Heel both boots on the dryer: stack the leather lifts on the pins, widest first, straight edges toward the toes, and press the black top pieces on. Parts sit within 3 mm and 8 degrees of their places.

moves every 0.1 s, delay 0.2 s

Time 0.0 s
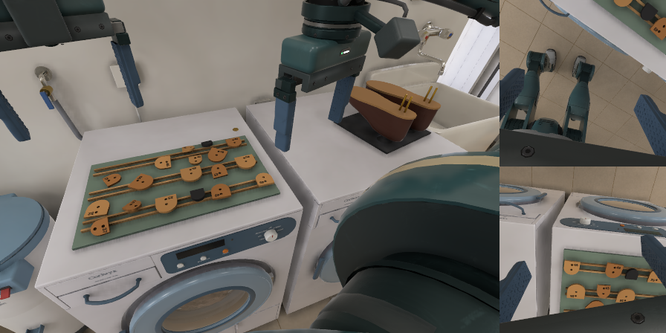C540 R523550329500600500423500436110e595514321 L451535315500600500577500564110e417494250 E461541

hold
L496500497
L489500491
L480500484
L472500477
L466500472
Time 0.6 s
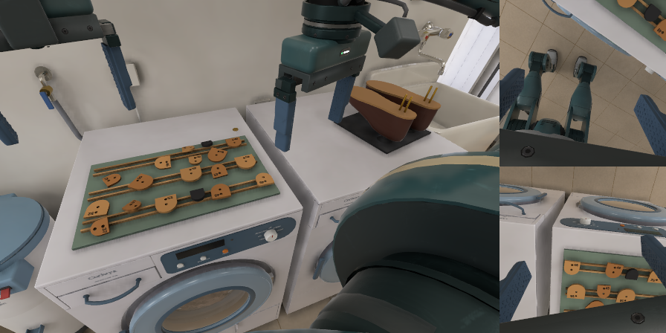C541 R523550329500600500423500436110e595514321 L448535313500600500577500564110e415494249 E461541

L463499469e470501466
L464499471e474501467
L468500474e479503471
L476501480e484504478
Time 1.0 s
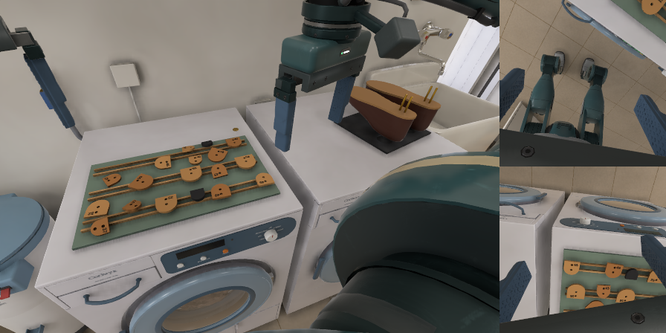C540 R523550329500600500423500436110e595514321 L434535301500600501577500564110e403495237 E461541

L484500486
L491499493
hold
hold
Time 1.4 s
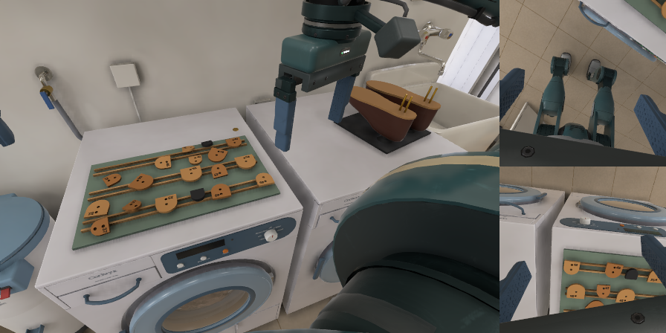C540 R523550329500600500423500436110e595514321 L425535293500600500577500564110e396496227 E461541

hold
B500499501
B498496505
B497491510
L501500500 B495486515
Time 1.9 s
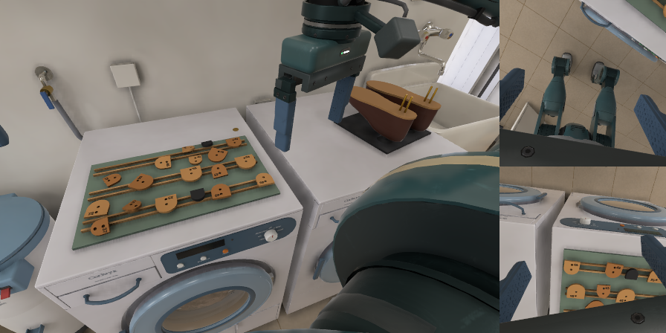C540 R523550329500600500423500436110e595514321 L425535293500600500577500564110e395496226 E461541

B494481520
B493477525
B492474529
B491471532
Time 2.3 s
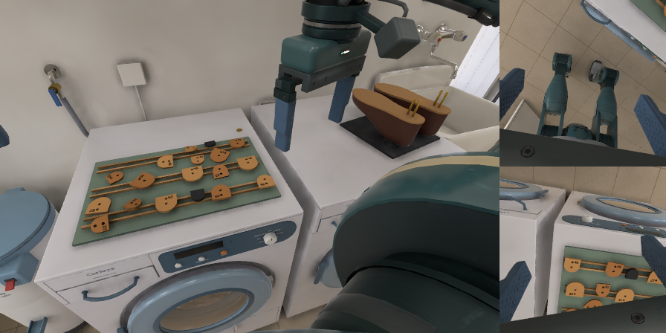C540 R523550329500600500423500436110e595514321 L425535293500600500577500564110e395496226 E461540

B490468535
B489465538
B488463541
B488462542
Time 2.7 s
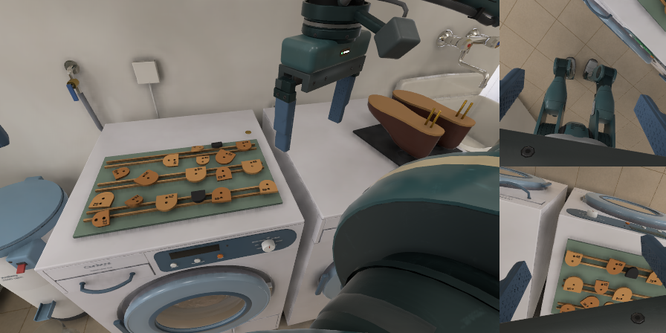C540 R523550329500600500423500436110e595514319 L425535293500600500577500564110e393496227 E461540

B488461543
B488460544
B488460544
B489461542
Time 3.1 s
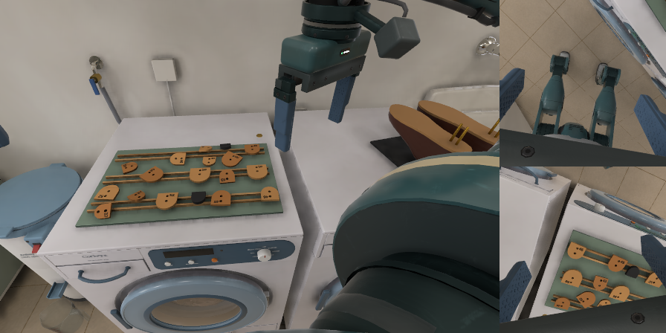C540 R523550329500600500423500436110e595514321 L425535293500600500577500564110e395496226 E461540

B489463540
B489465539
B490468536
B491470533
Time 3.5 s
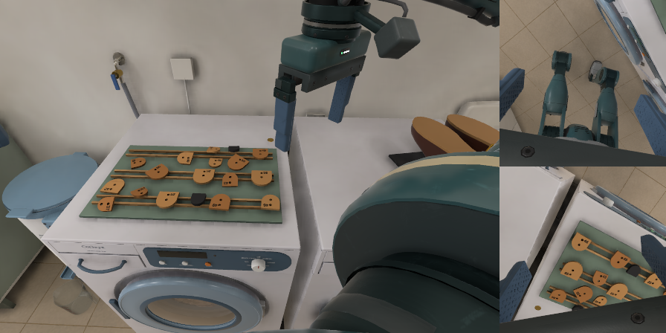C541 R523550329500600500423500436110e595514321 L425535293500600500577500564110e395496226 E461541

B492473529
B492477525
B494482521
B495486516
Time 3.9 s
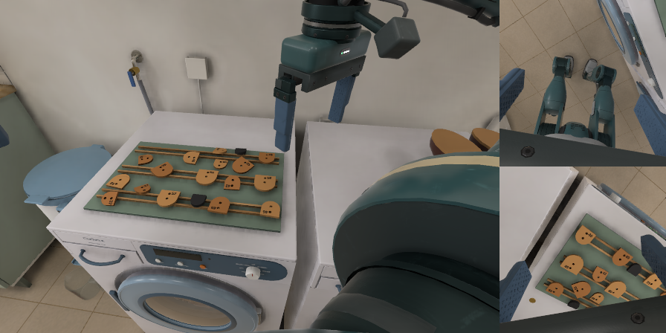C541 R523550329500600500423500436110e594514319 L425535293500600500577500564110e394496227 E461541

B497490511
B498495506
hold
hold
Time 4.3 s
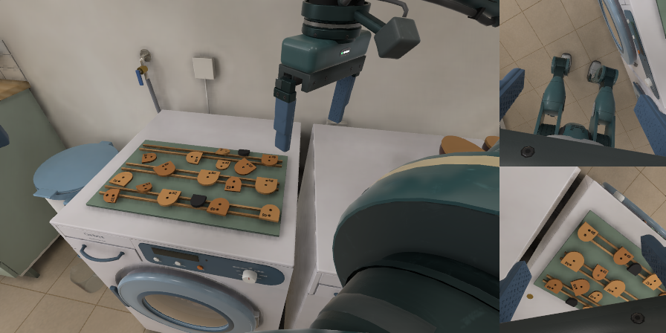C541 R523550329500600500423500436110e595514321 L425535293500600500577500564110e395496226 E461541

hold
hold
hold
hold
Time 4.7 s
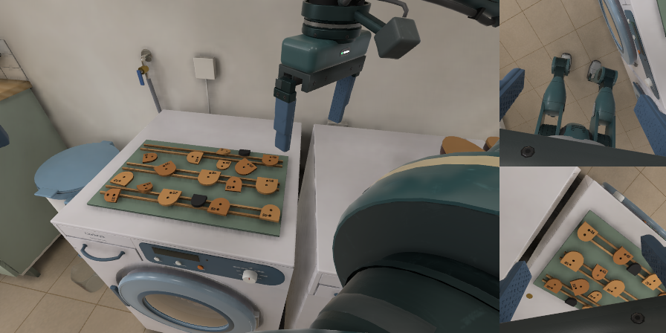C540 R523550329500600500423500436110e595514321 L425535293500600500577500564110e395496226 E461541

E498499
E482491
E455477
E430464
E422460
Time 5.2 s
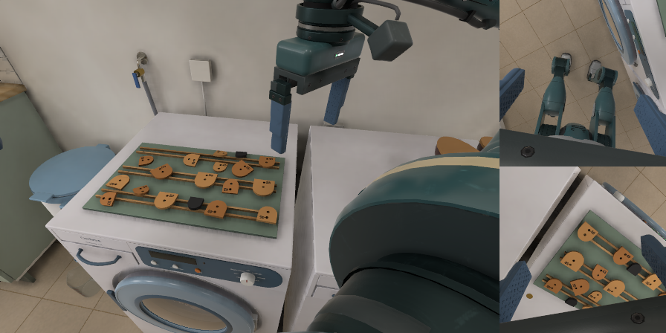C540 R520550329500600500425500434110e592514324 L423535290500600500575500566110e395496223 E459540

E438468
hold
hold
hold
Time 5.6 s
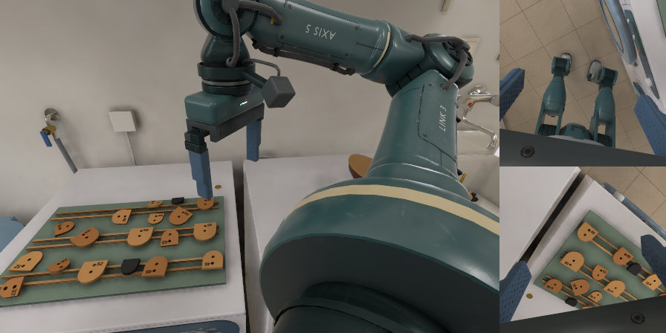C531 R491553329500600500447500415110e562517345 L409538265500600500553500585110e402499192 E442531

hold
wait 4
R500500501500502500500
R499500503499505501500
R498501506499509502500
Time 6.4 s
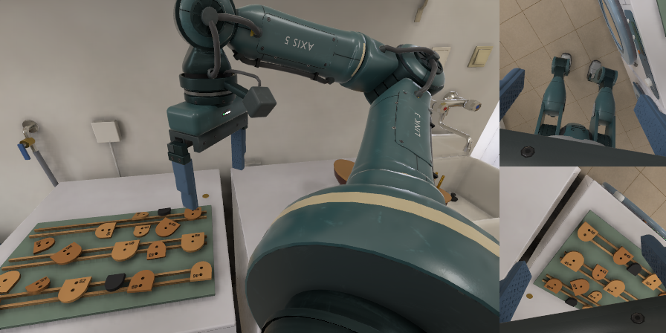C530 R487553329500600500450500413110e558517347 L408539262500600500550500587110e404500189 E440530

R498501508498512503500
R498501510497516503500
R497502512497519503500
R497503514496523503500e505511501
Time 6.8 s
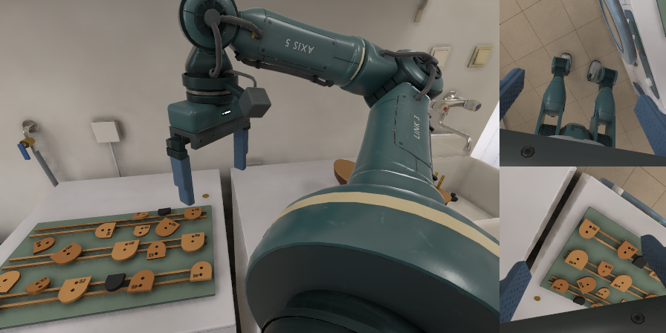C530 R487553332497600498438496422110e559521348 L408539262500600500550500587110e404500189 E440530

R496504516495526503500e505514502
R495505518494528504500e504518503
R495508519493530503500e504519503
R494509520492533502500
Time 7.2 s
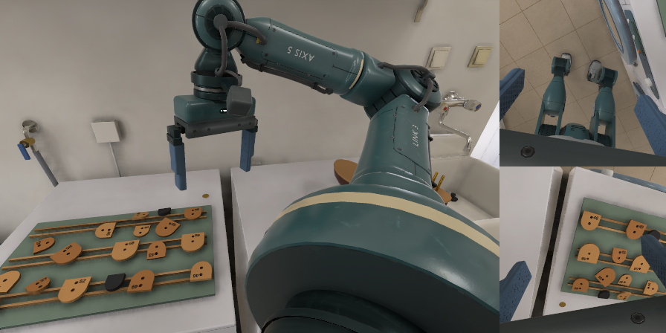C530 R486554337492599494418490444110e560525348 L408539262500600500550500587110e404500189 E440530

R493511521491535502500
R492513521490536501500
R491516521489537500500
R490518520488538498500
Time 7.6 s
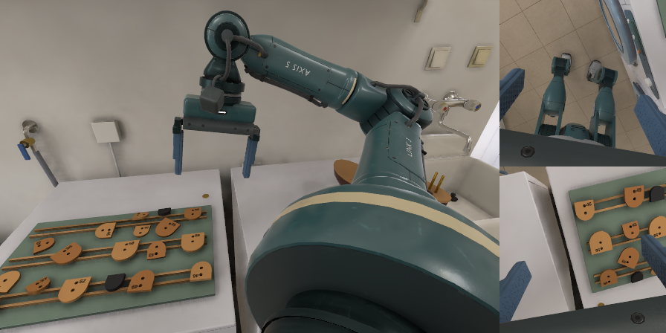C530 R483558345484598488402483489110e561534350 L408539262500600500550500587110e404500189 E440530

R487520519487539497500e492524505 Le500500501
R485522518486539496500e487528506
R481524516485541495500e482529507
R480527514485540492500e481526506
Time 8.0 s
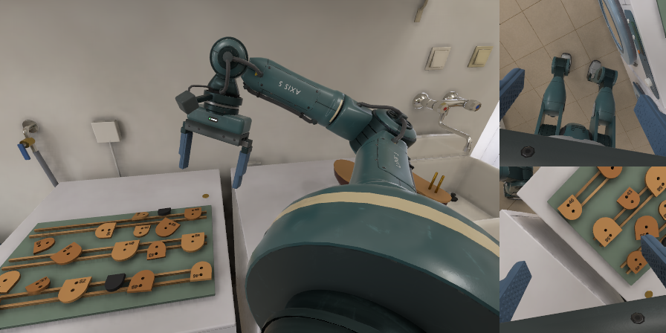C530 R479566353478596482411488543110e559544352 L408539261500600500550500587110e404500189 E440530

R478526511486538491500e480524505
R476526508487537490500e477521505
R474527506488537489500e477518504
R473526504489536488500e473516504
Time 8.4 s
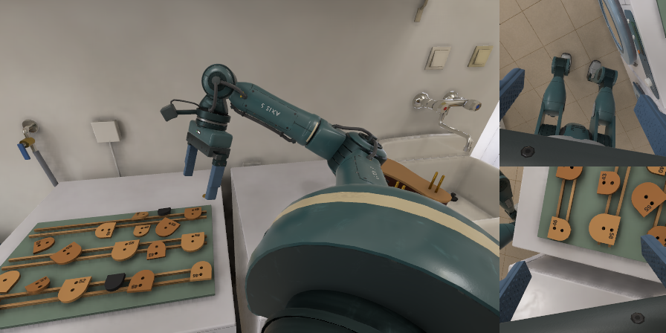C530 R469578360475593474455512589110e548557355 L408538262500600500550500587110e404500189 E440530

R472525502490535487500e472515503
R471524500492533487500e470511503
R470522498494532487500e470509502
R470519497496531487500e469505502
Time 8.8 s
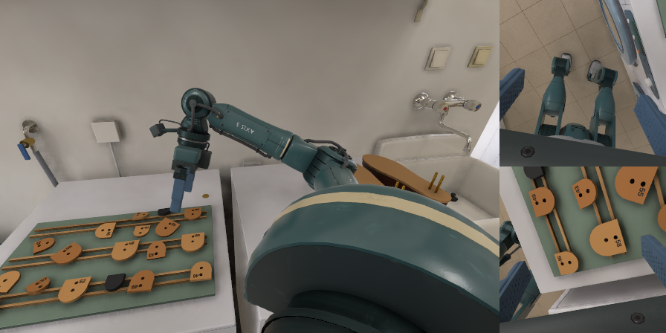C530 R459587361478593472501529596110e539563356 L408539262500600500550500587110e404500189 E440530

R471517496497530487500e469503501
R473515496499529487500e469500500
R474513495501527488500e470499499
R475511496502525489500e471496499
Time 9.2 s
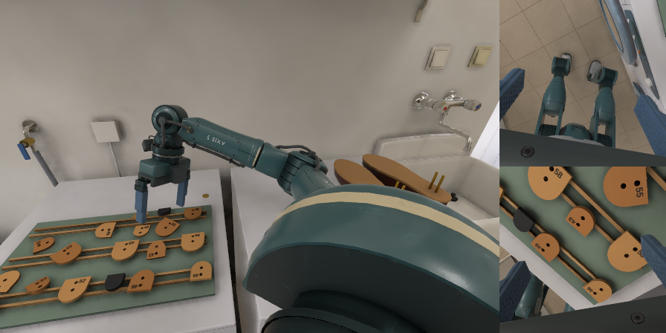C530 R447596360484595474548530582110e525565357 L408538261500600500550500587110e404500189 E440530

R477508496503524491500e474497498
R479506497505523492500e476494498
R481505498505521493500e478495497
R483503499505519494500e479494497
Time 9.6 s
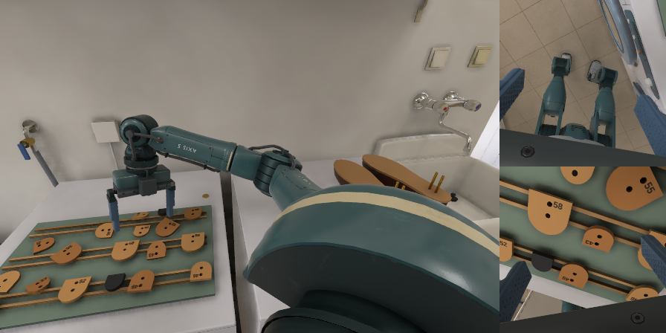C530 R435601357492598483582516556110e511563356 L408539261500600500550500587110e404500189 E440530

R485502499506517495500e482494497
R486501499506515496500e484493497
R488500499505513497500e486494497
R491500500504511498500e490494498
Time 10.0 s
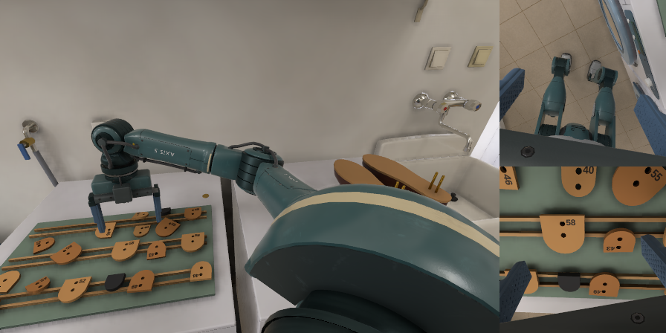C530 R429602357497600491594506535110e504561355 L408539261500600500550500587110e404500189 E440530

R493500501504508499500
R495500501503506499500
R497499500
hold
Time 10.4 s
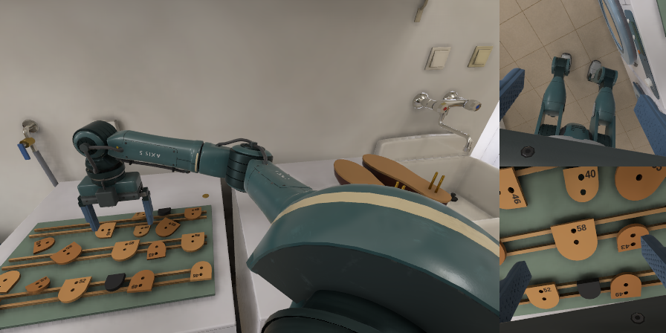C530 R425602357499600498598501519110e499559354 L408539262500600500550500587110e404500189 E440530

R500500500500501500500
hold
hold
R499508499500499500460
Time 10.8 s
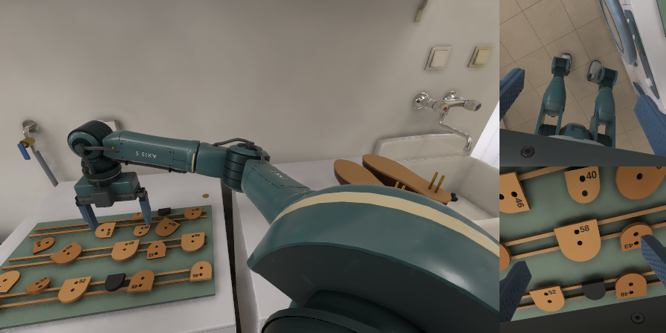C530 R424602357500600500599500516110e498559354 L408539262500600500550500587110e404500189 E440530

R498516498501499500460
R497522498501499499460
R497524498501500500468
R497524498500500500500
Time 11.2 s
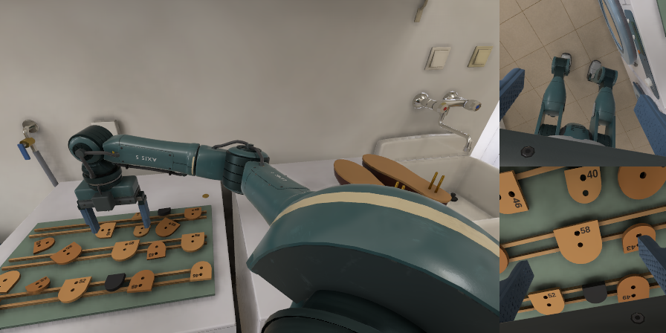C530 R423606356500600500599500517096e498561353 L408539262500600500550500587110e404500189 E440530

R497520498
R498517499
R500514500
R501512500
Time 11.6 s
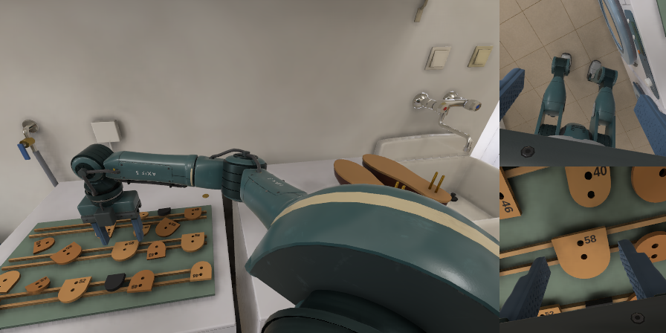C530 R422615356500600500599500517069e497564352 L408539261500600500550500587110e404500189 E440530

R500509500
R500505500
hold
hold
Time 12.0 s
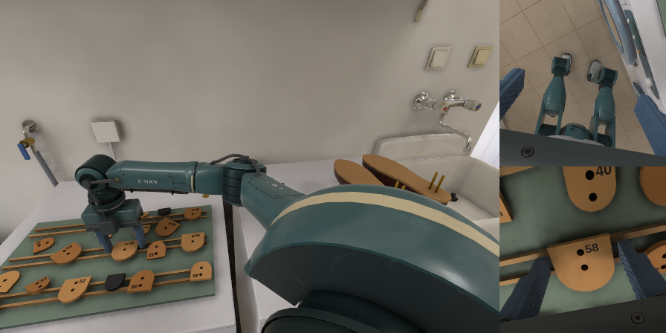C530 R422620356500600500599500517069e497566352 L408539261500600500550500587110e404500189 E440530

hold
R500500500500500500485
hold
hold
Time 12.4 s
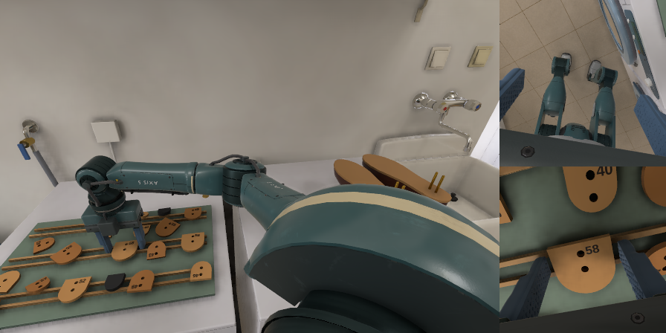C530 R422620355500600501599500517067e497566352 L408539262500600500550500587110e404500189 E440530

hold
R500498500
R500491500
R502482500
R512473500500499500500
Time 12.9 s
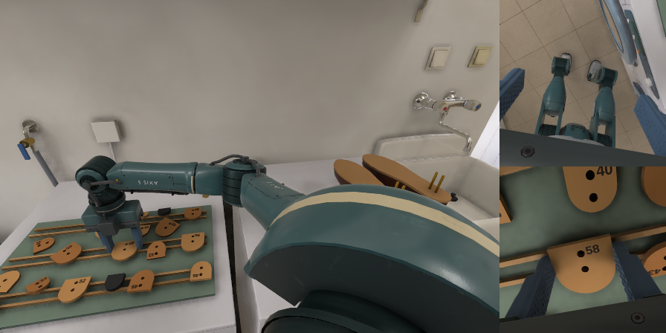C530 R422620355500600501599500517057e497566352 L408539262500600500550500587110e404500189 E440530

R524468501
R538470502500498500500
R549475502
R554480502500498499500
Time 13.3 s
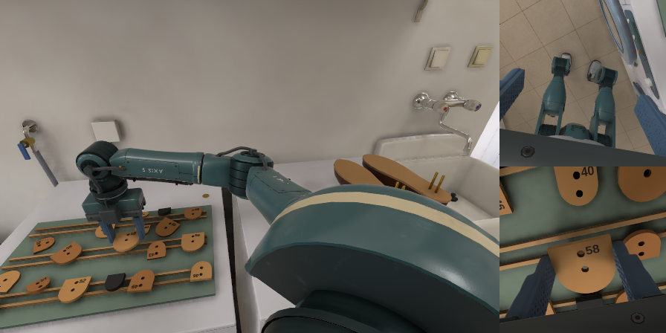C530 R427610356500600501598500518057e502562354 L408539262500600500550500587110e404500189 E440530

R555481502500498499500
R556483502499498499500
R557483502499498499500
R556483502
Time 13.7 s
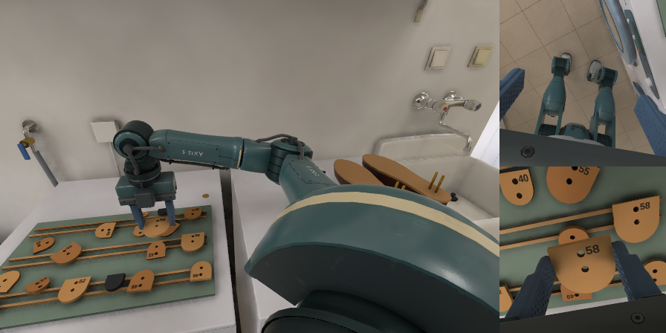C530 R451599357500600501598500521057e528556359 L408539262500600500550500587110e404500189 E440530

R556483501500498500500
R556483502500498500500
R555482502499498500500
R555482502499498499500
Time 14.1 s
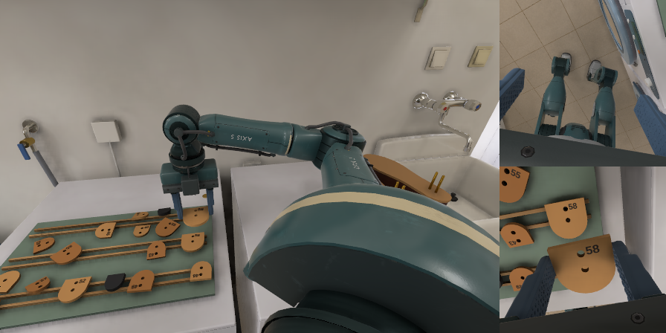C530 R472593358500600501597500523057e546550357 L408539261500600500550500587110e404500188 E440530

R555482502
R555483502500498500500e548478463
R555483502e544482459
R556483502499498500500
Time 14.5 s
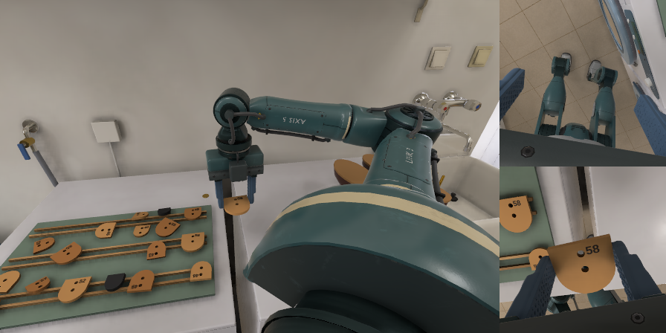C530 R495585359500600501597499526057e569538345 L408539261500600500550500587110e404500188 E440530

R556483502
R555483502500498500500
R555484502
R556485502500498499500e521500459
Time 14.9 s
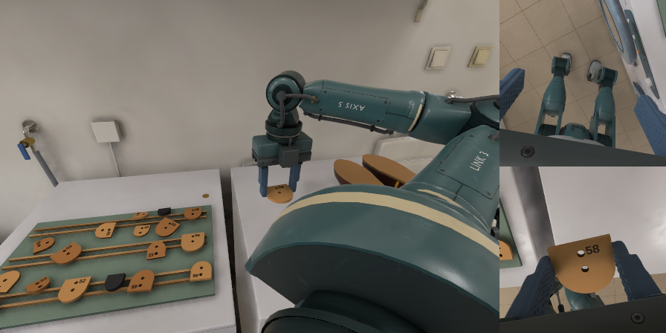C530 R518578360500600500596500528057e586531327 L408539261500600500550500587110e404500189 E440530

R557487502500498499500e517503462
R557490502500498500500e515504462
R556493502500498500500e511504467
R551497502
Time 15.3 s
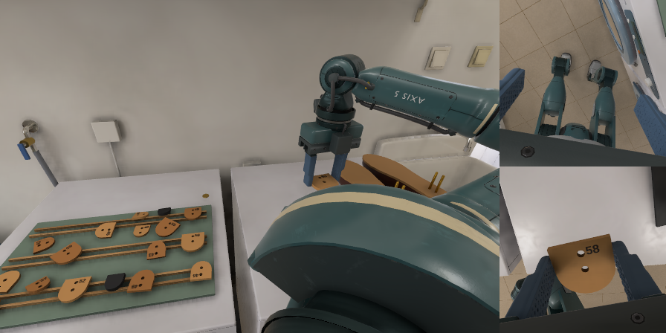C530 R542572361500600500595500531057e596530309 L408538262500600500550500587110e404500189 E440530

R544500502500499499500
R532502501500499499500
R521502501
R510501501
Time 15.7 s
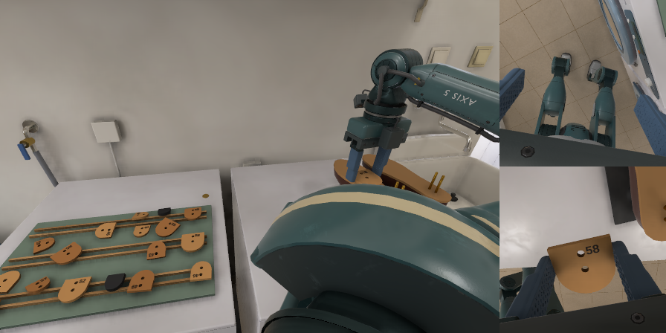C530 R565570362500600500594500533057e600532296 L408539261500600500550500587110e404500189 E440530

hold
hold
hold
R508501503
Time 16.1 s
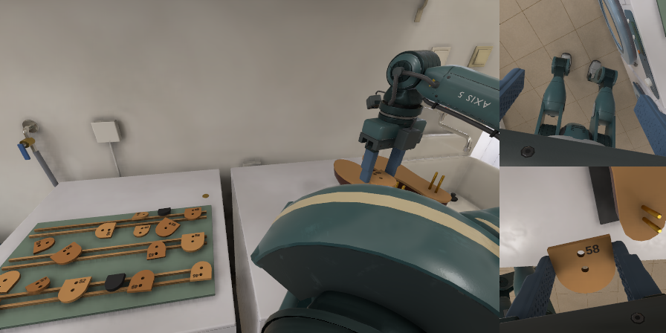C530 R569570362500600500594500533057e600532295 L408539261500600500550500587110e404500188 E440530

R517503507
R525505510500499500500
R529506512
R530506513
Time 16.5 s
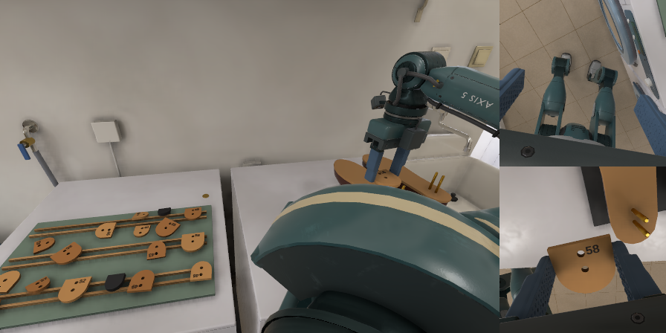C530 R574571364500600500594500533057e600532295 L408539262500600500550500587110e404500189 E440530

R528506512501500500500e500506505
R522506509
R517506507
R509507504
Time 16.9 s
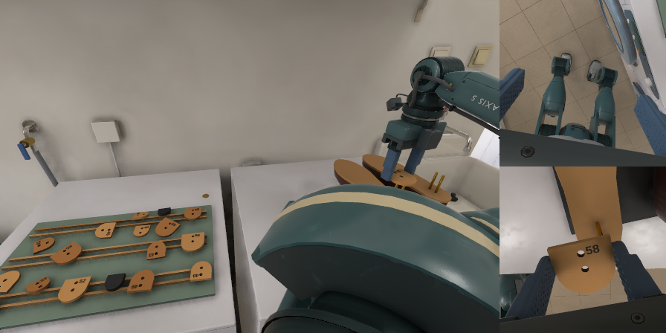C530 R586574369500600500594500534057e600533296 L408539262500600500550500587110e404500188 E440530

R504508502
R501508500
R500508500
R500508500
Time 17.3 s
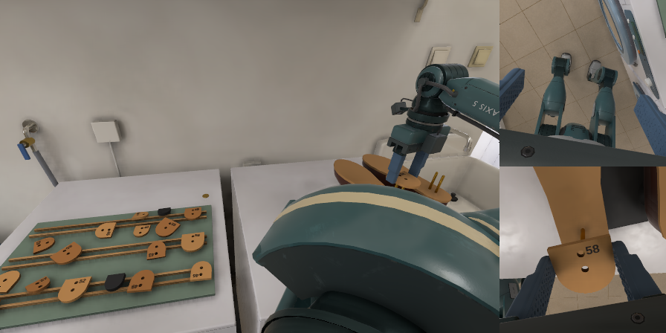C530 R589577370500600500594500534057e600535296 L408538261500600500550500587110e404500189 E440530

R500509500
R500513500
R499517500
R499520501
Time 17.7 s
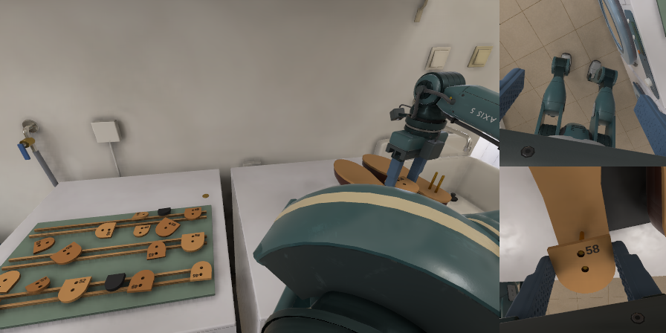C530 R589580370500600500594500534057e600536296 L408538262500600500550500587110e404500189 E440530

R500521501
R500519501
R499515501e500507501
R499508501e500506501
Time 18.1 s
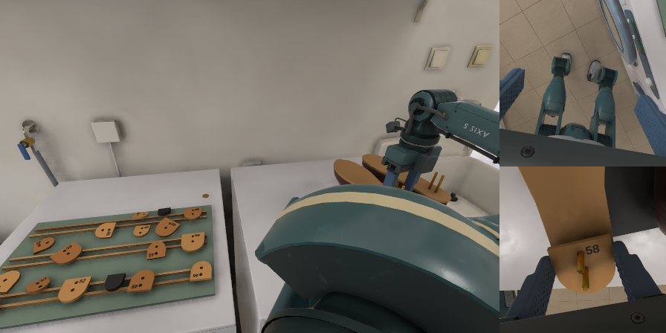C530 R589589370500600500594500534057e601538295 L408538262500600500550500587110e404500189 E440530

Re500503501
R500500501
hold
R500500501500499500511
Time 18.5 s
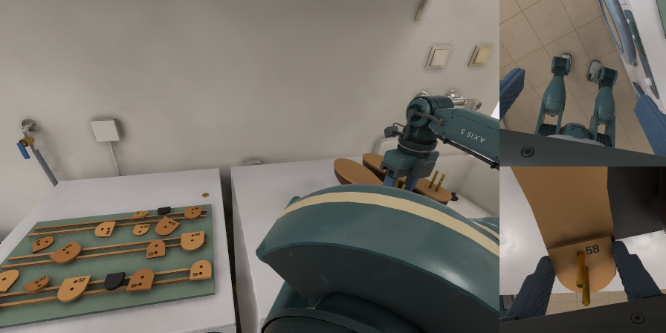C530 R589591370500600500594500534057e601540295 L408538262500600500550500586110e404499189 E440530

hold
hold
hold
R500498500
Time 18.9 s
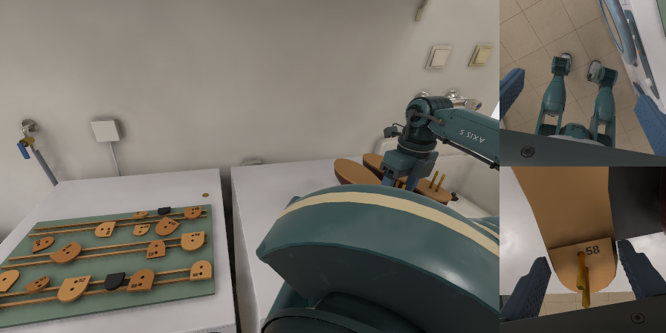C530 R589591370500600500594500535068e601540295 L408538262500600500550500587110e404499189 E440530

R500490500
R500479499
R500468499
R499461499e499489502
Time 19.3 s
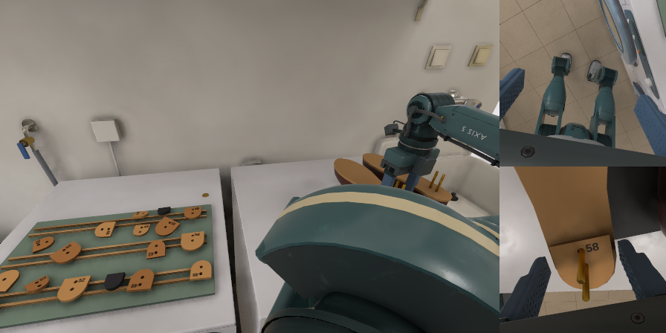C530 R589587370500600500594500535068e601538295 L408538261500600500550500587110e404499189 E440530

R494464500500501500500
R487473500
R472484498500501500500
R458491497500502500500
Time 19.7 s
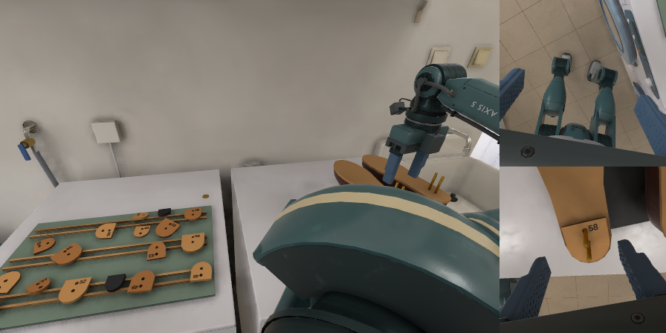C530 R587574370500600501594500534068e600534297 L408539261500600500550500587110e403500189 E440530

R449497497500502500500
R445501497499502500500e495498518
R443504497499502500500e494501522
R443506497500502500500e492500525
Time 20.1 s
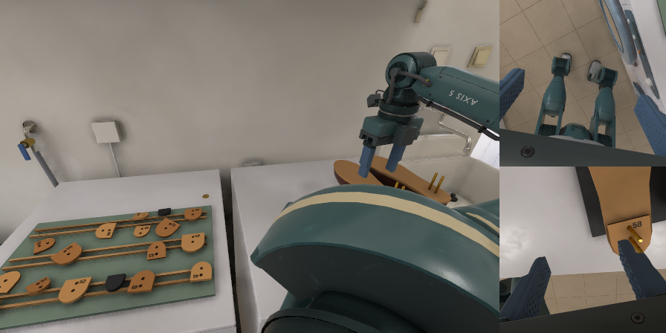C530 R567572369501600501595499532068e599532302 L408539261500600500550500587110e404500189 E440530

R444509497500503501500e491499526
R444512497500503501500e488500530
R445516497500503500500e485500533
R446518498500502500500e483504535
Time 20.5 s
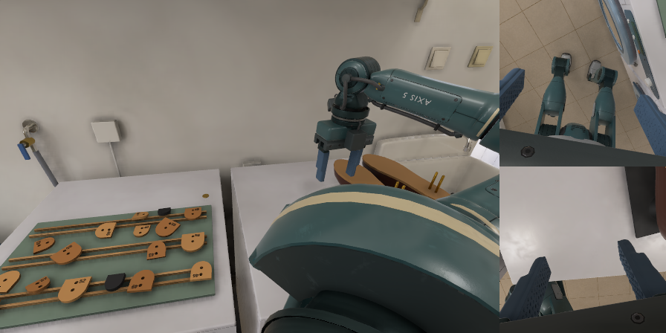C530 R546574367500600500596500529068e596532310 L408538262500600500550500587110e404500189 E440530

R447520498500502500500
R447522497500502501500
R448523497500503501500
R448523497
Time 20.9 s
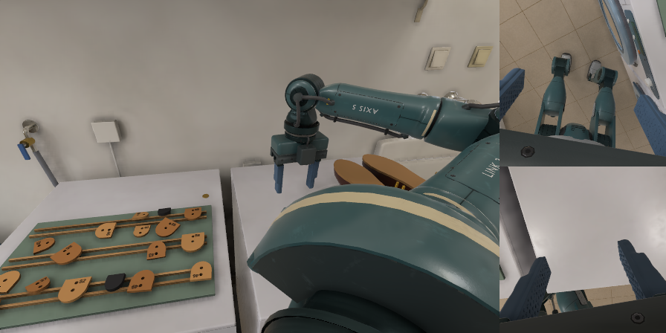C530 R523583366501600501597499526068e588533325 L408539262500600500550500587110e404500189 E440530

R448523498500502500500
R447522498500503500500
R447522498500503500500
R448523497500502500500
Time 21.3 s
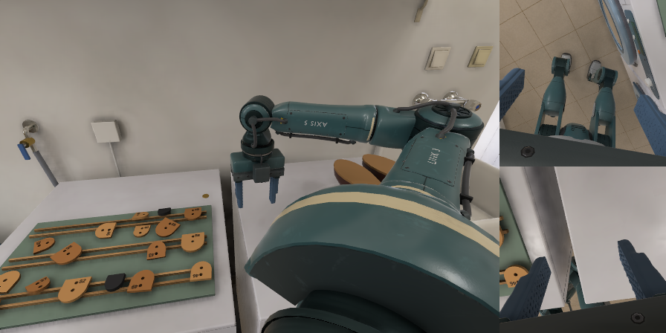C530 R501592365501600500597499522068e575536340 L408539262500600500550500587110e404500189 E440530

R449524497500502500500
R449523497500502501500
R454521498500502501500
R461518498e463514510
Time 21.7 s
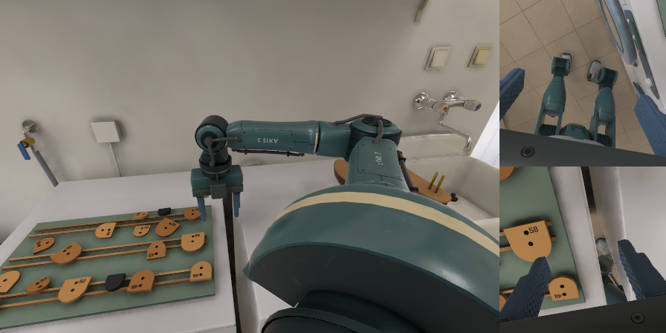C530 R479602363501600500598499519068e556546353 L408539261500600500550500587110e404500188 E440530

R472513498501501500500
R482508499
R492504500
R497501500
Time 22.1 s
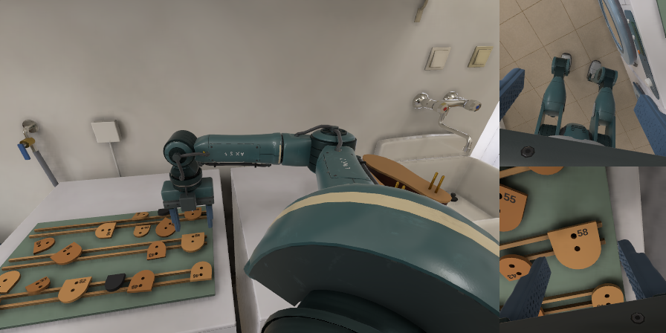C530 R464609362501600500599499517068e540552358 L408539262500600500550500587110e404500188 E440530

hold
hold
R500508500
R500517500
R500520500500499500500
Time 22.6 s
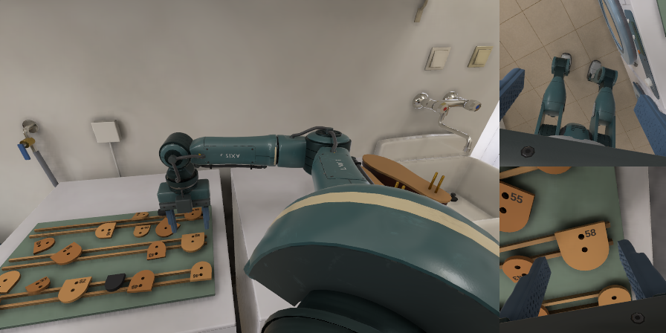C530 R463610362500600501599500517068e538553358 L408539262500600500550500587110e404500189 E440530

R500518500500499500500
R500515500
R500511500
R500506500
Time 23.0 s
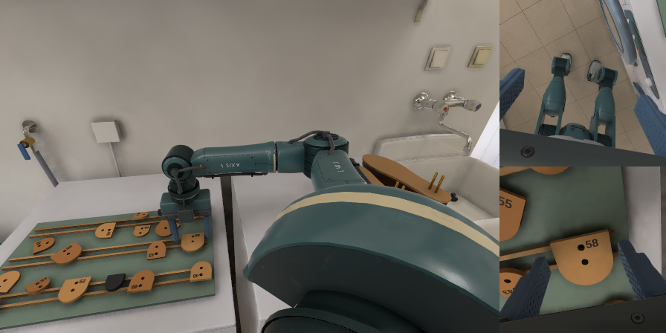C530 R463618362501600500598499518068e538555358 L408539262500600500550500587110e404500189 E440530

hold
hold
R500500500
R500500500500500500486
hold
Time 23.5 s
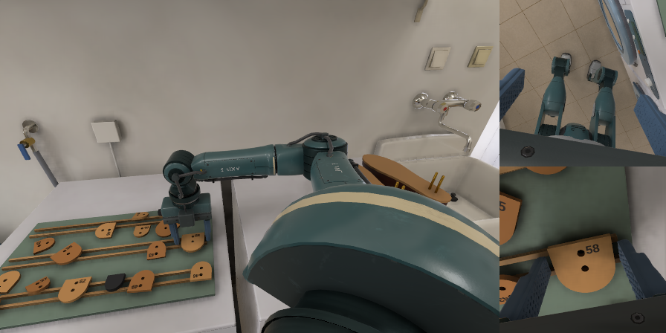C530 R463620362500600500598500518068e538556358 L408539262500600500550500587110e404500189 E440530

hold
hold
R500498500
R500492500500500500496
R502483500
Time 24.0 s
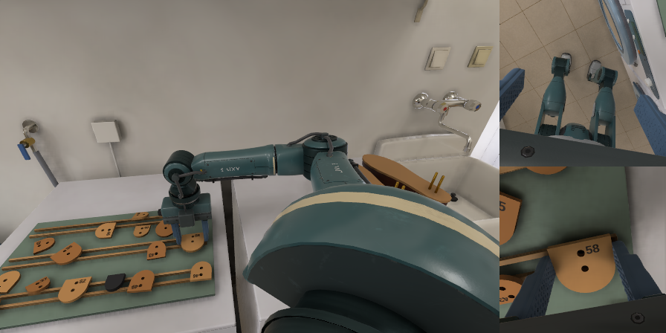C530 R463620362500600500598500518058e538556358 L408539262500600500550500587110e404500189 E440530

R509474500
R519468501500499500500
R532468502
R542471503500498500500
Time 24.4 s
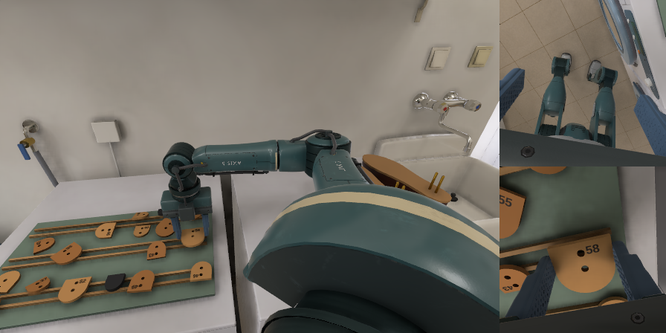C530 R464614362500600501598500518057e540554358 L408539261500600500550500587110e404500188 E440530

R548474504
R550477504499498499500
R550478503499498499500
R550478503500498500500
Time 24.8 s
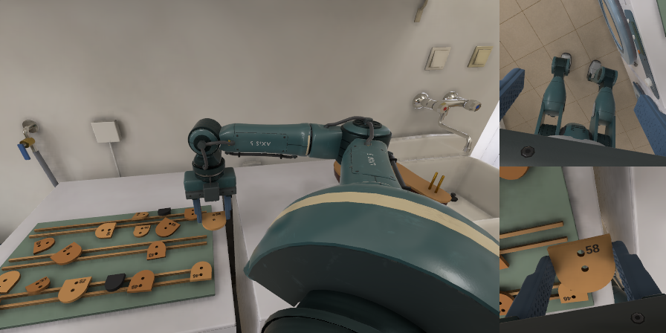C530 R480601364500600501598500520057e555546353 L408539262500600500550500587110e404500189 E440530

R551478504500498500500e541484469
R551478504500498500500e537487467
R550479503499498500500
R550479503499498500500
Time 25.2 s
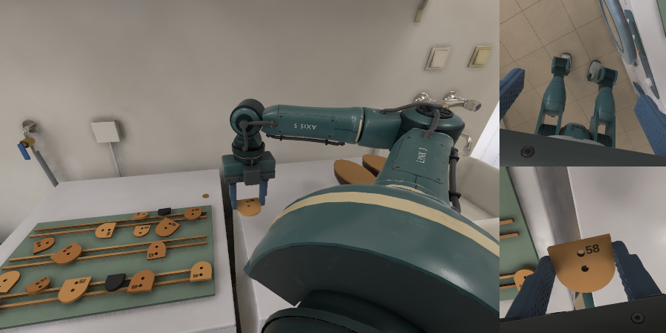C530 R502592365500600501597500523057e574537342 L408539262500600500550500587110e404500189 E440530

R551479504500498500500
R551479504500498499500
R551480504500498499500e520497467
R551481504500498500500e517501469
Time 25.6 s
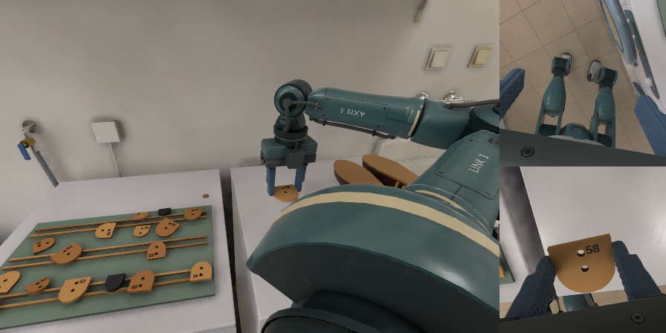C530 R523583367500600500597500526057e587532327 L408539262500600500550500587110e404500189 E440530

R552485504500498500500
R553488504
R554492504500498500500
R555495504
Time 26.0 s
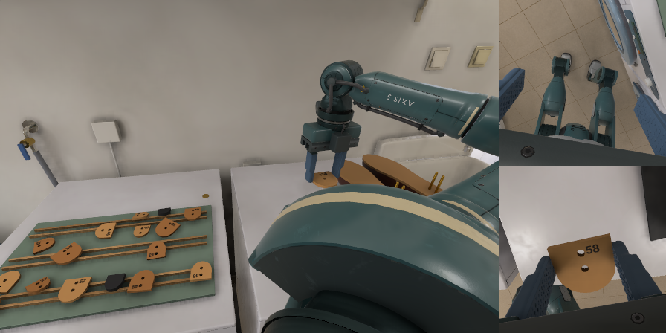C530 R545575369500600500596500529057e595532313 L408539261500600500550500587110e404500189 E440530

R555498504500498499500e507503479
R554500505501498499500e505504484
R554502505500498500500e504504487
R555502504500498500500e503503490
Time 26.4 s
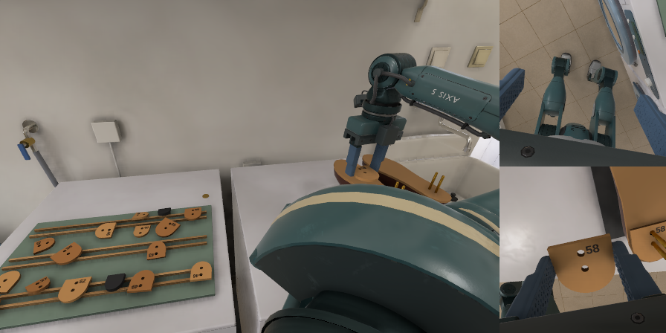C530 R570572371500600500595500531057e599532301 L408539262500600500550500587110e404500189 E440530

R555502504500498499500
R553502504501498499500
R547501504
R540501504
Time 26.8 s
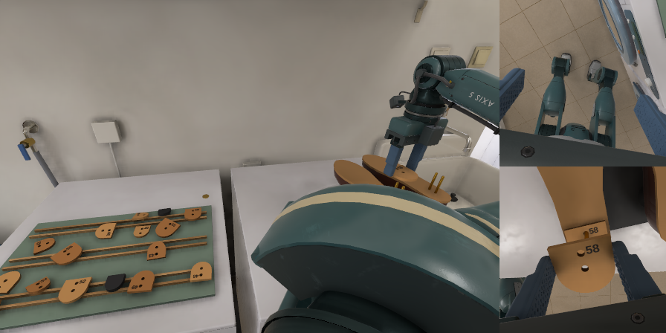C530 R594573373500600500594500534057e599533299 L408539262500600500550500587110e403500188 E440530

R529501503500499499500
R519501502
R509500501
hold
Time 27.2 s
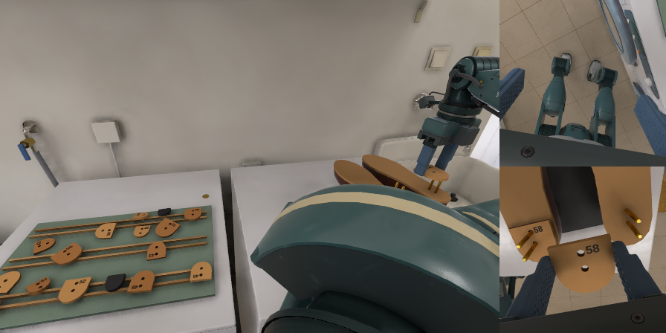C530 R609574374500600500594500535057e599532300 L408539261500600500550500587110e403500188 E440530

hold
hold
R507500505
R514501510
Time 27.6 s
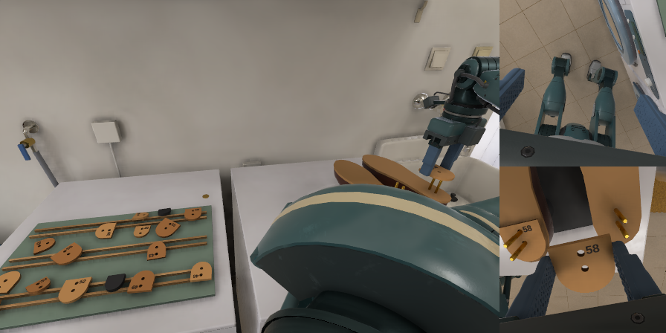C530 R610574374501600500594499535057e599532301 L408539261500600500550500587110e404500188 E440530

R518503513
R519503513
R517503512501500500500
R513505509
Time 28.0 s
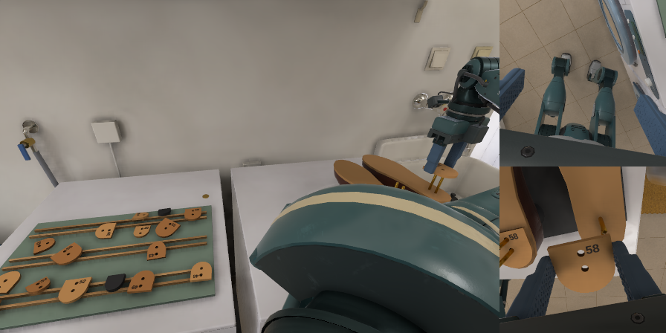C530 R616574378500600500594500535057e598532305 L408539262500600500550500587110e403500188 E440530

R507507505
R502508501500500500500e500507501
R500508500e501508500
R500508500
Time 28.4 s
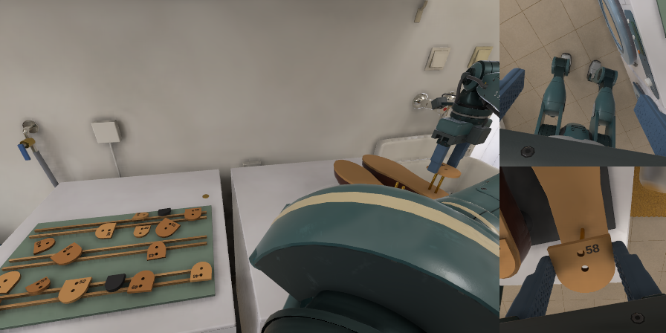C530 R621577381500600501594500535057e596533311 L408539261500600500550500587110e404500188 E440530

R500508500
R500509500
R499513500
R499517500
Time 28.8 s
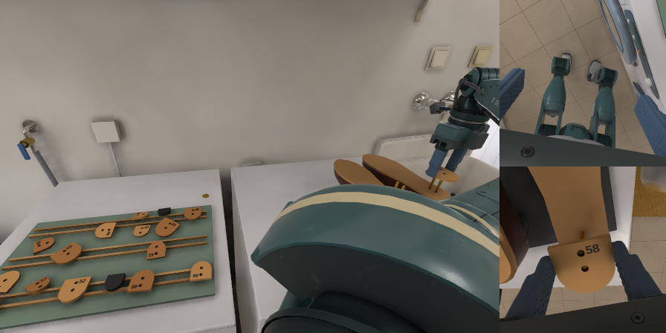C530 R621580381500600501594500535057e596535310 L408538262500600500550500587110e404500189 E440530

R500520501
R500520501
R500518501
R499514501
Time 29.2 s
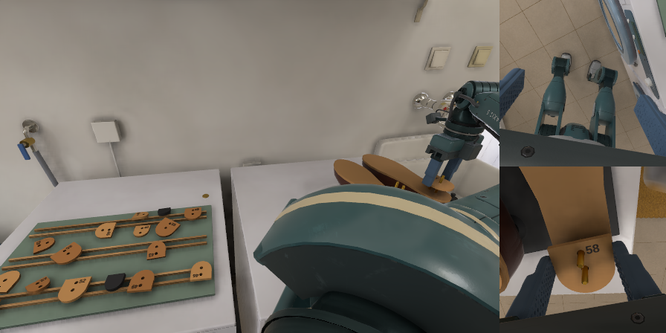C530 R621587381500600500594500535057e597538310 L408539262500600500550500587110e404500189 E440530

R499508501
hold
R500501501
hold
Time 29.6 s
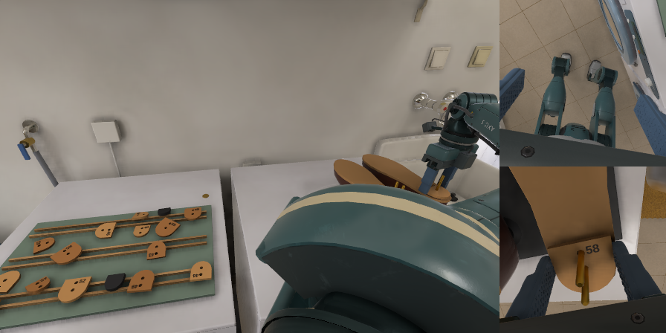C530 R621592381500600500594500535057e597540309 L408539262500600500550500587110e404500189 E440530

R500500501500500500510
R500500501500500500508
hold
hold
R500498499
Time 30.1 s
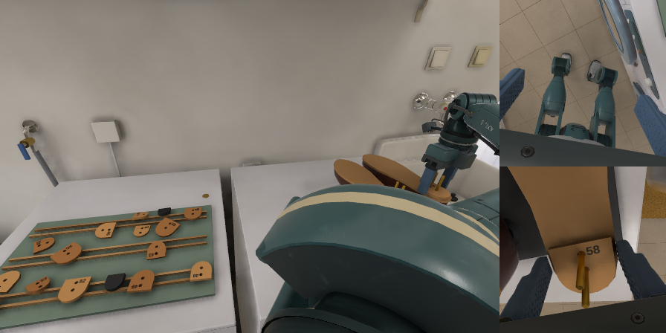C530 R621592381500600500594500535065e597540310 L408539261500600500550500587110e404500188 E440530

R500490499
R500479500
R500467500
R499460500
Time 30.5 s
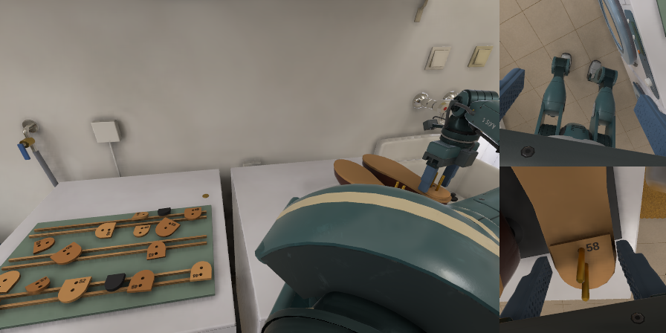C530 R621589381500600500594500535065e597539309 L408539261500600500550500587110e404500188 E440530

R493464499500501500500e498487500
R484473499500503500500
R470484499501505500500
R456492498501506501500
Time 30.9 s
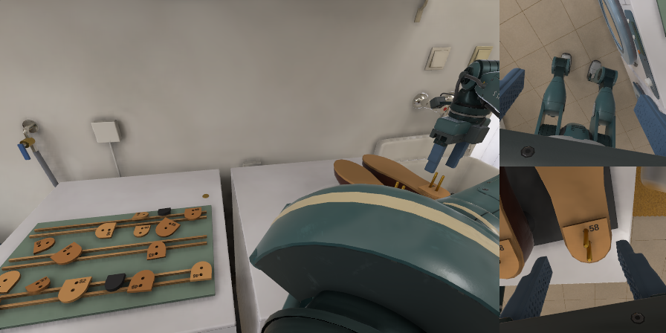C530 R619574381500600501594500534065e596533310 L408539262500600500550500587110e404500189 E440530

R447497497501507501500
R443499497500507501500
R442500498501508501500e501502499
R442500498501508501500e500504502
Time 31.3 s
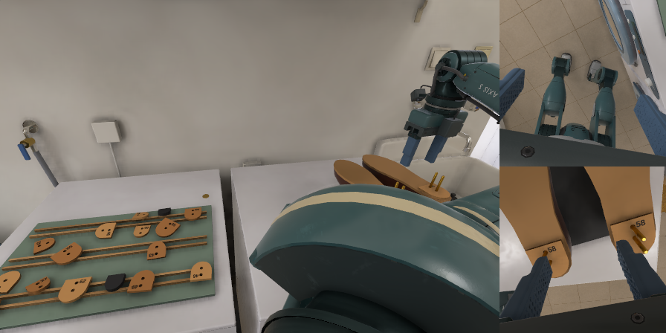C530 R600571380500600502597499526065e597532305 L408539262500600500550500587110e404500189 E440530

R442500498501508501500e498501507
R442500498501507501500e497500509
R442501498501507501500e495499514
R442502498501508501500e493499518
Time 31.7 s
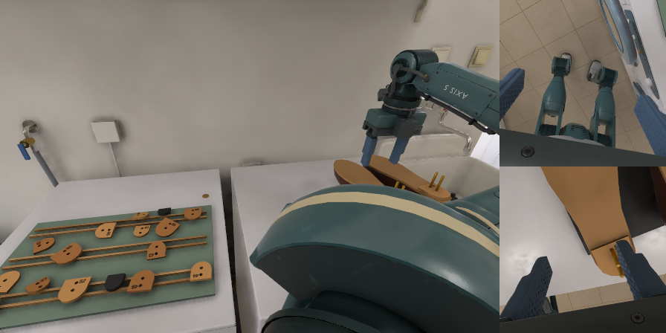C530 R576571379500600504599499514065e597532306 L408539262500600500550500587110e404500189 E440530

R442503498501508501500e491499522
R443505498501508501500e490500523
R443508498501508501500e487501527
R443510498500508501500
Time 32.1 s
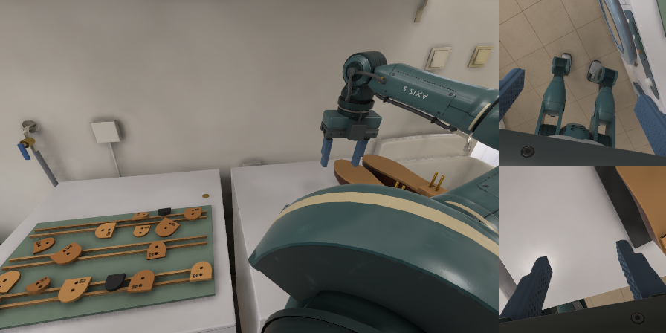C530 R548573378500600507600500502065e593531315 L408539262500600500550500587110e404500189 E440530

R444513499501507501500
R445515499501507501500
R446518498501508502500
R446520498501508502500
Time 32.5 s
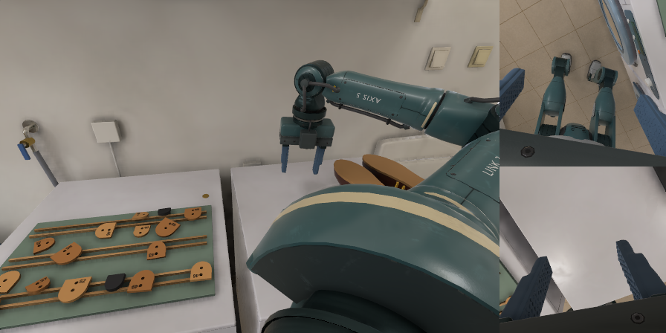C530 R524578377499600508600501492065e585532329 L408539262500600500550500587110e404500189 E440530

R446520499501508501500
R446520499501508501500
R447521498501508501500
R447521498501507501500
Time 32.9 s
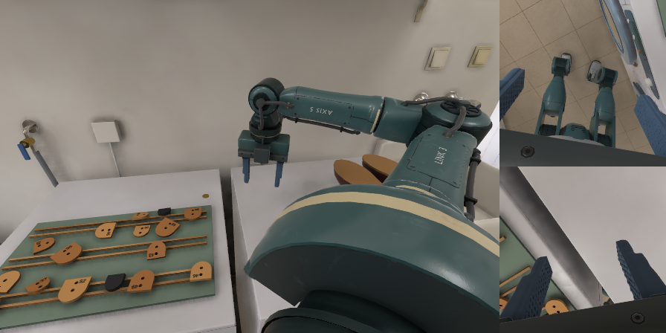C530 R502586376499600509598503480065e572537343 L408539262500600500550500587110e404500188 E440530

R447521498502507501500
R446521499502508501500
R446520498501508502500
R447520498501507502500e452519514
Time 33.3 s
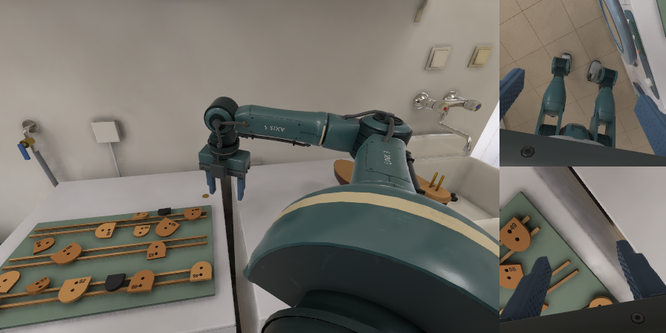C530 R482594375499599511596505471065e559544352 L408539262500600500550500587110e404500188 E440530

R447521498501507501500
R447521499502507501500
R453521498501506501500
R461517498501505502500
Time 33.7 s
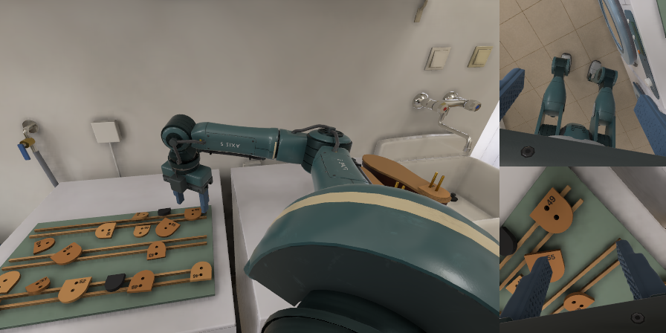C530 R457604374498599513591507460065e532555359 L408539262500600500550500587110e404500189 E440530

R472512499
R482509500
R491505500
R497501500500500500500
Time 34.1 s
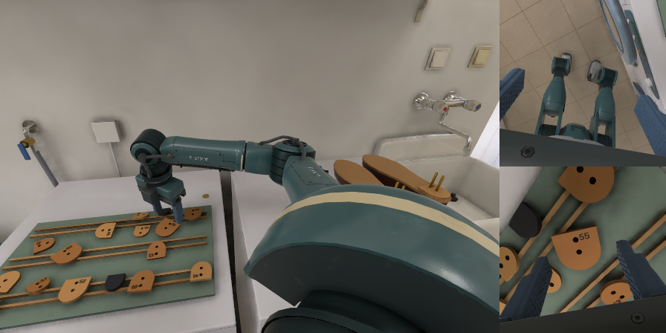C530 R444610374498599514589508456065e520560358 L408539262500600500550500587110e404500189 E440530

hold
hold
R500509501
R500517503
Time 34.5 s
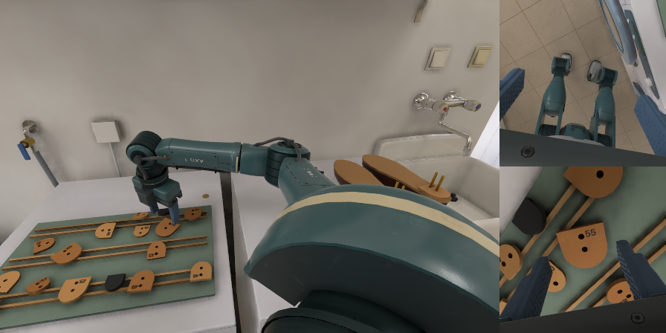C530 R443611374498599514589508456065e519560358 L408539262500600500550500587110e404500189 E440530

R500520503500499499500
R500517503
R500515502
R500512502
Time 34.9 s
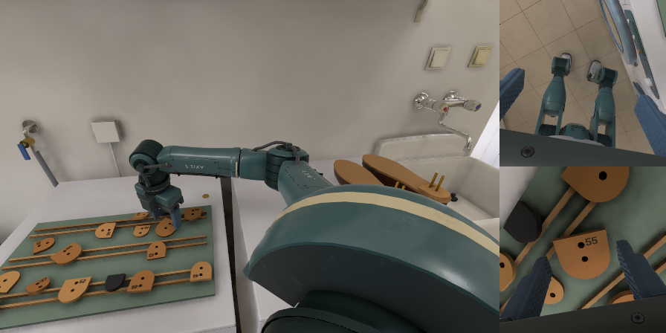C530 R443618375498599514590508456065e519562358 L408539262500600500550500587110e404500188 E440530

R500506501
R500502500
hold
R500500500
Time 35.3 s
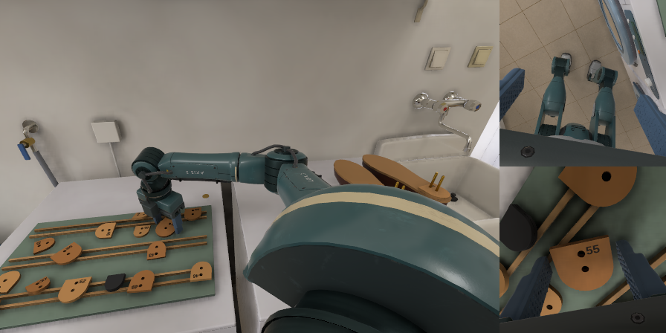C530 R443621375498599514590508456065e518563357 L408539262500600500550500587110e404500189 E440530

R500500500500500500486
hold
hold
hold
R500498500
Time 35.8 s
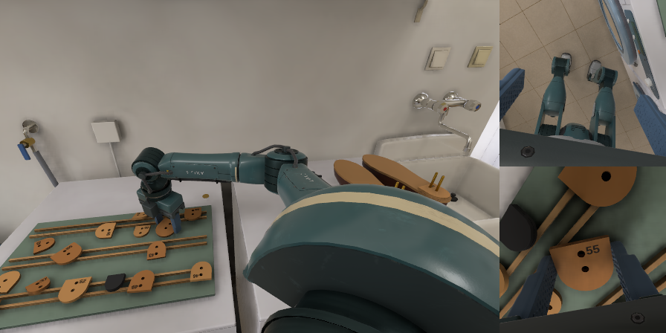C530 R443621375498599514590508456055e518563357 L408539262500600500550500587110e404500189 E440530

R500491499
R502482498
R511473497500498500500
R522469496500496499500
R536469497499494499500
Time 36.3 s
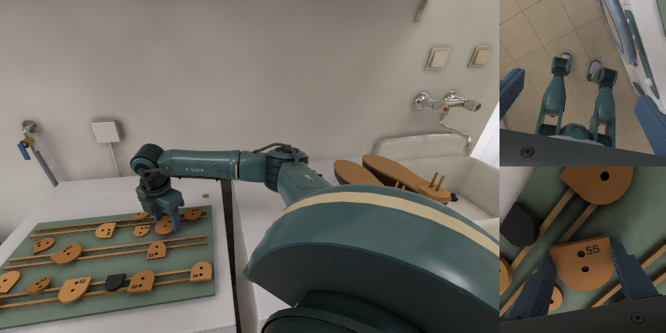C530 R443617375498599514590508456055e519562358 L408539261500600500550500587110e404500188 E440530

R546473499498493499500
R552477500498492499500
R554480500498492498500
R554480500499492498500
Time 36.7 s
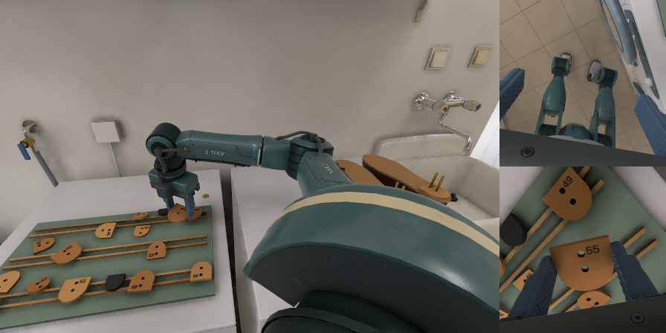C530 R457605374498599513593507463055e533556359 L408539262500600500550500587110e404500189 E440530

R554481500499492498500
R553481500498492499500
R553481500498493499500
R553480501499493499500e543480473
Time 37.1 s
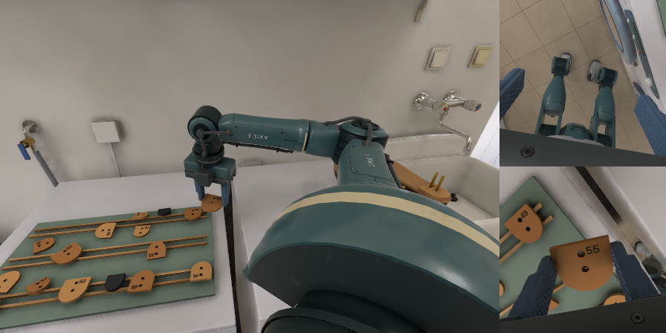C530 R479596374499599512597504474055e554546354 L408539262500600500550500587110e404500188 E440530

R553480500499492499500e541482469
R553481500498492499500
R554481500498492498500
R554481500498492499500
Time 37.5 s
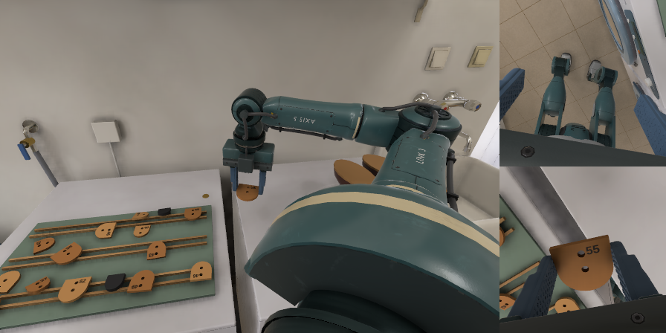C530 R502588374498600510599503485055e573537342 L408539261500600500550500587110e404500188 E440530

R553481500499492499500
R554483501499492499500e524495465
R555484501499492499500e520498467
R555487500499493499500e518499467
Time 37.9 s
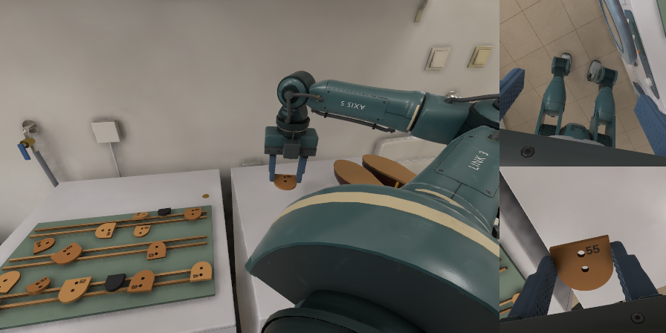C530 R524580375499600507600501497055e586531327 L408539262500600500550500587110e404500189 E440530

R555490499499493499500e515499469
R556494500498492499500e512500473
R557497500498492499500e510501475
R557500500499492499500e508502478
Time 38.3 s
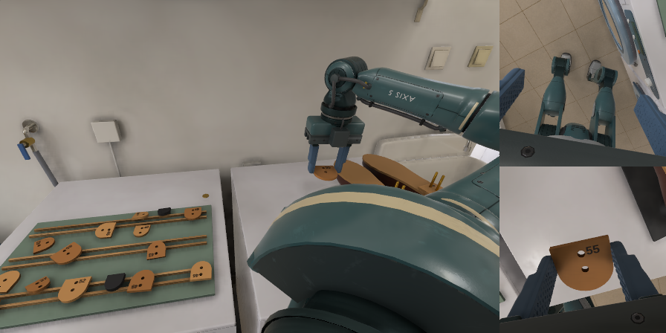C530 R547574375499600505600500507055e594530313 L408538262500600500550500587110e404500189 E440530

R557501500499492499500e507503480
R556501500499492499500e505502484
R556501500499492499500e504503487
R556502499499492499500
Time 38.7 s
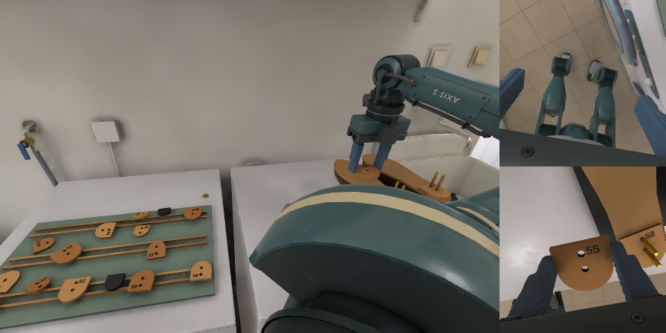C530 R571573375500600503598500519055e598531304 L408539262500600500550500587110e404500189 E440530

R556502499499492499500
R550501500499493499500
R542501500500495499500
R530501500500497499500
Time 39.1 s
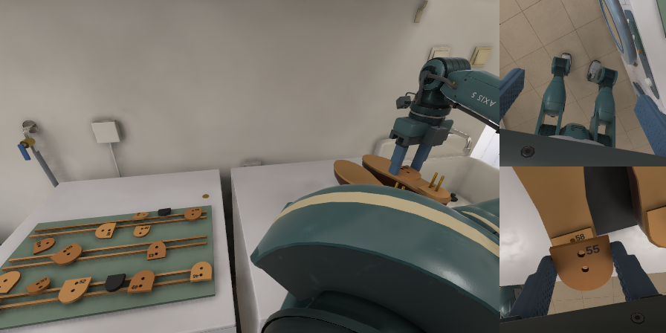C530 R595574375500600501595500530055e599532300 L408539262500600500550500587110e403500188 E440530

R520500500500498500500
R510500501
hold
hold
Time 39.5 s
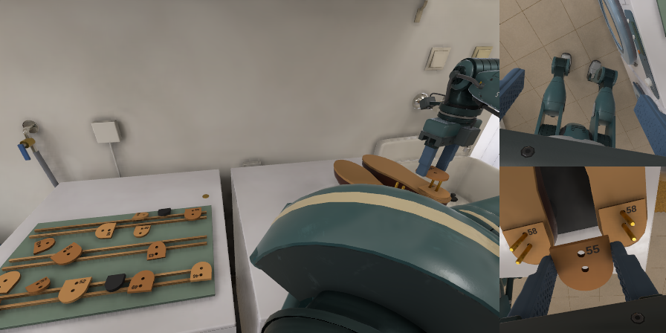C530 R609574375500600500594500535055e599532301 L408539261500600500550500587110e403500188 E440530

hold
hold
R507500505
R515501510
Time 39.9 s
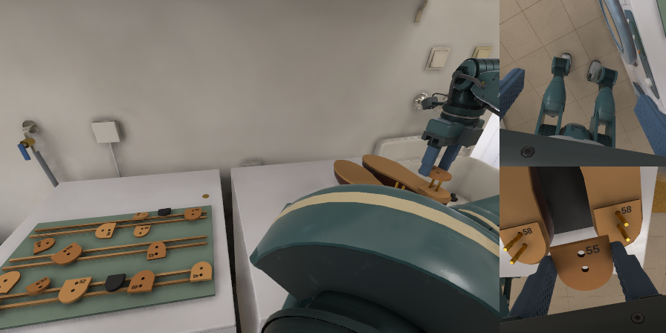C530 R610574375500600500594500535055e599532301 L408539261500600500550500587110e404500188 E440530

R520502513
R520502512
R517503510
R512505507
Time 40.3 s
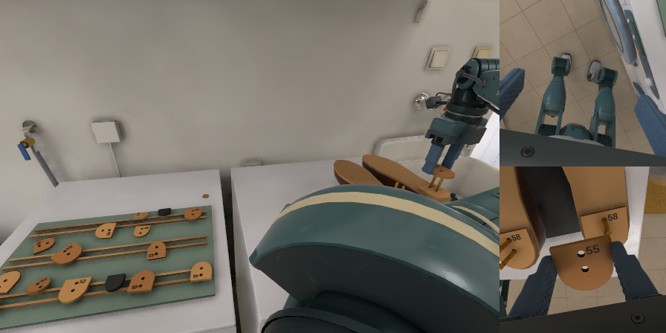C530 R615575378500600500594500535055e597532306 L408539262500600500550500587110e404500188 E440530

R506507504
R502508502
R500508500e501508498
R500508500
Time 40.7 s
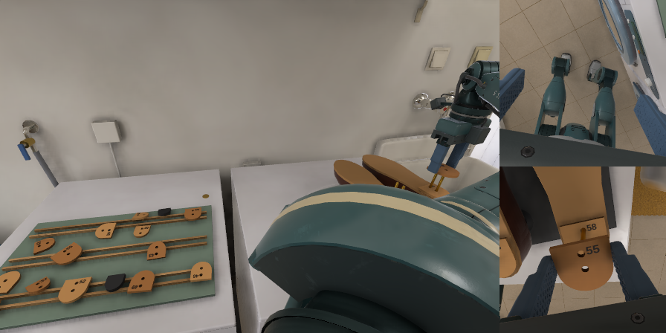C530 R620577381500600500594500535055e596532311 L408539261500600500550500587110e404500188 E440530

R500510500
R500513500
R500518500
R500521500
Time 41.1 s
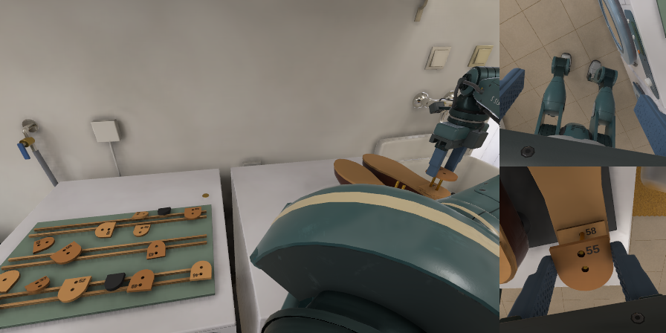C530 R621580381500600500594500535055e596534311 L408538262500600500550500587110e404500189 E440530

R500520500
R500515500
R500508500
hold
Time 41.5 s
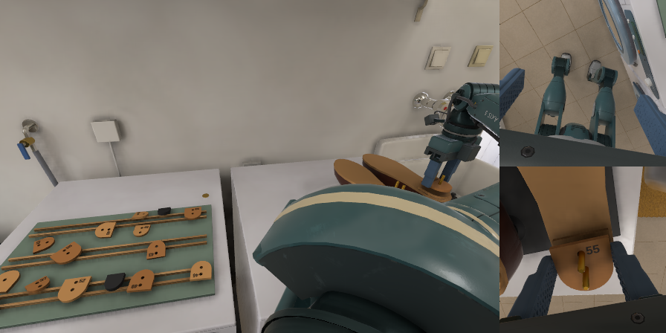C530 R621588381500600500594500535055e597538310 L408538262500600500550500587110e404500189 E440530

hold
R500500500
R500500500500501500510
R500500500500501500508
hold
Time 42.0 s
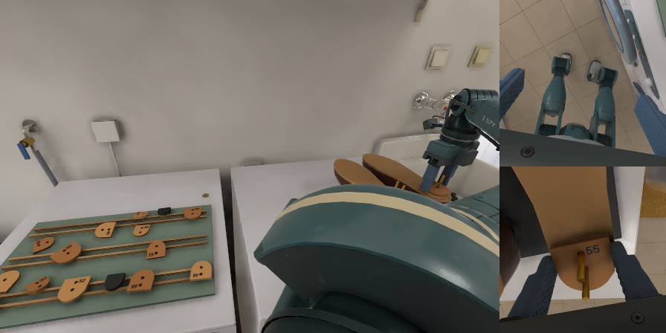C530 R621590381500600500594500535055e597538310 L408538262500600500550500587110e404500189 E440530

hold
R500499500
R500490500
R500479500
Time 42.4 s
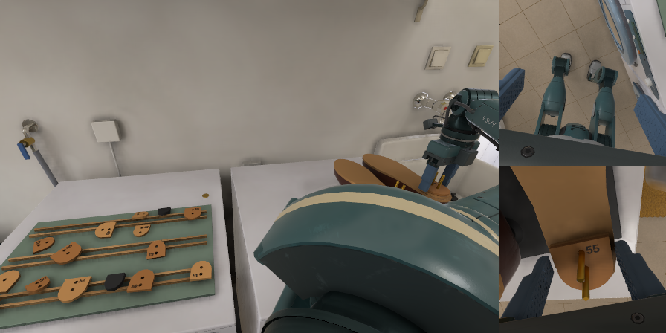C530 R621590381500600500594500535063e597538310 L408538262500600500550500587110e404500189 E440530

R500467500
R498462500
R489467498e499488497
R479477495
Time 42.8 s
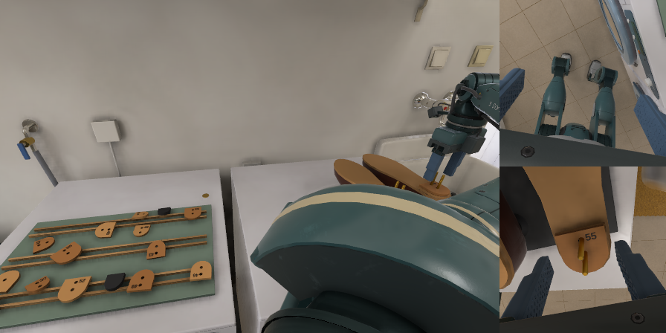C530 R621580381500600500594500534063e596534310 L408538262500600500550500587110e404500189 E440530

R465487491500501500500
R453494488
R446498486500501500500
R444500486
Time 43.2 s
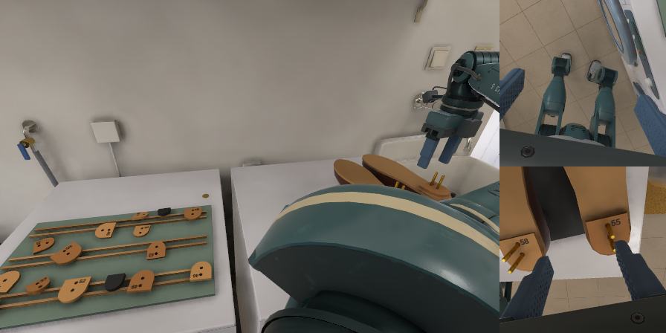C530 R609571379501600500594499534063e597531307 L408539261500600500550500587110e404500189 E440530

R443500487499502501500e503504490
R442500487499502501500
R443500487
R443501486500501500500
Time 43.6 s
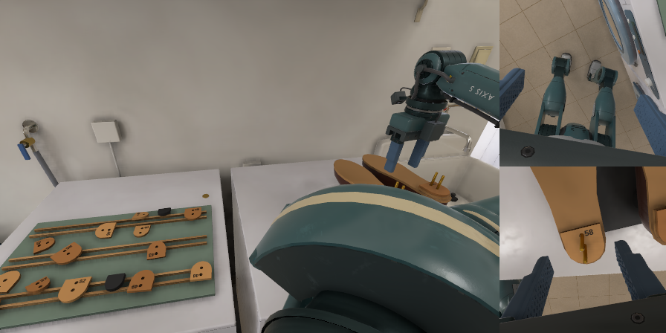C530 R586571373501600500595499532063e599531300 L408539262500600500550500587110e404500189 E440530

R443501486500502501500
R443502487499502501500e496500515
R443504488e495501519
R443506487500501501500e493500522
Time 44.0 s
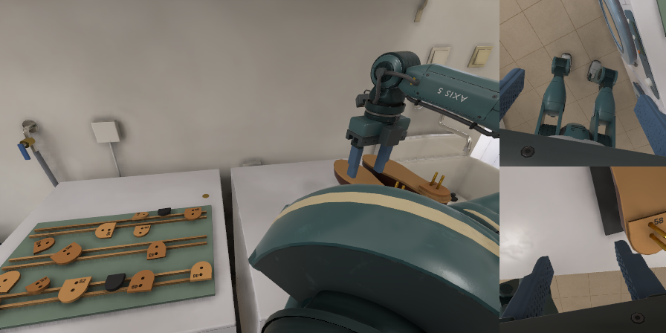C530 R562571367501600501595499530063e598530301 L408539262500600500550500587110e404500189 E440530

R444507487500502500500e491500526
R444508487
R444510487
R445512487500501501500
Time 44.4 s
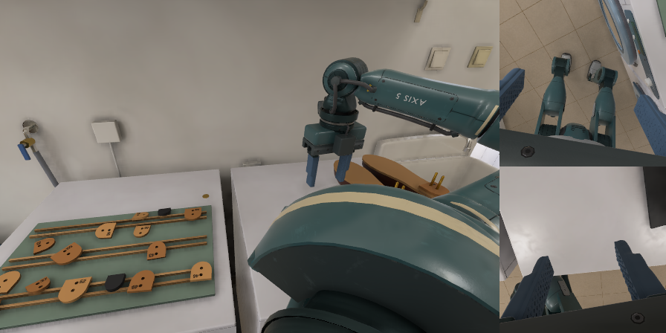C530 R539574362501600500596499528063e595530310 L408539262500600500550500587110e404500189 E440530

R445513487500502501500
R446514487
R445514488500502500500
R445514488
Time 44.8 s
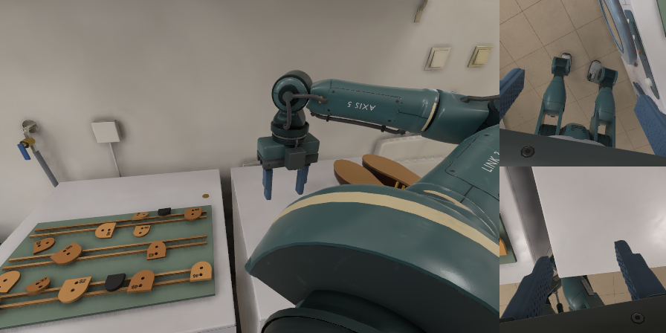C530 R515579356501600500596499526063e587530326 L408539262500600500550500587110e404500189 E440530

R445514487500502500500
R446514487
R446514487499501501500
R445514488500501501500
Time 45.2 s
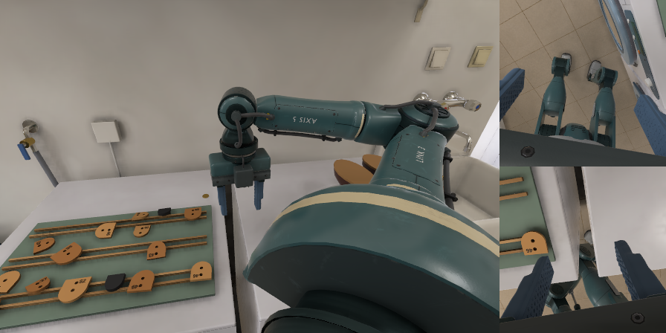C530 R492585350501600500597499524063e570537345 L408539262500600500550500587110e404500189 E440530

R445514487500502500500e441529521
R445514487
R445513487500501500500
R445514487500501501500
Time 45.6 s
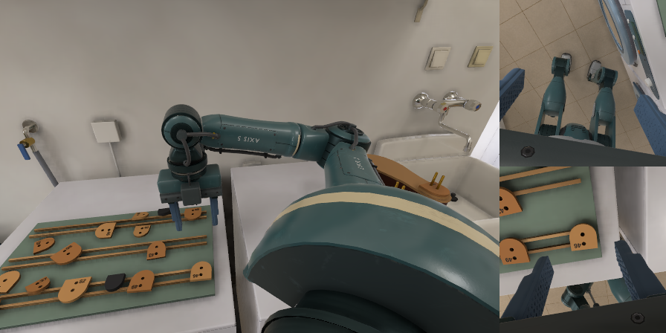C530 R469591345501600500598499522063e545550357 L408539262500600500550500587110e404500188 E440530

R446514487500501501500
R446514487500501501500
R445514486500502501500e448502492
R445515487e449498489
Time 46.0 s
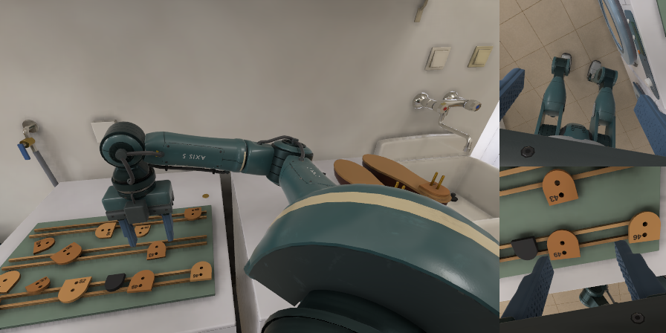C530 R446597339501600500598499520063e520559358 L408539262500600500550500587110e404500189 E440530

R446515488501501501500
R447516488500501501500
R452516489
R459515491500501501500
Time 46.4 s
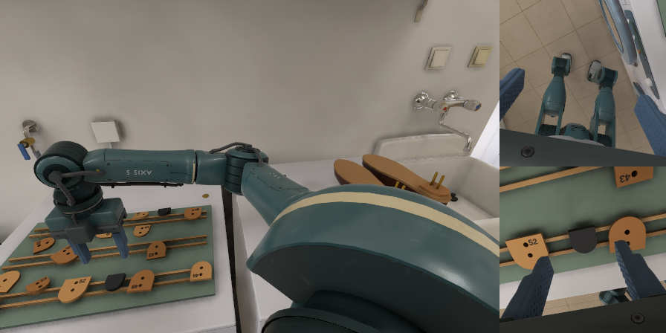C530 R421604333501600500598499518063e493561351 L408539262500600500550500587110e404500189 E440530

R471512494
R481508496
R491504499
hold
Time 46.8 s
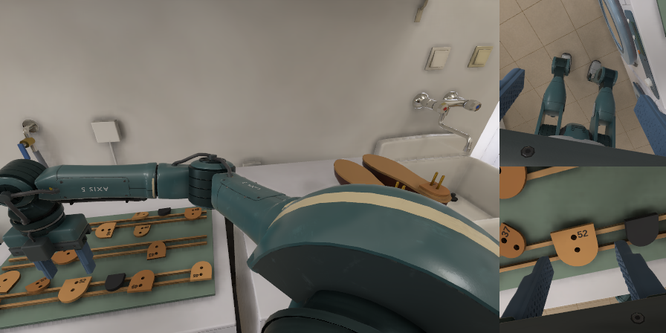C530 R409609330500600500599500517063e482562345 L408539262500600500550500587110e404500189 E440530

hold
hold
R500509500
R500517500
R500521501
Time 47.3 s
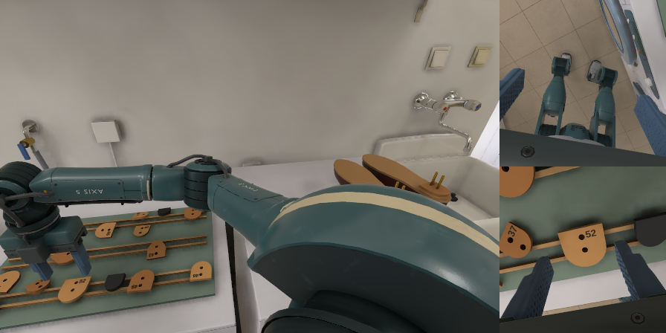C530 R407609329500600500599500517063e481562344 L408539262500600500550500587110e404500189 E440530

R500518501
R500515500
R500512500500499500500
R500507500
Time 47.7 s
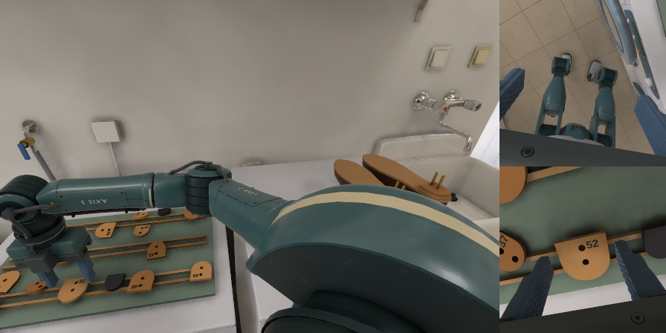C530 R407617330500600500599500517063e481565343 L408539262500600500550500587110e404500189 E440530

hold
hold
hold
R500500500500500500485
hold
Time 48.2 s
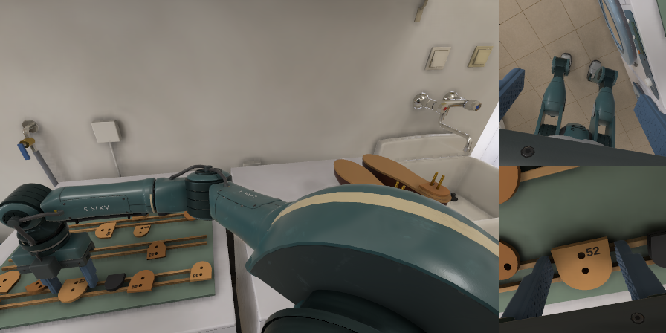C530 R407620329500600500598500518063e481566343 L408539262500600500550500587110e404500189 E440530

hold
hold
R500495500
R500486500
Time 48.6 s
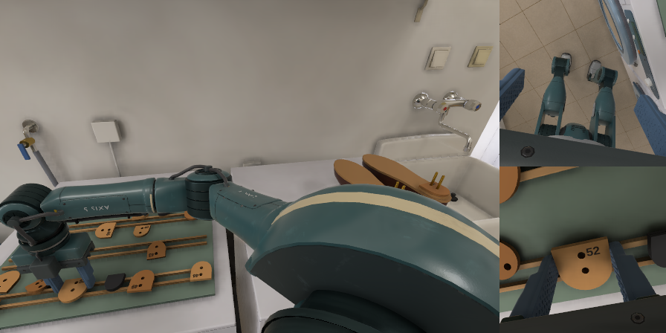C530 R407620329500600500598500518052e481566343 L408539262500600500550500587110e404500189 E440530

R506477501
R517471503
R531471507500499500500
R544475510
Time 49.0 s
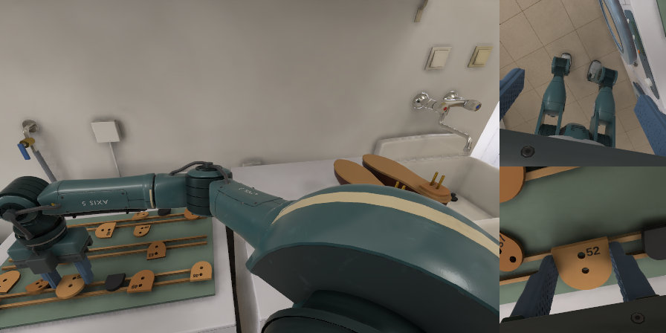C530 R409614330500600500598500518051e484563346 L408539262500600500550500587110e404500189 E440530

R551480512500499499500
R554484512500498499500
R555487512
R556487512
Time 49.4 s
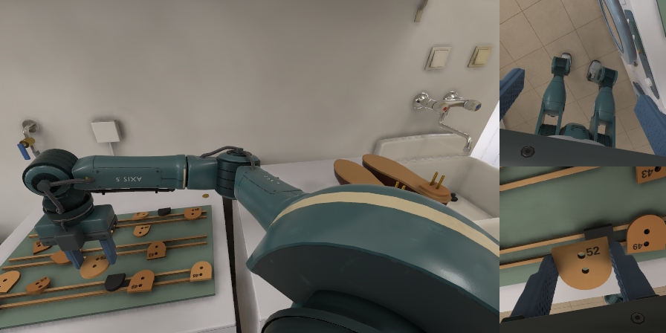C530 R427603334499600501598500519051e502560355 L408539262500600500550500587110e404500188 E440530

R556487512499499499500
R555487512499498499500
R555487512
R555486512500498500500
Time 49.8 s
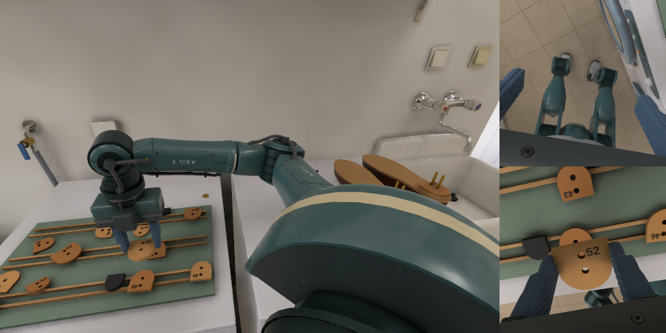C530 R447598339499600501598500521051e519558359 L408539262500600500550500587110e404500189 E440530

R555486512
R555486512
R555486512500499499500
R555486512500498499500
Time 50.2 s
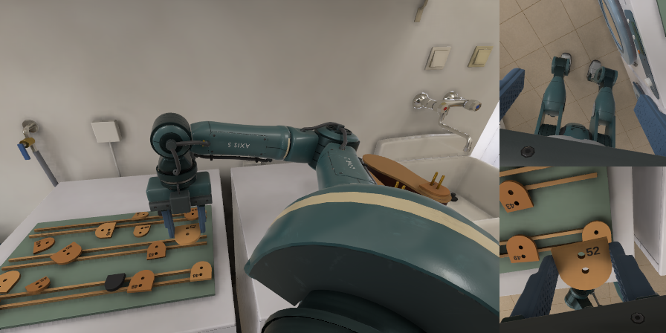C530 R470593344499600501597501524051e544550357 L408539262500600500550500587110e404500189 E440530

R554486512499498500500
R554487512e551476461
R554487512500499500500e547481457
R554486512e541484455
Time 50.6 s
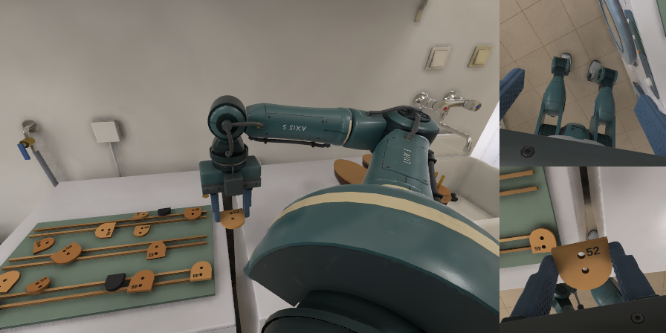C530 R496586350500600500597500526051e574536342 L408539262500600500550500587110e404500189 E440530

R555486512500498499500e535488455
R555486512e530493456
R555487512500498500500
R555487512
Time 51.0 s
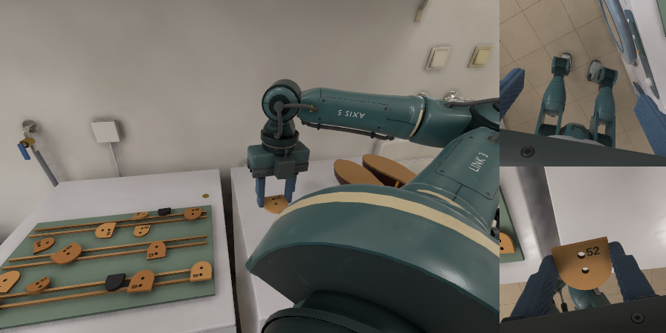C530 R519580355500600500596500528051e589531322 L408539262500600500550500587110e404500189 E440530

R555489512
R555490512500499499500
R555492513500498499500e509503475
R555495513500498500500e507505479
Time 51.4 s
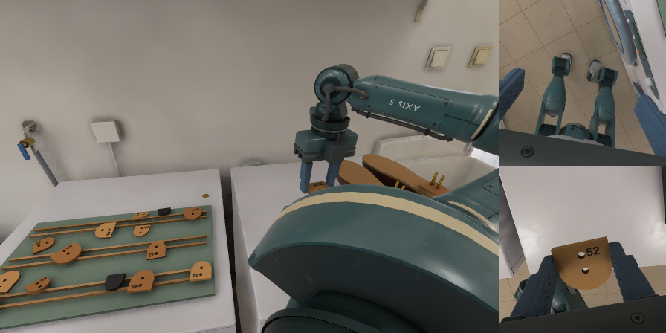C530 R539575360499600500596501529051e596530310 L408538262500600500550500587110e404500189 E440530

R555498512500498500500e506505481
R556500512e504504486
R556501513501498499500
R556501513
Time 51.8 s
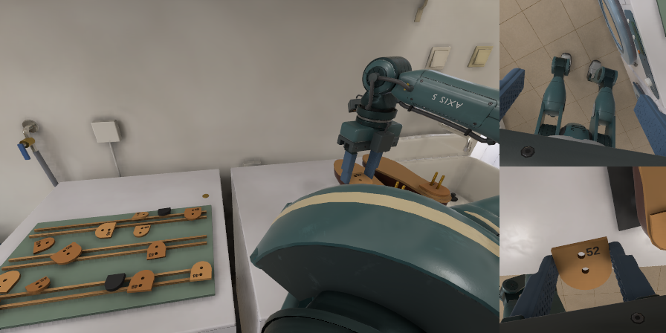C530 R565573365499600499595501532051e599532299 L408539262500600500550500587110e404500189 E440530

R555502513
R555502513500499500500
R552502512500498500500
R546501511
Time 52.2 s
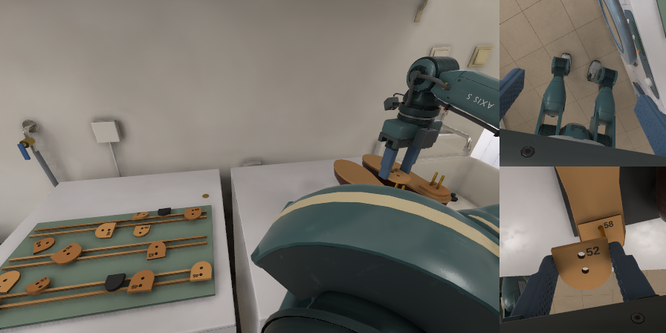C530 R589574371499600500594501533051e600533298 L408539262500600500550500587110e404500189 E440530

R536501509
R525500507e498502509
R514500505
hold
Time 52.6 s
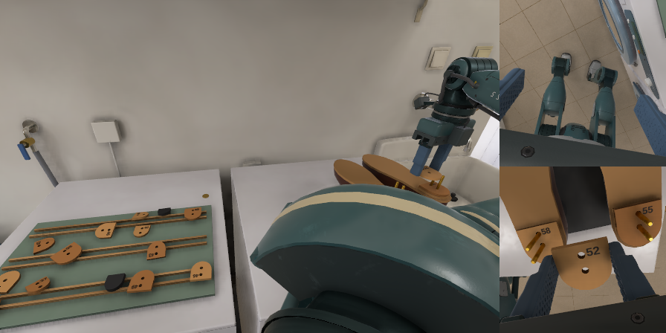C530 R607574375499600499594501534051e599533302 L408539262500600500550500587110e404500188 E440530

R501500500
hold
hold
R508500505
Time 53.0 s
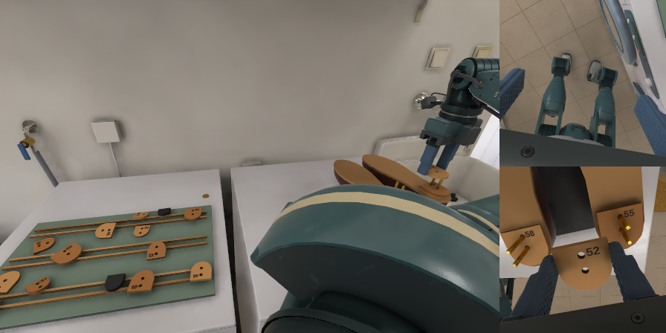C530 R609574376500600500594500535051e599533302 L408539262500600500550500587110e404500189 E440530

R516501509
R520502512
R520502511
R517503510501499499500
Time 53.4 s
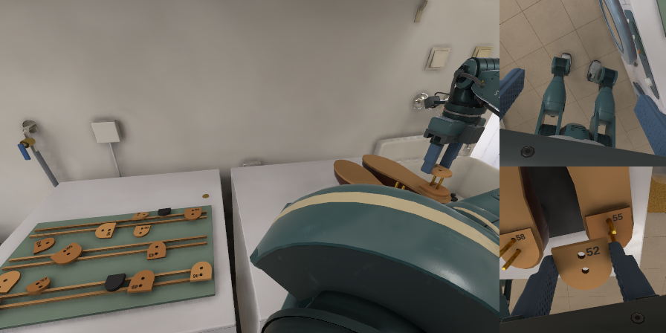C530 R615575379499600499594501535051e597532307 L408539262500600500550500587110e404500188 E440530

R513505507
R507506504
R502507502
R500508500
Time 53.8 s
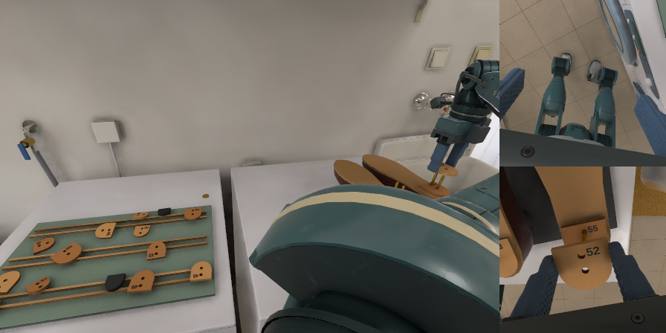C530 R620576382500600500594500535051e595533311 L408539261500600500550500587110e404500188 E440530

R500509500
R500509500
R500511500
R500515500
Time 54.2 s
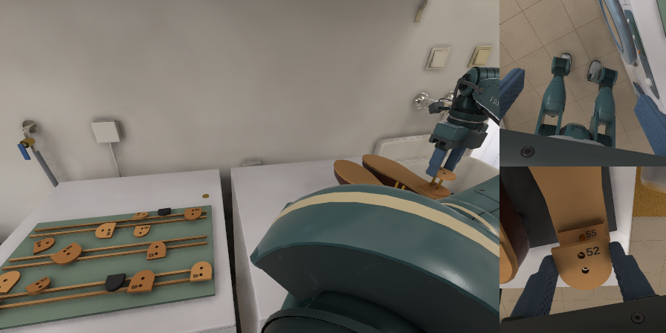C530 R621579382500600500594500535051e596534311 L408539262500600500550500587110e404500189 E440530

R500519500
R500518500
R499515500
R500508500
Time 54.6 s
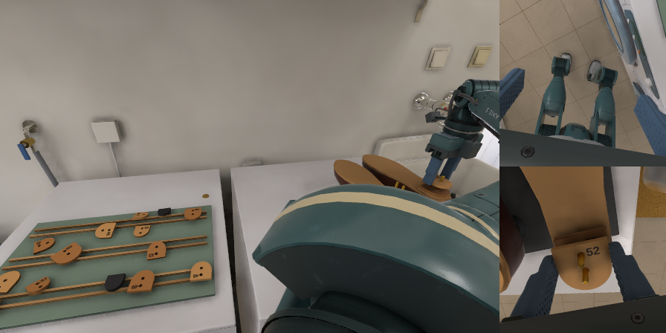C530 R620587382500600500593500535051e596537310 L408539262500600500550500587110e404500188 E440530

hold
hold
hold
R499500500500500500510
R500500500500500500508
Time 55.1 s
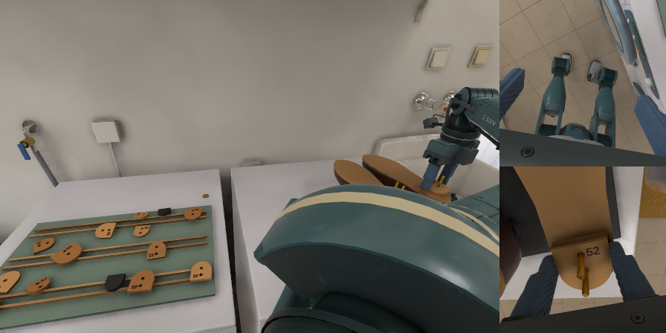C530 R621589382500600500593500535051e597538310 L408539262500600500550500587110e404500189 E440530

R500500500
hold
R500495501
R500486500e499496502
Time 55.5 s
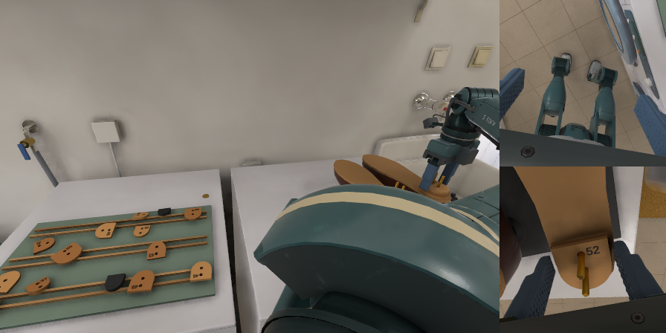C530 R620589382500600500594500535059e597538310 L408539262500600500550500587110e404500189 E440530

R500475500e498491502
R500466499e498487505
R495466498500501500500
R486474496
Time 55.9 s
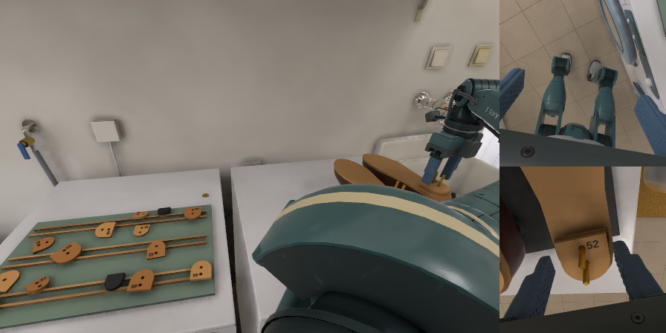C530 R620583382500600500594500535059e596536310 L408538261500600500550500587110e404500189 E440530

R473483492500501500500
R460491489499502500500
R452496486
R448499485500502501500
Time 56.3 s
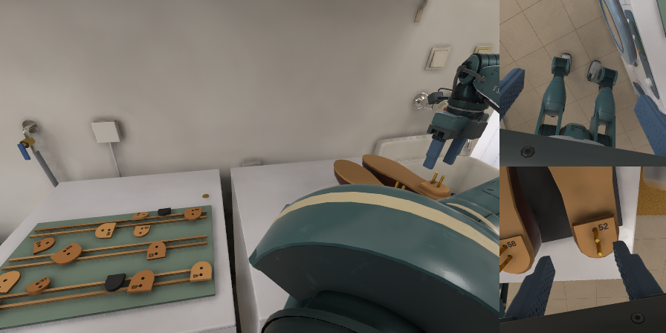C530 R614572380500600500594499534059e597532308 L408539261500600500550500587110e404500189 E440530

R446500485500502501500e504503486
R446501485499503500500e503505490
R446501485
R446500485500502501500
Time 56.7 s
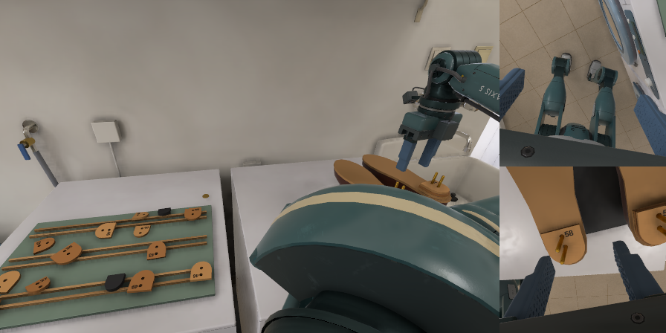C530 R593571374500600500595499531059e599531300 L408539262500600500550500587110e404500189 E440530

R446501485500503501500
R445502485
R445504485499502501500e497500512
R446505486499502501500e496500516
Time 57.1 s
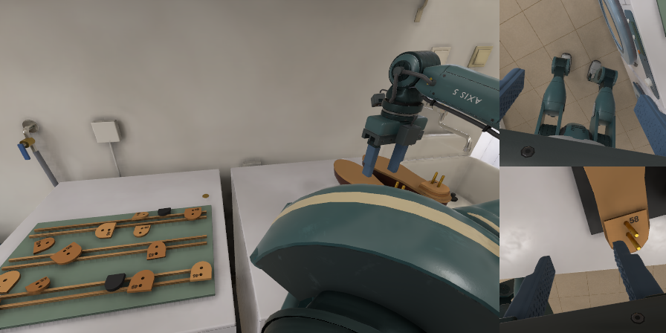C530 R571571368501600500596499528059e599531299 L408539262500600500550500587110e404500189 E440530

R446507486500502501500e494500520
R447510486500503500500e492499524
R447512485
R448514486500502501500
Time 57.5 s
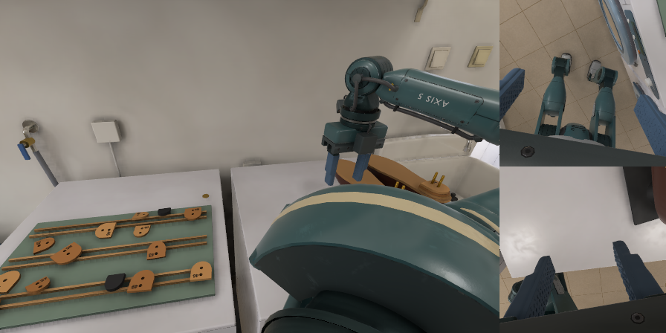C530 R548573361500600500597500525059e597531305 L408539262500600500550500587110e404500189 E440530

R449515486500502501500
R449516486500503500500
R448517486e475507543
R449518487500502500500e469512545
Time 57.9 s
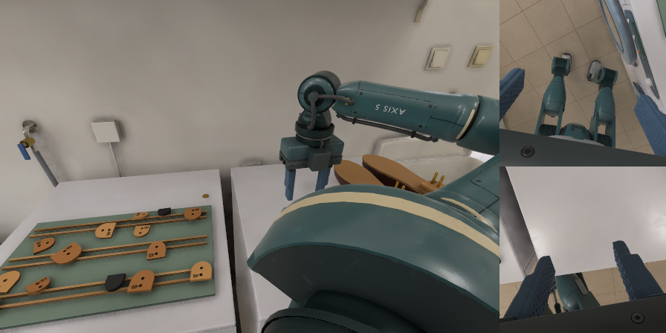C530 R526579355500600500598500522059e592530318 L408539262500600500550500587110e404500189 E440530

R449517487500503501500
R449517486
R449517486500502500500
R449517487500503500500
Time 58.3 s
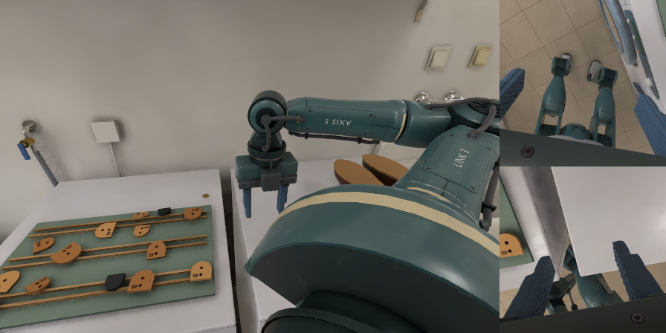C530 R505586349500600500598499519059e579534336 L408539261500600500550500587110e404500188 E440530

R449517487
R449517486500502500500
R449518485500502500500
R449518486500502501500e443524513
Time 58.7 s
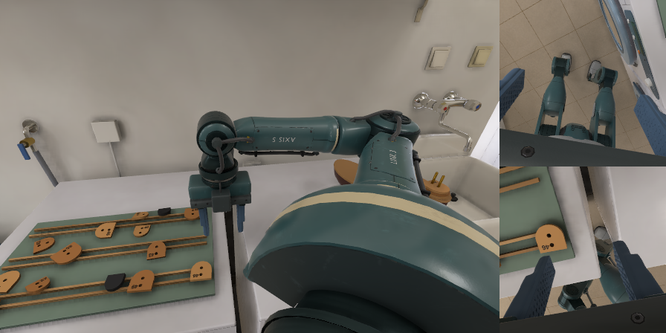C530 R483594343500600500599500515059e558544352 L408539262500600500550500587110e404500188 E440530

R450518486500502501500
R450518486500502501500
R453518487500502500500
R459516489500502500500
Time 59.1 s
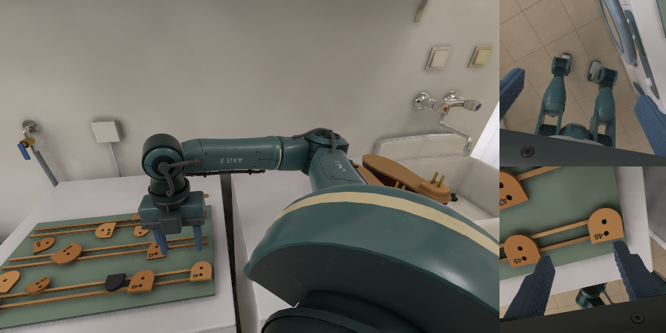C530 R459602336500600500599500512059e528558359 L408539262500600500550500587110e404500189 E440530

R468513492
R479510494
R488505497
R495502499
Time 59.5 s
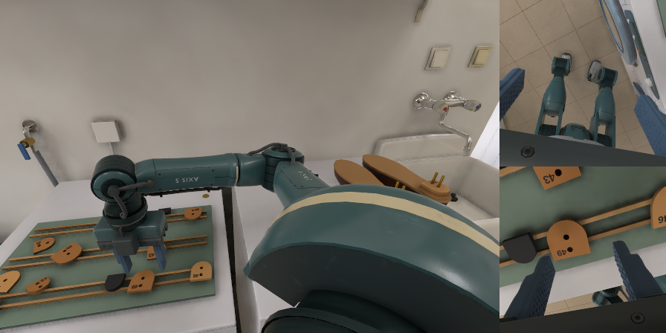C530 R445608332501600500600499510059e515562357 L408539262500600500550500587110e404500189 E440530

hold
hold
R501509500
R501517499
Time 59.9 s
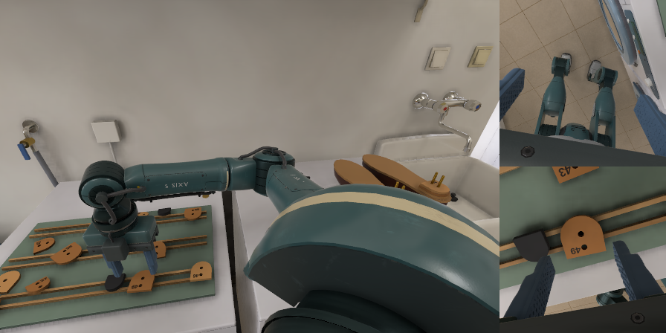C530 R442610331500600500600500510059e512563357 L408539262500600500550500587110e404500189 E440530

R500520499
R500518500
R500515500
R500512500
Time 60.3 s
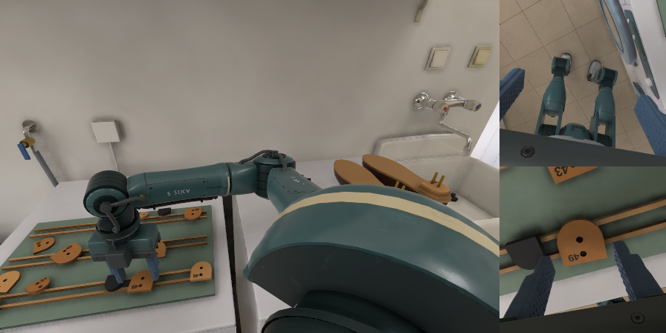C530 R442616331500600500599500510059e513566356 L408539262500600500550500587110e404500188 E440530

R500506500
R500502500
hold
hold
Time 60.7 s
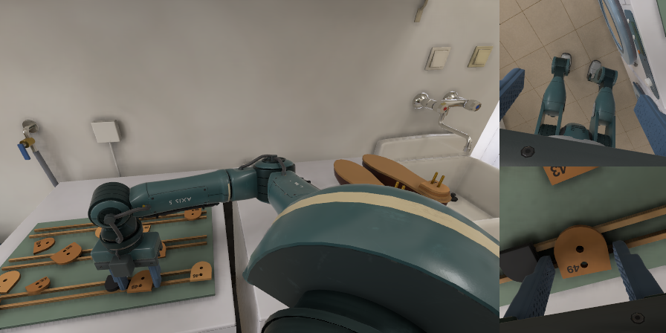C530 R442620330500600500599500510059e513567356 L408539261500600500550500587110e404500188 E440530

R500500500500499500486
hold
hold
hold
hold
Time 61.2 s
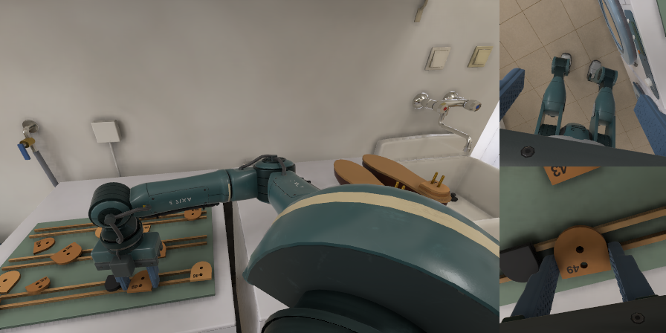C530 R442620331500600500599500511049e513567356 L408539262500600500550500587110e404500189 E440530

hold
R500495500500501500496
R500487500
R505478501500504500500
R513472504500509500500
R523471507500513500500
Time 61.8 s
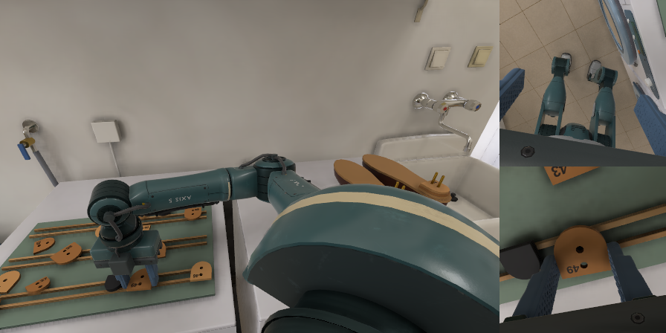C530 R442618331500600500599500510048e513567356 L408539261500600500550500587110e404500188 E440530

R530474509500517500500
R534478510500519500500
R537481510500519499500
R537482510500519499500
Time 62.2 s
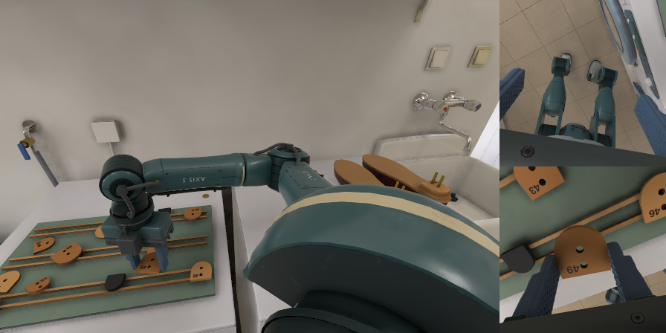C530 R452605334499600500599501489048e525560358 L408539262500600500550500587110e404500189 E440530

R537482511500519500500
R536482511500519500500
R536481511500519500500
R536481510499519500500
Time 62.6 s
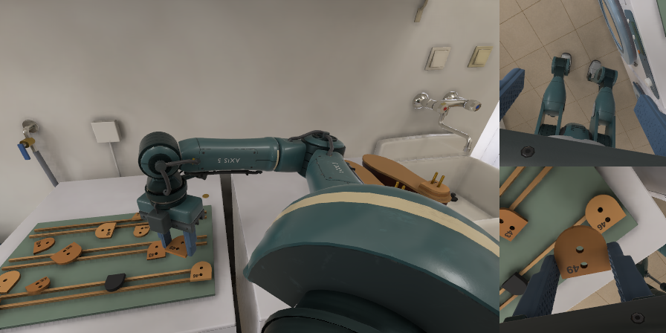C530 R466598338500600501594500465048e538554358 L408539262500600500550500587110e404500188 E440530

R536480510499519500500
R536480510500519499500
R536480511500519500500
R536481511500519500500
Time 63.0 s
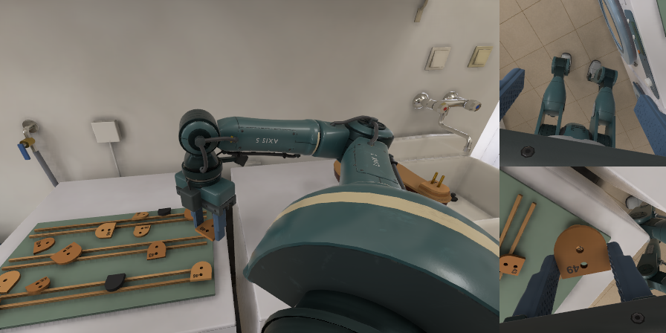C530 R481590342499600500580500440048e555545354 L408539262500600500550500587110e404500188 E440530

R536481511500519500500e535484475
R536481510500519500500e531489474
R536481511500519500500e530489472
R537482511500519500500
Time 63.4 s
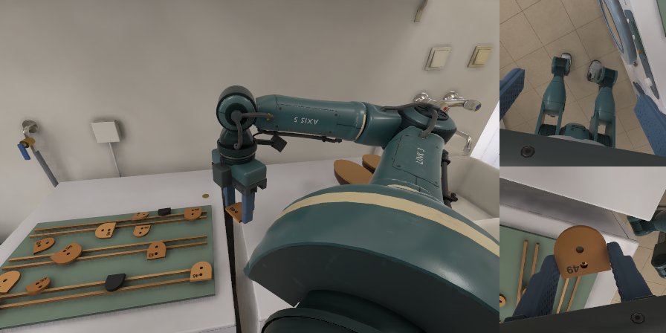C530 R496582347500600500560501420048e571537344 L408539262500600500550500587110e404500189 E440530

R537483511499519499500
R537484511499519500500
R538485511500519500500e521481465
R538485511500519500500e518471461
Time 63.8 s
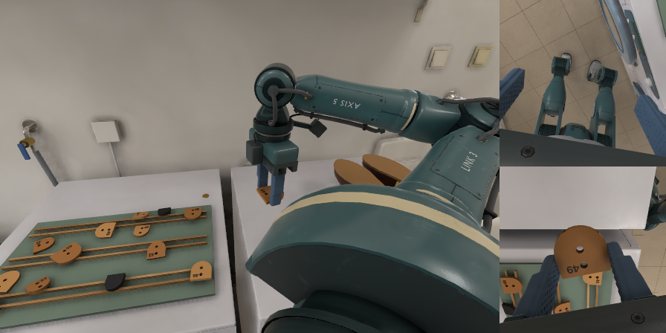C530 R511574352500600500536500407048e583532332 L408538262500600500550500587110e404500189 E440530

R538486511500519499500e514474464
R538488512500519500500e511487470
R539491512500519500500e510495474
R540493512500519500500
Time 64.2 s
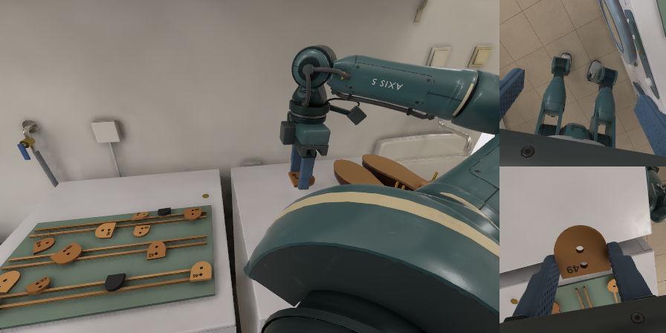C530 R527568357500600500508500400048e591523317 L408539262500600500550500587110e404500189 E440530

R541495512500519499500
R541498512500519499500
R540501512500519500500
R540504512500519500500
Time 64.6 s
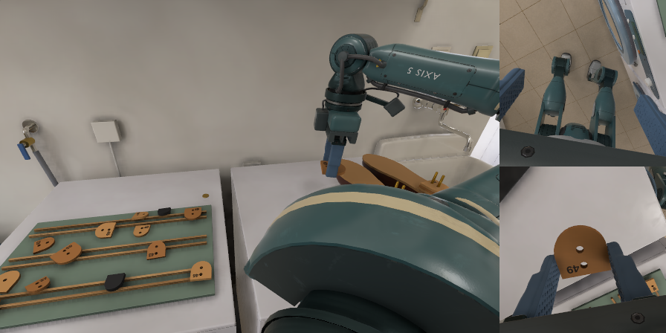C530 R546564362500600500477500403048e595520304 L408538262500600500550500587110e404500189 E440530

R540507512500519500500e504503490
R539508512500519500500e503504493
R539509512500520500500e502502495
R539509512500520499500e501501497
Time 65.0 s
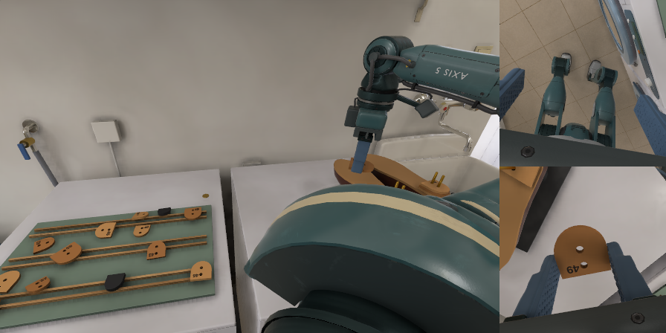C530 R561566367500600500454500411048e596521300 L408538262500600500550500587110e404500189 E440530

R540509512500519499500
R540508512500519500500
R539508513501519500500
R539507513501519500500
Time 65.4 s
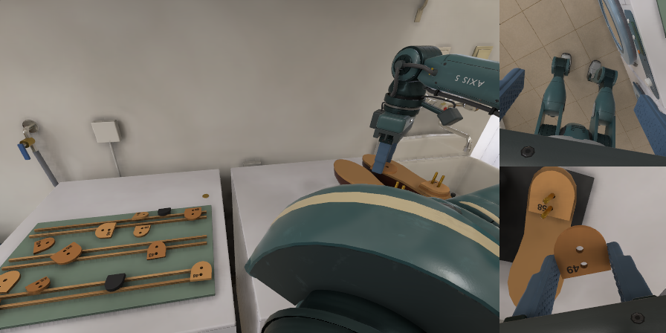C530 R578570372500600500431500428048e597522299 L408539262500600500550500587110e404500189 E440530

R540506512500519500500
R539505511500518500500
R536504511500515499500
R530503510500511499500e498506513
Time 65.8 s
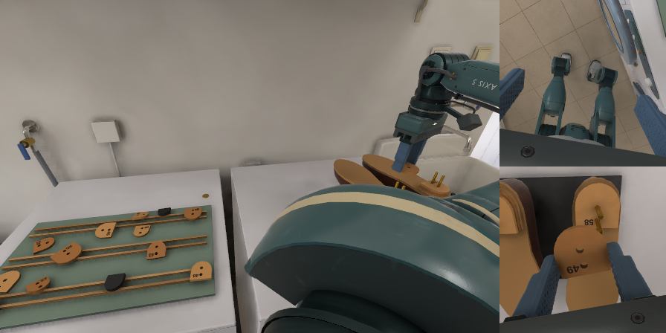C530 R595573377499600500413499450048e596522301 L408539262500600500550500587110e404500189 E440530

R522501507500506499500
R514501504
R506500501500501500500
hold
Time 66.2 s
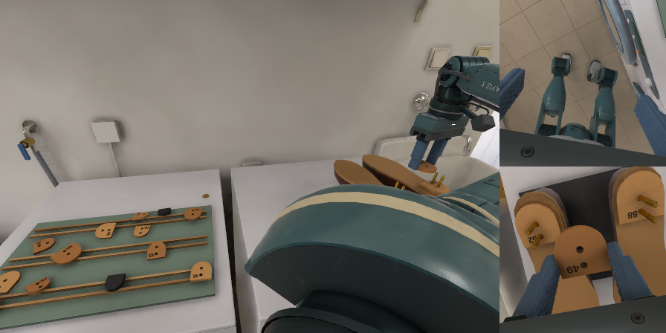C530 R608574381500600500406500465048e595524307 L408539262500600500550500587110e403500188 E440530

hold
R509500500
R519501500
R524503500
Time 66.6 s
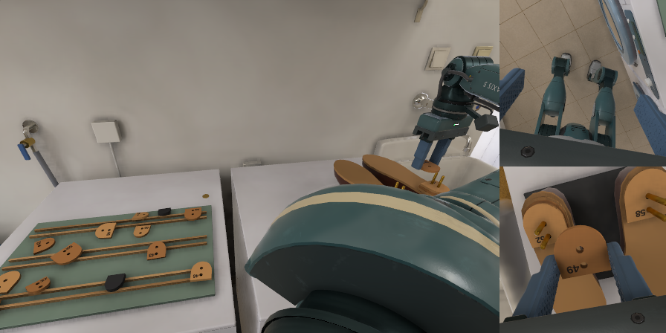C530 R609574381500600500406500466048e595524307 L408539261500600500550500587110e404500189 E440530

R523504500
R516506500
R509507500
R504508500
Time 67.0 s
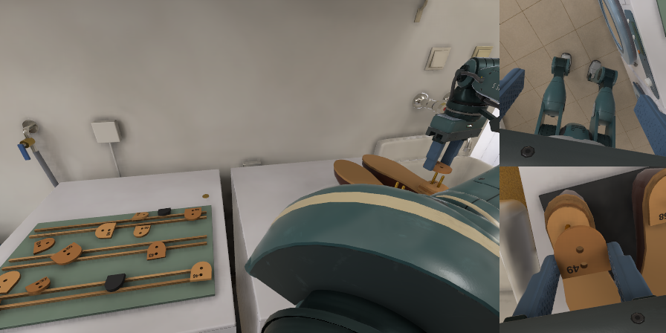C530 R618575382500600500406500466048e594526310 L408539262500600500550500587110e404500188 E440530

R502509500
R500509500
R500509501
R500513500
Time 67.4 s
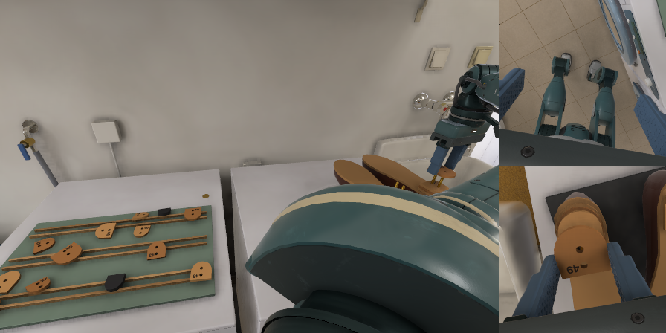C530 R621579381500600500406500466048e595528310 L408539262500600500550500587110e404500188 E440530

R500517500
R500517500
R500515500
R500509500
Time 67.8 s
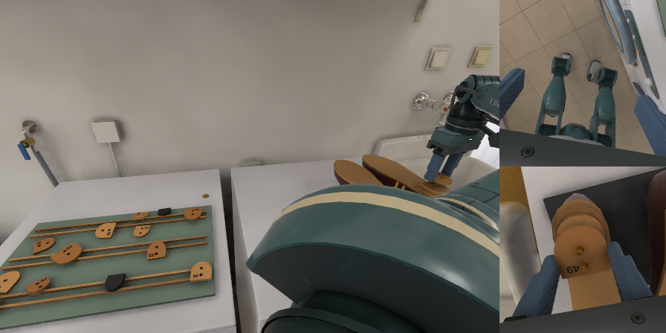C530 R621584382500600500406500466048e595530310 L408539262500600500550500587110e404500188 E440530

hold
hold
hold
R500500500500500500510
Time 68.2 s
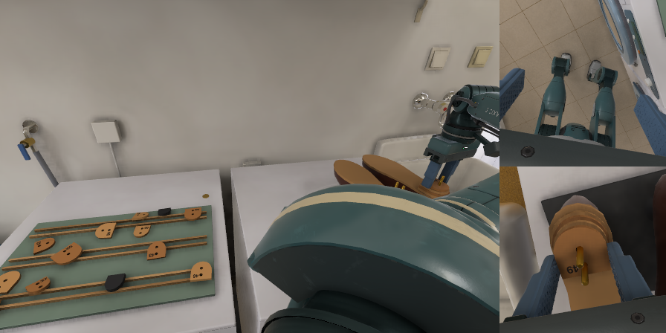C530 R621588382500600500406500466048e596531310 L408539262500600500550500587110e404500189 E440530

R500500500500500500508
hold
hold
R500499500
R500490500
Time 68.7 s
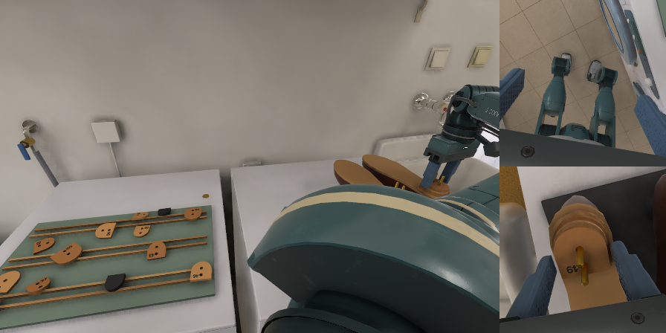C530 R621588382500600500406500466056e596531310 L408539262500600500550500587110e404500189 E440530

R500480500500499500500
R499469500500498500500e497490501
R497465499500496500500
R489472496500491500500
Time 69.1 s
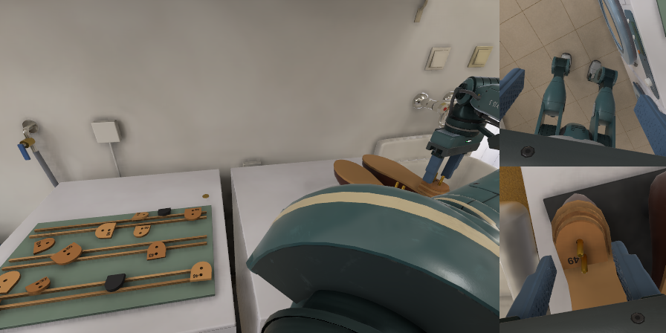C530 R620580382500600500406500465056e595528310 L408539262500600500550500587110e404500189 E440530

R480482493500487500500
R471491491500484500500
R465496490500481500500
R462499489500479500500
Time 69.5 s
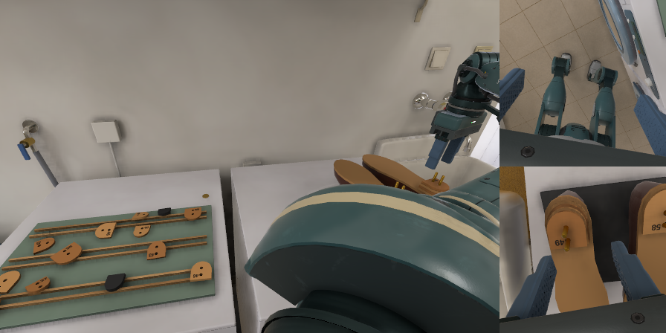C530 R613572379500600500414500449056e595524306 L408539262500600500550500587110e404500189 E440530

R461500489500479500500e504500484
R461500489500479500500e504503487
R461500488500478500500
R461500488500478500500
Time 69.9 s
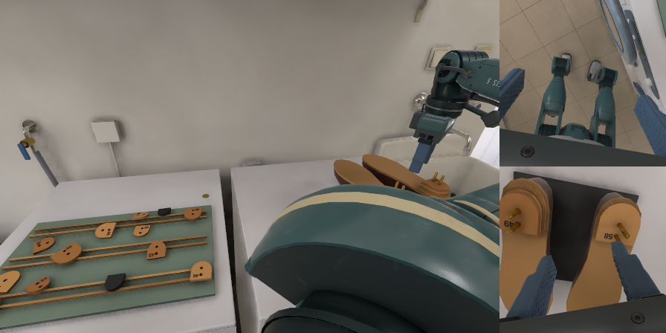C530 R597571374501600500433501426056e597523299 L408539262500600500550500587110e404500189 E440530

R461500488500479500500
R461500489500479501500
R461500489500479501500
R462501489500479500500e501505502
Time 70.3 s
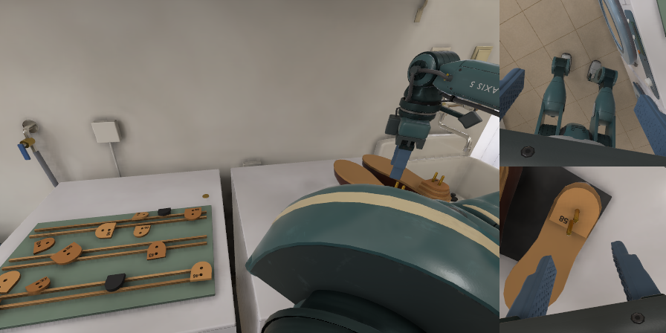C530 R580571369501600501460501408056e598523296 L408539262500600500550500587110e404500189 E440530

R462501489500479500500
R461503489500478500500
R461504488499478500500
R461506489499479500500
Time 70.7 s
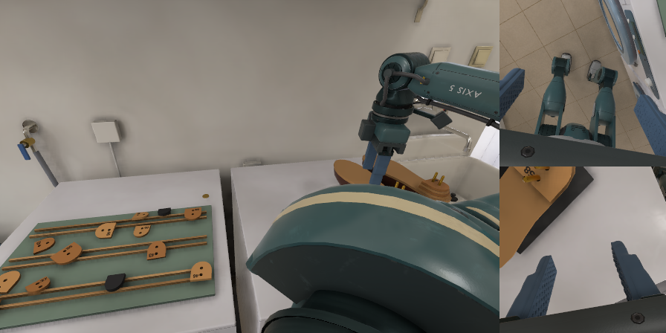C530 R564572365501600501490501400056e598524297 L408539262500600500550500587110e404500189 E440530

R462507489500479500500
R462509489500479501500e498508515
R463510489500479501500e497509518
R463512490500478500500
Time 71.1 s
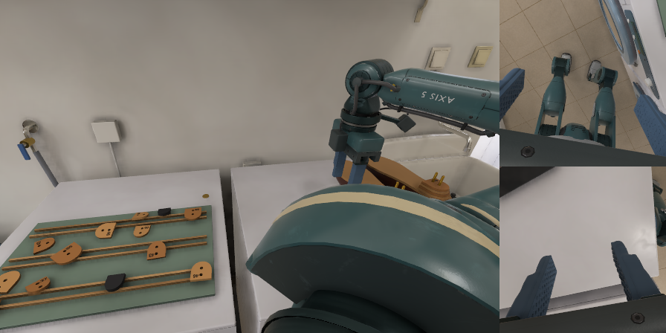C530 R550574360501600500517500402056e597525301 L408539262500600500550500587110e404500189 E440530

R463513490500478500500
R464515489500479500500
R464516489500479500500
R465517490500479500500
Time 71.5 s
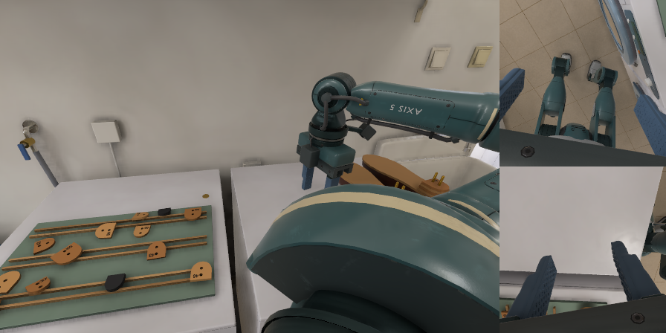C530 R532581355500600500551500414056e594528312 L408539262500600500550500587110e404500189 E440530

R465517490500479500500e486509530
R465517490500479500500
R464517490500479500500
R465517490500479500500
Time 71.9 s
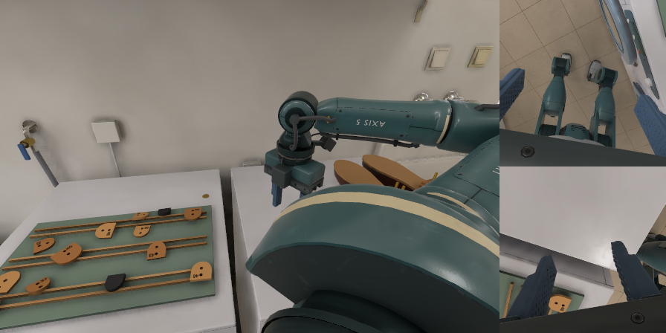C530 R519587351501600500572500431056e590530321 L408539262500600500550500587110e404500189 E440530

R465517490500478501500
R465517490500478501500
R465517490500479500500
R464517490500479500500
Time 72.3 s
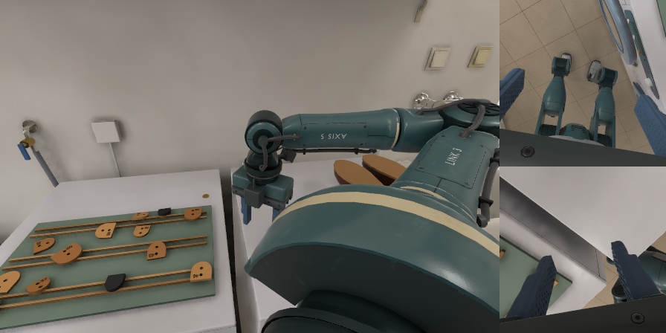C530 R504594347500600500590500457056e580534335 L408539262500600500550500587110e404500189 E440530

R464517490500479500500
R465517490500479500500
R466517490500480500500
R468516491500482500500
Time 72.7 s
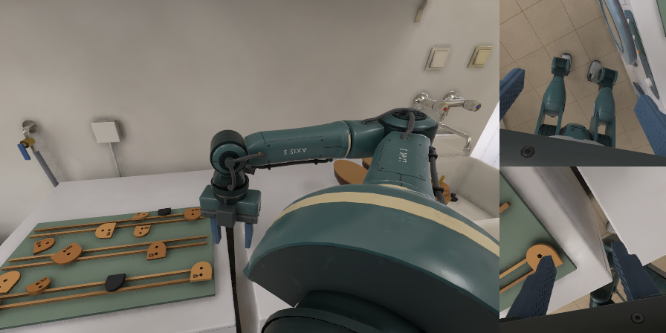C530 R489602342500600500599500486056e566541348 L408539261500600500550500587110e404500188 E440530

R470515492500486500500
R476512493500492500500
R483508495500496501500
R492504498
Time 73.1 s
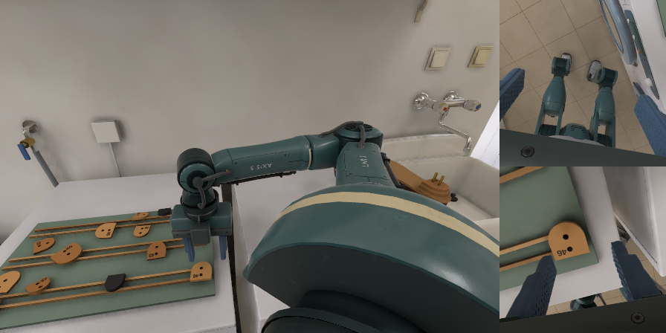C530 R476608338501600500599499510056e551549355 L408539261500600500550500587110e404500188 E440530

hold
R500500500
hold
hold
Re500495501
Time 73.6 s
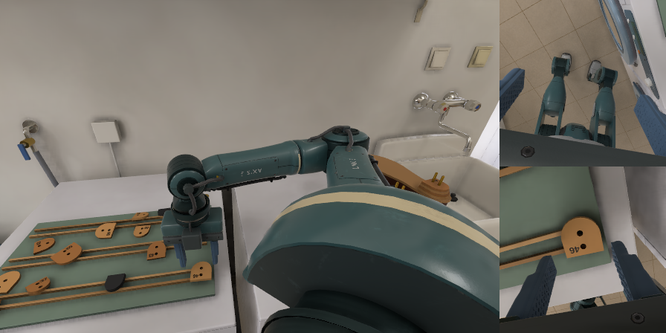C530 R473610337500600500599500512056e546552357 L408539262500600500550500587110e404500189 E440530

hold
Re500492501
hold
Re498492501
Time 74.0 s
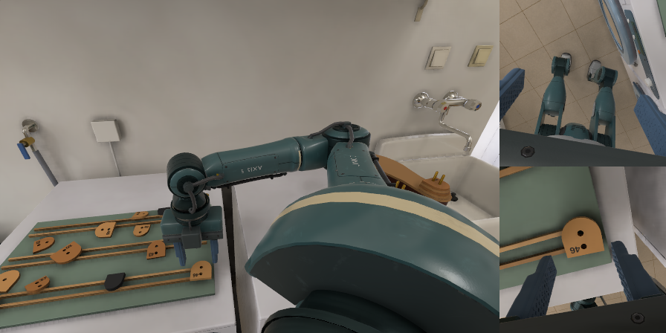C530 R473609337500600500599500512056e546549357 L408538262500600500550500587110e404500189 E440530

hold
hold
hold
R500509500
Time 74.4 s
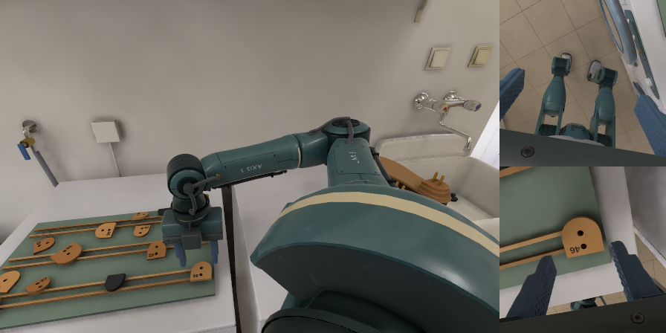C530 R473610337500600500599500512056e546548357 L408539262500600500550500587110e404500189 E440530

R500517500
R500519500
R500517500
R500514500
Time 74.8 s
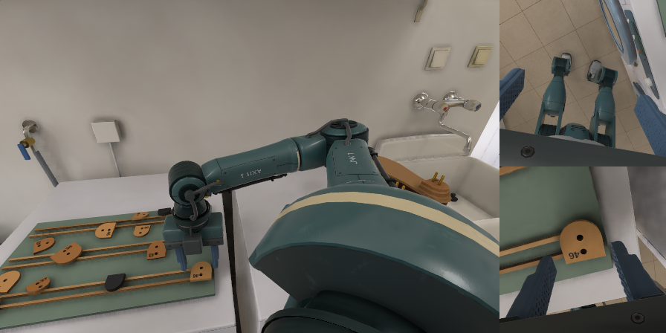C530 R473614337500600500599500512056e545548357 L408539262500600500550500587110e404500189 E440530

R500512500
hold
R500502500
hold
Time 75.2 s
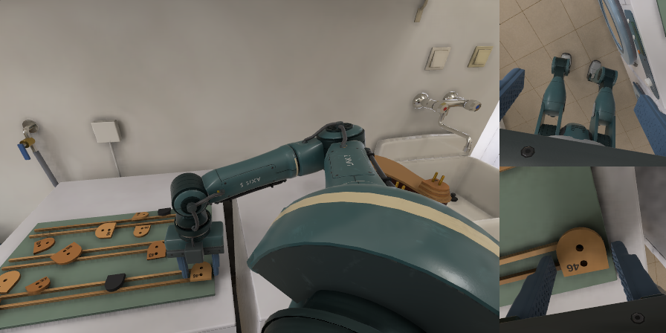C530 R473620337500600500599500512056e545550357 L408539262500600500550500587110e404500189 E440530

hold
R500500500500500500486
hold
hold
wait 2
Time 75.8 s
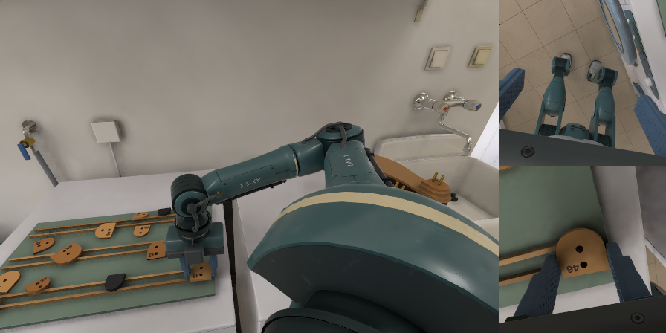C530 R473620337500600500599500512046e544550357 L408539262500600500550500587110e404500189 E440530

hold
R500495500
R500487500
R504479501500504500500
R511473503500509499500
R518471505500514500500
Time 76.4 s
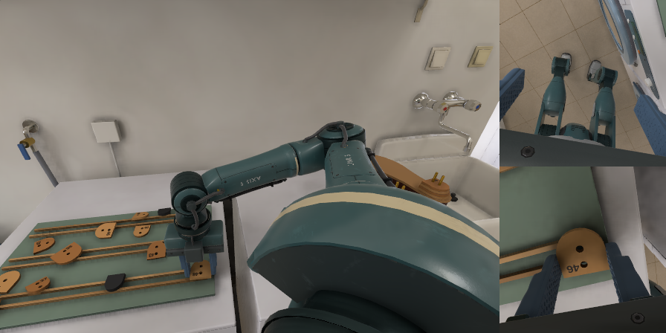C530 R473616337500600500599500512046e546549357 L408539262500600500550500587110e404500188 E440530

R524475507500517500500
R528480508500519500500
R529483509500519499500
R530484509500519500500
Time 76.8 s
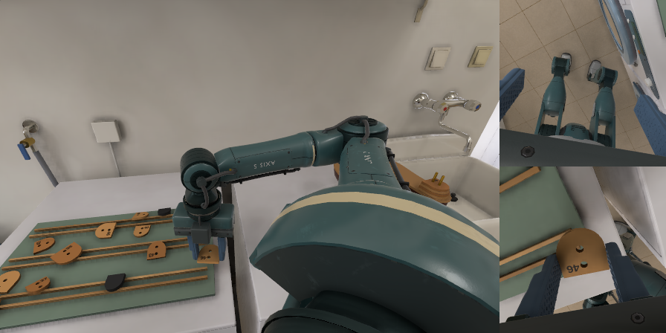C530 R480606339500600500600500494046e554546354 L408539262500600500550500587110e404500189 E440530

R531485509500519500500
R532485509500520500500
R531485510500519500500
R531486510499519500500e528500476
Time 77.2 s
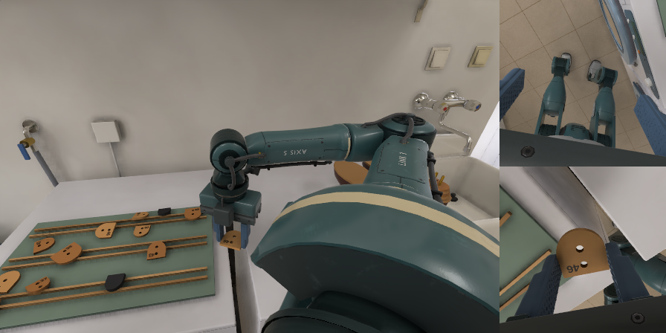C530 R494599344500600500593500463046e571542344 L408539262500600500550500587110e404500189 E440530

R531486510500519499500e526500476
R531486509500519499500e523500476
R531486509500519500500
R531485510500519500500
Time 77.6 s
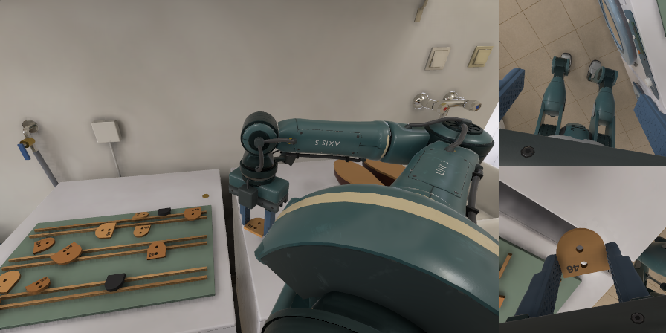C530 R505593348500600500581500441046e580541336 L408539261500600500550500587110e404500188 E440530

R531485510500520500500
R531486509500519500500
R531486509500519500500
R531486509500519500500
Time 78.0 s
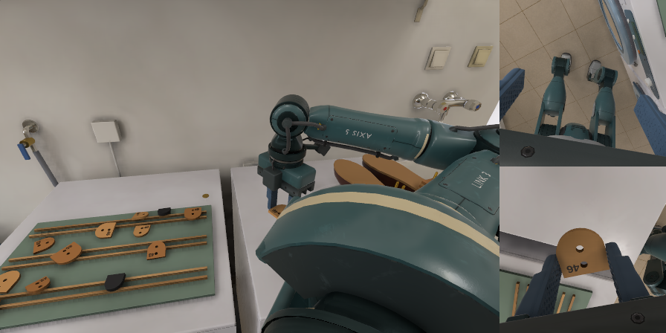C530 R520586352500600500558500419046e591540323 L408538261500600500550500587110e404500189 E440530

R531486510500519500500e509487478
R531487510499519499500
R531487510500519499500
R532489510500519500500
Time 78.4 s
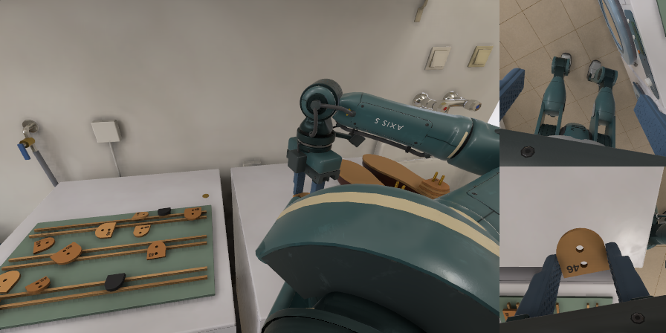C530 R532581356500600500537500407046e594538315 L408538262500600500550500587110e404500188 E440530

R533490510500519500500
R533491510500520500500e505499485
R533493510500519500500
R533495510500519500500
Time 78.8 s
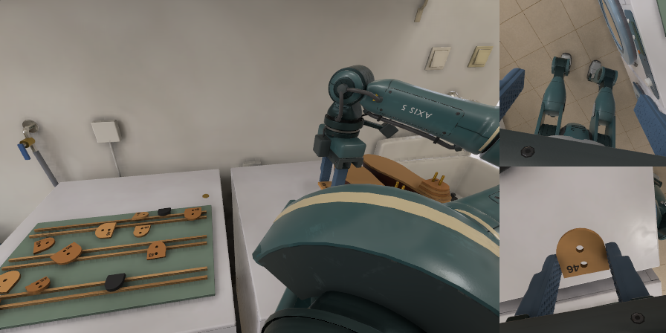C530 R547575361500600500506500400046e598535306 L408539262500600500550500587110e404500189 E440530

R534497510500519500500
R534498511500520500500
R534500511500519500500e502499492
R533501511500519499500e501500496
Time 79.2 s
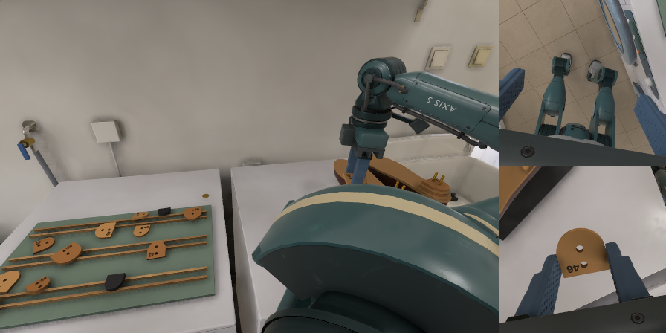C530 R559573364500600500481500402046e599534302 L408538261500600500550500587110e404500189 E440530

R533501511500519499500e501501497
R534501510500519500500e500498499
R534501510500519500500e500497498
R534501511500519500500e499496502
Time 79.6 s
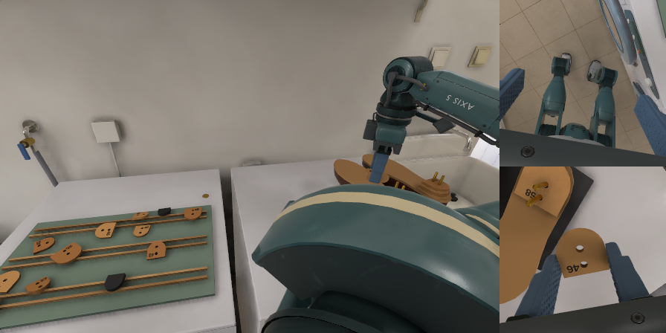C530 R573573369500600500454500411046e599534300 L408539262500600500550500587110e404500189 E440530

R534501511500519500500e499498503
R534501511500519500500e499500503
R533501510500520499500
R533501510500520499500
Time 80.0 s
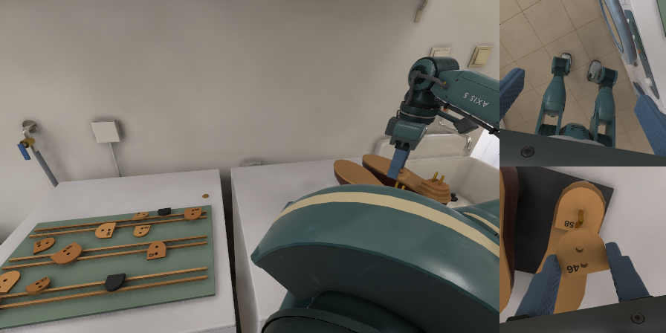C530 R590574374500600500429500430046e599533301 L408539262500600500550500587110e404500188 E440530

R534501511500519500500
R533501511500517500500
R531501510500515500500
R527500509501512499500
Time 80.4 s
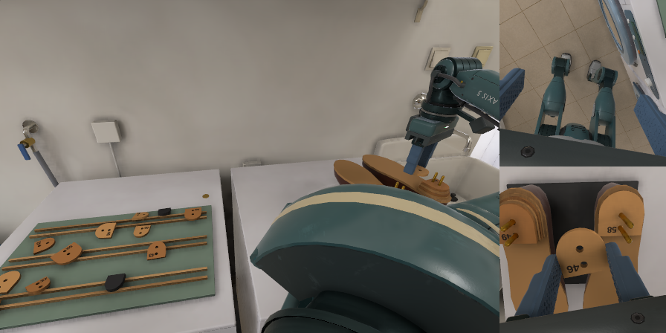C530 R602574378500600500413500450046e598532304 L408539262500600500550500587110e404500188 E440530

R521500507501507499500
R513500504500503500500
R506500502500501500500
R501500500
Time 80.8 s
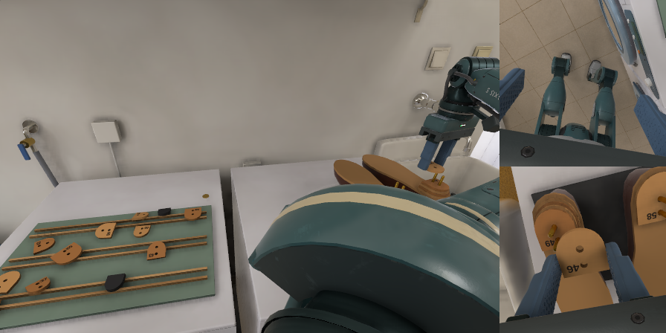C530 R614575382500600500406500466046e596531309 L408539261500600500550500587110e404500188 E440530

hold
hold
B502502500
B506506500
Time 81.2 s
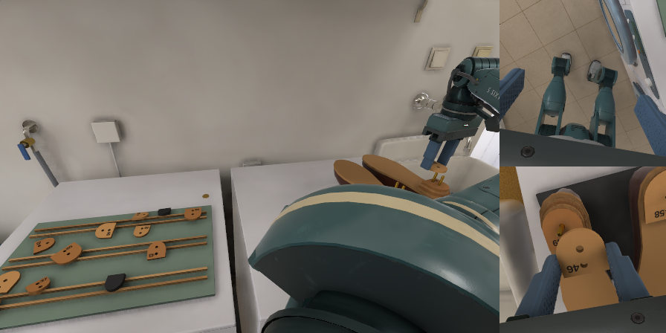C530 R615575382500600500406500466046e596531310 L408539262500600500550500587110e404500189 E440530

B510510501
B509509501
hold
hold
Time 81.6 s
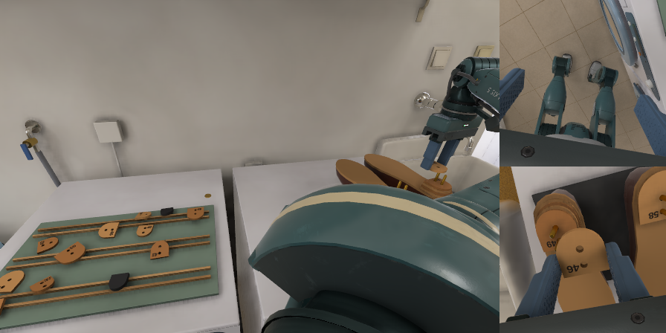C530 R615575382500600500406500466046e596531310 L408539261500600500550500587110e403500188 E440530

hold
hold
hold
hold
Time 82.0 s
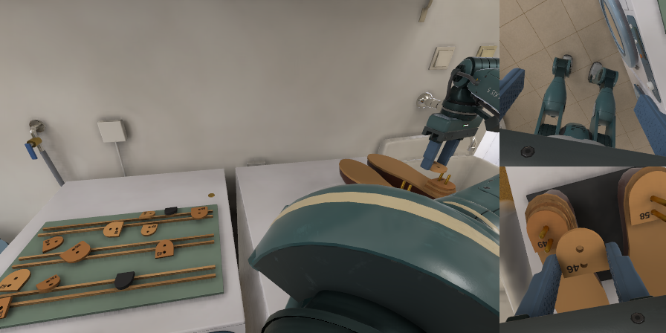C530 R615575382500600500406500466046e596531310 L408539261500600500550500587110e403500188 E440530

hold
hold
hold
R508500500
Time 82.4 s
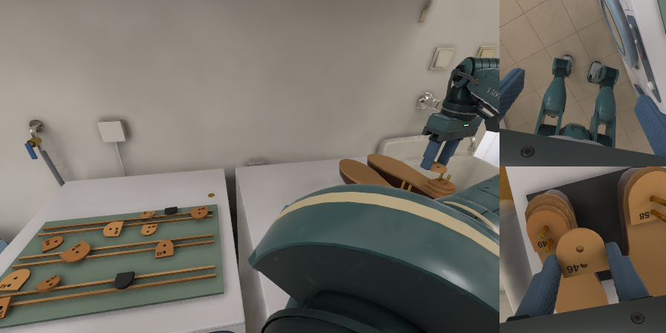C530 R615575382500600500406500466046e596531310 L408539262500600500550500587110e403500188 E440530

R517501501
R521502501
R519503501
R515504501500499499500
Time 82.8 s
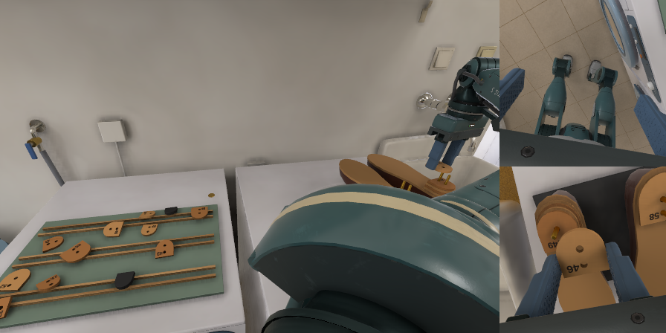C530 R621575382500600500406500466046e595531312 L408539262500600500550500587110e404500188 E440530

R510506501
R505507500
R501507500
R500507500
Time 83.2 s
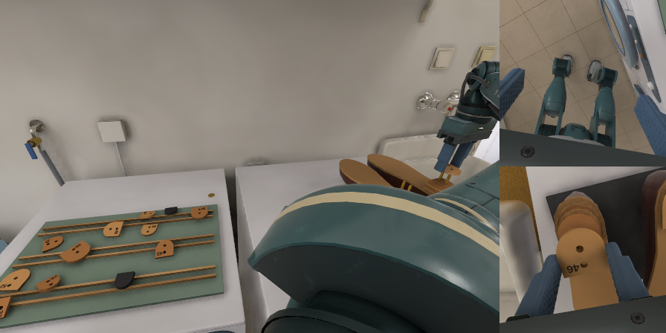C530 R625577383501600500406501466046e594532314 L408539262500600500550500587110e404500188 E440530

R500509500
R500512500
R500514500
R500514500
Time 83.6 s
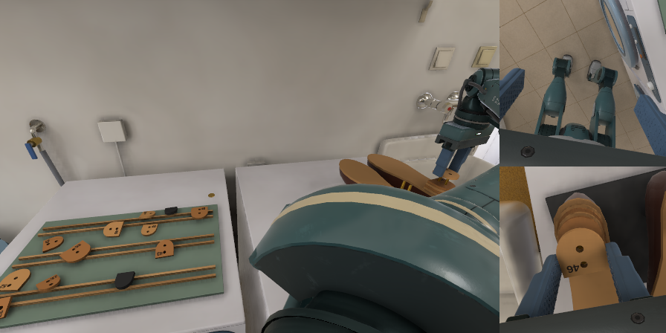C530 R625581383501600500406501465046e595534314 L408539261500600500550500587110e404500188 E440530

R500513500
R500508500
hold
hold
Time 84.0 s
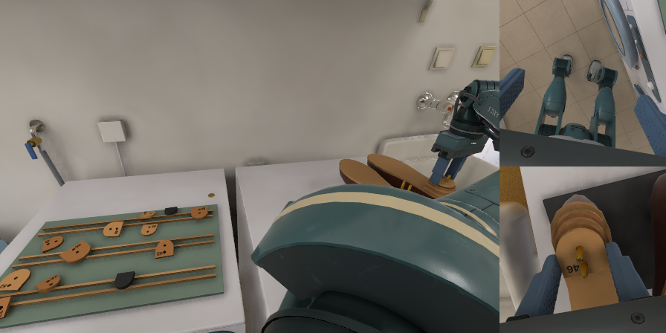C530 R625586383501600500406501465046e595536313 L408539262500600500550500587110e404500188 E440530

hold
R500500500500500501510
R500500500500500501508
hold
hold
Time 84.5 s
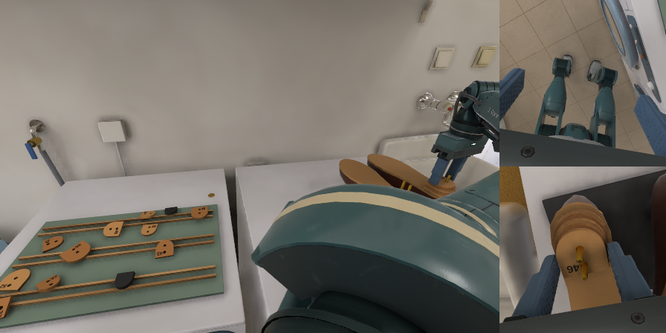C530 R625586383500600500406500465053e595536313 L408539262500600500550500587110e404500189 E440530

R500495500
R500486500
R499476500501499500500
R497468500501496499500
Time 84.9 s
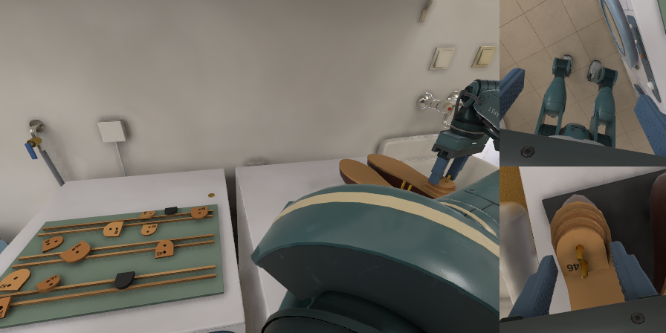C530 R625585383500600500406500465054e595536314 L408539261500600500550500587110e404500188 E440530

R491470498501493499500e501489496
R480480496501489500500
R470490494501485500500
R462496493502482500500
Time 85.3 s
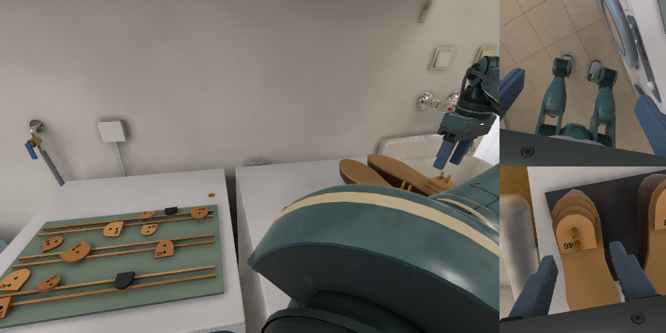C530 R621572382501600502410501457054e595531311 L408539262500600500550500587110e404500189 E440530

R458498492502480500500
R456500492502479500500
R456500492502479500500
R456500493502479500500e503505489
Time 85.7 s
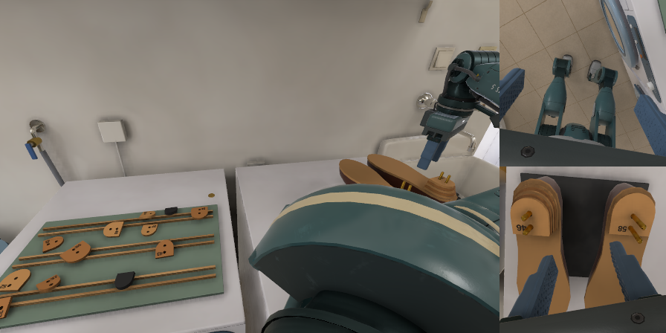C530 R606571379500600504423503436054e598531304 L408539262500600500550500587110e404500189 E440530

R456500493502479500500e503508492
R456500492502479499500
R456500492503479499500
R456500492503479499500
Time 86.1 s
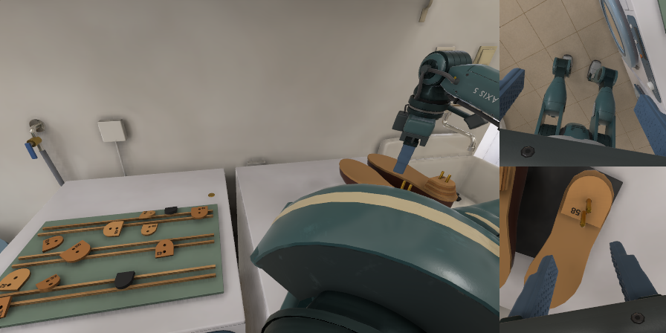C530 R585571375500600507449506414054e599533299 L408539262500600500550500587110e404500188 E440530

R456500493502480499500
R456501493502479499500e499504507
R457503493502479499500e499505508
R457504492502479498500e498505511
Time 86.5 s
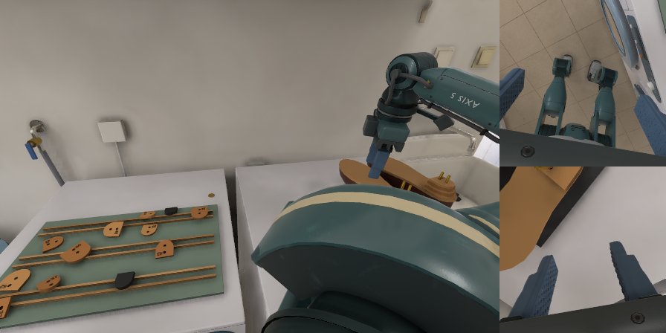C530 R569572372499599510474510404054e599533299 L408539262500600500550500587110e404500189 E440530

R457506492502480498500e497502513
R457507493503480498500e496502515
R457508493503479498500e494503519
R457510493502479497500e493502522
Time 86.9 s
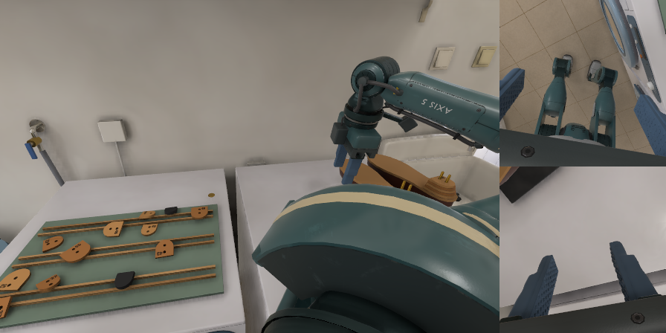C530 R551573369498599513504514401054e599534303 L408539262500600500550500587110e404500188 E440530

R458512493502479497500e491501524
R458513493503480497500e490502525
R458514493503480497500
R459515493503479497500
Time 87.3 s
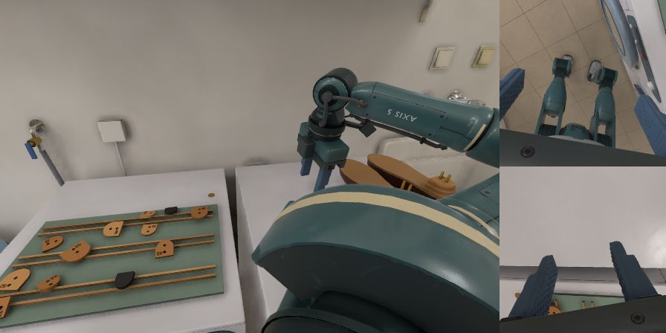C530 R533578366498599516535516408054e595535312 L408539261500600500550500587110e404500189 E440530

R459515493502479497500
R459515493502480497500
R459515493503480496500
R459515493503480496500
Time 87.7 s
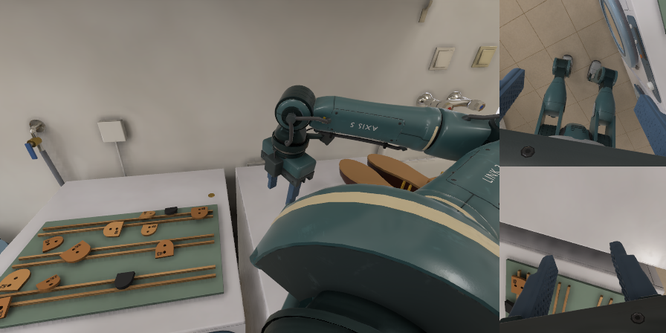C530 R513585362497598520564517425054e587536328 L408539262500600500550500587110e404500189 E440530

R459515493503480496500
R459515493503479496500
R459515493503479496500
R459515494503480496500
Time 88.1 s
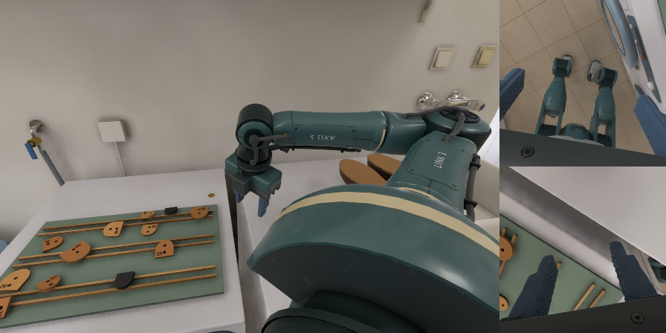C530 R498591359497597522582515445054e577537339 L408539262500600500550500587110e404500188 E440530

R459515493503480495500
R459515493503480495500
R459516493503480495500
R459516493503480495500
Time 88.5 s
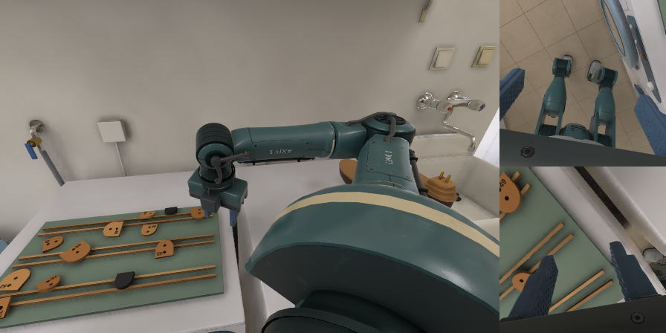C530 R481597356496597525596511473054e560544351 L408539261500600500550500587110e404500188 E440530

R459516493504480495500e454515511
R460515493504480495500e456512508
R462515493503482495500e459511505
R465515494502486496500
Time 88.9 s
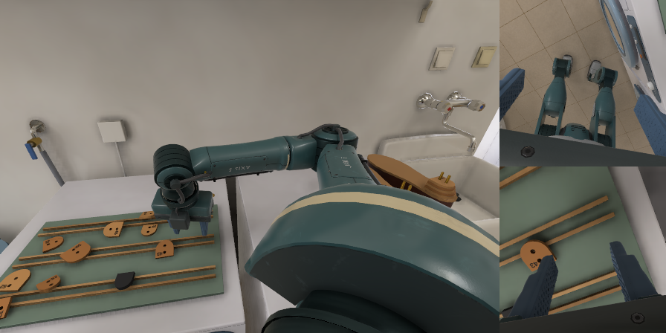C530 R461605353496595529600503506054e536553359 L408539262500600500550500587110e404500188 E440530

R470513495501490498500
R479510496501495499500
R488505498501498500500
R495502499
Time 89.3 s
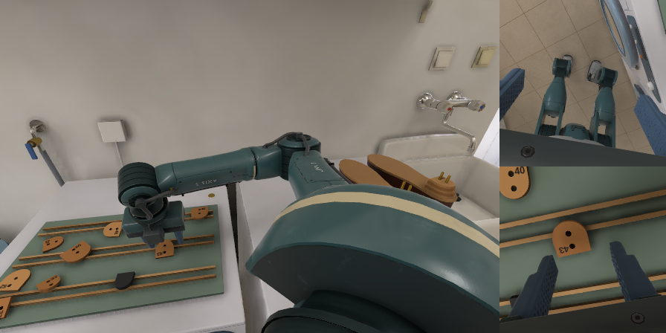C530 R450610351495595530598498521054e525556359 L408539262500600500550500587110e404500188 E440530

hold
hold
R499509502
R499517504
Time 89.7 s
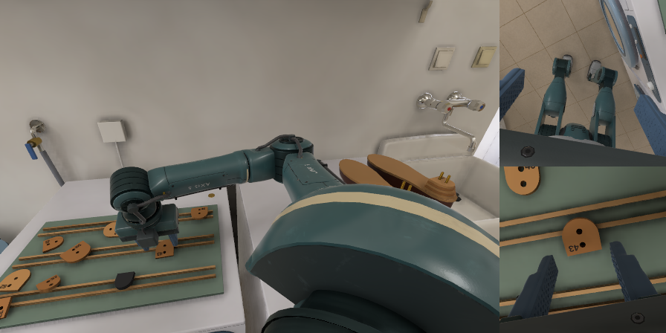C530 R448611350495595531598498522054e521557359 L408539262500600500550500587110e404500188 E440530

R499520505499500500500
R499517506
R499515505
R499511503
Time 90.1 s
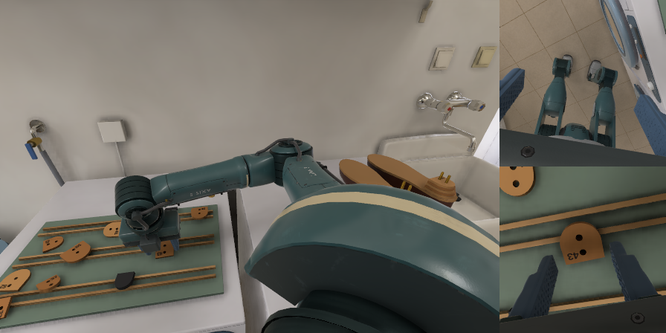C530 R447617352495595531598498521054e522559358 L408539262500600500550500587110e404500188 E440530

R499506502
hold
hold
hold
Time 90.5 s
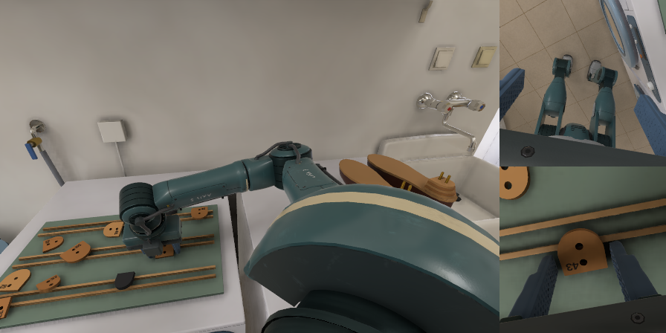C530 R447621353495595530598498521054e522561358 L408539261500600500550500587110e404500188 E440530

R500500500500500500485
hold
hold
hold
R501496498
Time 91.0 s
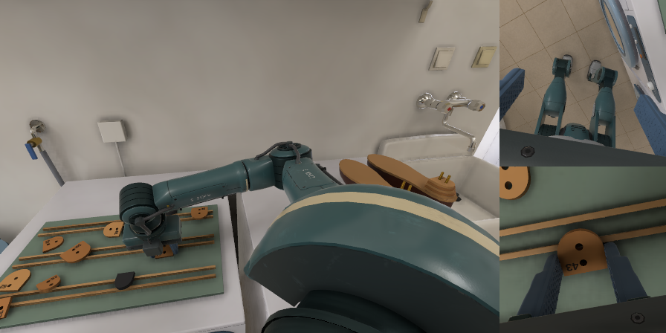C530 R447621353495595530598498522043e522561358 L408539262500600500550500587110e404500188 E440530

R501488495500501501500
R506479495500504502500
R514473496499509502500
R524472498497513503500
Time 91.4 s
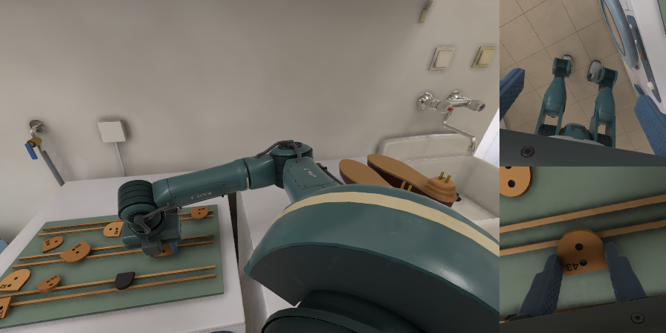C530 R447618352494595530598499521042e522560358 L408539261500600500550500587110e404500188 E440530

R531475501497517505500
R536479505497520506500
R539482506497520505500
R539484507496520505500
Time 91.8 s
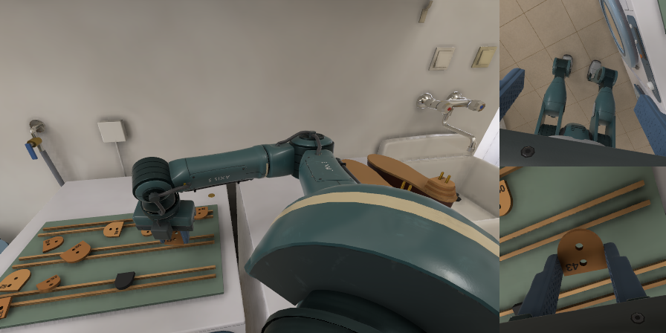C530 R460606352494596528600507496042e535554359 L408539262500600500550500587110e403500188 E440530

R539485508496520505500
R539484508497521505500
R539484507497521504500
R539483507497520504500
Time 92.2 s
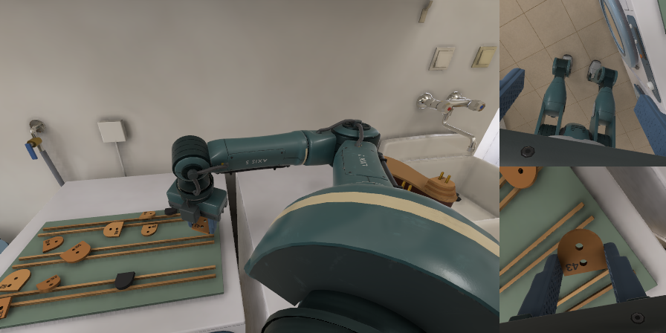C530 R474600355495597525595513470042e549549356 L408539262500600500550500587110e404500188 E440530

R539483508497520504500
R539484508497520505500e540487473
R539484507497520504500
R539484507497521504500
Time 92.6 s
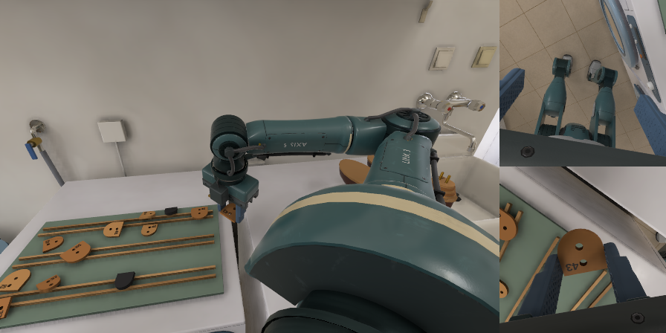C530 R493592359496597522578517440042e571539344 L408539261500600500550500587110e404500188 E440530

R539484507497521504500
R539484508496521504500
R539484508496520503500
R539484508497520503500e521499471
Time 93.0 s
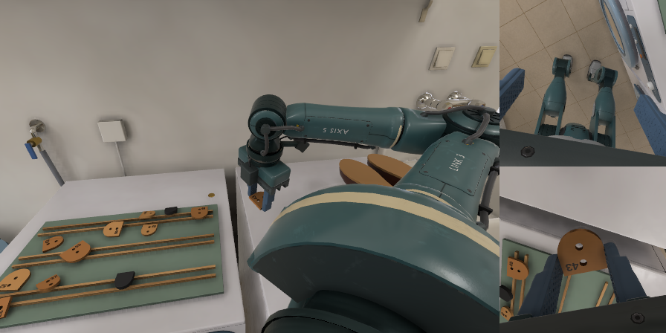C530 R509585362496598519555518418042e584535331 L408539262500600500550500587110e404500189 E440530

R539485507497520503500
R540486507497521503500
R540486508497521502500
R540486508497521502500
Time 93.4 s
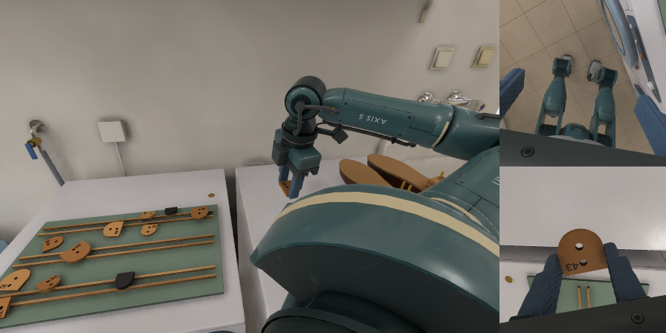C530 R524580365496599516531516406042e591535322 L408539262500600500550500587110e404500189 E440530

R540488508497521502500
R541489508498521502500e508500480
R541491507498520502500
R541493507497520502500
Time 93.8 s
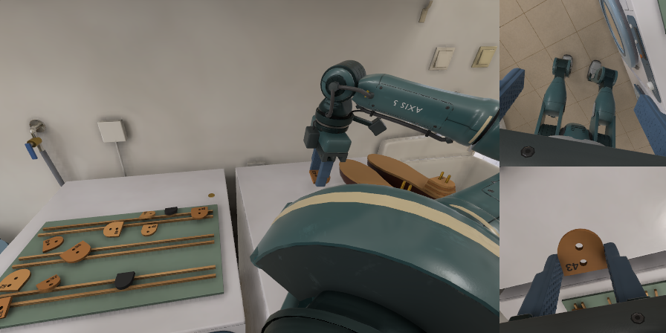C530 R541574368497599512500512401042e596533311 L408539262500600500550500587110e404500188 E440530

R542495508497521502500
R542497508497521501500
R542500507498521501500e503500489
R542502507498521501500
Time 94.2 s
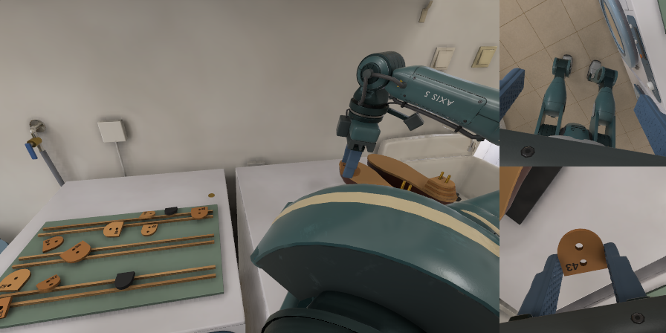C530 R558571372497600509470508405042e598532304 L408539262500600500550500587110e404500188 E440530

R543504507498521501500
R542504507497521501500
R542504507497521500500
R542504507497521500500e499499503
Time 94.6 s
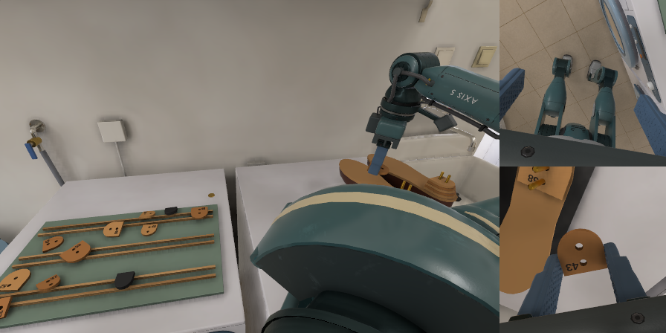C530 R576572375498600507443504418042e599532300 L408539261500600500550500587110e404500188 E440530

R542503507498521500500e499501505
R541503507498521500500
R541503507498520500500
R539503507498518500500
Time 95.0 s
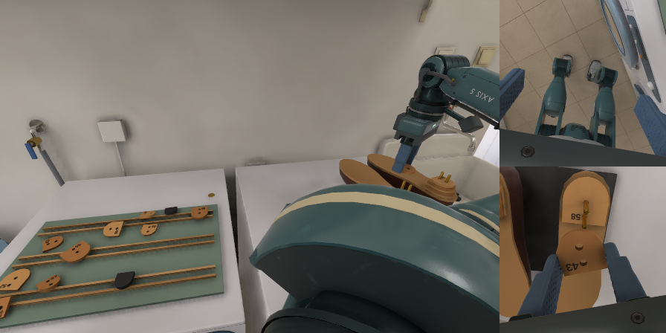C530 R594573378499600503420501440042e598531301 L408539261500600500550500587110e404500188 E440530

R537502507498516500500
R531501506499512499500
R522501504500506499500
R513501502500502499500
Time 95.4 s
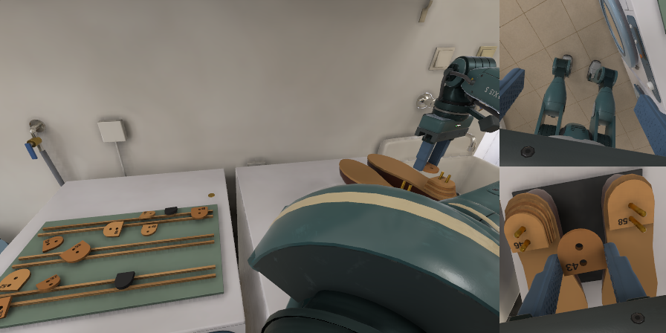C530 R610574381499600500408499462042e597530306 L408539262500600500550500587110e404500188 E440530

R506500501500501500500
hold
hold
R499500500
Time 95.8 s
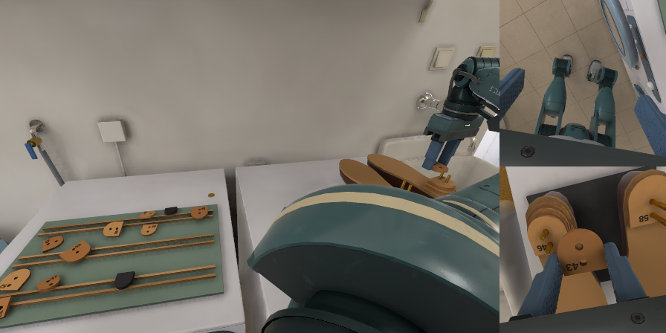C530 R615574381500600500406500466042e596530309 L408539261500600500550500587110e404500188 E440530

hold
R501500500
R508501501
R515501503
R519502504
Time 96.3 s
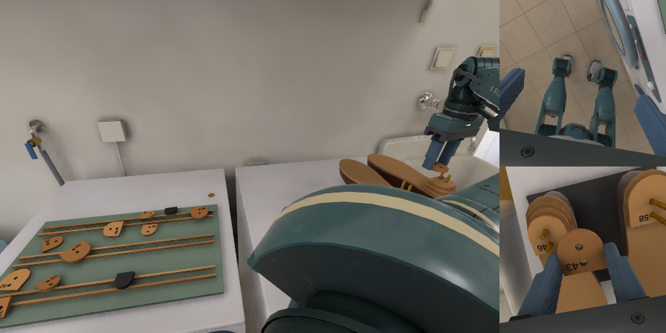C530 R616574381500600500406500465042e596530309 L408539262500600500550500587110e404500189 E440530

R518503504
R514504502
R509506502
R505507501
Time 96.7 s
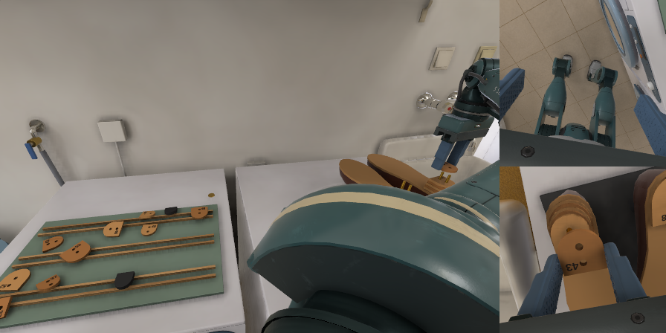C530 R623575383499600500406499465042e594530314 L408539262500600500550500587110e404500188 E440530

R502508501
R500508500
R499508500
R500509500
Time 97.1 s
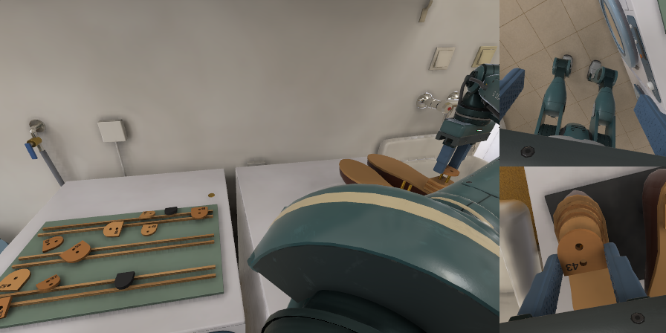C530 R625578383500600500406500465042e593532315 L408539262500600500550500587110e404500188 E440530

R500510500
R500512500
R500512500
R500507500
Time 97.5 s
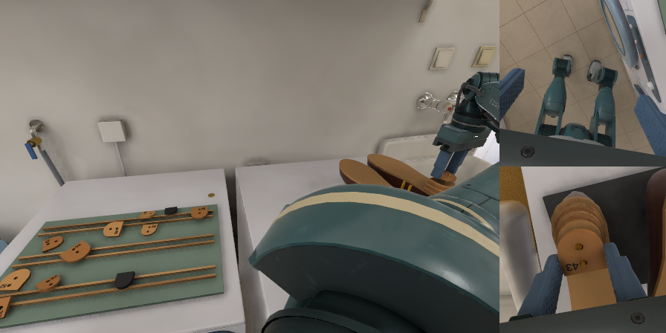C530 R625582383500600500406500465042e594533315 L408539261500600500550500587110e404500188 E440530

R500502500
hold
hold
hold
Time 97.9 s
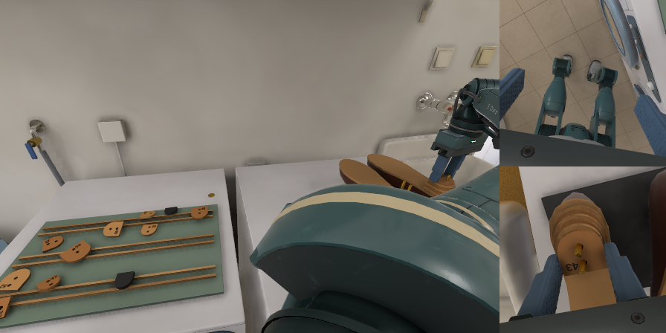C530 R625585383500600500406500465042e594535314 L408539262500600500550500587110e404500189 E440530

R500501500500500500510
R500501500500500500508
hold
hold
R500495500e500501500
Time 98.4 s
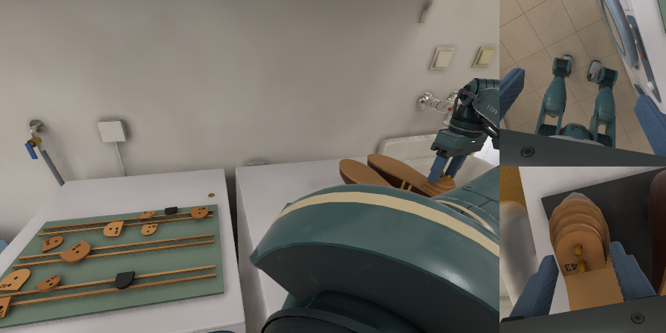C530 R625585383500600500406500465050e594535314 L408539262500600500550500587110e404500189 E440530

R500485500e499498502
R498476500500498500500e497490500
R495470499500495500500e497485500
R486473499500492500500
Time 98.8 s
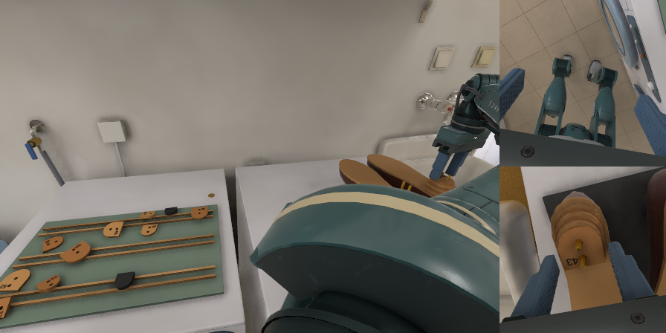C530 R625580383500600500407500464050e594533315 L408539262500600500550500587110e403500188 E440530

R474482499500488500500
R463491499500484500500
R456497498500481500500
R451499497501480500500
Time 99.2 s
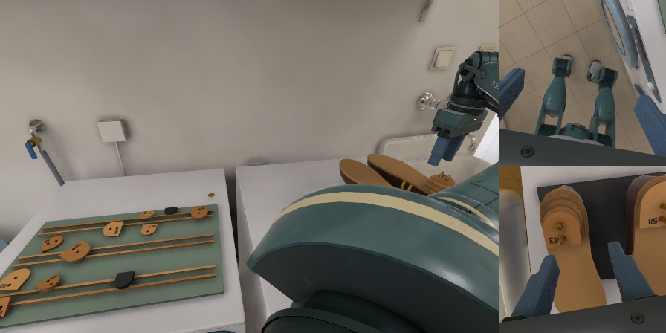C530 R617572383500600500412500452050e594529313 L408539262500600500550500587110e404500189 E440530

R449500497501479500500e505505491
R449500498500479500500
R450500499499479500500
R449500498500479501500
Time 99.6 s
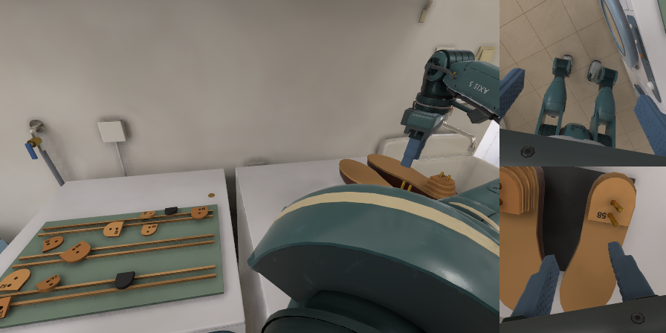C530 R596572382501600501430501429050e596530307 L408539262500600500550500587110e404500189 E440530

R449500498500479501500
R450500498500479500500e496504512
R449501498500478500500
R449502498500479500500
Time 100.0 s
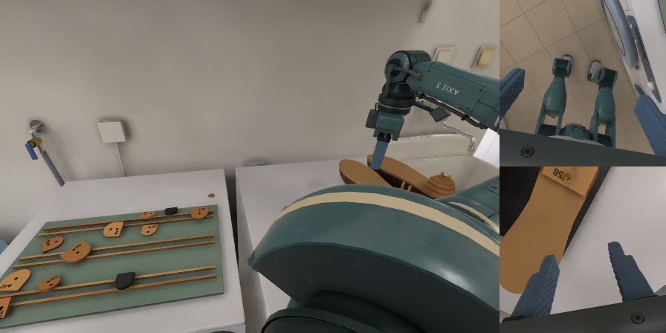C530 R572572381501600500458500409050e595530310 L408539261500600500550500587110e403500189 E440530

R450503498500479500500
R450505498500479501500
R450507498500479501500e490507522
R451508498500479500500e487509526
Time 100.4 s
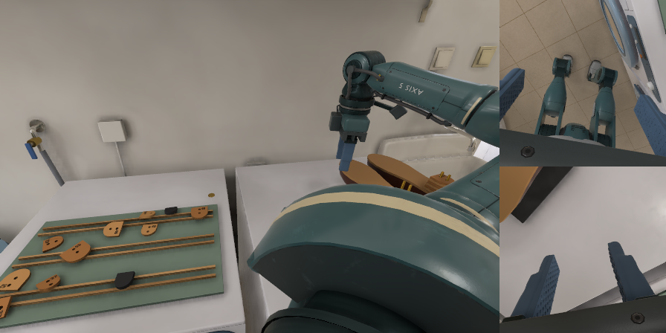C530 R554572380501600500485500401050e593530315 L408539262500600500550500587110e404500189 E440530

R451510498500479500500
R451512498500479500500
R451514498500479500500
R452514498500479500500
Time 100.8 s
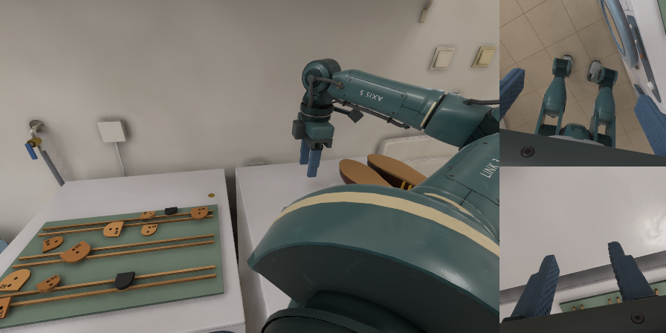C530 R533577379500600500516500401050e588533326 L408539262500600500550500587110e404500188 E440530

R452515499500479501500
R452516498500479500500
R452516498500479500500
R452515498500479500500
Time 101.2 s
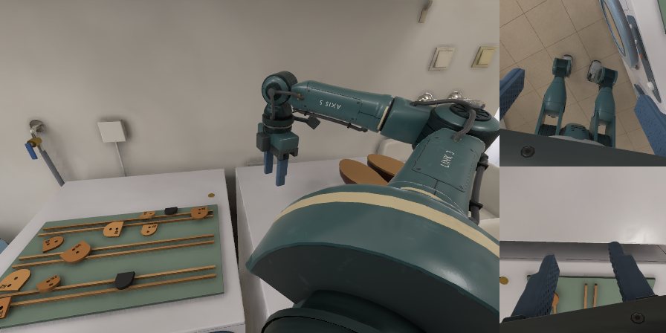C530 R512583378500600500545500411050e578536338 L408539262500600500550500587110e404500188 E440530

R452515499500479501500
R452516498501479501500
R452516498501479500500
R452515498500479500500
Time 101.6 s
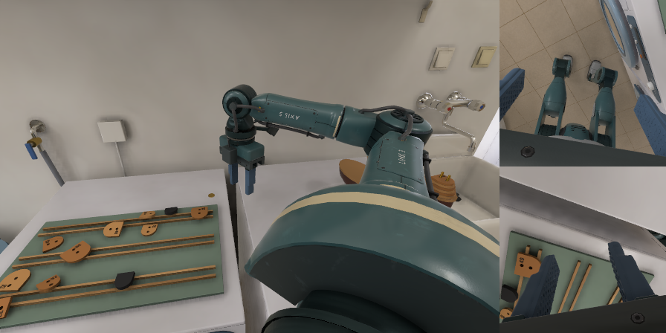C530 R492589377500600500570500429050e564541349 L408539262500600500550500587110e404500188 E440530

R452515499500479500500
R452516498500479500500e457512512
R452516498501479501500e456511509
R452515498501479501500
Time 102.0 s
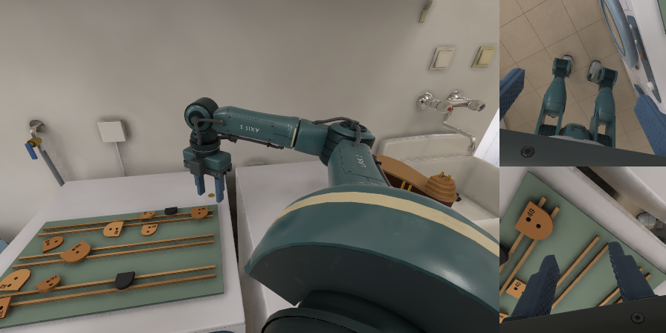C530 R472596376501600500589499454050e546549357 L408539261500600500550500587110e404500188 E440530

R453517498500479500500
R453516498500479500500
R453516498500479501500
R456516498501482501500
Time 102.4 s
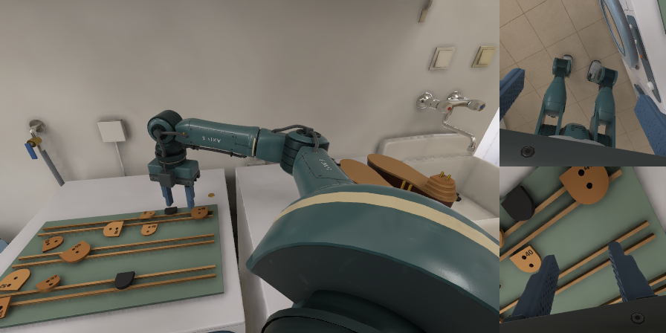C530 R452603375501600500599499483050e527554359 L408539262500600500550500587110e404500188 E440530

R460516499501486501500
R468513499500490500500
R477510499500494500500
R487506499
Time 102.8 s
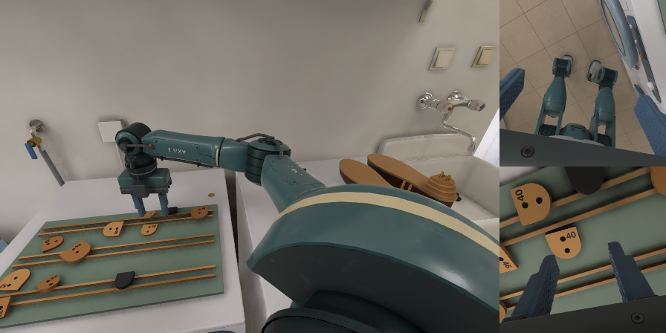C530 R434610374500600500600500508050e509558357 L408539262500600500550500587110e404500189 E440530

R495503500
hold
hold
hold
R501508501
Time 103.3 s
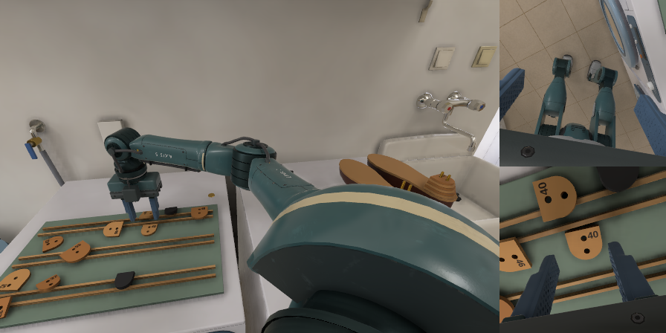C530 R429612374500600500599500511050e502559355 L408539262500600500550500587110e404500189 E440530

R501517502501500500500
R501521502
R501518501
R501515500
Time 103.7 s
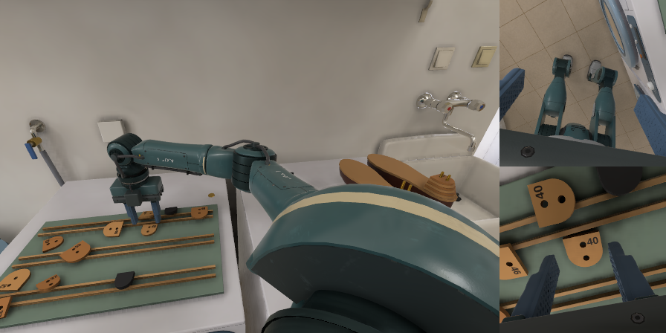C530 R429616374500600501599500511050e502560355 L408539262500600500550500587110e404500188 E440530

R500512500
hold
R500502500
R500500500
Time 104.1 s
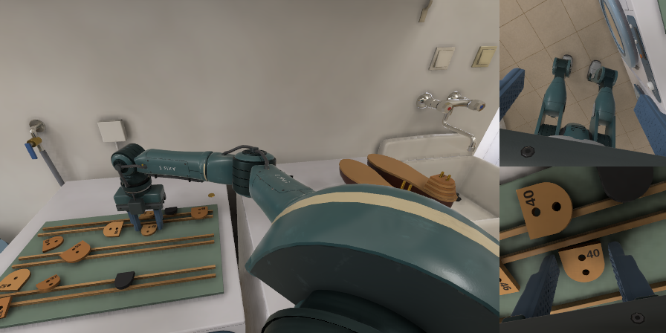C530 R430622374500600501599500511050e502562354 L408539262500600500550500587110e404500188 E440530

hold
R500500500500500500486
hold
hold
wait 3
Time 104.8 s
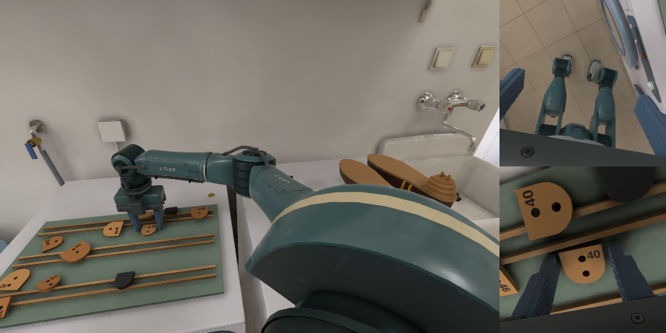C530 R430622374500600501599500511045e502563354 L408539262500600500550500587110e404500189 E440530

R500499500
R500492500
R501483500
R510474500500499500500
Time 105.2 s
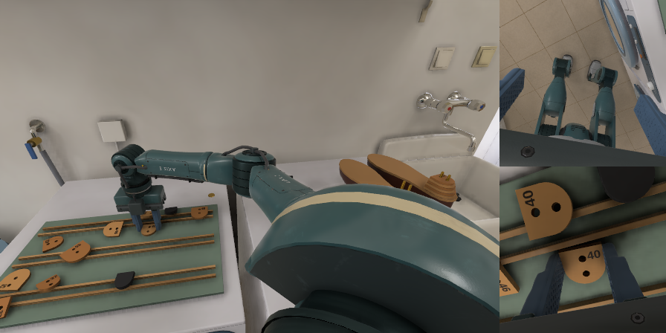C530 R430621374500600501599500511040e502562355 L408539261500600500550500587110e404500188 E440530

R521469500
R535470500500499500500
R545475500500498500500
R551480501
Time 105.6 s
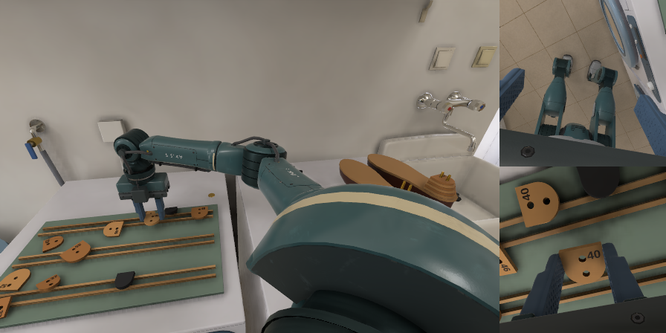C530 R435611374500600501599500512039e507559357 L408539262500600500550500587110e404500189 E440530

R553483501499498499500
R554484500499498499500
R554484500499498500500
R553484500500498500500
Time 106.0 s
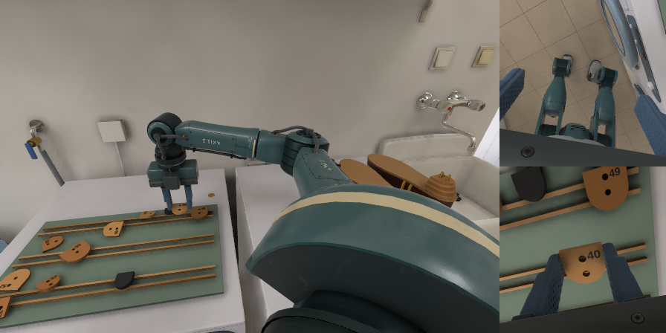C530 R457602375500600501599500515039e527554359 L408539262500600500550500587110e404500188 E440530

R553484501500498500500
R553484501499498499500
R553484501499498499500
R553484500500498500500
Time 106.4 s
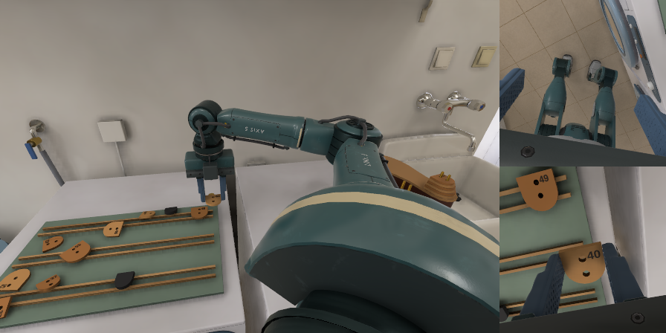C530 R479595375500600501598500518039e549548356 L408539262500600500550500587110e404500188 E440530

R553483500500498500500
R553483500500498500500e538485472
R552484501500498500500
R552484501499498500500
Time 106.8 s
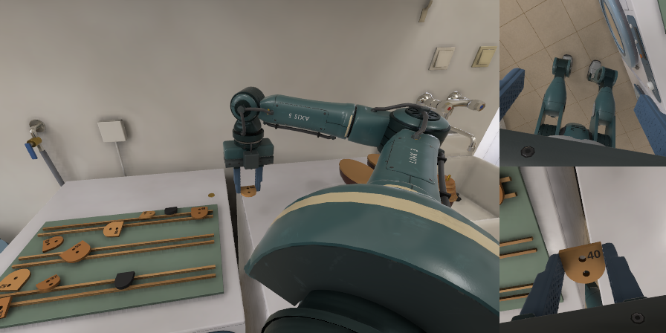C530 R501588375500600501598500521039e568539346 L408539262500600500550500587110e403500189 E440530

R553484500499498500500
R553484501500498500500e527493467
R553484501500498500500e524495467
R553485500500498499500e520496469
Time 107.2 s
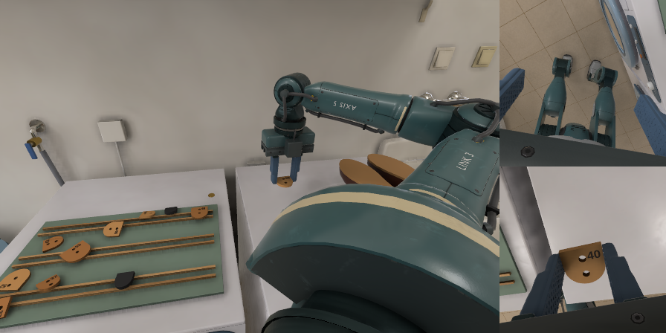C530 R526581376499600500597500524039e586534329 L408539262500600500550500587110e404500189 E440530

R554487500500498499500e518497469
R554489500500498500500e515498471
R555492501500498500500e513499473
R555495501500498500500e510500477
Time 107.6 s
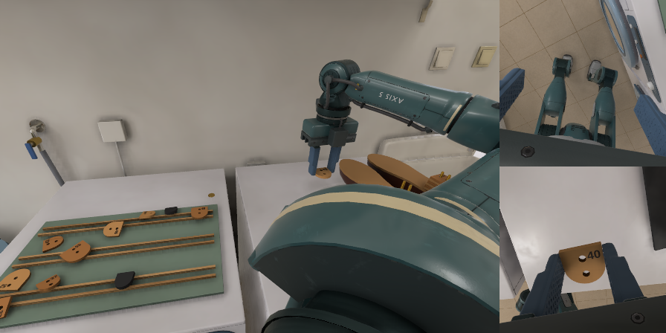C530 R546575376500600500596500526039e592532319 L408539261500600500550500587110e404500189 E440530

R555498501500498500500e509502478
R555500501500498499500
R555501501501498499500
R555502500500498500500
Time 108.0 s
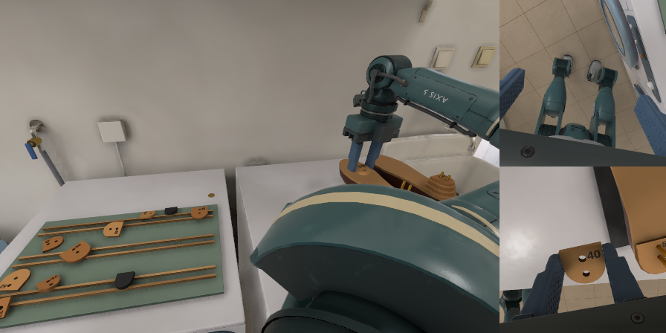C530 R569573377499600500596501529039e597533308 L408539262500600500550500587110e404500188 E440530

R555502500500498500500
R555502501500498500500e501501496
R553502501501498499500e501504500
R548501501
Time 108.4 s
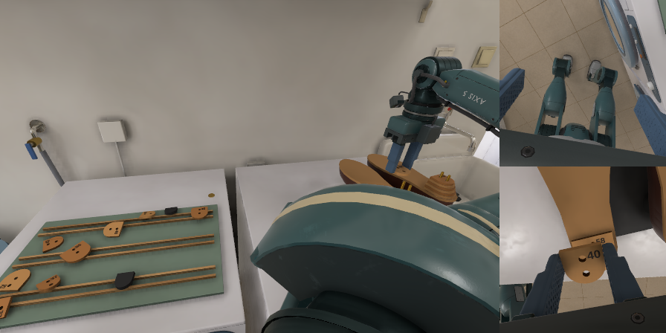C530 R593574377499600500595501532039e598533303 L408539262500600500550500587110e403500188 E440530

R540501501500499499500
R529501501500499500500
R518501501
R509500500
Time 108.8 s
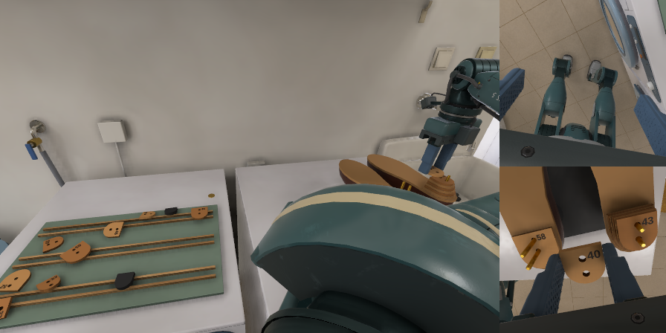C530 R612575377499600500594501534039e598534304 L408539262500600500550500587110e403500188 E440530

hold
hold
hold
R508500506
R516501511
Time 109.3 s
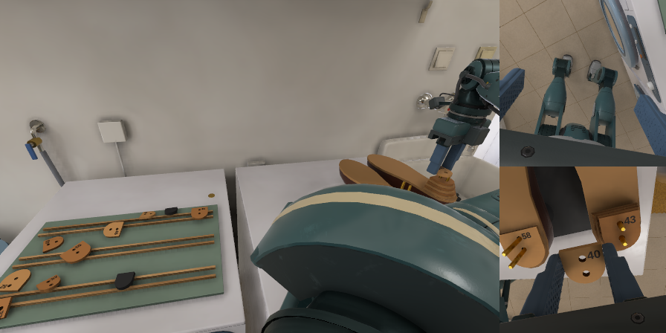C530 R615575377499600500594501534039e598533305 L408539261500600500550500587110e403500188 E440530

R519502513
R518503512500499499500
R514504509
R509506506
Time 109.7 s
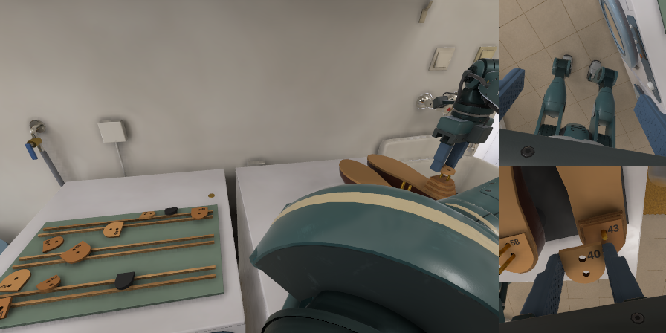C530 R620575381499600500594501534039e596533311 L408539262500600500550500587110e403500188 E440530

R505507503
R501508501
R500509500
R500509500
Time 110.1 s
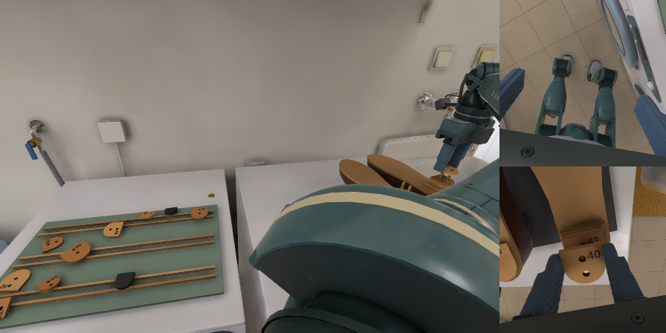C530 R625577384500600500594500535039e594533316 L408539262500600500550500587110e403500188 E440530

R500510500
R500511500
R500508500
hold
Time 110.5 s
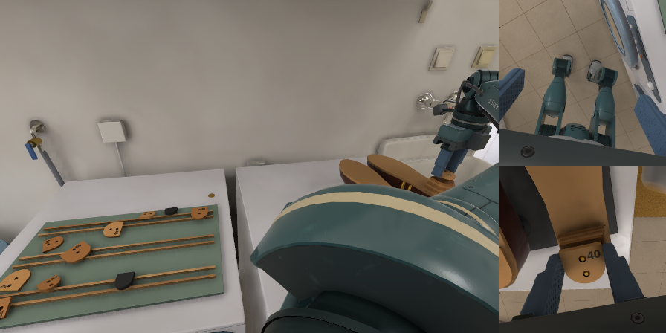C530 R625581384500600500594500535039e594535315 L408539262500600500550500587110e403500188 E440530

hold
hold
hold
R500500500500500500510
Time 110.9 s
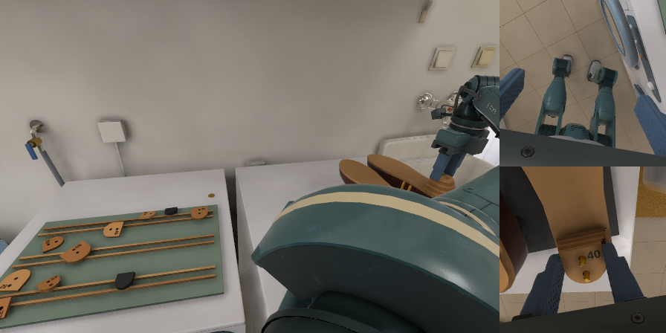C530 R625583384500600500594500535039e594536315 L408539262500600500550500587110e403500188 E440530

R500500500500500500508
hold
hold
R500494500
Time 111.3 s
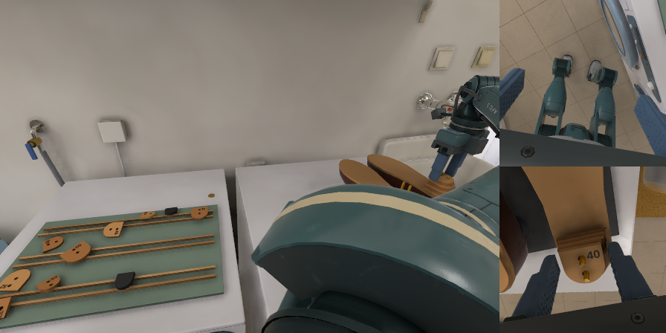C530 R625583384500600500594500535047e594536315 L408539262500600500550500587110e403500188 E440530

R500485500
R496477499501500500500
R491474497
R480478494501501500500e506495486
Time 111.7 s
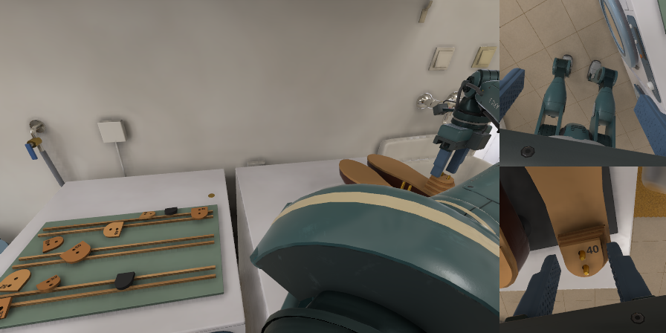C530 R625579384500600500594500535047e594535315 L408539262500600500550500587110e403500188 E440530

R465487491501501501500
R452494487502500501500
R444498484502500501500
R440500483502501501500
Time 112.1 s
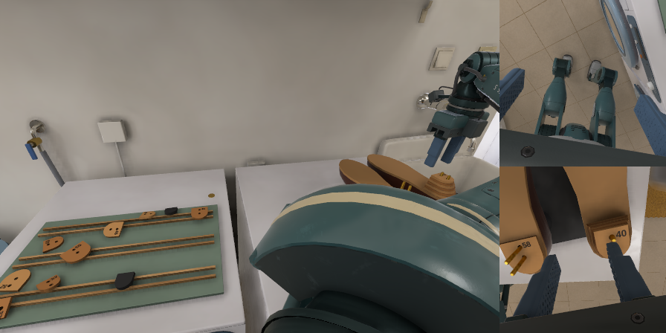C530 R614572381500600502594500534047e596532309 L408539262500600500550500587110e403500188 E440530

R439501483
R439500483502501501500e503504488
R439500483502501501500e502505492
R439500483502501501500e501503497
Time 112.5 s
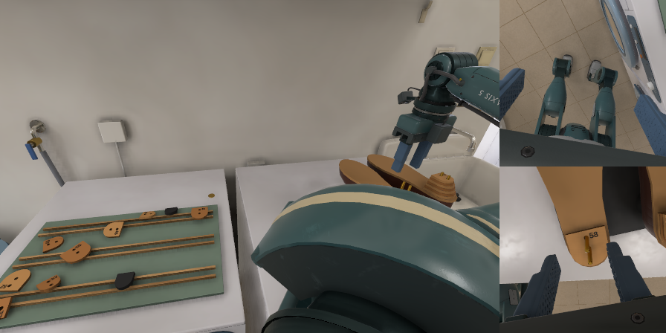C530 R589572374500600505594499533047e600533298 L408539262500600500550500587110e403500188 E440530

R439501484502500501500e500501502
R439503484502500501500e499500507
R439505484502501502500e497499513
R439506484e495498520
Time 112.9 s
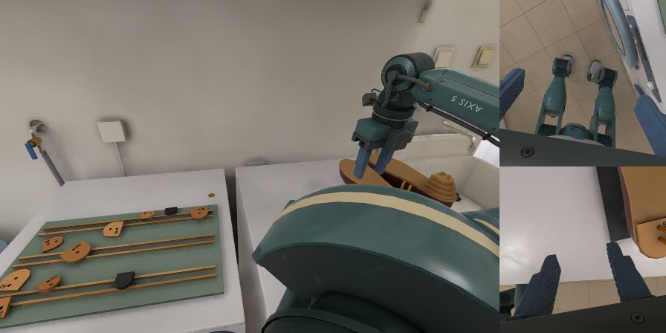C530 R564571366499600510594498533047e600534296 L408539262500600500550500587110e404500189 E440530

R439507484502501501500e492497527
R439509485e490497533
R440510485502500501500e486497538
R440512485502500501500e481498544
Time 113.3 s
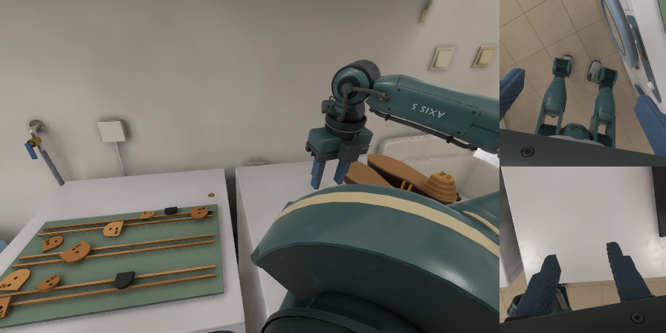C530 R538574359498599513595497531047e598533304 L408539261500600500550500587110e404500189 E440530

R440512484503501501500e473499550
R440512484502501501500e466504555
R441512484502501501500e457513558
R441513484502501501500
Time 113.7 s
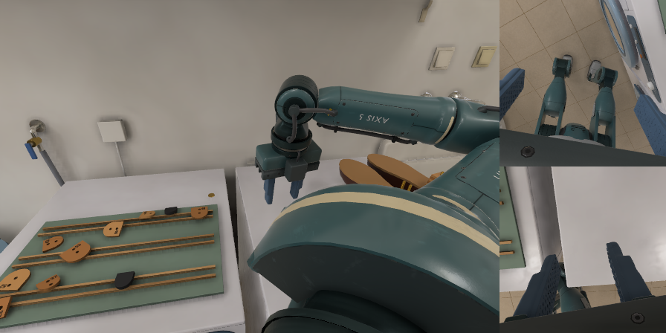C530 R513579352498599517595497531047e590532322 L408539262500600500550500587110e404500189 E440530

R441513484503501501500
R441513484
R441512484502500501500
R440512484502500501500
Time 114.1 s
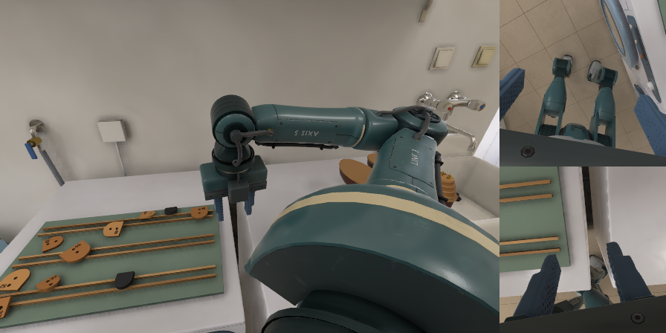C530 R489584345497598520596497529047e568539347 L408539261500600500550500587110e404500188 E440530

R440512484503501501500e424527517
R440513483e427512508
R441512483502500501500e433497502
R441512483503500501500e436491497
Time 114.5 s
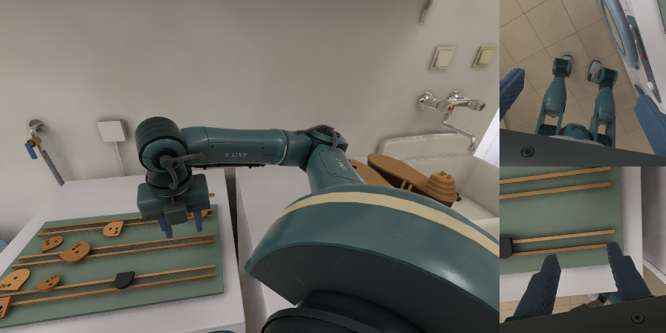C530 R464589339496597523596497528047e535552359 L408539261500600500550500587110e404500188 E440530

R441512484e439489492
R440512484502500501500e442495487
R440511484502501502500e444500482
R441513483502501502500
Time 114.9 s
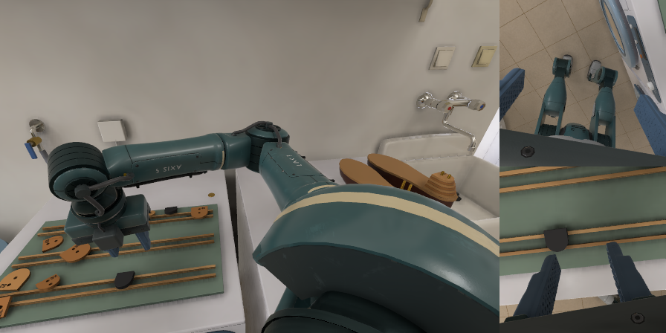C530 R439595332496596526596496528047e508550358 L408539262500600500550500587110e404500189 E440530

R441513484502500501500
R441512484502500501500
R440513484502500502500
R441514484502500502500
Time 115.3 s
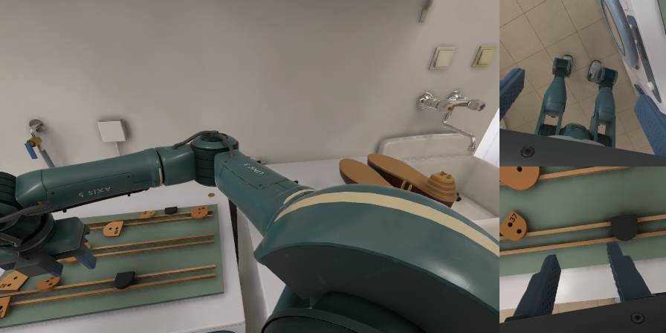C530 R411601324496595530597496526047e479552345 L408539262500600500550500587110e404500189 E440530

R442515484502500501500
R447515486502500501500
R455515488
R466513491
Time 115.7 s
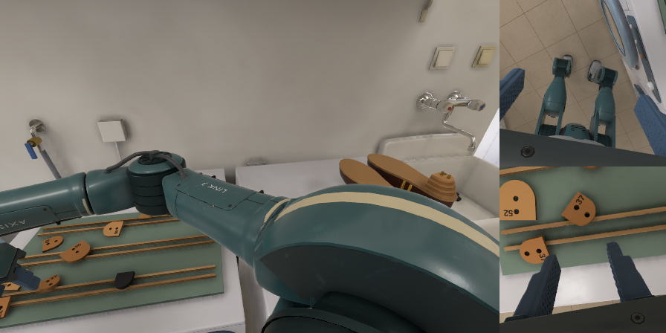C530 R388606317495594534597496525047e461553326 L408539262500600500550500587110e404500189 E440530

R477510494
R487507498
R494503500
R498501501500500501500
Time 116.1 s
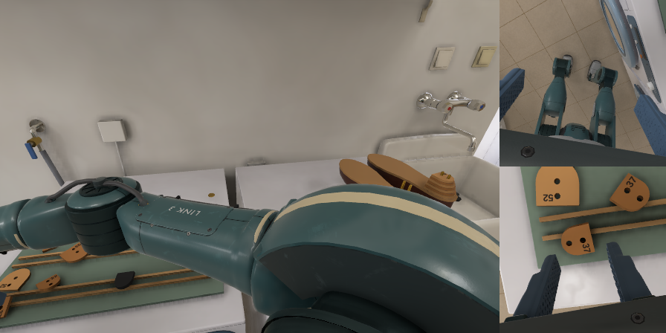C530 R377611314494594534597496525047e453554312 L408539262500600500550500587110e404500189 E440530

R500500500
hold
hold
R499508503
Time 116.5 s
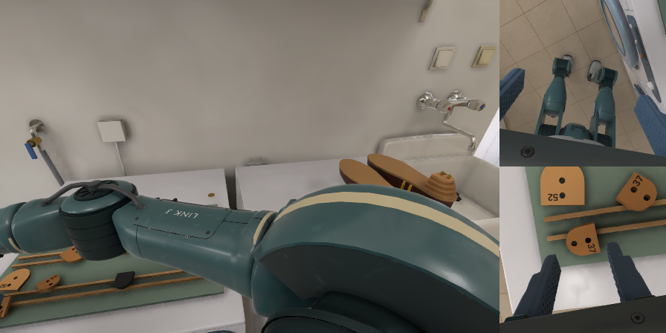C530 R376611314494594534597497525047e453554312 L408539262500600500550500587110e404500189 E440530

R498515506501499500500
R498518507
R498516507
R499514506
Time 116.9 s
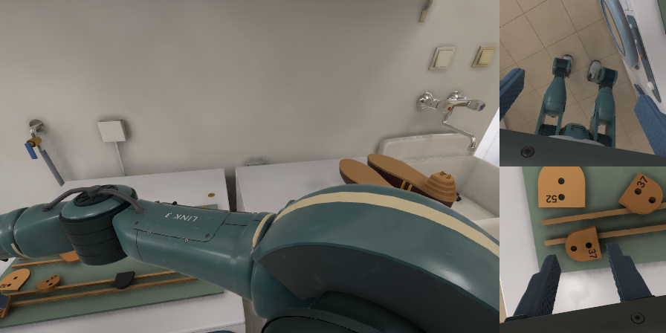C530 R376616316494593535596497526047e453556311 L408539262500600500550500587110e404500189 E440530

R500511504
R500506502
hold
hold
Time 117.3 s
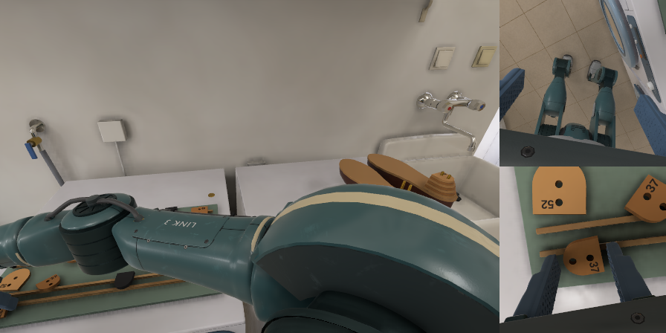C530 R376620318493593535596497526047e453558310 L408539261500600500550500587110e404500189 E440530

R500500500500500500485
hold
hold
hold
R500499499
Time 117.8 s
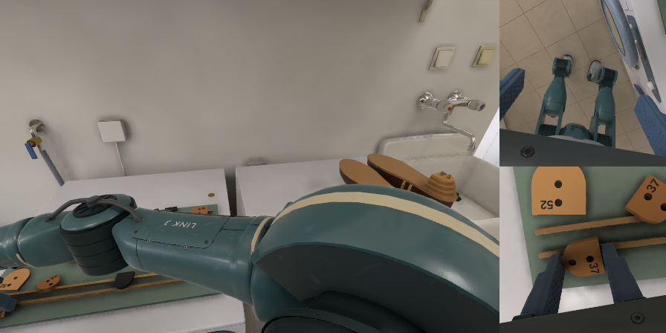C530 R376620318493593535596497526037e453558310 L408539262500600500550500587110e404500189 E440530

R500492497
R503483495500499499500
R513475495499497498500
R524472498499495498500
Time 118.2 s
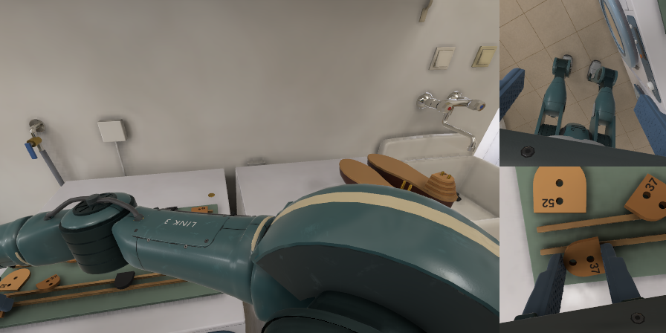C530 R376617317494593535596497527036e453557311 L408539262500600500550500587110e404500189 E440530

R538475505499493497500
R549480510498491496500
R554486514498490495500
R555488515498489495500
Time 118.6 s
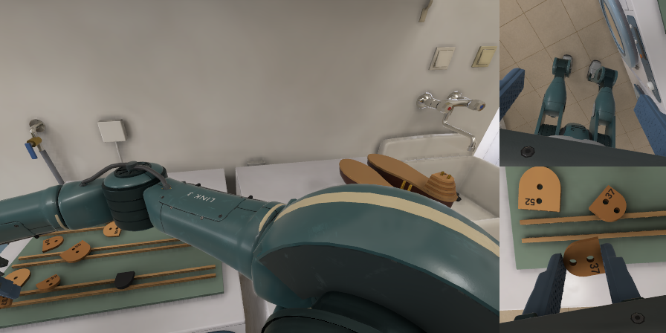C530 R388608317493594533594494534036e459553324 L408539262500600500550500587110e404500189 E440530

R554489515498489495500
R555489515498490496500
R555489515498490496500
R555489515498489495500
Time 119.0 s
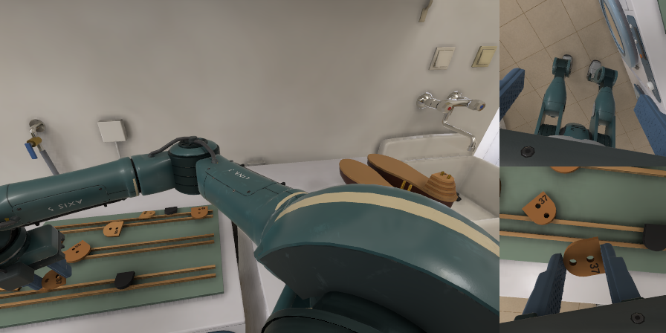C530 R410602323494595530587490549036e477552343 L408539262500600500550500587110e404500188 E440530

R554489515498489495500
R554489516498489496500
R554489516498489496500
R555489515498489496500
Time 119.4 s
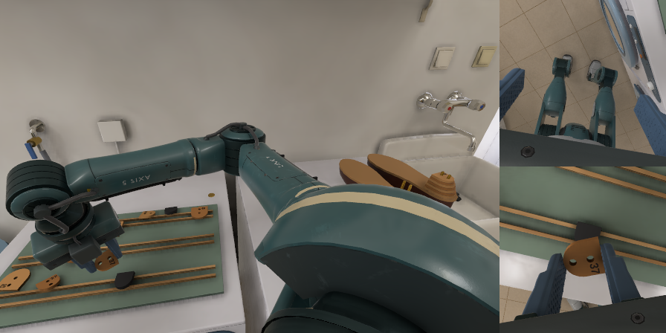C530 R433598330495596527578487562036e497550355 L408539262500600500550500587110e404500189 E440530

R555489515498489496500
R555489515498489497500
R554489515497489497500
R554489515497489496500
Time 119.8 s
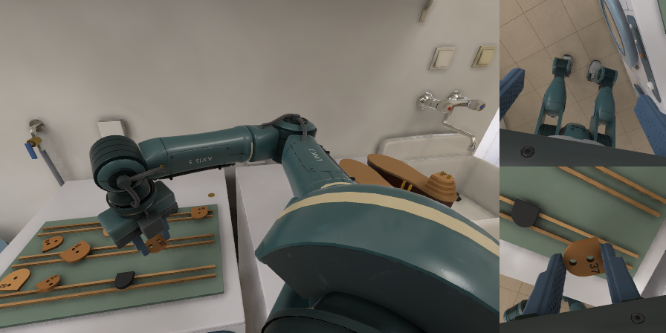C530 R456593336495597523566486574036e521547360 L408539262500600500550500587110e404500188 E440530

R554489515498489496500
R554489514498489497500
R554489514498489497500
R554488515498489498500
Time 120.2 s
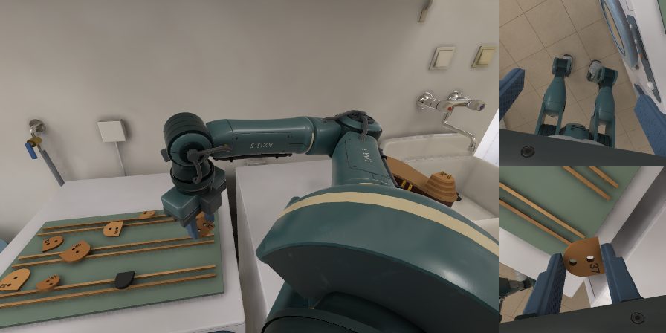C530 R481588343496598519551486585036e555544354 L408539261500600500550500587110e404500188 E440530

R554489515498489497500e557500461
R554489514498489497500e550503457
R554489514498489498500e543506456
R554489515498489498500e537505455
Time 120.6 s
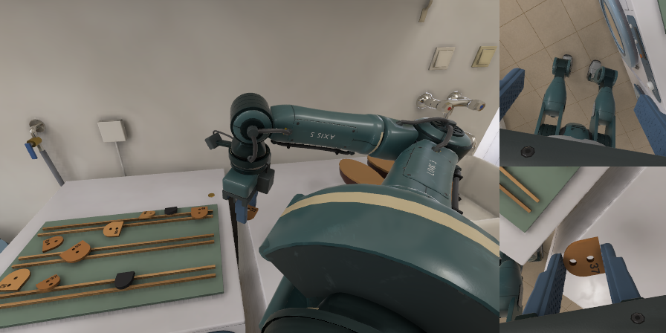C530 R501583349497599516538486591036e574543342 L408539262500600500550500587110e404500189 E440530

R553489515498489498500e532495454 Le500500499
R553489515498489498500e527484453
R554489515498489498500e520486458
R554489515498488498500e514496466
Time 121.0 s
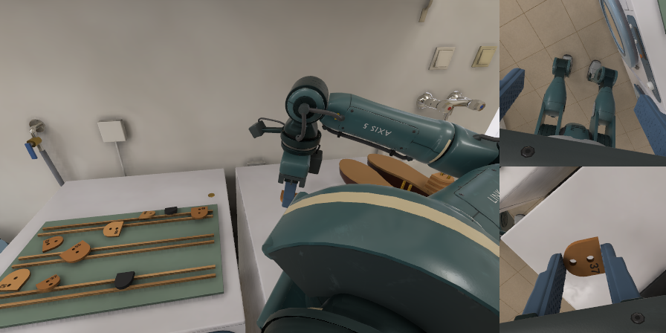C530 R523579355497599512523489597036e591544322 L408539261500600500550500587110e404500188 E440530

R554491514498488498500e511503471
R554493514498488498500e508502476
R555495514498489498500e506501480
R555497514498489498500e504503486
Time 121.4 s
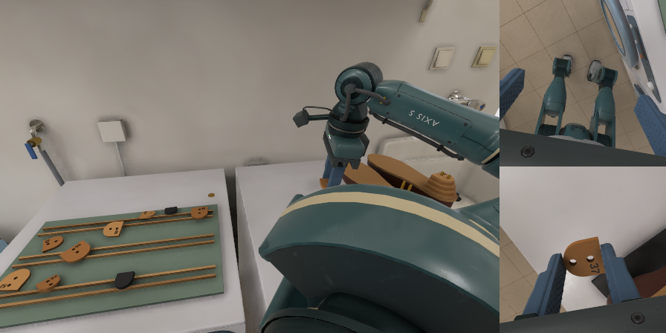C530 R546574361498600508507492599036e598541306 L408539261500600500550500587110e404500188 E440530

R555499514499488498500
R554501515499488498500
R554502514498489499500
R555502514498489499500
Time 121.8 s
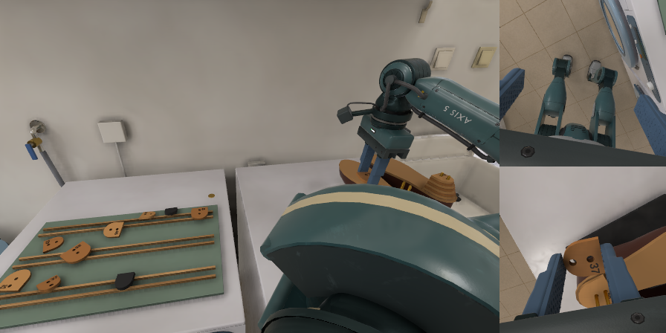C530 R572574368499600505488495599036e600542299 L408539262500600500550500587110e403500188 E440530

R555502515498488499500
R553501515499489498500e497496512
R547501513499491498500
R540501511499493499500
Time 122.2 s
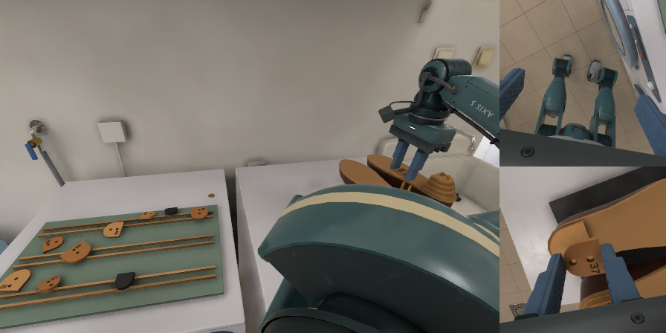C530 R593574373499600501475499597036e600540300 L408539261500600500550500587110e403500188 E440530

R530500509499495499500
R519501507500497499500
R509501504
hold
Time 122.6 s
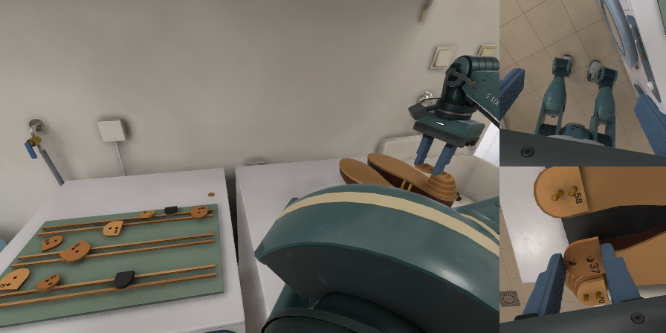C530 R608573377499600499466501594036e598538305 L408538262500600500550500587110e404500189 E440530

hold
hold
R507500503
R516500505
R523501507
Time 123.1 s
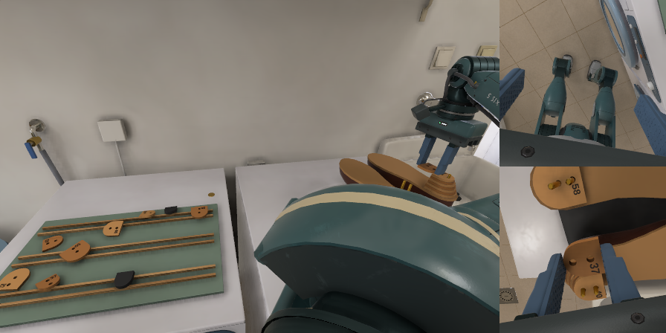C530 R610574378500600500465500594036e598537306 L408538262500600500550500587110e404500189 E440530

R526501507
R524502507
R520502506
R514504504
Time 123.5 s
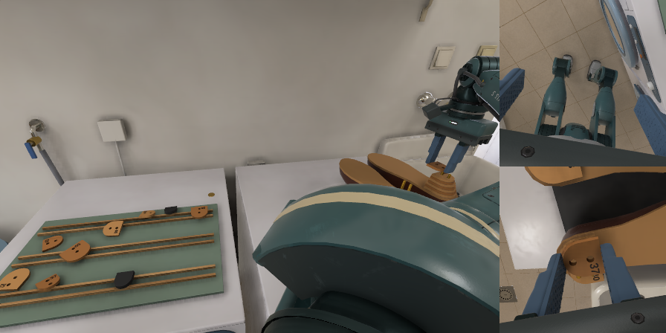C530 R618574380500600499466501594036e596536311 L408538262500600500550500587110e404500189 E440530

R509506502
R504507501
R501507501
R500507500
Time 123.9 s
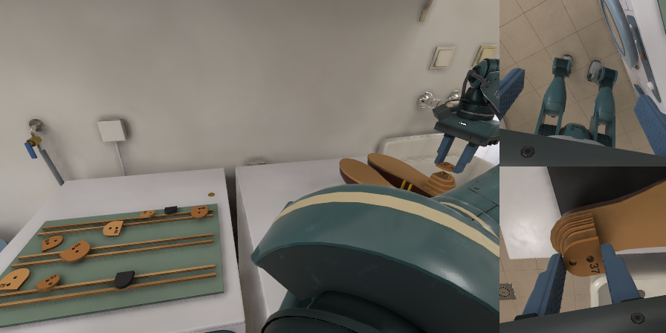C530 R625576382500600499466501594036e594535315 L408538262500600500550500587110e404500189 E440530

R500508500
R500508500
R500508500
R500505500
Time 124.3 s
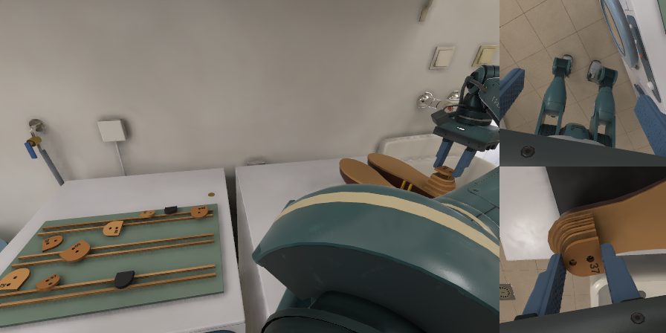C530 R625579382500600499466501594036e594537315 L408538261500600500550500587110e404500189 E440530

hold
hold
R500500500500499500529
hold
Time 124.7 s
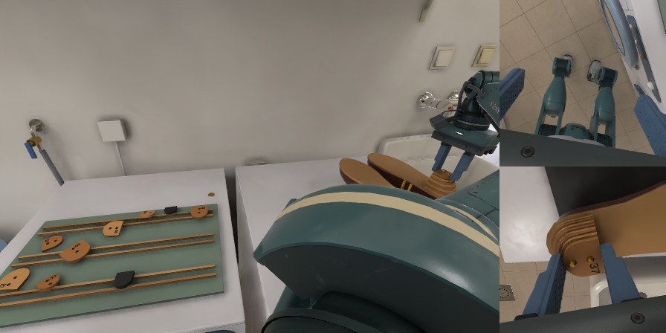C530 R625581382500600499465501594036e595538315 L408538262500600500550500587110e404500189 E440530

R500500500500500500500
hold
hold
hold
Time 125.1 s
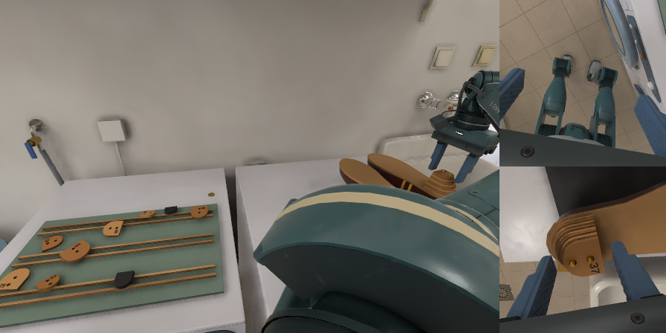C530 R625581382500600499465501594065e595538314 L408538262500600500550500587110e404500189 E440530

R500499500
R500490500
R498481500
R491477499500502500500
R482479498500503500500
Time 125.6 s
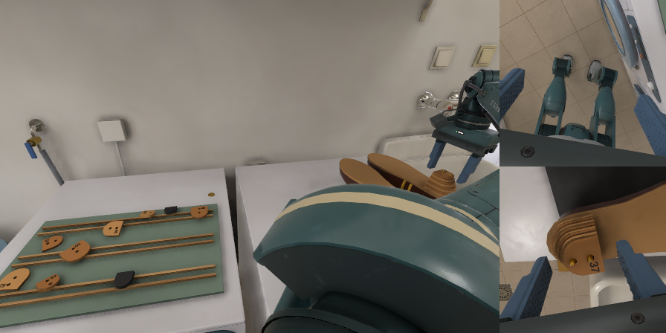C530 R625579382500600499465501594065e594537315 L408538262500600500550500587110e404500189 E440530

R468486496500504500500
R455493495500506500500e508496480
R447498494500507500500e507498481
R444500493499507500500e505502486
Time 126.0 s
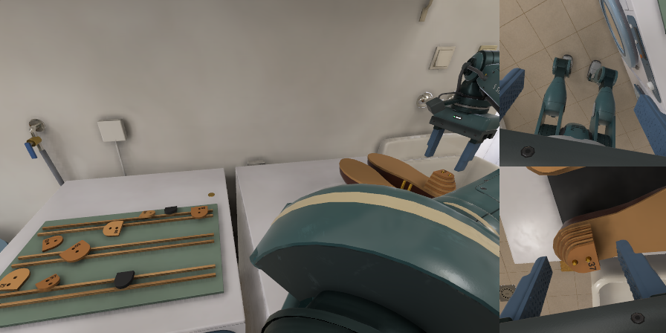C530 R618571381500600500469501595065e595533311 L408538262500600500550500587110e404500189 E440530

R443500493499507501500
R444500494500507501500
R444500493500507501500
R443500493500507500500
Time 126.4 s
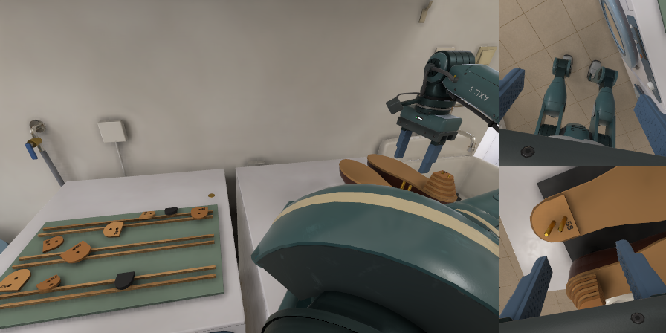C530 R595571379501600500478501598065e598534305 L408539262500600500550500587110e404500188 E440530

R443501494499507500500
R443502495500507501500e494490512
R444503494500507501500
R444505493500507501500
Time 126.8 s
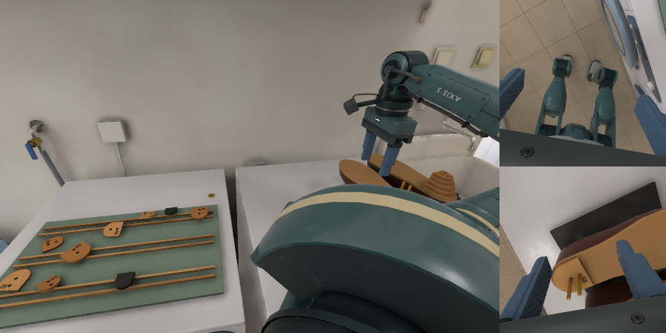C530 R571572376501600500488500599065e597533307 L408539262500600500550500587110e403500189 E440530

R444507494500507501500
R444510495499508500500
R445511494499508500500
R445513494500507500500e483504531
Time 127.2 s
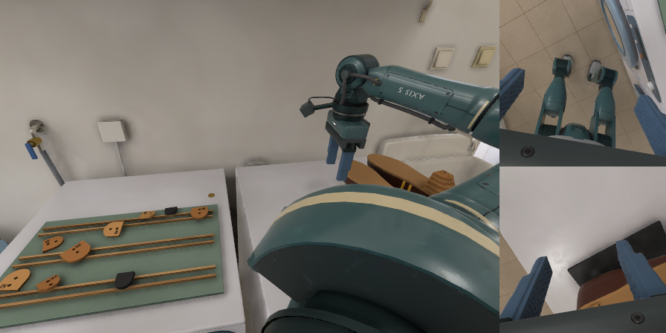C530 R548574373500600500498500600065e594530314 L408539262500600500550500587110e404500189 E440530

R446514494500507501500e480508533
R446515494500507501500e477510534
R446515494500507500500
R446515494500507500500
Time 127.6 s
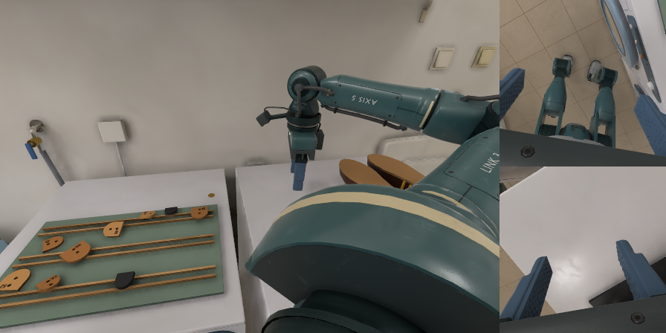C530 R522580370500600499510501599065e583532331 L408539262500600500550500587110e404500189 E440530

R446515494500507500500
R446515495500507500500
R446516494500507500500
R447516494500508501500
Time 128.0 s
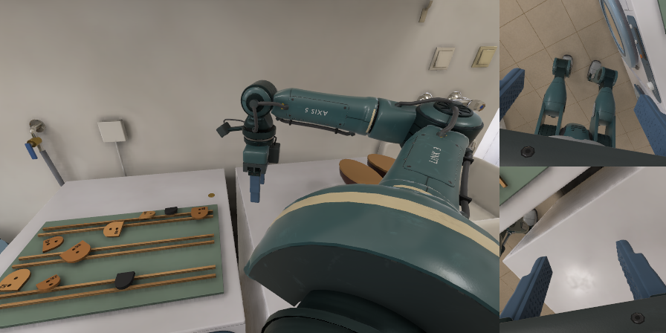C530 R502585367501600500519500598065e573536343 L408539262500600500550500587110e404500189 E440530

R447516494501508501500
R446515494501507500500e450521519
R446515494500507500500
R446515494500507500500
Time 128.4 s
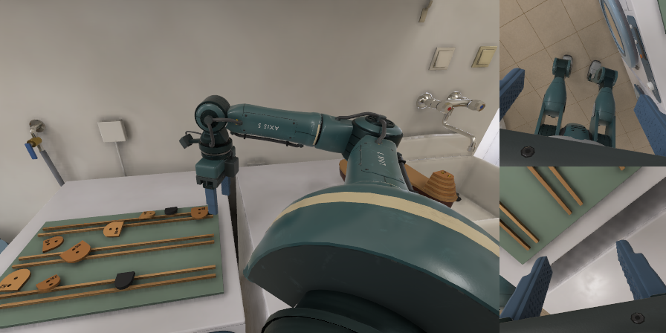C530 R476593364500600500531500595065e548549356 L408539262500600500550500587110e404500188 E440530

R447516494500507500500
R446516494500507501500
R447517494501507501500
R448517494501506501500
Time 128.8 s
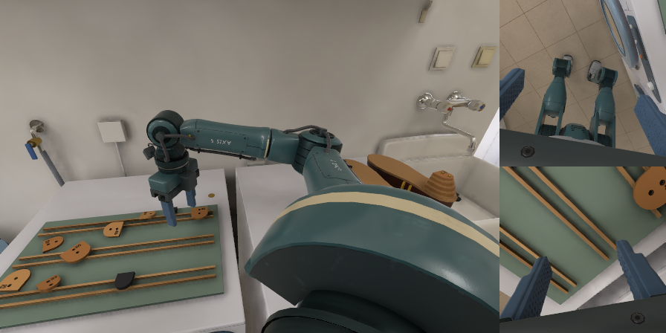C530 R454600362501600500541500591065e525556359 L408539262500600500550500587110e404500188 E440530

R453516495500505501500
R461515496500504500500
R472512497500503500500
R482508499
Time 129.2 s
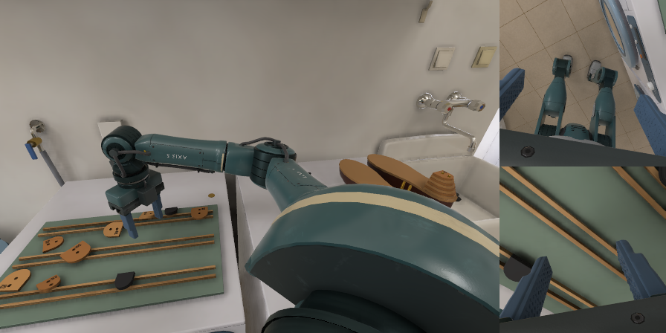C530 R435606359500600500548500588065e510560357 L408539262500600500550500587110e404500188 E440530

R492504500
hold
R500500500
hold
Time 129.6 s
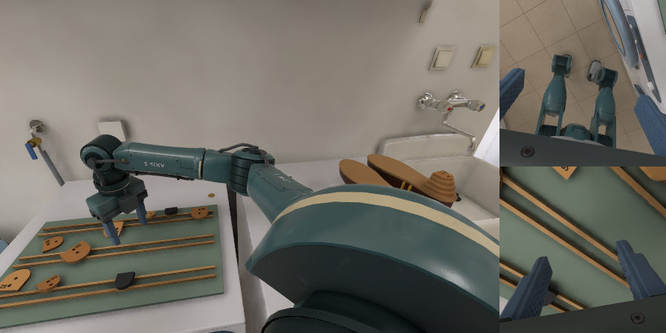C530 R426610358501600500550500587065e501562354 L408539262500600500550500587110e404500188 E440530

hold
B505504500
B515512500
B525521500
B533527500
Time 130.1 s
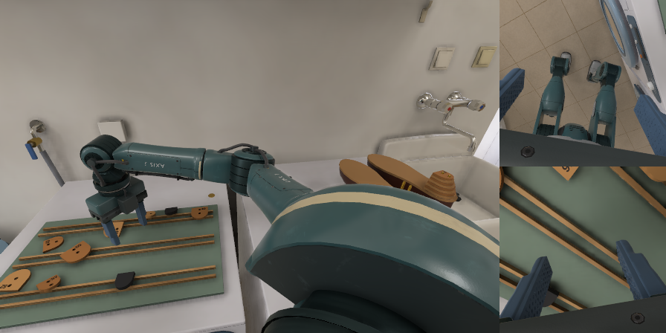C530 R426610358500600500550500587065e499562354 L408539261499600500550500587110e401500188 E440530

B538530501
B539531501
B536529500
B529524500
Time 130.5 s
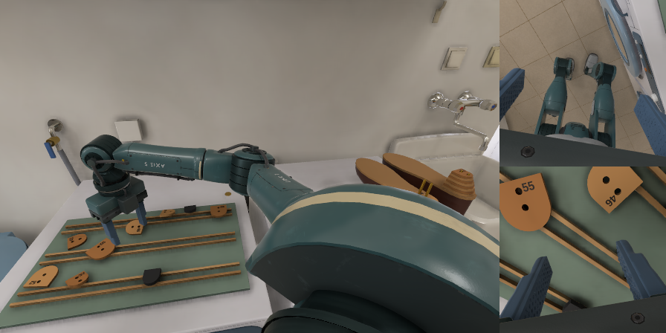C530 R426610358500600500550500587065e498562354 L408539262500600500550500587110e401500188 E440530

B521517500
B510509500
hold
hold
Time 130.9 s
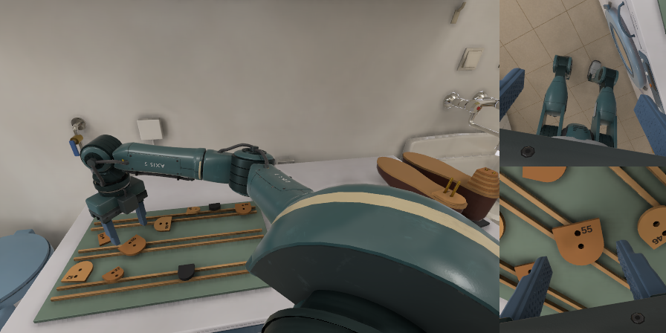C530 R426610358500600500550500587065e501562354 L408539262500600500550500587110e404500189 E440530

hold
hold
hold
hold
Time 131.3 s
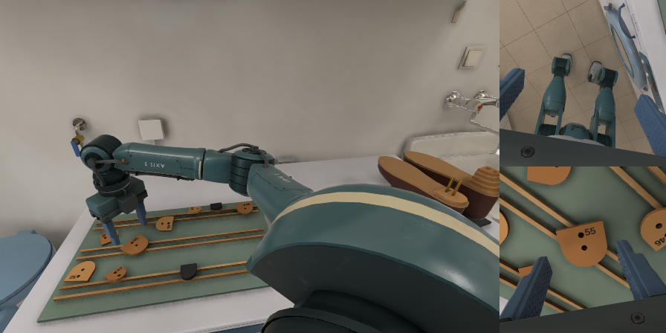C530 R426610358500600500550500587065e501562354 L408539261500600500550500587110e403500188 E440530

R500509500
R499518500
R499521500
R500518501501500500500
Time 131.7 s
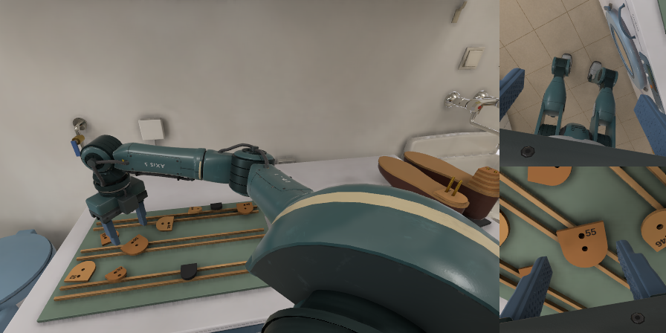C530 R426611358500600500550500587065e501562354 L408539262500600500550500587110e403500189 E440530

R500515501
R500512500
R500507500
hold
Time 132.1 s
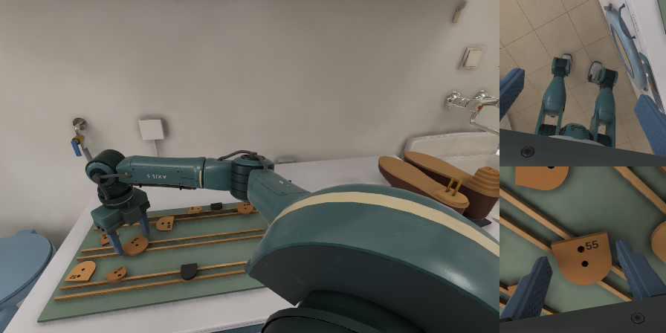C530 R426619358500600501550499587065e501565353 L408539262500600500550500587110e403500188 E440530

hold
hold
R500500500500500500486
hold
hold
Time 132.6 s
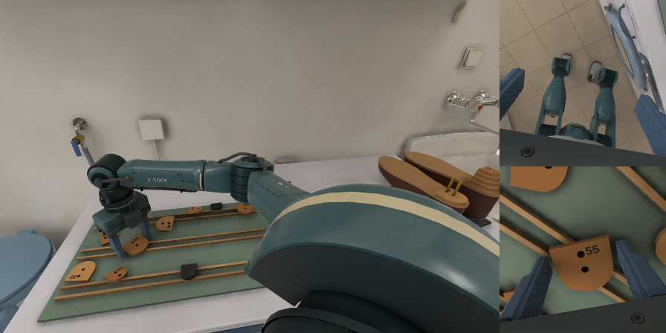C530 R426621358500600501550499587065e501566353 L408539262500600500550500587110e404500188 E440530

hold
R500495500
R500486499
R506477500500501500500
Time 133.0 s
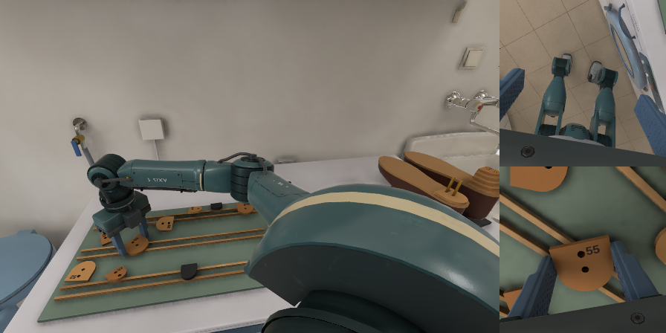C530 R426621358500600501550499587055e501565353 L408539262500600500550500587110e404500188 E440530

R518471501500502500500
R533471502500504500500
R546476503499505500500
R554482504499506499500
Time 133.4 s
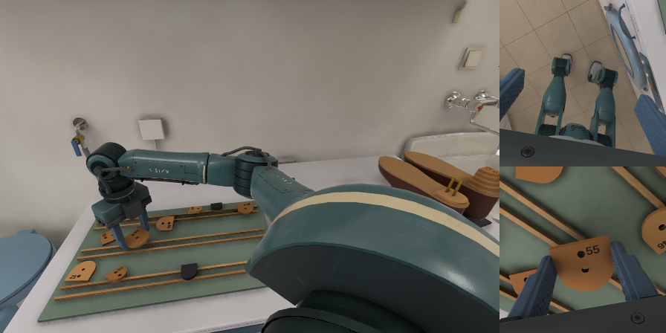C530 R429612358500600501551499586055e505563355 L408539262500600500550500587110e404500189 E440530

R557485504500506499500
R557486503500506499500
R557487503499506500500
R557488503499506500500
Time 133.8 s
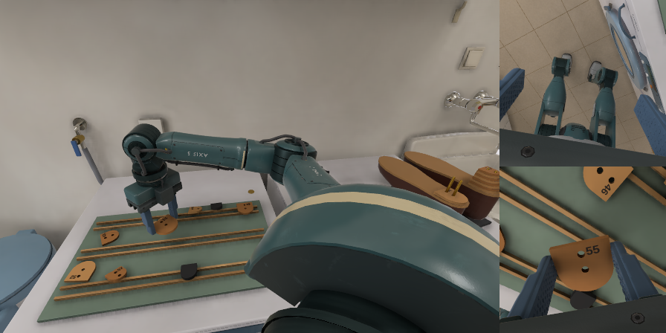C530 R453603360500600501559499581055e531556359 L408539261500600500550500587110e404500188 E440530

R557488504500506500500
R557487504500506499500
R557486503499506499500
R557487503499506500500
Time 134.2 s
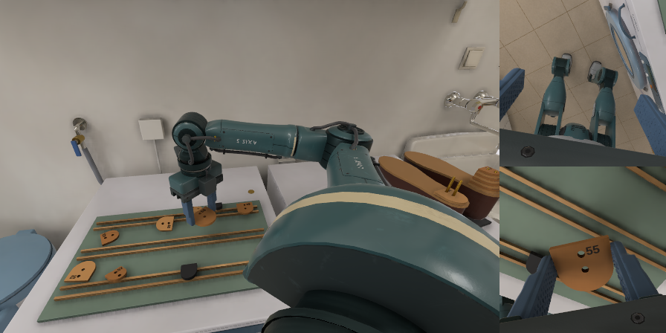C530 R477597362500600501566499575055e555546354 L408539262500600500550500587110e403500188 E440530

R557487503500506500500
R556487503500507500500e544474462
R556487504500507500500e538478460
R557487504500506500500e535482457
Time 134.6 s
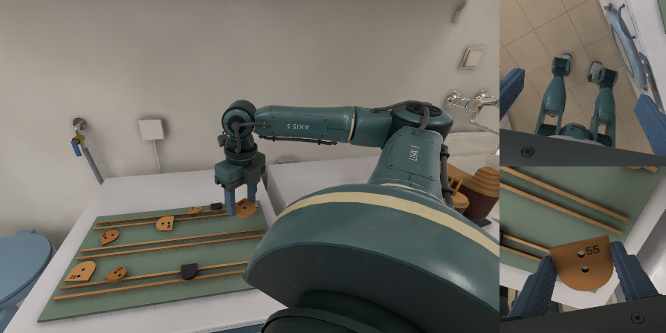C530 R498592363500600500571500570055e571536344 L408539261500600500550500587110e403500188 E440530

R557487504500506500500
R556487503500506499500
R556487503500506499500
R556487504500506500500
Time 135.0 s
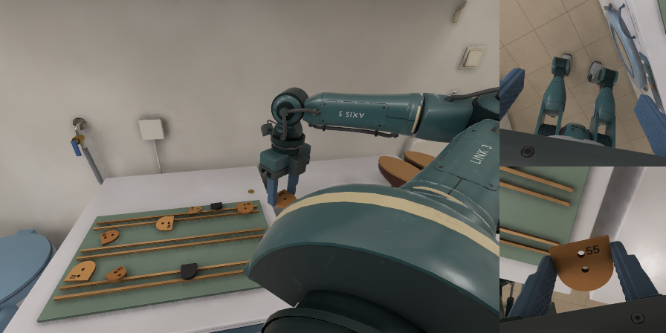C530 R525586365500600501578500562055e589526321 L408539262500600500550500587110e404500189 E440530

R557487504499506500500e515497464
R557487503500506500500e512501468
R556487503500506499500
R556487504500506499500
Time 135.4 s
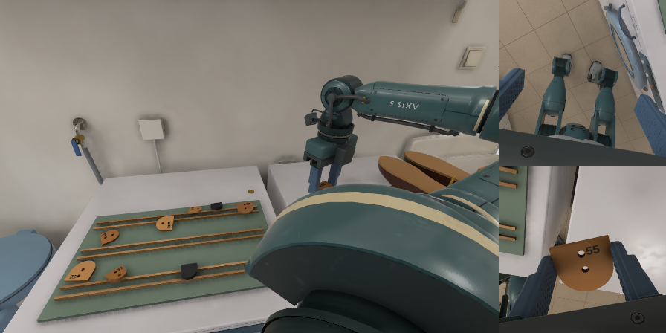C530 R546581366500600500583500556055e595524309 L408539262500600500550500587110e404500189 E440530

R556488504500506500500
R557490504500506500500
R558492503500506499500e503502488
R557494503500506499500e502504493
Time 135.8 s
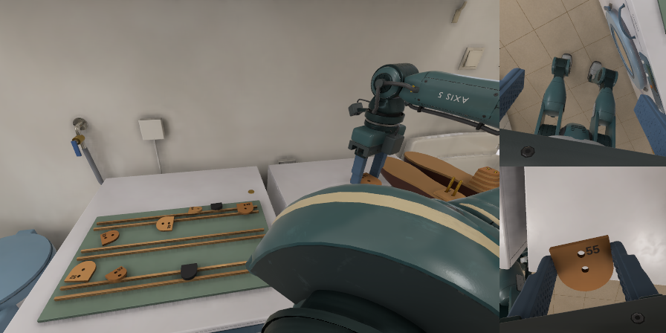C530 R572575368500600500588500548055e598524296 L408539262500600500550500587110e404500188 E440530

R557497504500506500500
R554499504500506500500
R548501504500505499500
R538502503500503499500
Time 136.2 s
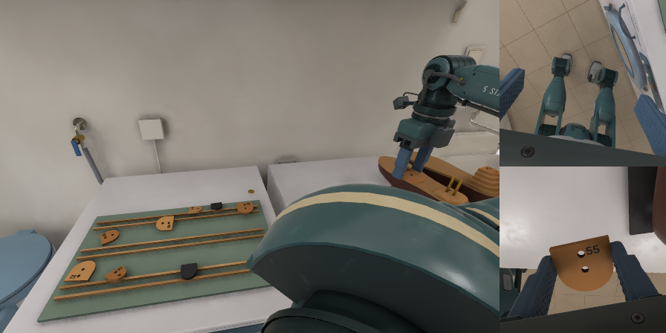C530 R594573370500600500591500541055e599525294 L408539261500600500550500587110e404500189 E440530

R526502502
R515501501
hold
hold
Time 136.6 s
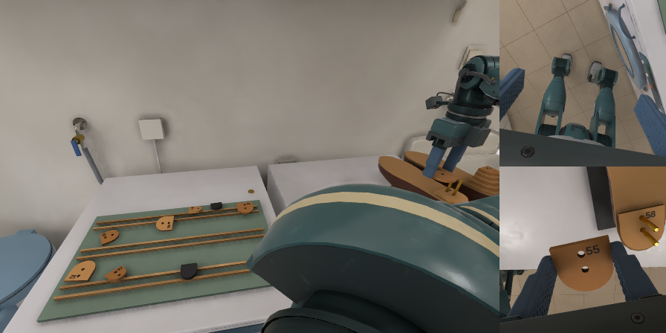C530 R610573371500600500593500536055e598525296 L408539262500600500550500587110e404500188 E440530

hold
R508501503500501500500
R518501507
R526502509
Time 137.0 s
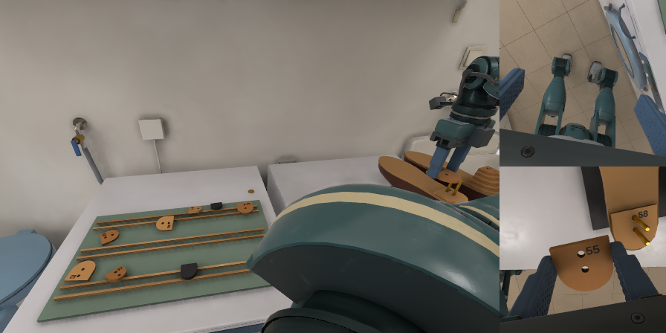C530 R612573371500600500593500536055e598526297 L408539261500600500550500587110e404500188 E440530

R529502510501501500500
R527502509
R522503508
R514506505
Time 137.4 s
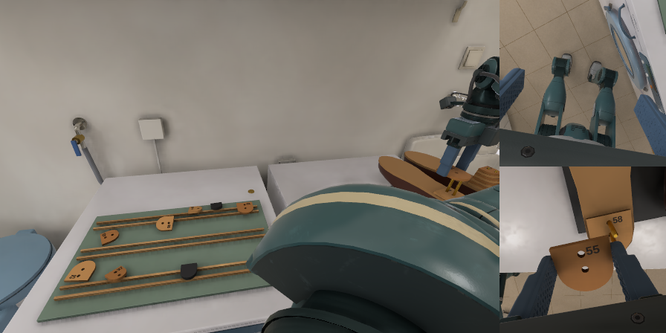C530 R621574374500600500594500535055e597527303 L408539262500600500550500587110e404500188 E440530

R508507503
R504508502
R501508501
R500508500
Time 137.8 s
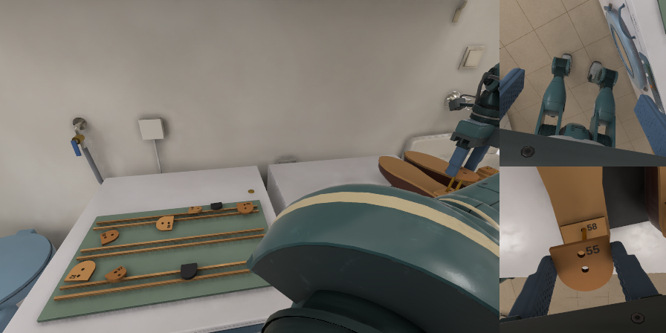C530 R628576376500600500594500534055e596528309 L408539261500600500550500587110e404500188 E440530

R500508500
R500511500
R500514500
R500518500
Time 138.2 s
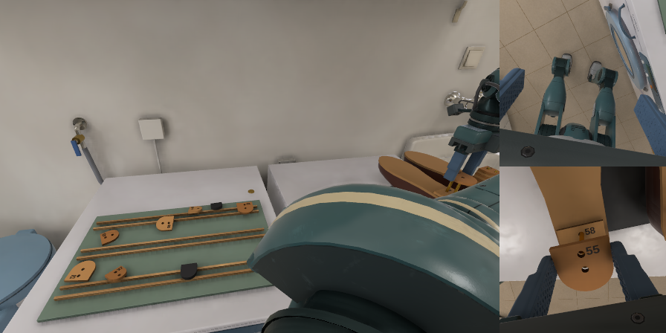C530 R628579377500600500594500535055e596530309 L408539262500600500550500587110e404500188 E440530

R500520500
R500519500
R500515500
R499508500
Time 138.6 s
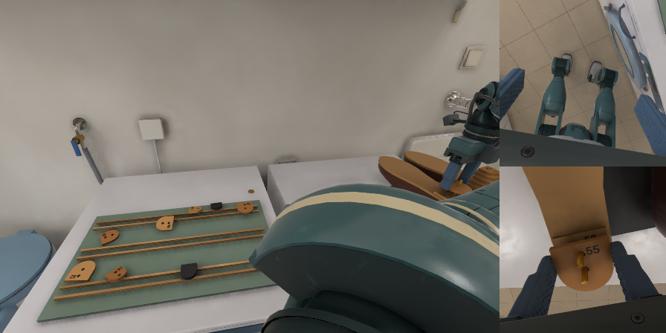C530 R628586377500600500594500535055e597533308 L408539262500600500550500587110e404500188 E440530

hold
R500500500
hold
hold
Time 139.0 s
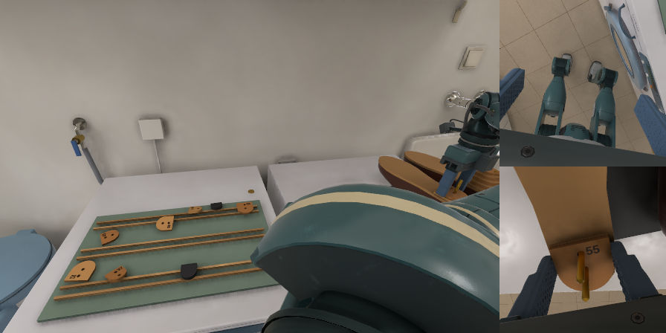C530 R628591377500600500594500535055e597535308 L408539262500600500550500587110e404500189 E440530

hold
R500500500500500500510
R500500500500500500508
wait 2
R500495500e500500499
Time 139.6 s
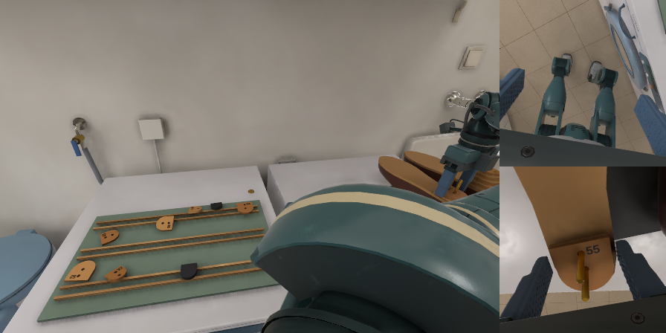C530 R628591377500600500594500535063e597535308 L408539262500600500550500587110e404500189 E440530

R500485500e500497502
R500474500
R500464500
R495463499
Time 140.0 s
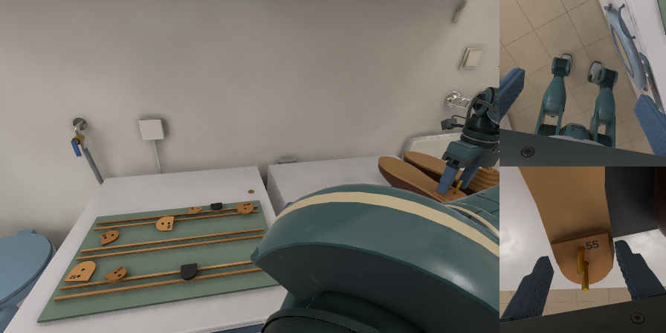C530 R628587377500600500594500535063e597535308 L408539262500600500550500587110e403500188 E440530

R486470498500501500500
R473481495
R459491493500502500500
R449497491500502500500
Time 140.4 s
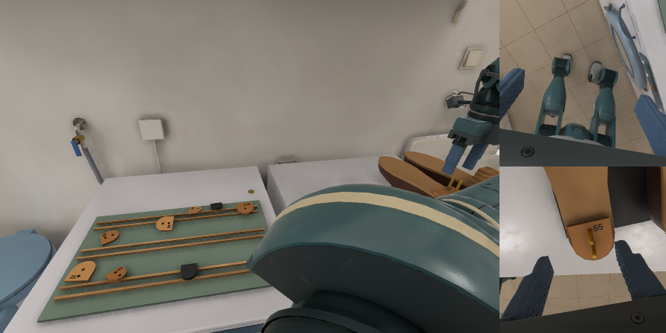C530 R624573376500600500594499534063e596528307 L408539261500600500550500587110e404500188 E440530

R445500490499502500500e504498480
R444502490499502501500e503500485
R443504491500503501500e502499490
R443505491500503501500e501498494
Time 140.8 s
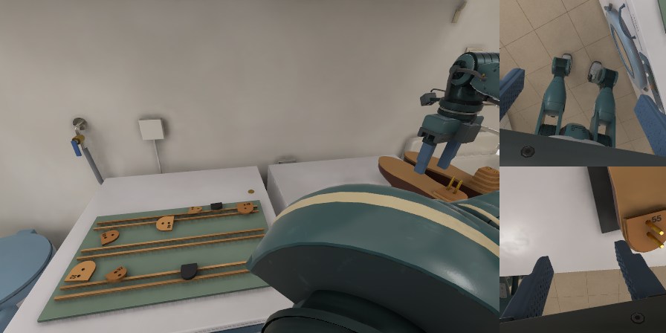C530 R603572372501600500595499531063e598524298 L408539262500600500550500587110e404500189 E440530

R443506491e500498498
R444507491500502500500e499499503
R444509491499503500500e498498507
R444510491
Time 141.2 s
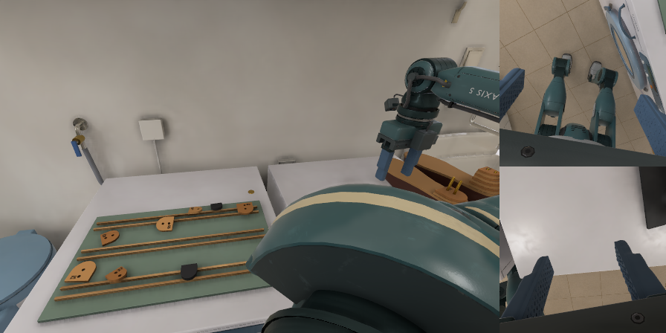C530 R580574368501600501596499528063e598524295 L408539262500600500550500587110e403500188 E440530

R445511491500502501500
R445511491500502501500
R445510491500503501500
R445511491e491502530
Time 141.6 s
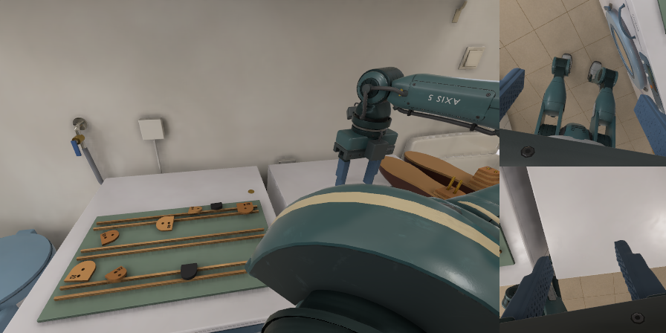C530 R556578364501600501597499525063e597522299 L408539262500600500550500587110e404500188 E440530

R445511492500502500500
R445511492500502500500
R445511491500503500500
R445511490
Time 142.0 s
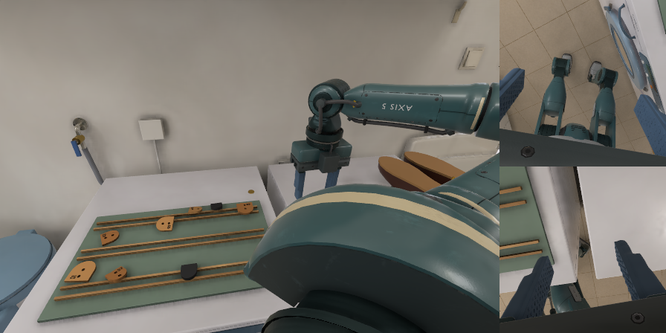C530 R530584360501600501598499521063e591522316 L408539262500600500550500587110e403500188 E440530

R445511491500502501500e472517546
R445511491500503501500
R445511491500503500500
R445511491500502500500
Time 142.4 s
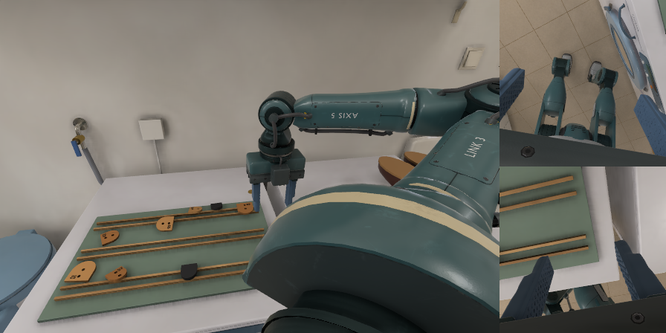C530 R507588356501600501598499518063e579528335 L408539262500600500550500587110e403500188 E440530

R444511492500502500500
R445511491500503500500
R445511491
R445511490500502501500
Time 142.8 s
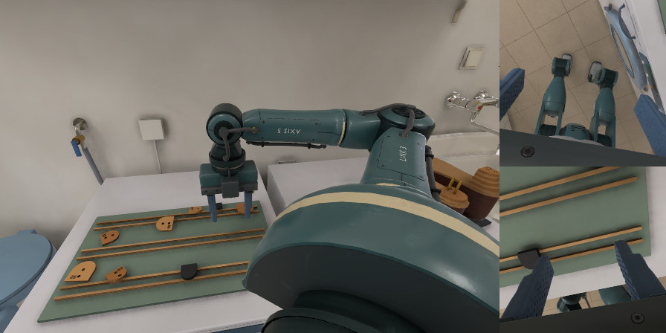C530 R487592352501600500599499515063e564539349 L408539262500600500550500587110e403500188 E440530

R444511490500502501500e441531513
R445511490500502500500e440527507
R445511491500502500500e441522502
R445511491500502500500e444516498
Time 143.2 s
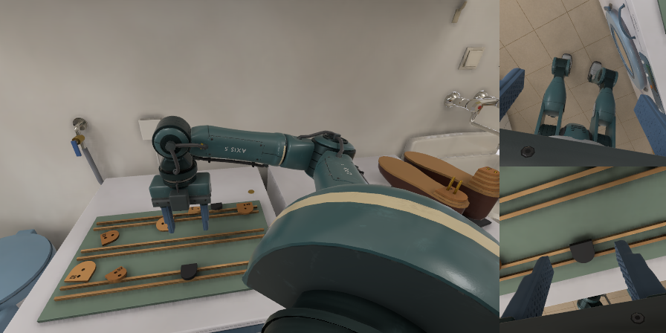C530 R463597348501600500599499512063e539556358 L408539262500600500550500587110e404500188 E440530

R444511491500502501500e447505496
R444511490500502501500e448503492
R445511491500502501500
R446513491500502501500
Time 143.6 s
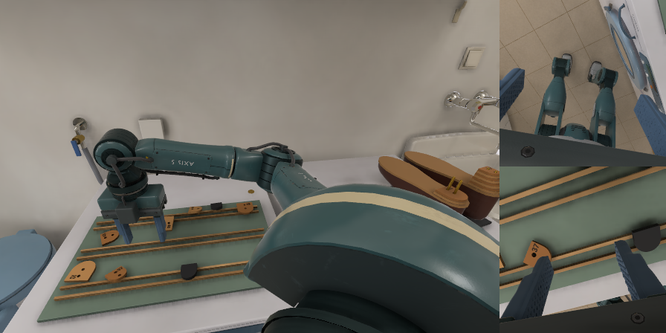C530 R440602344501600500600499508063e515562357 L408539262500600500550500587110e404500188 E440530

R445514491500502501500
R449514491500502501500
R455513493
R465512495501501501500
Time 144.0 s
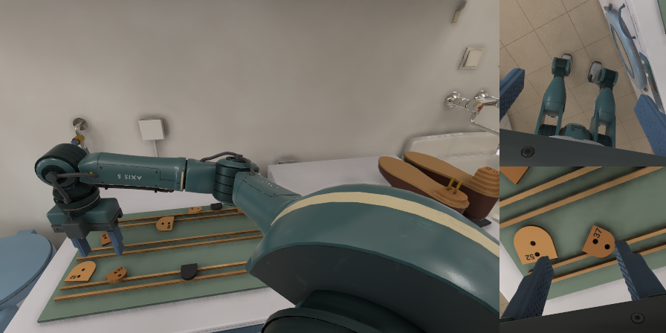C530 R417607340501600500600499505063e493564350 L408539262500600500550500587110e404500188 E440530

R476510497
R487507499
R495503500
hold
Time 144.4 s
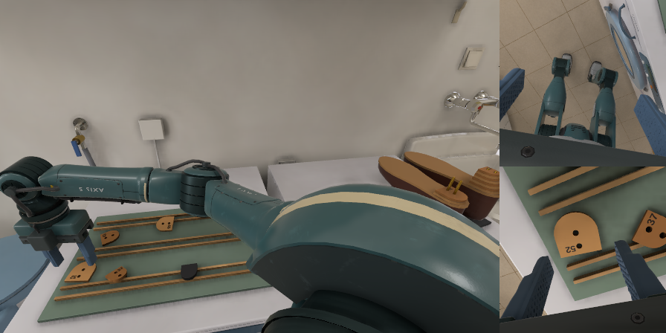C530 R404612338501600501600499504063e479564342 L408539262500600500550500587110e404500189 E440530

hold
hold
Re500496502
R500500500e500489504
Re500488504
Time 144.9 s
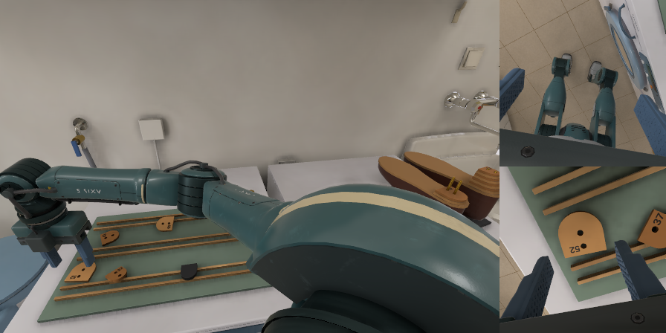C530 R404612338500600501600500504063e478564342 L408539262500600500550500587110e403500188 E440530

hold
hold
hold
R500509501
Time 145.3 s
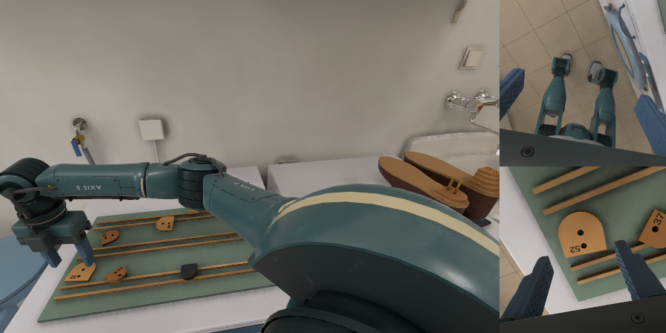C530 R403612338500600501600500504063e478561343 L408539262500600500550500587110e403500188 E440530

R500517501
R500520501
R500517501
R500515500
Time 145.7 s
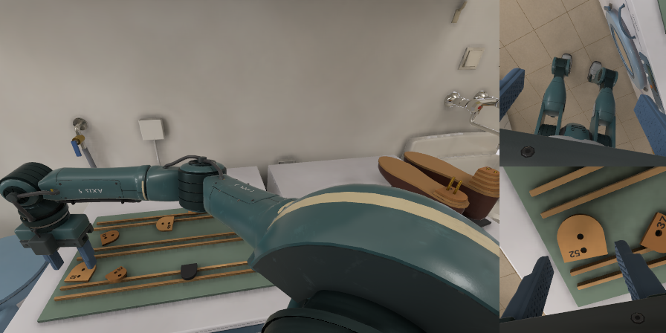C530 R404616338500600501600500504063e479562343 L408539262500600500550500587110e403500188 E440530

R500512500
hold
R500502500
hold
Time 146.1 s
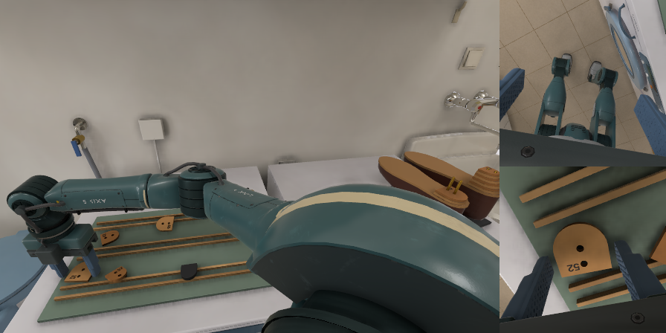C530 R404622338500600501600500504063e479565342 L408539262500600500550500587110e404500188 E440530

hold
R500500500500500500485
hold
hold
hold
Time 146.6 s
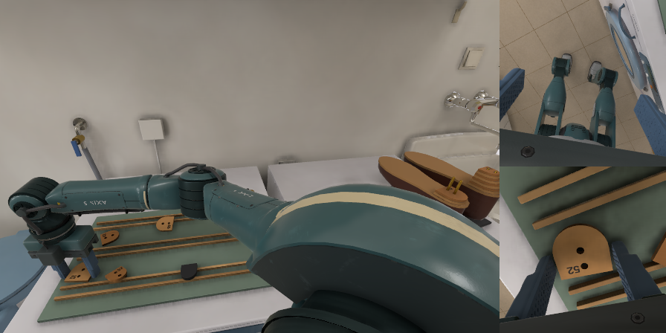C530 R404622338500600501600500504053e479565342 L408539262500600500550500587110e404500188 E440530

R500495500500501500500
R500487500
R505478501500504500500
R516472502499507500500
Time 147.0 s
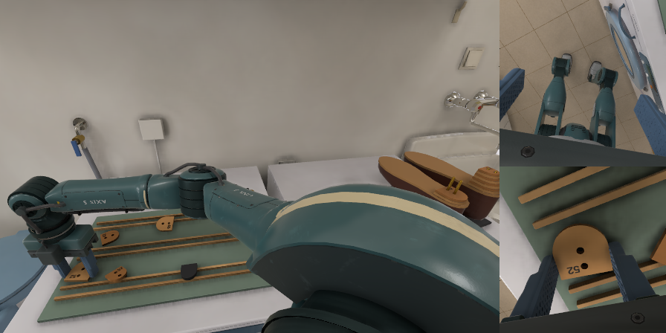C530 R404620338500600501600500503051e479564342 L408539262500600500550500587110e404500188 E440530

R528472505499512500500
R539477507500516499500
R546481508500518499500
R548484508500519499500
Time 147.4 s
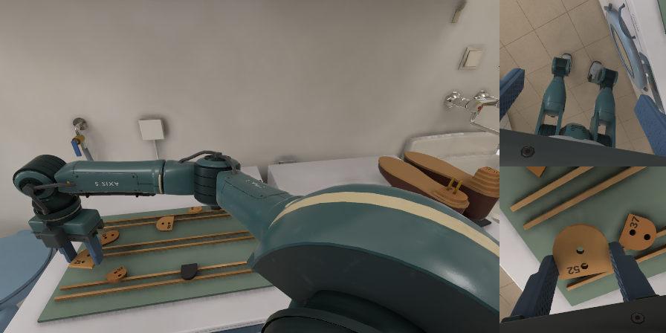C530 R414609340500600501599500487051e489561349 L408539262500600500550500587110e403500188 E440530

R548485508499519500500
R549485508500519500500
R549484508500519499500
R548484507499519499500
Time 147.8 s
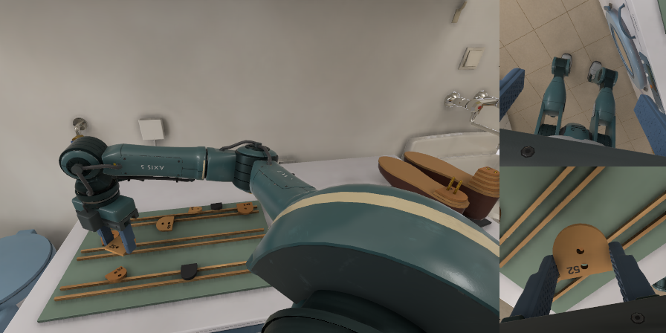C530 R431603343499600500593501464051e503560355 L408539262500600500550500587110e404500188 E440530

R547484507499519499500
R547483508500519499500
R548482508500519500500
R548483508499519500500
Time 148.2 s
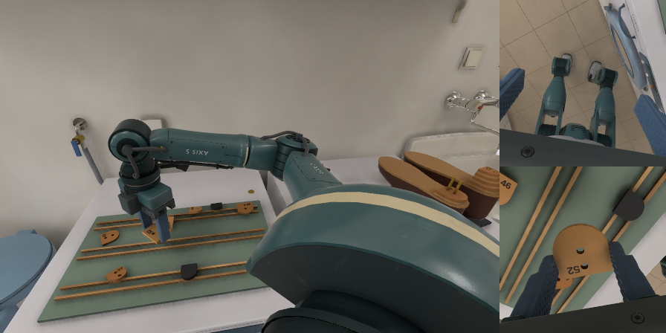C530 R451596346500600500580500440051e522557359 L408539261500600500550500587110e403500188 E440530

R547483508499519500500
R547483508499519499500
R548484507500519499500
R548484507500519500500
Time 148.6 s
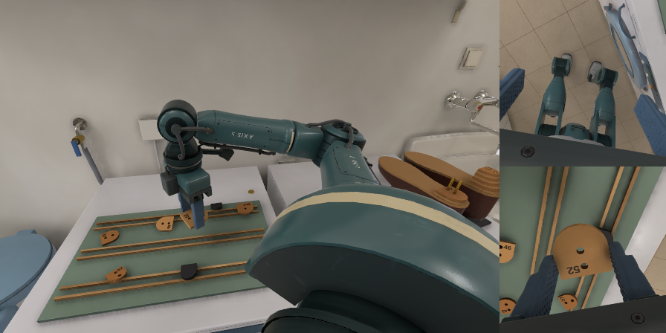C530 R471589350500600500560500420051e543550358 L408539262500600500550500587110e403500188 E440530

R547485508500519500500
R548485508499519500500e545482472
R548487508499519500500
R548488508500519500500
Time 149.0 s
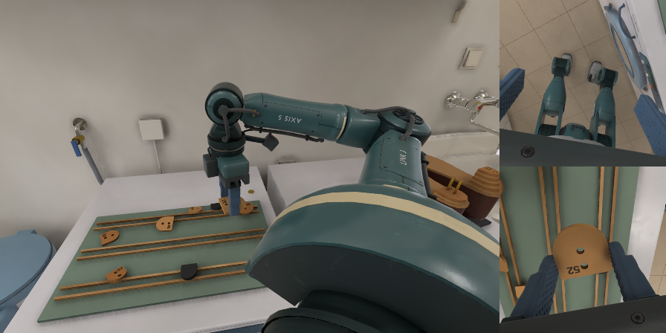C530 R494581354500600500532500405051e568539346 L408539262500600500550500587110e403500188 E440530

R549489508500519499500
R549490508500519499500
R549491508500518500500e529483458
R549492509500518500500e525483458
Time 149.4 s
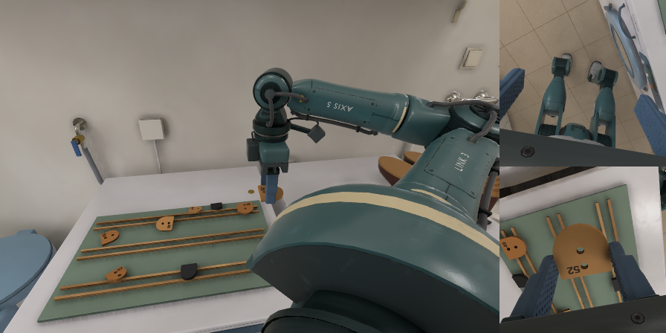C530 R512577357500600500508500400051e581534335 L408539262500600500550500587110e403500188 E440530

R550493508500519500500e521487459
R550495508500519500500e516494464
R550496508500519500500e514497466
R550497508500519499500e511498470
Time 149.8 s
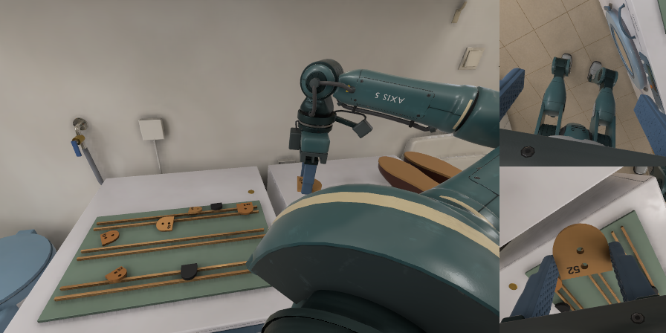C530 R536574361500600500478500403051e594528313 L408539262500600500550500587110e403500188 E440530

R550497509500519499500e508497474
R550497509500519500500e506499478
R550498508500519500500e505499480
R550499508500519499500e503498485
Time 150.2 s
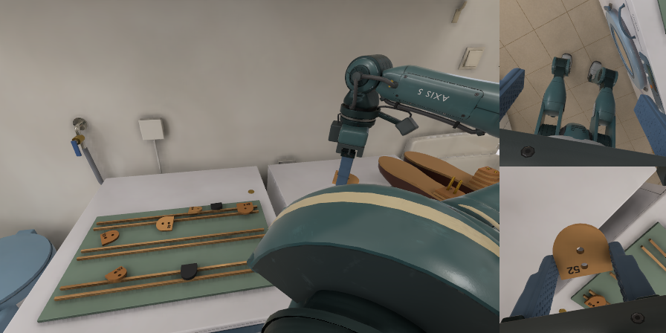C530 R557572364500600500452500412051e598527301 L408539262500600500550500587110e404500188 E440530

R550499508500518499500e502499489
R549500508500518500500
R550501508500519500500
R550503509500519500500
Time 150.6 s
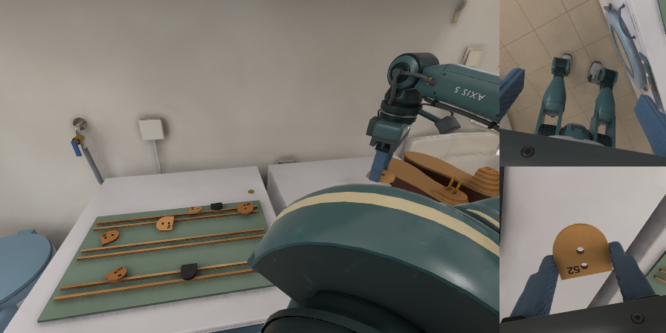C530 R575572367500600500432500426051e599527297 L408539262500600500550500587110e404500188 E440530

R550504509500519499500
R549505509500519499500e500504506
R546505508500517499500
R542504507500514500500
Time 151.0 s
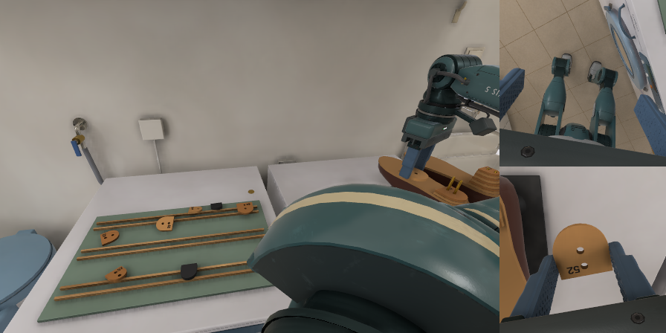C530 R599573372500600499413500451051e599527297 L408539262500600500550500587110e404500188 E440530

R534503506500510500500
R523502505
R513501503500502499500
hold
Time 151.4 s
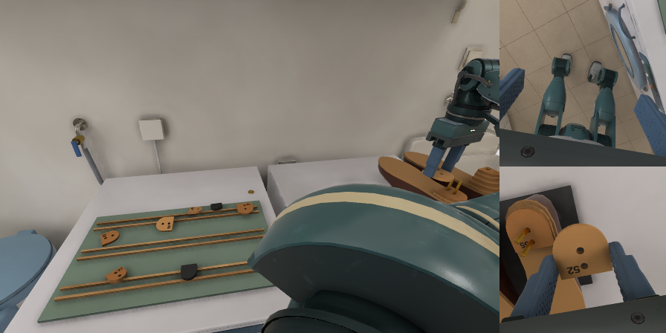C530 R614575374499600499406499465051e598528301 L408539262500600500550500587110e403500188 E440530

hold
hold
R509500502
R518501503
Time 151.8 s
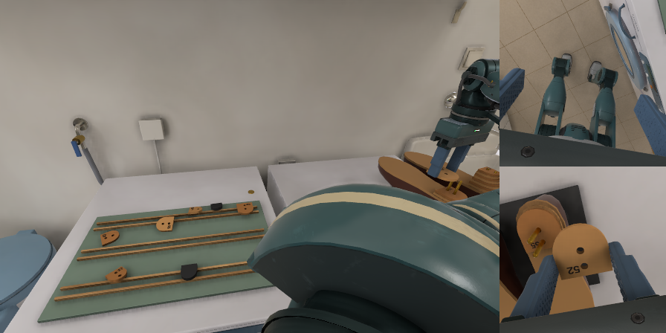C530 R615575374500600499406500465051e598528301 L408539261500600500550500587110e403500188 E440530

R524502504
R525502504
R521502503
R516503502
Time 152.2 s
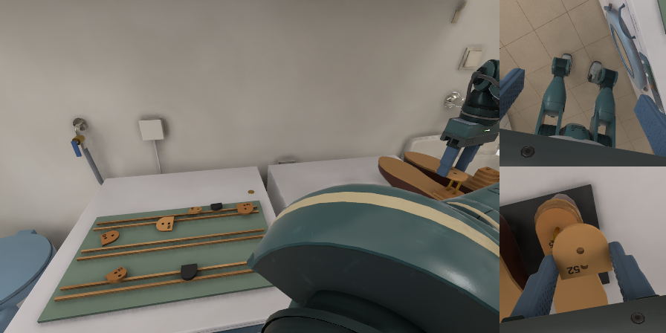C530 R623575376500600499406500465051e597529305 L408539262500600500550500587110e403500188 E440530

R510506502
R504508501501500500500
R501508500
R500508499
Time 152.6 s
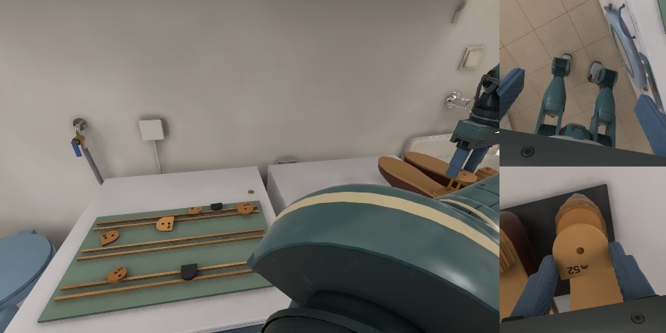C530 R628578377500600499406500465051e596530309 L408539261500600500550500587110e403500188 E440530

R500509500
R500511501
R500515501
R500519500
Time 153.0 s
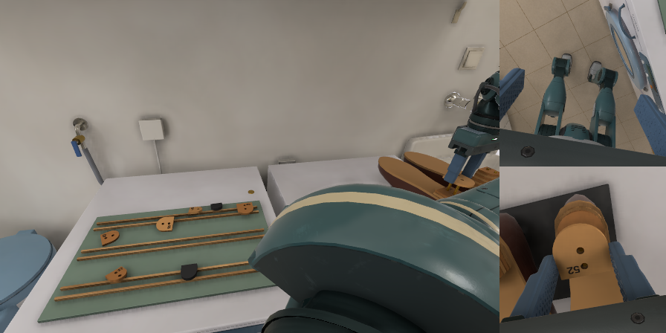C530 R629581377500600500406500465051e596532308 L408539262500600500550500587110e403500188 E440530

R500518500
R500515500
R500509500e501507500
Re501505501
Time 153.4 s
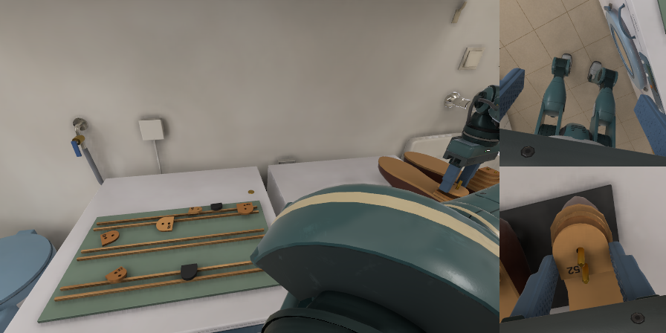C530 R629589377500600500406500465051e597535308 L408539262500600500550500587110e403500188 E440530

hold
hold
R500500500500500500510
R500500500500500500508
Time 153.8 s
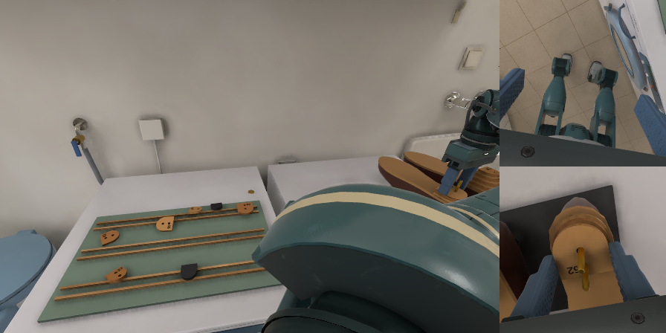C530 R629589377500600500406500465051e597536308 L408539262500600500550500587110e404500188 E440530

hold
hold
R500498500
R500491500
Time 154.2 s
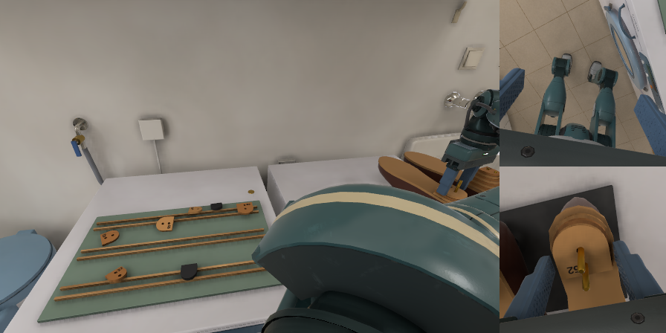C530 R629589377500600500406500465059e597536308 L408539262500600500550500587110e403500188 E440530

R500481500
R500471500500499500500
R498466500500498500500
R491470501500496500500
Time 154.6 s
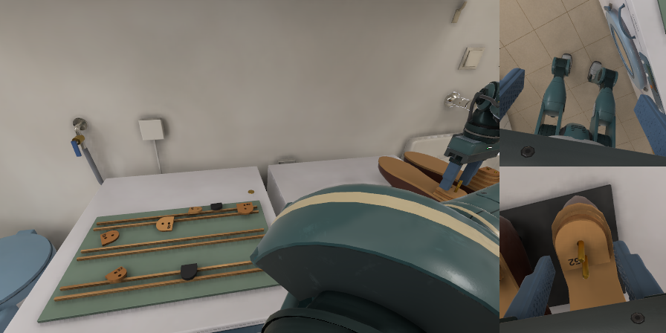C530 R629584377500600500406500465059e597534308 L408539262500600500550500587110e403500188 E440530

R482478502500494500500
R468488504500490500500
R457494506500487500500e502497490
R450498507500486500500e502501494
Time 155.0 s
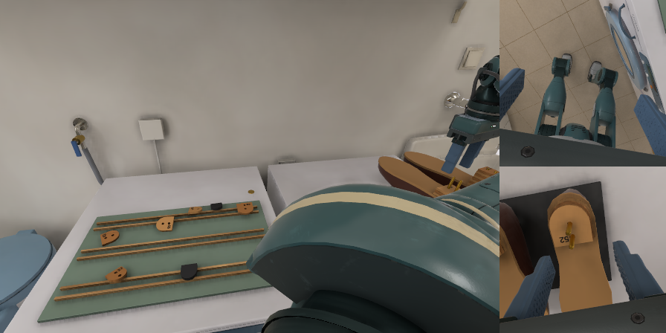C530 R621572378500600500410500456059e596527307 L408539262500600500550500587110e403500188 E440530

R447500508500485500500e501502499
R446502508500484500500e500502502
R446504508500484500500
R446506508500484501500
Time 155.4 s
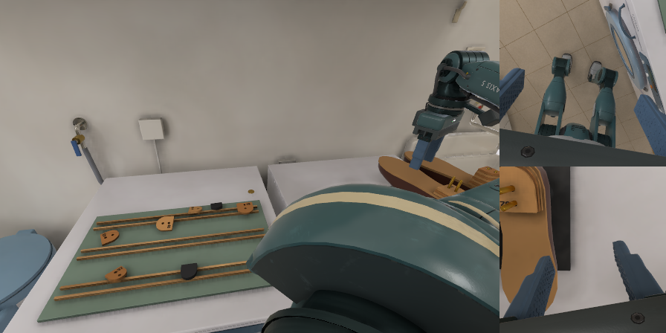C530 R602572380501600500420501440059e596527305 L408539262500600500550500587110e404500189 E440530

R447509508500484501500
R448512508500484500500e495505516
R448514507500484500500e494507519
R448516507500484501500e492506521
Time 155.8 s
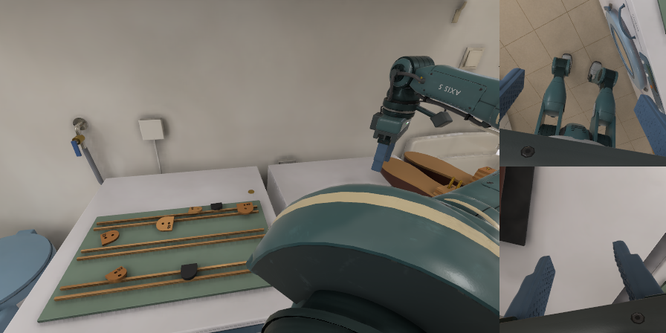C530 R577576384501600500438500421059e595528311 L408539262500600500550500587110e403500189 E440530

R450519508500485501500e490506523
R450520508500485500500e488506525
R450521508500484500500e486508527
R450521507500484500500e484509528
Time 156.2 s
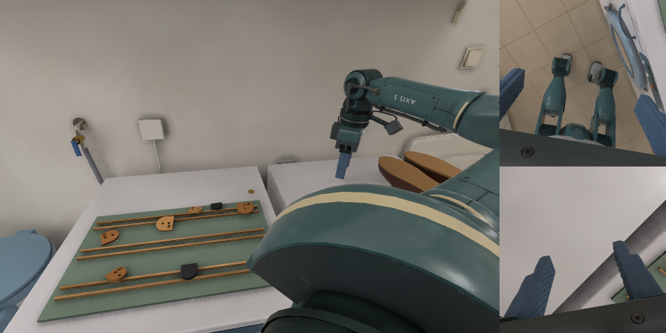C530 R555583387500600500458500409059e591530320 L408539261500600500550500587110e404500188 E440530

R451521507500484500500
R451521507500484500500
R451522507500484501500
R451521507501485501500
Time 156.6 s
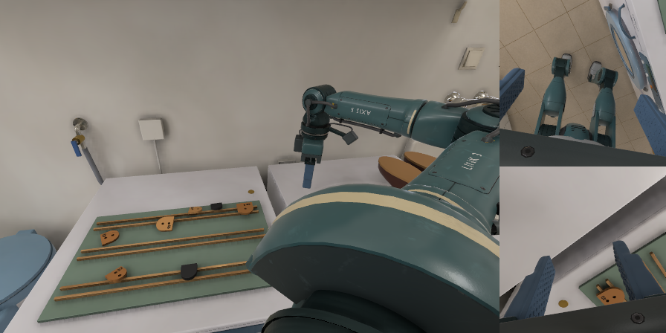C530 R537592389501600499477500403059e585533329 L408539262500600500550500587110e404500188 E440530

R451521507501485500500
R450521508500484500500
R452522508500485500500
R457520507500488500500
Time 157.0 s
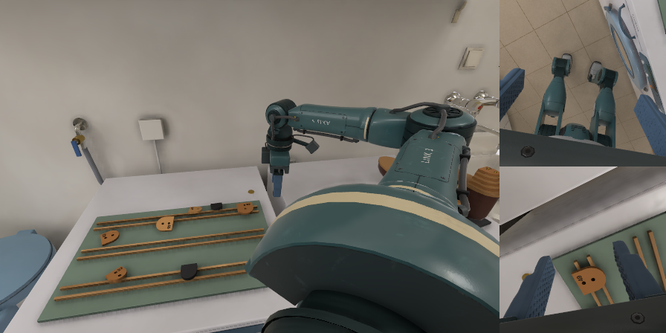C530 R516601392500600500500500400059e574537341 L408539262500600500550500587110e403500189 E440530

R464516505501491500500
R474511503501495501500
R484508502500498501500
R493504502
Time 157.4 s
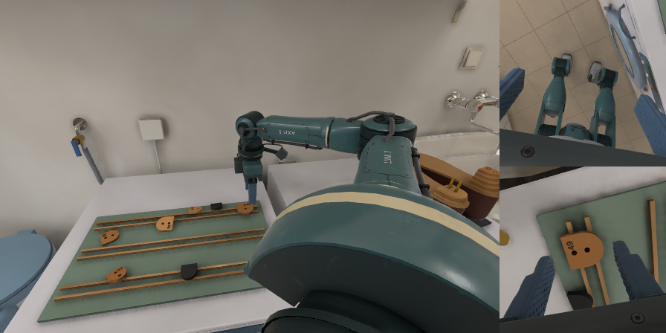C530 R498609394500600500517500401059e559545352 L408539261500600500550500587110e404500188 E440530

hold
hold
hold
hold
R501508499500500499500
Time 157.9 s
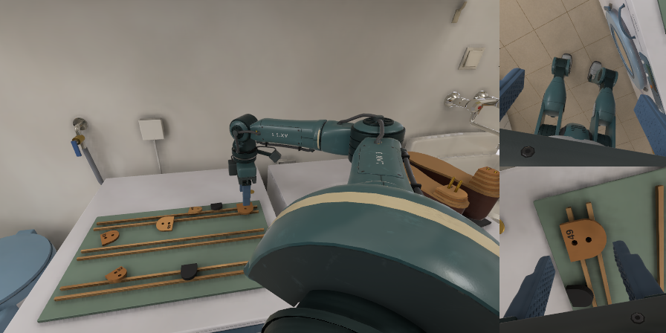C530 R496610395500600500517500402059e558545352 L408539262500600500550500587110e403500188 E440530

R501517497
R501520497
R501518499501500500500
R500515500
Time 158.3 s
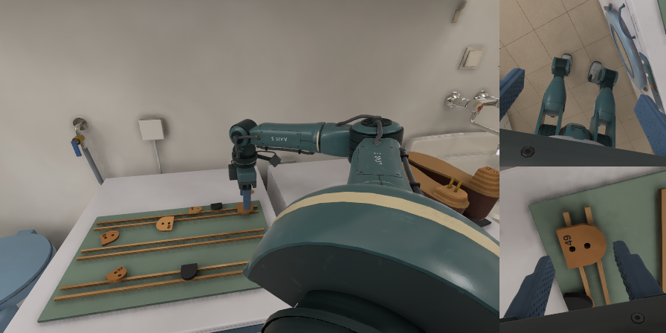C530 R496615394501600500517499402059e558546352 L408539262500600500550500587110e403500188 E440530

R500512499
R500507500
hold
hold
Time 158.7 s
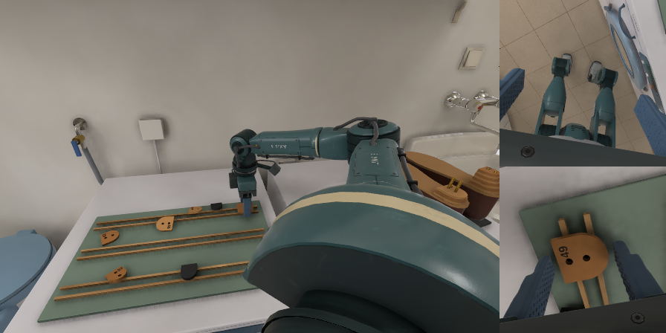C530 R497621394501600500517500402059e557547353 L408539262500600500550500587110e403500188 E440530

hold
R500500500500500500486
hold
hold
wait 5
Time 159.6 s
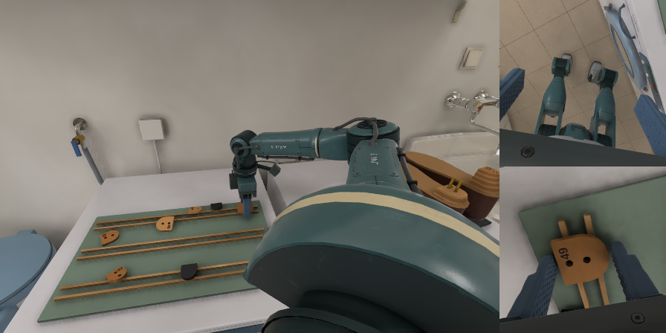C530 R497621394501600500517500402051e557547353 L408539262500600500550500587110e404500188 E440530

R500495500
R500487500500500500496
R504478499
R513471497500499500500
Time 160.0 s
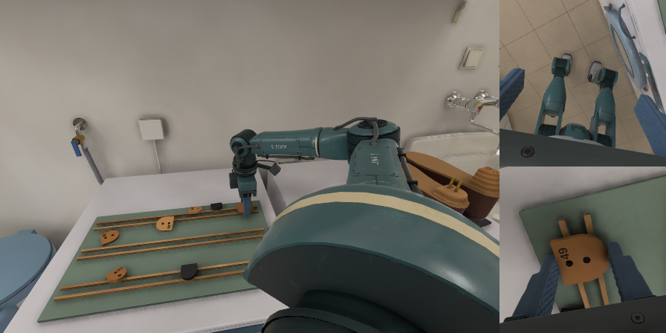C530 R497619394501600500517500402048e557547353 L408539261500600500550500587110e404500188 E440530

R526469496
R538470494499498500500e531486482
R546474493499498500500e534487477
R549478492500498500500
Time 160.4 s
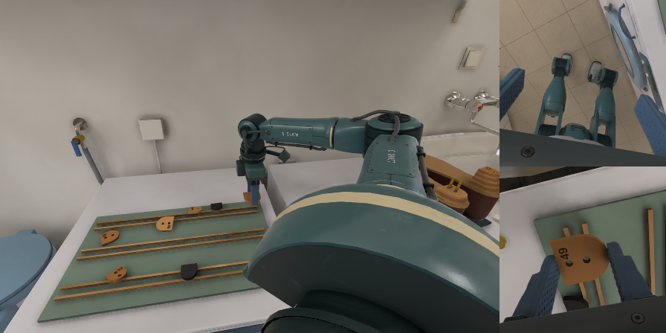C530 R504608393501600501518501402048e563543350 L408539262500600500550500587110e404500188 E440530

R550480493500498500500
R550480493500497500500
R550480492
R550480492500498500500e523491471
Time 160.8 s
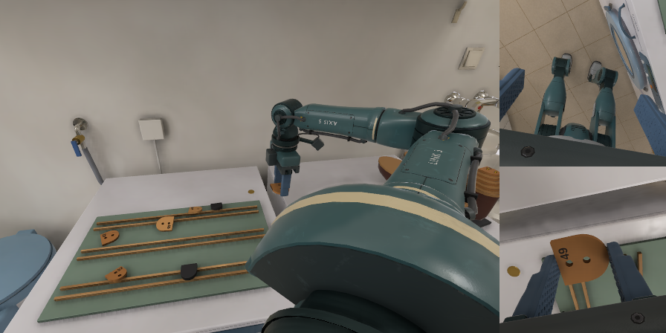C530 R525598390500600501522500402048e577537339 L408539262500600500550500587110e403500188 E440530

R550480492500498500500e521495471
R550480493500498500500
R550480493500498500500
R550480493500498500500
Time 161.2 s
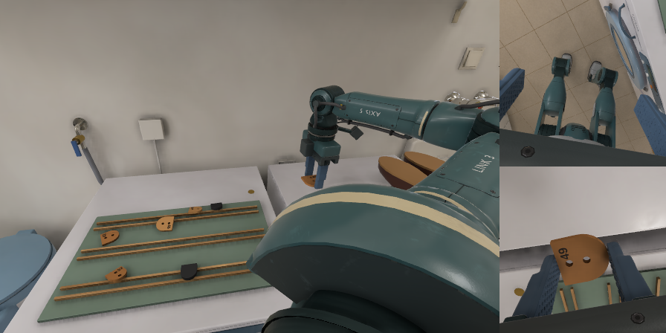C530 R548588386500600501525501403048e590532323 L408539262500600500550500587110e403500188 E440530

R550480492500498500500
R551481492500498500500e510498477
R551483493500498500500e508500481
R552485493500498500500e506498484
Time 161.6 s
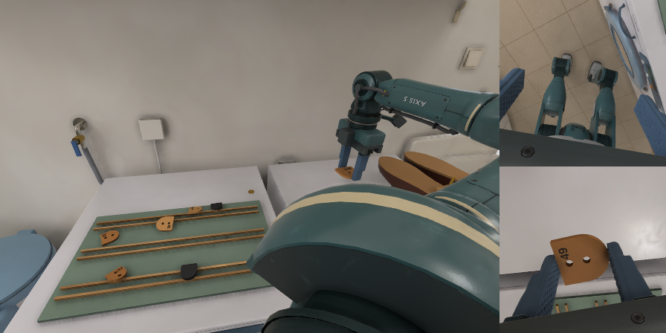C530 R570580383500600500528501404048e595529312 L408539262500600500550500587110e404500189 E440530

R552488492500498499500e505497485
R553491492500498499500e504499487
R553495492500498500500e503501491
R553500492500498500500
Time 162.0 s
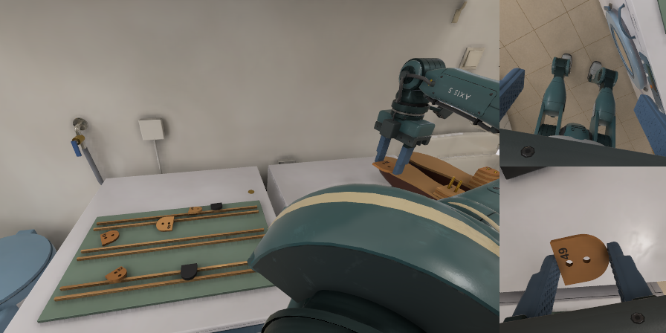C530 R589575381500600500531500405048e597529307 L408539262500600500550500587110e404500188 E440530

R550502493500498499500
R544502494501498499500
R534502495
R523501497
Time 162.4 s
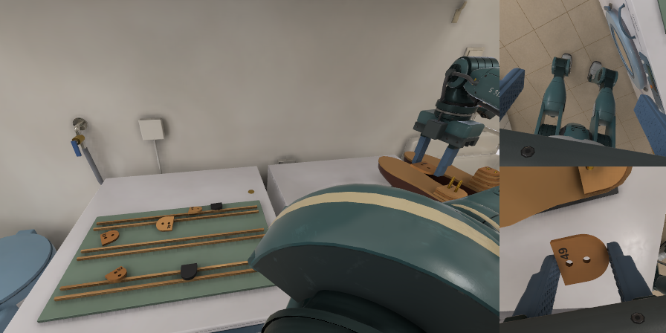C530 R613574377500600500534500406048e597530304 L408539261500600500550500587110e403500188 E440530

R513500499
hold
hold
hold
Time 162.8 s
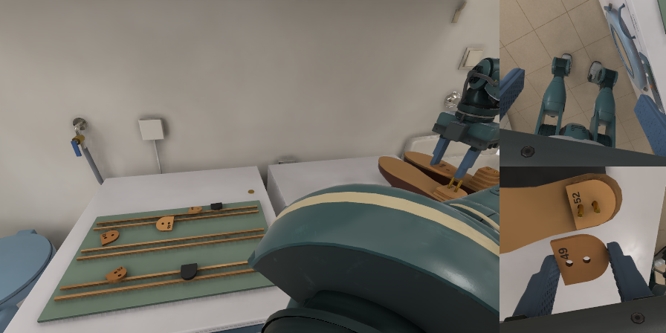C530 R619574376500600501534500406048e597530304 L408539261500600500550500587110e404500188 E440530

R509501498
R518502497
R521502497
R519503498
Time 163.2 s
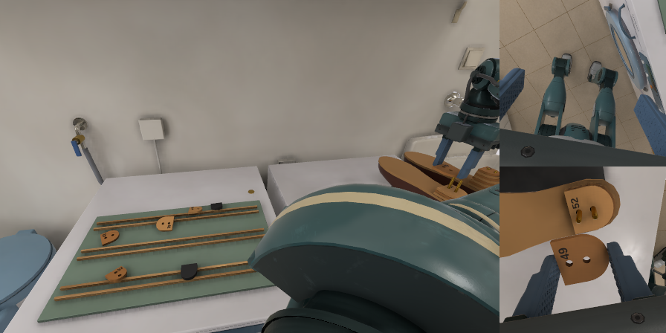C530 R622575376500600500534500406048e597530305 L408539262500600500550500587110e404500188 E440530

R514505498500500500500
R508507499
R504508500
R501508500
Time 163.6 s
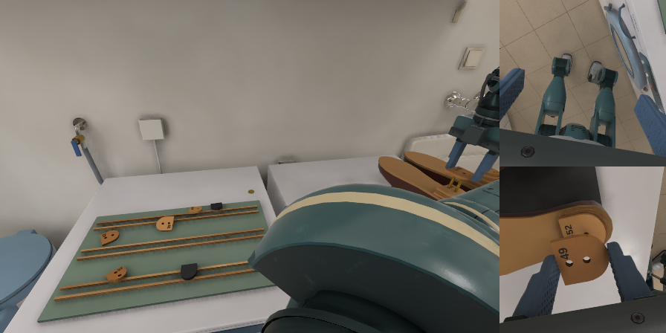C530 R629576375500600500534500406048e597530307 L408539262500600500550500587110e404500188 E440530

R500508500
R500509500
R500513500
R500517500
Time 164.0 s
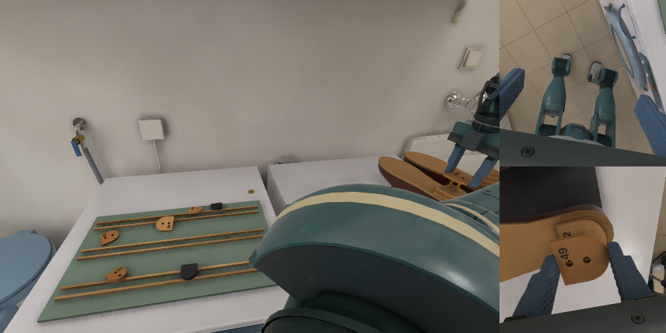C530 R629580375500600500534501406048e597532307 L408539262500600500550500587110e404500188 E440530

R500517500e502511498
R500515500e502511500
R500509500
hold
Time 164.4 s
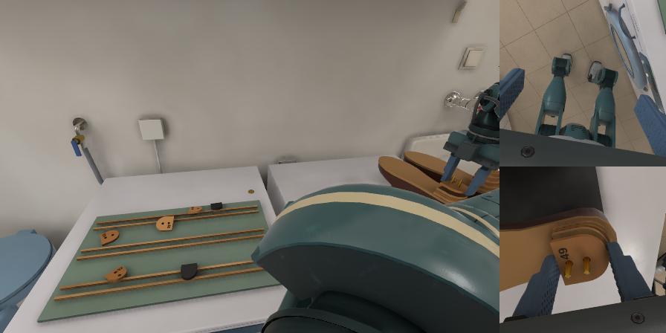C530 R629587375500600501534501406048e598536306 L408539261500600500550500587110e404500188 E440530

hold
hold
R500500500500500500510
R500500500500500500508
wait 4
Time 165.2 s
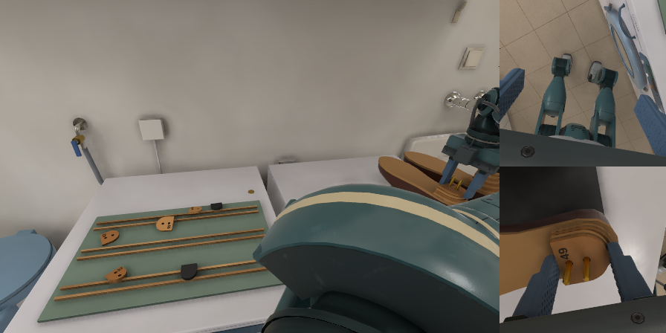C530 R629588375500600501534501406048e598537306 L408539262500600500550500587110e403500188 E440530

hold
hold
R500498500
R500490500
R500480500
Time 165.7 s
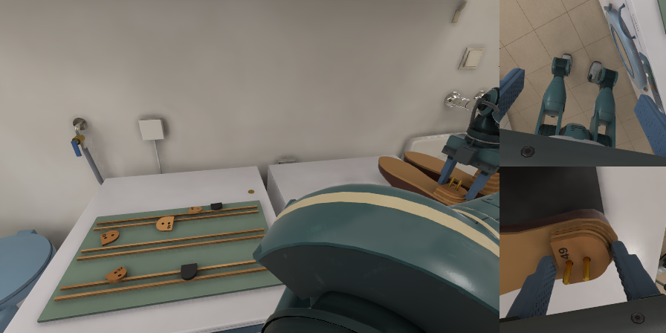C530 R629588375500600501534501406056e598537306 L408539262500600500550500587110e403500188 E440530

R500471500500499500500
R497467500500498500500
R486472500500496500500
R473481500501495500500
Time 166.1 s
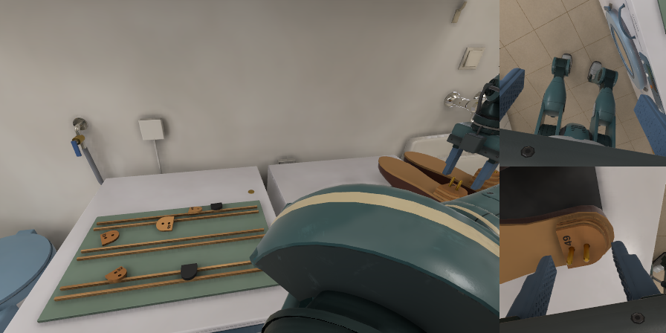C530 R629579375500600500535500406056e597533307 L408539262500600500550500587110e404500188 E440530

R459489500502492500500
R450494500502490500500e505501482
R445496500501489500500e504504488
R444497500502489501500e503503491
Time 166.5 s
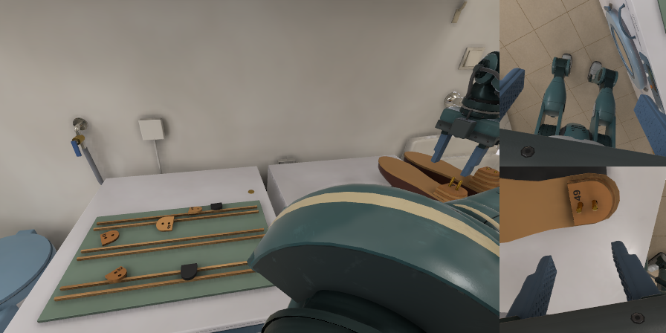C530 R613571375500600503545502411056e598529301 L408539262500600500550500587110e404500189 E440530

R444498500502489501500e501500495
R444499500502489500500
R443500501502489500500
R443501501502489500500e499503508
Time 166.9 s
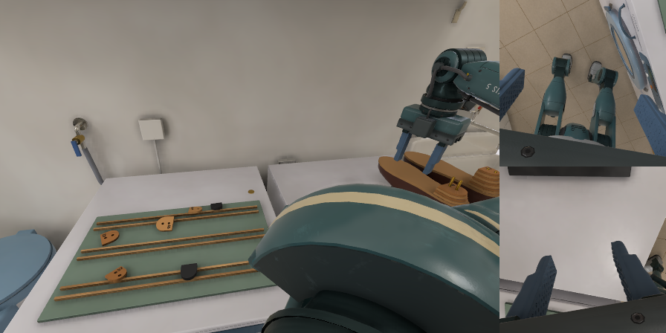C530 R593570375500600505557504418056e599529298 L408539261500600500550500587110e403500189 E440530

R444503501502489500500
R444505501502489500500
R445507500501489500500
R445508500501488500500e494503522
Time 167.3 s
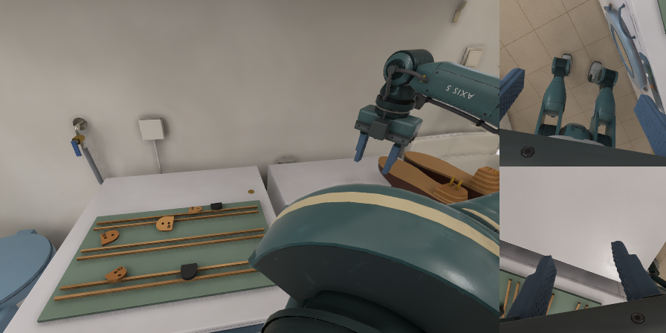C530 R569571375499600508570506429056e598529301 L408539262500600500550500587110e404500188 E440530

R445510500502488500500e492504525
R445511501502489500500e489503529
R445512501502489499500e486503532
R445513501502489499500e483503534
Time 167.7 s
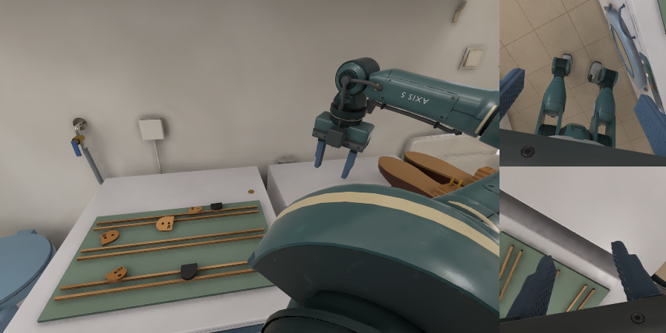C530 R546575375498599510581507442056e595530310 L408539262500600500550500587110e403500188 E440530

R446514501503489499500e480504535
R447515500502489499500e476507537
R447516500502489499500e473511538
R446517501502489499500
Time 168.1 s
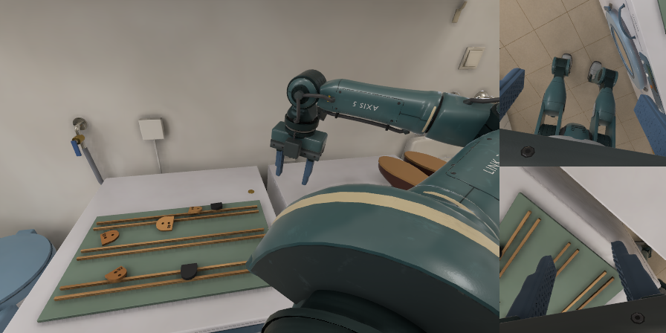C530 R523581375498599513589507456056e588531325 L408539262500600500550500587110e404500188 E440530

R447518501503489499500
R447519501503489499500
R448519500502489499500
R448519500502489499500
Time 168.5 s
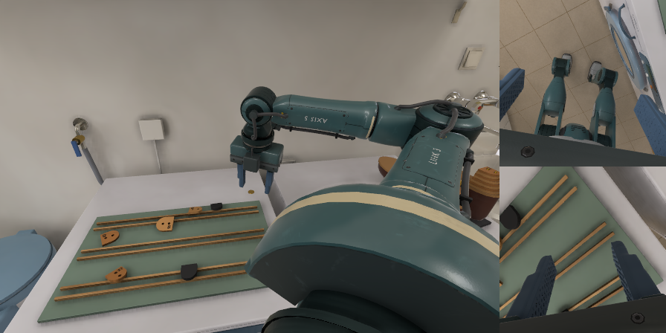C530 R500588375498599516595507471056e575536341 L408539262500600500550500587110e404500188 E440530

R448519501502489499500
R447519501503489498500
R447519500503489498500
R448519500503489498500
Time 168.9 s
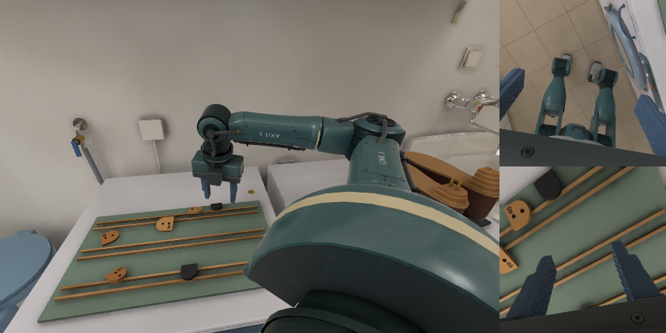C530 R478596375497598518599505487056e557545353 L408539262500600500550500587110e403500188 E440530

R448519500502489499500
R449519500502490499500
R454517501502492499500e455511502
R461515501502494499500
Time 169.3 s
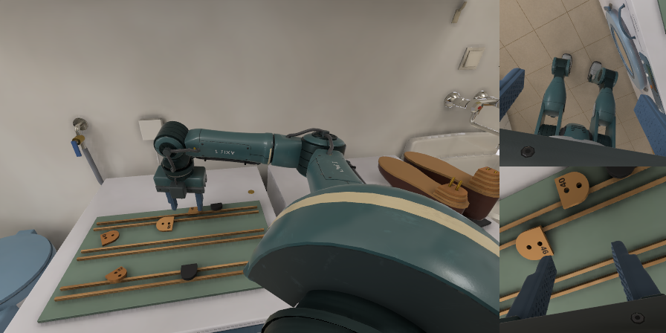C530 R453606375497598521600503505056e530557359 L408539262500600500550500587110e403500188 E440530

R472510501501496500500
R482507500
R492504500
R497502500501500500500
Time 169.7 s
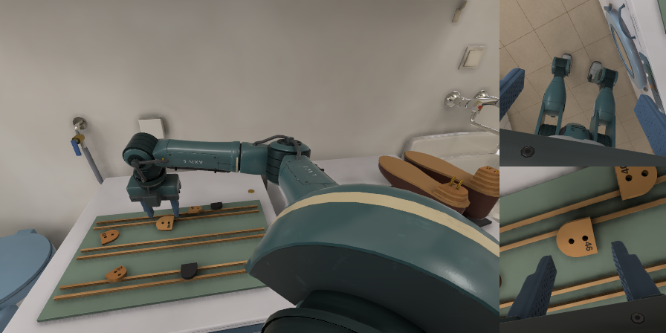C530 R441610375496597522599501511056e519559358 L408539261500600500550500587110e404500188 E440530

hold
hold
R501499500
hold
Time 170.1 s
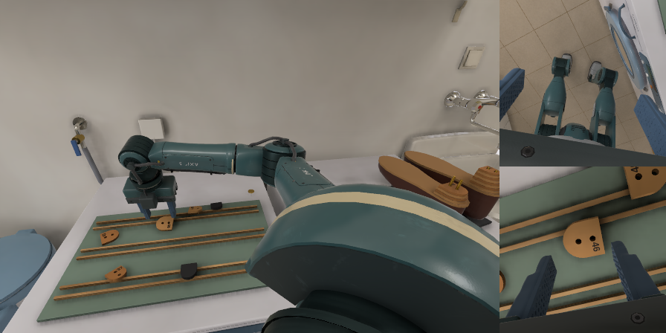C530 R440611375496597523599501511056e517559358 L408539262500600500550500587110e404500189 E440530

R500504502
R499513504
R499519506
R499519506
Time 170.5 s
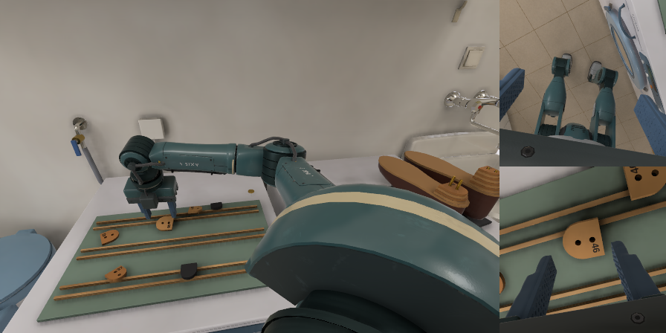C530 R440612375496597523599501511056e517559358 L408539262500600500550500587110e404500189 E440530

R499516504
R499513503
R499509502
R500504501
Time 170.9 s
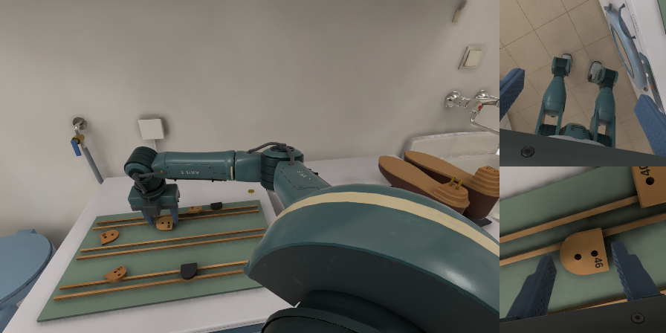C530 R439619377497597523599501511056e516562358 L408539262500600500550500587110e404500189 E440530

hold
hold
hold
R500500500500500500485
hold
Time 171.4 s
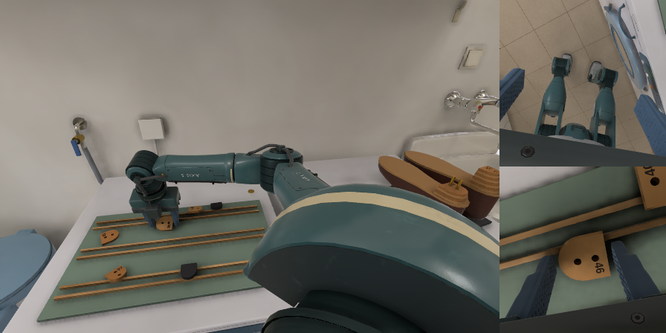C530 R439621378496597523599501511056e516563357 L408539262500600500550500587110e404500189 E440530

hold
hold
hold
hold
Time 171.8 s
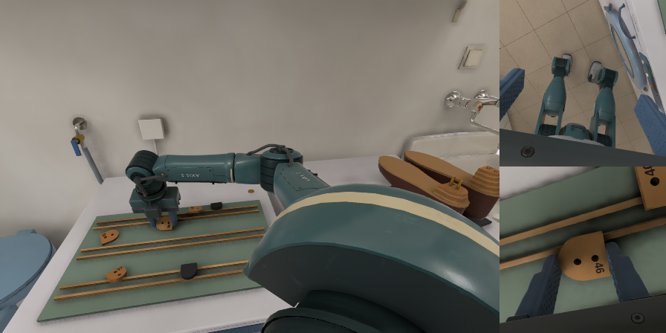C530 R439621378496597523599501511045e516563357 L408539262500600500550500587110e404500189 E440530

R500496499
R500488497
R506478496500498499500
R517472495499494498500
R531472496499491498500
R543475499499488497500
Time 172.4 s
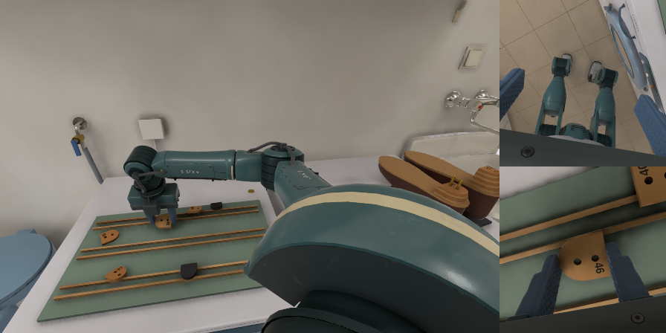C530 R440616377497597523599501512045e517561358 L408539262500600500550500587110e404500188 E440530

R551480501498486497500
R554484502498485496500
R554486503498485496500
R554486503498485496500
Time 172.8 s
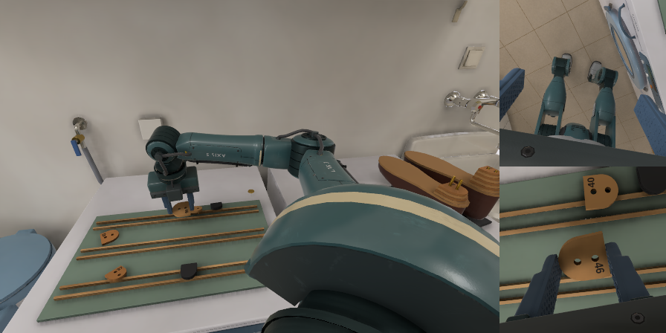C530 R456605376496598521596498528045e534555359 L408539262500600500550500587110e404500189 E440530

R554486503498485497500
R554486503498485497500
R554486503498485497500
R554486503498485497500
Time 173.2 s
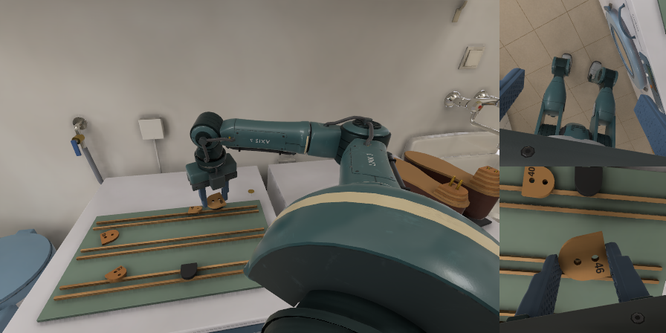C530 R479599377497598518587494549045e555546354 L408539262500600500550500587110e404500188 E440530

R554486502499485497500
R554486502499485498500
R554486503498485498500e533485466
R554486503498485497500e530491466
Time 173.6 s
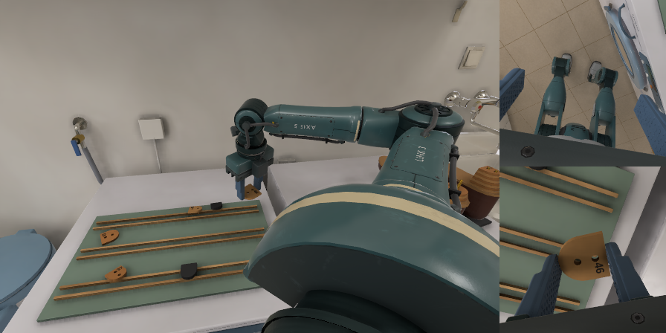C530 R502593379498599515574492567045e573536342 L408539261500600500550500587110e404500188 E440530

R554487503498485497500
R555487503498485497500
R554486503499484498500
R554486503499484498500
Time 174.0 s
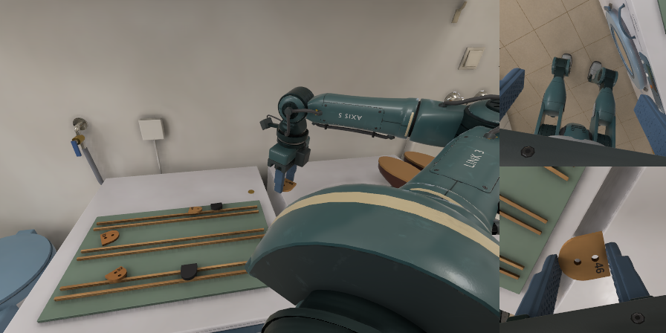C530 R525588380498599512558491581045e586531327 L408539262500600500550500587110e403500188 E440530

R554486503498485498500
R554486502498485498500e511501477
R554486503499484498500e509503481
R554487503499484498500
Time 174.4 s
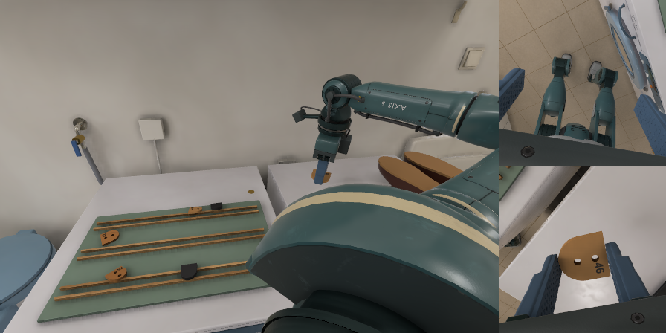C530 R548582381498600509538492592045e593528315 L408539262500600500550500587110e403500189 E440530

R555488503498485498500
R555490502498485498500
R555492502499484499500
R555495502499484499500
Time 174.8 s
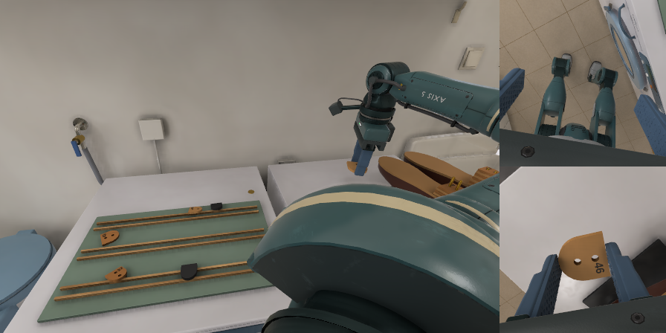C530 R571576383499600506517494598045e596529308 L408539262500600500550500587110e403500188 E440530

R556497502499485499500e500504503
R556500503499485498500
R555502503499484498500
R555502503499484499500
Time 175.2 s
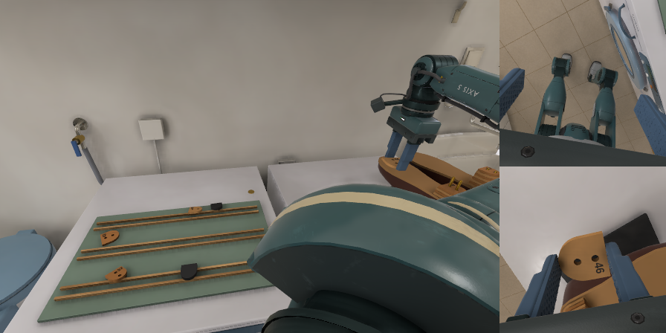C530 R594573384498600503495497600045e596529307 L408539262500600500550500587110e403500188 E440530

R552502503499486499500
R546502503499488499500
R535502502499492498500
R524501502500496499500
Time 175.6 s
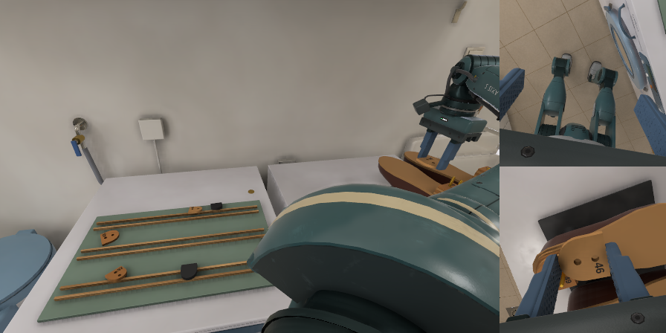C530 R620574385499600500472499596045e593530316 L408539262500600500550500587110e403500188 E440530

R514501502500498499500
hold
hold
hold
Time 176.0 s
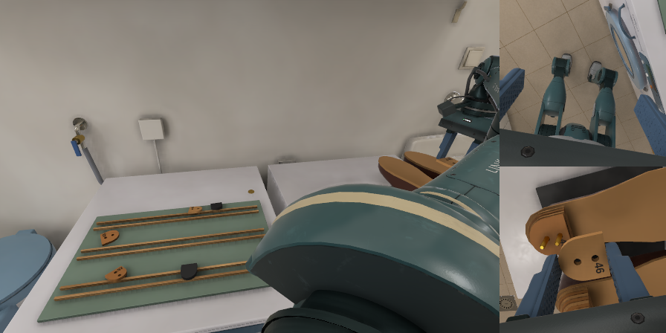C530 R629574385499600500467500594045e589530322 L408539262500600500550500587110e404500188 E440530

hold
R500500492
R500500483
R499501478500499500500
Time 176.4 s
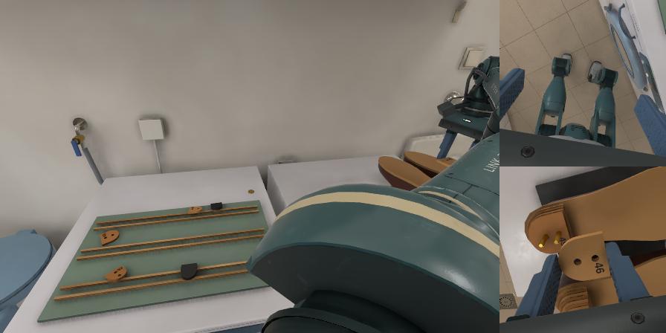C530 R629574385500600500466500594045e589530322 L408539261500600500550500587110e404500188 E440530

R498503480
R498505486
R499507491
R500507496
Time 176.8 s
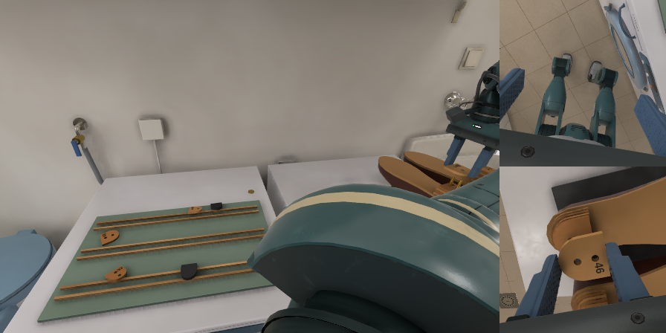C530 R629575377500600500465500594045e595530311 L408539262500600500550500587110e404500189 E440530

R500507498
R500508500
R500509500
R500511501
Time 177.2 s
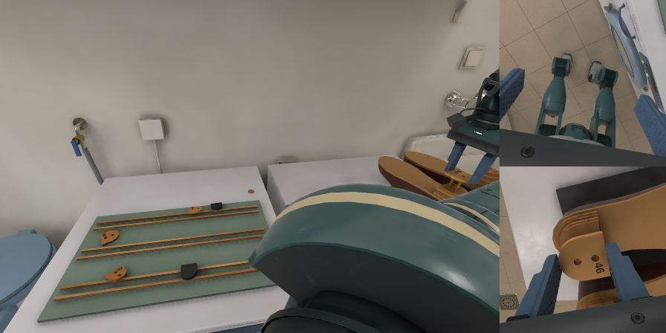C530 R629578375500600499465500594045e597532308 L408539262500600500550500587110e404500188 E440530

R500513500
R500514500e502511499
R500513500
R500508500
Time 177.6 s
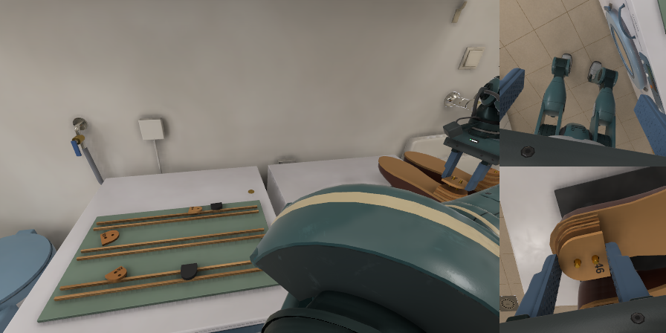C530 R629584375500600500465500594045e597535307 L408539262500600500550500587110e404500188 E440530

R500503500
hold
hold
R500500500500500500510
R500500500500500500508
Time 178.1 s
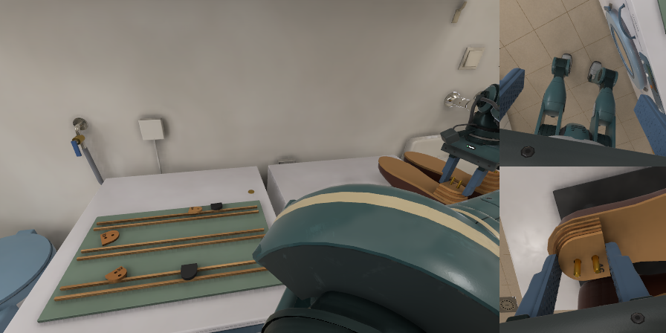C530 R629586375500600500465500594045e598537307 L408539262500600500550500587110e404500188 E440530

hold
hold
R500494500
R500485500
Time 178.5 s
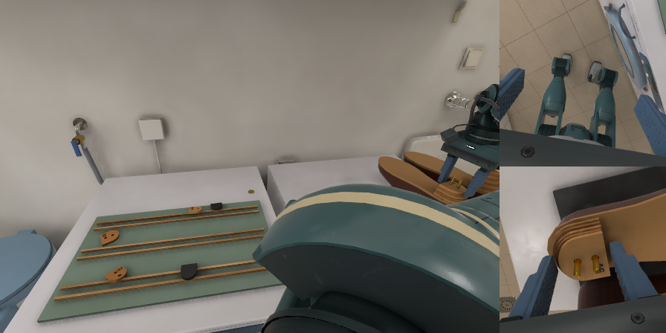C530 R629586375500600500465500594053e598537307 L408539262500600500550500587110e404500188 E440530

R499475500500501500500
R497469500
R487471499500503500500
R473481499500505500500
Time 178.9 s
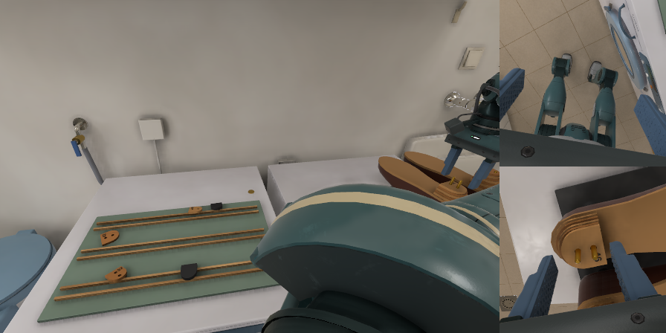C530 R628577375500600500466500594053e597532307 L408539262500600500550500587110e403500188 E440530

R459490498500507500500
R449496498499508500500
R444499498499509500500e503501488
R443501498500510501500
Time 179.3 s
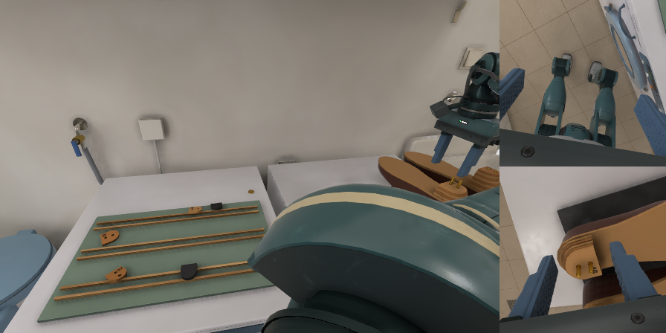C530 R615572375500600500473500596053e598529303 L408539262500600500550500587110e403500188 E440530

R442503498500510501500
R442504498500510501500
R442505499499510500500
R443506499499510501500e498500509
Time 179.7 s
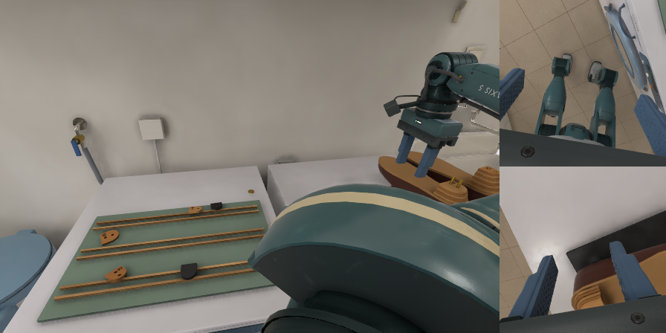C530 R588572374500600500489500599053e598528299 L408539262500600500550500587110e404500189 E440530

R443508498500510501500e497501513
R443509498500510501500e495500517
R444510498500510500500e493499521
R444511499500510500500e491500525
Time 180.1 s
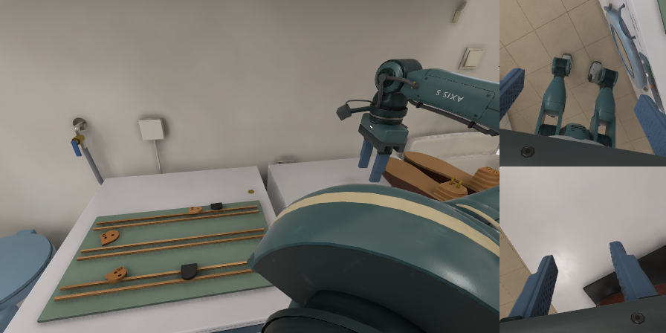C530 R567575373500600500502500600053e597528303 L408539262500600500550500587110e403500188 E440530

R444512499500510500500
R444512498500510501500
R444512498500510501500
R444511498500509500500
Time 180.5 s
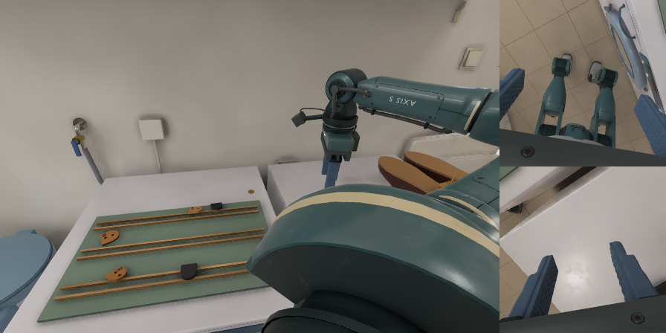C530 R544580372501600500516500599053e593527313 L408539261500600500550500587110e403500188 E440530

R444511498499509500500e476509539
R444511499500510500500e473515540
R444512499500510501500e468518540
R444512498500510500500e466521538
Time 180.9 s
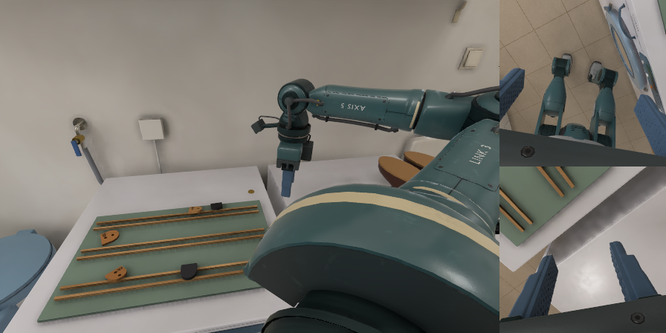C530 R517586371500600500531500595053e582530333 L408539261500600500550500587110e404500188 E440530

R444512498500510500500
R444511499500510500500
R444511499500510501500
R444512498500510500500
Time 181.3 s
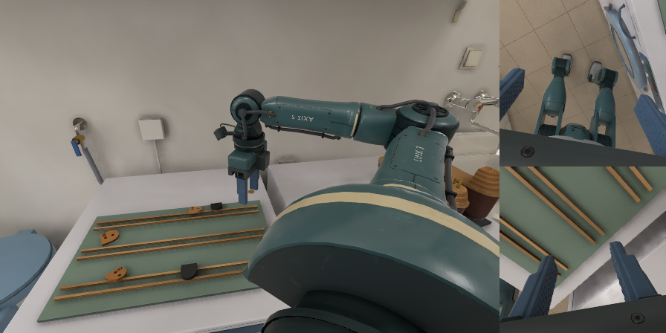C530 R496590370501600500542500591053e570537345 L408539261500600500550500587110e404500188 E440530

R444512498500510500500
R444512498500509500500
R444512498500509501500
R444512498501510500500
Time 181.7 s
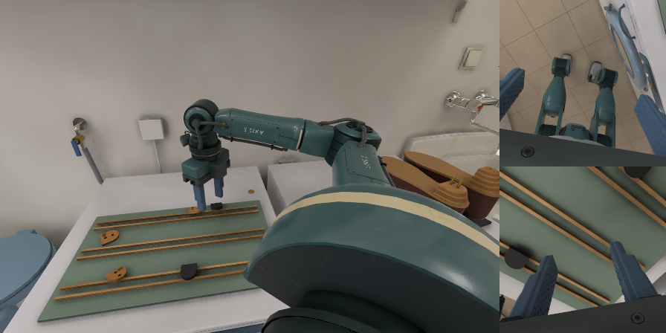C530 R470596369500600499556500583053e543552357 L408539261500600500550500587110e404500188 E440530

R444511498501510500500
R444511498500509500500
R444512498500509501500e446506495
R444513498500510501500
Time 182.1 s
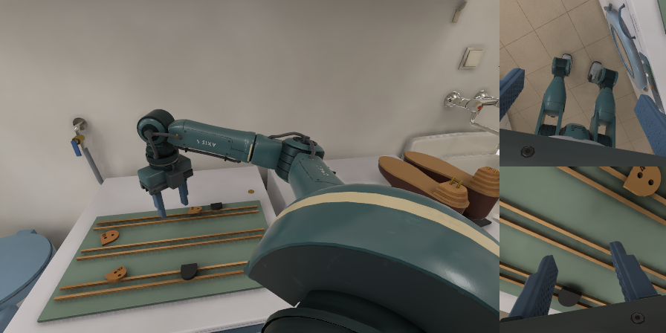C530 R446601368501600499568500574053e519559358 L408539262500600500550500587110e404500188 E440530

R444513498501510501500
R445514498501509500500
R448514499500508500500
R454514499500507501500
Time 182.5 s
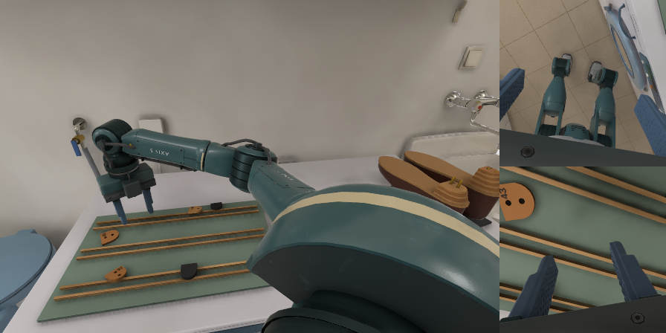C530 R425605367501600500576500565053e502560355 L408539262500600500550500587110e404500188 E440530

R465513500
R476510501501502501500
R487506501
R494502501
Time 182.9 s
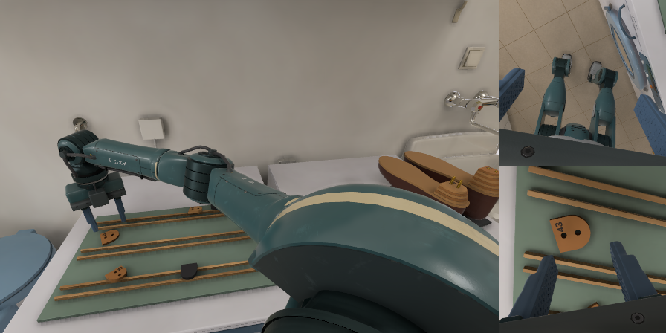C530 R408611366501600499581500558053e481559345 L408539262500600500550500587110e404500189 E440530

hold
hold
hold
R500509501
R500517501
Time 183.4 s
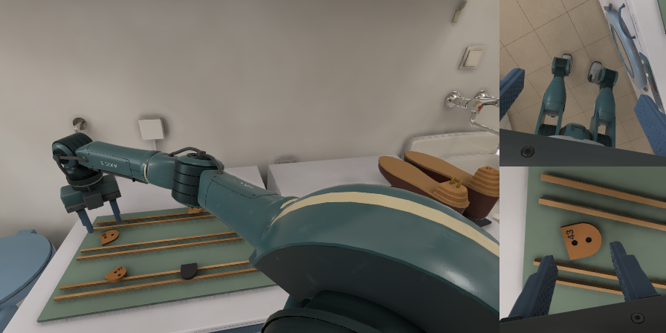C530 R406612366500600500582500558053e477558342 L408539262500600500550500587110e404500189 E440530

R500520501
R500518501501500500500
R500515500
R499512500
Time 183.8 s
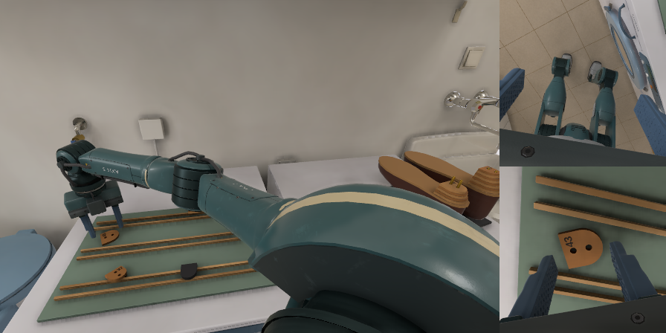C530 R406617367500600500582500558053e477560341 L408539262500600500550500587110e404500188 E440530

hold
R500503500
hold
hold
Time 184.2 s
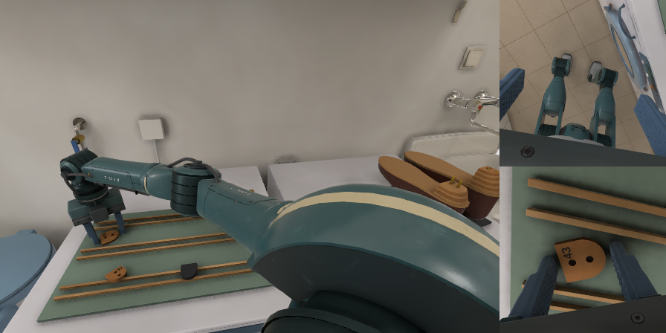C530 R405622367500600501582499558053e476562340 L408539262500600500550500587110e404500188 E440530

R500499500500500500486
hold
hold
hold
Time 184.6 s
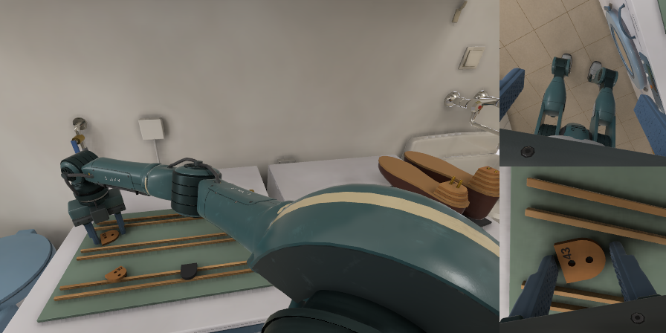C530 R406622367500600501582499558048e476562340 L408539261500600500550500587110e404500188 E440530

R500499500
R500492500500500500496
R502482500500501500500
R511474501500504500500
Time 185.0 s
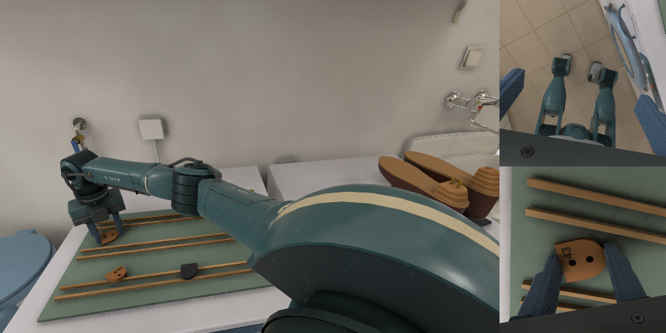C530 R406622367500600501582499558043e476562340 L408539261500600500550500587110e404500188 E440530

R524470502499507499500
R540473503499510499500
R550478503500512500500
R555482503500513500500
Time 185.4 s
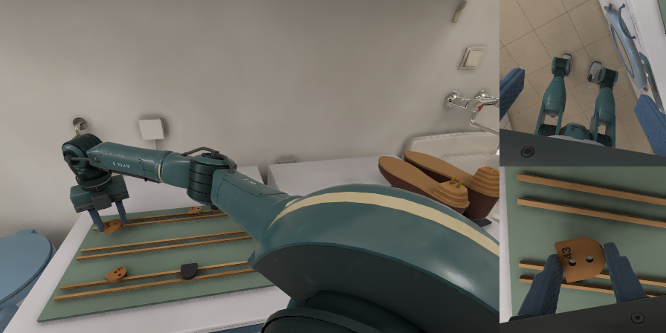C530 R415610368500600501587499550042e488560349 L408539262500600500550500587110e404500189 E440530

R556484503499514500500
R556485503499514499500
R556484503499514499500
R555483503499514499500
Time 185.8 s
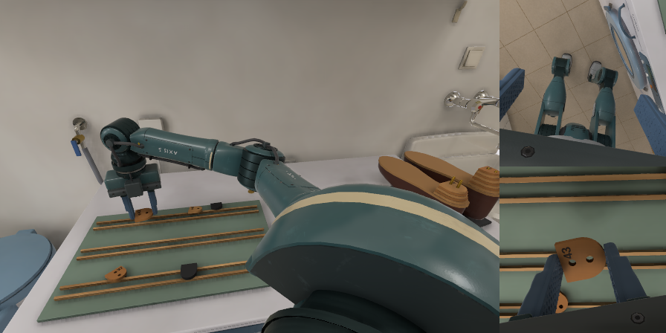C530 R438603369500600501595500532042e511560357 L408539262500600500550500587110e404500188 E440530

R555483503500514500500
R555483503500514500500
R555483504499514500500
R555483504499514499500
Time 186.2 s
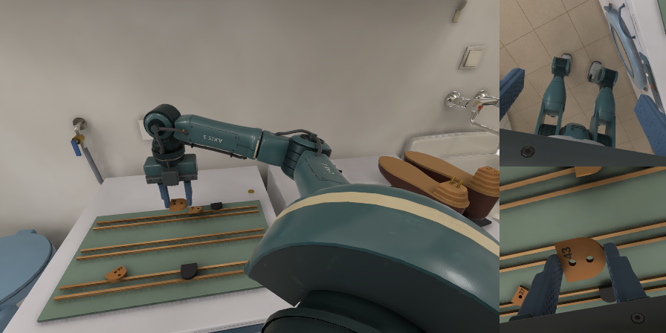C530 R461595370500600501599500513042e534555359 L408539262500600500550500587110e404500188 E440530

R555484503499514499500
R555483503500513500500
R555484503500513500500
R555484503500514500500
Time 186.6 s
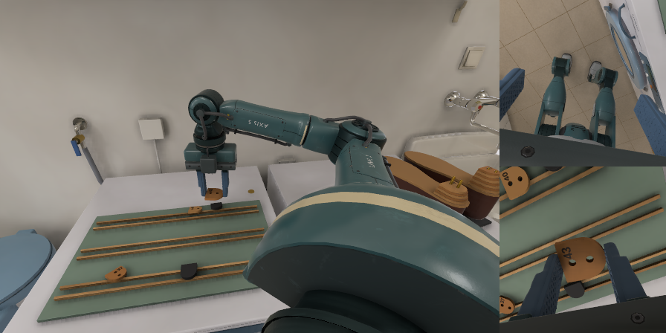C530 R481589372500600501600500495042e551548355 L408539261500600500550500587110e404500188 E440530

R555486503499514500500
R555487503499514500500
R556487504500513500500
R556488504500513500500
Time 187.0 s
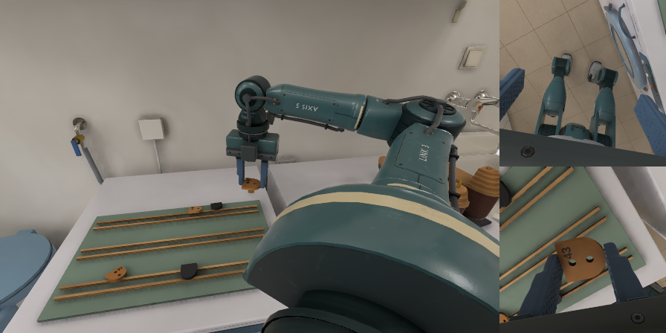C530 R504583373500600500597500475042e571536344 L408539262500600500550500587110e404500189 E440530

R556489503500514500500
R556490503500514500500e524490464
R556491504500514500500e520494467
R556492504500513499500e517495469
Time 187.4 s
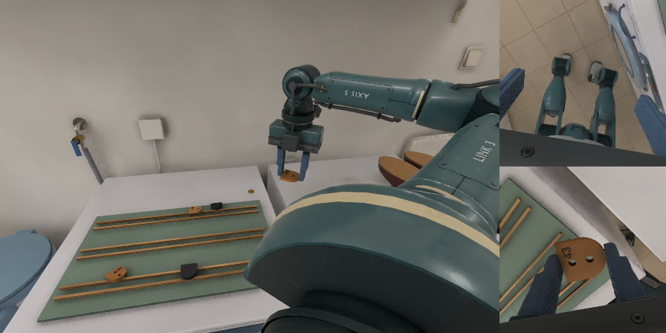C530 R531577375500600501589501454042e587525324 L408539262500600500550500587110e404500189 E440530

R557493503500513499500
R557493503500513500500
R557494503500514500500
R556495504500514500500
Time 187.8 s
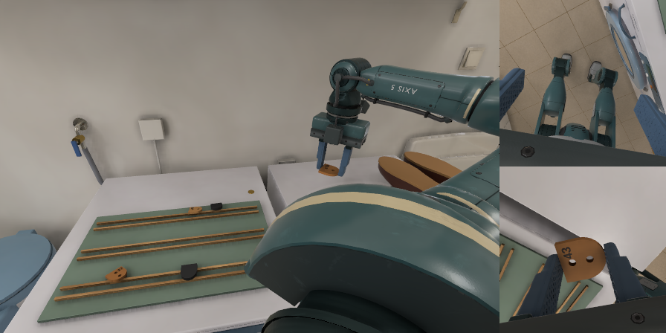C530 R555574376500600501578500438042e593524311 L408539262500600500550500587110e403500188 E440530

R556496504500514500500e505501485
R557497503500513500500e504502489
R557498503500513499500e503502493
R557500503500514499500e502502497
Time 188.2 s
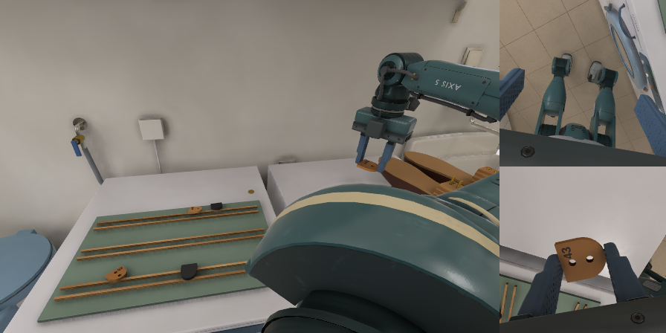C530 R576572378499600500566501425042e595523305 L408539261500600500550500587110e404500188 E440530

R556503504500514500500
R557504504500514500500
R555505504500513499500
R550505504500511499500
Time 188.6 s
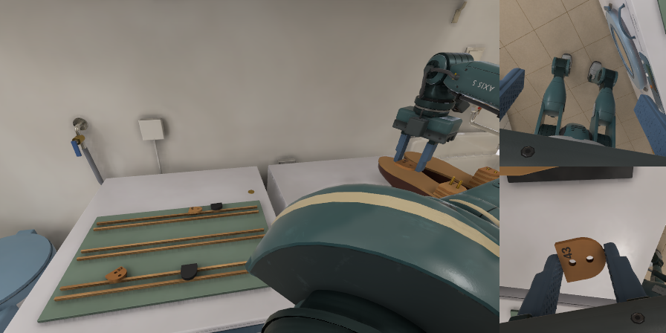C530 R603573379499600500547500412042e596525304 L408539262500600500550500587110e403500188 E440530

R542504503500508499500
R531502503500505499500
R520501502
R509500501
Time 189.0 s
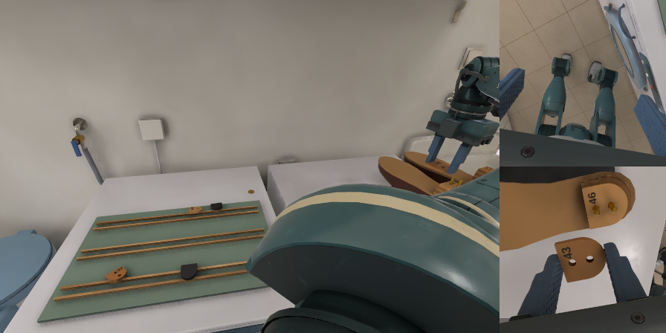C530 R621574380500600500536500407042e594526310 L408539261500600500550500587110e403500188 E440530

R502500501
R500500501
hold
R501500499500501500500
R506501494
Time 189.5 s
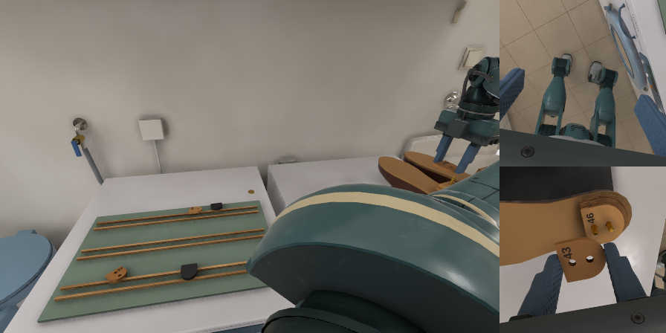C530 R624574381501600500535500406042e594526312 L408539261500600500550500587110e404500188 E440530

R511502489
R513503488
R511505490
R506507494500501500500
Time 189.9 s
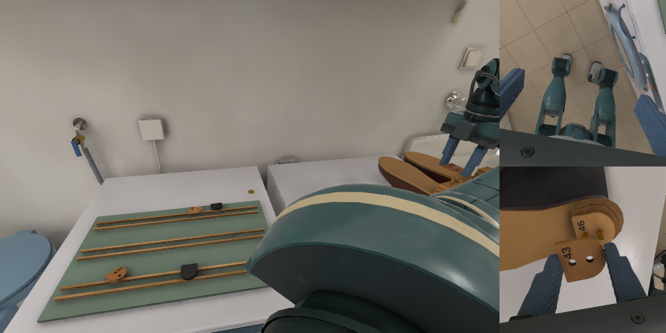C530 R627575378500600500535500406042e595527310 L408539262500600500550500587110e403500188 E440530

R502509498
R500509500
R500508500
R500509500e502508499
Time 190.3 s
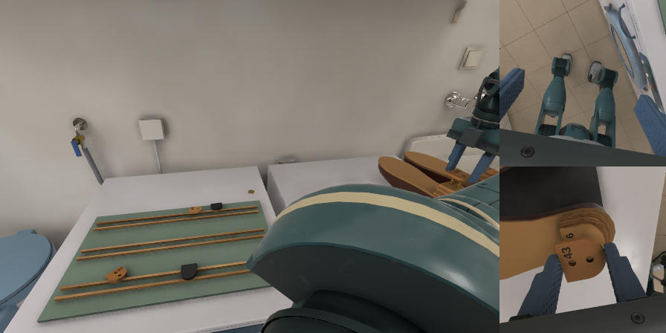C530 R629579376500600500534500406042e596528308 L408539262500600500550500587110e403500188 E440530

R500510500
R500512500
R500513500
R500509500
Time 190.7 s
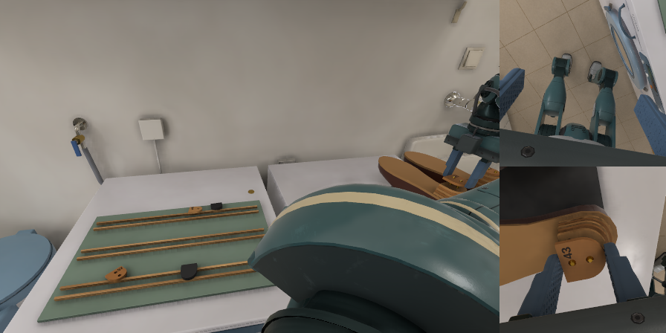C530 R629583376500600500534500406042e597531307 L408539261500600500550500587110e403500188 E440530

hold
hold
R500500500500500500510
R500500500500500500508
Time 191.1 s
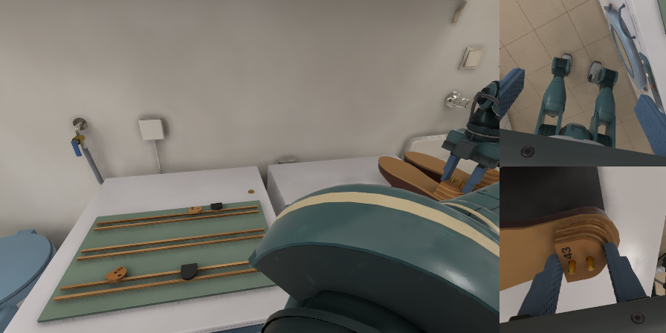C530 R629585376501600500534500406042e597532307 L408539262500600500550500587110e404500188 E440530

hold
hold
R500495500
R500485500
R498476500500499500500
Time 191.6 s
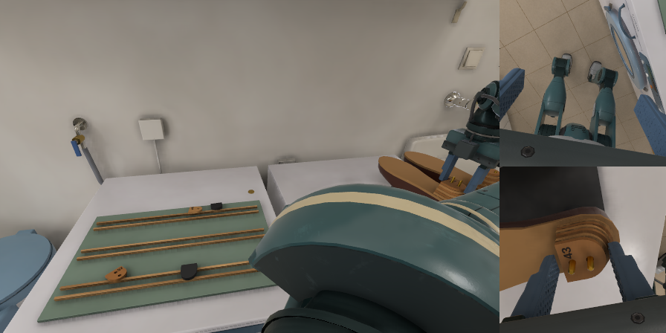C530 R629585376501600500534500406050e597532307 L408539262500600500550500587110e404500188 E440530

R495472500500497500500
R485475502499495500500
R471484504498493500500
R457492506498490500500
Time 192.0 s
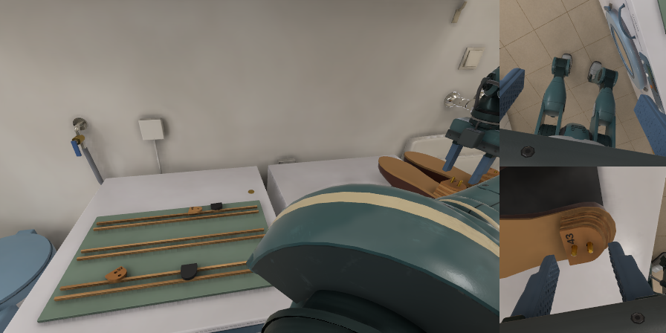C530 R628576376501600500536500407050e596528308 L408539262500600500550500587110e404500188 E440530

R448497506498488500500e501496495
R444499507497488500500e499498500
R444501507497488500500e497497506
R444503507497487501500e496498510
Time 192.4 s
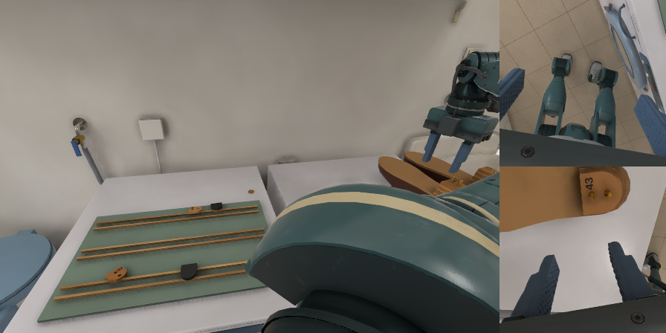C530 R612572378501600497548497412050e596524306 L408539262500600500550500587110e404500189 E440530

R444504507497487501500e495500513
R444506507497488501500e494501517
R444508507497488501500e492502520
R445510507497487501500e490503524
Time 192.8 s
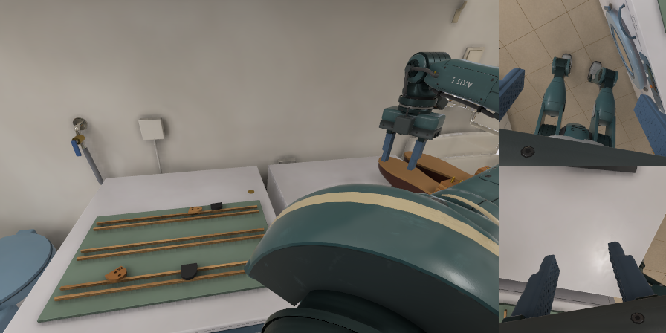C530 R588573381502600493563494423050e594523309 L408539262500600500550500587110e404500189 E440530

R445512507497487501500e489506525
R446514507497488501500e487509528
R446516507497488501500
R446516507497487502500
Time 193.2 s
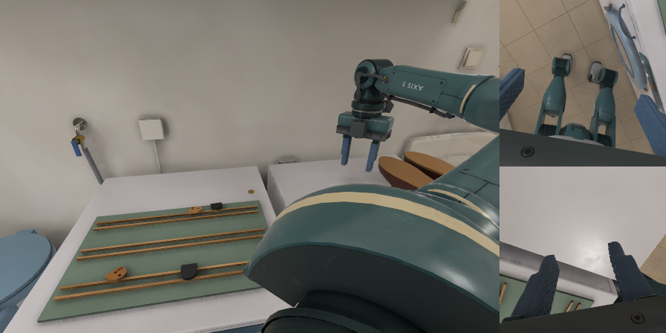C530 R565577383503599489576491436050e590524319 L408539262500600500550500587110e404500188 E440530

R446515507497487502500
R446516507497488502500
R446516507497488502500
R447516507497488502500
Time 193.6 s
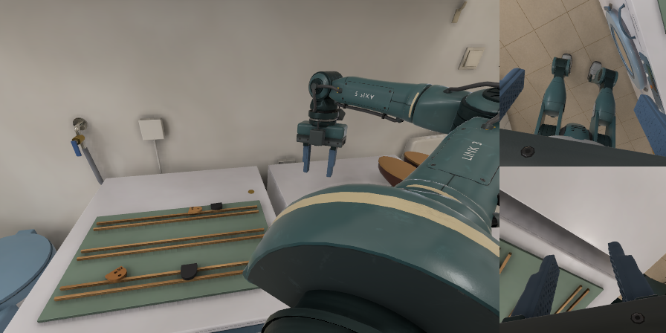C530 R539585387503599484588490453050e579530335 L408539262500600500550500587110e404500189 E440530

R447516507497488502500
R446516507497487502500
R446516507497487502500
R446516507497488502500
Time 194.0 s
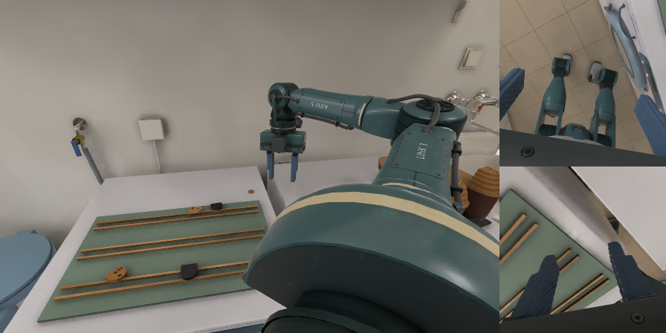C530 R516592389504598480595490470050e565540348 L408539262500600500550500587110e404500188 E440530

R446516507497488503500
R446516507497488503500e450522516
R447516507497488503500
R447516507497488503500
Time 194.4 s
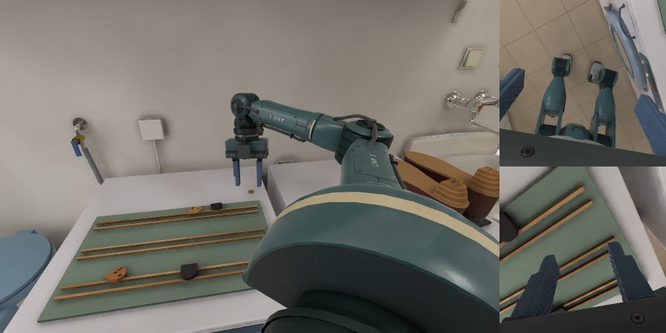C530 R493598392504597476599493488050e545551357 L408539261500600500550500587110e404500188 E440530

R447518506497488503500
R450518506498489503500
R456517505499491503500
R466514505499495502500
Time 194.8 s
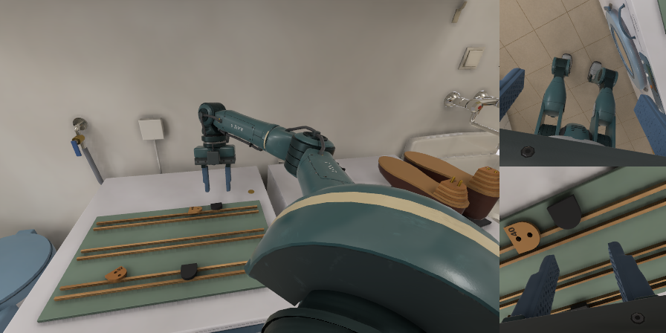C530 R474605394505596472600496504050e527556359 L408539261500600500550500587110e404500188 E440530

R477510504500498501500
R487506502
hold
hold
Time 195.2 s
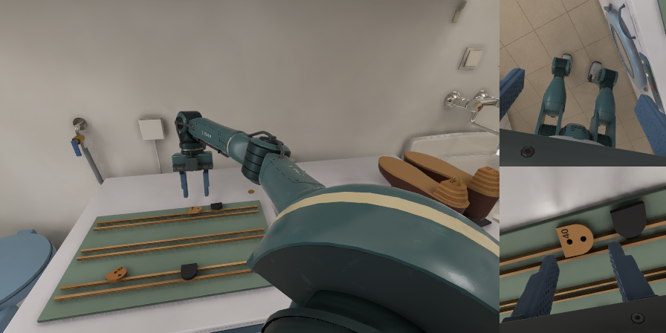C530 R459610396505595471599498513050e507557357 L408539262500600500550500587110e404500188 E440530

R500500501500500500500
hold
R500500500
R501505499
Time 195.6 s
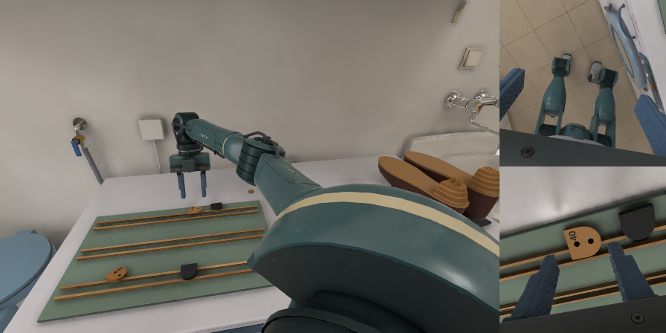C530 R458611396505596471599498513050e505557357 L408539262500600500550500587110e403500188 E440530

R503513496
R503518494500500499500
R502518494
R501516495
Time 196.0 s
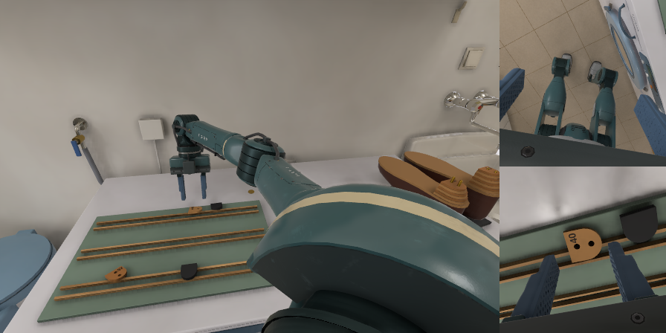C530 R458613396505596471599498513050e506558357 L408539262500600500550500587110e404500189 E440530

R501513496
R501509498
hold
hold
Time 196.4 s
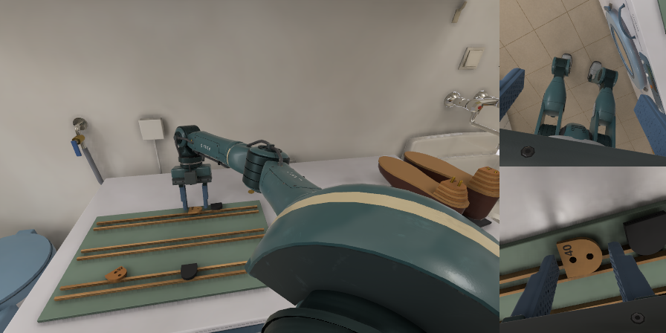C530 R459620393506596471599498513050e508561356 L408539262500600500550500587110e404500188 E440530

hold
R500500500500500500486
hold
hold
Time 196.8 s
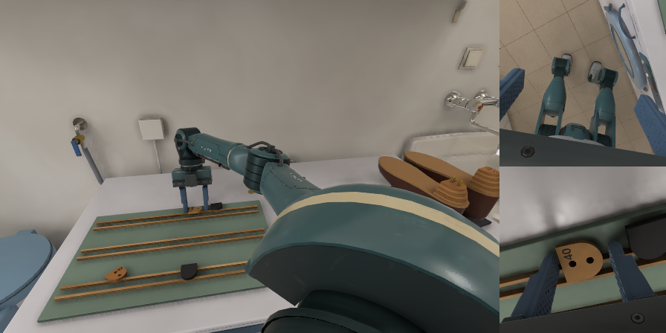C530 R459621393506596471599498513050e509562356 L408539262500600500550500587110e404500188 E440530

hold
R500495501
R499488503
R505479505501502499500
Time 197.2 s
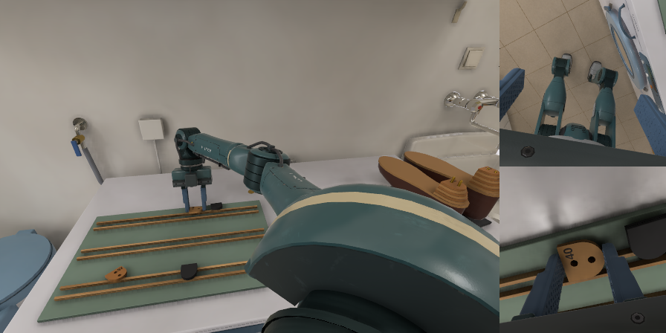C530 R459621393506596471599498513040e509562356 L408539262500600500550500587110e404500188 E440530

R515472505502504499500
R529469503502508498500
R541472499502511498500
R549477496503512497500
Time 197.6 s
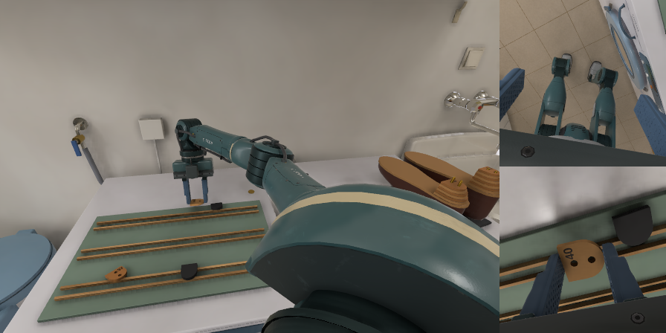C530 R461613395506596473599496510040e512559358 L408539262500600500550500587110e404500188 E440530

R552480494503512497500
R553481494503512497500
R553481494502513498500
R552481494502513498500
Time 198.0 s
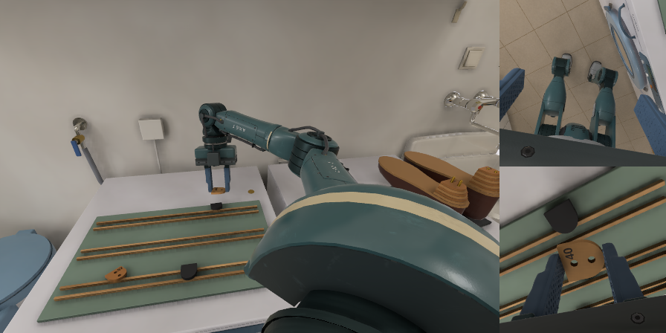C530 R480603394505597476600493494040e535554359 L408539262500600500550500587110e403500188 E440530

R552481494503513498500
R552481494503512498500
R553481493503512498500
R553482493503513498500
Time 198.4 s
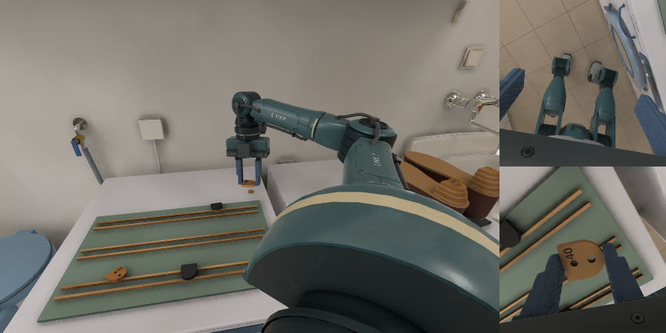C530 R502595392504598480596491475040e557545353 L408539261500600500550500587110e404500188 E440530

R552482494503513498500e534478472
R552482494502513498500
R553483494502512499500
R553484494503512499500
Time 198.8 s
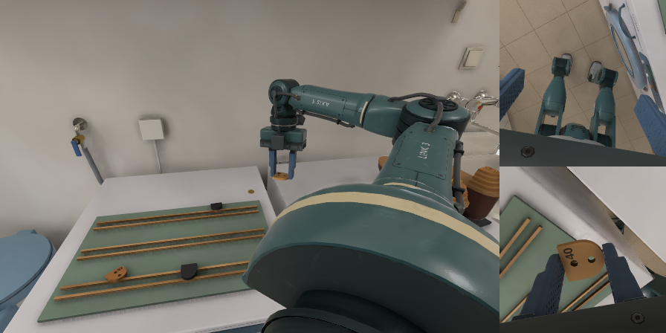C530 R527586389503599484589490455040e577532338 L408539262500600500550500587110e404500189 E440530

R553484494503513499500
R554485493503513499500e520490470
R554486494503513499500e518493471
R554488494503513499500e515494473
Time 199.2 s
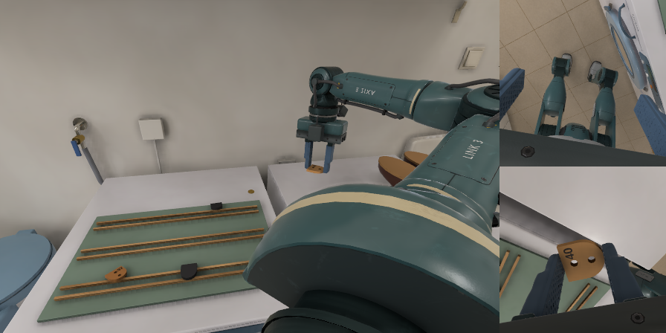C530 R547580386502599487580491441040e584526328 L408539262500600500550500587110e403500189 E440530

R555490494503513499500e512494475
R555492494503513499500e510496478
R555494494502513499500e508497480
R555497494502512499500e507500483
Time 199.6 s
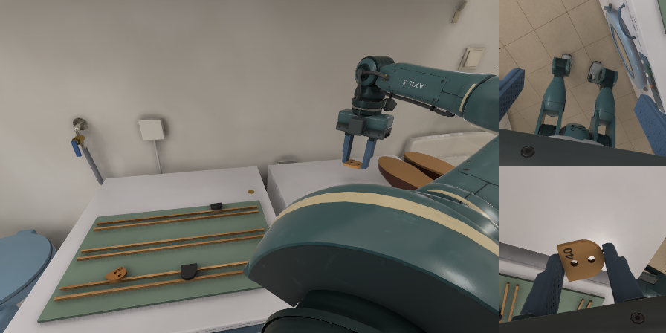C530 R570575384501600492567493426040e591524316 L408539262500600500550500587110e403500188 E440530

R556500494503512499500e507503486
R556502495503513500500
R555504495503513500500
R551505496503512500500
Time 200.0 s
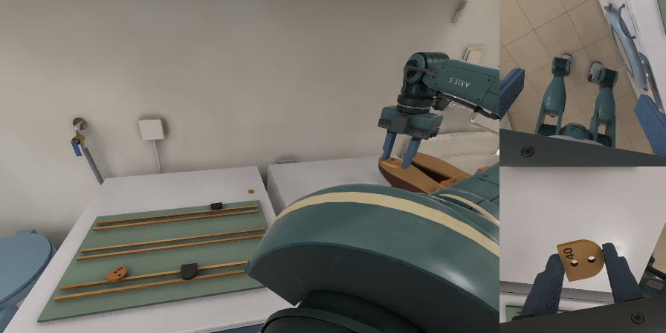C530 R593573381500600495553496415040e595524309 L408539262500600500550500587110e404500188 E440530

R545504496502510500500
R536502497501506500500
R525501498501503499500
R514501499
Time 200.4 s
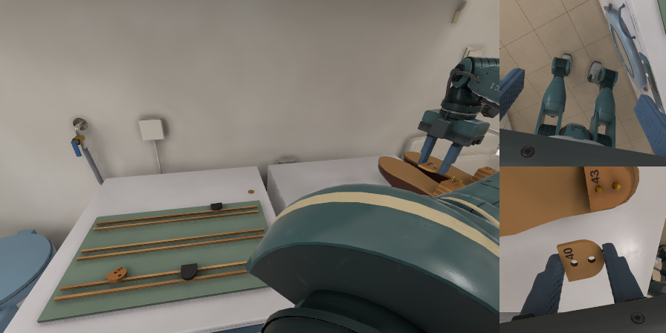C530 R615575380499600499537499407040e595526308 L408539262500600500550500587110e403500188 E440530

hold
R501500500
hold
hold
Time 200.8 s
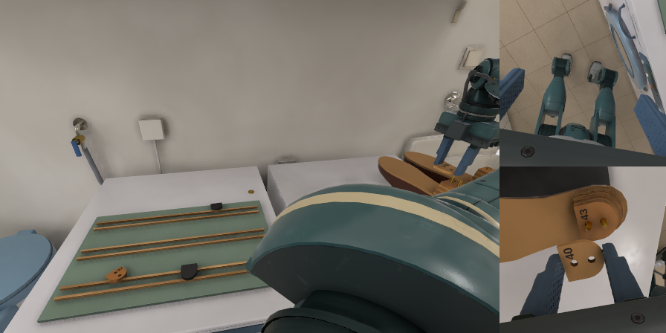C530 R622575379500600500534500406040e595526309 L408539262500600500550500587110e403500188 E440530

R506500497500501500500
R513501494
R516503493500501501500
R514505495500501500500
R508507497
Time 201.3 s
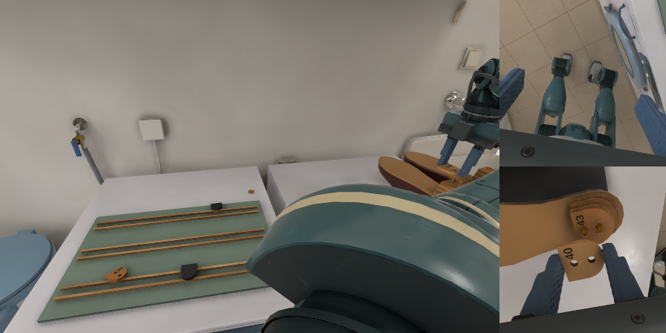C530 R626575377500600500534500406040e595527309 L408539262500600500550500587110e403500188 E440530

R503507498
R501507499
R501508500
R500508500
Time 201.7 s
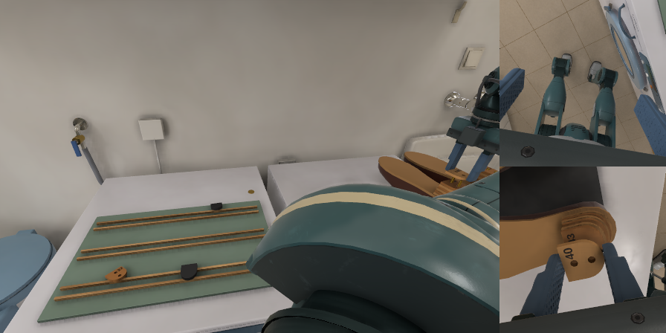C530 R629578376500600500533500406040e596528309 L408539262500600500550500587110e403500188 E440530

R499508500
R500509500
R500510500e502509500
R500507500
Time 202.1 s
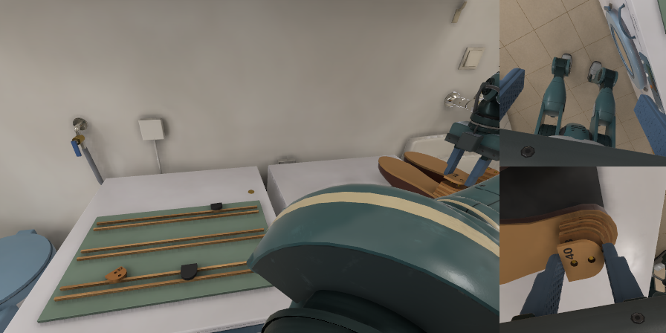C530 R629581376500600500533500406040e596529308 L408539262500600500550500587110e403500188 E440530

hold
hold
hold
hold
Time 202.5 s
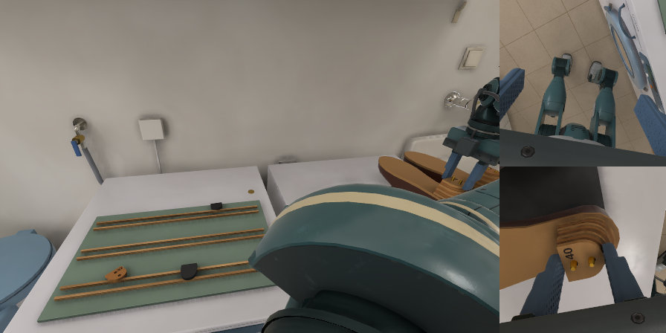C530 R629583376500600500533500406040e597532308 L408539262500600500550500587110e404500188 E440530

hold
R501501500
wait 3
R500501500500500500510
hold
hold
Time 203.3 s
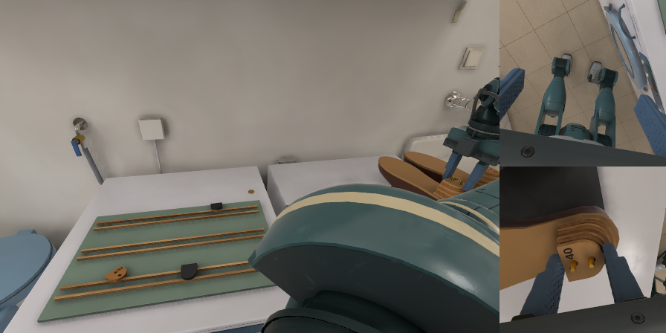C530 R629583376500600500533500406040e597532308 L408539262500600500550500587110e404500189 E440530

hold
R500494500
R500485500
R497478500
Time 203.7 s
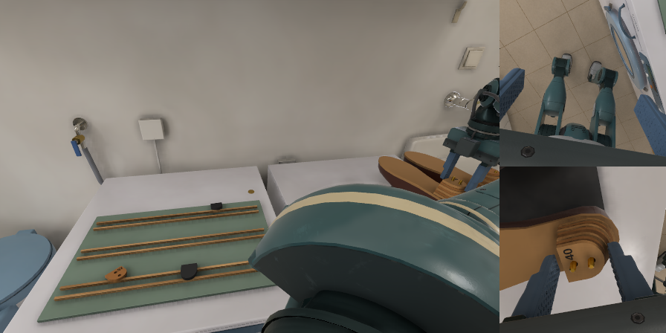C530 R629584376500600500533500406050e597532308 L408539262500600500550500587110e404500188 E440530

R492475499500499500500
R482478497499498500500
R468486494499496500500
R456493492498496500500
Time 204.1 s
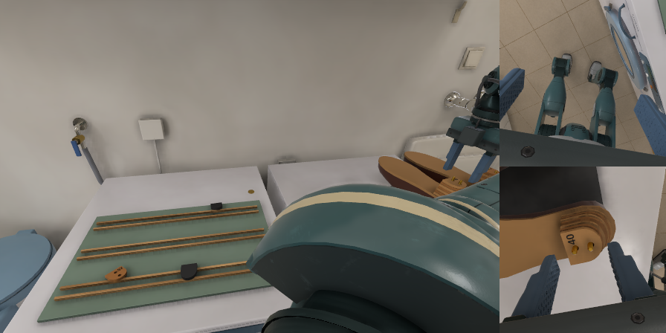C530 R627574376500600500534500406050e596526307 L408539262500600500550500587110e404500188 E440530

R449498490498495500500
R446500490498495500500e503496483
R445502490498495501500e502498488
R445504491498495501500e501499493
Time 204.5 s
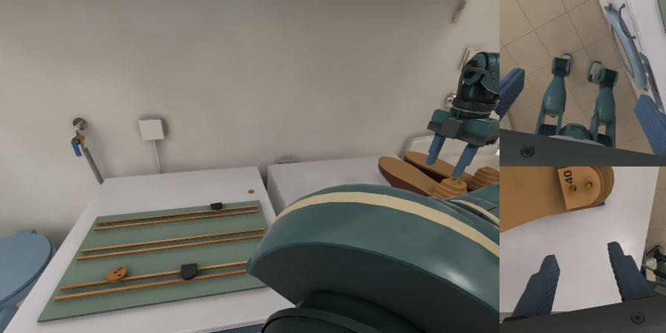C530 R608572372501600497540497408050e597523298 L408539262500600500550500587110e404500189 E440530

R445506491498495500500e500498497
R445507491498495500500e499497501
R445507491498495501500e499499505
R445509491498495501500e498500510
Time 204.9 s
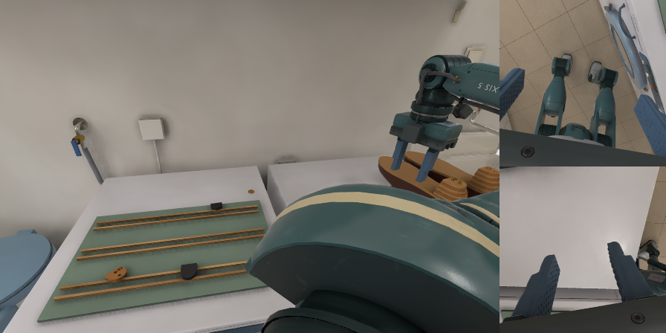C530 R585574368501600495546495412050e597521296 L408539262500600500550500587110e404500189 E440530

R446511491498495501500e497501514
R447512491498495500500e495500518
R447511491498495500500e494500522
R446511491498495501500e492501526
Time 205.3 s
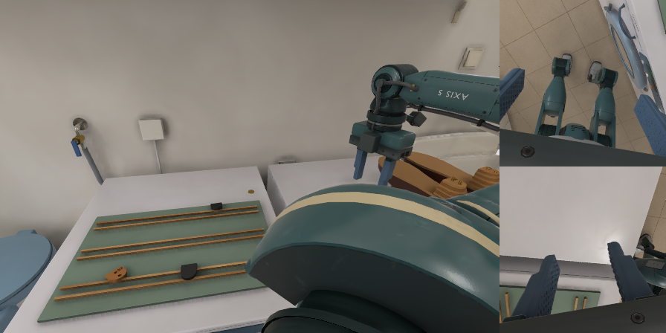C530 R562578364501600492553493415050e596521302 L408539262500600500550500587110e404500188 E440530

R446512491498495501500e490503530
R447512490498495500500e487504533
R447511491498494500500e484507537
R447512491498494501500
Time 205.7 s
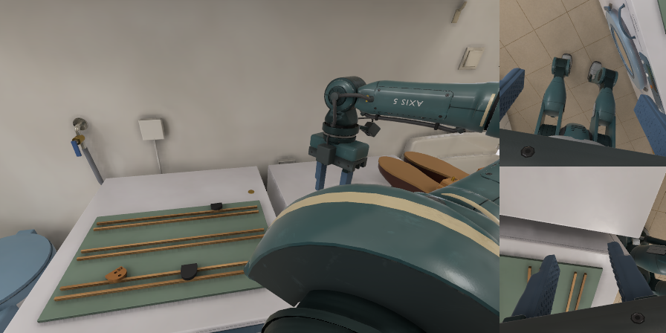C530 R540583360502599490559491420050e592522314 L408539262500600500550500587110e403500188 E440530

R447512491498495501500
R447512491498495501500
R447511491498495501500
R447512491498495501500
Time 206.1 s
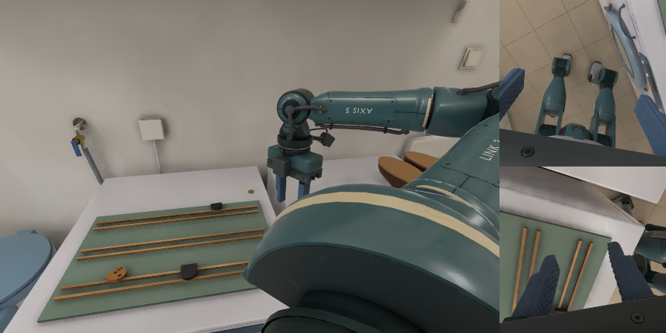C530 R520587356502599488564489424050e585525327 L408539262500600500550500587110e403500188 E440530

R447512491498495500500
R446512491498495500500
R446511491498495501500
R447511491498495501500
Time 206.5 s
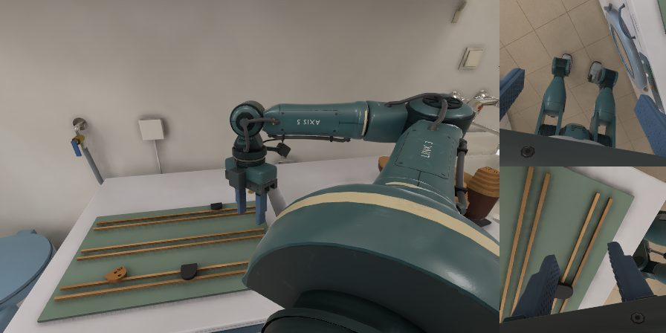C530 R498592352503599485570487430050e570535345 L408539262500600500550500587110e403500188 E440530

R447512491499495501500
R446512491499495501500e445528515
R446512490498495501500e446522510
R447511491498495501500e446520505
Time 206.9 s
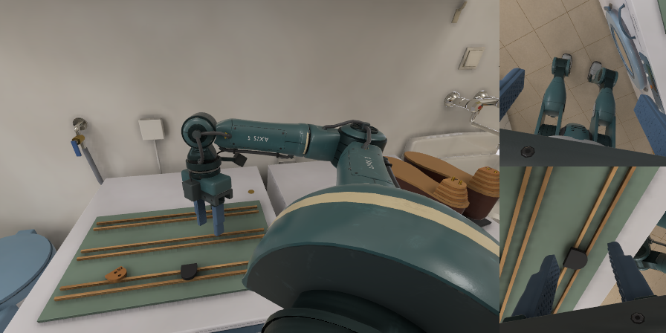C530 R472598348504598482575486436050e542554357 L408539261500600500550500587110e404500188 E440530

R447513490498495501500e446520500
R447514491498495501500
R447514491498495501500
R452514491499496502500
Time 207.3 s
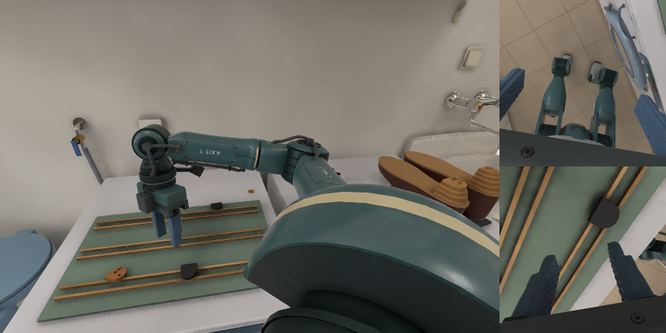C530 R450603344504598479580484442050e519562358 L408539262500600500550500587110e404500188 E440530

R458514492499497502500
R468512495500498501500
R478509497500499501500
R488506498
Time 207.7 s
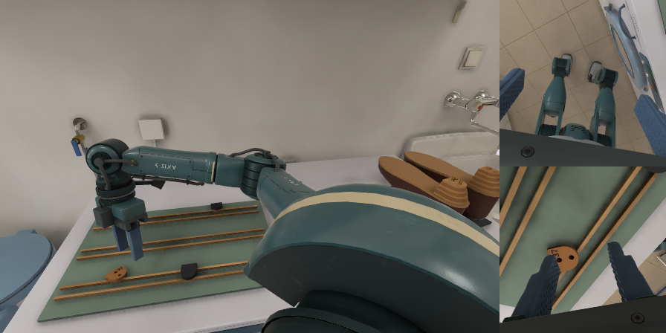C530 R433608340504597477583484447050e505565355 L408539262500600500550500587110e404500189 E440530

R495503500
R499500500500500500500
R500500500
hold
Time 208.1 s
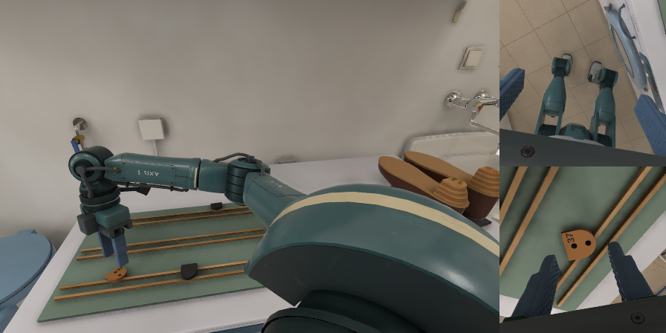C530 R426611339504597478584484447050e499566352 L408539262500600500550500587110e404500189 E440530

R499505499
R498512496
R498517494
R499518495
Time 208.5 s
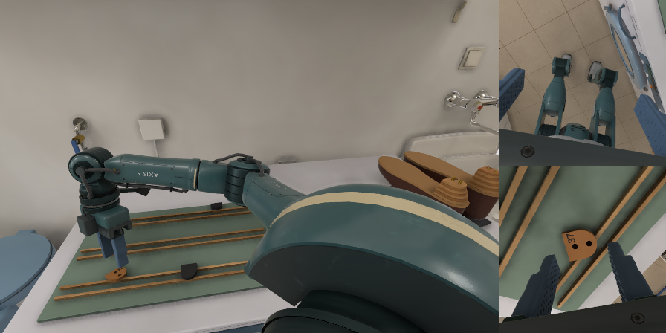C530 R426612339504597477584484448050e499566352 L408539262500600500550500587110e404500188 E440530

R500516496500501500500
R501514497
R501509498
R500504499
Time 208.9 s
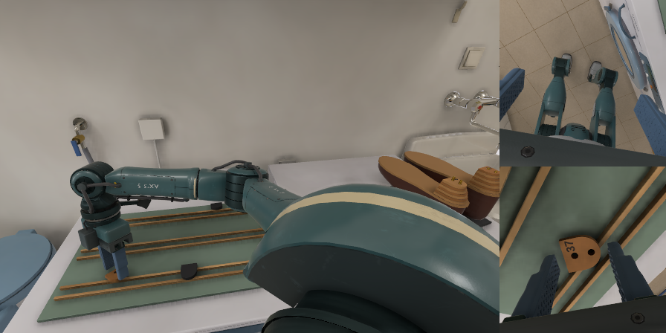C530 R426619337504597477583484447050e498569351 L408539262500600500550500587110e404500188 E440530

hold
hold
hold
R500500500500500500483
hold
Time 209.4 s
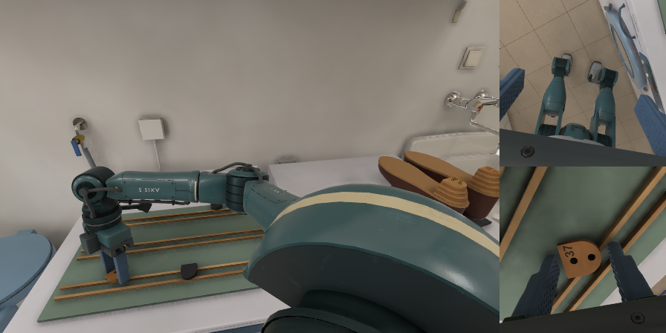C530 R426621336504597477583484447050e499570351 L408539262500600500550500587110e404500188 E440530

hold
hold
R500496501
R500488503
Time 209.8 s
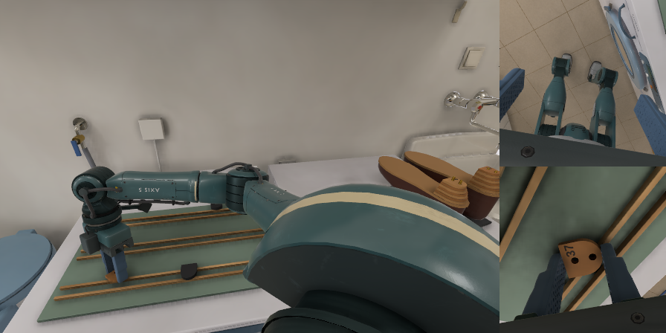C530 R426621336504597477583484447036e499570351 L408539262500600500550500587110e404500188 E440530

R505478506
R515472508501502500500
R528472509501503499500
R541476510502504499500
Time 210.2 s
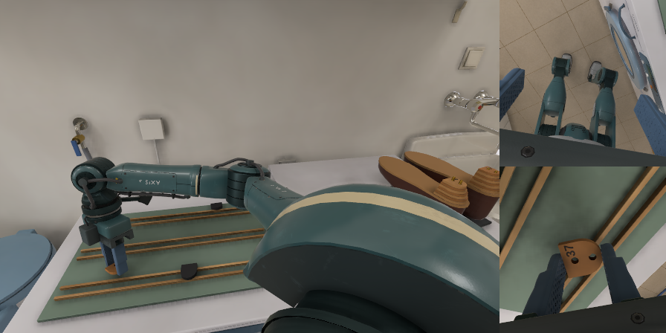C530 R427615338504597478583484447036e499568352 L408539262500600500550500587110e404500188 E440530

R549481509502505499500
R553484508501505499500
R554486508501505498500
R554486509502505499500
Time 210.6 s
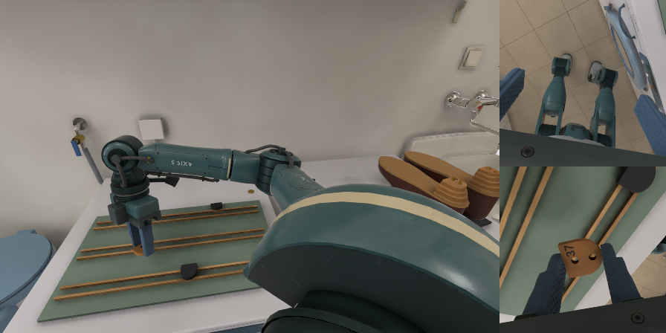C530 R444605342503598480579486441036e514563357 L408539262500600500550500587110e404500188 E440530

R553486508502505499500
R553486508501505499500
R553485508501505499500
R553485508502505499500
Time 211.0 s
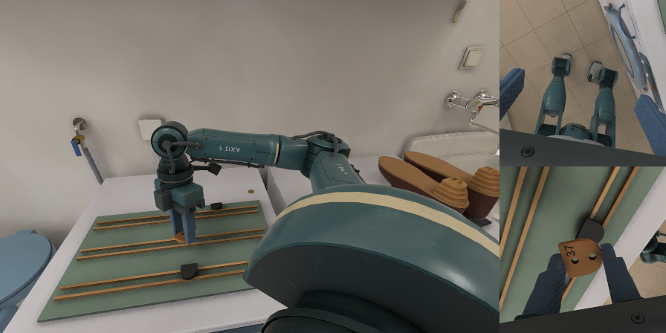C530 R470598346503599483574487434036e543553357 L408539262500600500550500587110e404500188 E440530

R553485508502505499500
R553486508501505499500
R553486508501505499500
R553486508502505499500
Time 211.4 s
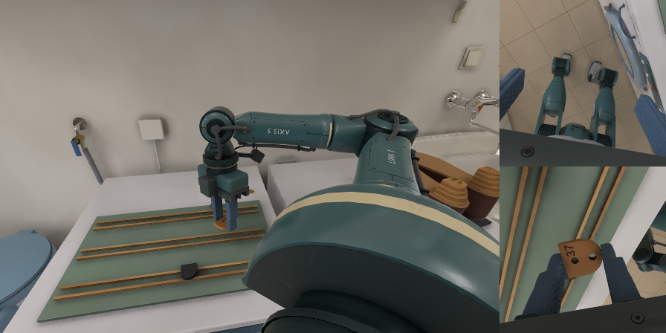C530 R489593349503599485569488429036e560543351 L408539262500600500550500587110e404500188 E440530

R553486509502505500500e540471457
R553487509502505500500e536478455
R554488508502505499500e531483455
R554488508502505499500
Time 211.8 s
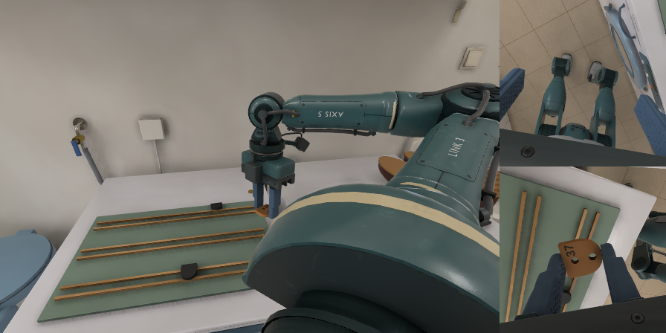C530 R512587353502599487564489424036e579528335 L408539262500600500550500587110e404500189 E440530

R554488508502505499500
R554489509502505500500
R554489509502505500500
R554490509502505499500e512500467
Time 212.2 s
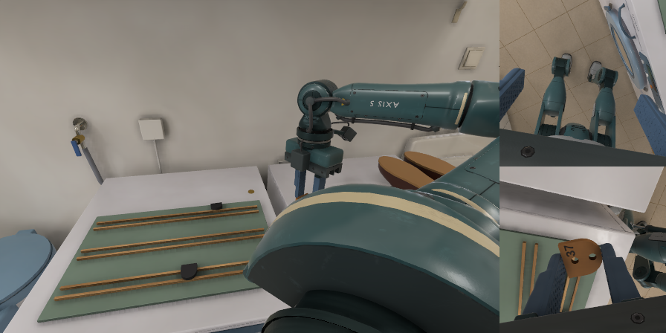C530 R537581357501600491557492418036e592521311 L408539262500600500550500587110e404500189 E440530

R554491508502505499500e510502470
R554491508502505500500e507502475
R554491508502505500500e505501479
R554492508502505499500e504503484
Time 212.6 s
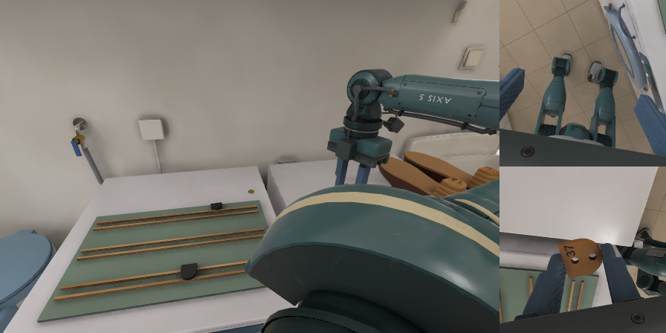C530 R557578360501600493552494415036e596521301 L408539262500600500550500587110e404500188 E440530

R554493509502505499500e503504488
R554495509502505500500e503508494
R554496509502505500500e503510497
R555498509502506500500e502508500
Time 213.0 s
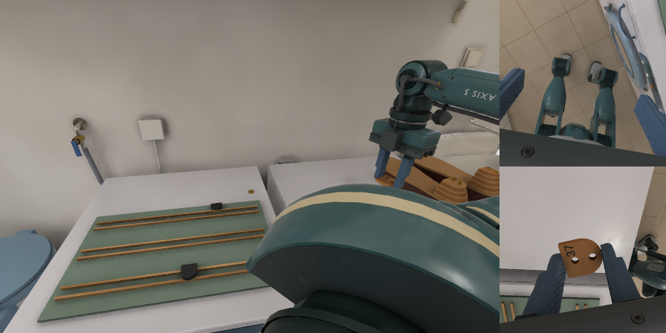C530 R583574364500600496545496411036e598524293 L408539261500600500550500587110e404500188 E440530

R555500509502506500500e501506504
R554503510502505499500e500505508
R550504509502504499500e500506512
R544503509502503499500e499505514
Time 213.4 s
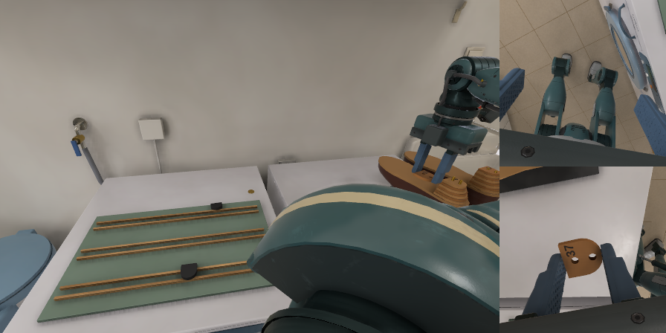C530 R603573368499600498538498408036e599526293 L408539262500600500550500587110e404500188 E440530

R534502507501503500500
R523502505
R513501503
R506500502
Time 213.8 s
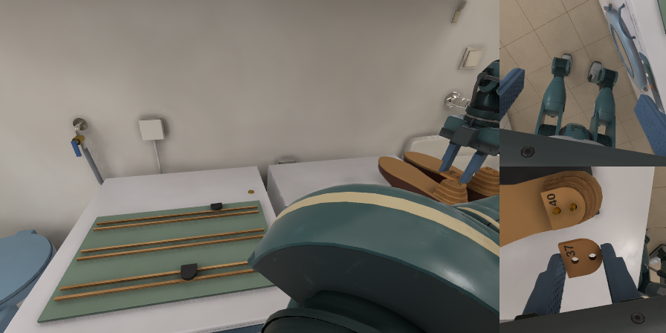C530 R620575371499600499534500406036e599528299 L408539262500600500550500587110e403500188 E440530

hold
hold
hold
hold
R499500500
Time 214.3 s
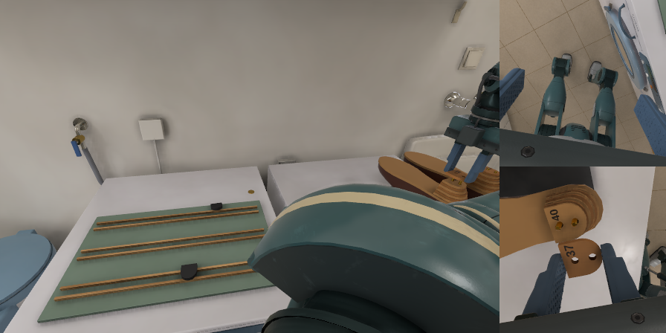C530 R623575371500600499534500406036e598529301 L408539261500600500550500587110e403500188 E440530

hold
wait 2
R506501506
R512502512
R513504513
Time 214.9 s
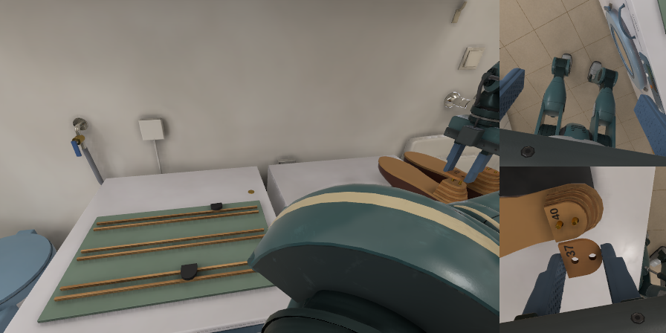C530 R623575371499600499534500406036e598529301 L408539262500600500550500587110e403500188 E440530

R511505510501500499500
R506506506
R502508502
R500509501
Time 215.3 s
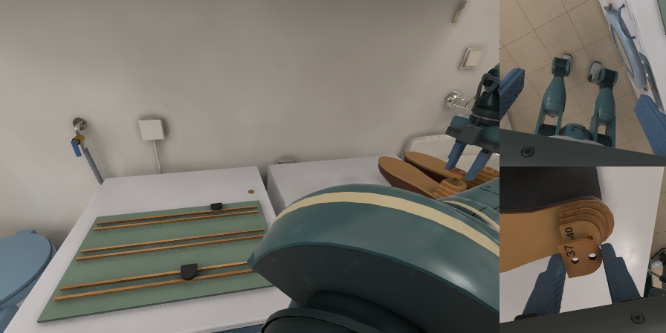C530 R627576376499600500534500406036e596529308 L408539261500600500550500587110e403500188 E440530

R500509500
R500509500
R500509500
hold
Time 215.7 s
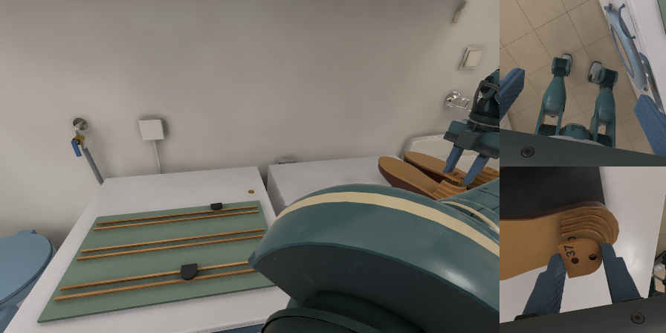C530 R628580376500600500534500406036e597532308 L408539262500600500550500587110e403500188 E440530

R500502500
hold
hold
hold
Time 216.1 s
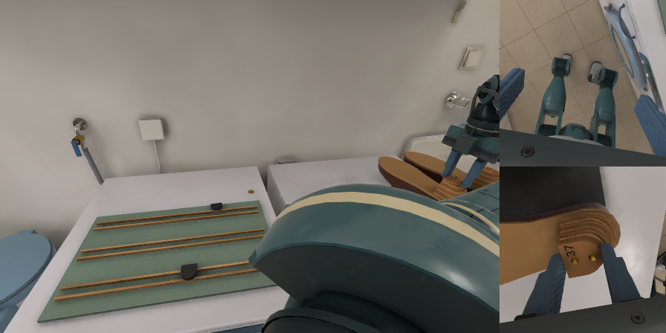C530 R628582376500600500534500406036e597532308 L408539262500600500550500587110e403500188 E440530

R500500500500500500510
hold
hold
R500500500
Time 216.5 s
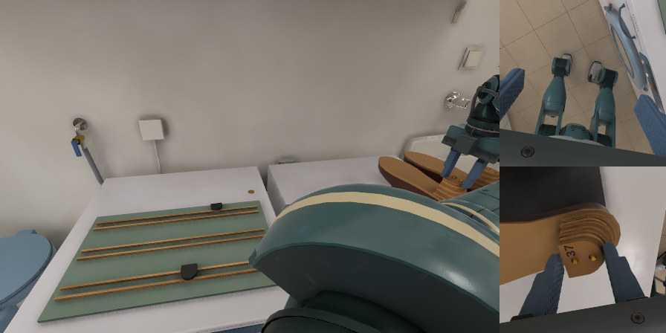C530 R628582376500600500534500406046e597532308 L408539262500600500550500587110e403500188 E440530

R500495500
R500486500
R496479500499498500500
R489478502499496500500
R478482504499493500500
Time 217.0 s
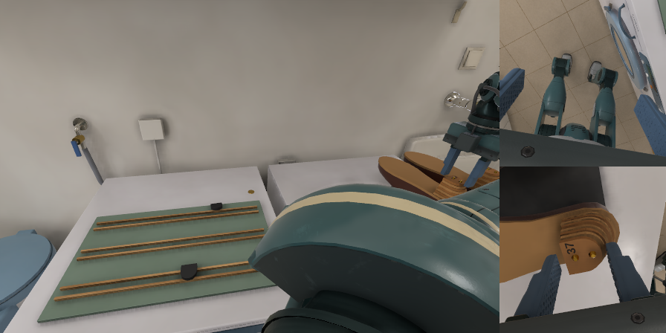C530 R628578376500600500534500406046e596530308 L408539262500600500550500587110e403500188 E440530

R465489506498490500500
R454495507498488499500e501498497
R448498508497486500500
R447500508497486500500
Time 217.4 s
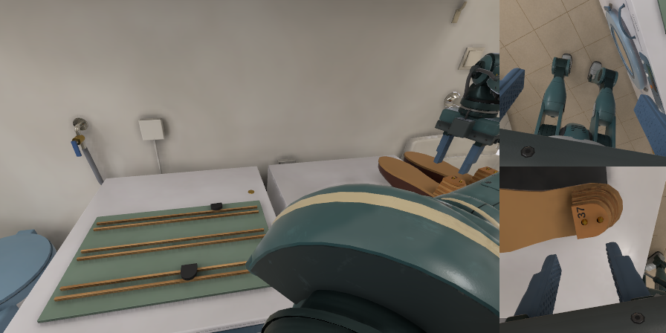C530 R617572378501600498545498411046e596526307 L408539262500600500550500587110e403500189 E440530

R446502509497486500500
R446504509497486500500
R446506509497485501500
R447508508497486501500e493505519
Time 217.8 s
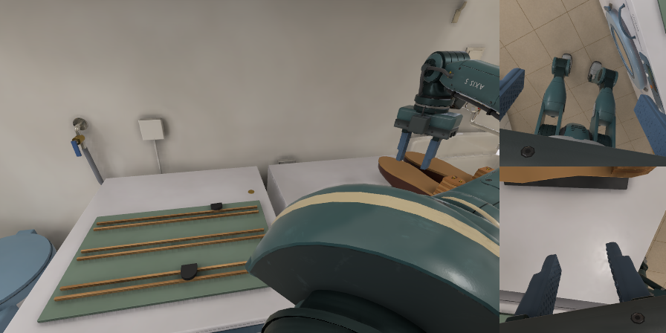C530 R594573382502600494562494422046e594525311 L408539262500600500550500587110e403500188 E440530

R447510508497486501500e492507520
R447511509497486501500e489507524
R448514509497486501500e487508526
R448516509497486502500
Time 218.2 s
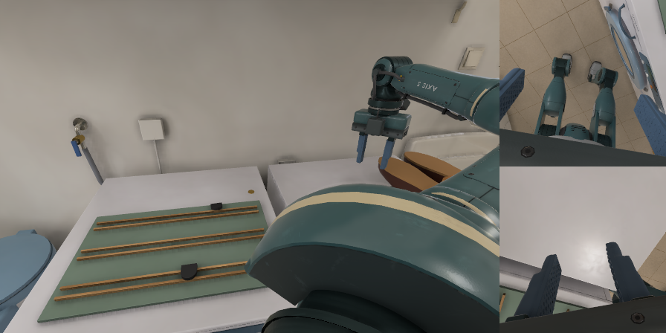C530 R574576385503599490575491435046e592526317 L408539262500600500550500587110e403500188 E440530

R449517509497486502500
R449517508497486501500
R449517508497486501500
R449517508497486502500
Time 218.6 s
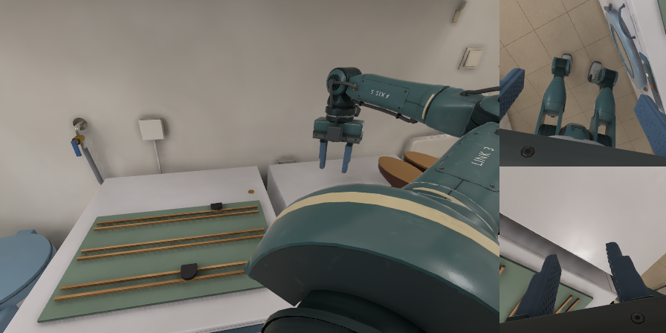C530 R552582388503599486587490452046e585529328 L408539262500600500550500587110e403500188 E440530

R450518508497486502500
R449518508497486502500
R449518508497486502500
R449517509497486503500
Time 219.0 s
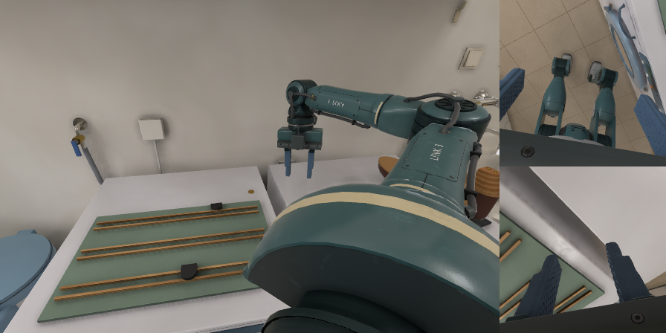C530 R531589391505598482595490471046e574535341 L408539262500600500550500587110e404500188 E440530

R449517509497486503500
R449518508497486502500
R449518508497486502500
R449518508497486503500e451518514
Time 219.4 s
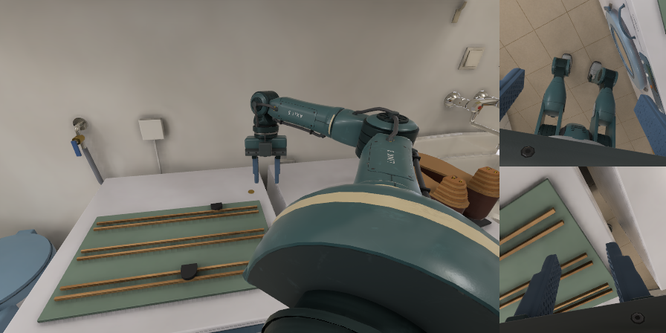C530 R507598395506597478600493495046e554547354 L408539262500600500550500587110e403500188 E440530

R450519508497487503500
R453518508498488503500
R459517506498491502500
R469513505499494502500
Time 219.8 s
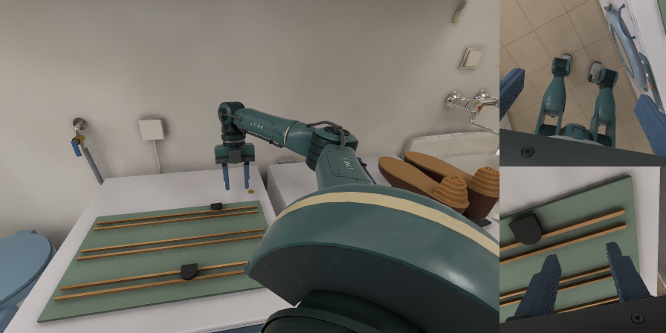C530 R488605398507596475599496513046e537553358 L408539262500600500550500587110e403500188 E440530

R479510504
R489506503
R495503501500500500500
hold
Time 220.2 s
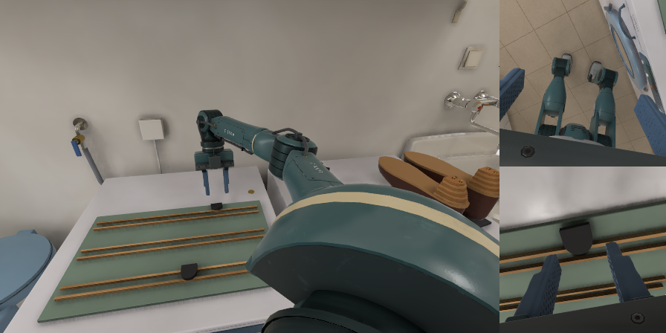C530 R474611400507596473597499522046e519556359 L408539262500600500550500587110e404500188 E440530

hold
hold
R502508498
R502516496501500500500
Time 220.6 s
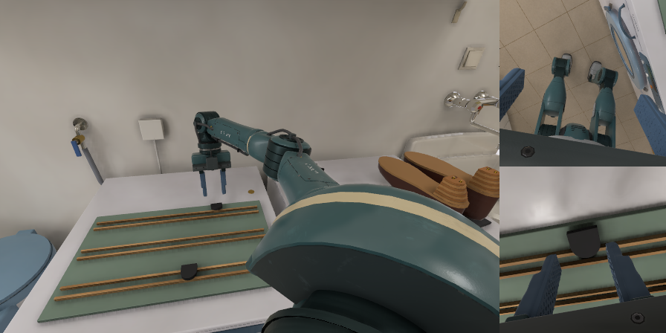C530 R473611400507596473597499522046e519556359 L408539262500600500550500587110e404500188 E440530

R502520495
R502518495
R502515496
R501511497
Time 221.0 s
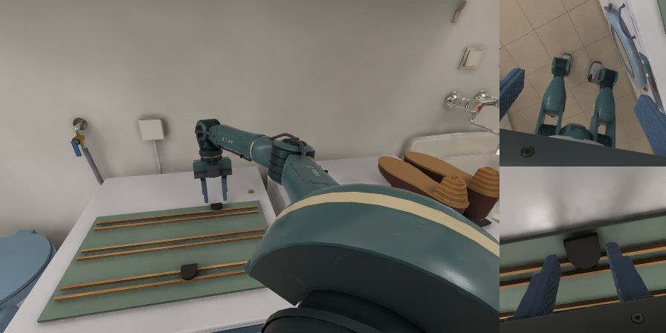C530 R474619398507596474597499522046e522559358 L408539262500600500550500587110e403500188 E440530

R500506498
hold
hold
hold
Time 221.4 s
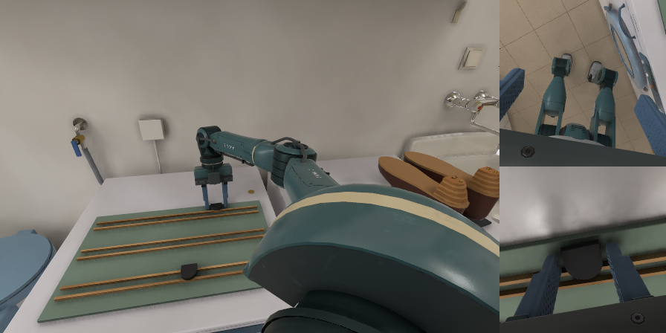C530 R474622397507596474597499523046e522560358 L408539262500600500550500587110e403500188 E440530

R500500501500499500486
hold
R500500500
hold
R500496501
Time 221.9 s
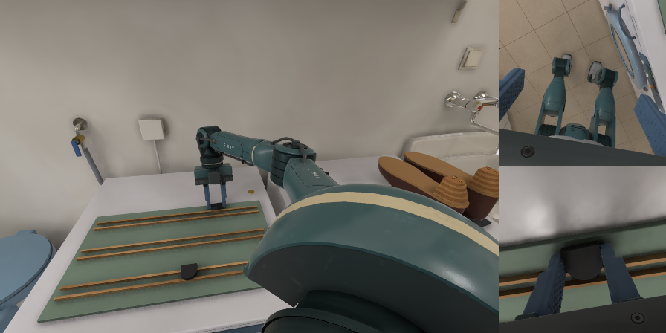C530 R474622398507596474597499523036e522560358 L408539262500600500550500587110e404500188 E440530

R499488503500500500496
R504479504
R513471503501500500500
R527470500502500500500
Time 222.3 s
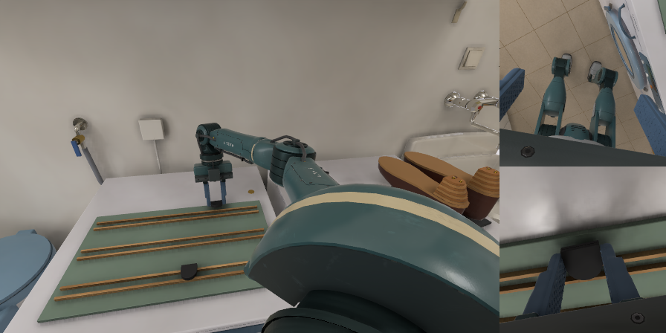C530 R474618398507596474597499523036e522560358 L408539261500600500550500587110e404500188 E440530

R539472495502499501500
R547477492502499501500
R550480490502499501500
R551483489502499501500
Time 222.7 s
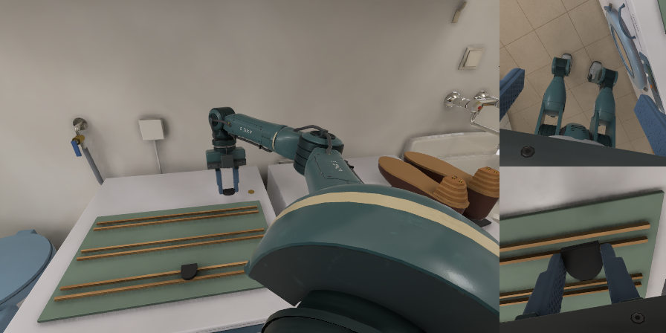C530 R486606398507597477597499524036e534554359 L408539262500600500550500587110e403500188 E440530

R551483489502499501500
R551483489502499501500
R551483489503499501500
R551483489503499501500e540476472
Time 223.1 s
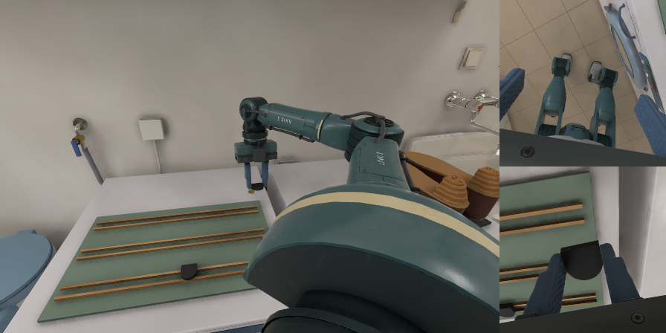C530 R508599393505598481597500525036e557545353 L408539262500600500550500587110e403500188 E440530

R551483489502499501500e536479470
R551483490502498501500e532483470
R551483490502498501500
R551483489503499501500
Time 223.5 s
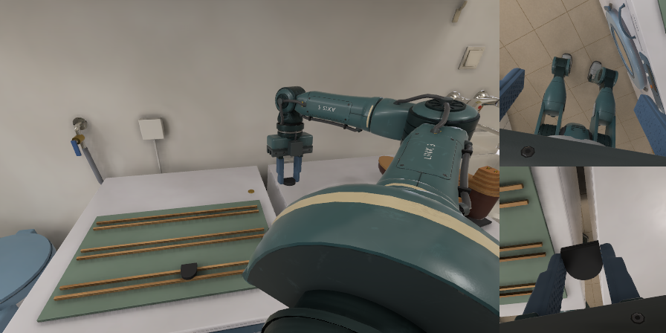C530 R529591389504599485596500527036e574535341 L408539261500600500550500587110e404500188 E440530

R551483489503499500500
R551483489502499500500
R551483490502499501500e518492468
R552484490503499501500e517496468
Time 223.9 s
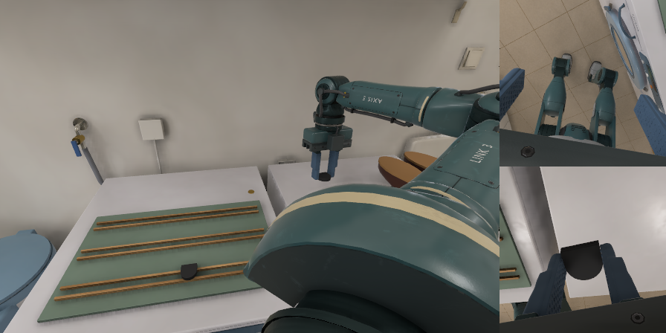C530 R554584384503599489596500529036e588527324 L408539262500600500550500587110e403500189 E440530

R552485489503499501500e515498469
R552486489503499500500e512498472
R552488489502499500500
R553491490502499500500
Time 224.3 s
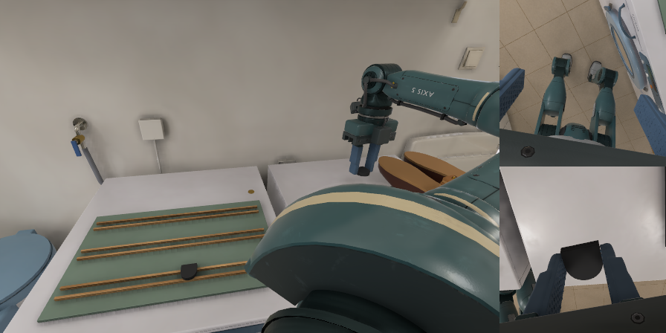C530 R573577380501600493595501531036e593525313 L408539261500600500550500587110e403500189 E440530

R553494490503499501500
R553498490503499501500
R553501490503499500500
R550502491503499500500e504507490
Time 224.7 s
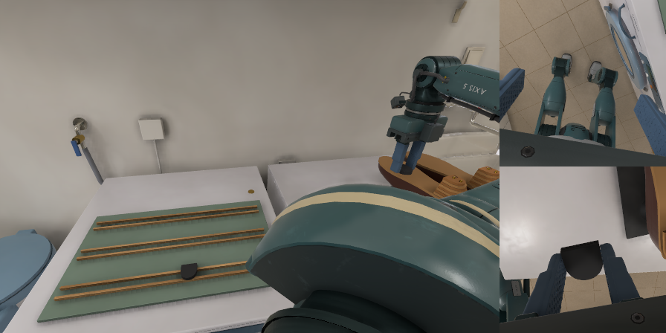C530 R598574375500600497595501532036e597525302 L408539262500600500550500587110e404500189 E440530

R544502492502499500500e503508495
R535502493501499500500
R524501496
R513501498
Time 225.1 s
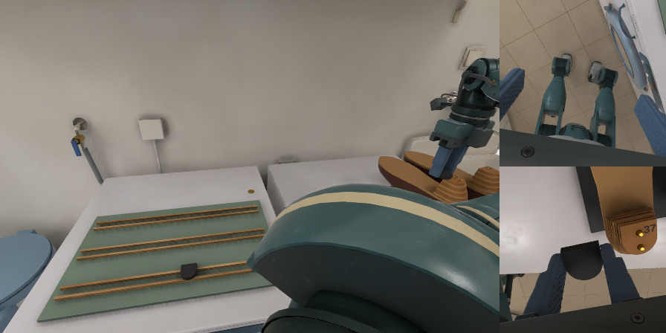C530 R615574372500600499594501534036e598528299 L408539262500600500550500587110e403500189 E440530

R505500499
R501500500
hold
hold
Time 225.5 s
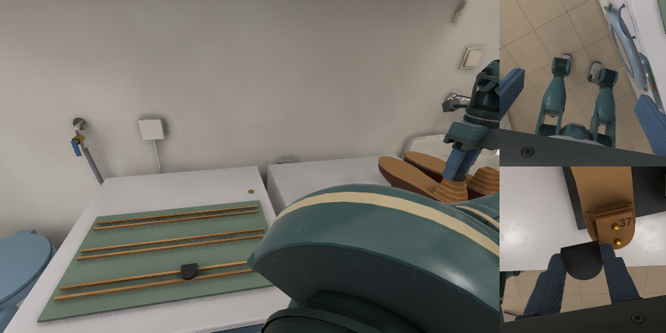C530 R620575371500600499594500534036e598528300 L408539262500600500550500587110e404500188 E440530

R506500505
R512500510
R515501513501499500500
R514501512
R512502509
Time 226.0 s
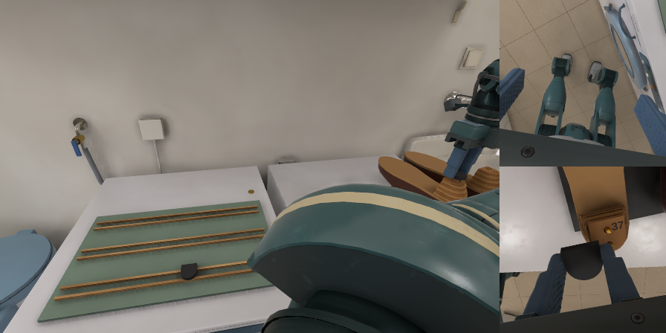C530 R623575373500600499594500534036e597528303 L408539262500600500550500587110e404500189 E440530

R508504507
R504506504
R502507501
R501507500
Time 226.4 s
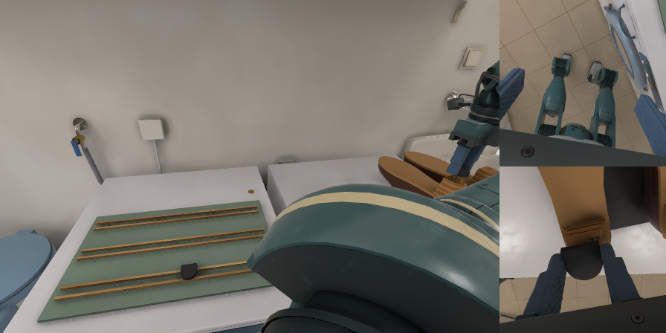C530 R628576377500600500594500535036e596529309 L408539262500600500550500587110e404500188 E440530

R500507500
hold
hold
hold
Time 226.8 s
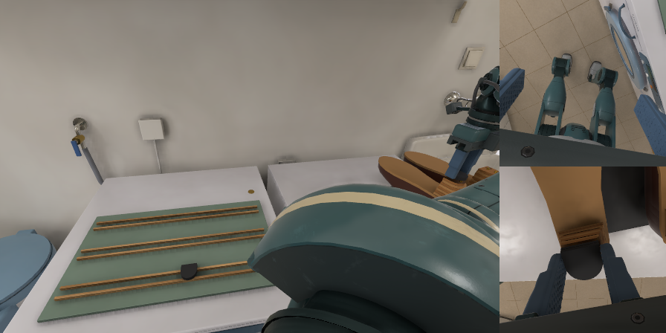C530 R628579378500600500594500535036e596531310 L408539261500600500550500587110e404500188 E440530

R500503500500500500490
R500506500
R500508501
R500509501
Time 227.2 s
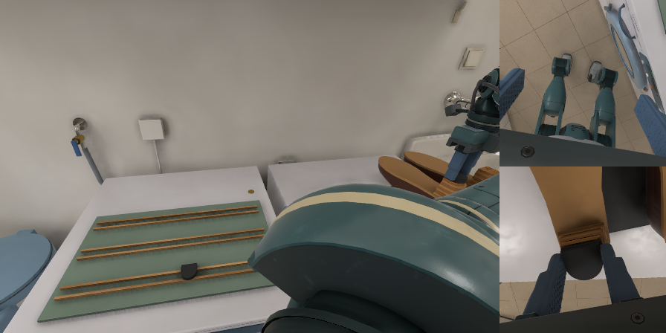C530 R628580378500600500594500535036e596531310 L408539262500600500550500587110e404500189 E440530

R500511501
R500513501
hold
R500513501
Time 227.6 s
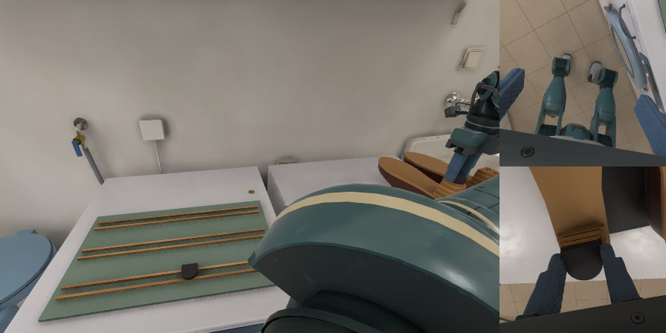C530 R629580378501600501594499535035e596531310 L408539262500600500550500587110e404500189 E440530

R500510501
R500507501
R499503501
R499500501
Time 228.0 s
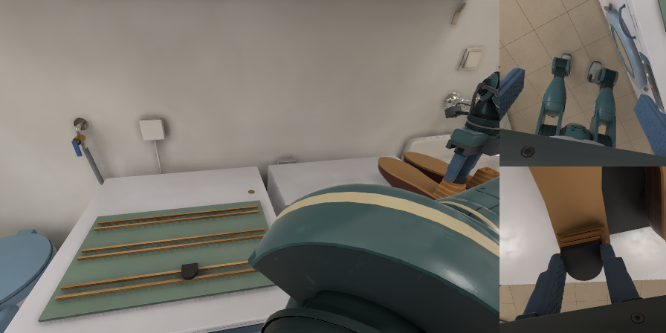C530 R628580378500600502594499535035e597531309 L408539262500600500550500587110e404500189 E440530

hold
hold
hold
R500498501
R500497501
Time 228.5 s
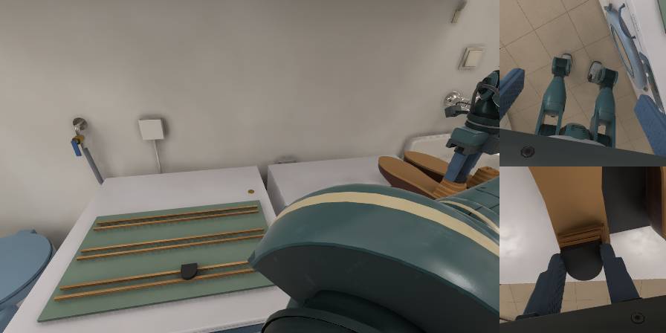C530 R628580378501600501594499535035e596531309 L408539262500600500550500587110e404500189 E440530

hold
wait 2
R499496501500500500511
hold
hold
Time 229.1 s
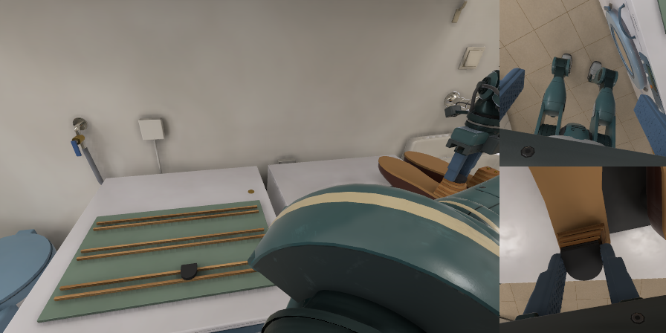C530 R628580377500600500594499535035e596531309 L408539262500600500550500587110e403500188 E440530

hold
R500496500
R500486500
R492481498
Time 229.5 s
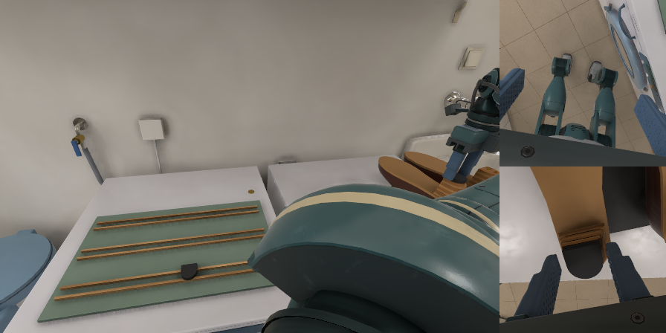C530 R628579378500600500594499535046e596530309 L408539262500600500550500587110e404500188 E440530

R479482495
R465488492499501500500e506496479
R454494489e507498475
R447499488500502500500
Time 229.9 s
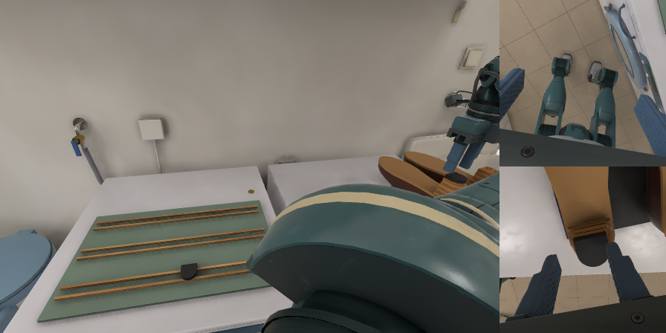C530 R624573377500600500594499535046e596527307 L408539261500600500550500587110e404500188 E440530

R444501487
R443503487500502501500
R444505488
R444507488499501501500e501501495
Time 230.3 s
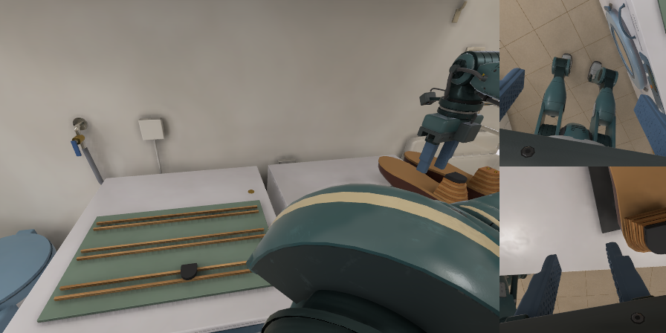C530 R603571372501600500595499533046e598525297 L408539262500600500550500587110e404500189 E440530

R444508488499502501500e501502499
R444510488e500500502
R444511488500501500500e499499506
R444512488500501500500
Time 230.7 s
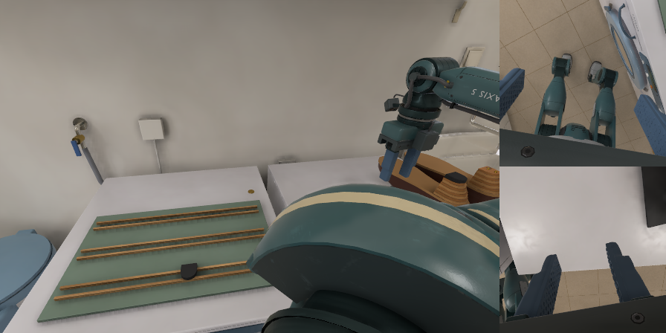C530 R580574367501600500595499530046e599525294 L408539262500600500550500587110e404500189 E440530

R445513488499502501500
R445513488499502501500
R445513488e493500527
R445513488500501500500e491503532
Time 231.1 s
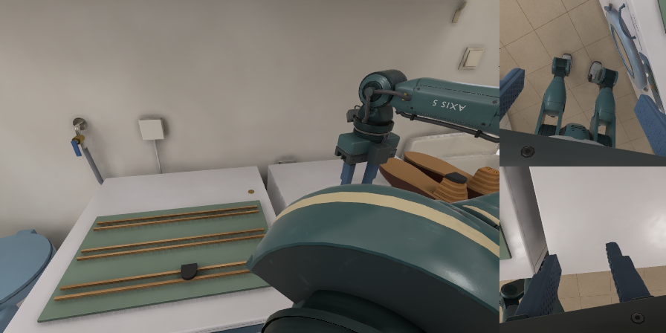C530 R553580361501600500596499528046e597524301 L408539262500600500550500587110e404500188 E440530

R445513489500502500500
R446512489500502500500
R446512488500502500500
R445513488
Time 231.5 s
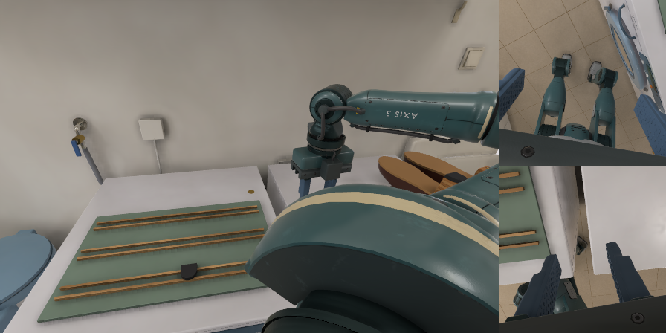C530 R530585355501600500597499526046e591524316 L408539262500600500550500587110e404500188 E440530

R445513488500502501500
R445513488
R446513488500502500500
R445513489
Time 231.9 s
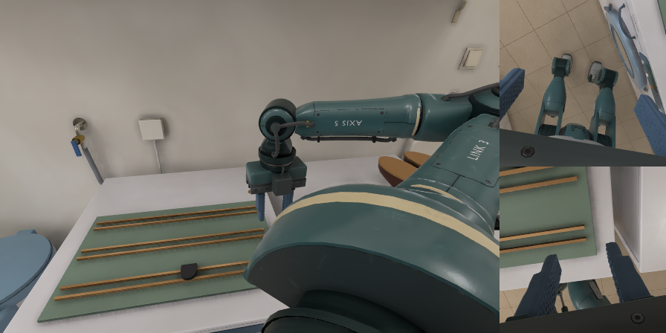C530 R507591350501600500597499524046e578530336 L408539262500600500550500587110e404500188 E440530

R445513489500501500500
R445512488500502500500
R445512487e440537525
R445513487500501501500e440531517
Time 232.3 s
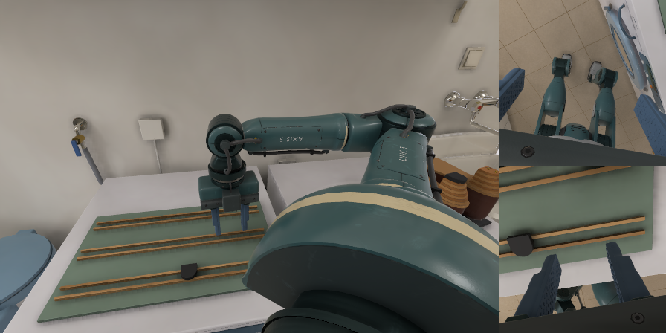C530 R487596346501600500597499522046e562542350 L408539262500600500550500587110e404500188 E440530

R445513488500501501500e440529510
R446515488500501500500e440527504
R446515488500501500500
R449515488500501500500
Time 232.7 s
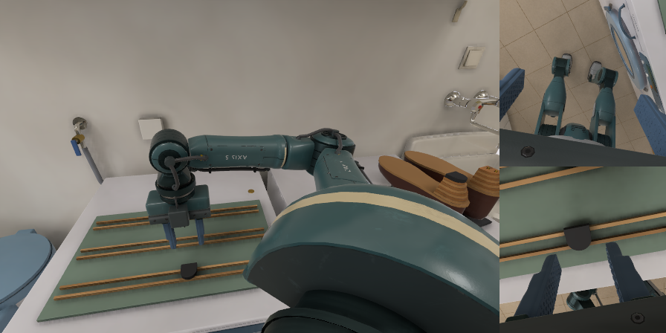C530 R464601340501600500598499520046e536556358 L408539261500600500550500587110e404500189 E440530

R455515490500501501500
R465513492500501501500
R477509495
R487505497
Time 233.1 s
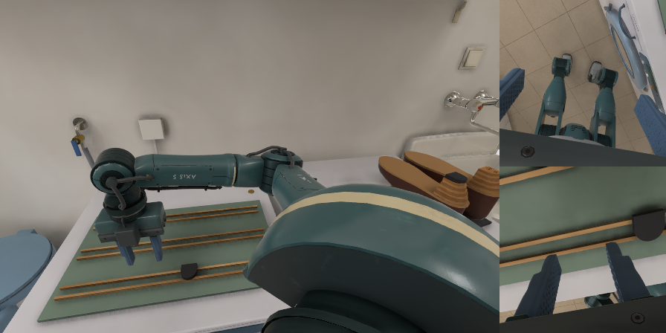C530 R441608335501600500598499518046e510565356 L408539262500600500550500587110e404500189 E440530

R495503499
R499501500
hold
hold
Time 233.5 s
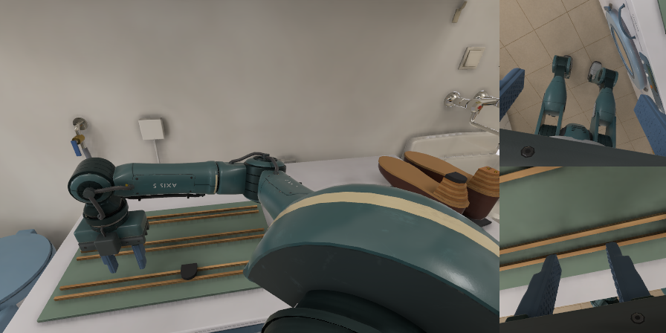C530 R436610334501600500598499518046e507566355 L408539262500600500550500587110e404500189 E440530

B497498500
B490492500
B481483500
B472475500
B466471500
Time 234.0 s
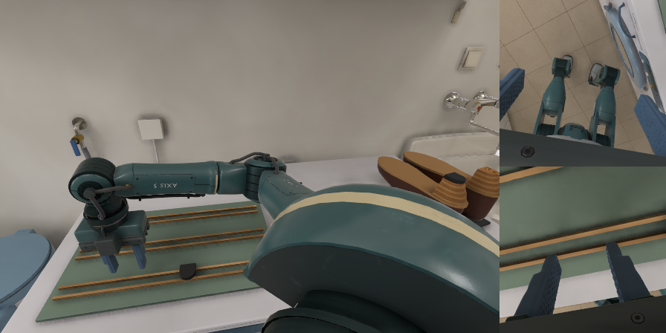C530 R436610334501600500598499518046e508566355 L408539262500600500550500587110e404500189 E440530

B464470500
B467472500
B473476500
B481484500
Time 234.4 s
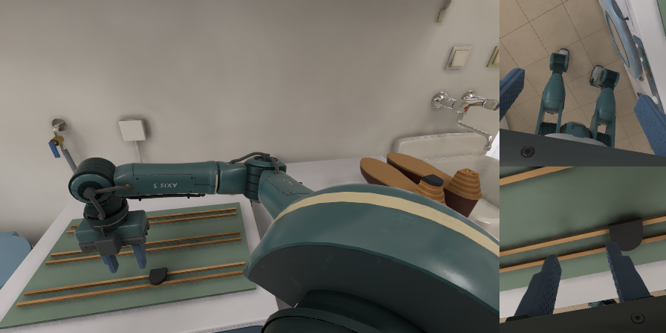C530 R436610334501600500598499518046e507566355 L408539262500600500550500587110e403500188 E440530

B491493500
hold
hold
hold
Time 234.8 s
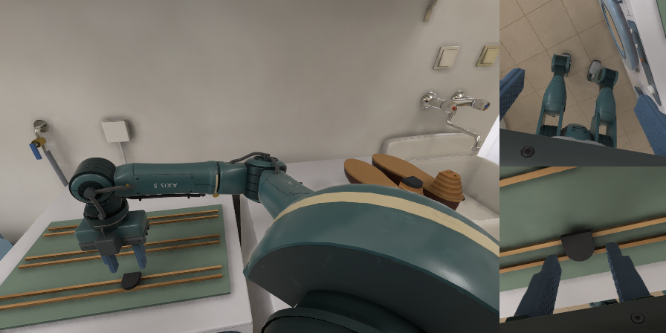C530 R436610334500600500598500518046e507566355 L408539261499600500550500587110e403500188 E440530

hold
hold
hold
R499508499
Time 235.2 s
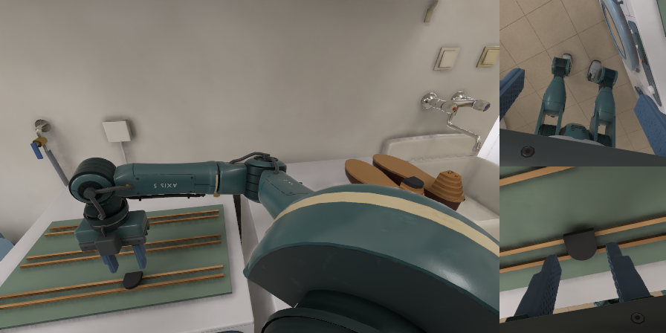C530 R436610334501600500598499518046e507566355 L408539261500600500550500587110e403500188 E440530

R499517498
R499520499500500501500
R499518499
R499514500
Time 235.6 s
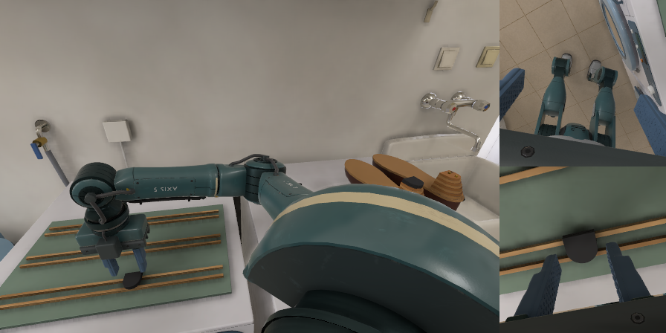C530 R436613334501600500598499518046e507567354 L408539262500600500550500587110e404500189 E440530

R500512500
R500507500
hold
hold
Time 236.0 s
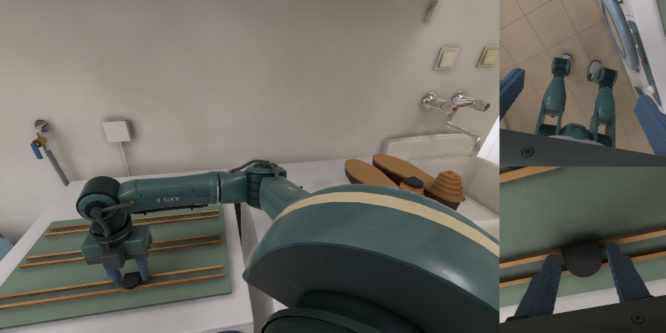C530 R436620333500600499598500518046e508570354 L408539262500600500550500587110e404500188 E440530

hold
hold
hold
R499499499
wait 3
R500500500500500500486
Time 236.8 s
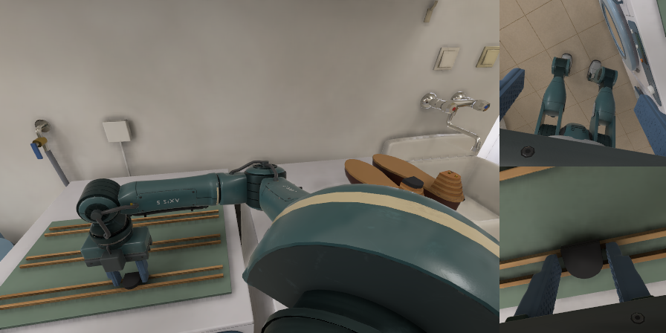C530 R435620333500600500598500518046e508570354 L408539262500600500550500587110e404500188 E440530

hold
hold
hold
hold
hold
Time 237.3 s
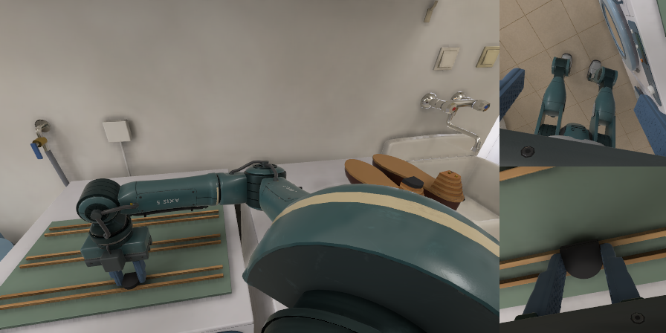C530 R435620333500600500598500518036e508570354 L408539262500600500550500587110e404500188 E440530

R500496500
R500487500
R506478502
R517471504
R530469507500499500500
R541472509
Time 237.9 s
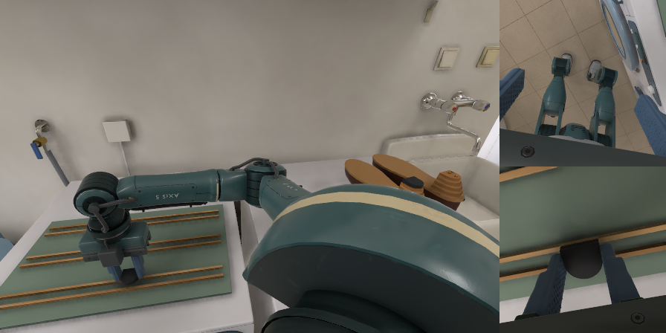C530 R437614334500600500598500518036e511567355 L408539262500600500550500587110e404500189 E440530

R549478510500499499500
R553481511500498499500
R553482512
R552482512
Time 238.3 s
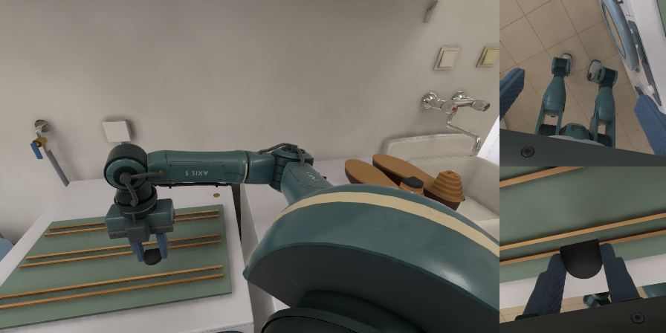C530 R452604337499600500598501519036e524562358 L408539262500600500550500587110e404500188 E440530

R552482511499498500500
R552481511
R553481511500498500500
R553481511
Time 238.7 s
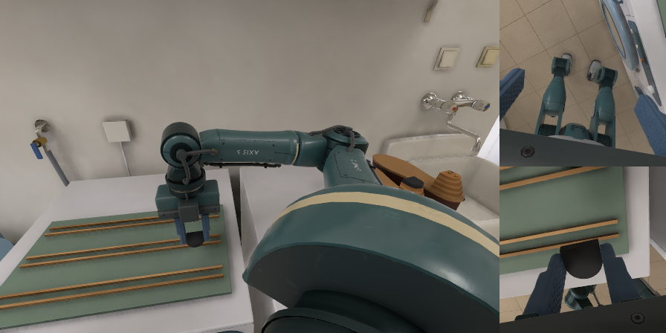C530 R474596342499600500598501521036e548551356 L408539261500600500550500587110e404500188 E440530

R552481512500499499500
R552481512500499499500e547472458
R553482512500498500500
R553482511
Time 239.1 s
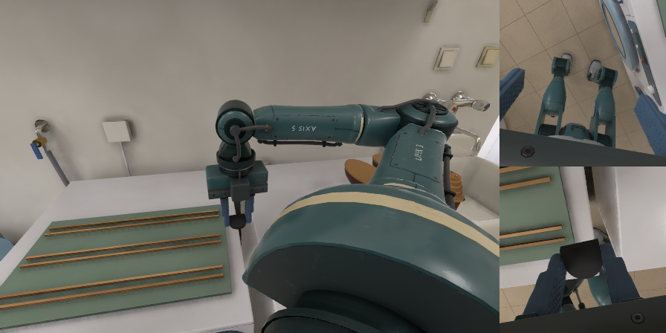C530 R496588347500600500597500524036e572534343 L408539262500600500550500587110e403500189 E440530

R553483511500499500500
R553483512500498499500
R553484512500498499500e521498459
R553485512e518502462
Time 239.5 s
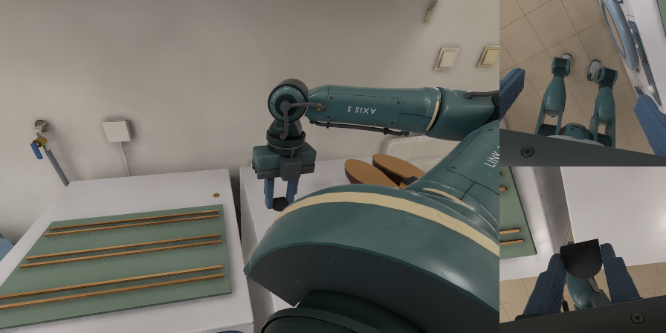C530 R518580352499600500597501526036e588526323 L408539262500600500550500587110e403500189 E440530

R554486512500498500500
R554488512
R554490512500498499500
R555493512500498499500
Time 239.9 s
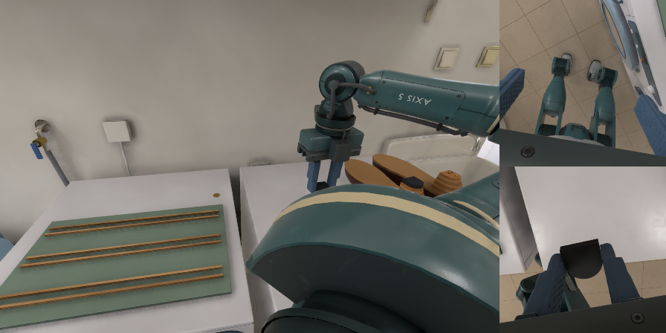C530 R541574357499600500596501528036e596526306 L408539262500600500550500587110e404500188 E440530

R555497512
R555500512501499500500e504507487
R555503512501498500500e503508492
R555504512e502506496
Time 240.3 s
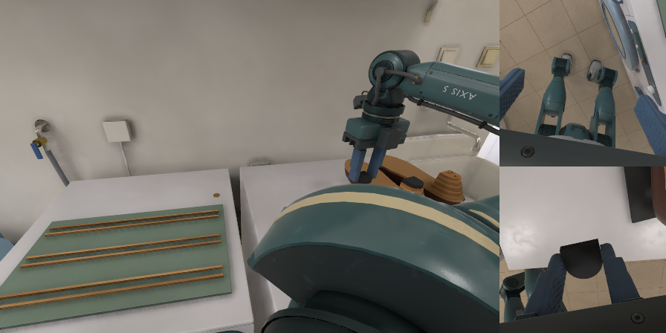C530 R567570363500600499595501530036e599528295 L408539262500600500550500587110e404500188 E440530

R555505513500498499500e501505500
R555505513
R554505513500498499500
R554504513501498499500
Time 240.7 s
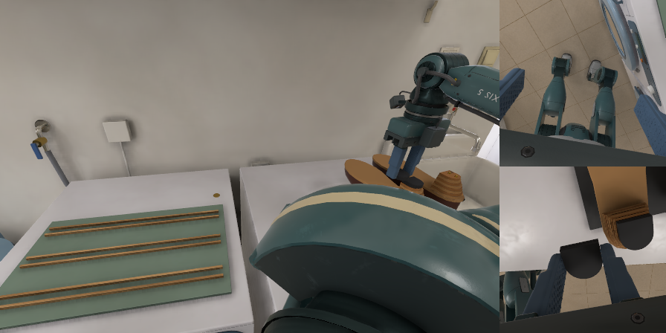C530 R587572367499600499595501532036e600530294 L408539262500600500550500587110e404500188 E440530

R551503513
R546502512501499499500
R535501509
R524501507
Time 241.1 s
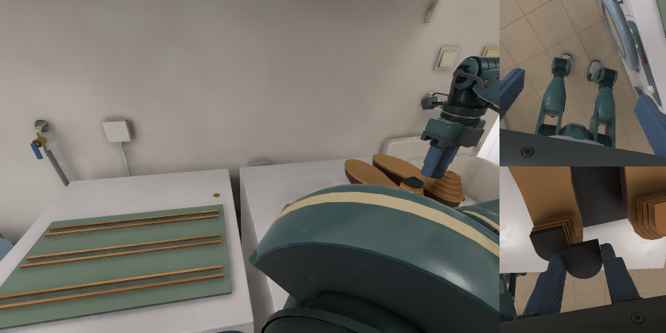C530 R612574373499600499594501534036e598530301 L408539262500600500550500587110e403500188 E440530

R513500505
R505500503
hold
R500500500
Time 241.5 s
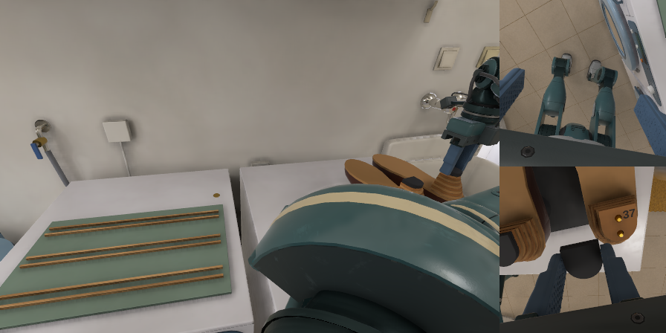C530 R621574375500600499594500535036e597530305 L408539261500600500550500587110e404500188 E440530

hold
R503500503
R509501510
R514501515
R516502516
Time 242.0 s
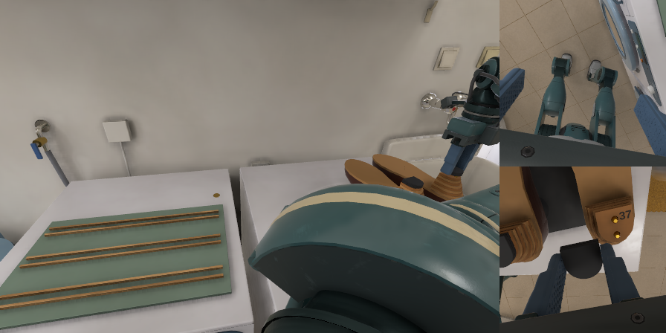C530 R622574376500600500594500535036e597530305 L408539262500600500550500587110e404500189 E440530

R513504513
R509506509
R505508505
R502508502
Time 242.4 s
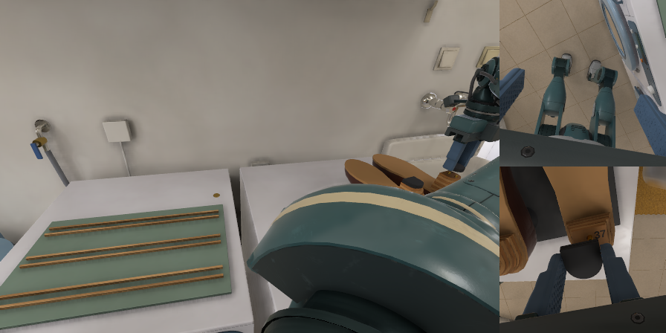C530 R628575381500600499594500535036e593531316 L408539262500600500550500587110e404500188 E440530

R501508500
R500508499
R500506500
hold
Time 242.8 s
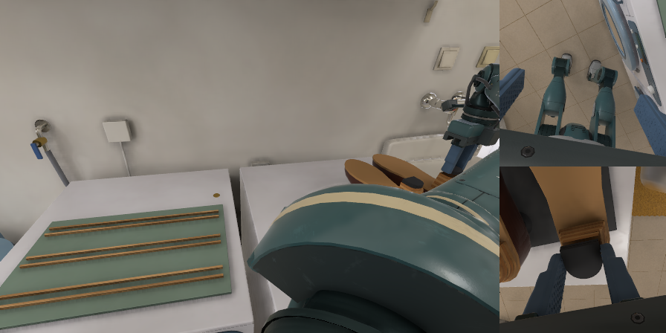C530 R629578383500600499594500535036e592532318 L408539261500600500550500587110e404500188 E440530

hold
R500503500500500500490
R500506500
R500509500
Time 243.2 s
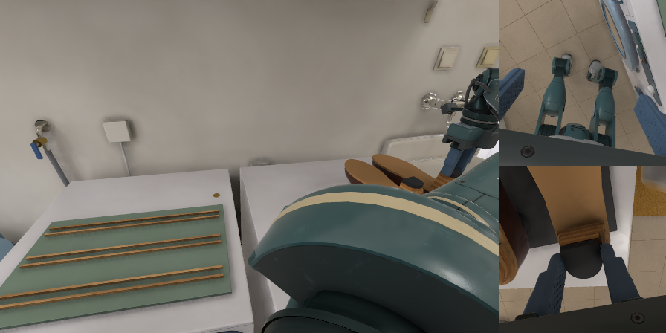C530 R629580383500600499594500535036e593533318 L408539262500600500550500587110e404500189 E440530

R500512500
R499514501
R499515501
hold
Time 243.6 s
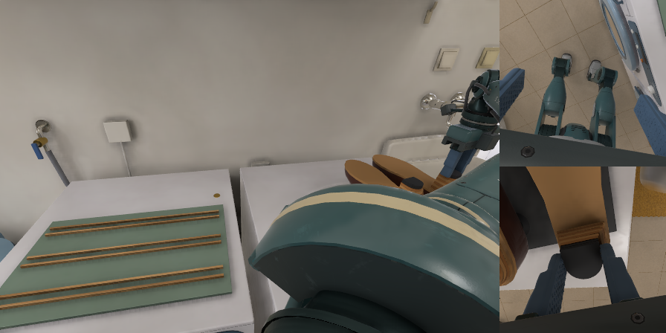C530 R630580383501600501594499535035e593534318 L408539262500600500550500587110e404500189 E440530

hold
R499513501
R499510501
R499507501
R499504501
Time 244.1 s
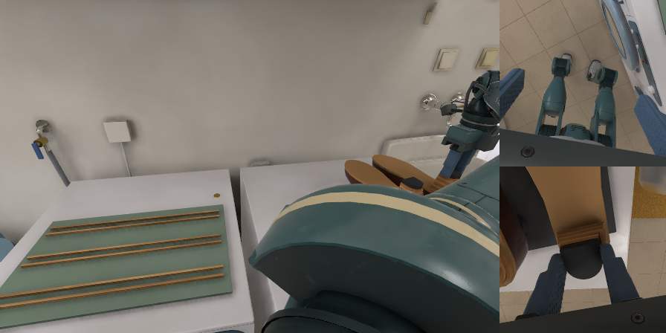C530 R630580383501600501594498535035e594534317 L408539262500600500550500587110e404500189 E440530

R499503501
hold
hold
R499501501
R499500501
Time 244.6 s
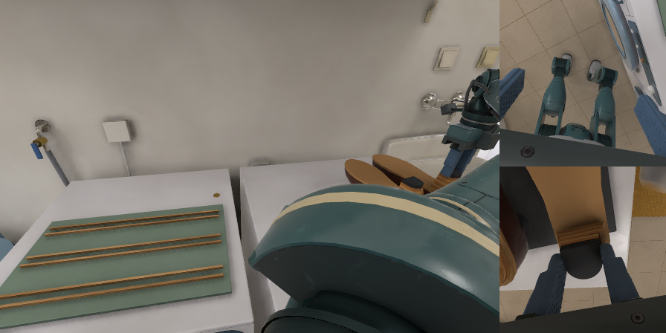C530 R630580383501600500594499535035e593533317 L408539262500600500550500587110e404500189 E440530

R499499501
hold
hold
R499499501500500501525
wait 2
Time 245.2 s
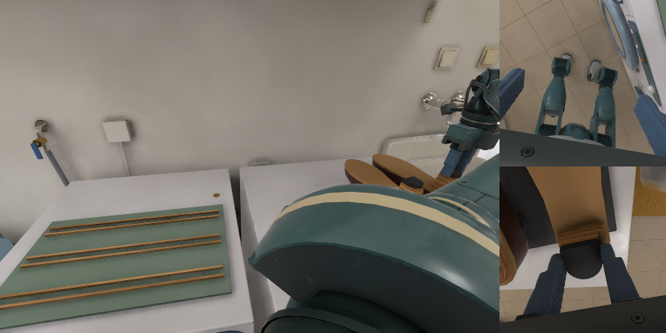C530 R629580383501600500594499535038e593533317 L408539262500600500550500587110e404500189 E440530

hold
hold
hold
R500496500
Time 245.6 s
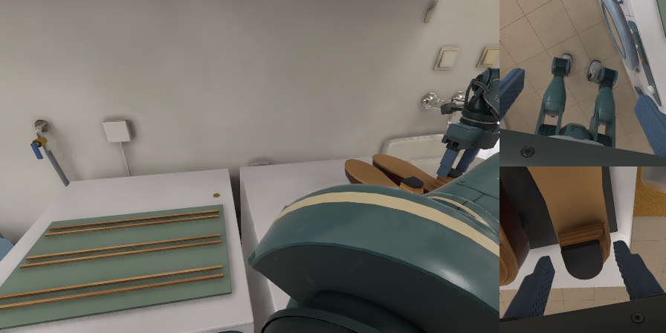C530 R629580383500600500594500535060e593533318 L408539262500600500550500587110e404500189 E440530

R500488500
R499478499
R496468499
R488463499e497485497
R476463498
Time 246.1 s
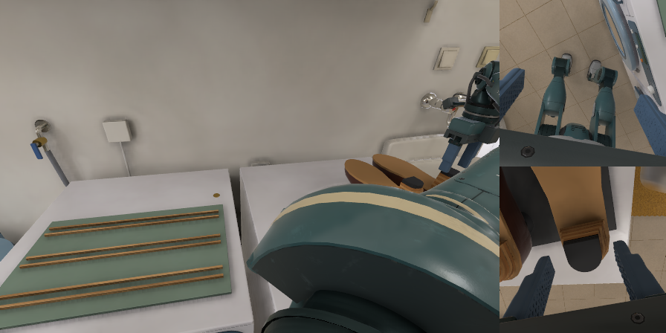C530 R629575383500600500594500535060e592530318 L408539261500600500550500587110e404500188 E440530

R468465497
R463468496
R464473497
R469478498
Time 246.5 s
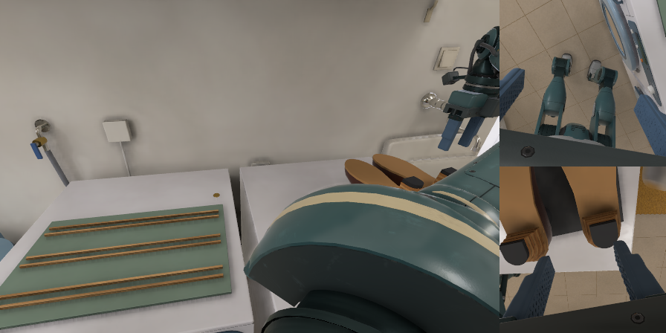C530 R618558382501600500594500535060e592521313 L408539262500600500550500587110e404500189 E440530

R476484498
R484489498
R491494499
R496498500
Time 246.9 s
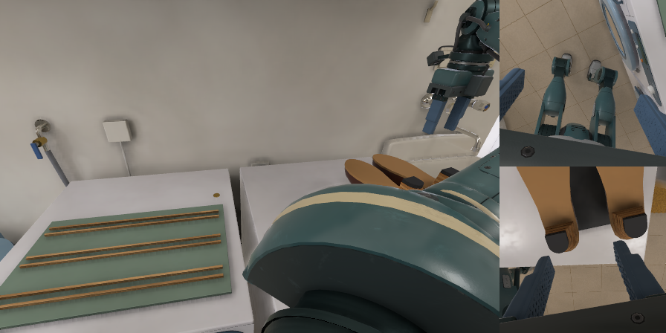C530 R607550381501600500594499535060e592518311 L408539262500600500550500587110e404500189 E440530

hold
R500500500
hold
hold
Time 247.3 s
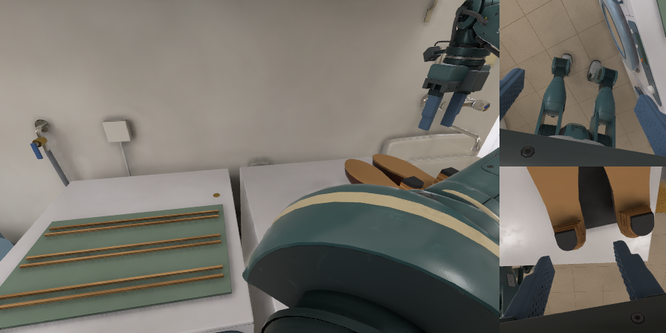C530 R605548381500600500594500534060e592517310 L408539262500600500550500587110e404500188 E440530

hold
hold
hold
hold
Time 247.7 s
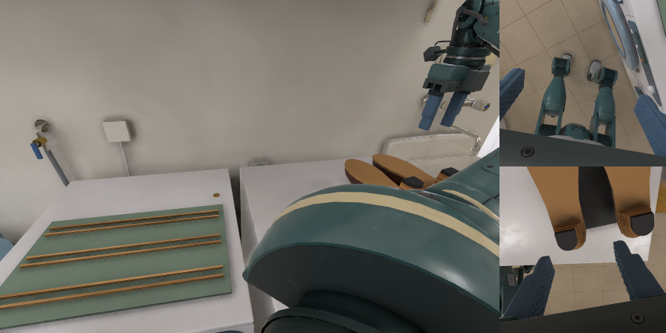C530 R605548381500600500594500534060e592517310 L408539262500600500550500587110e404500188 E440530

hold
hold
hold
hold
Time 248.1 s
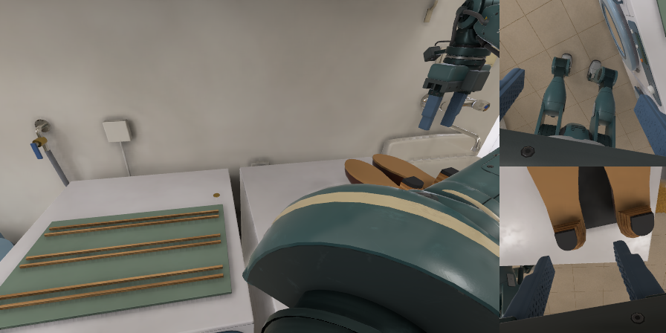C530 R605548381500600500594500534060e592517310 L408539262500600500550500587110e404500188 E440530

done
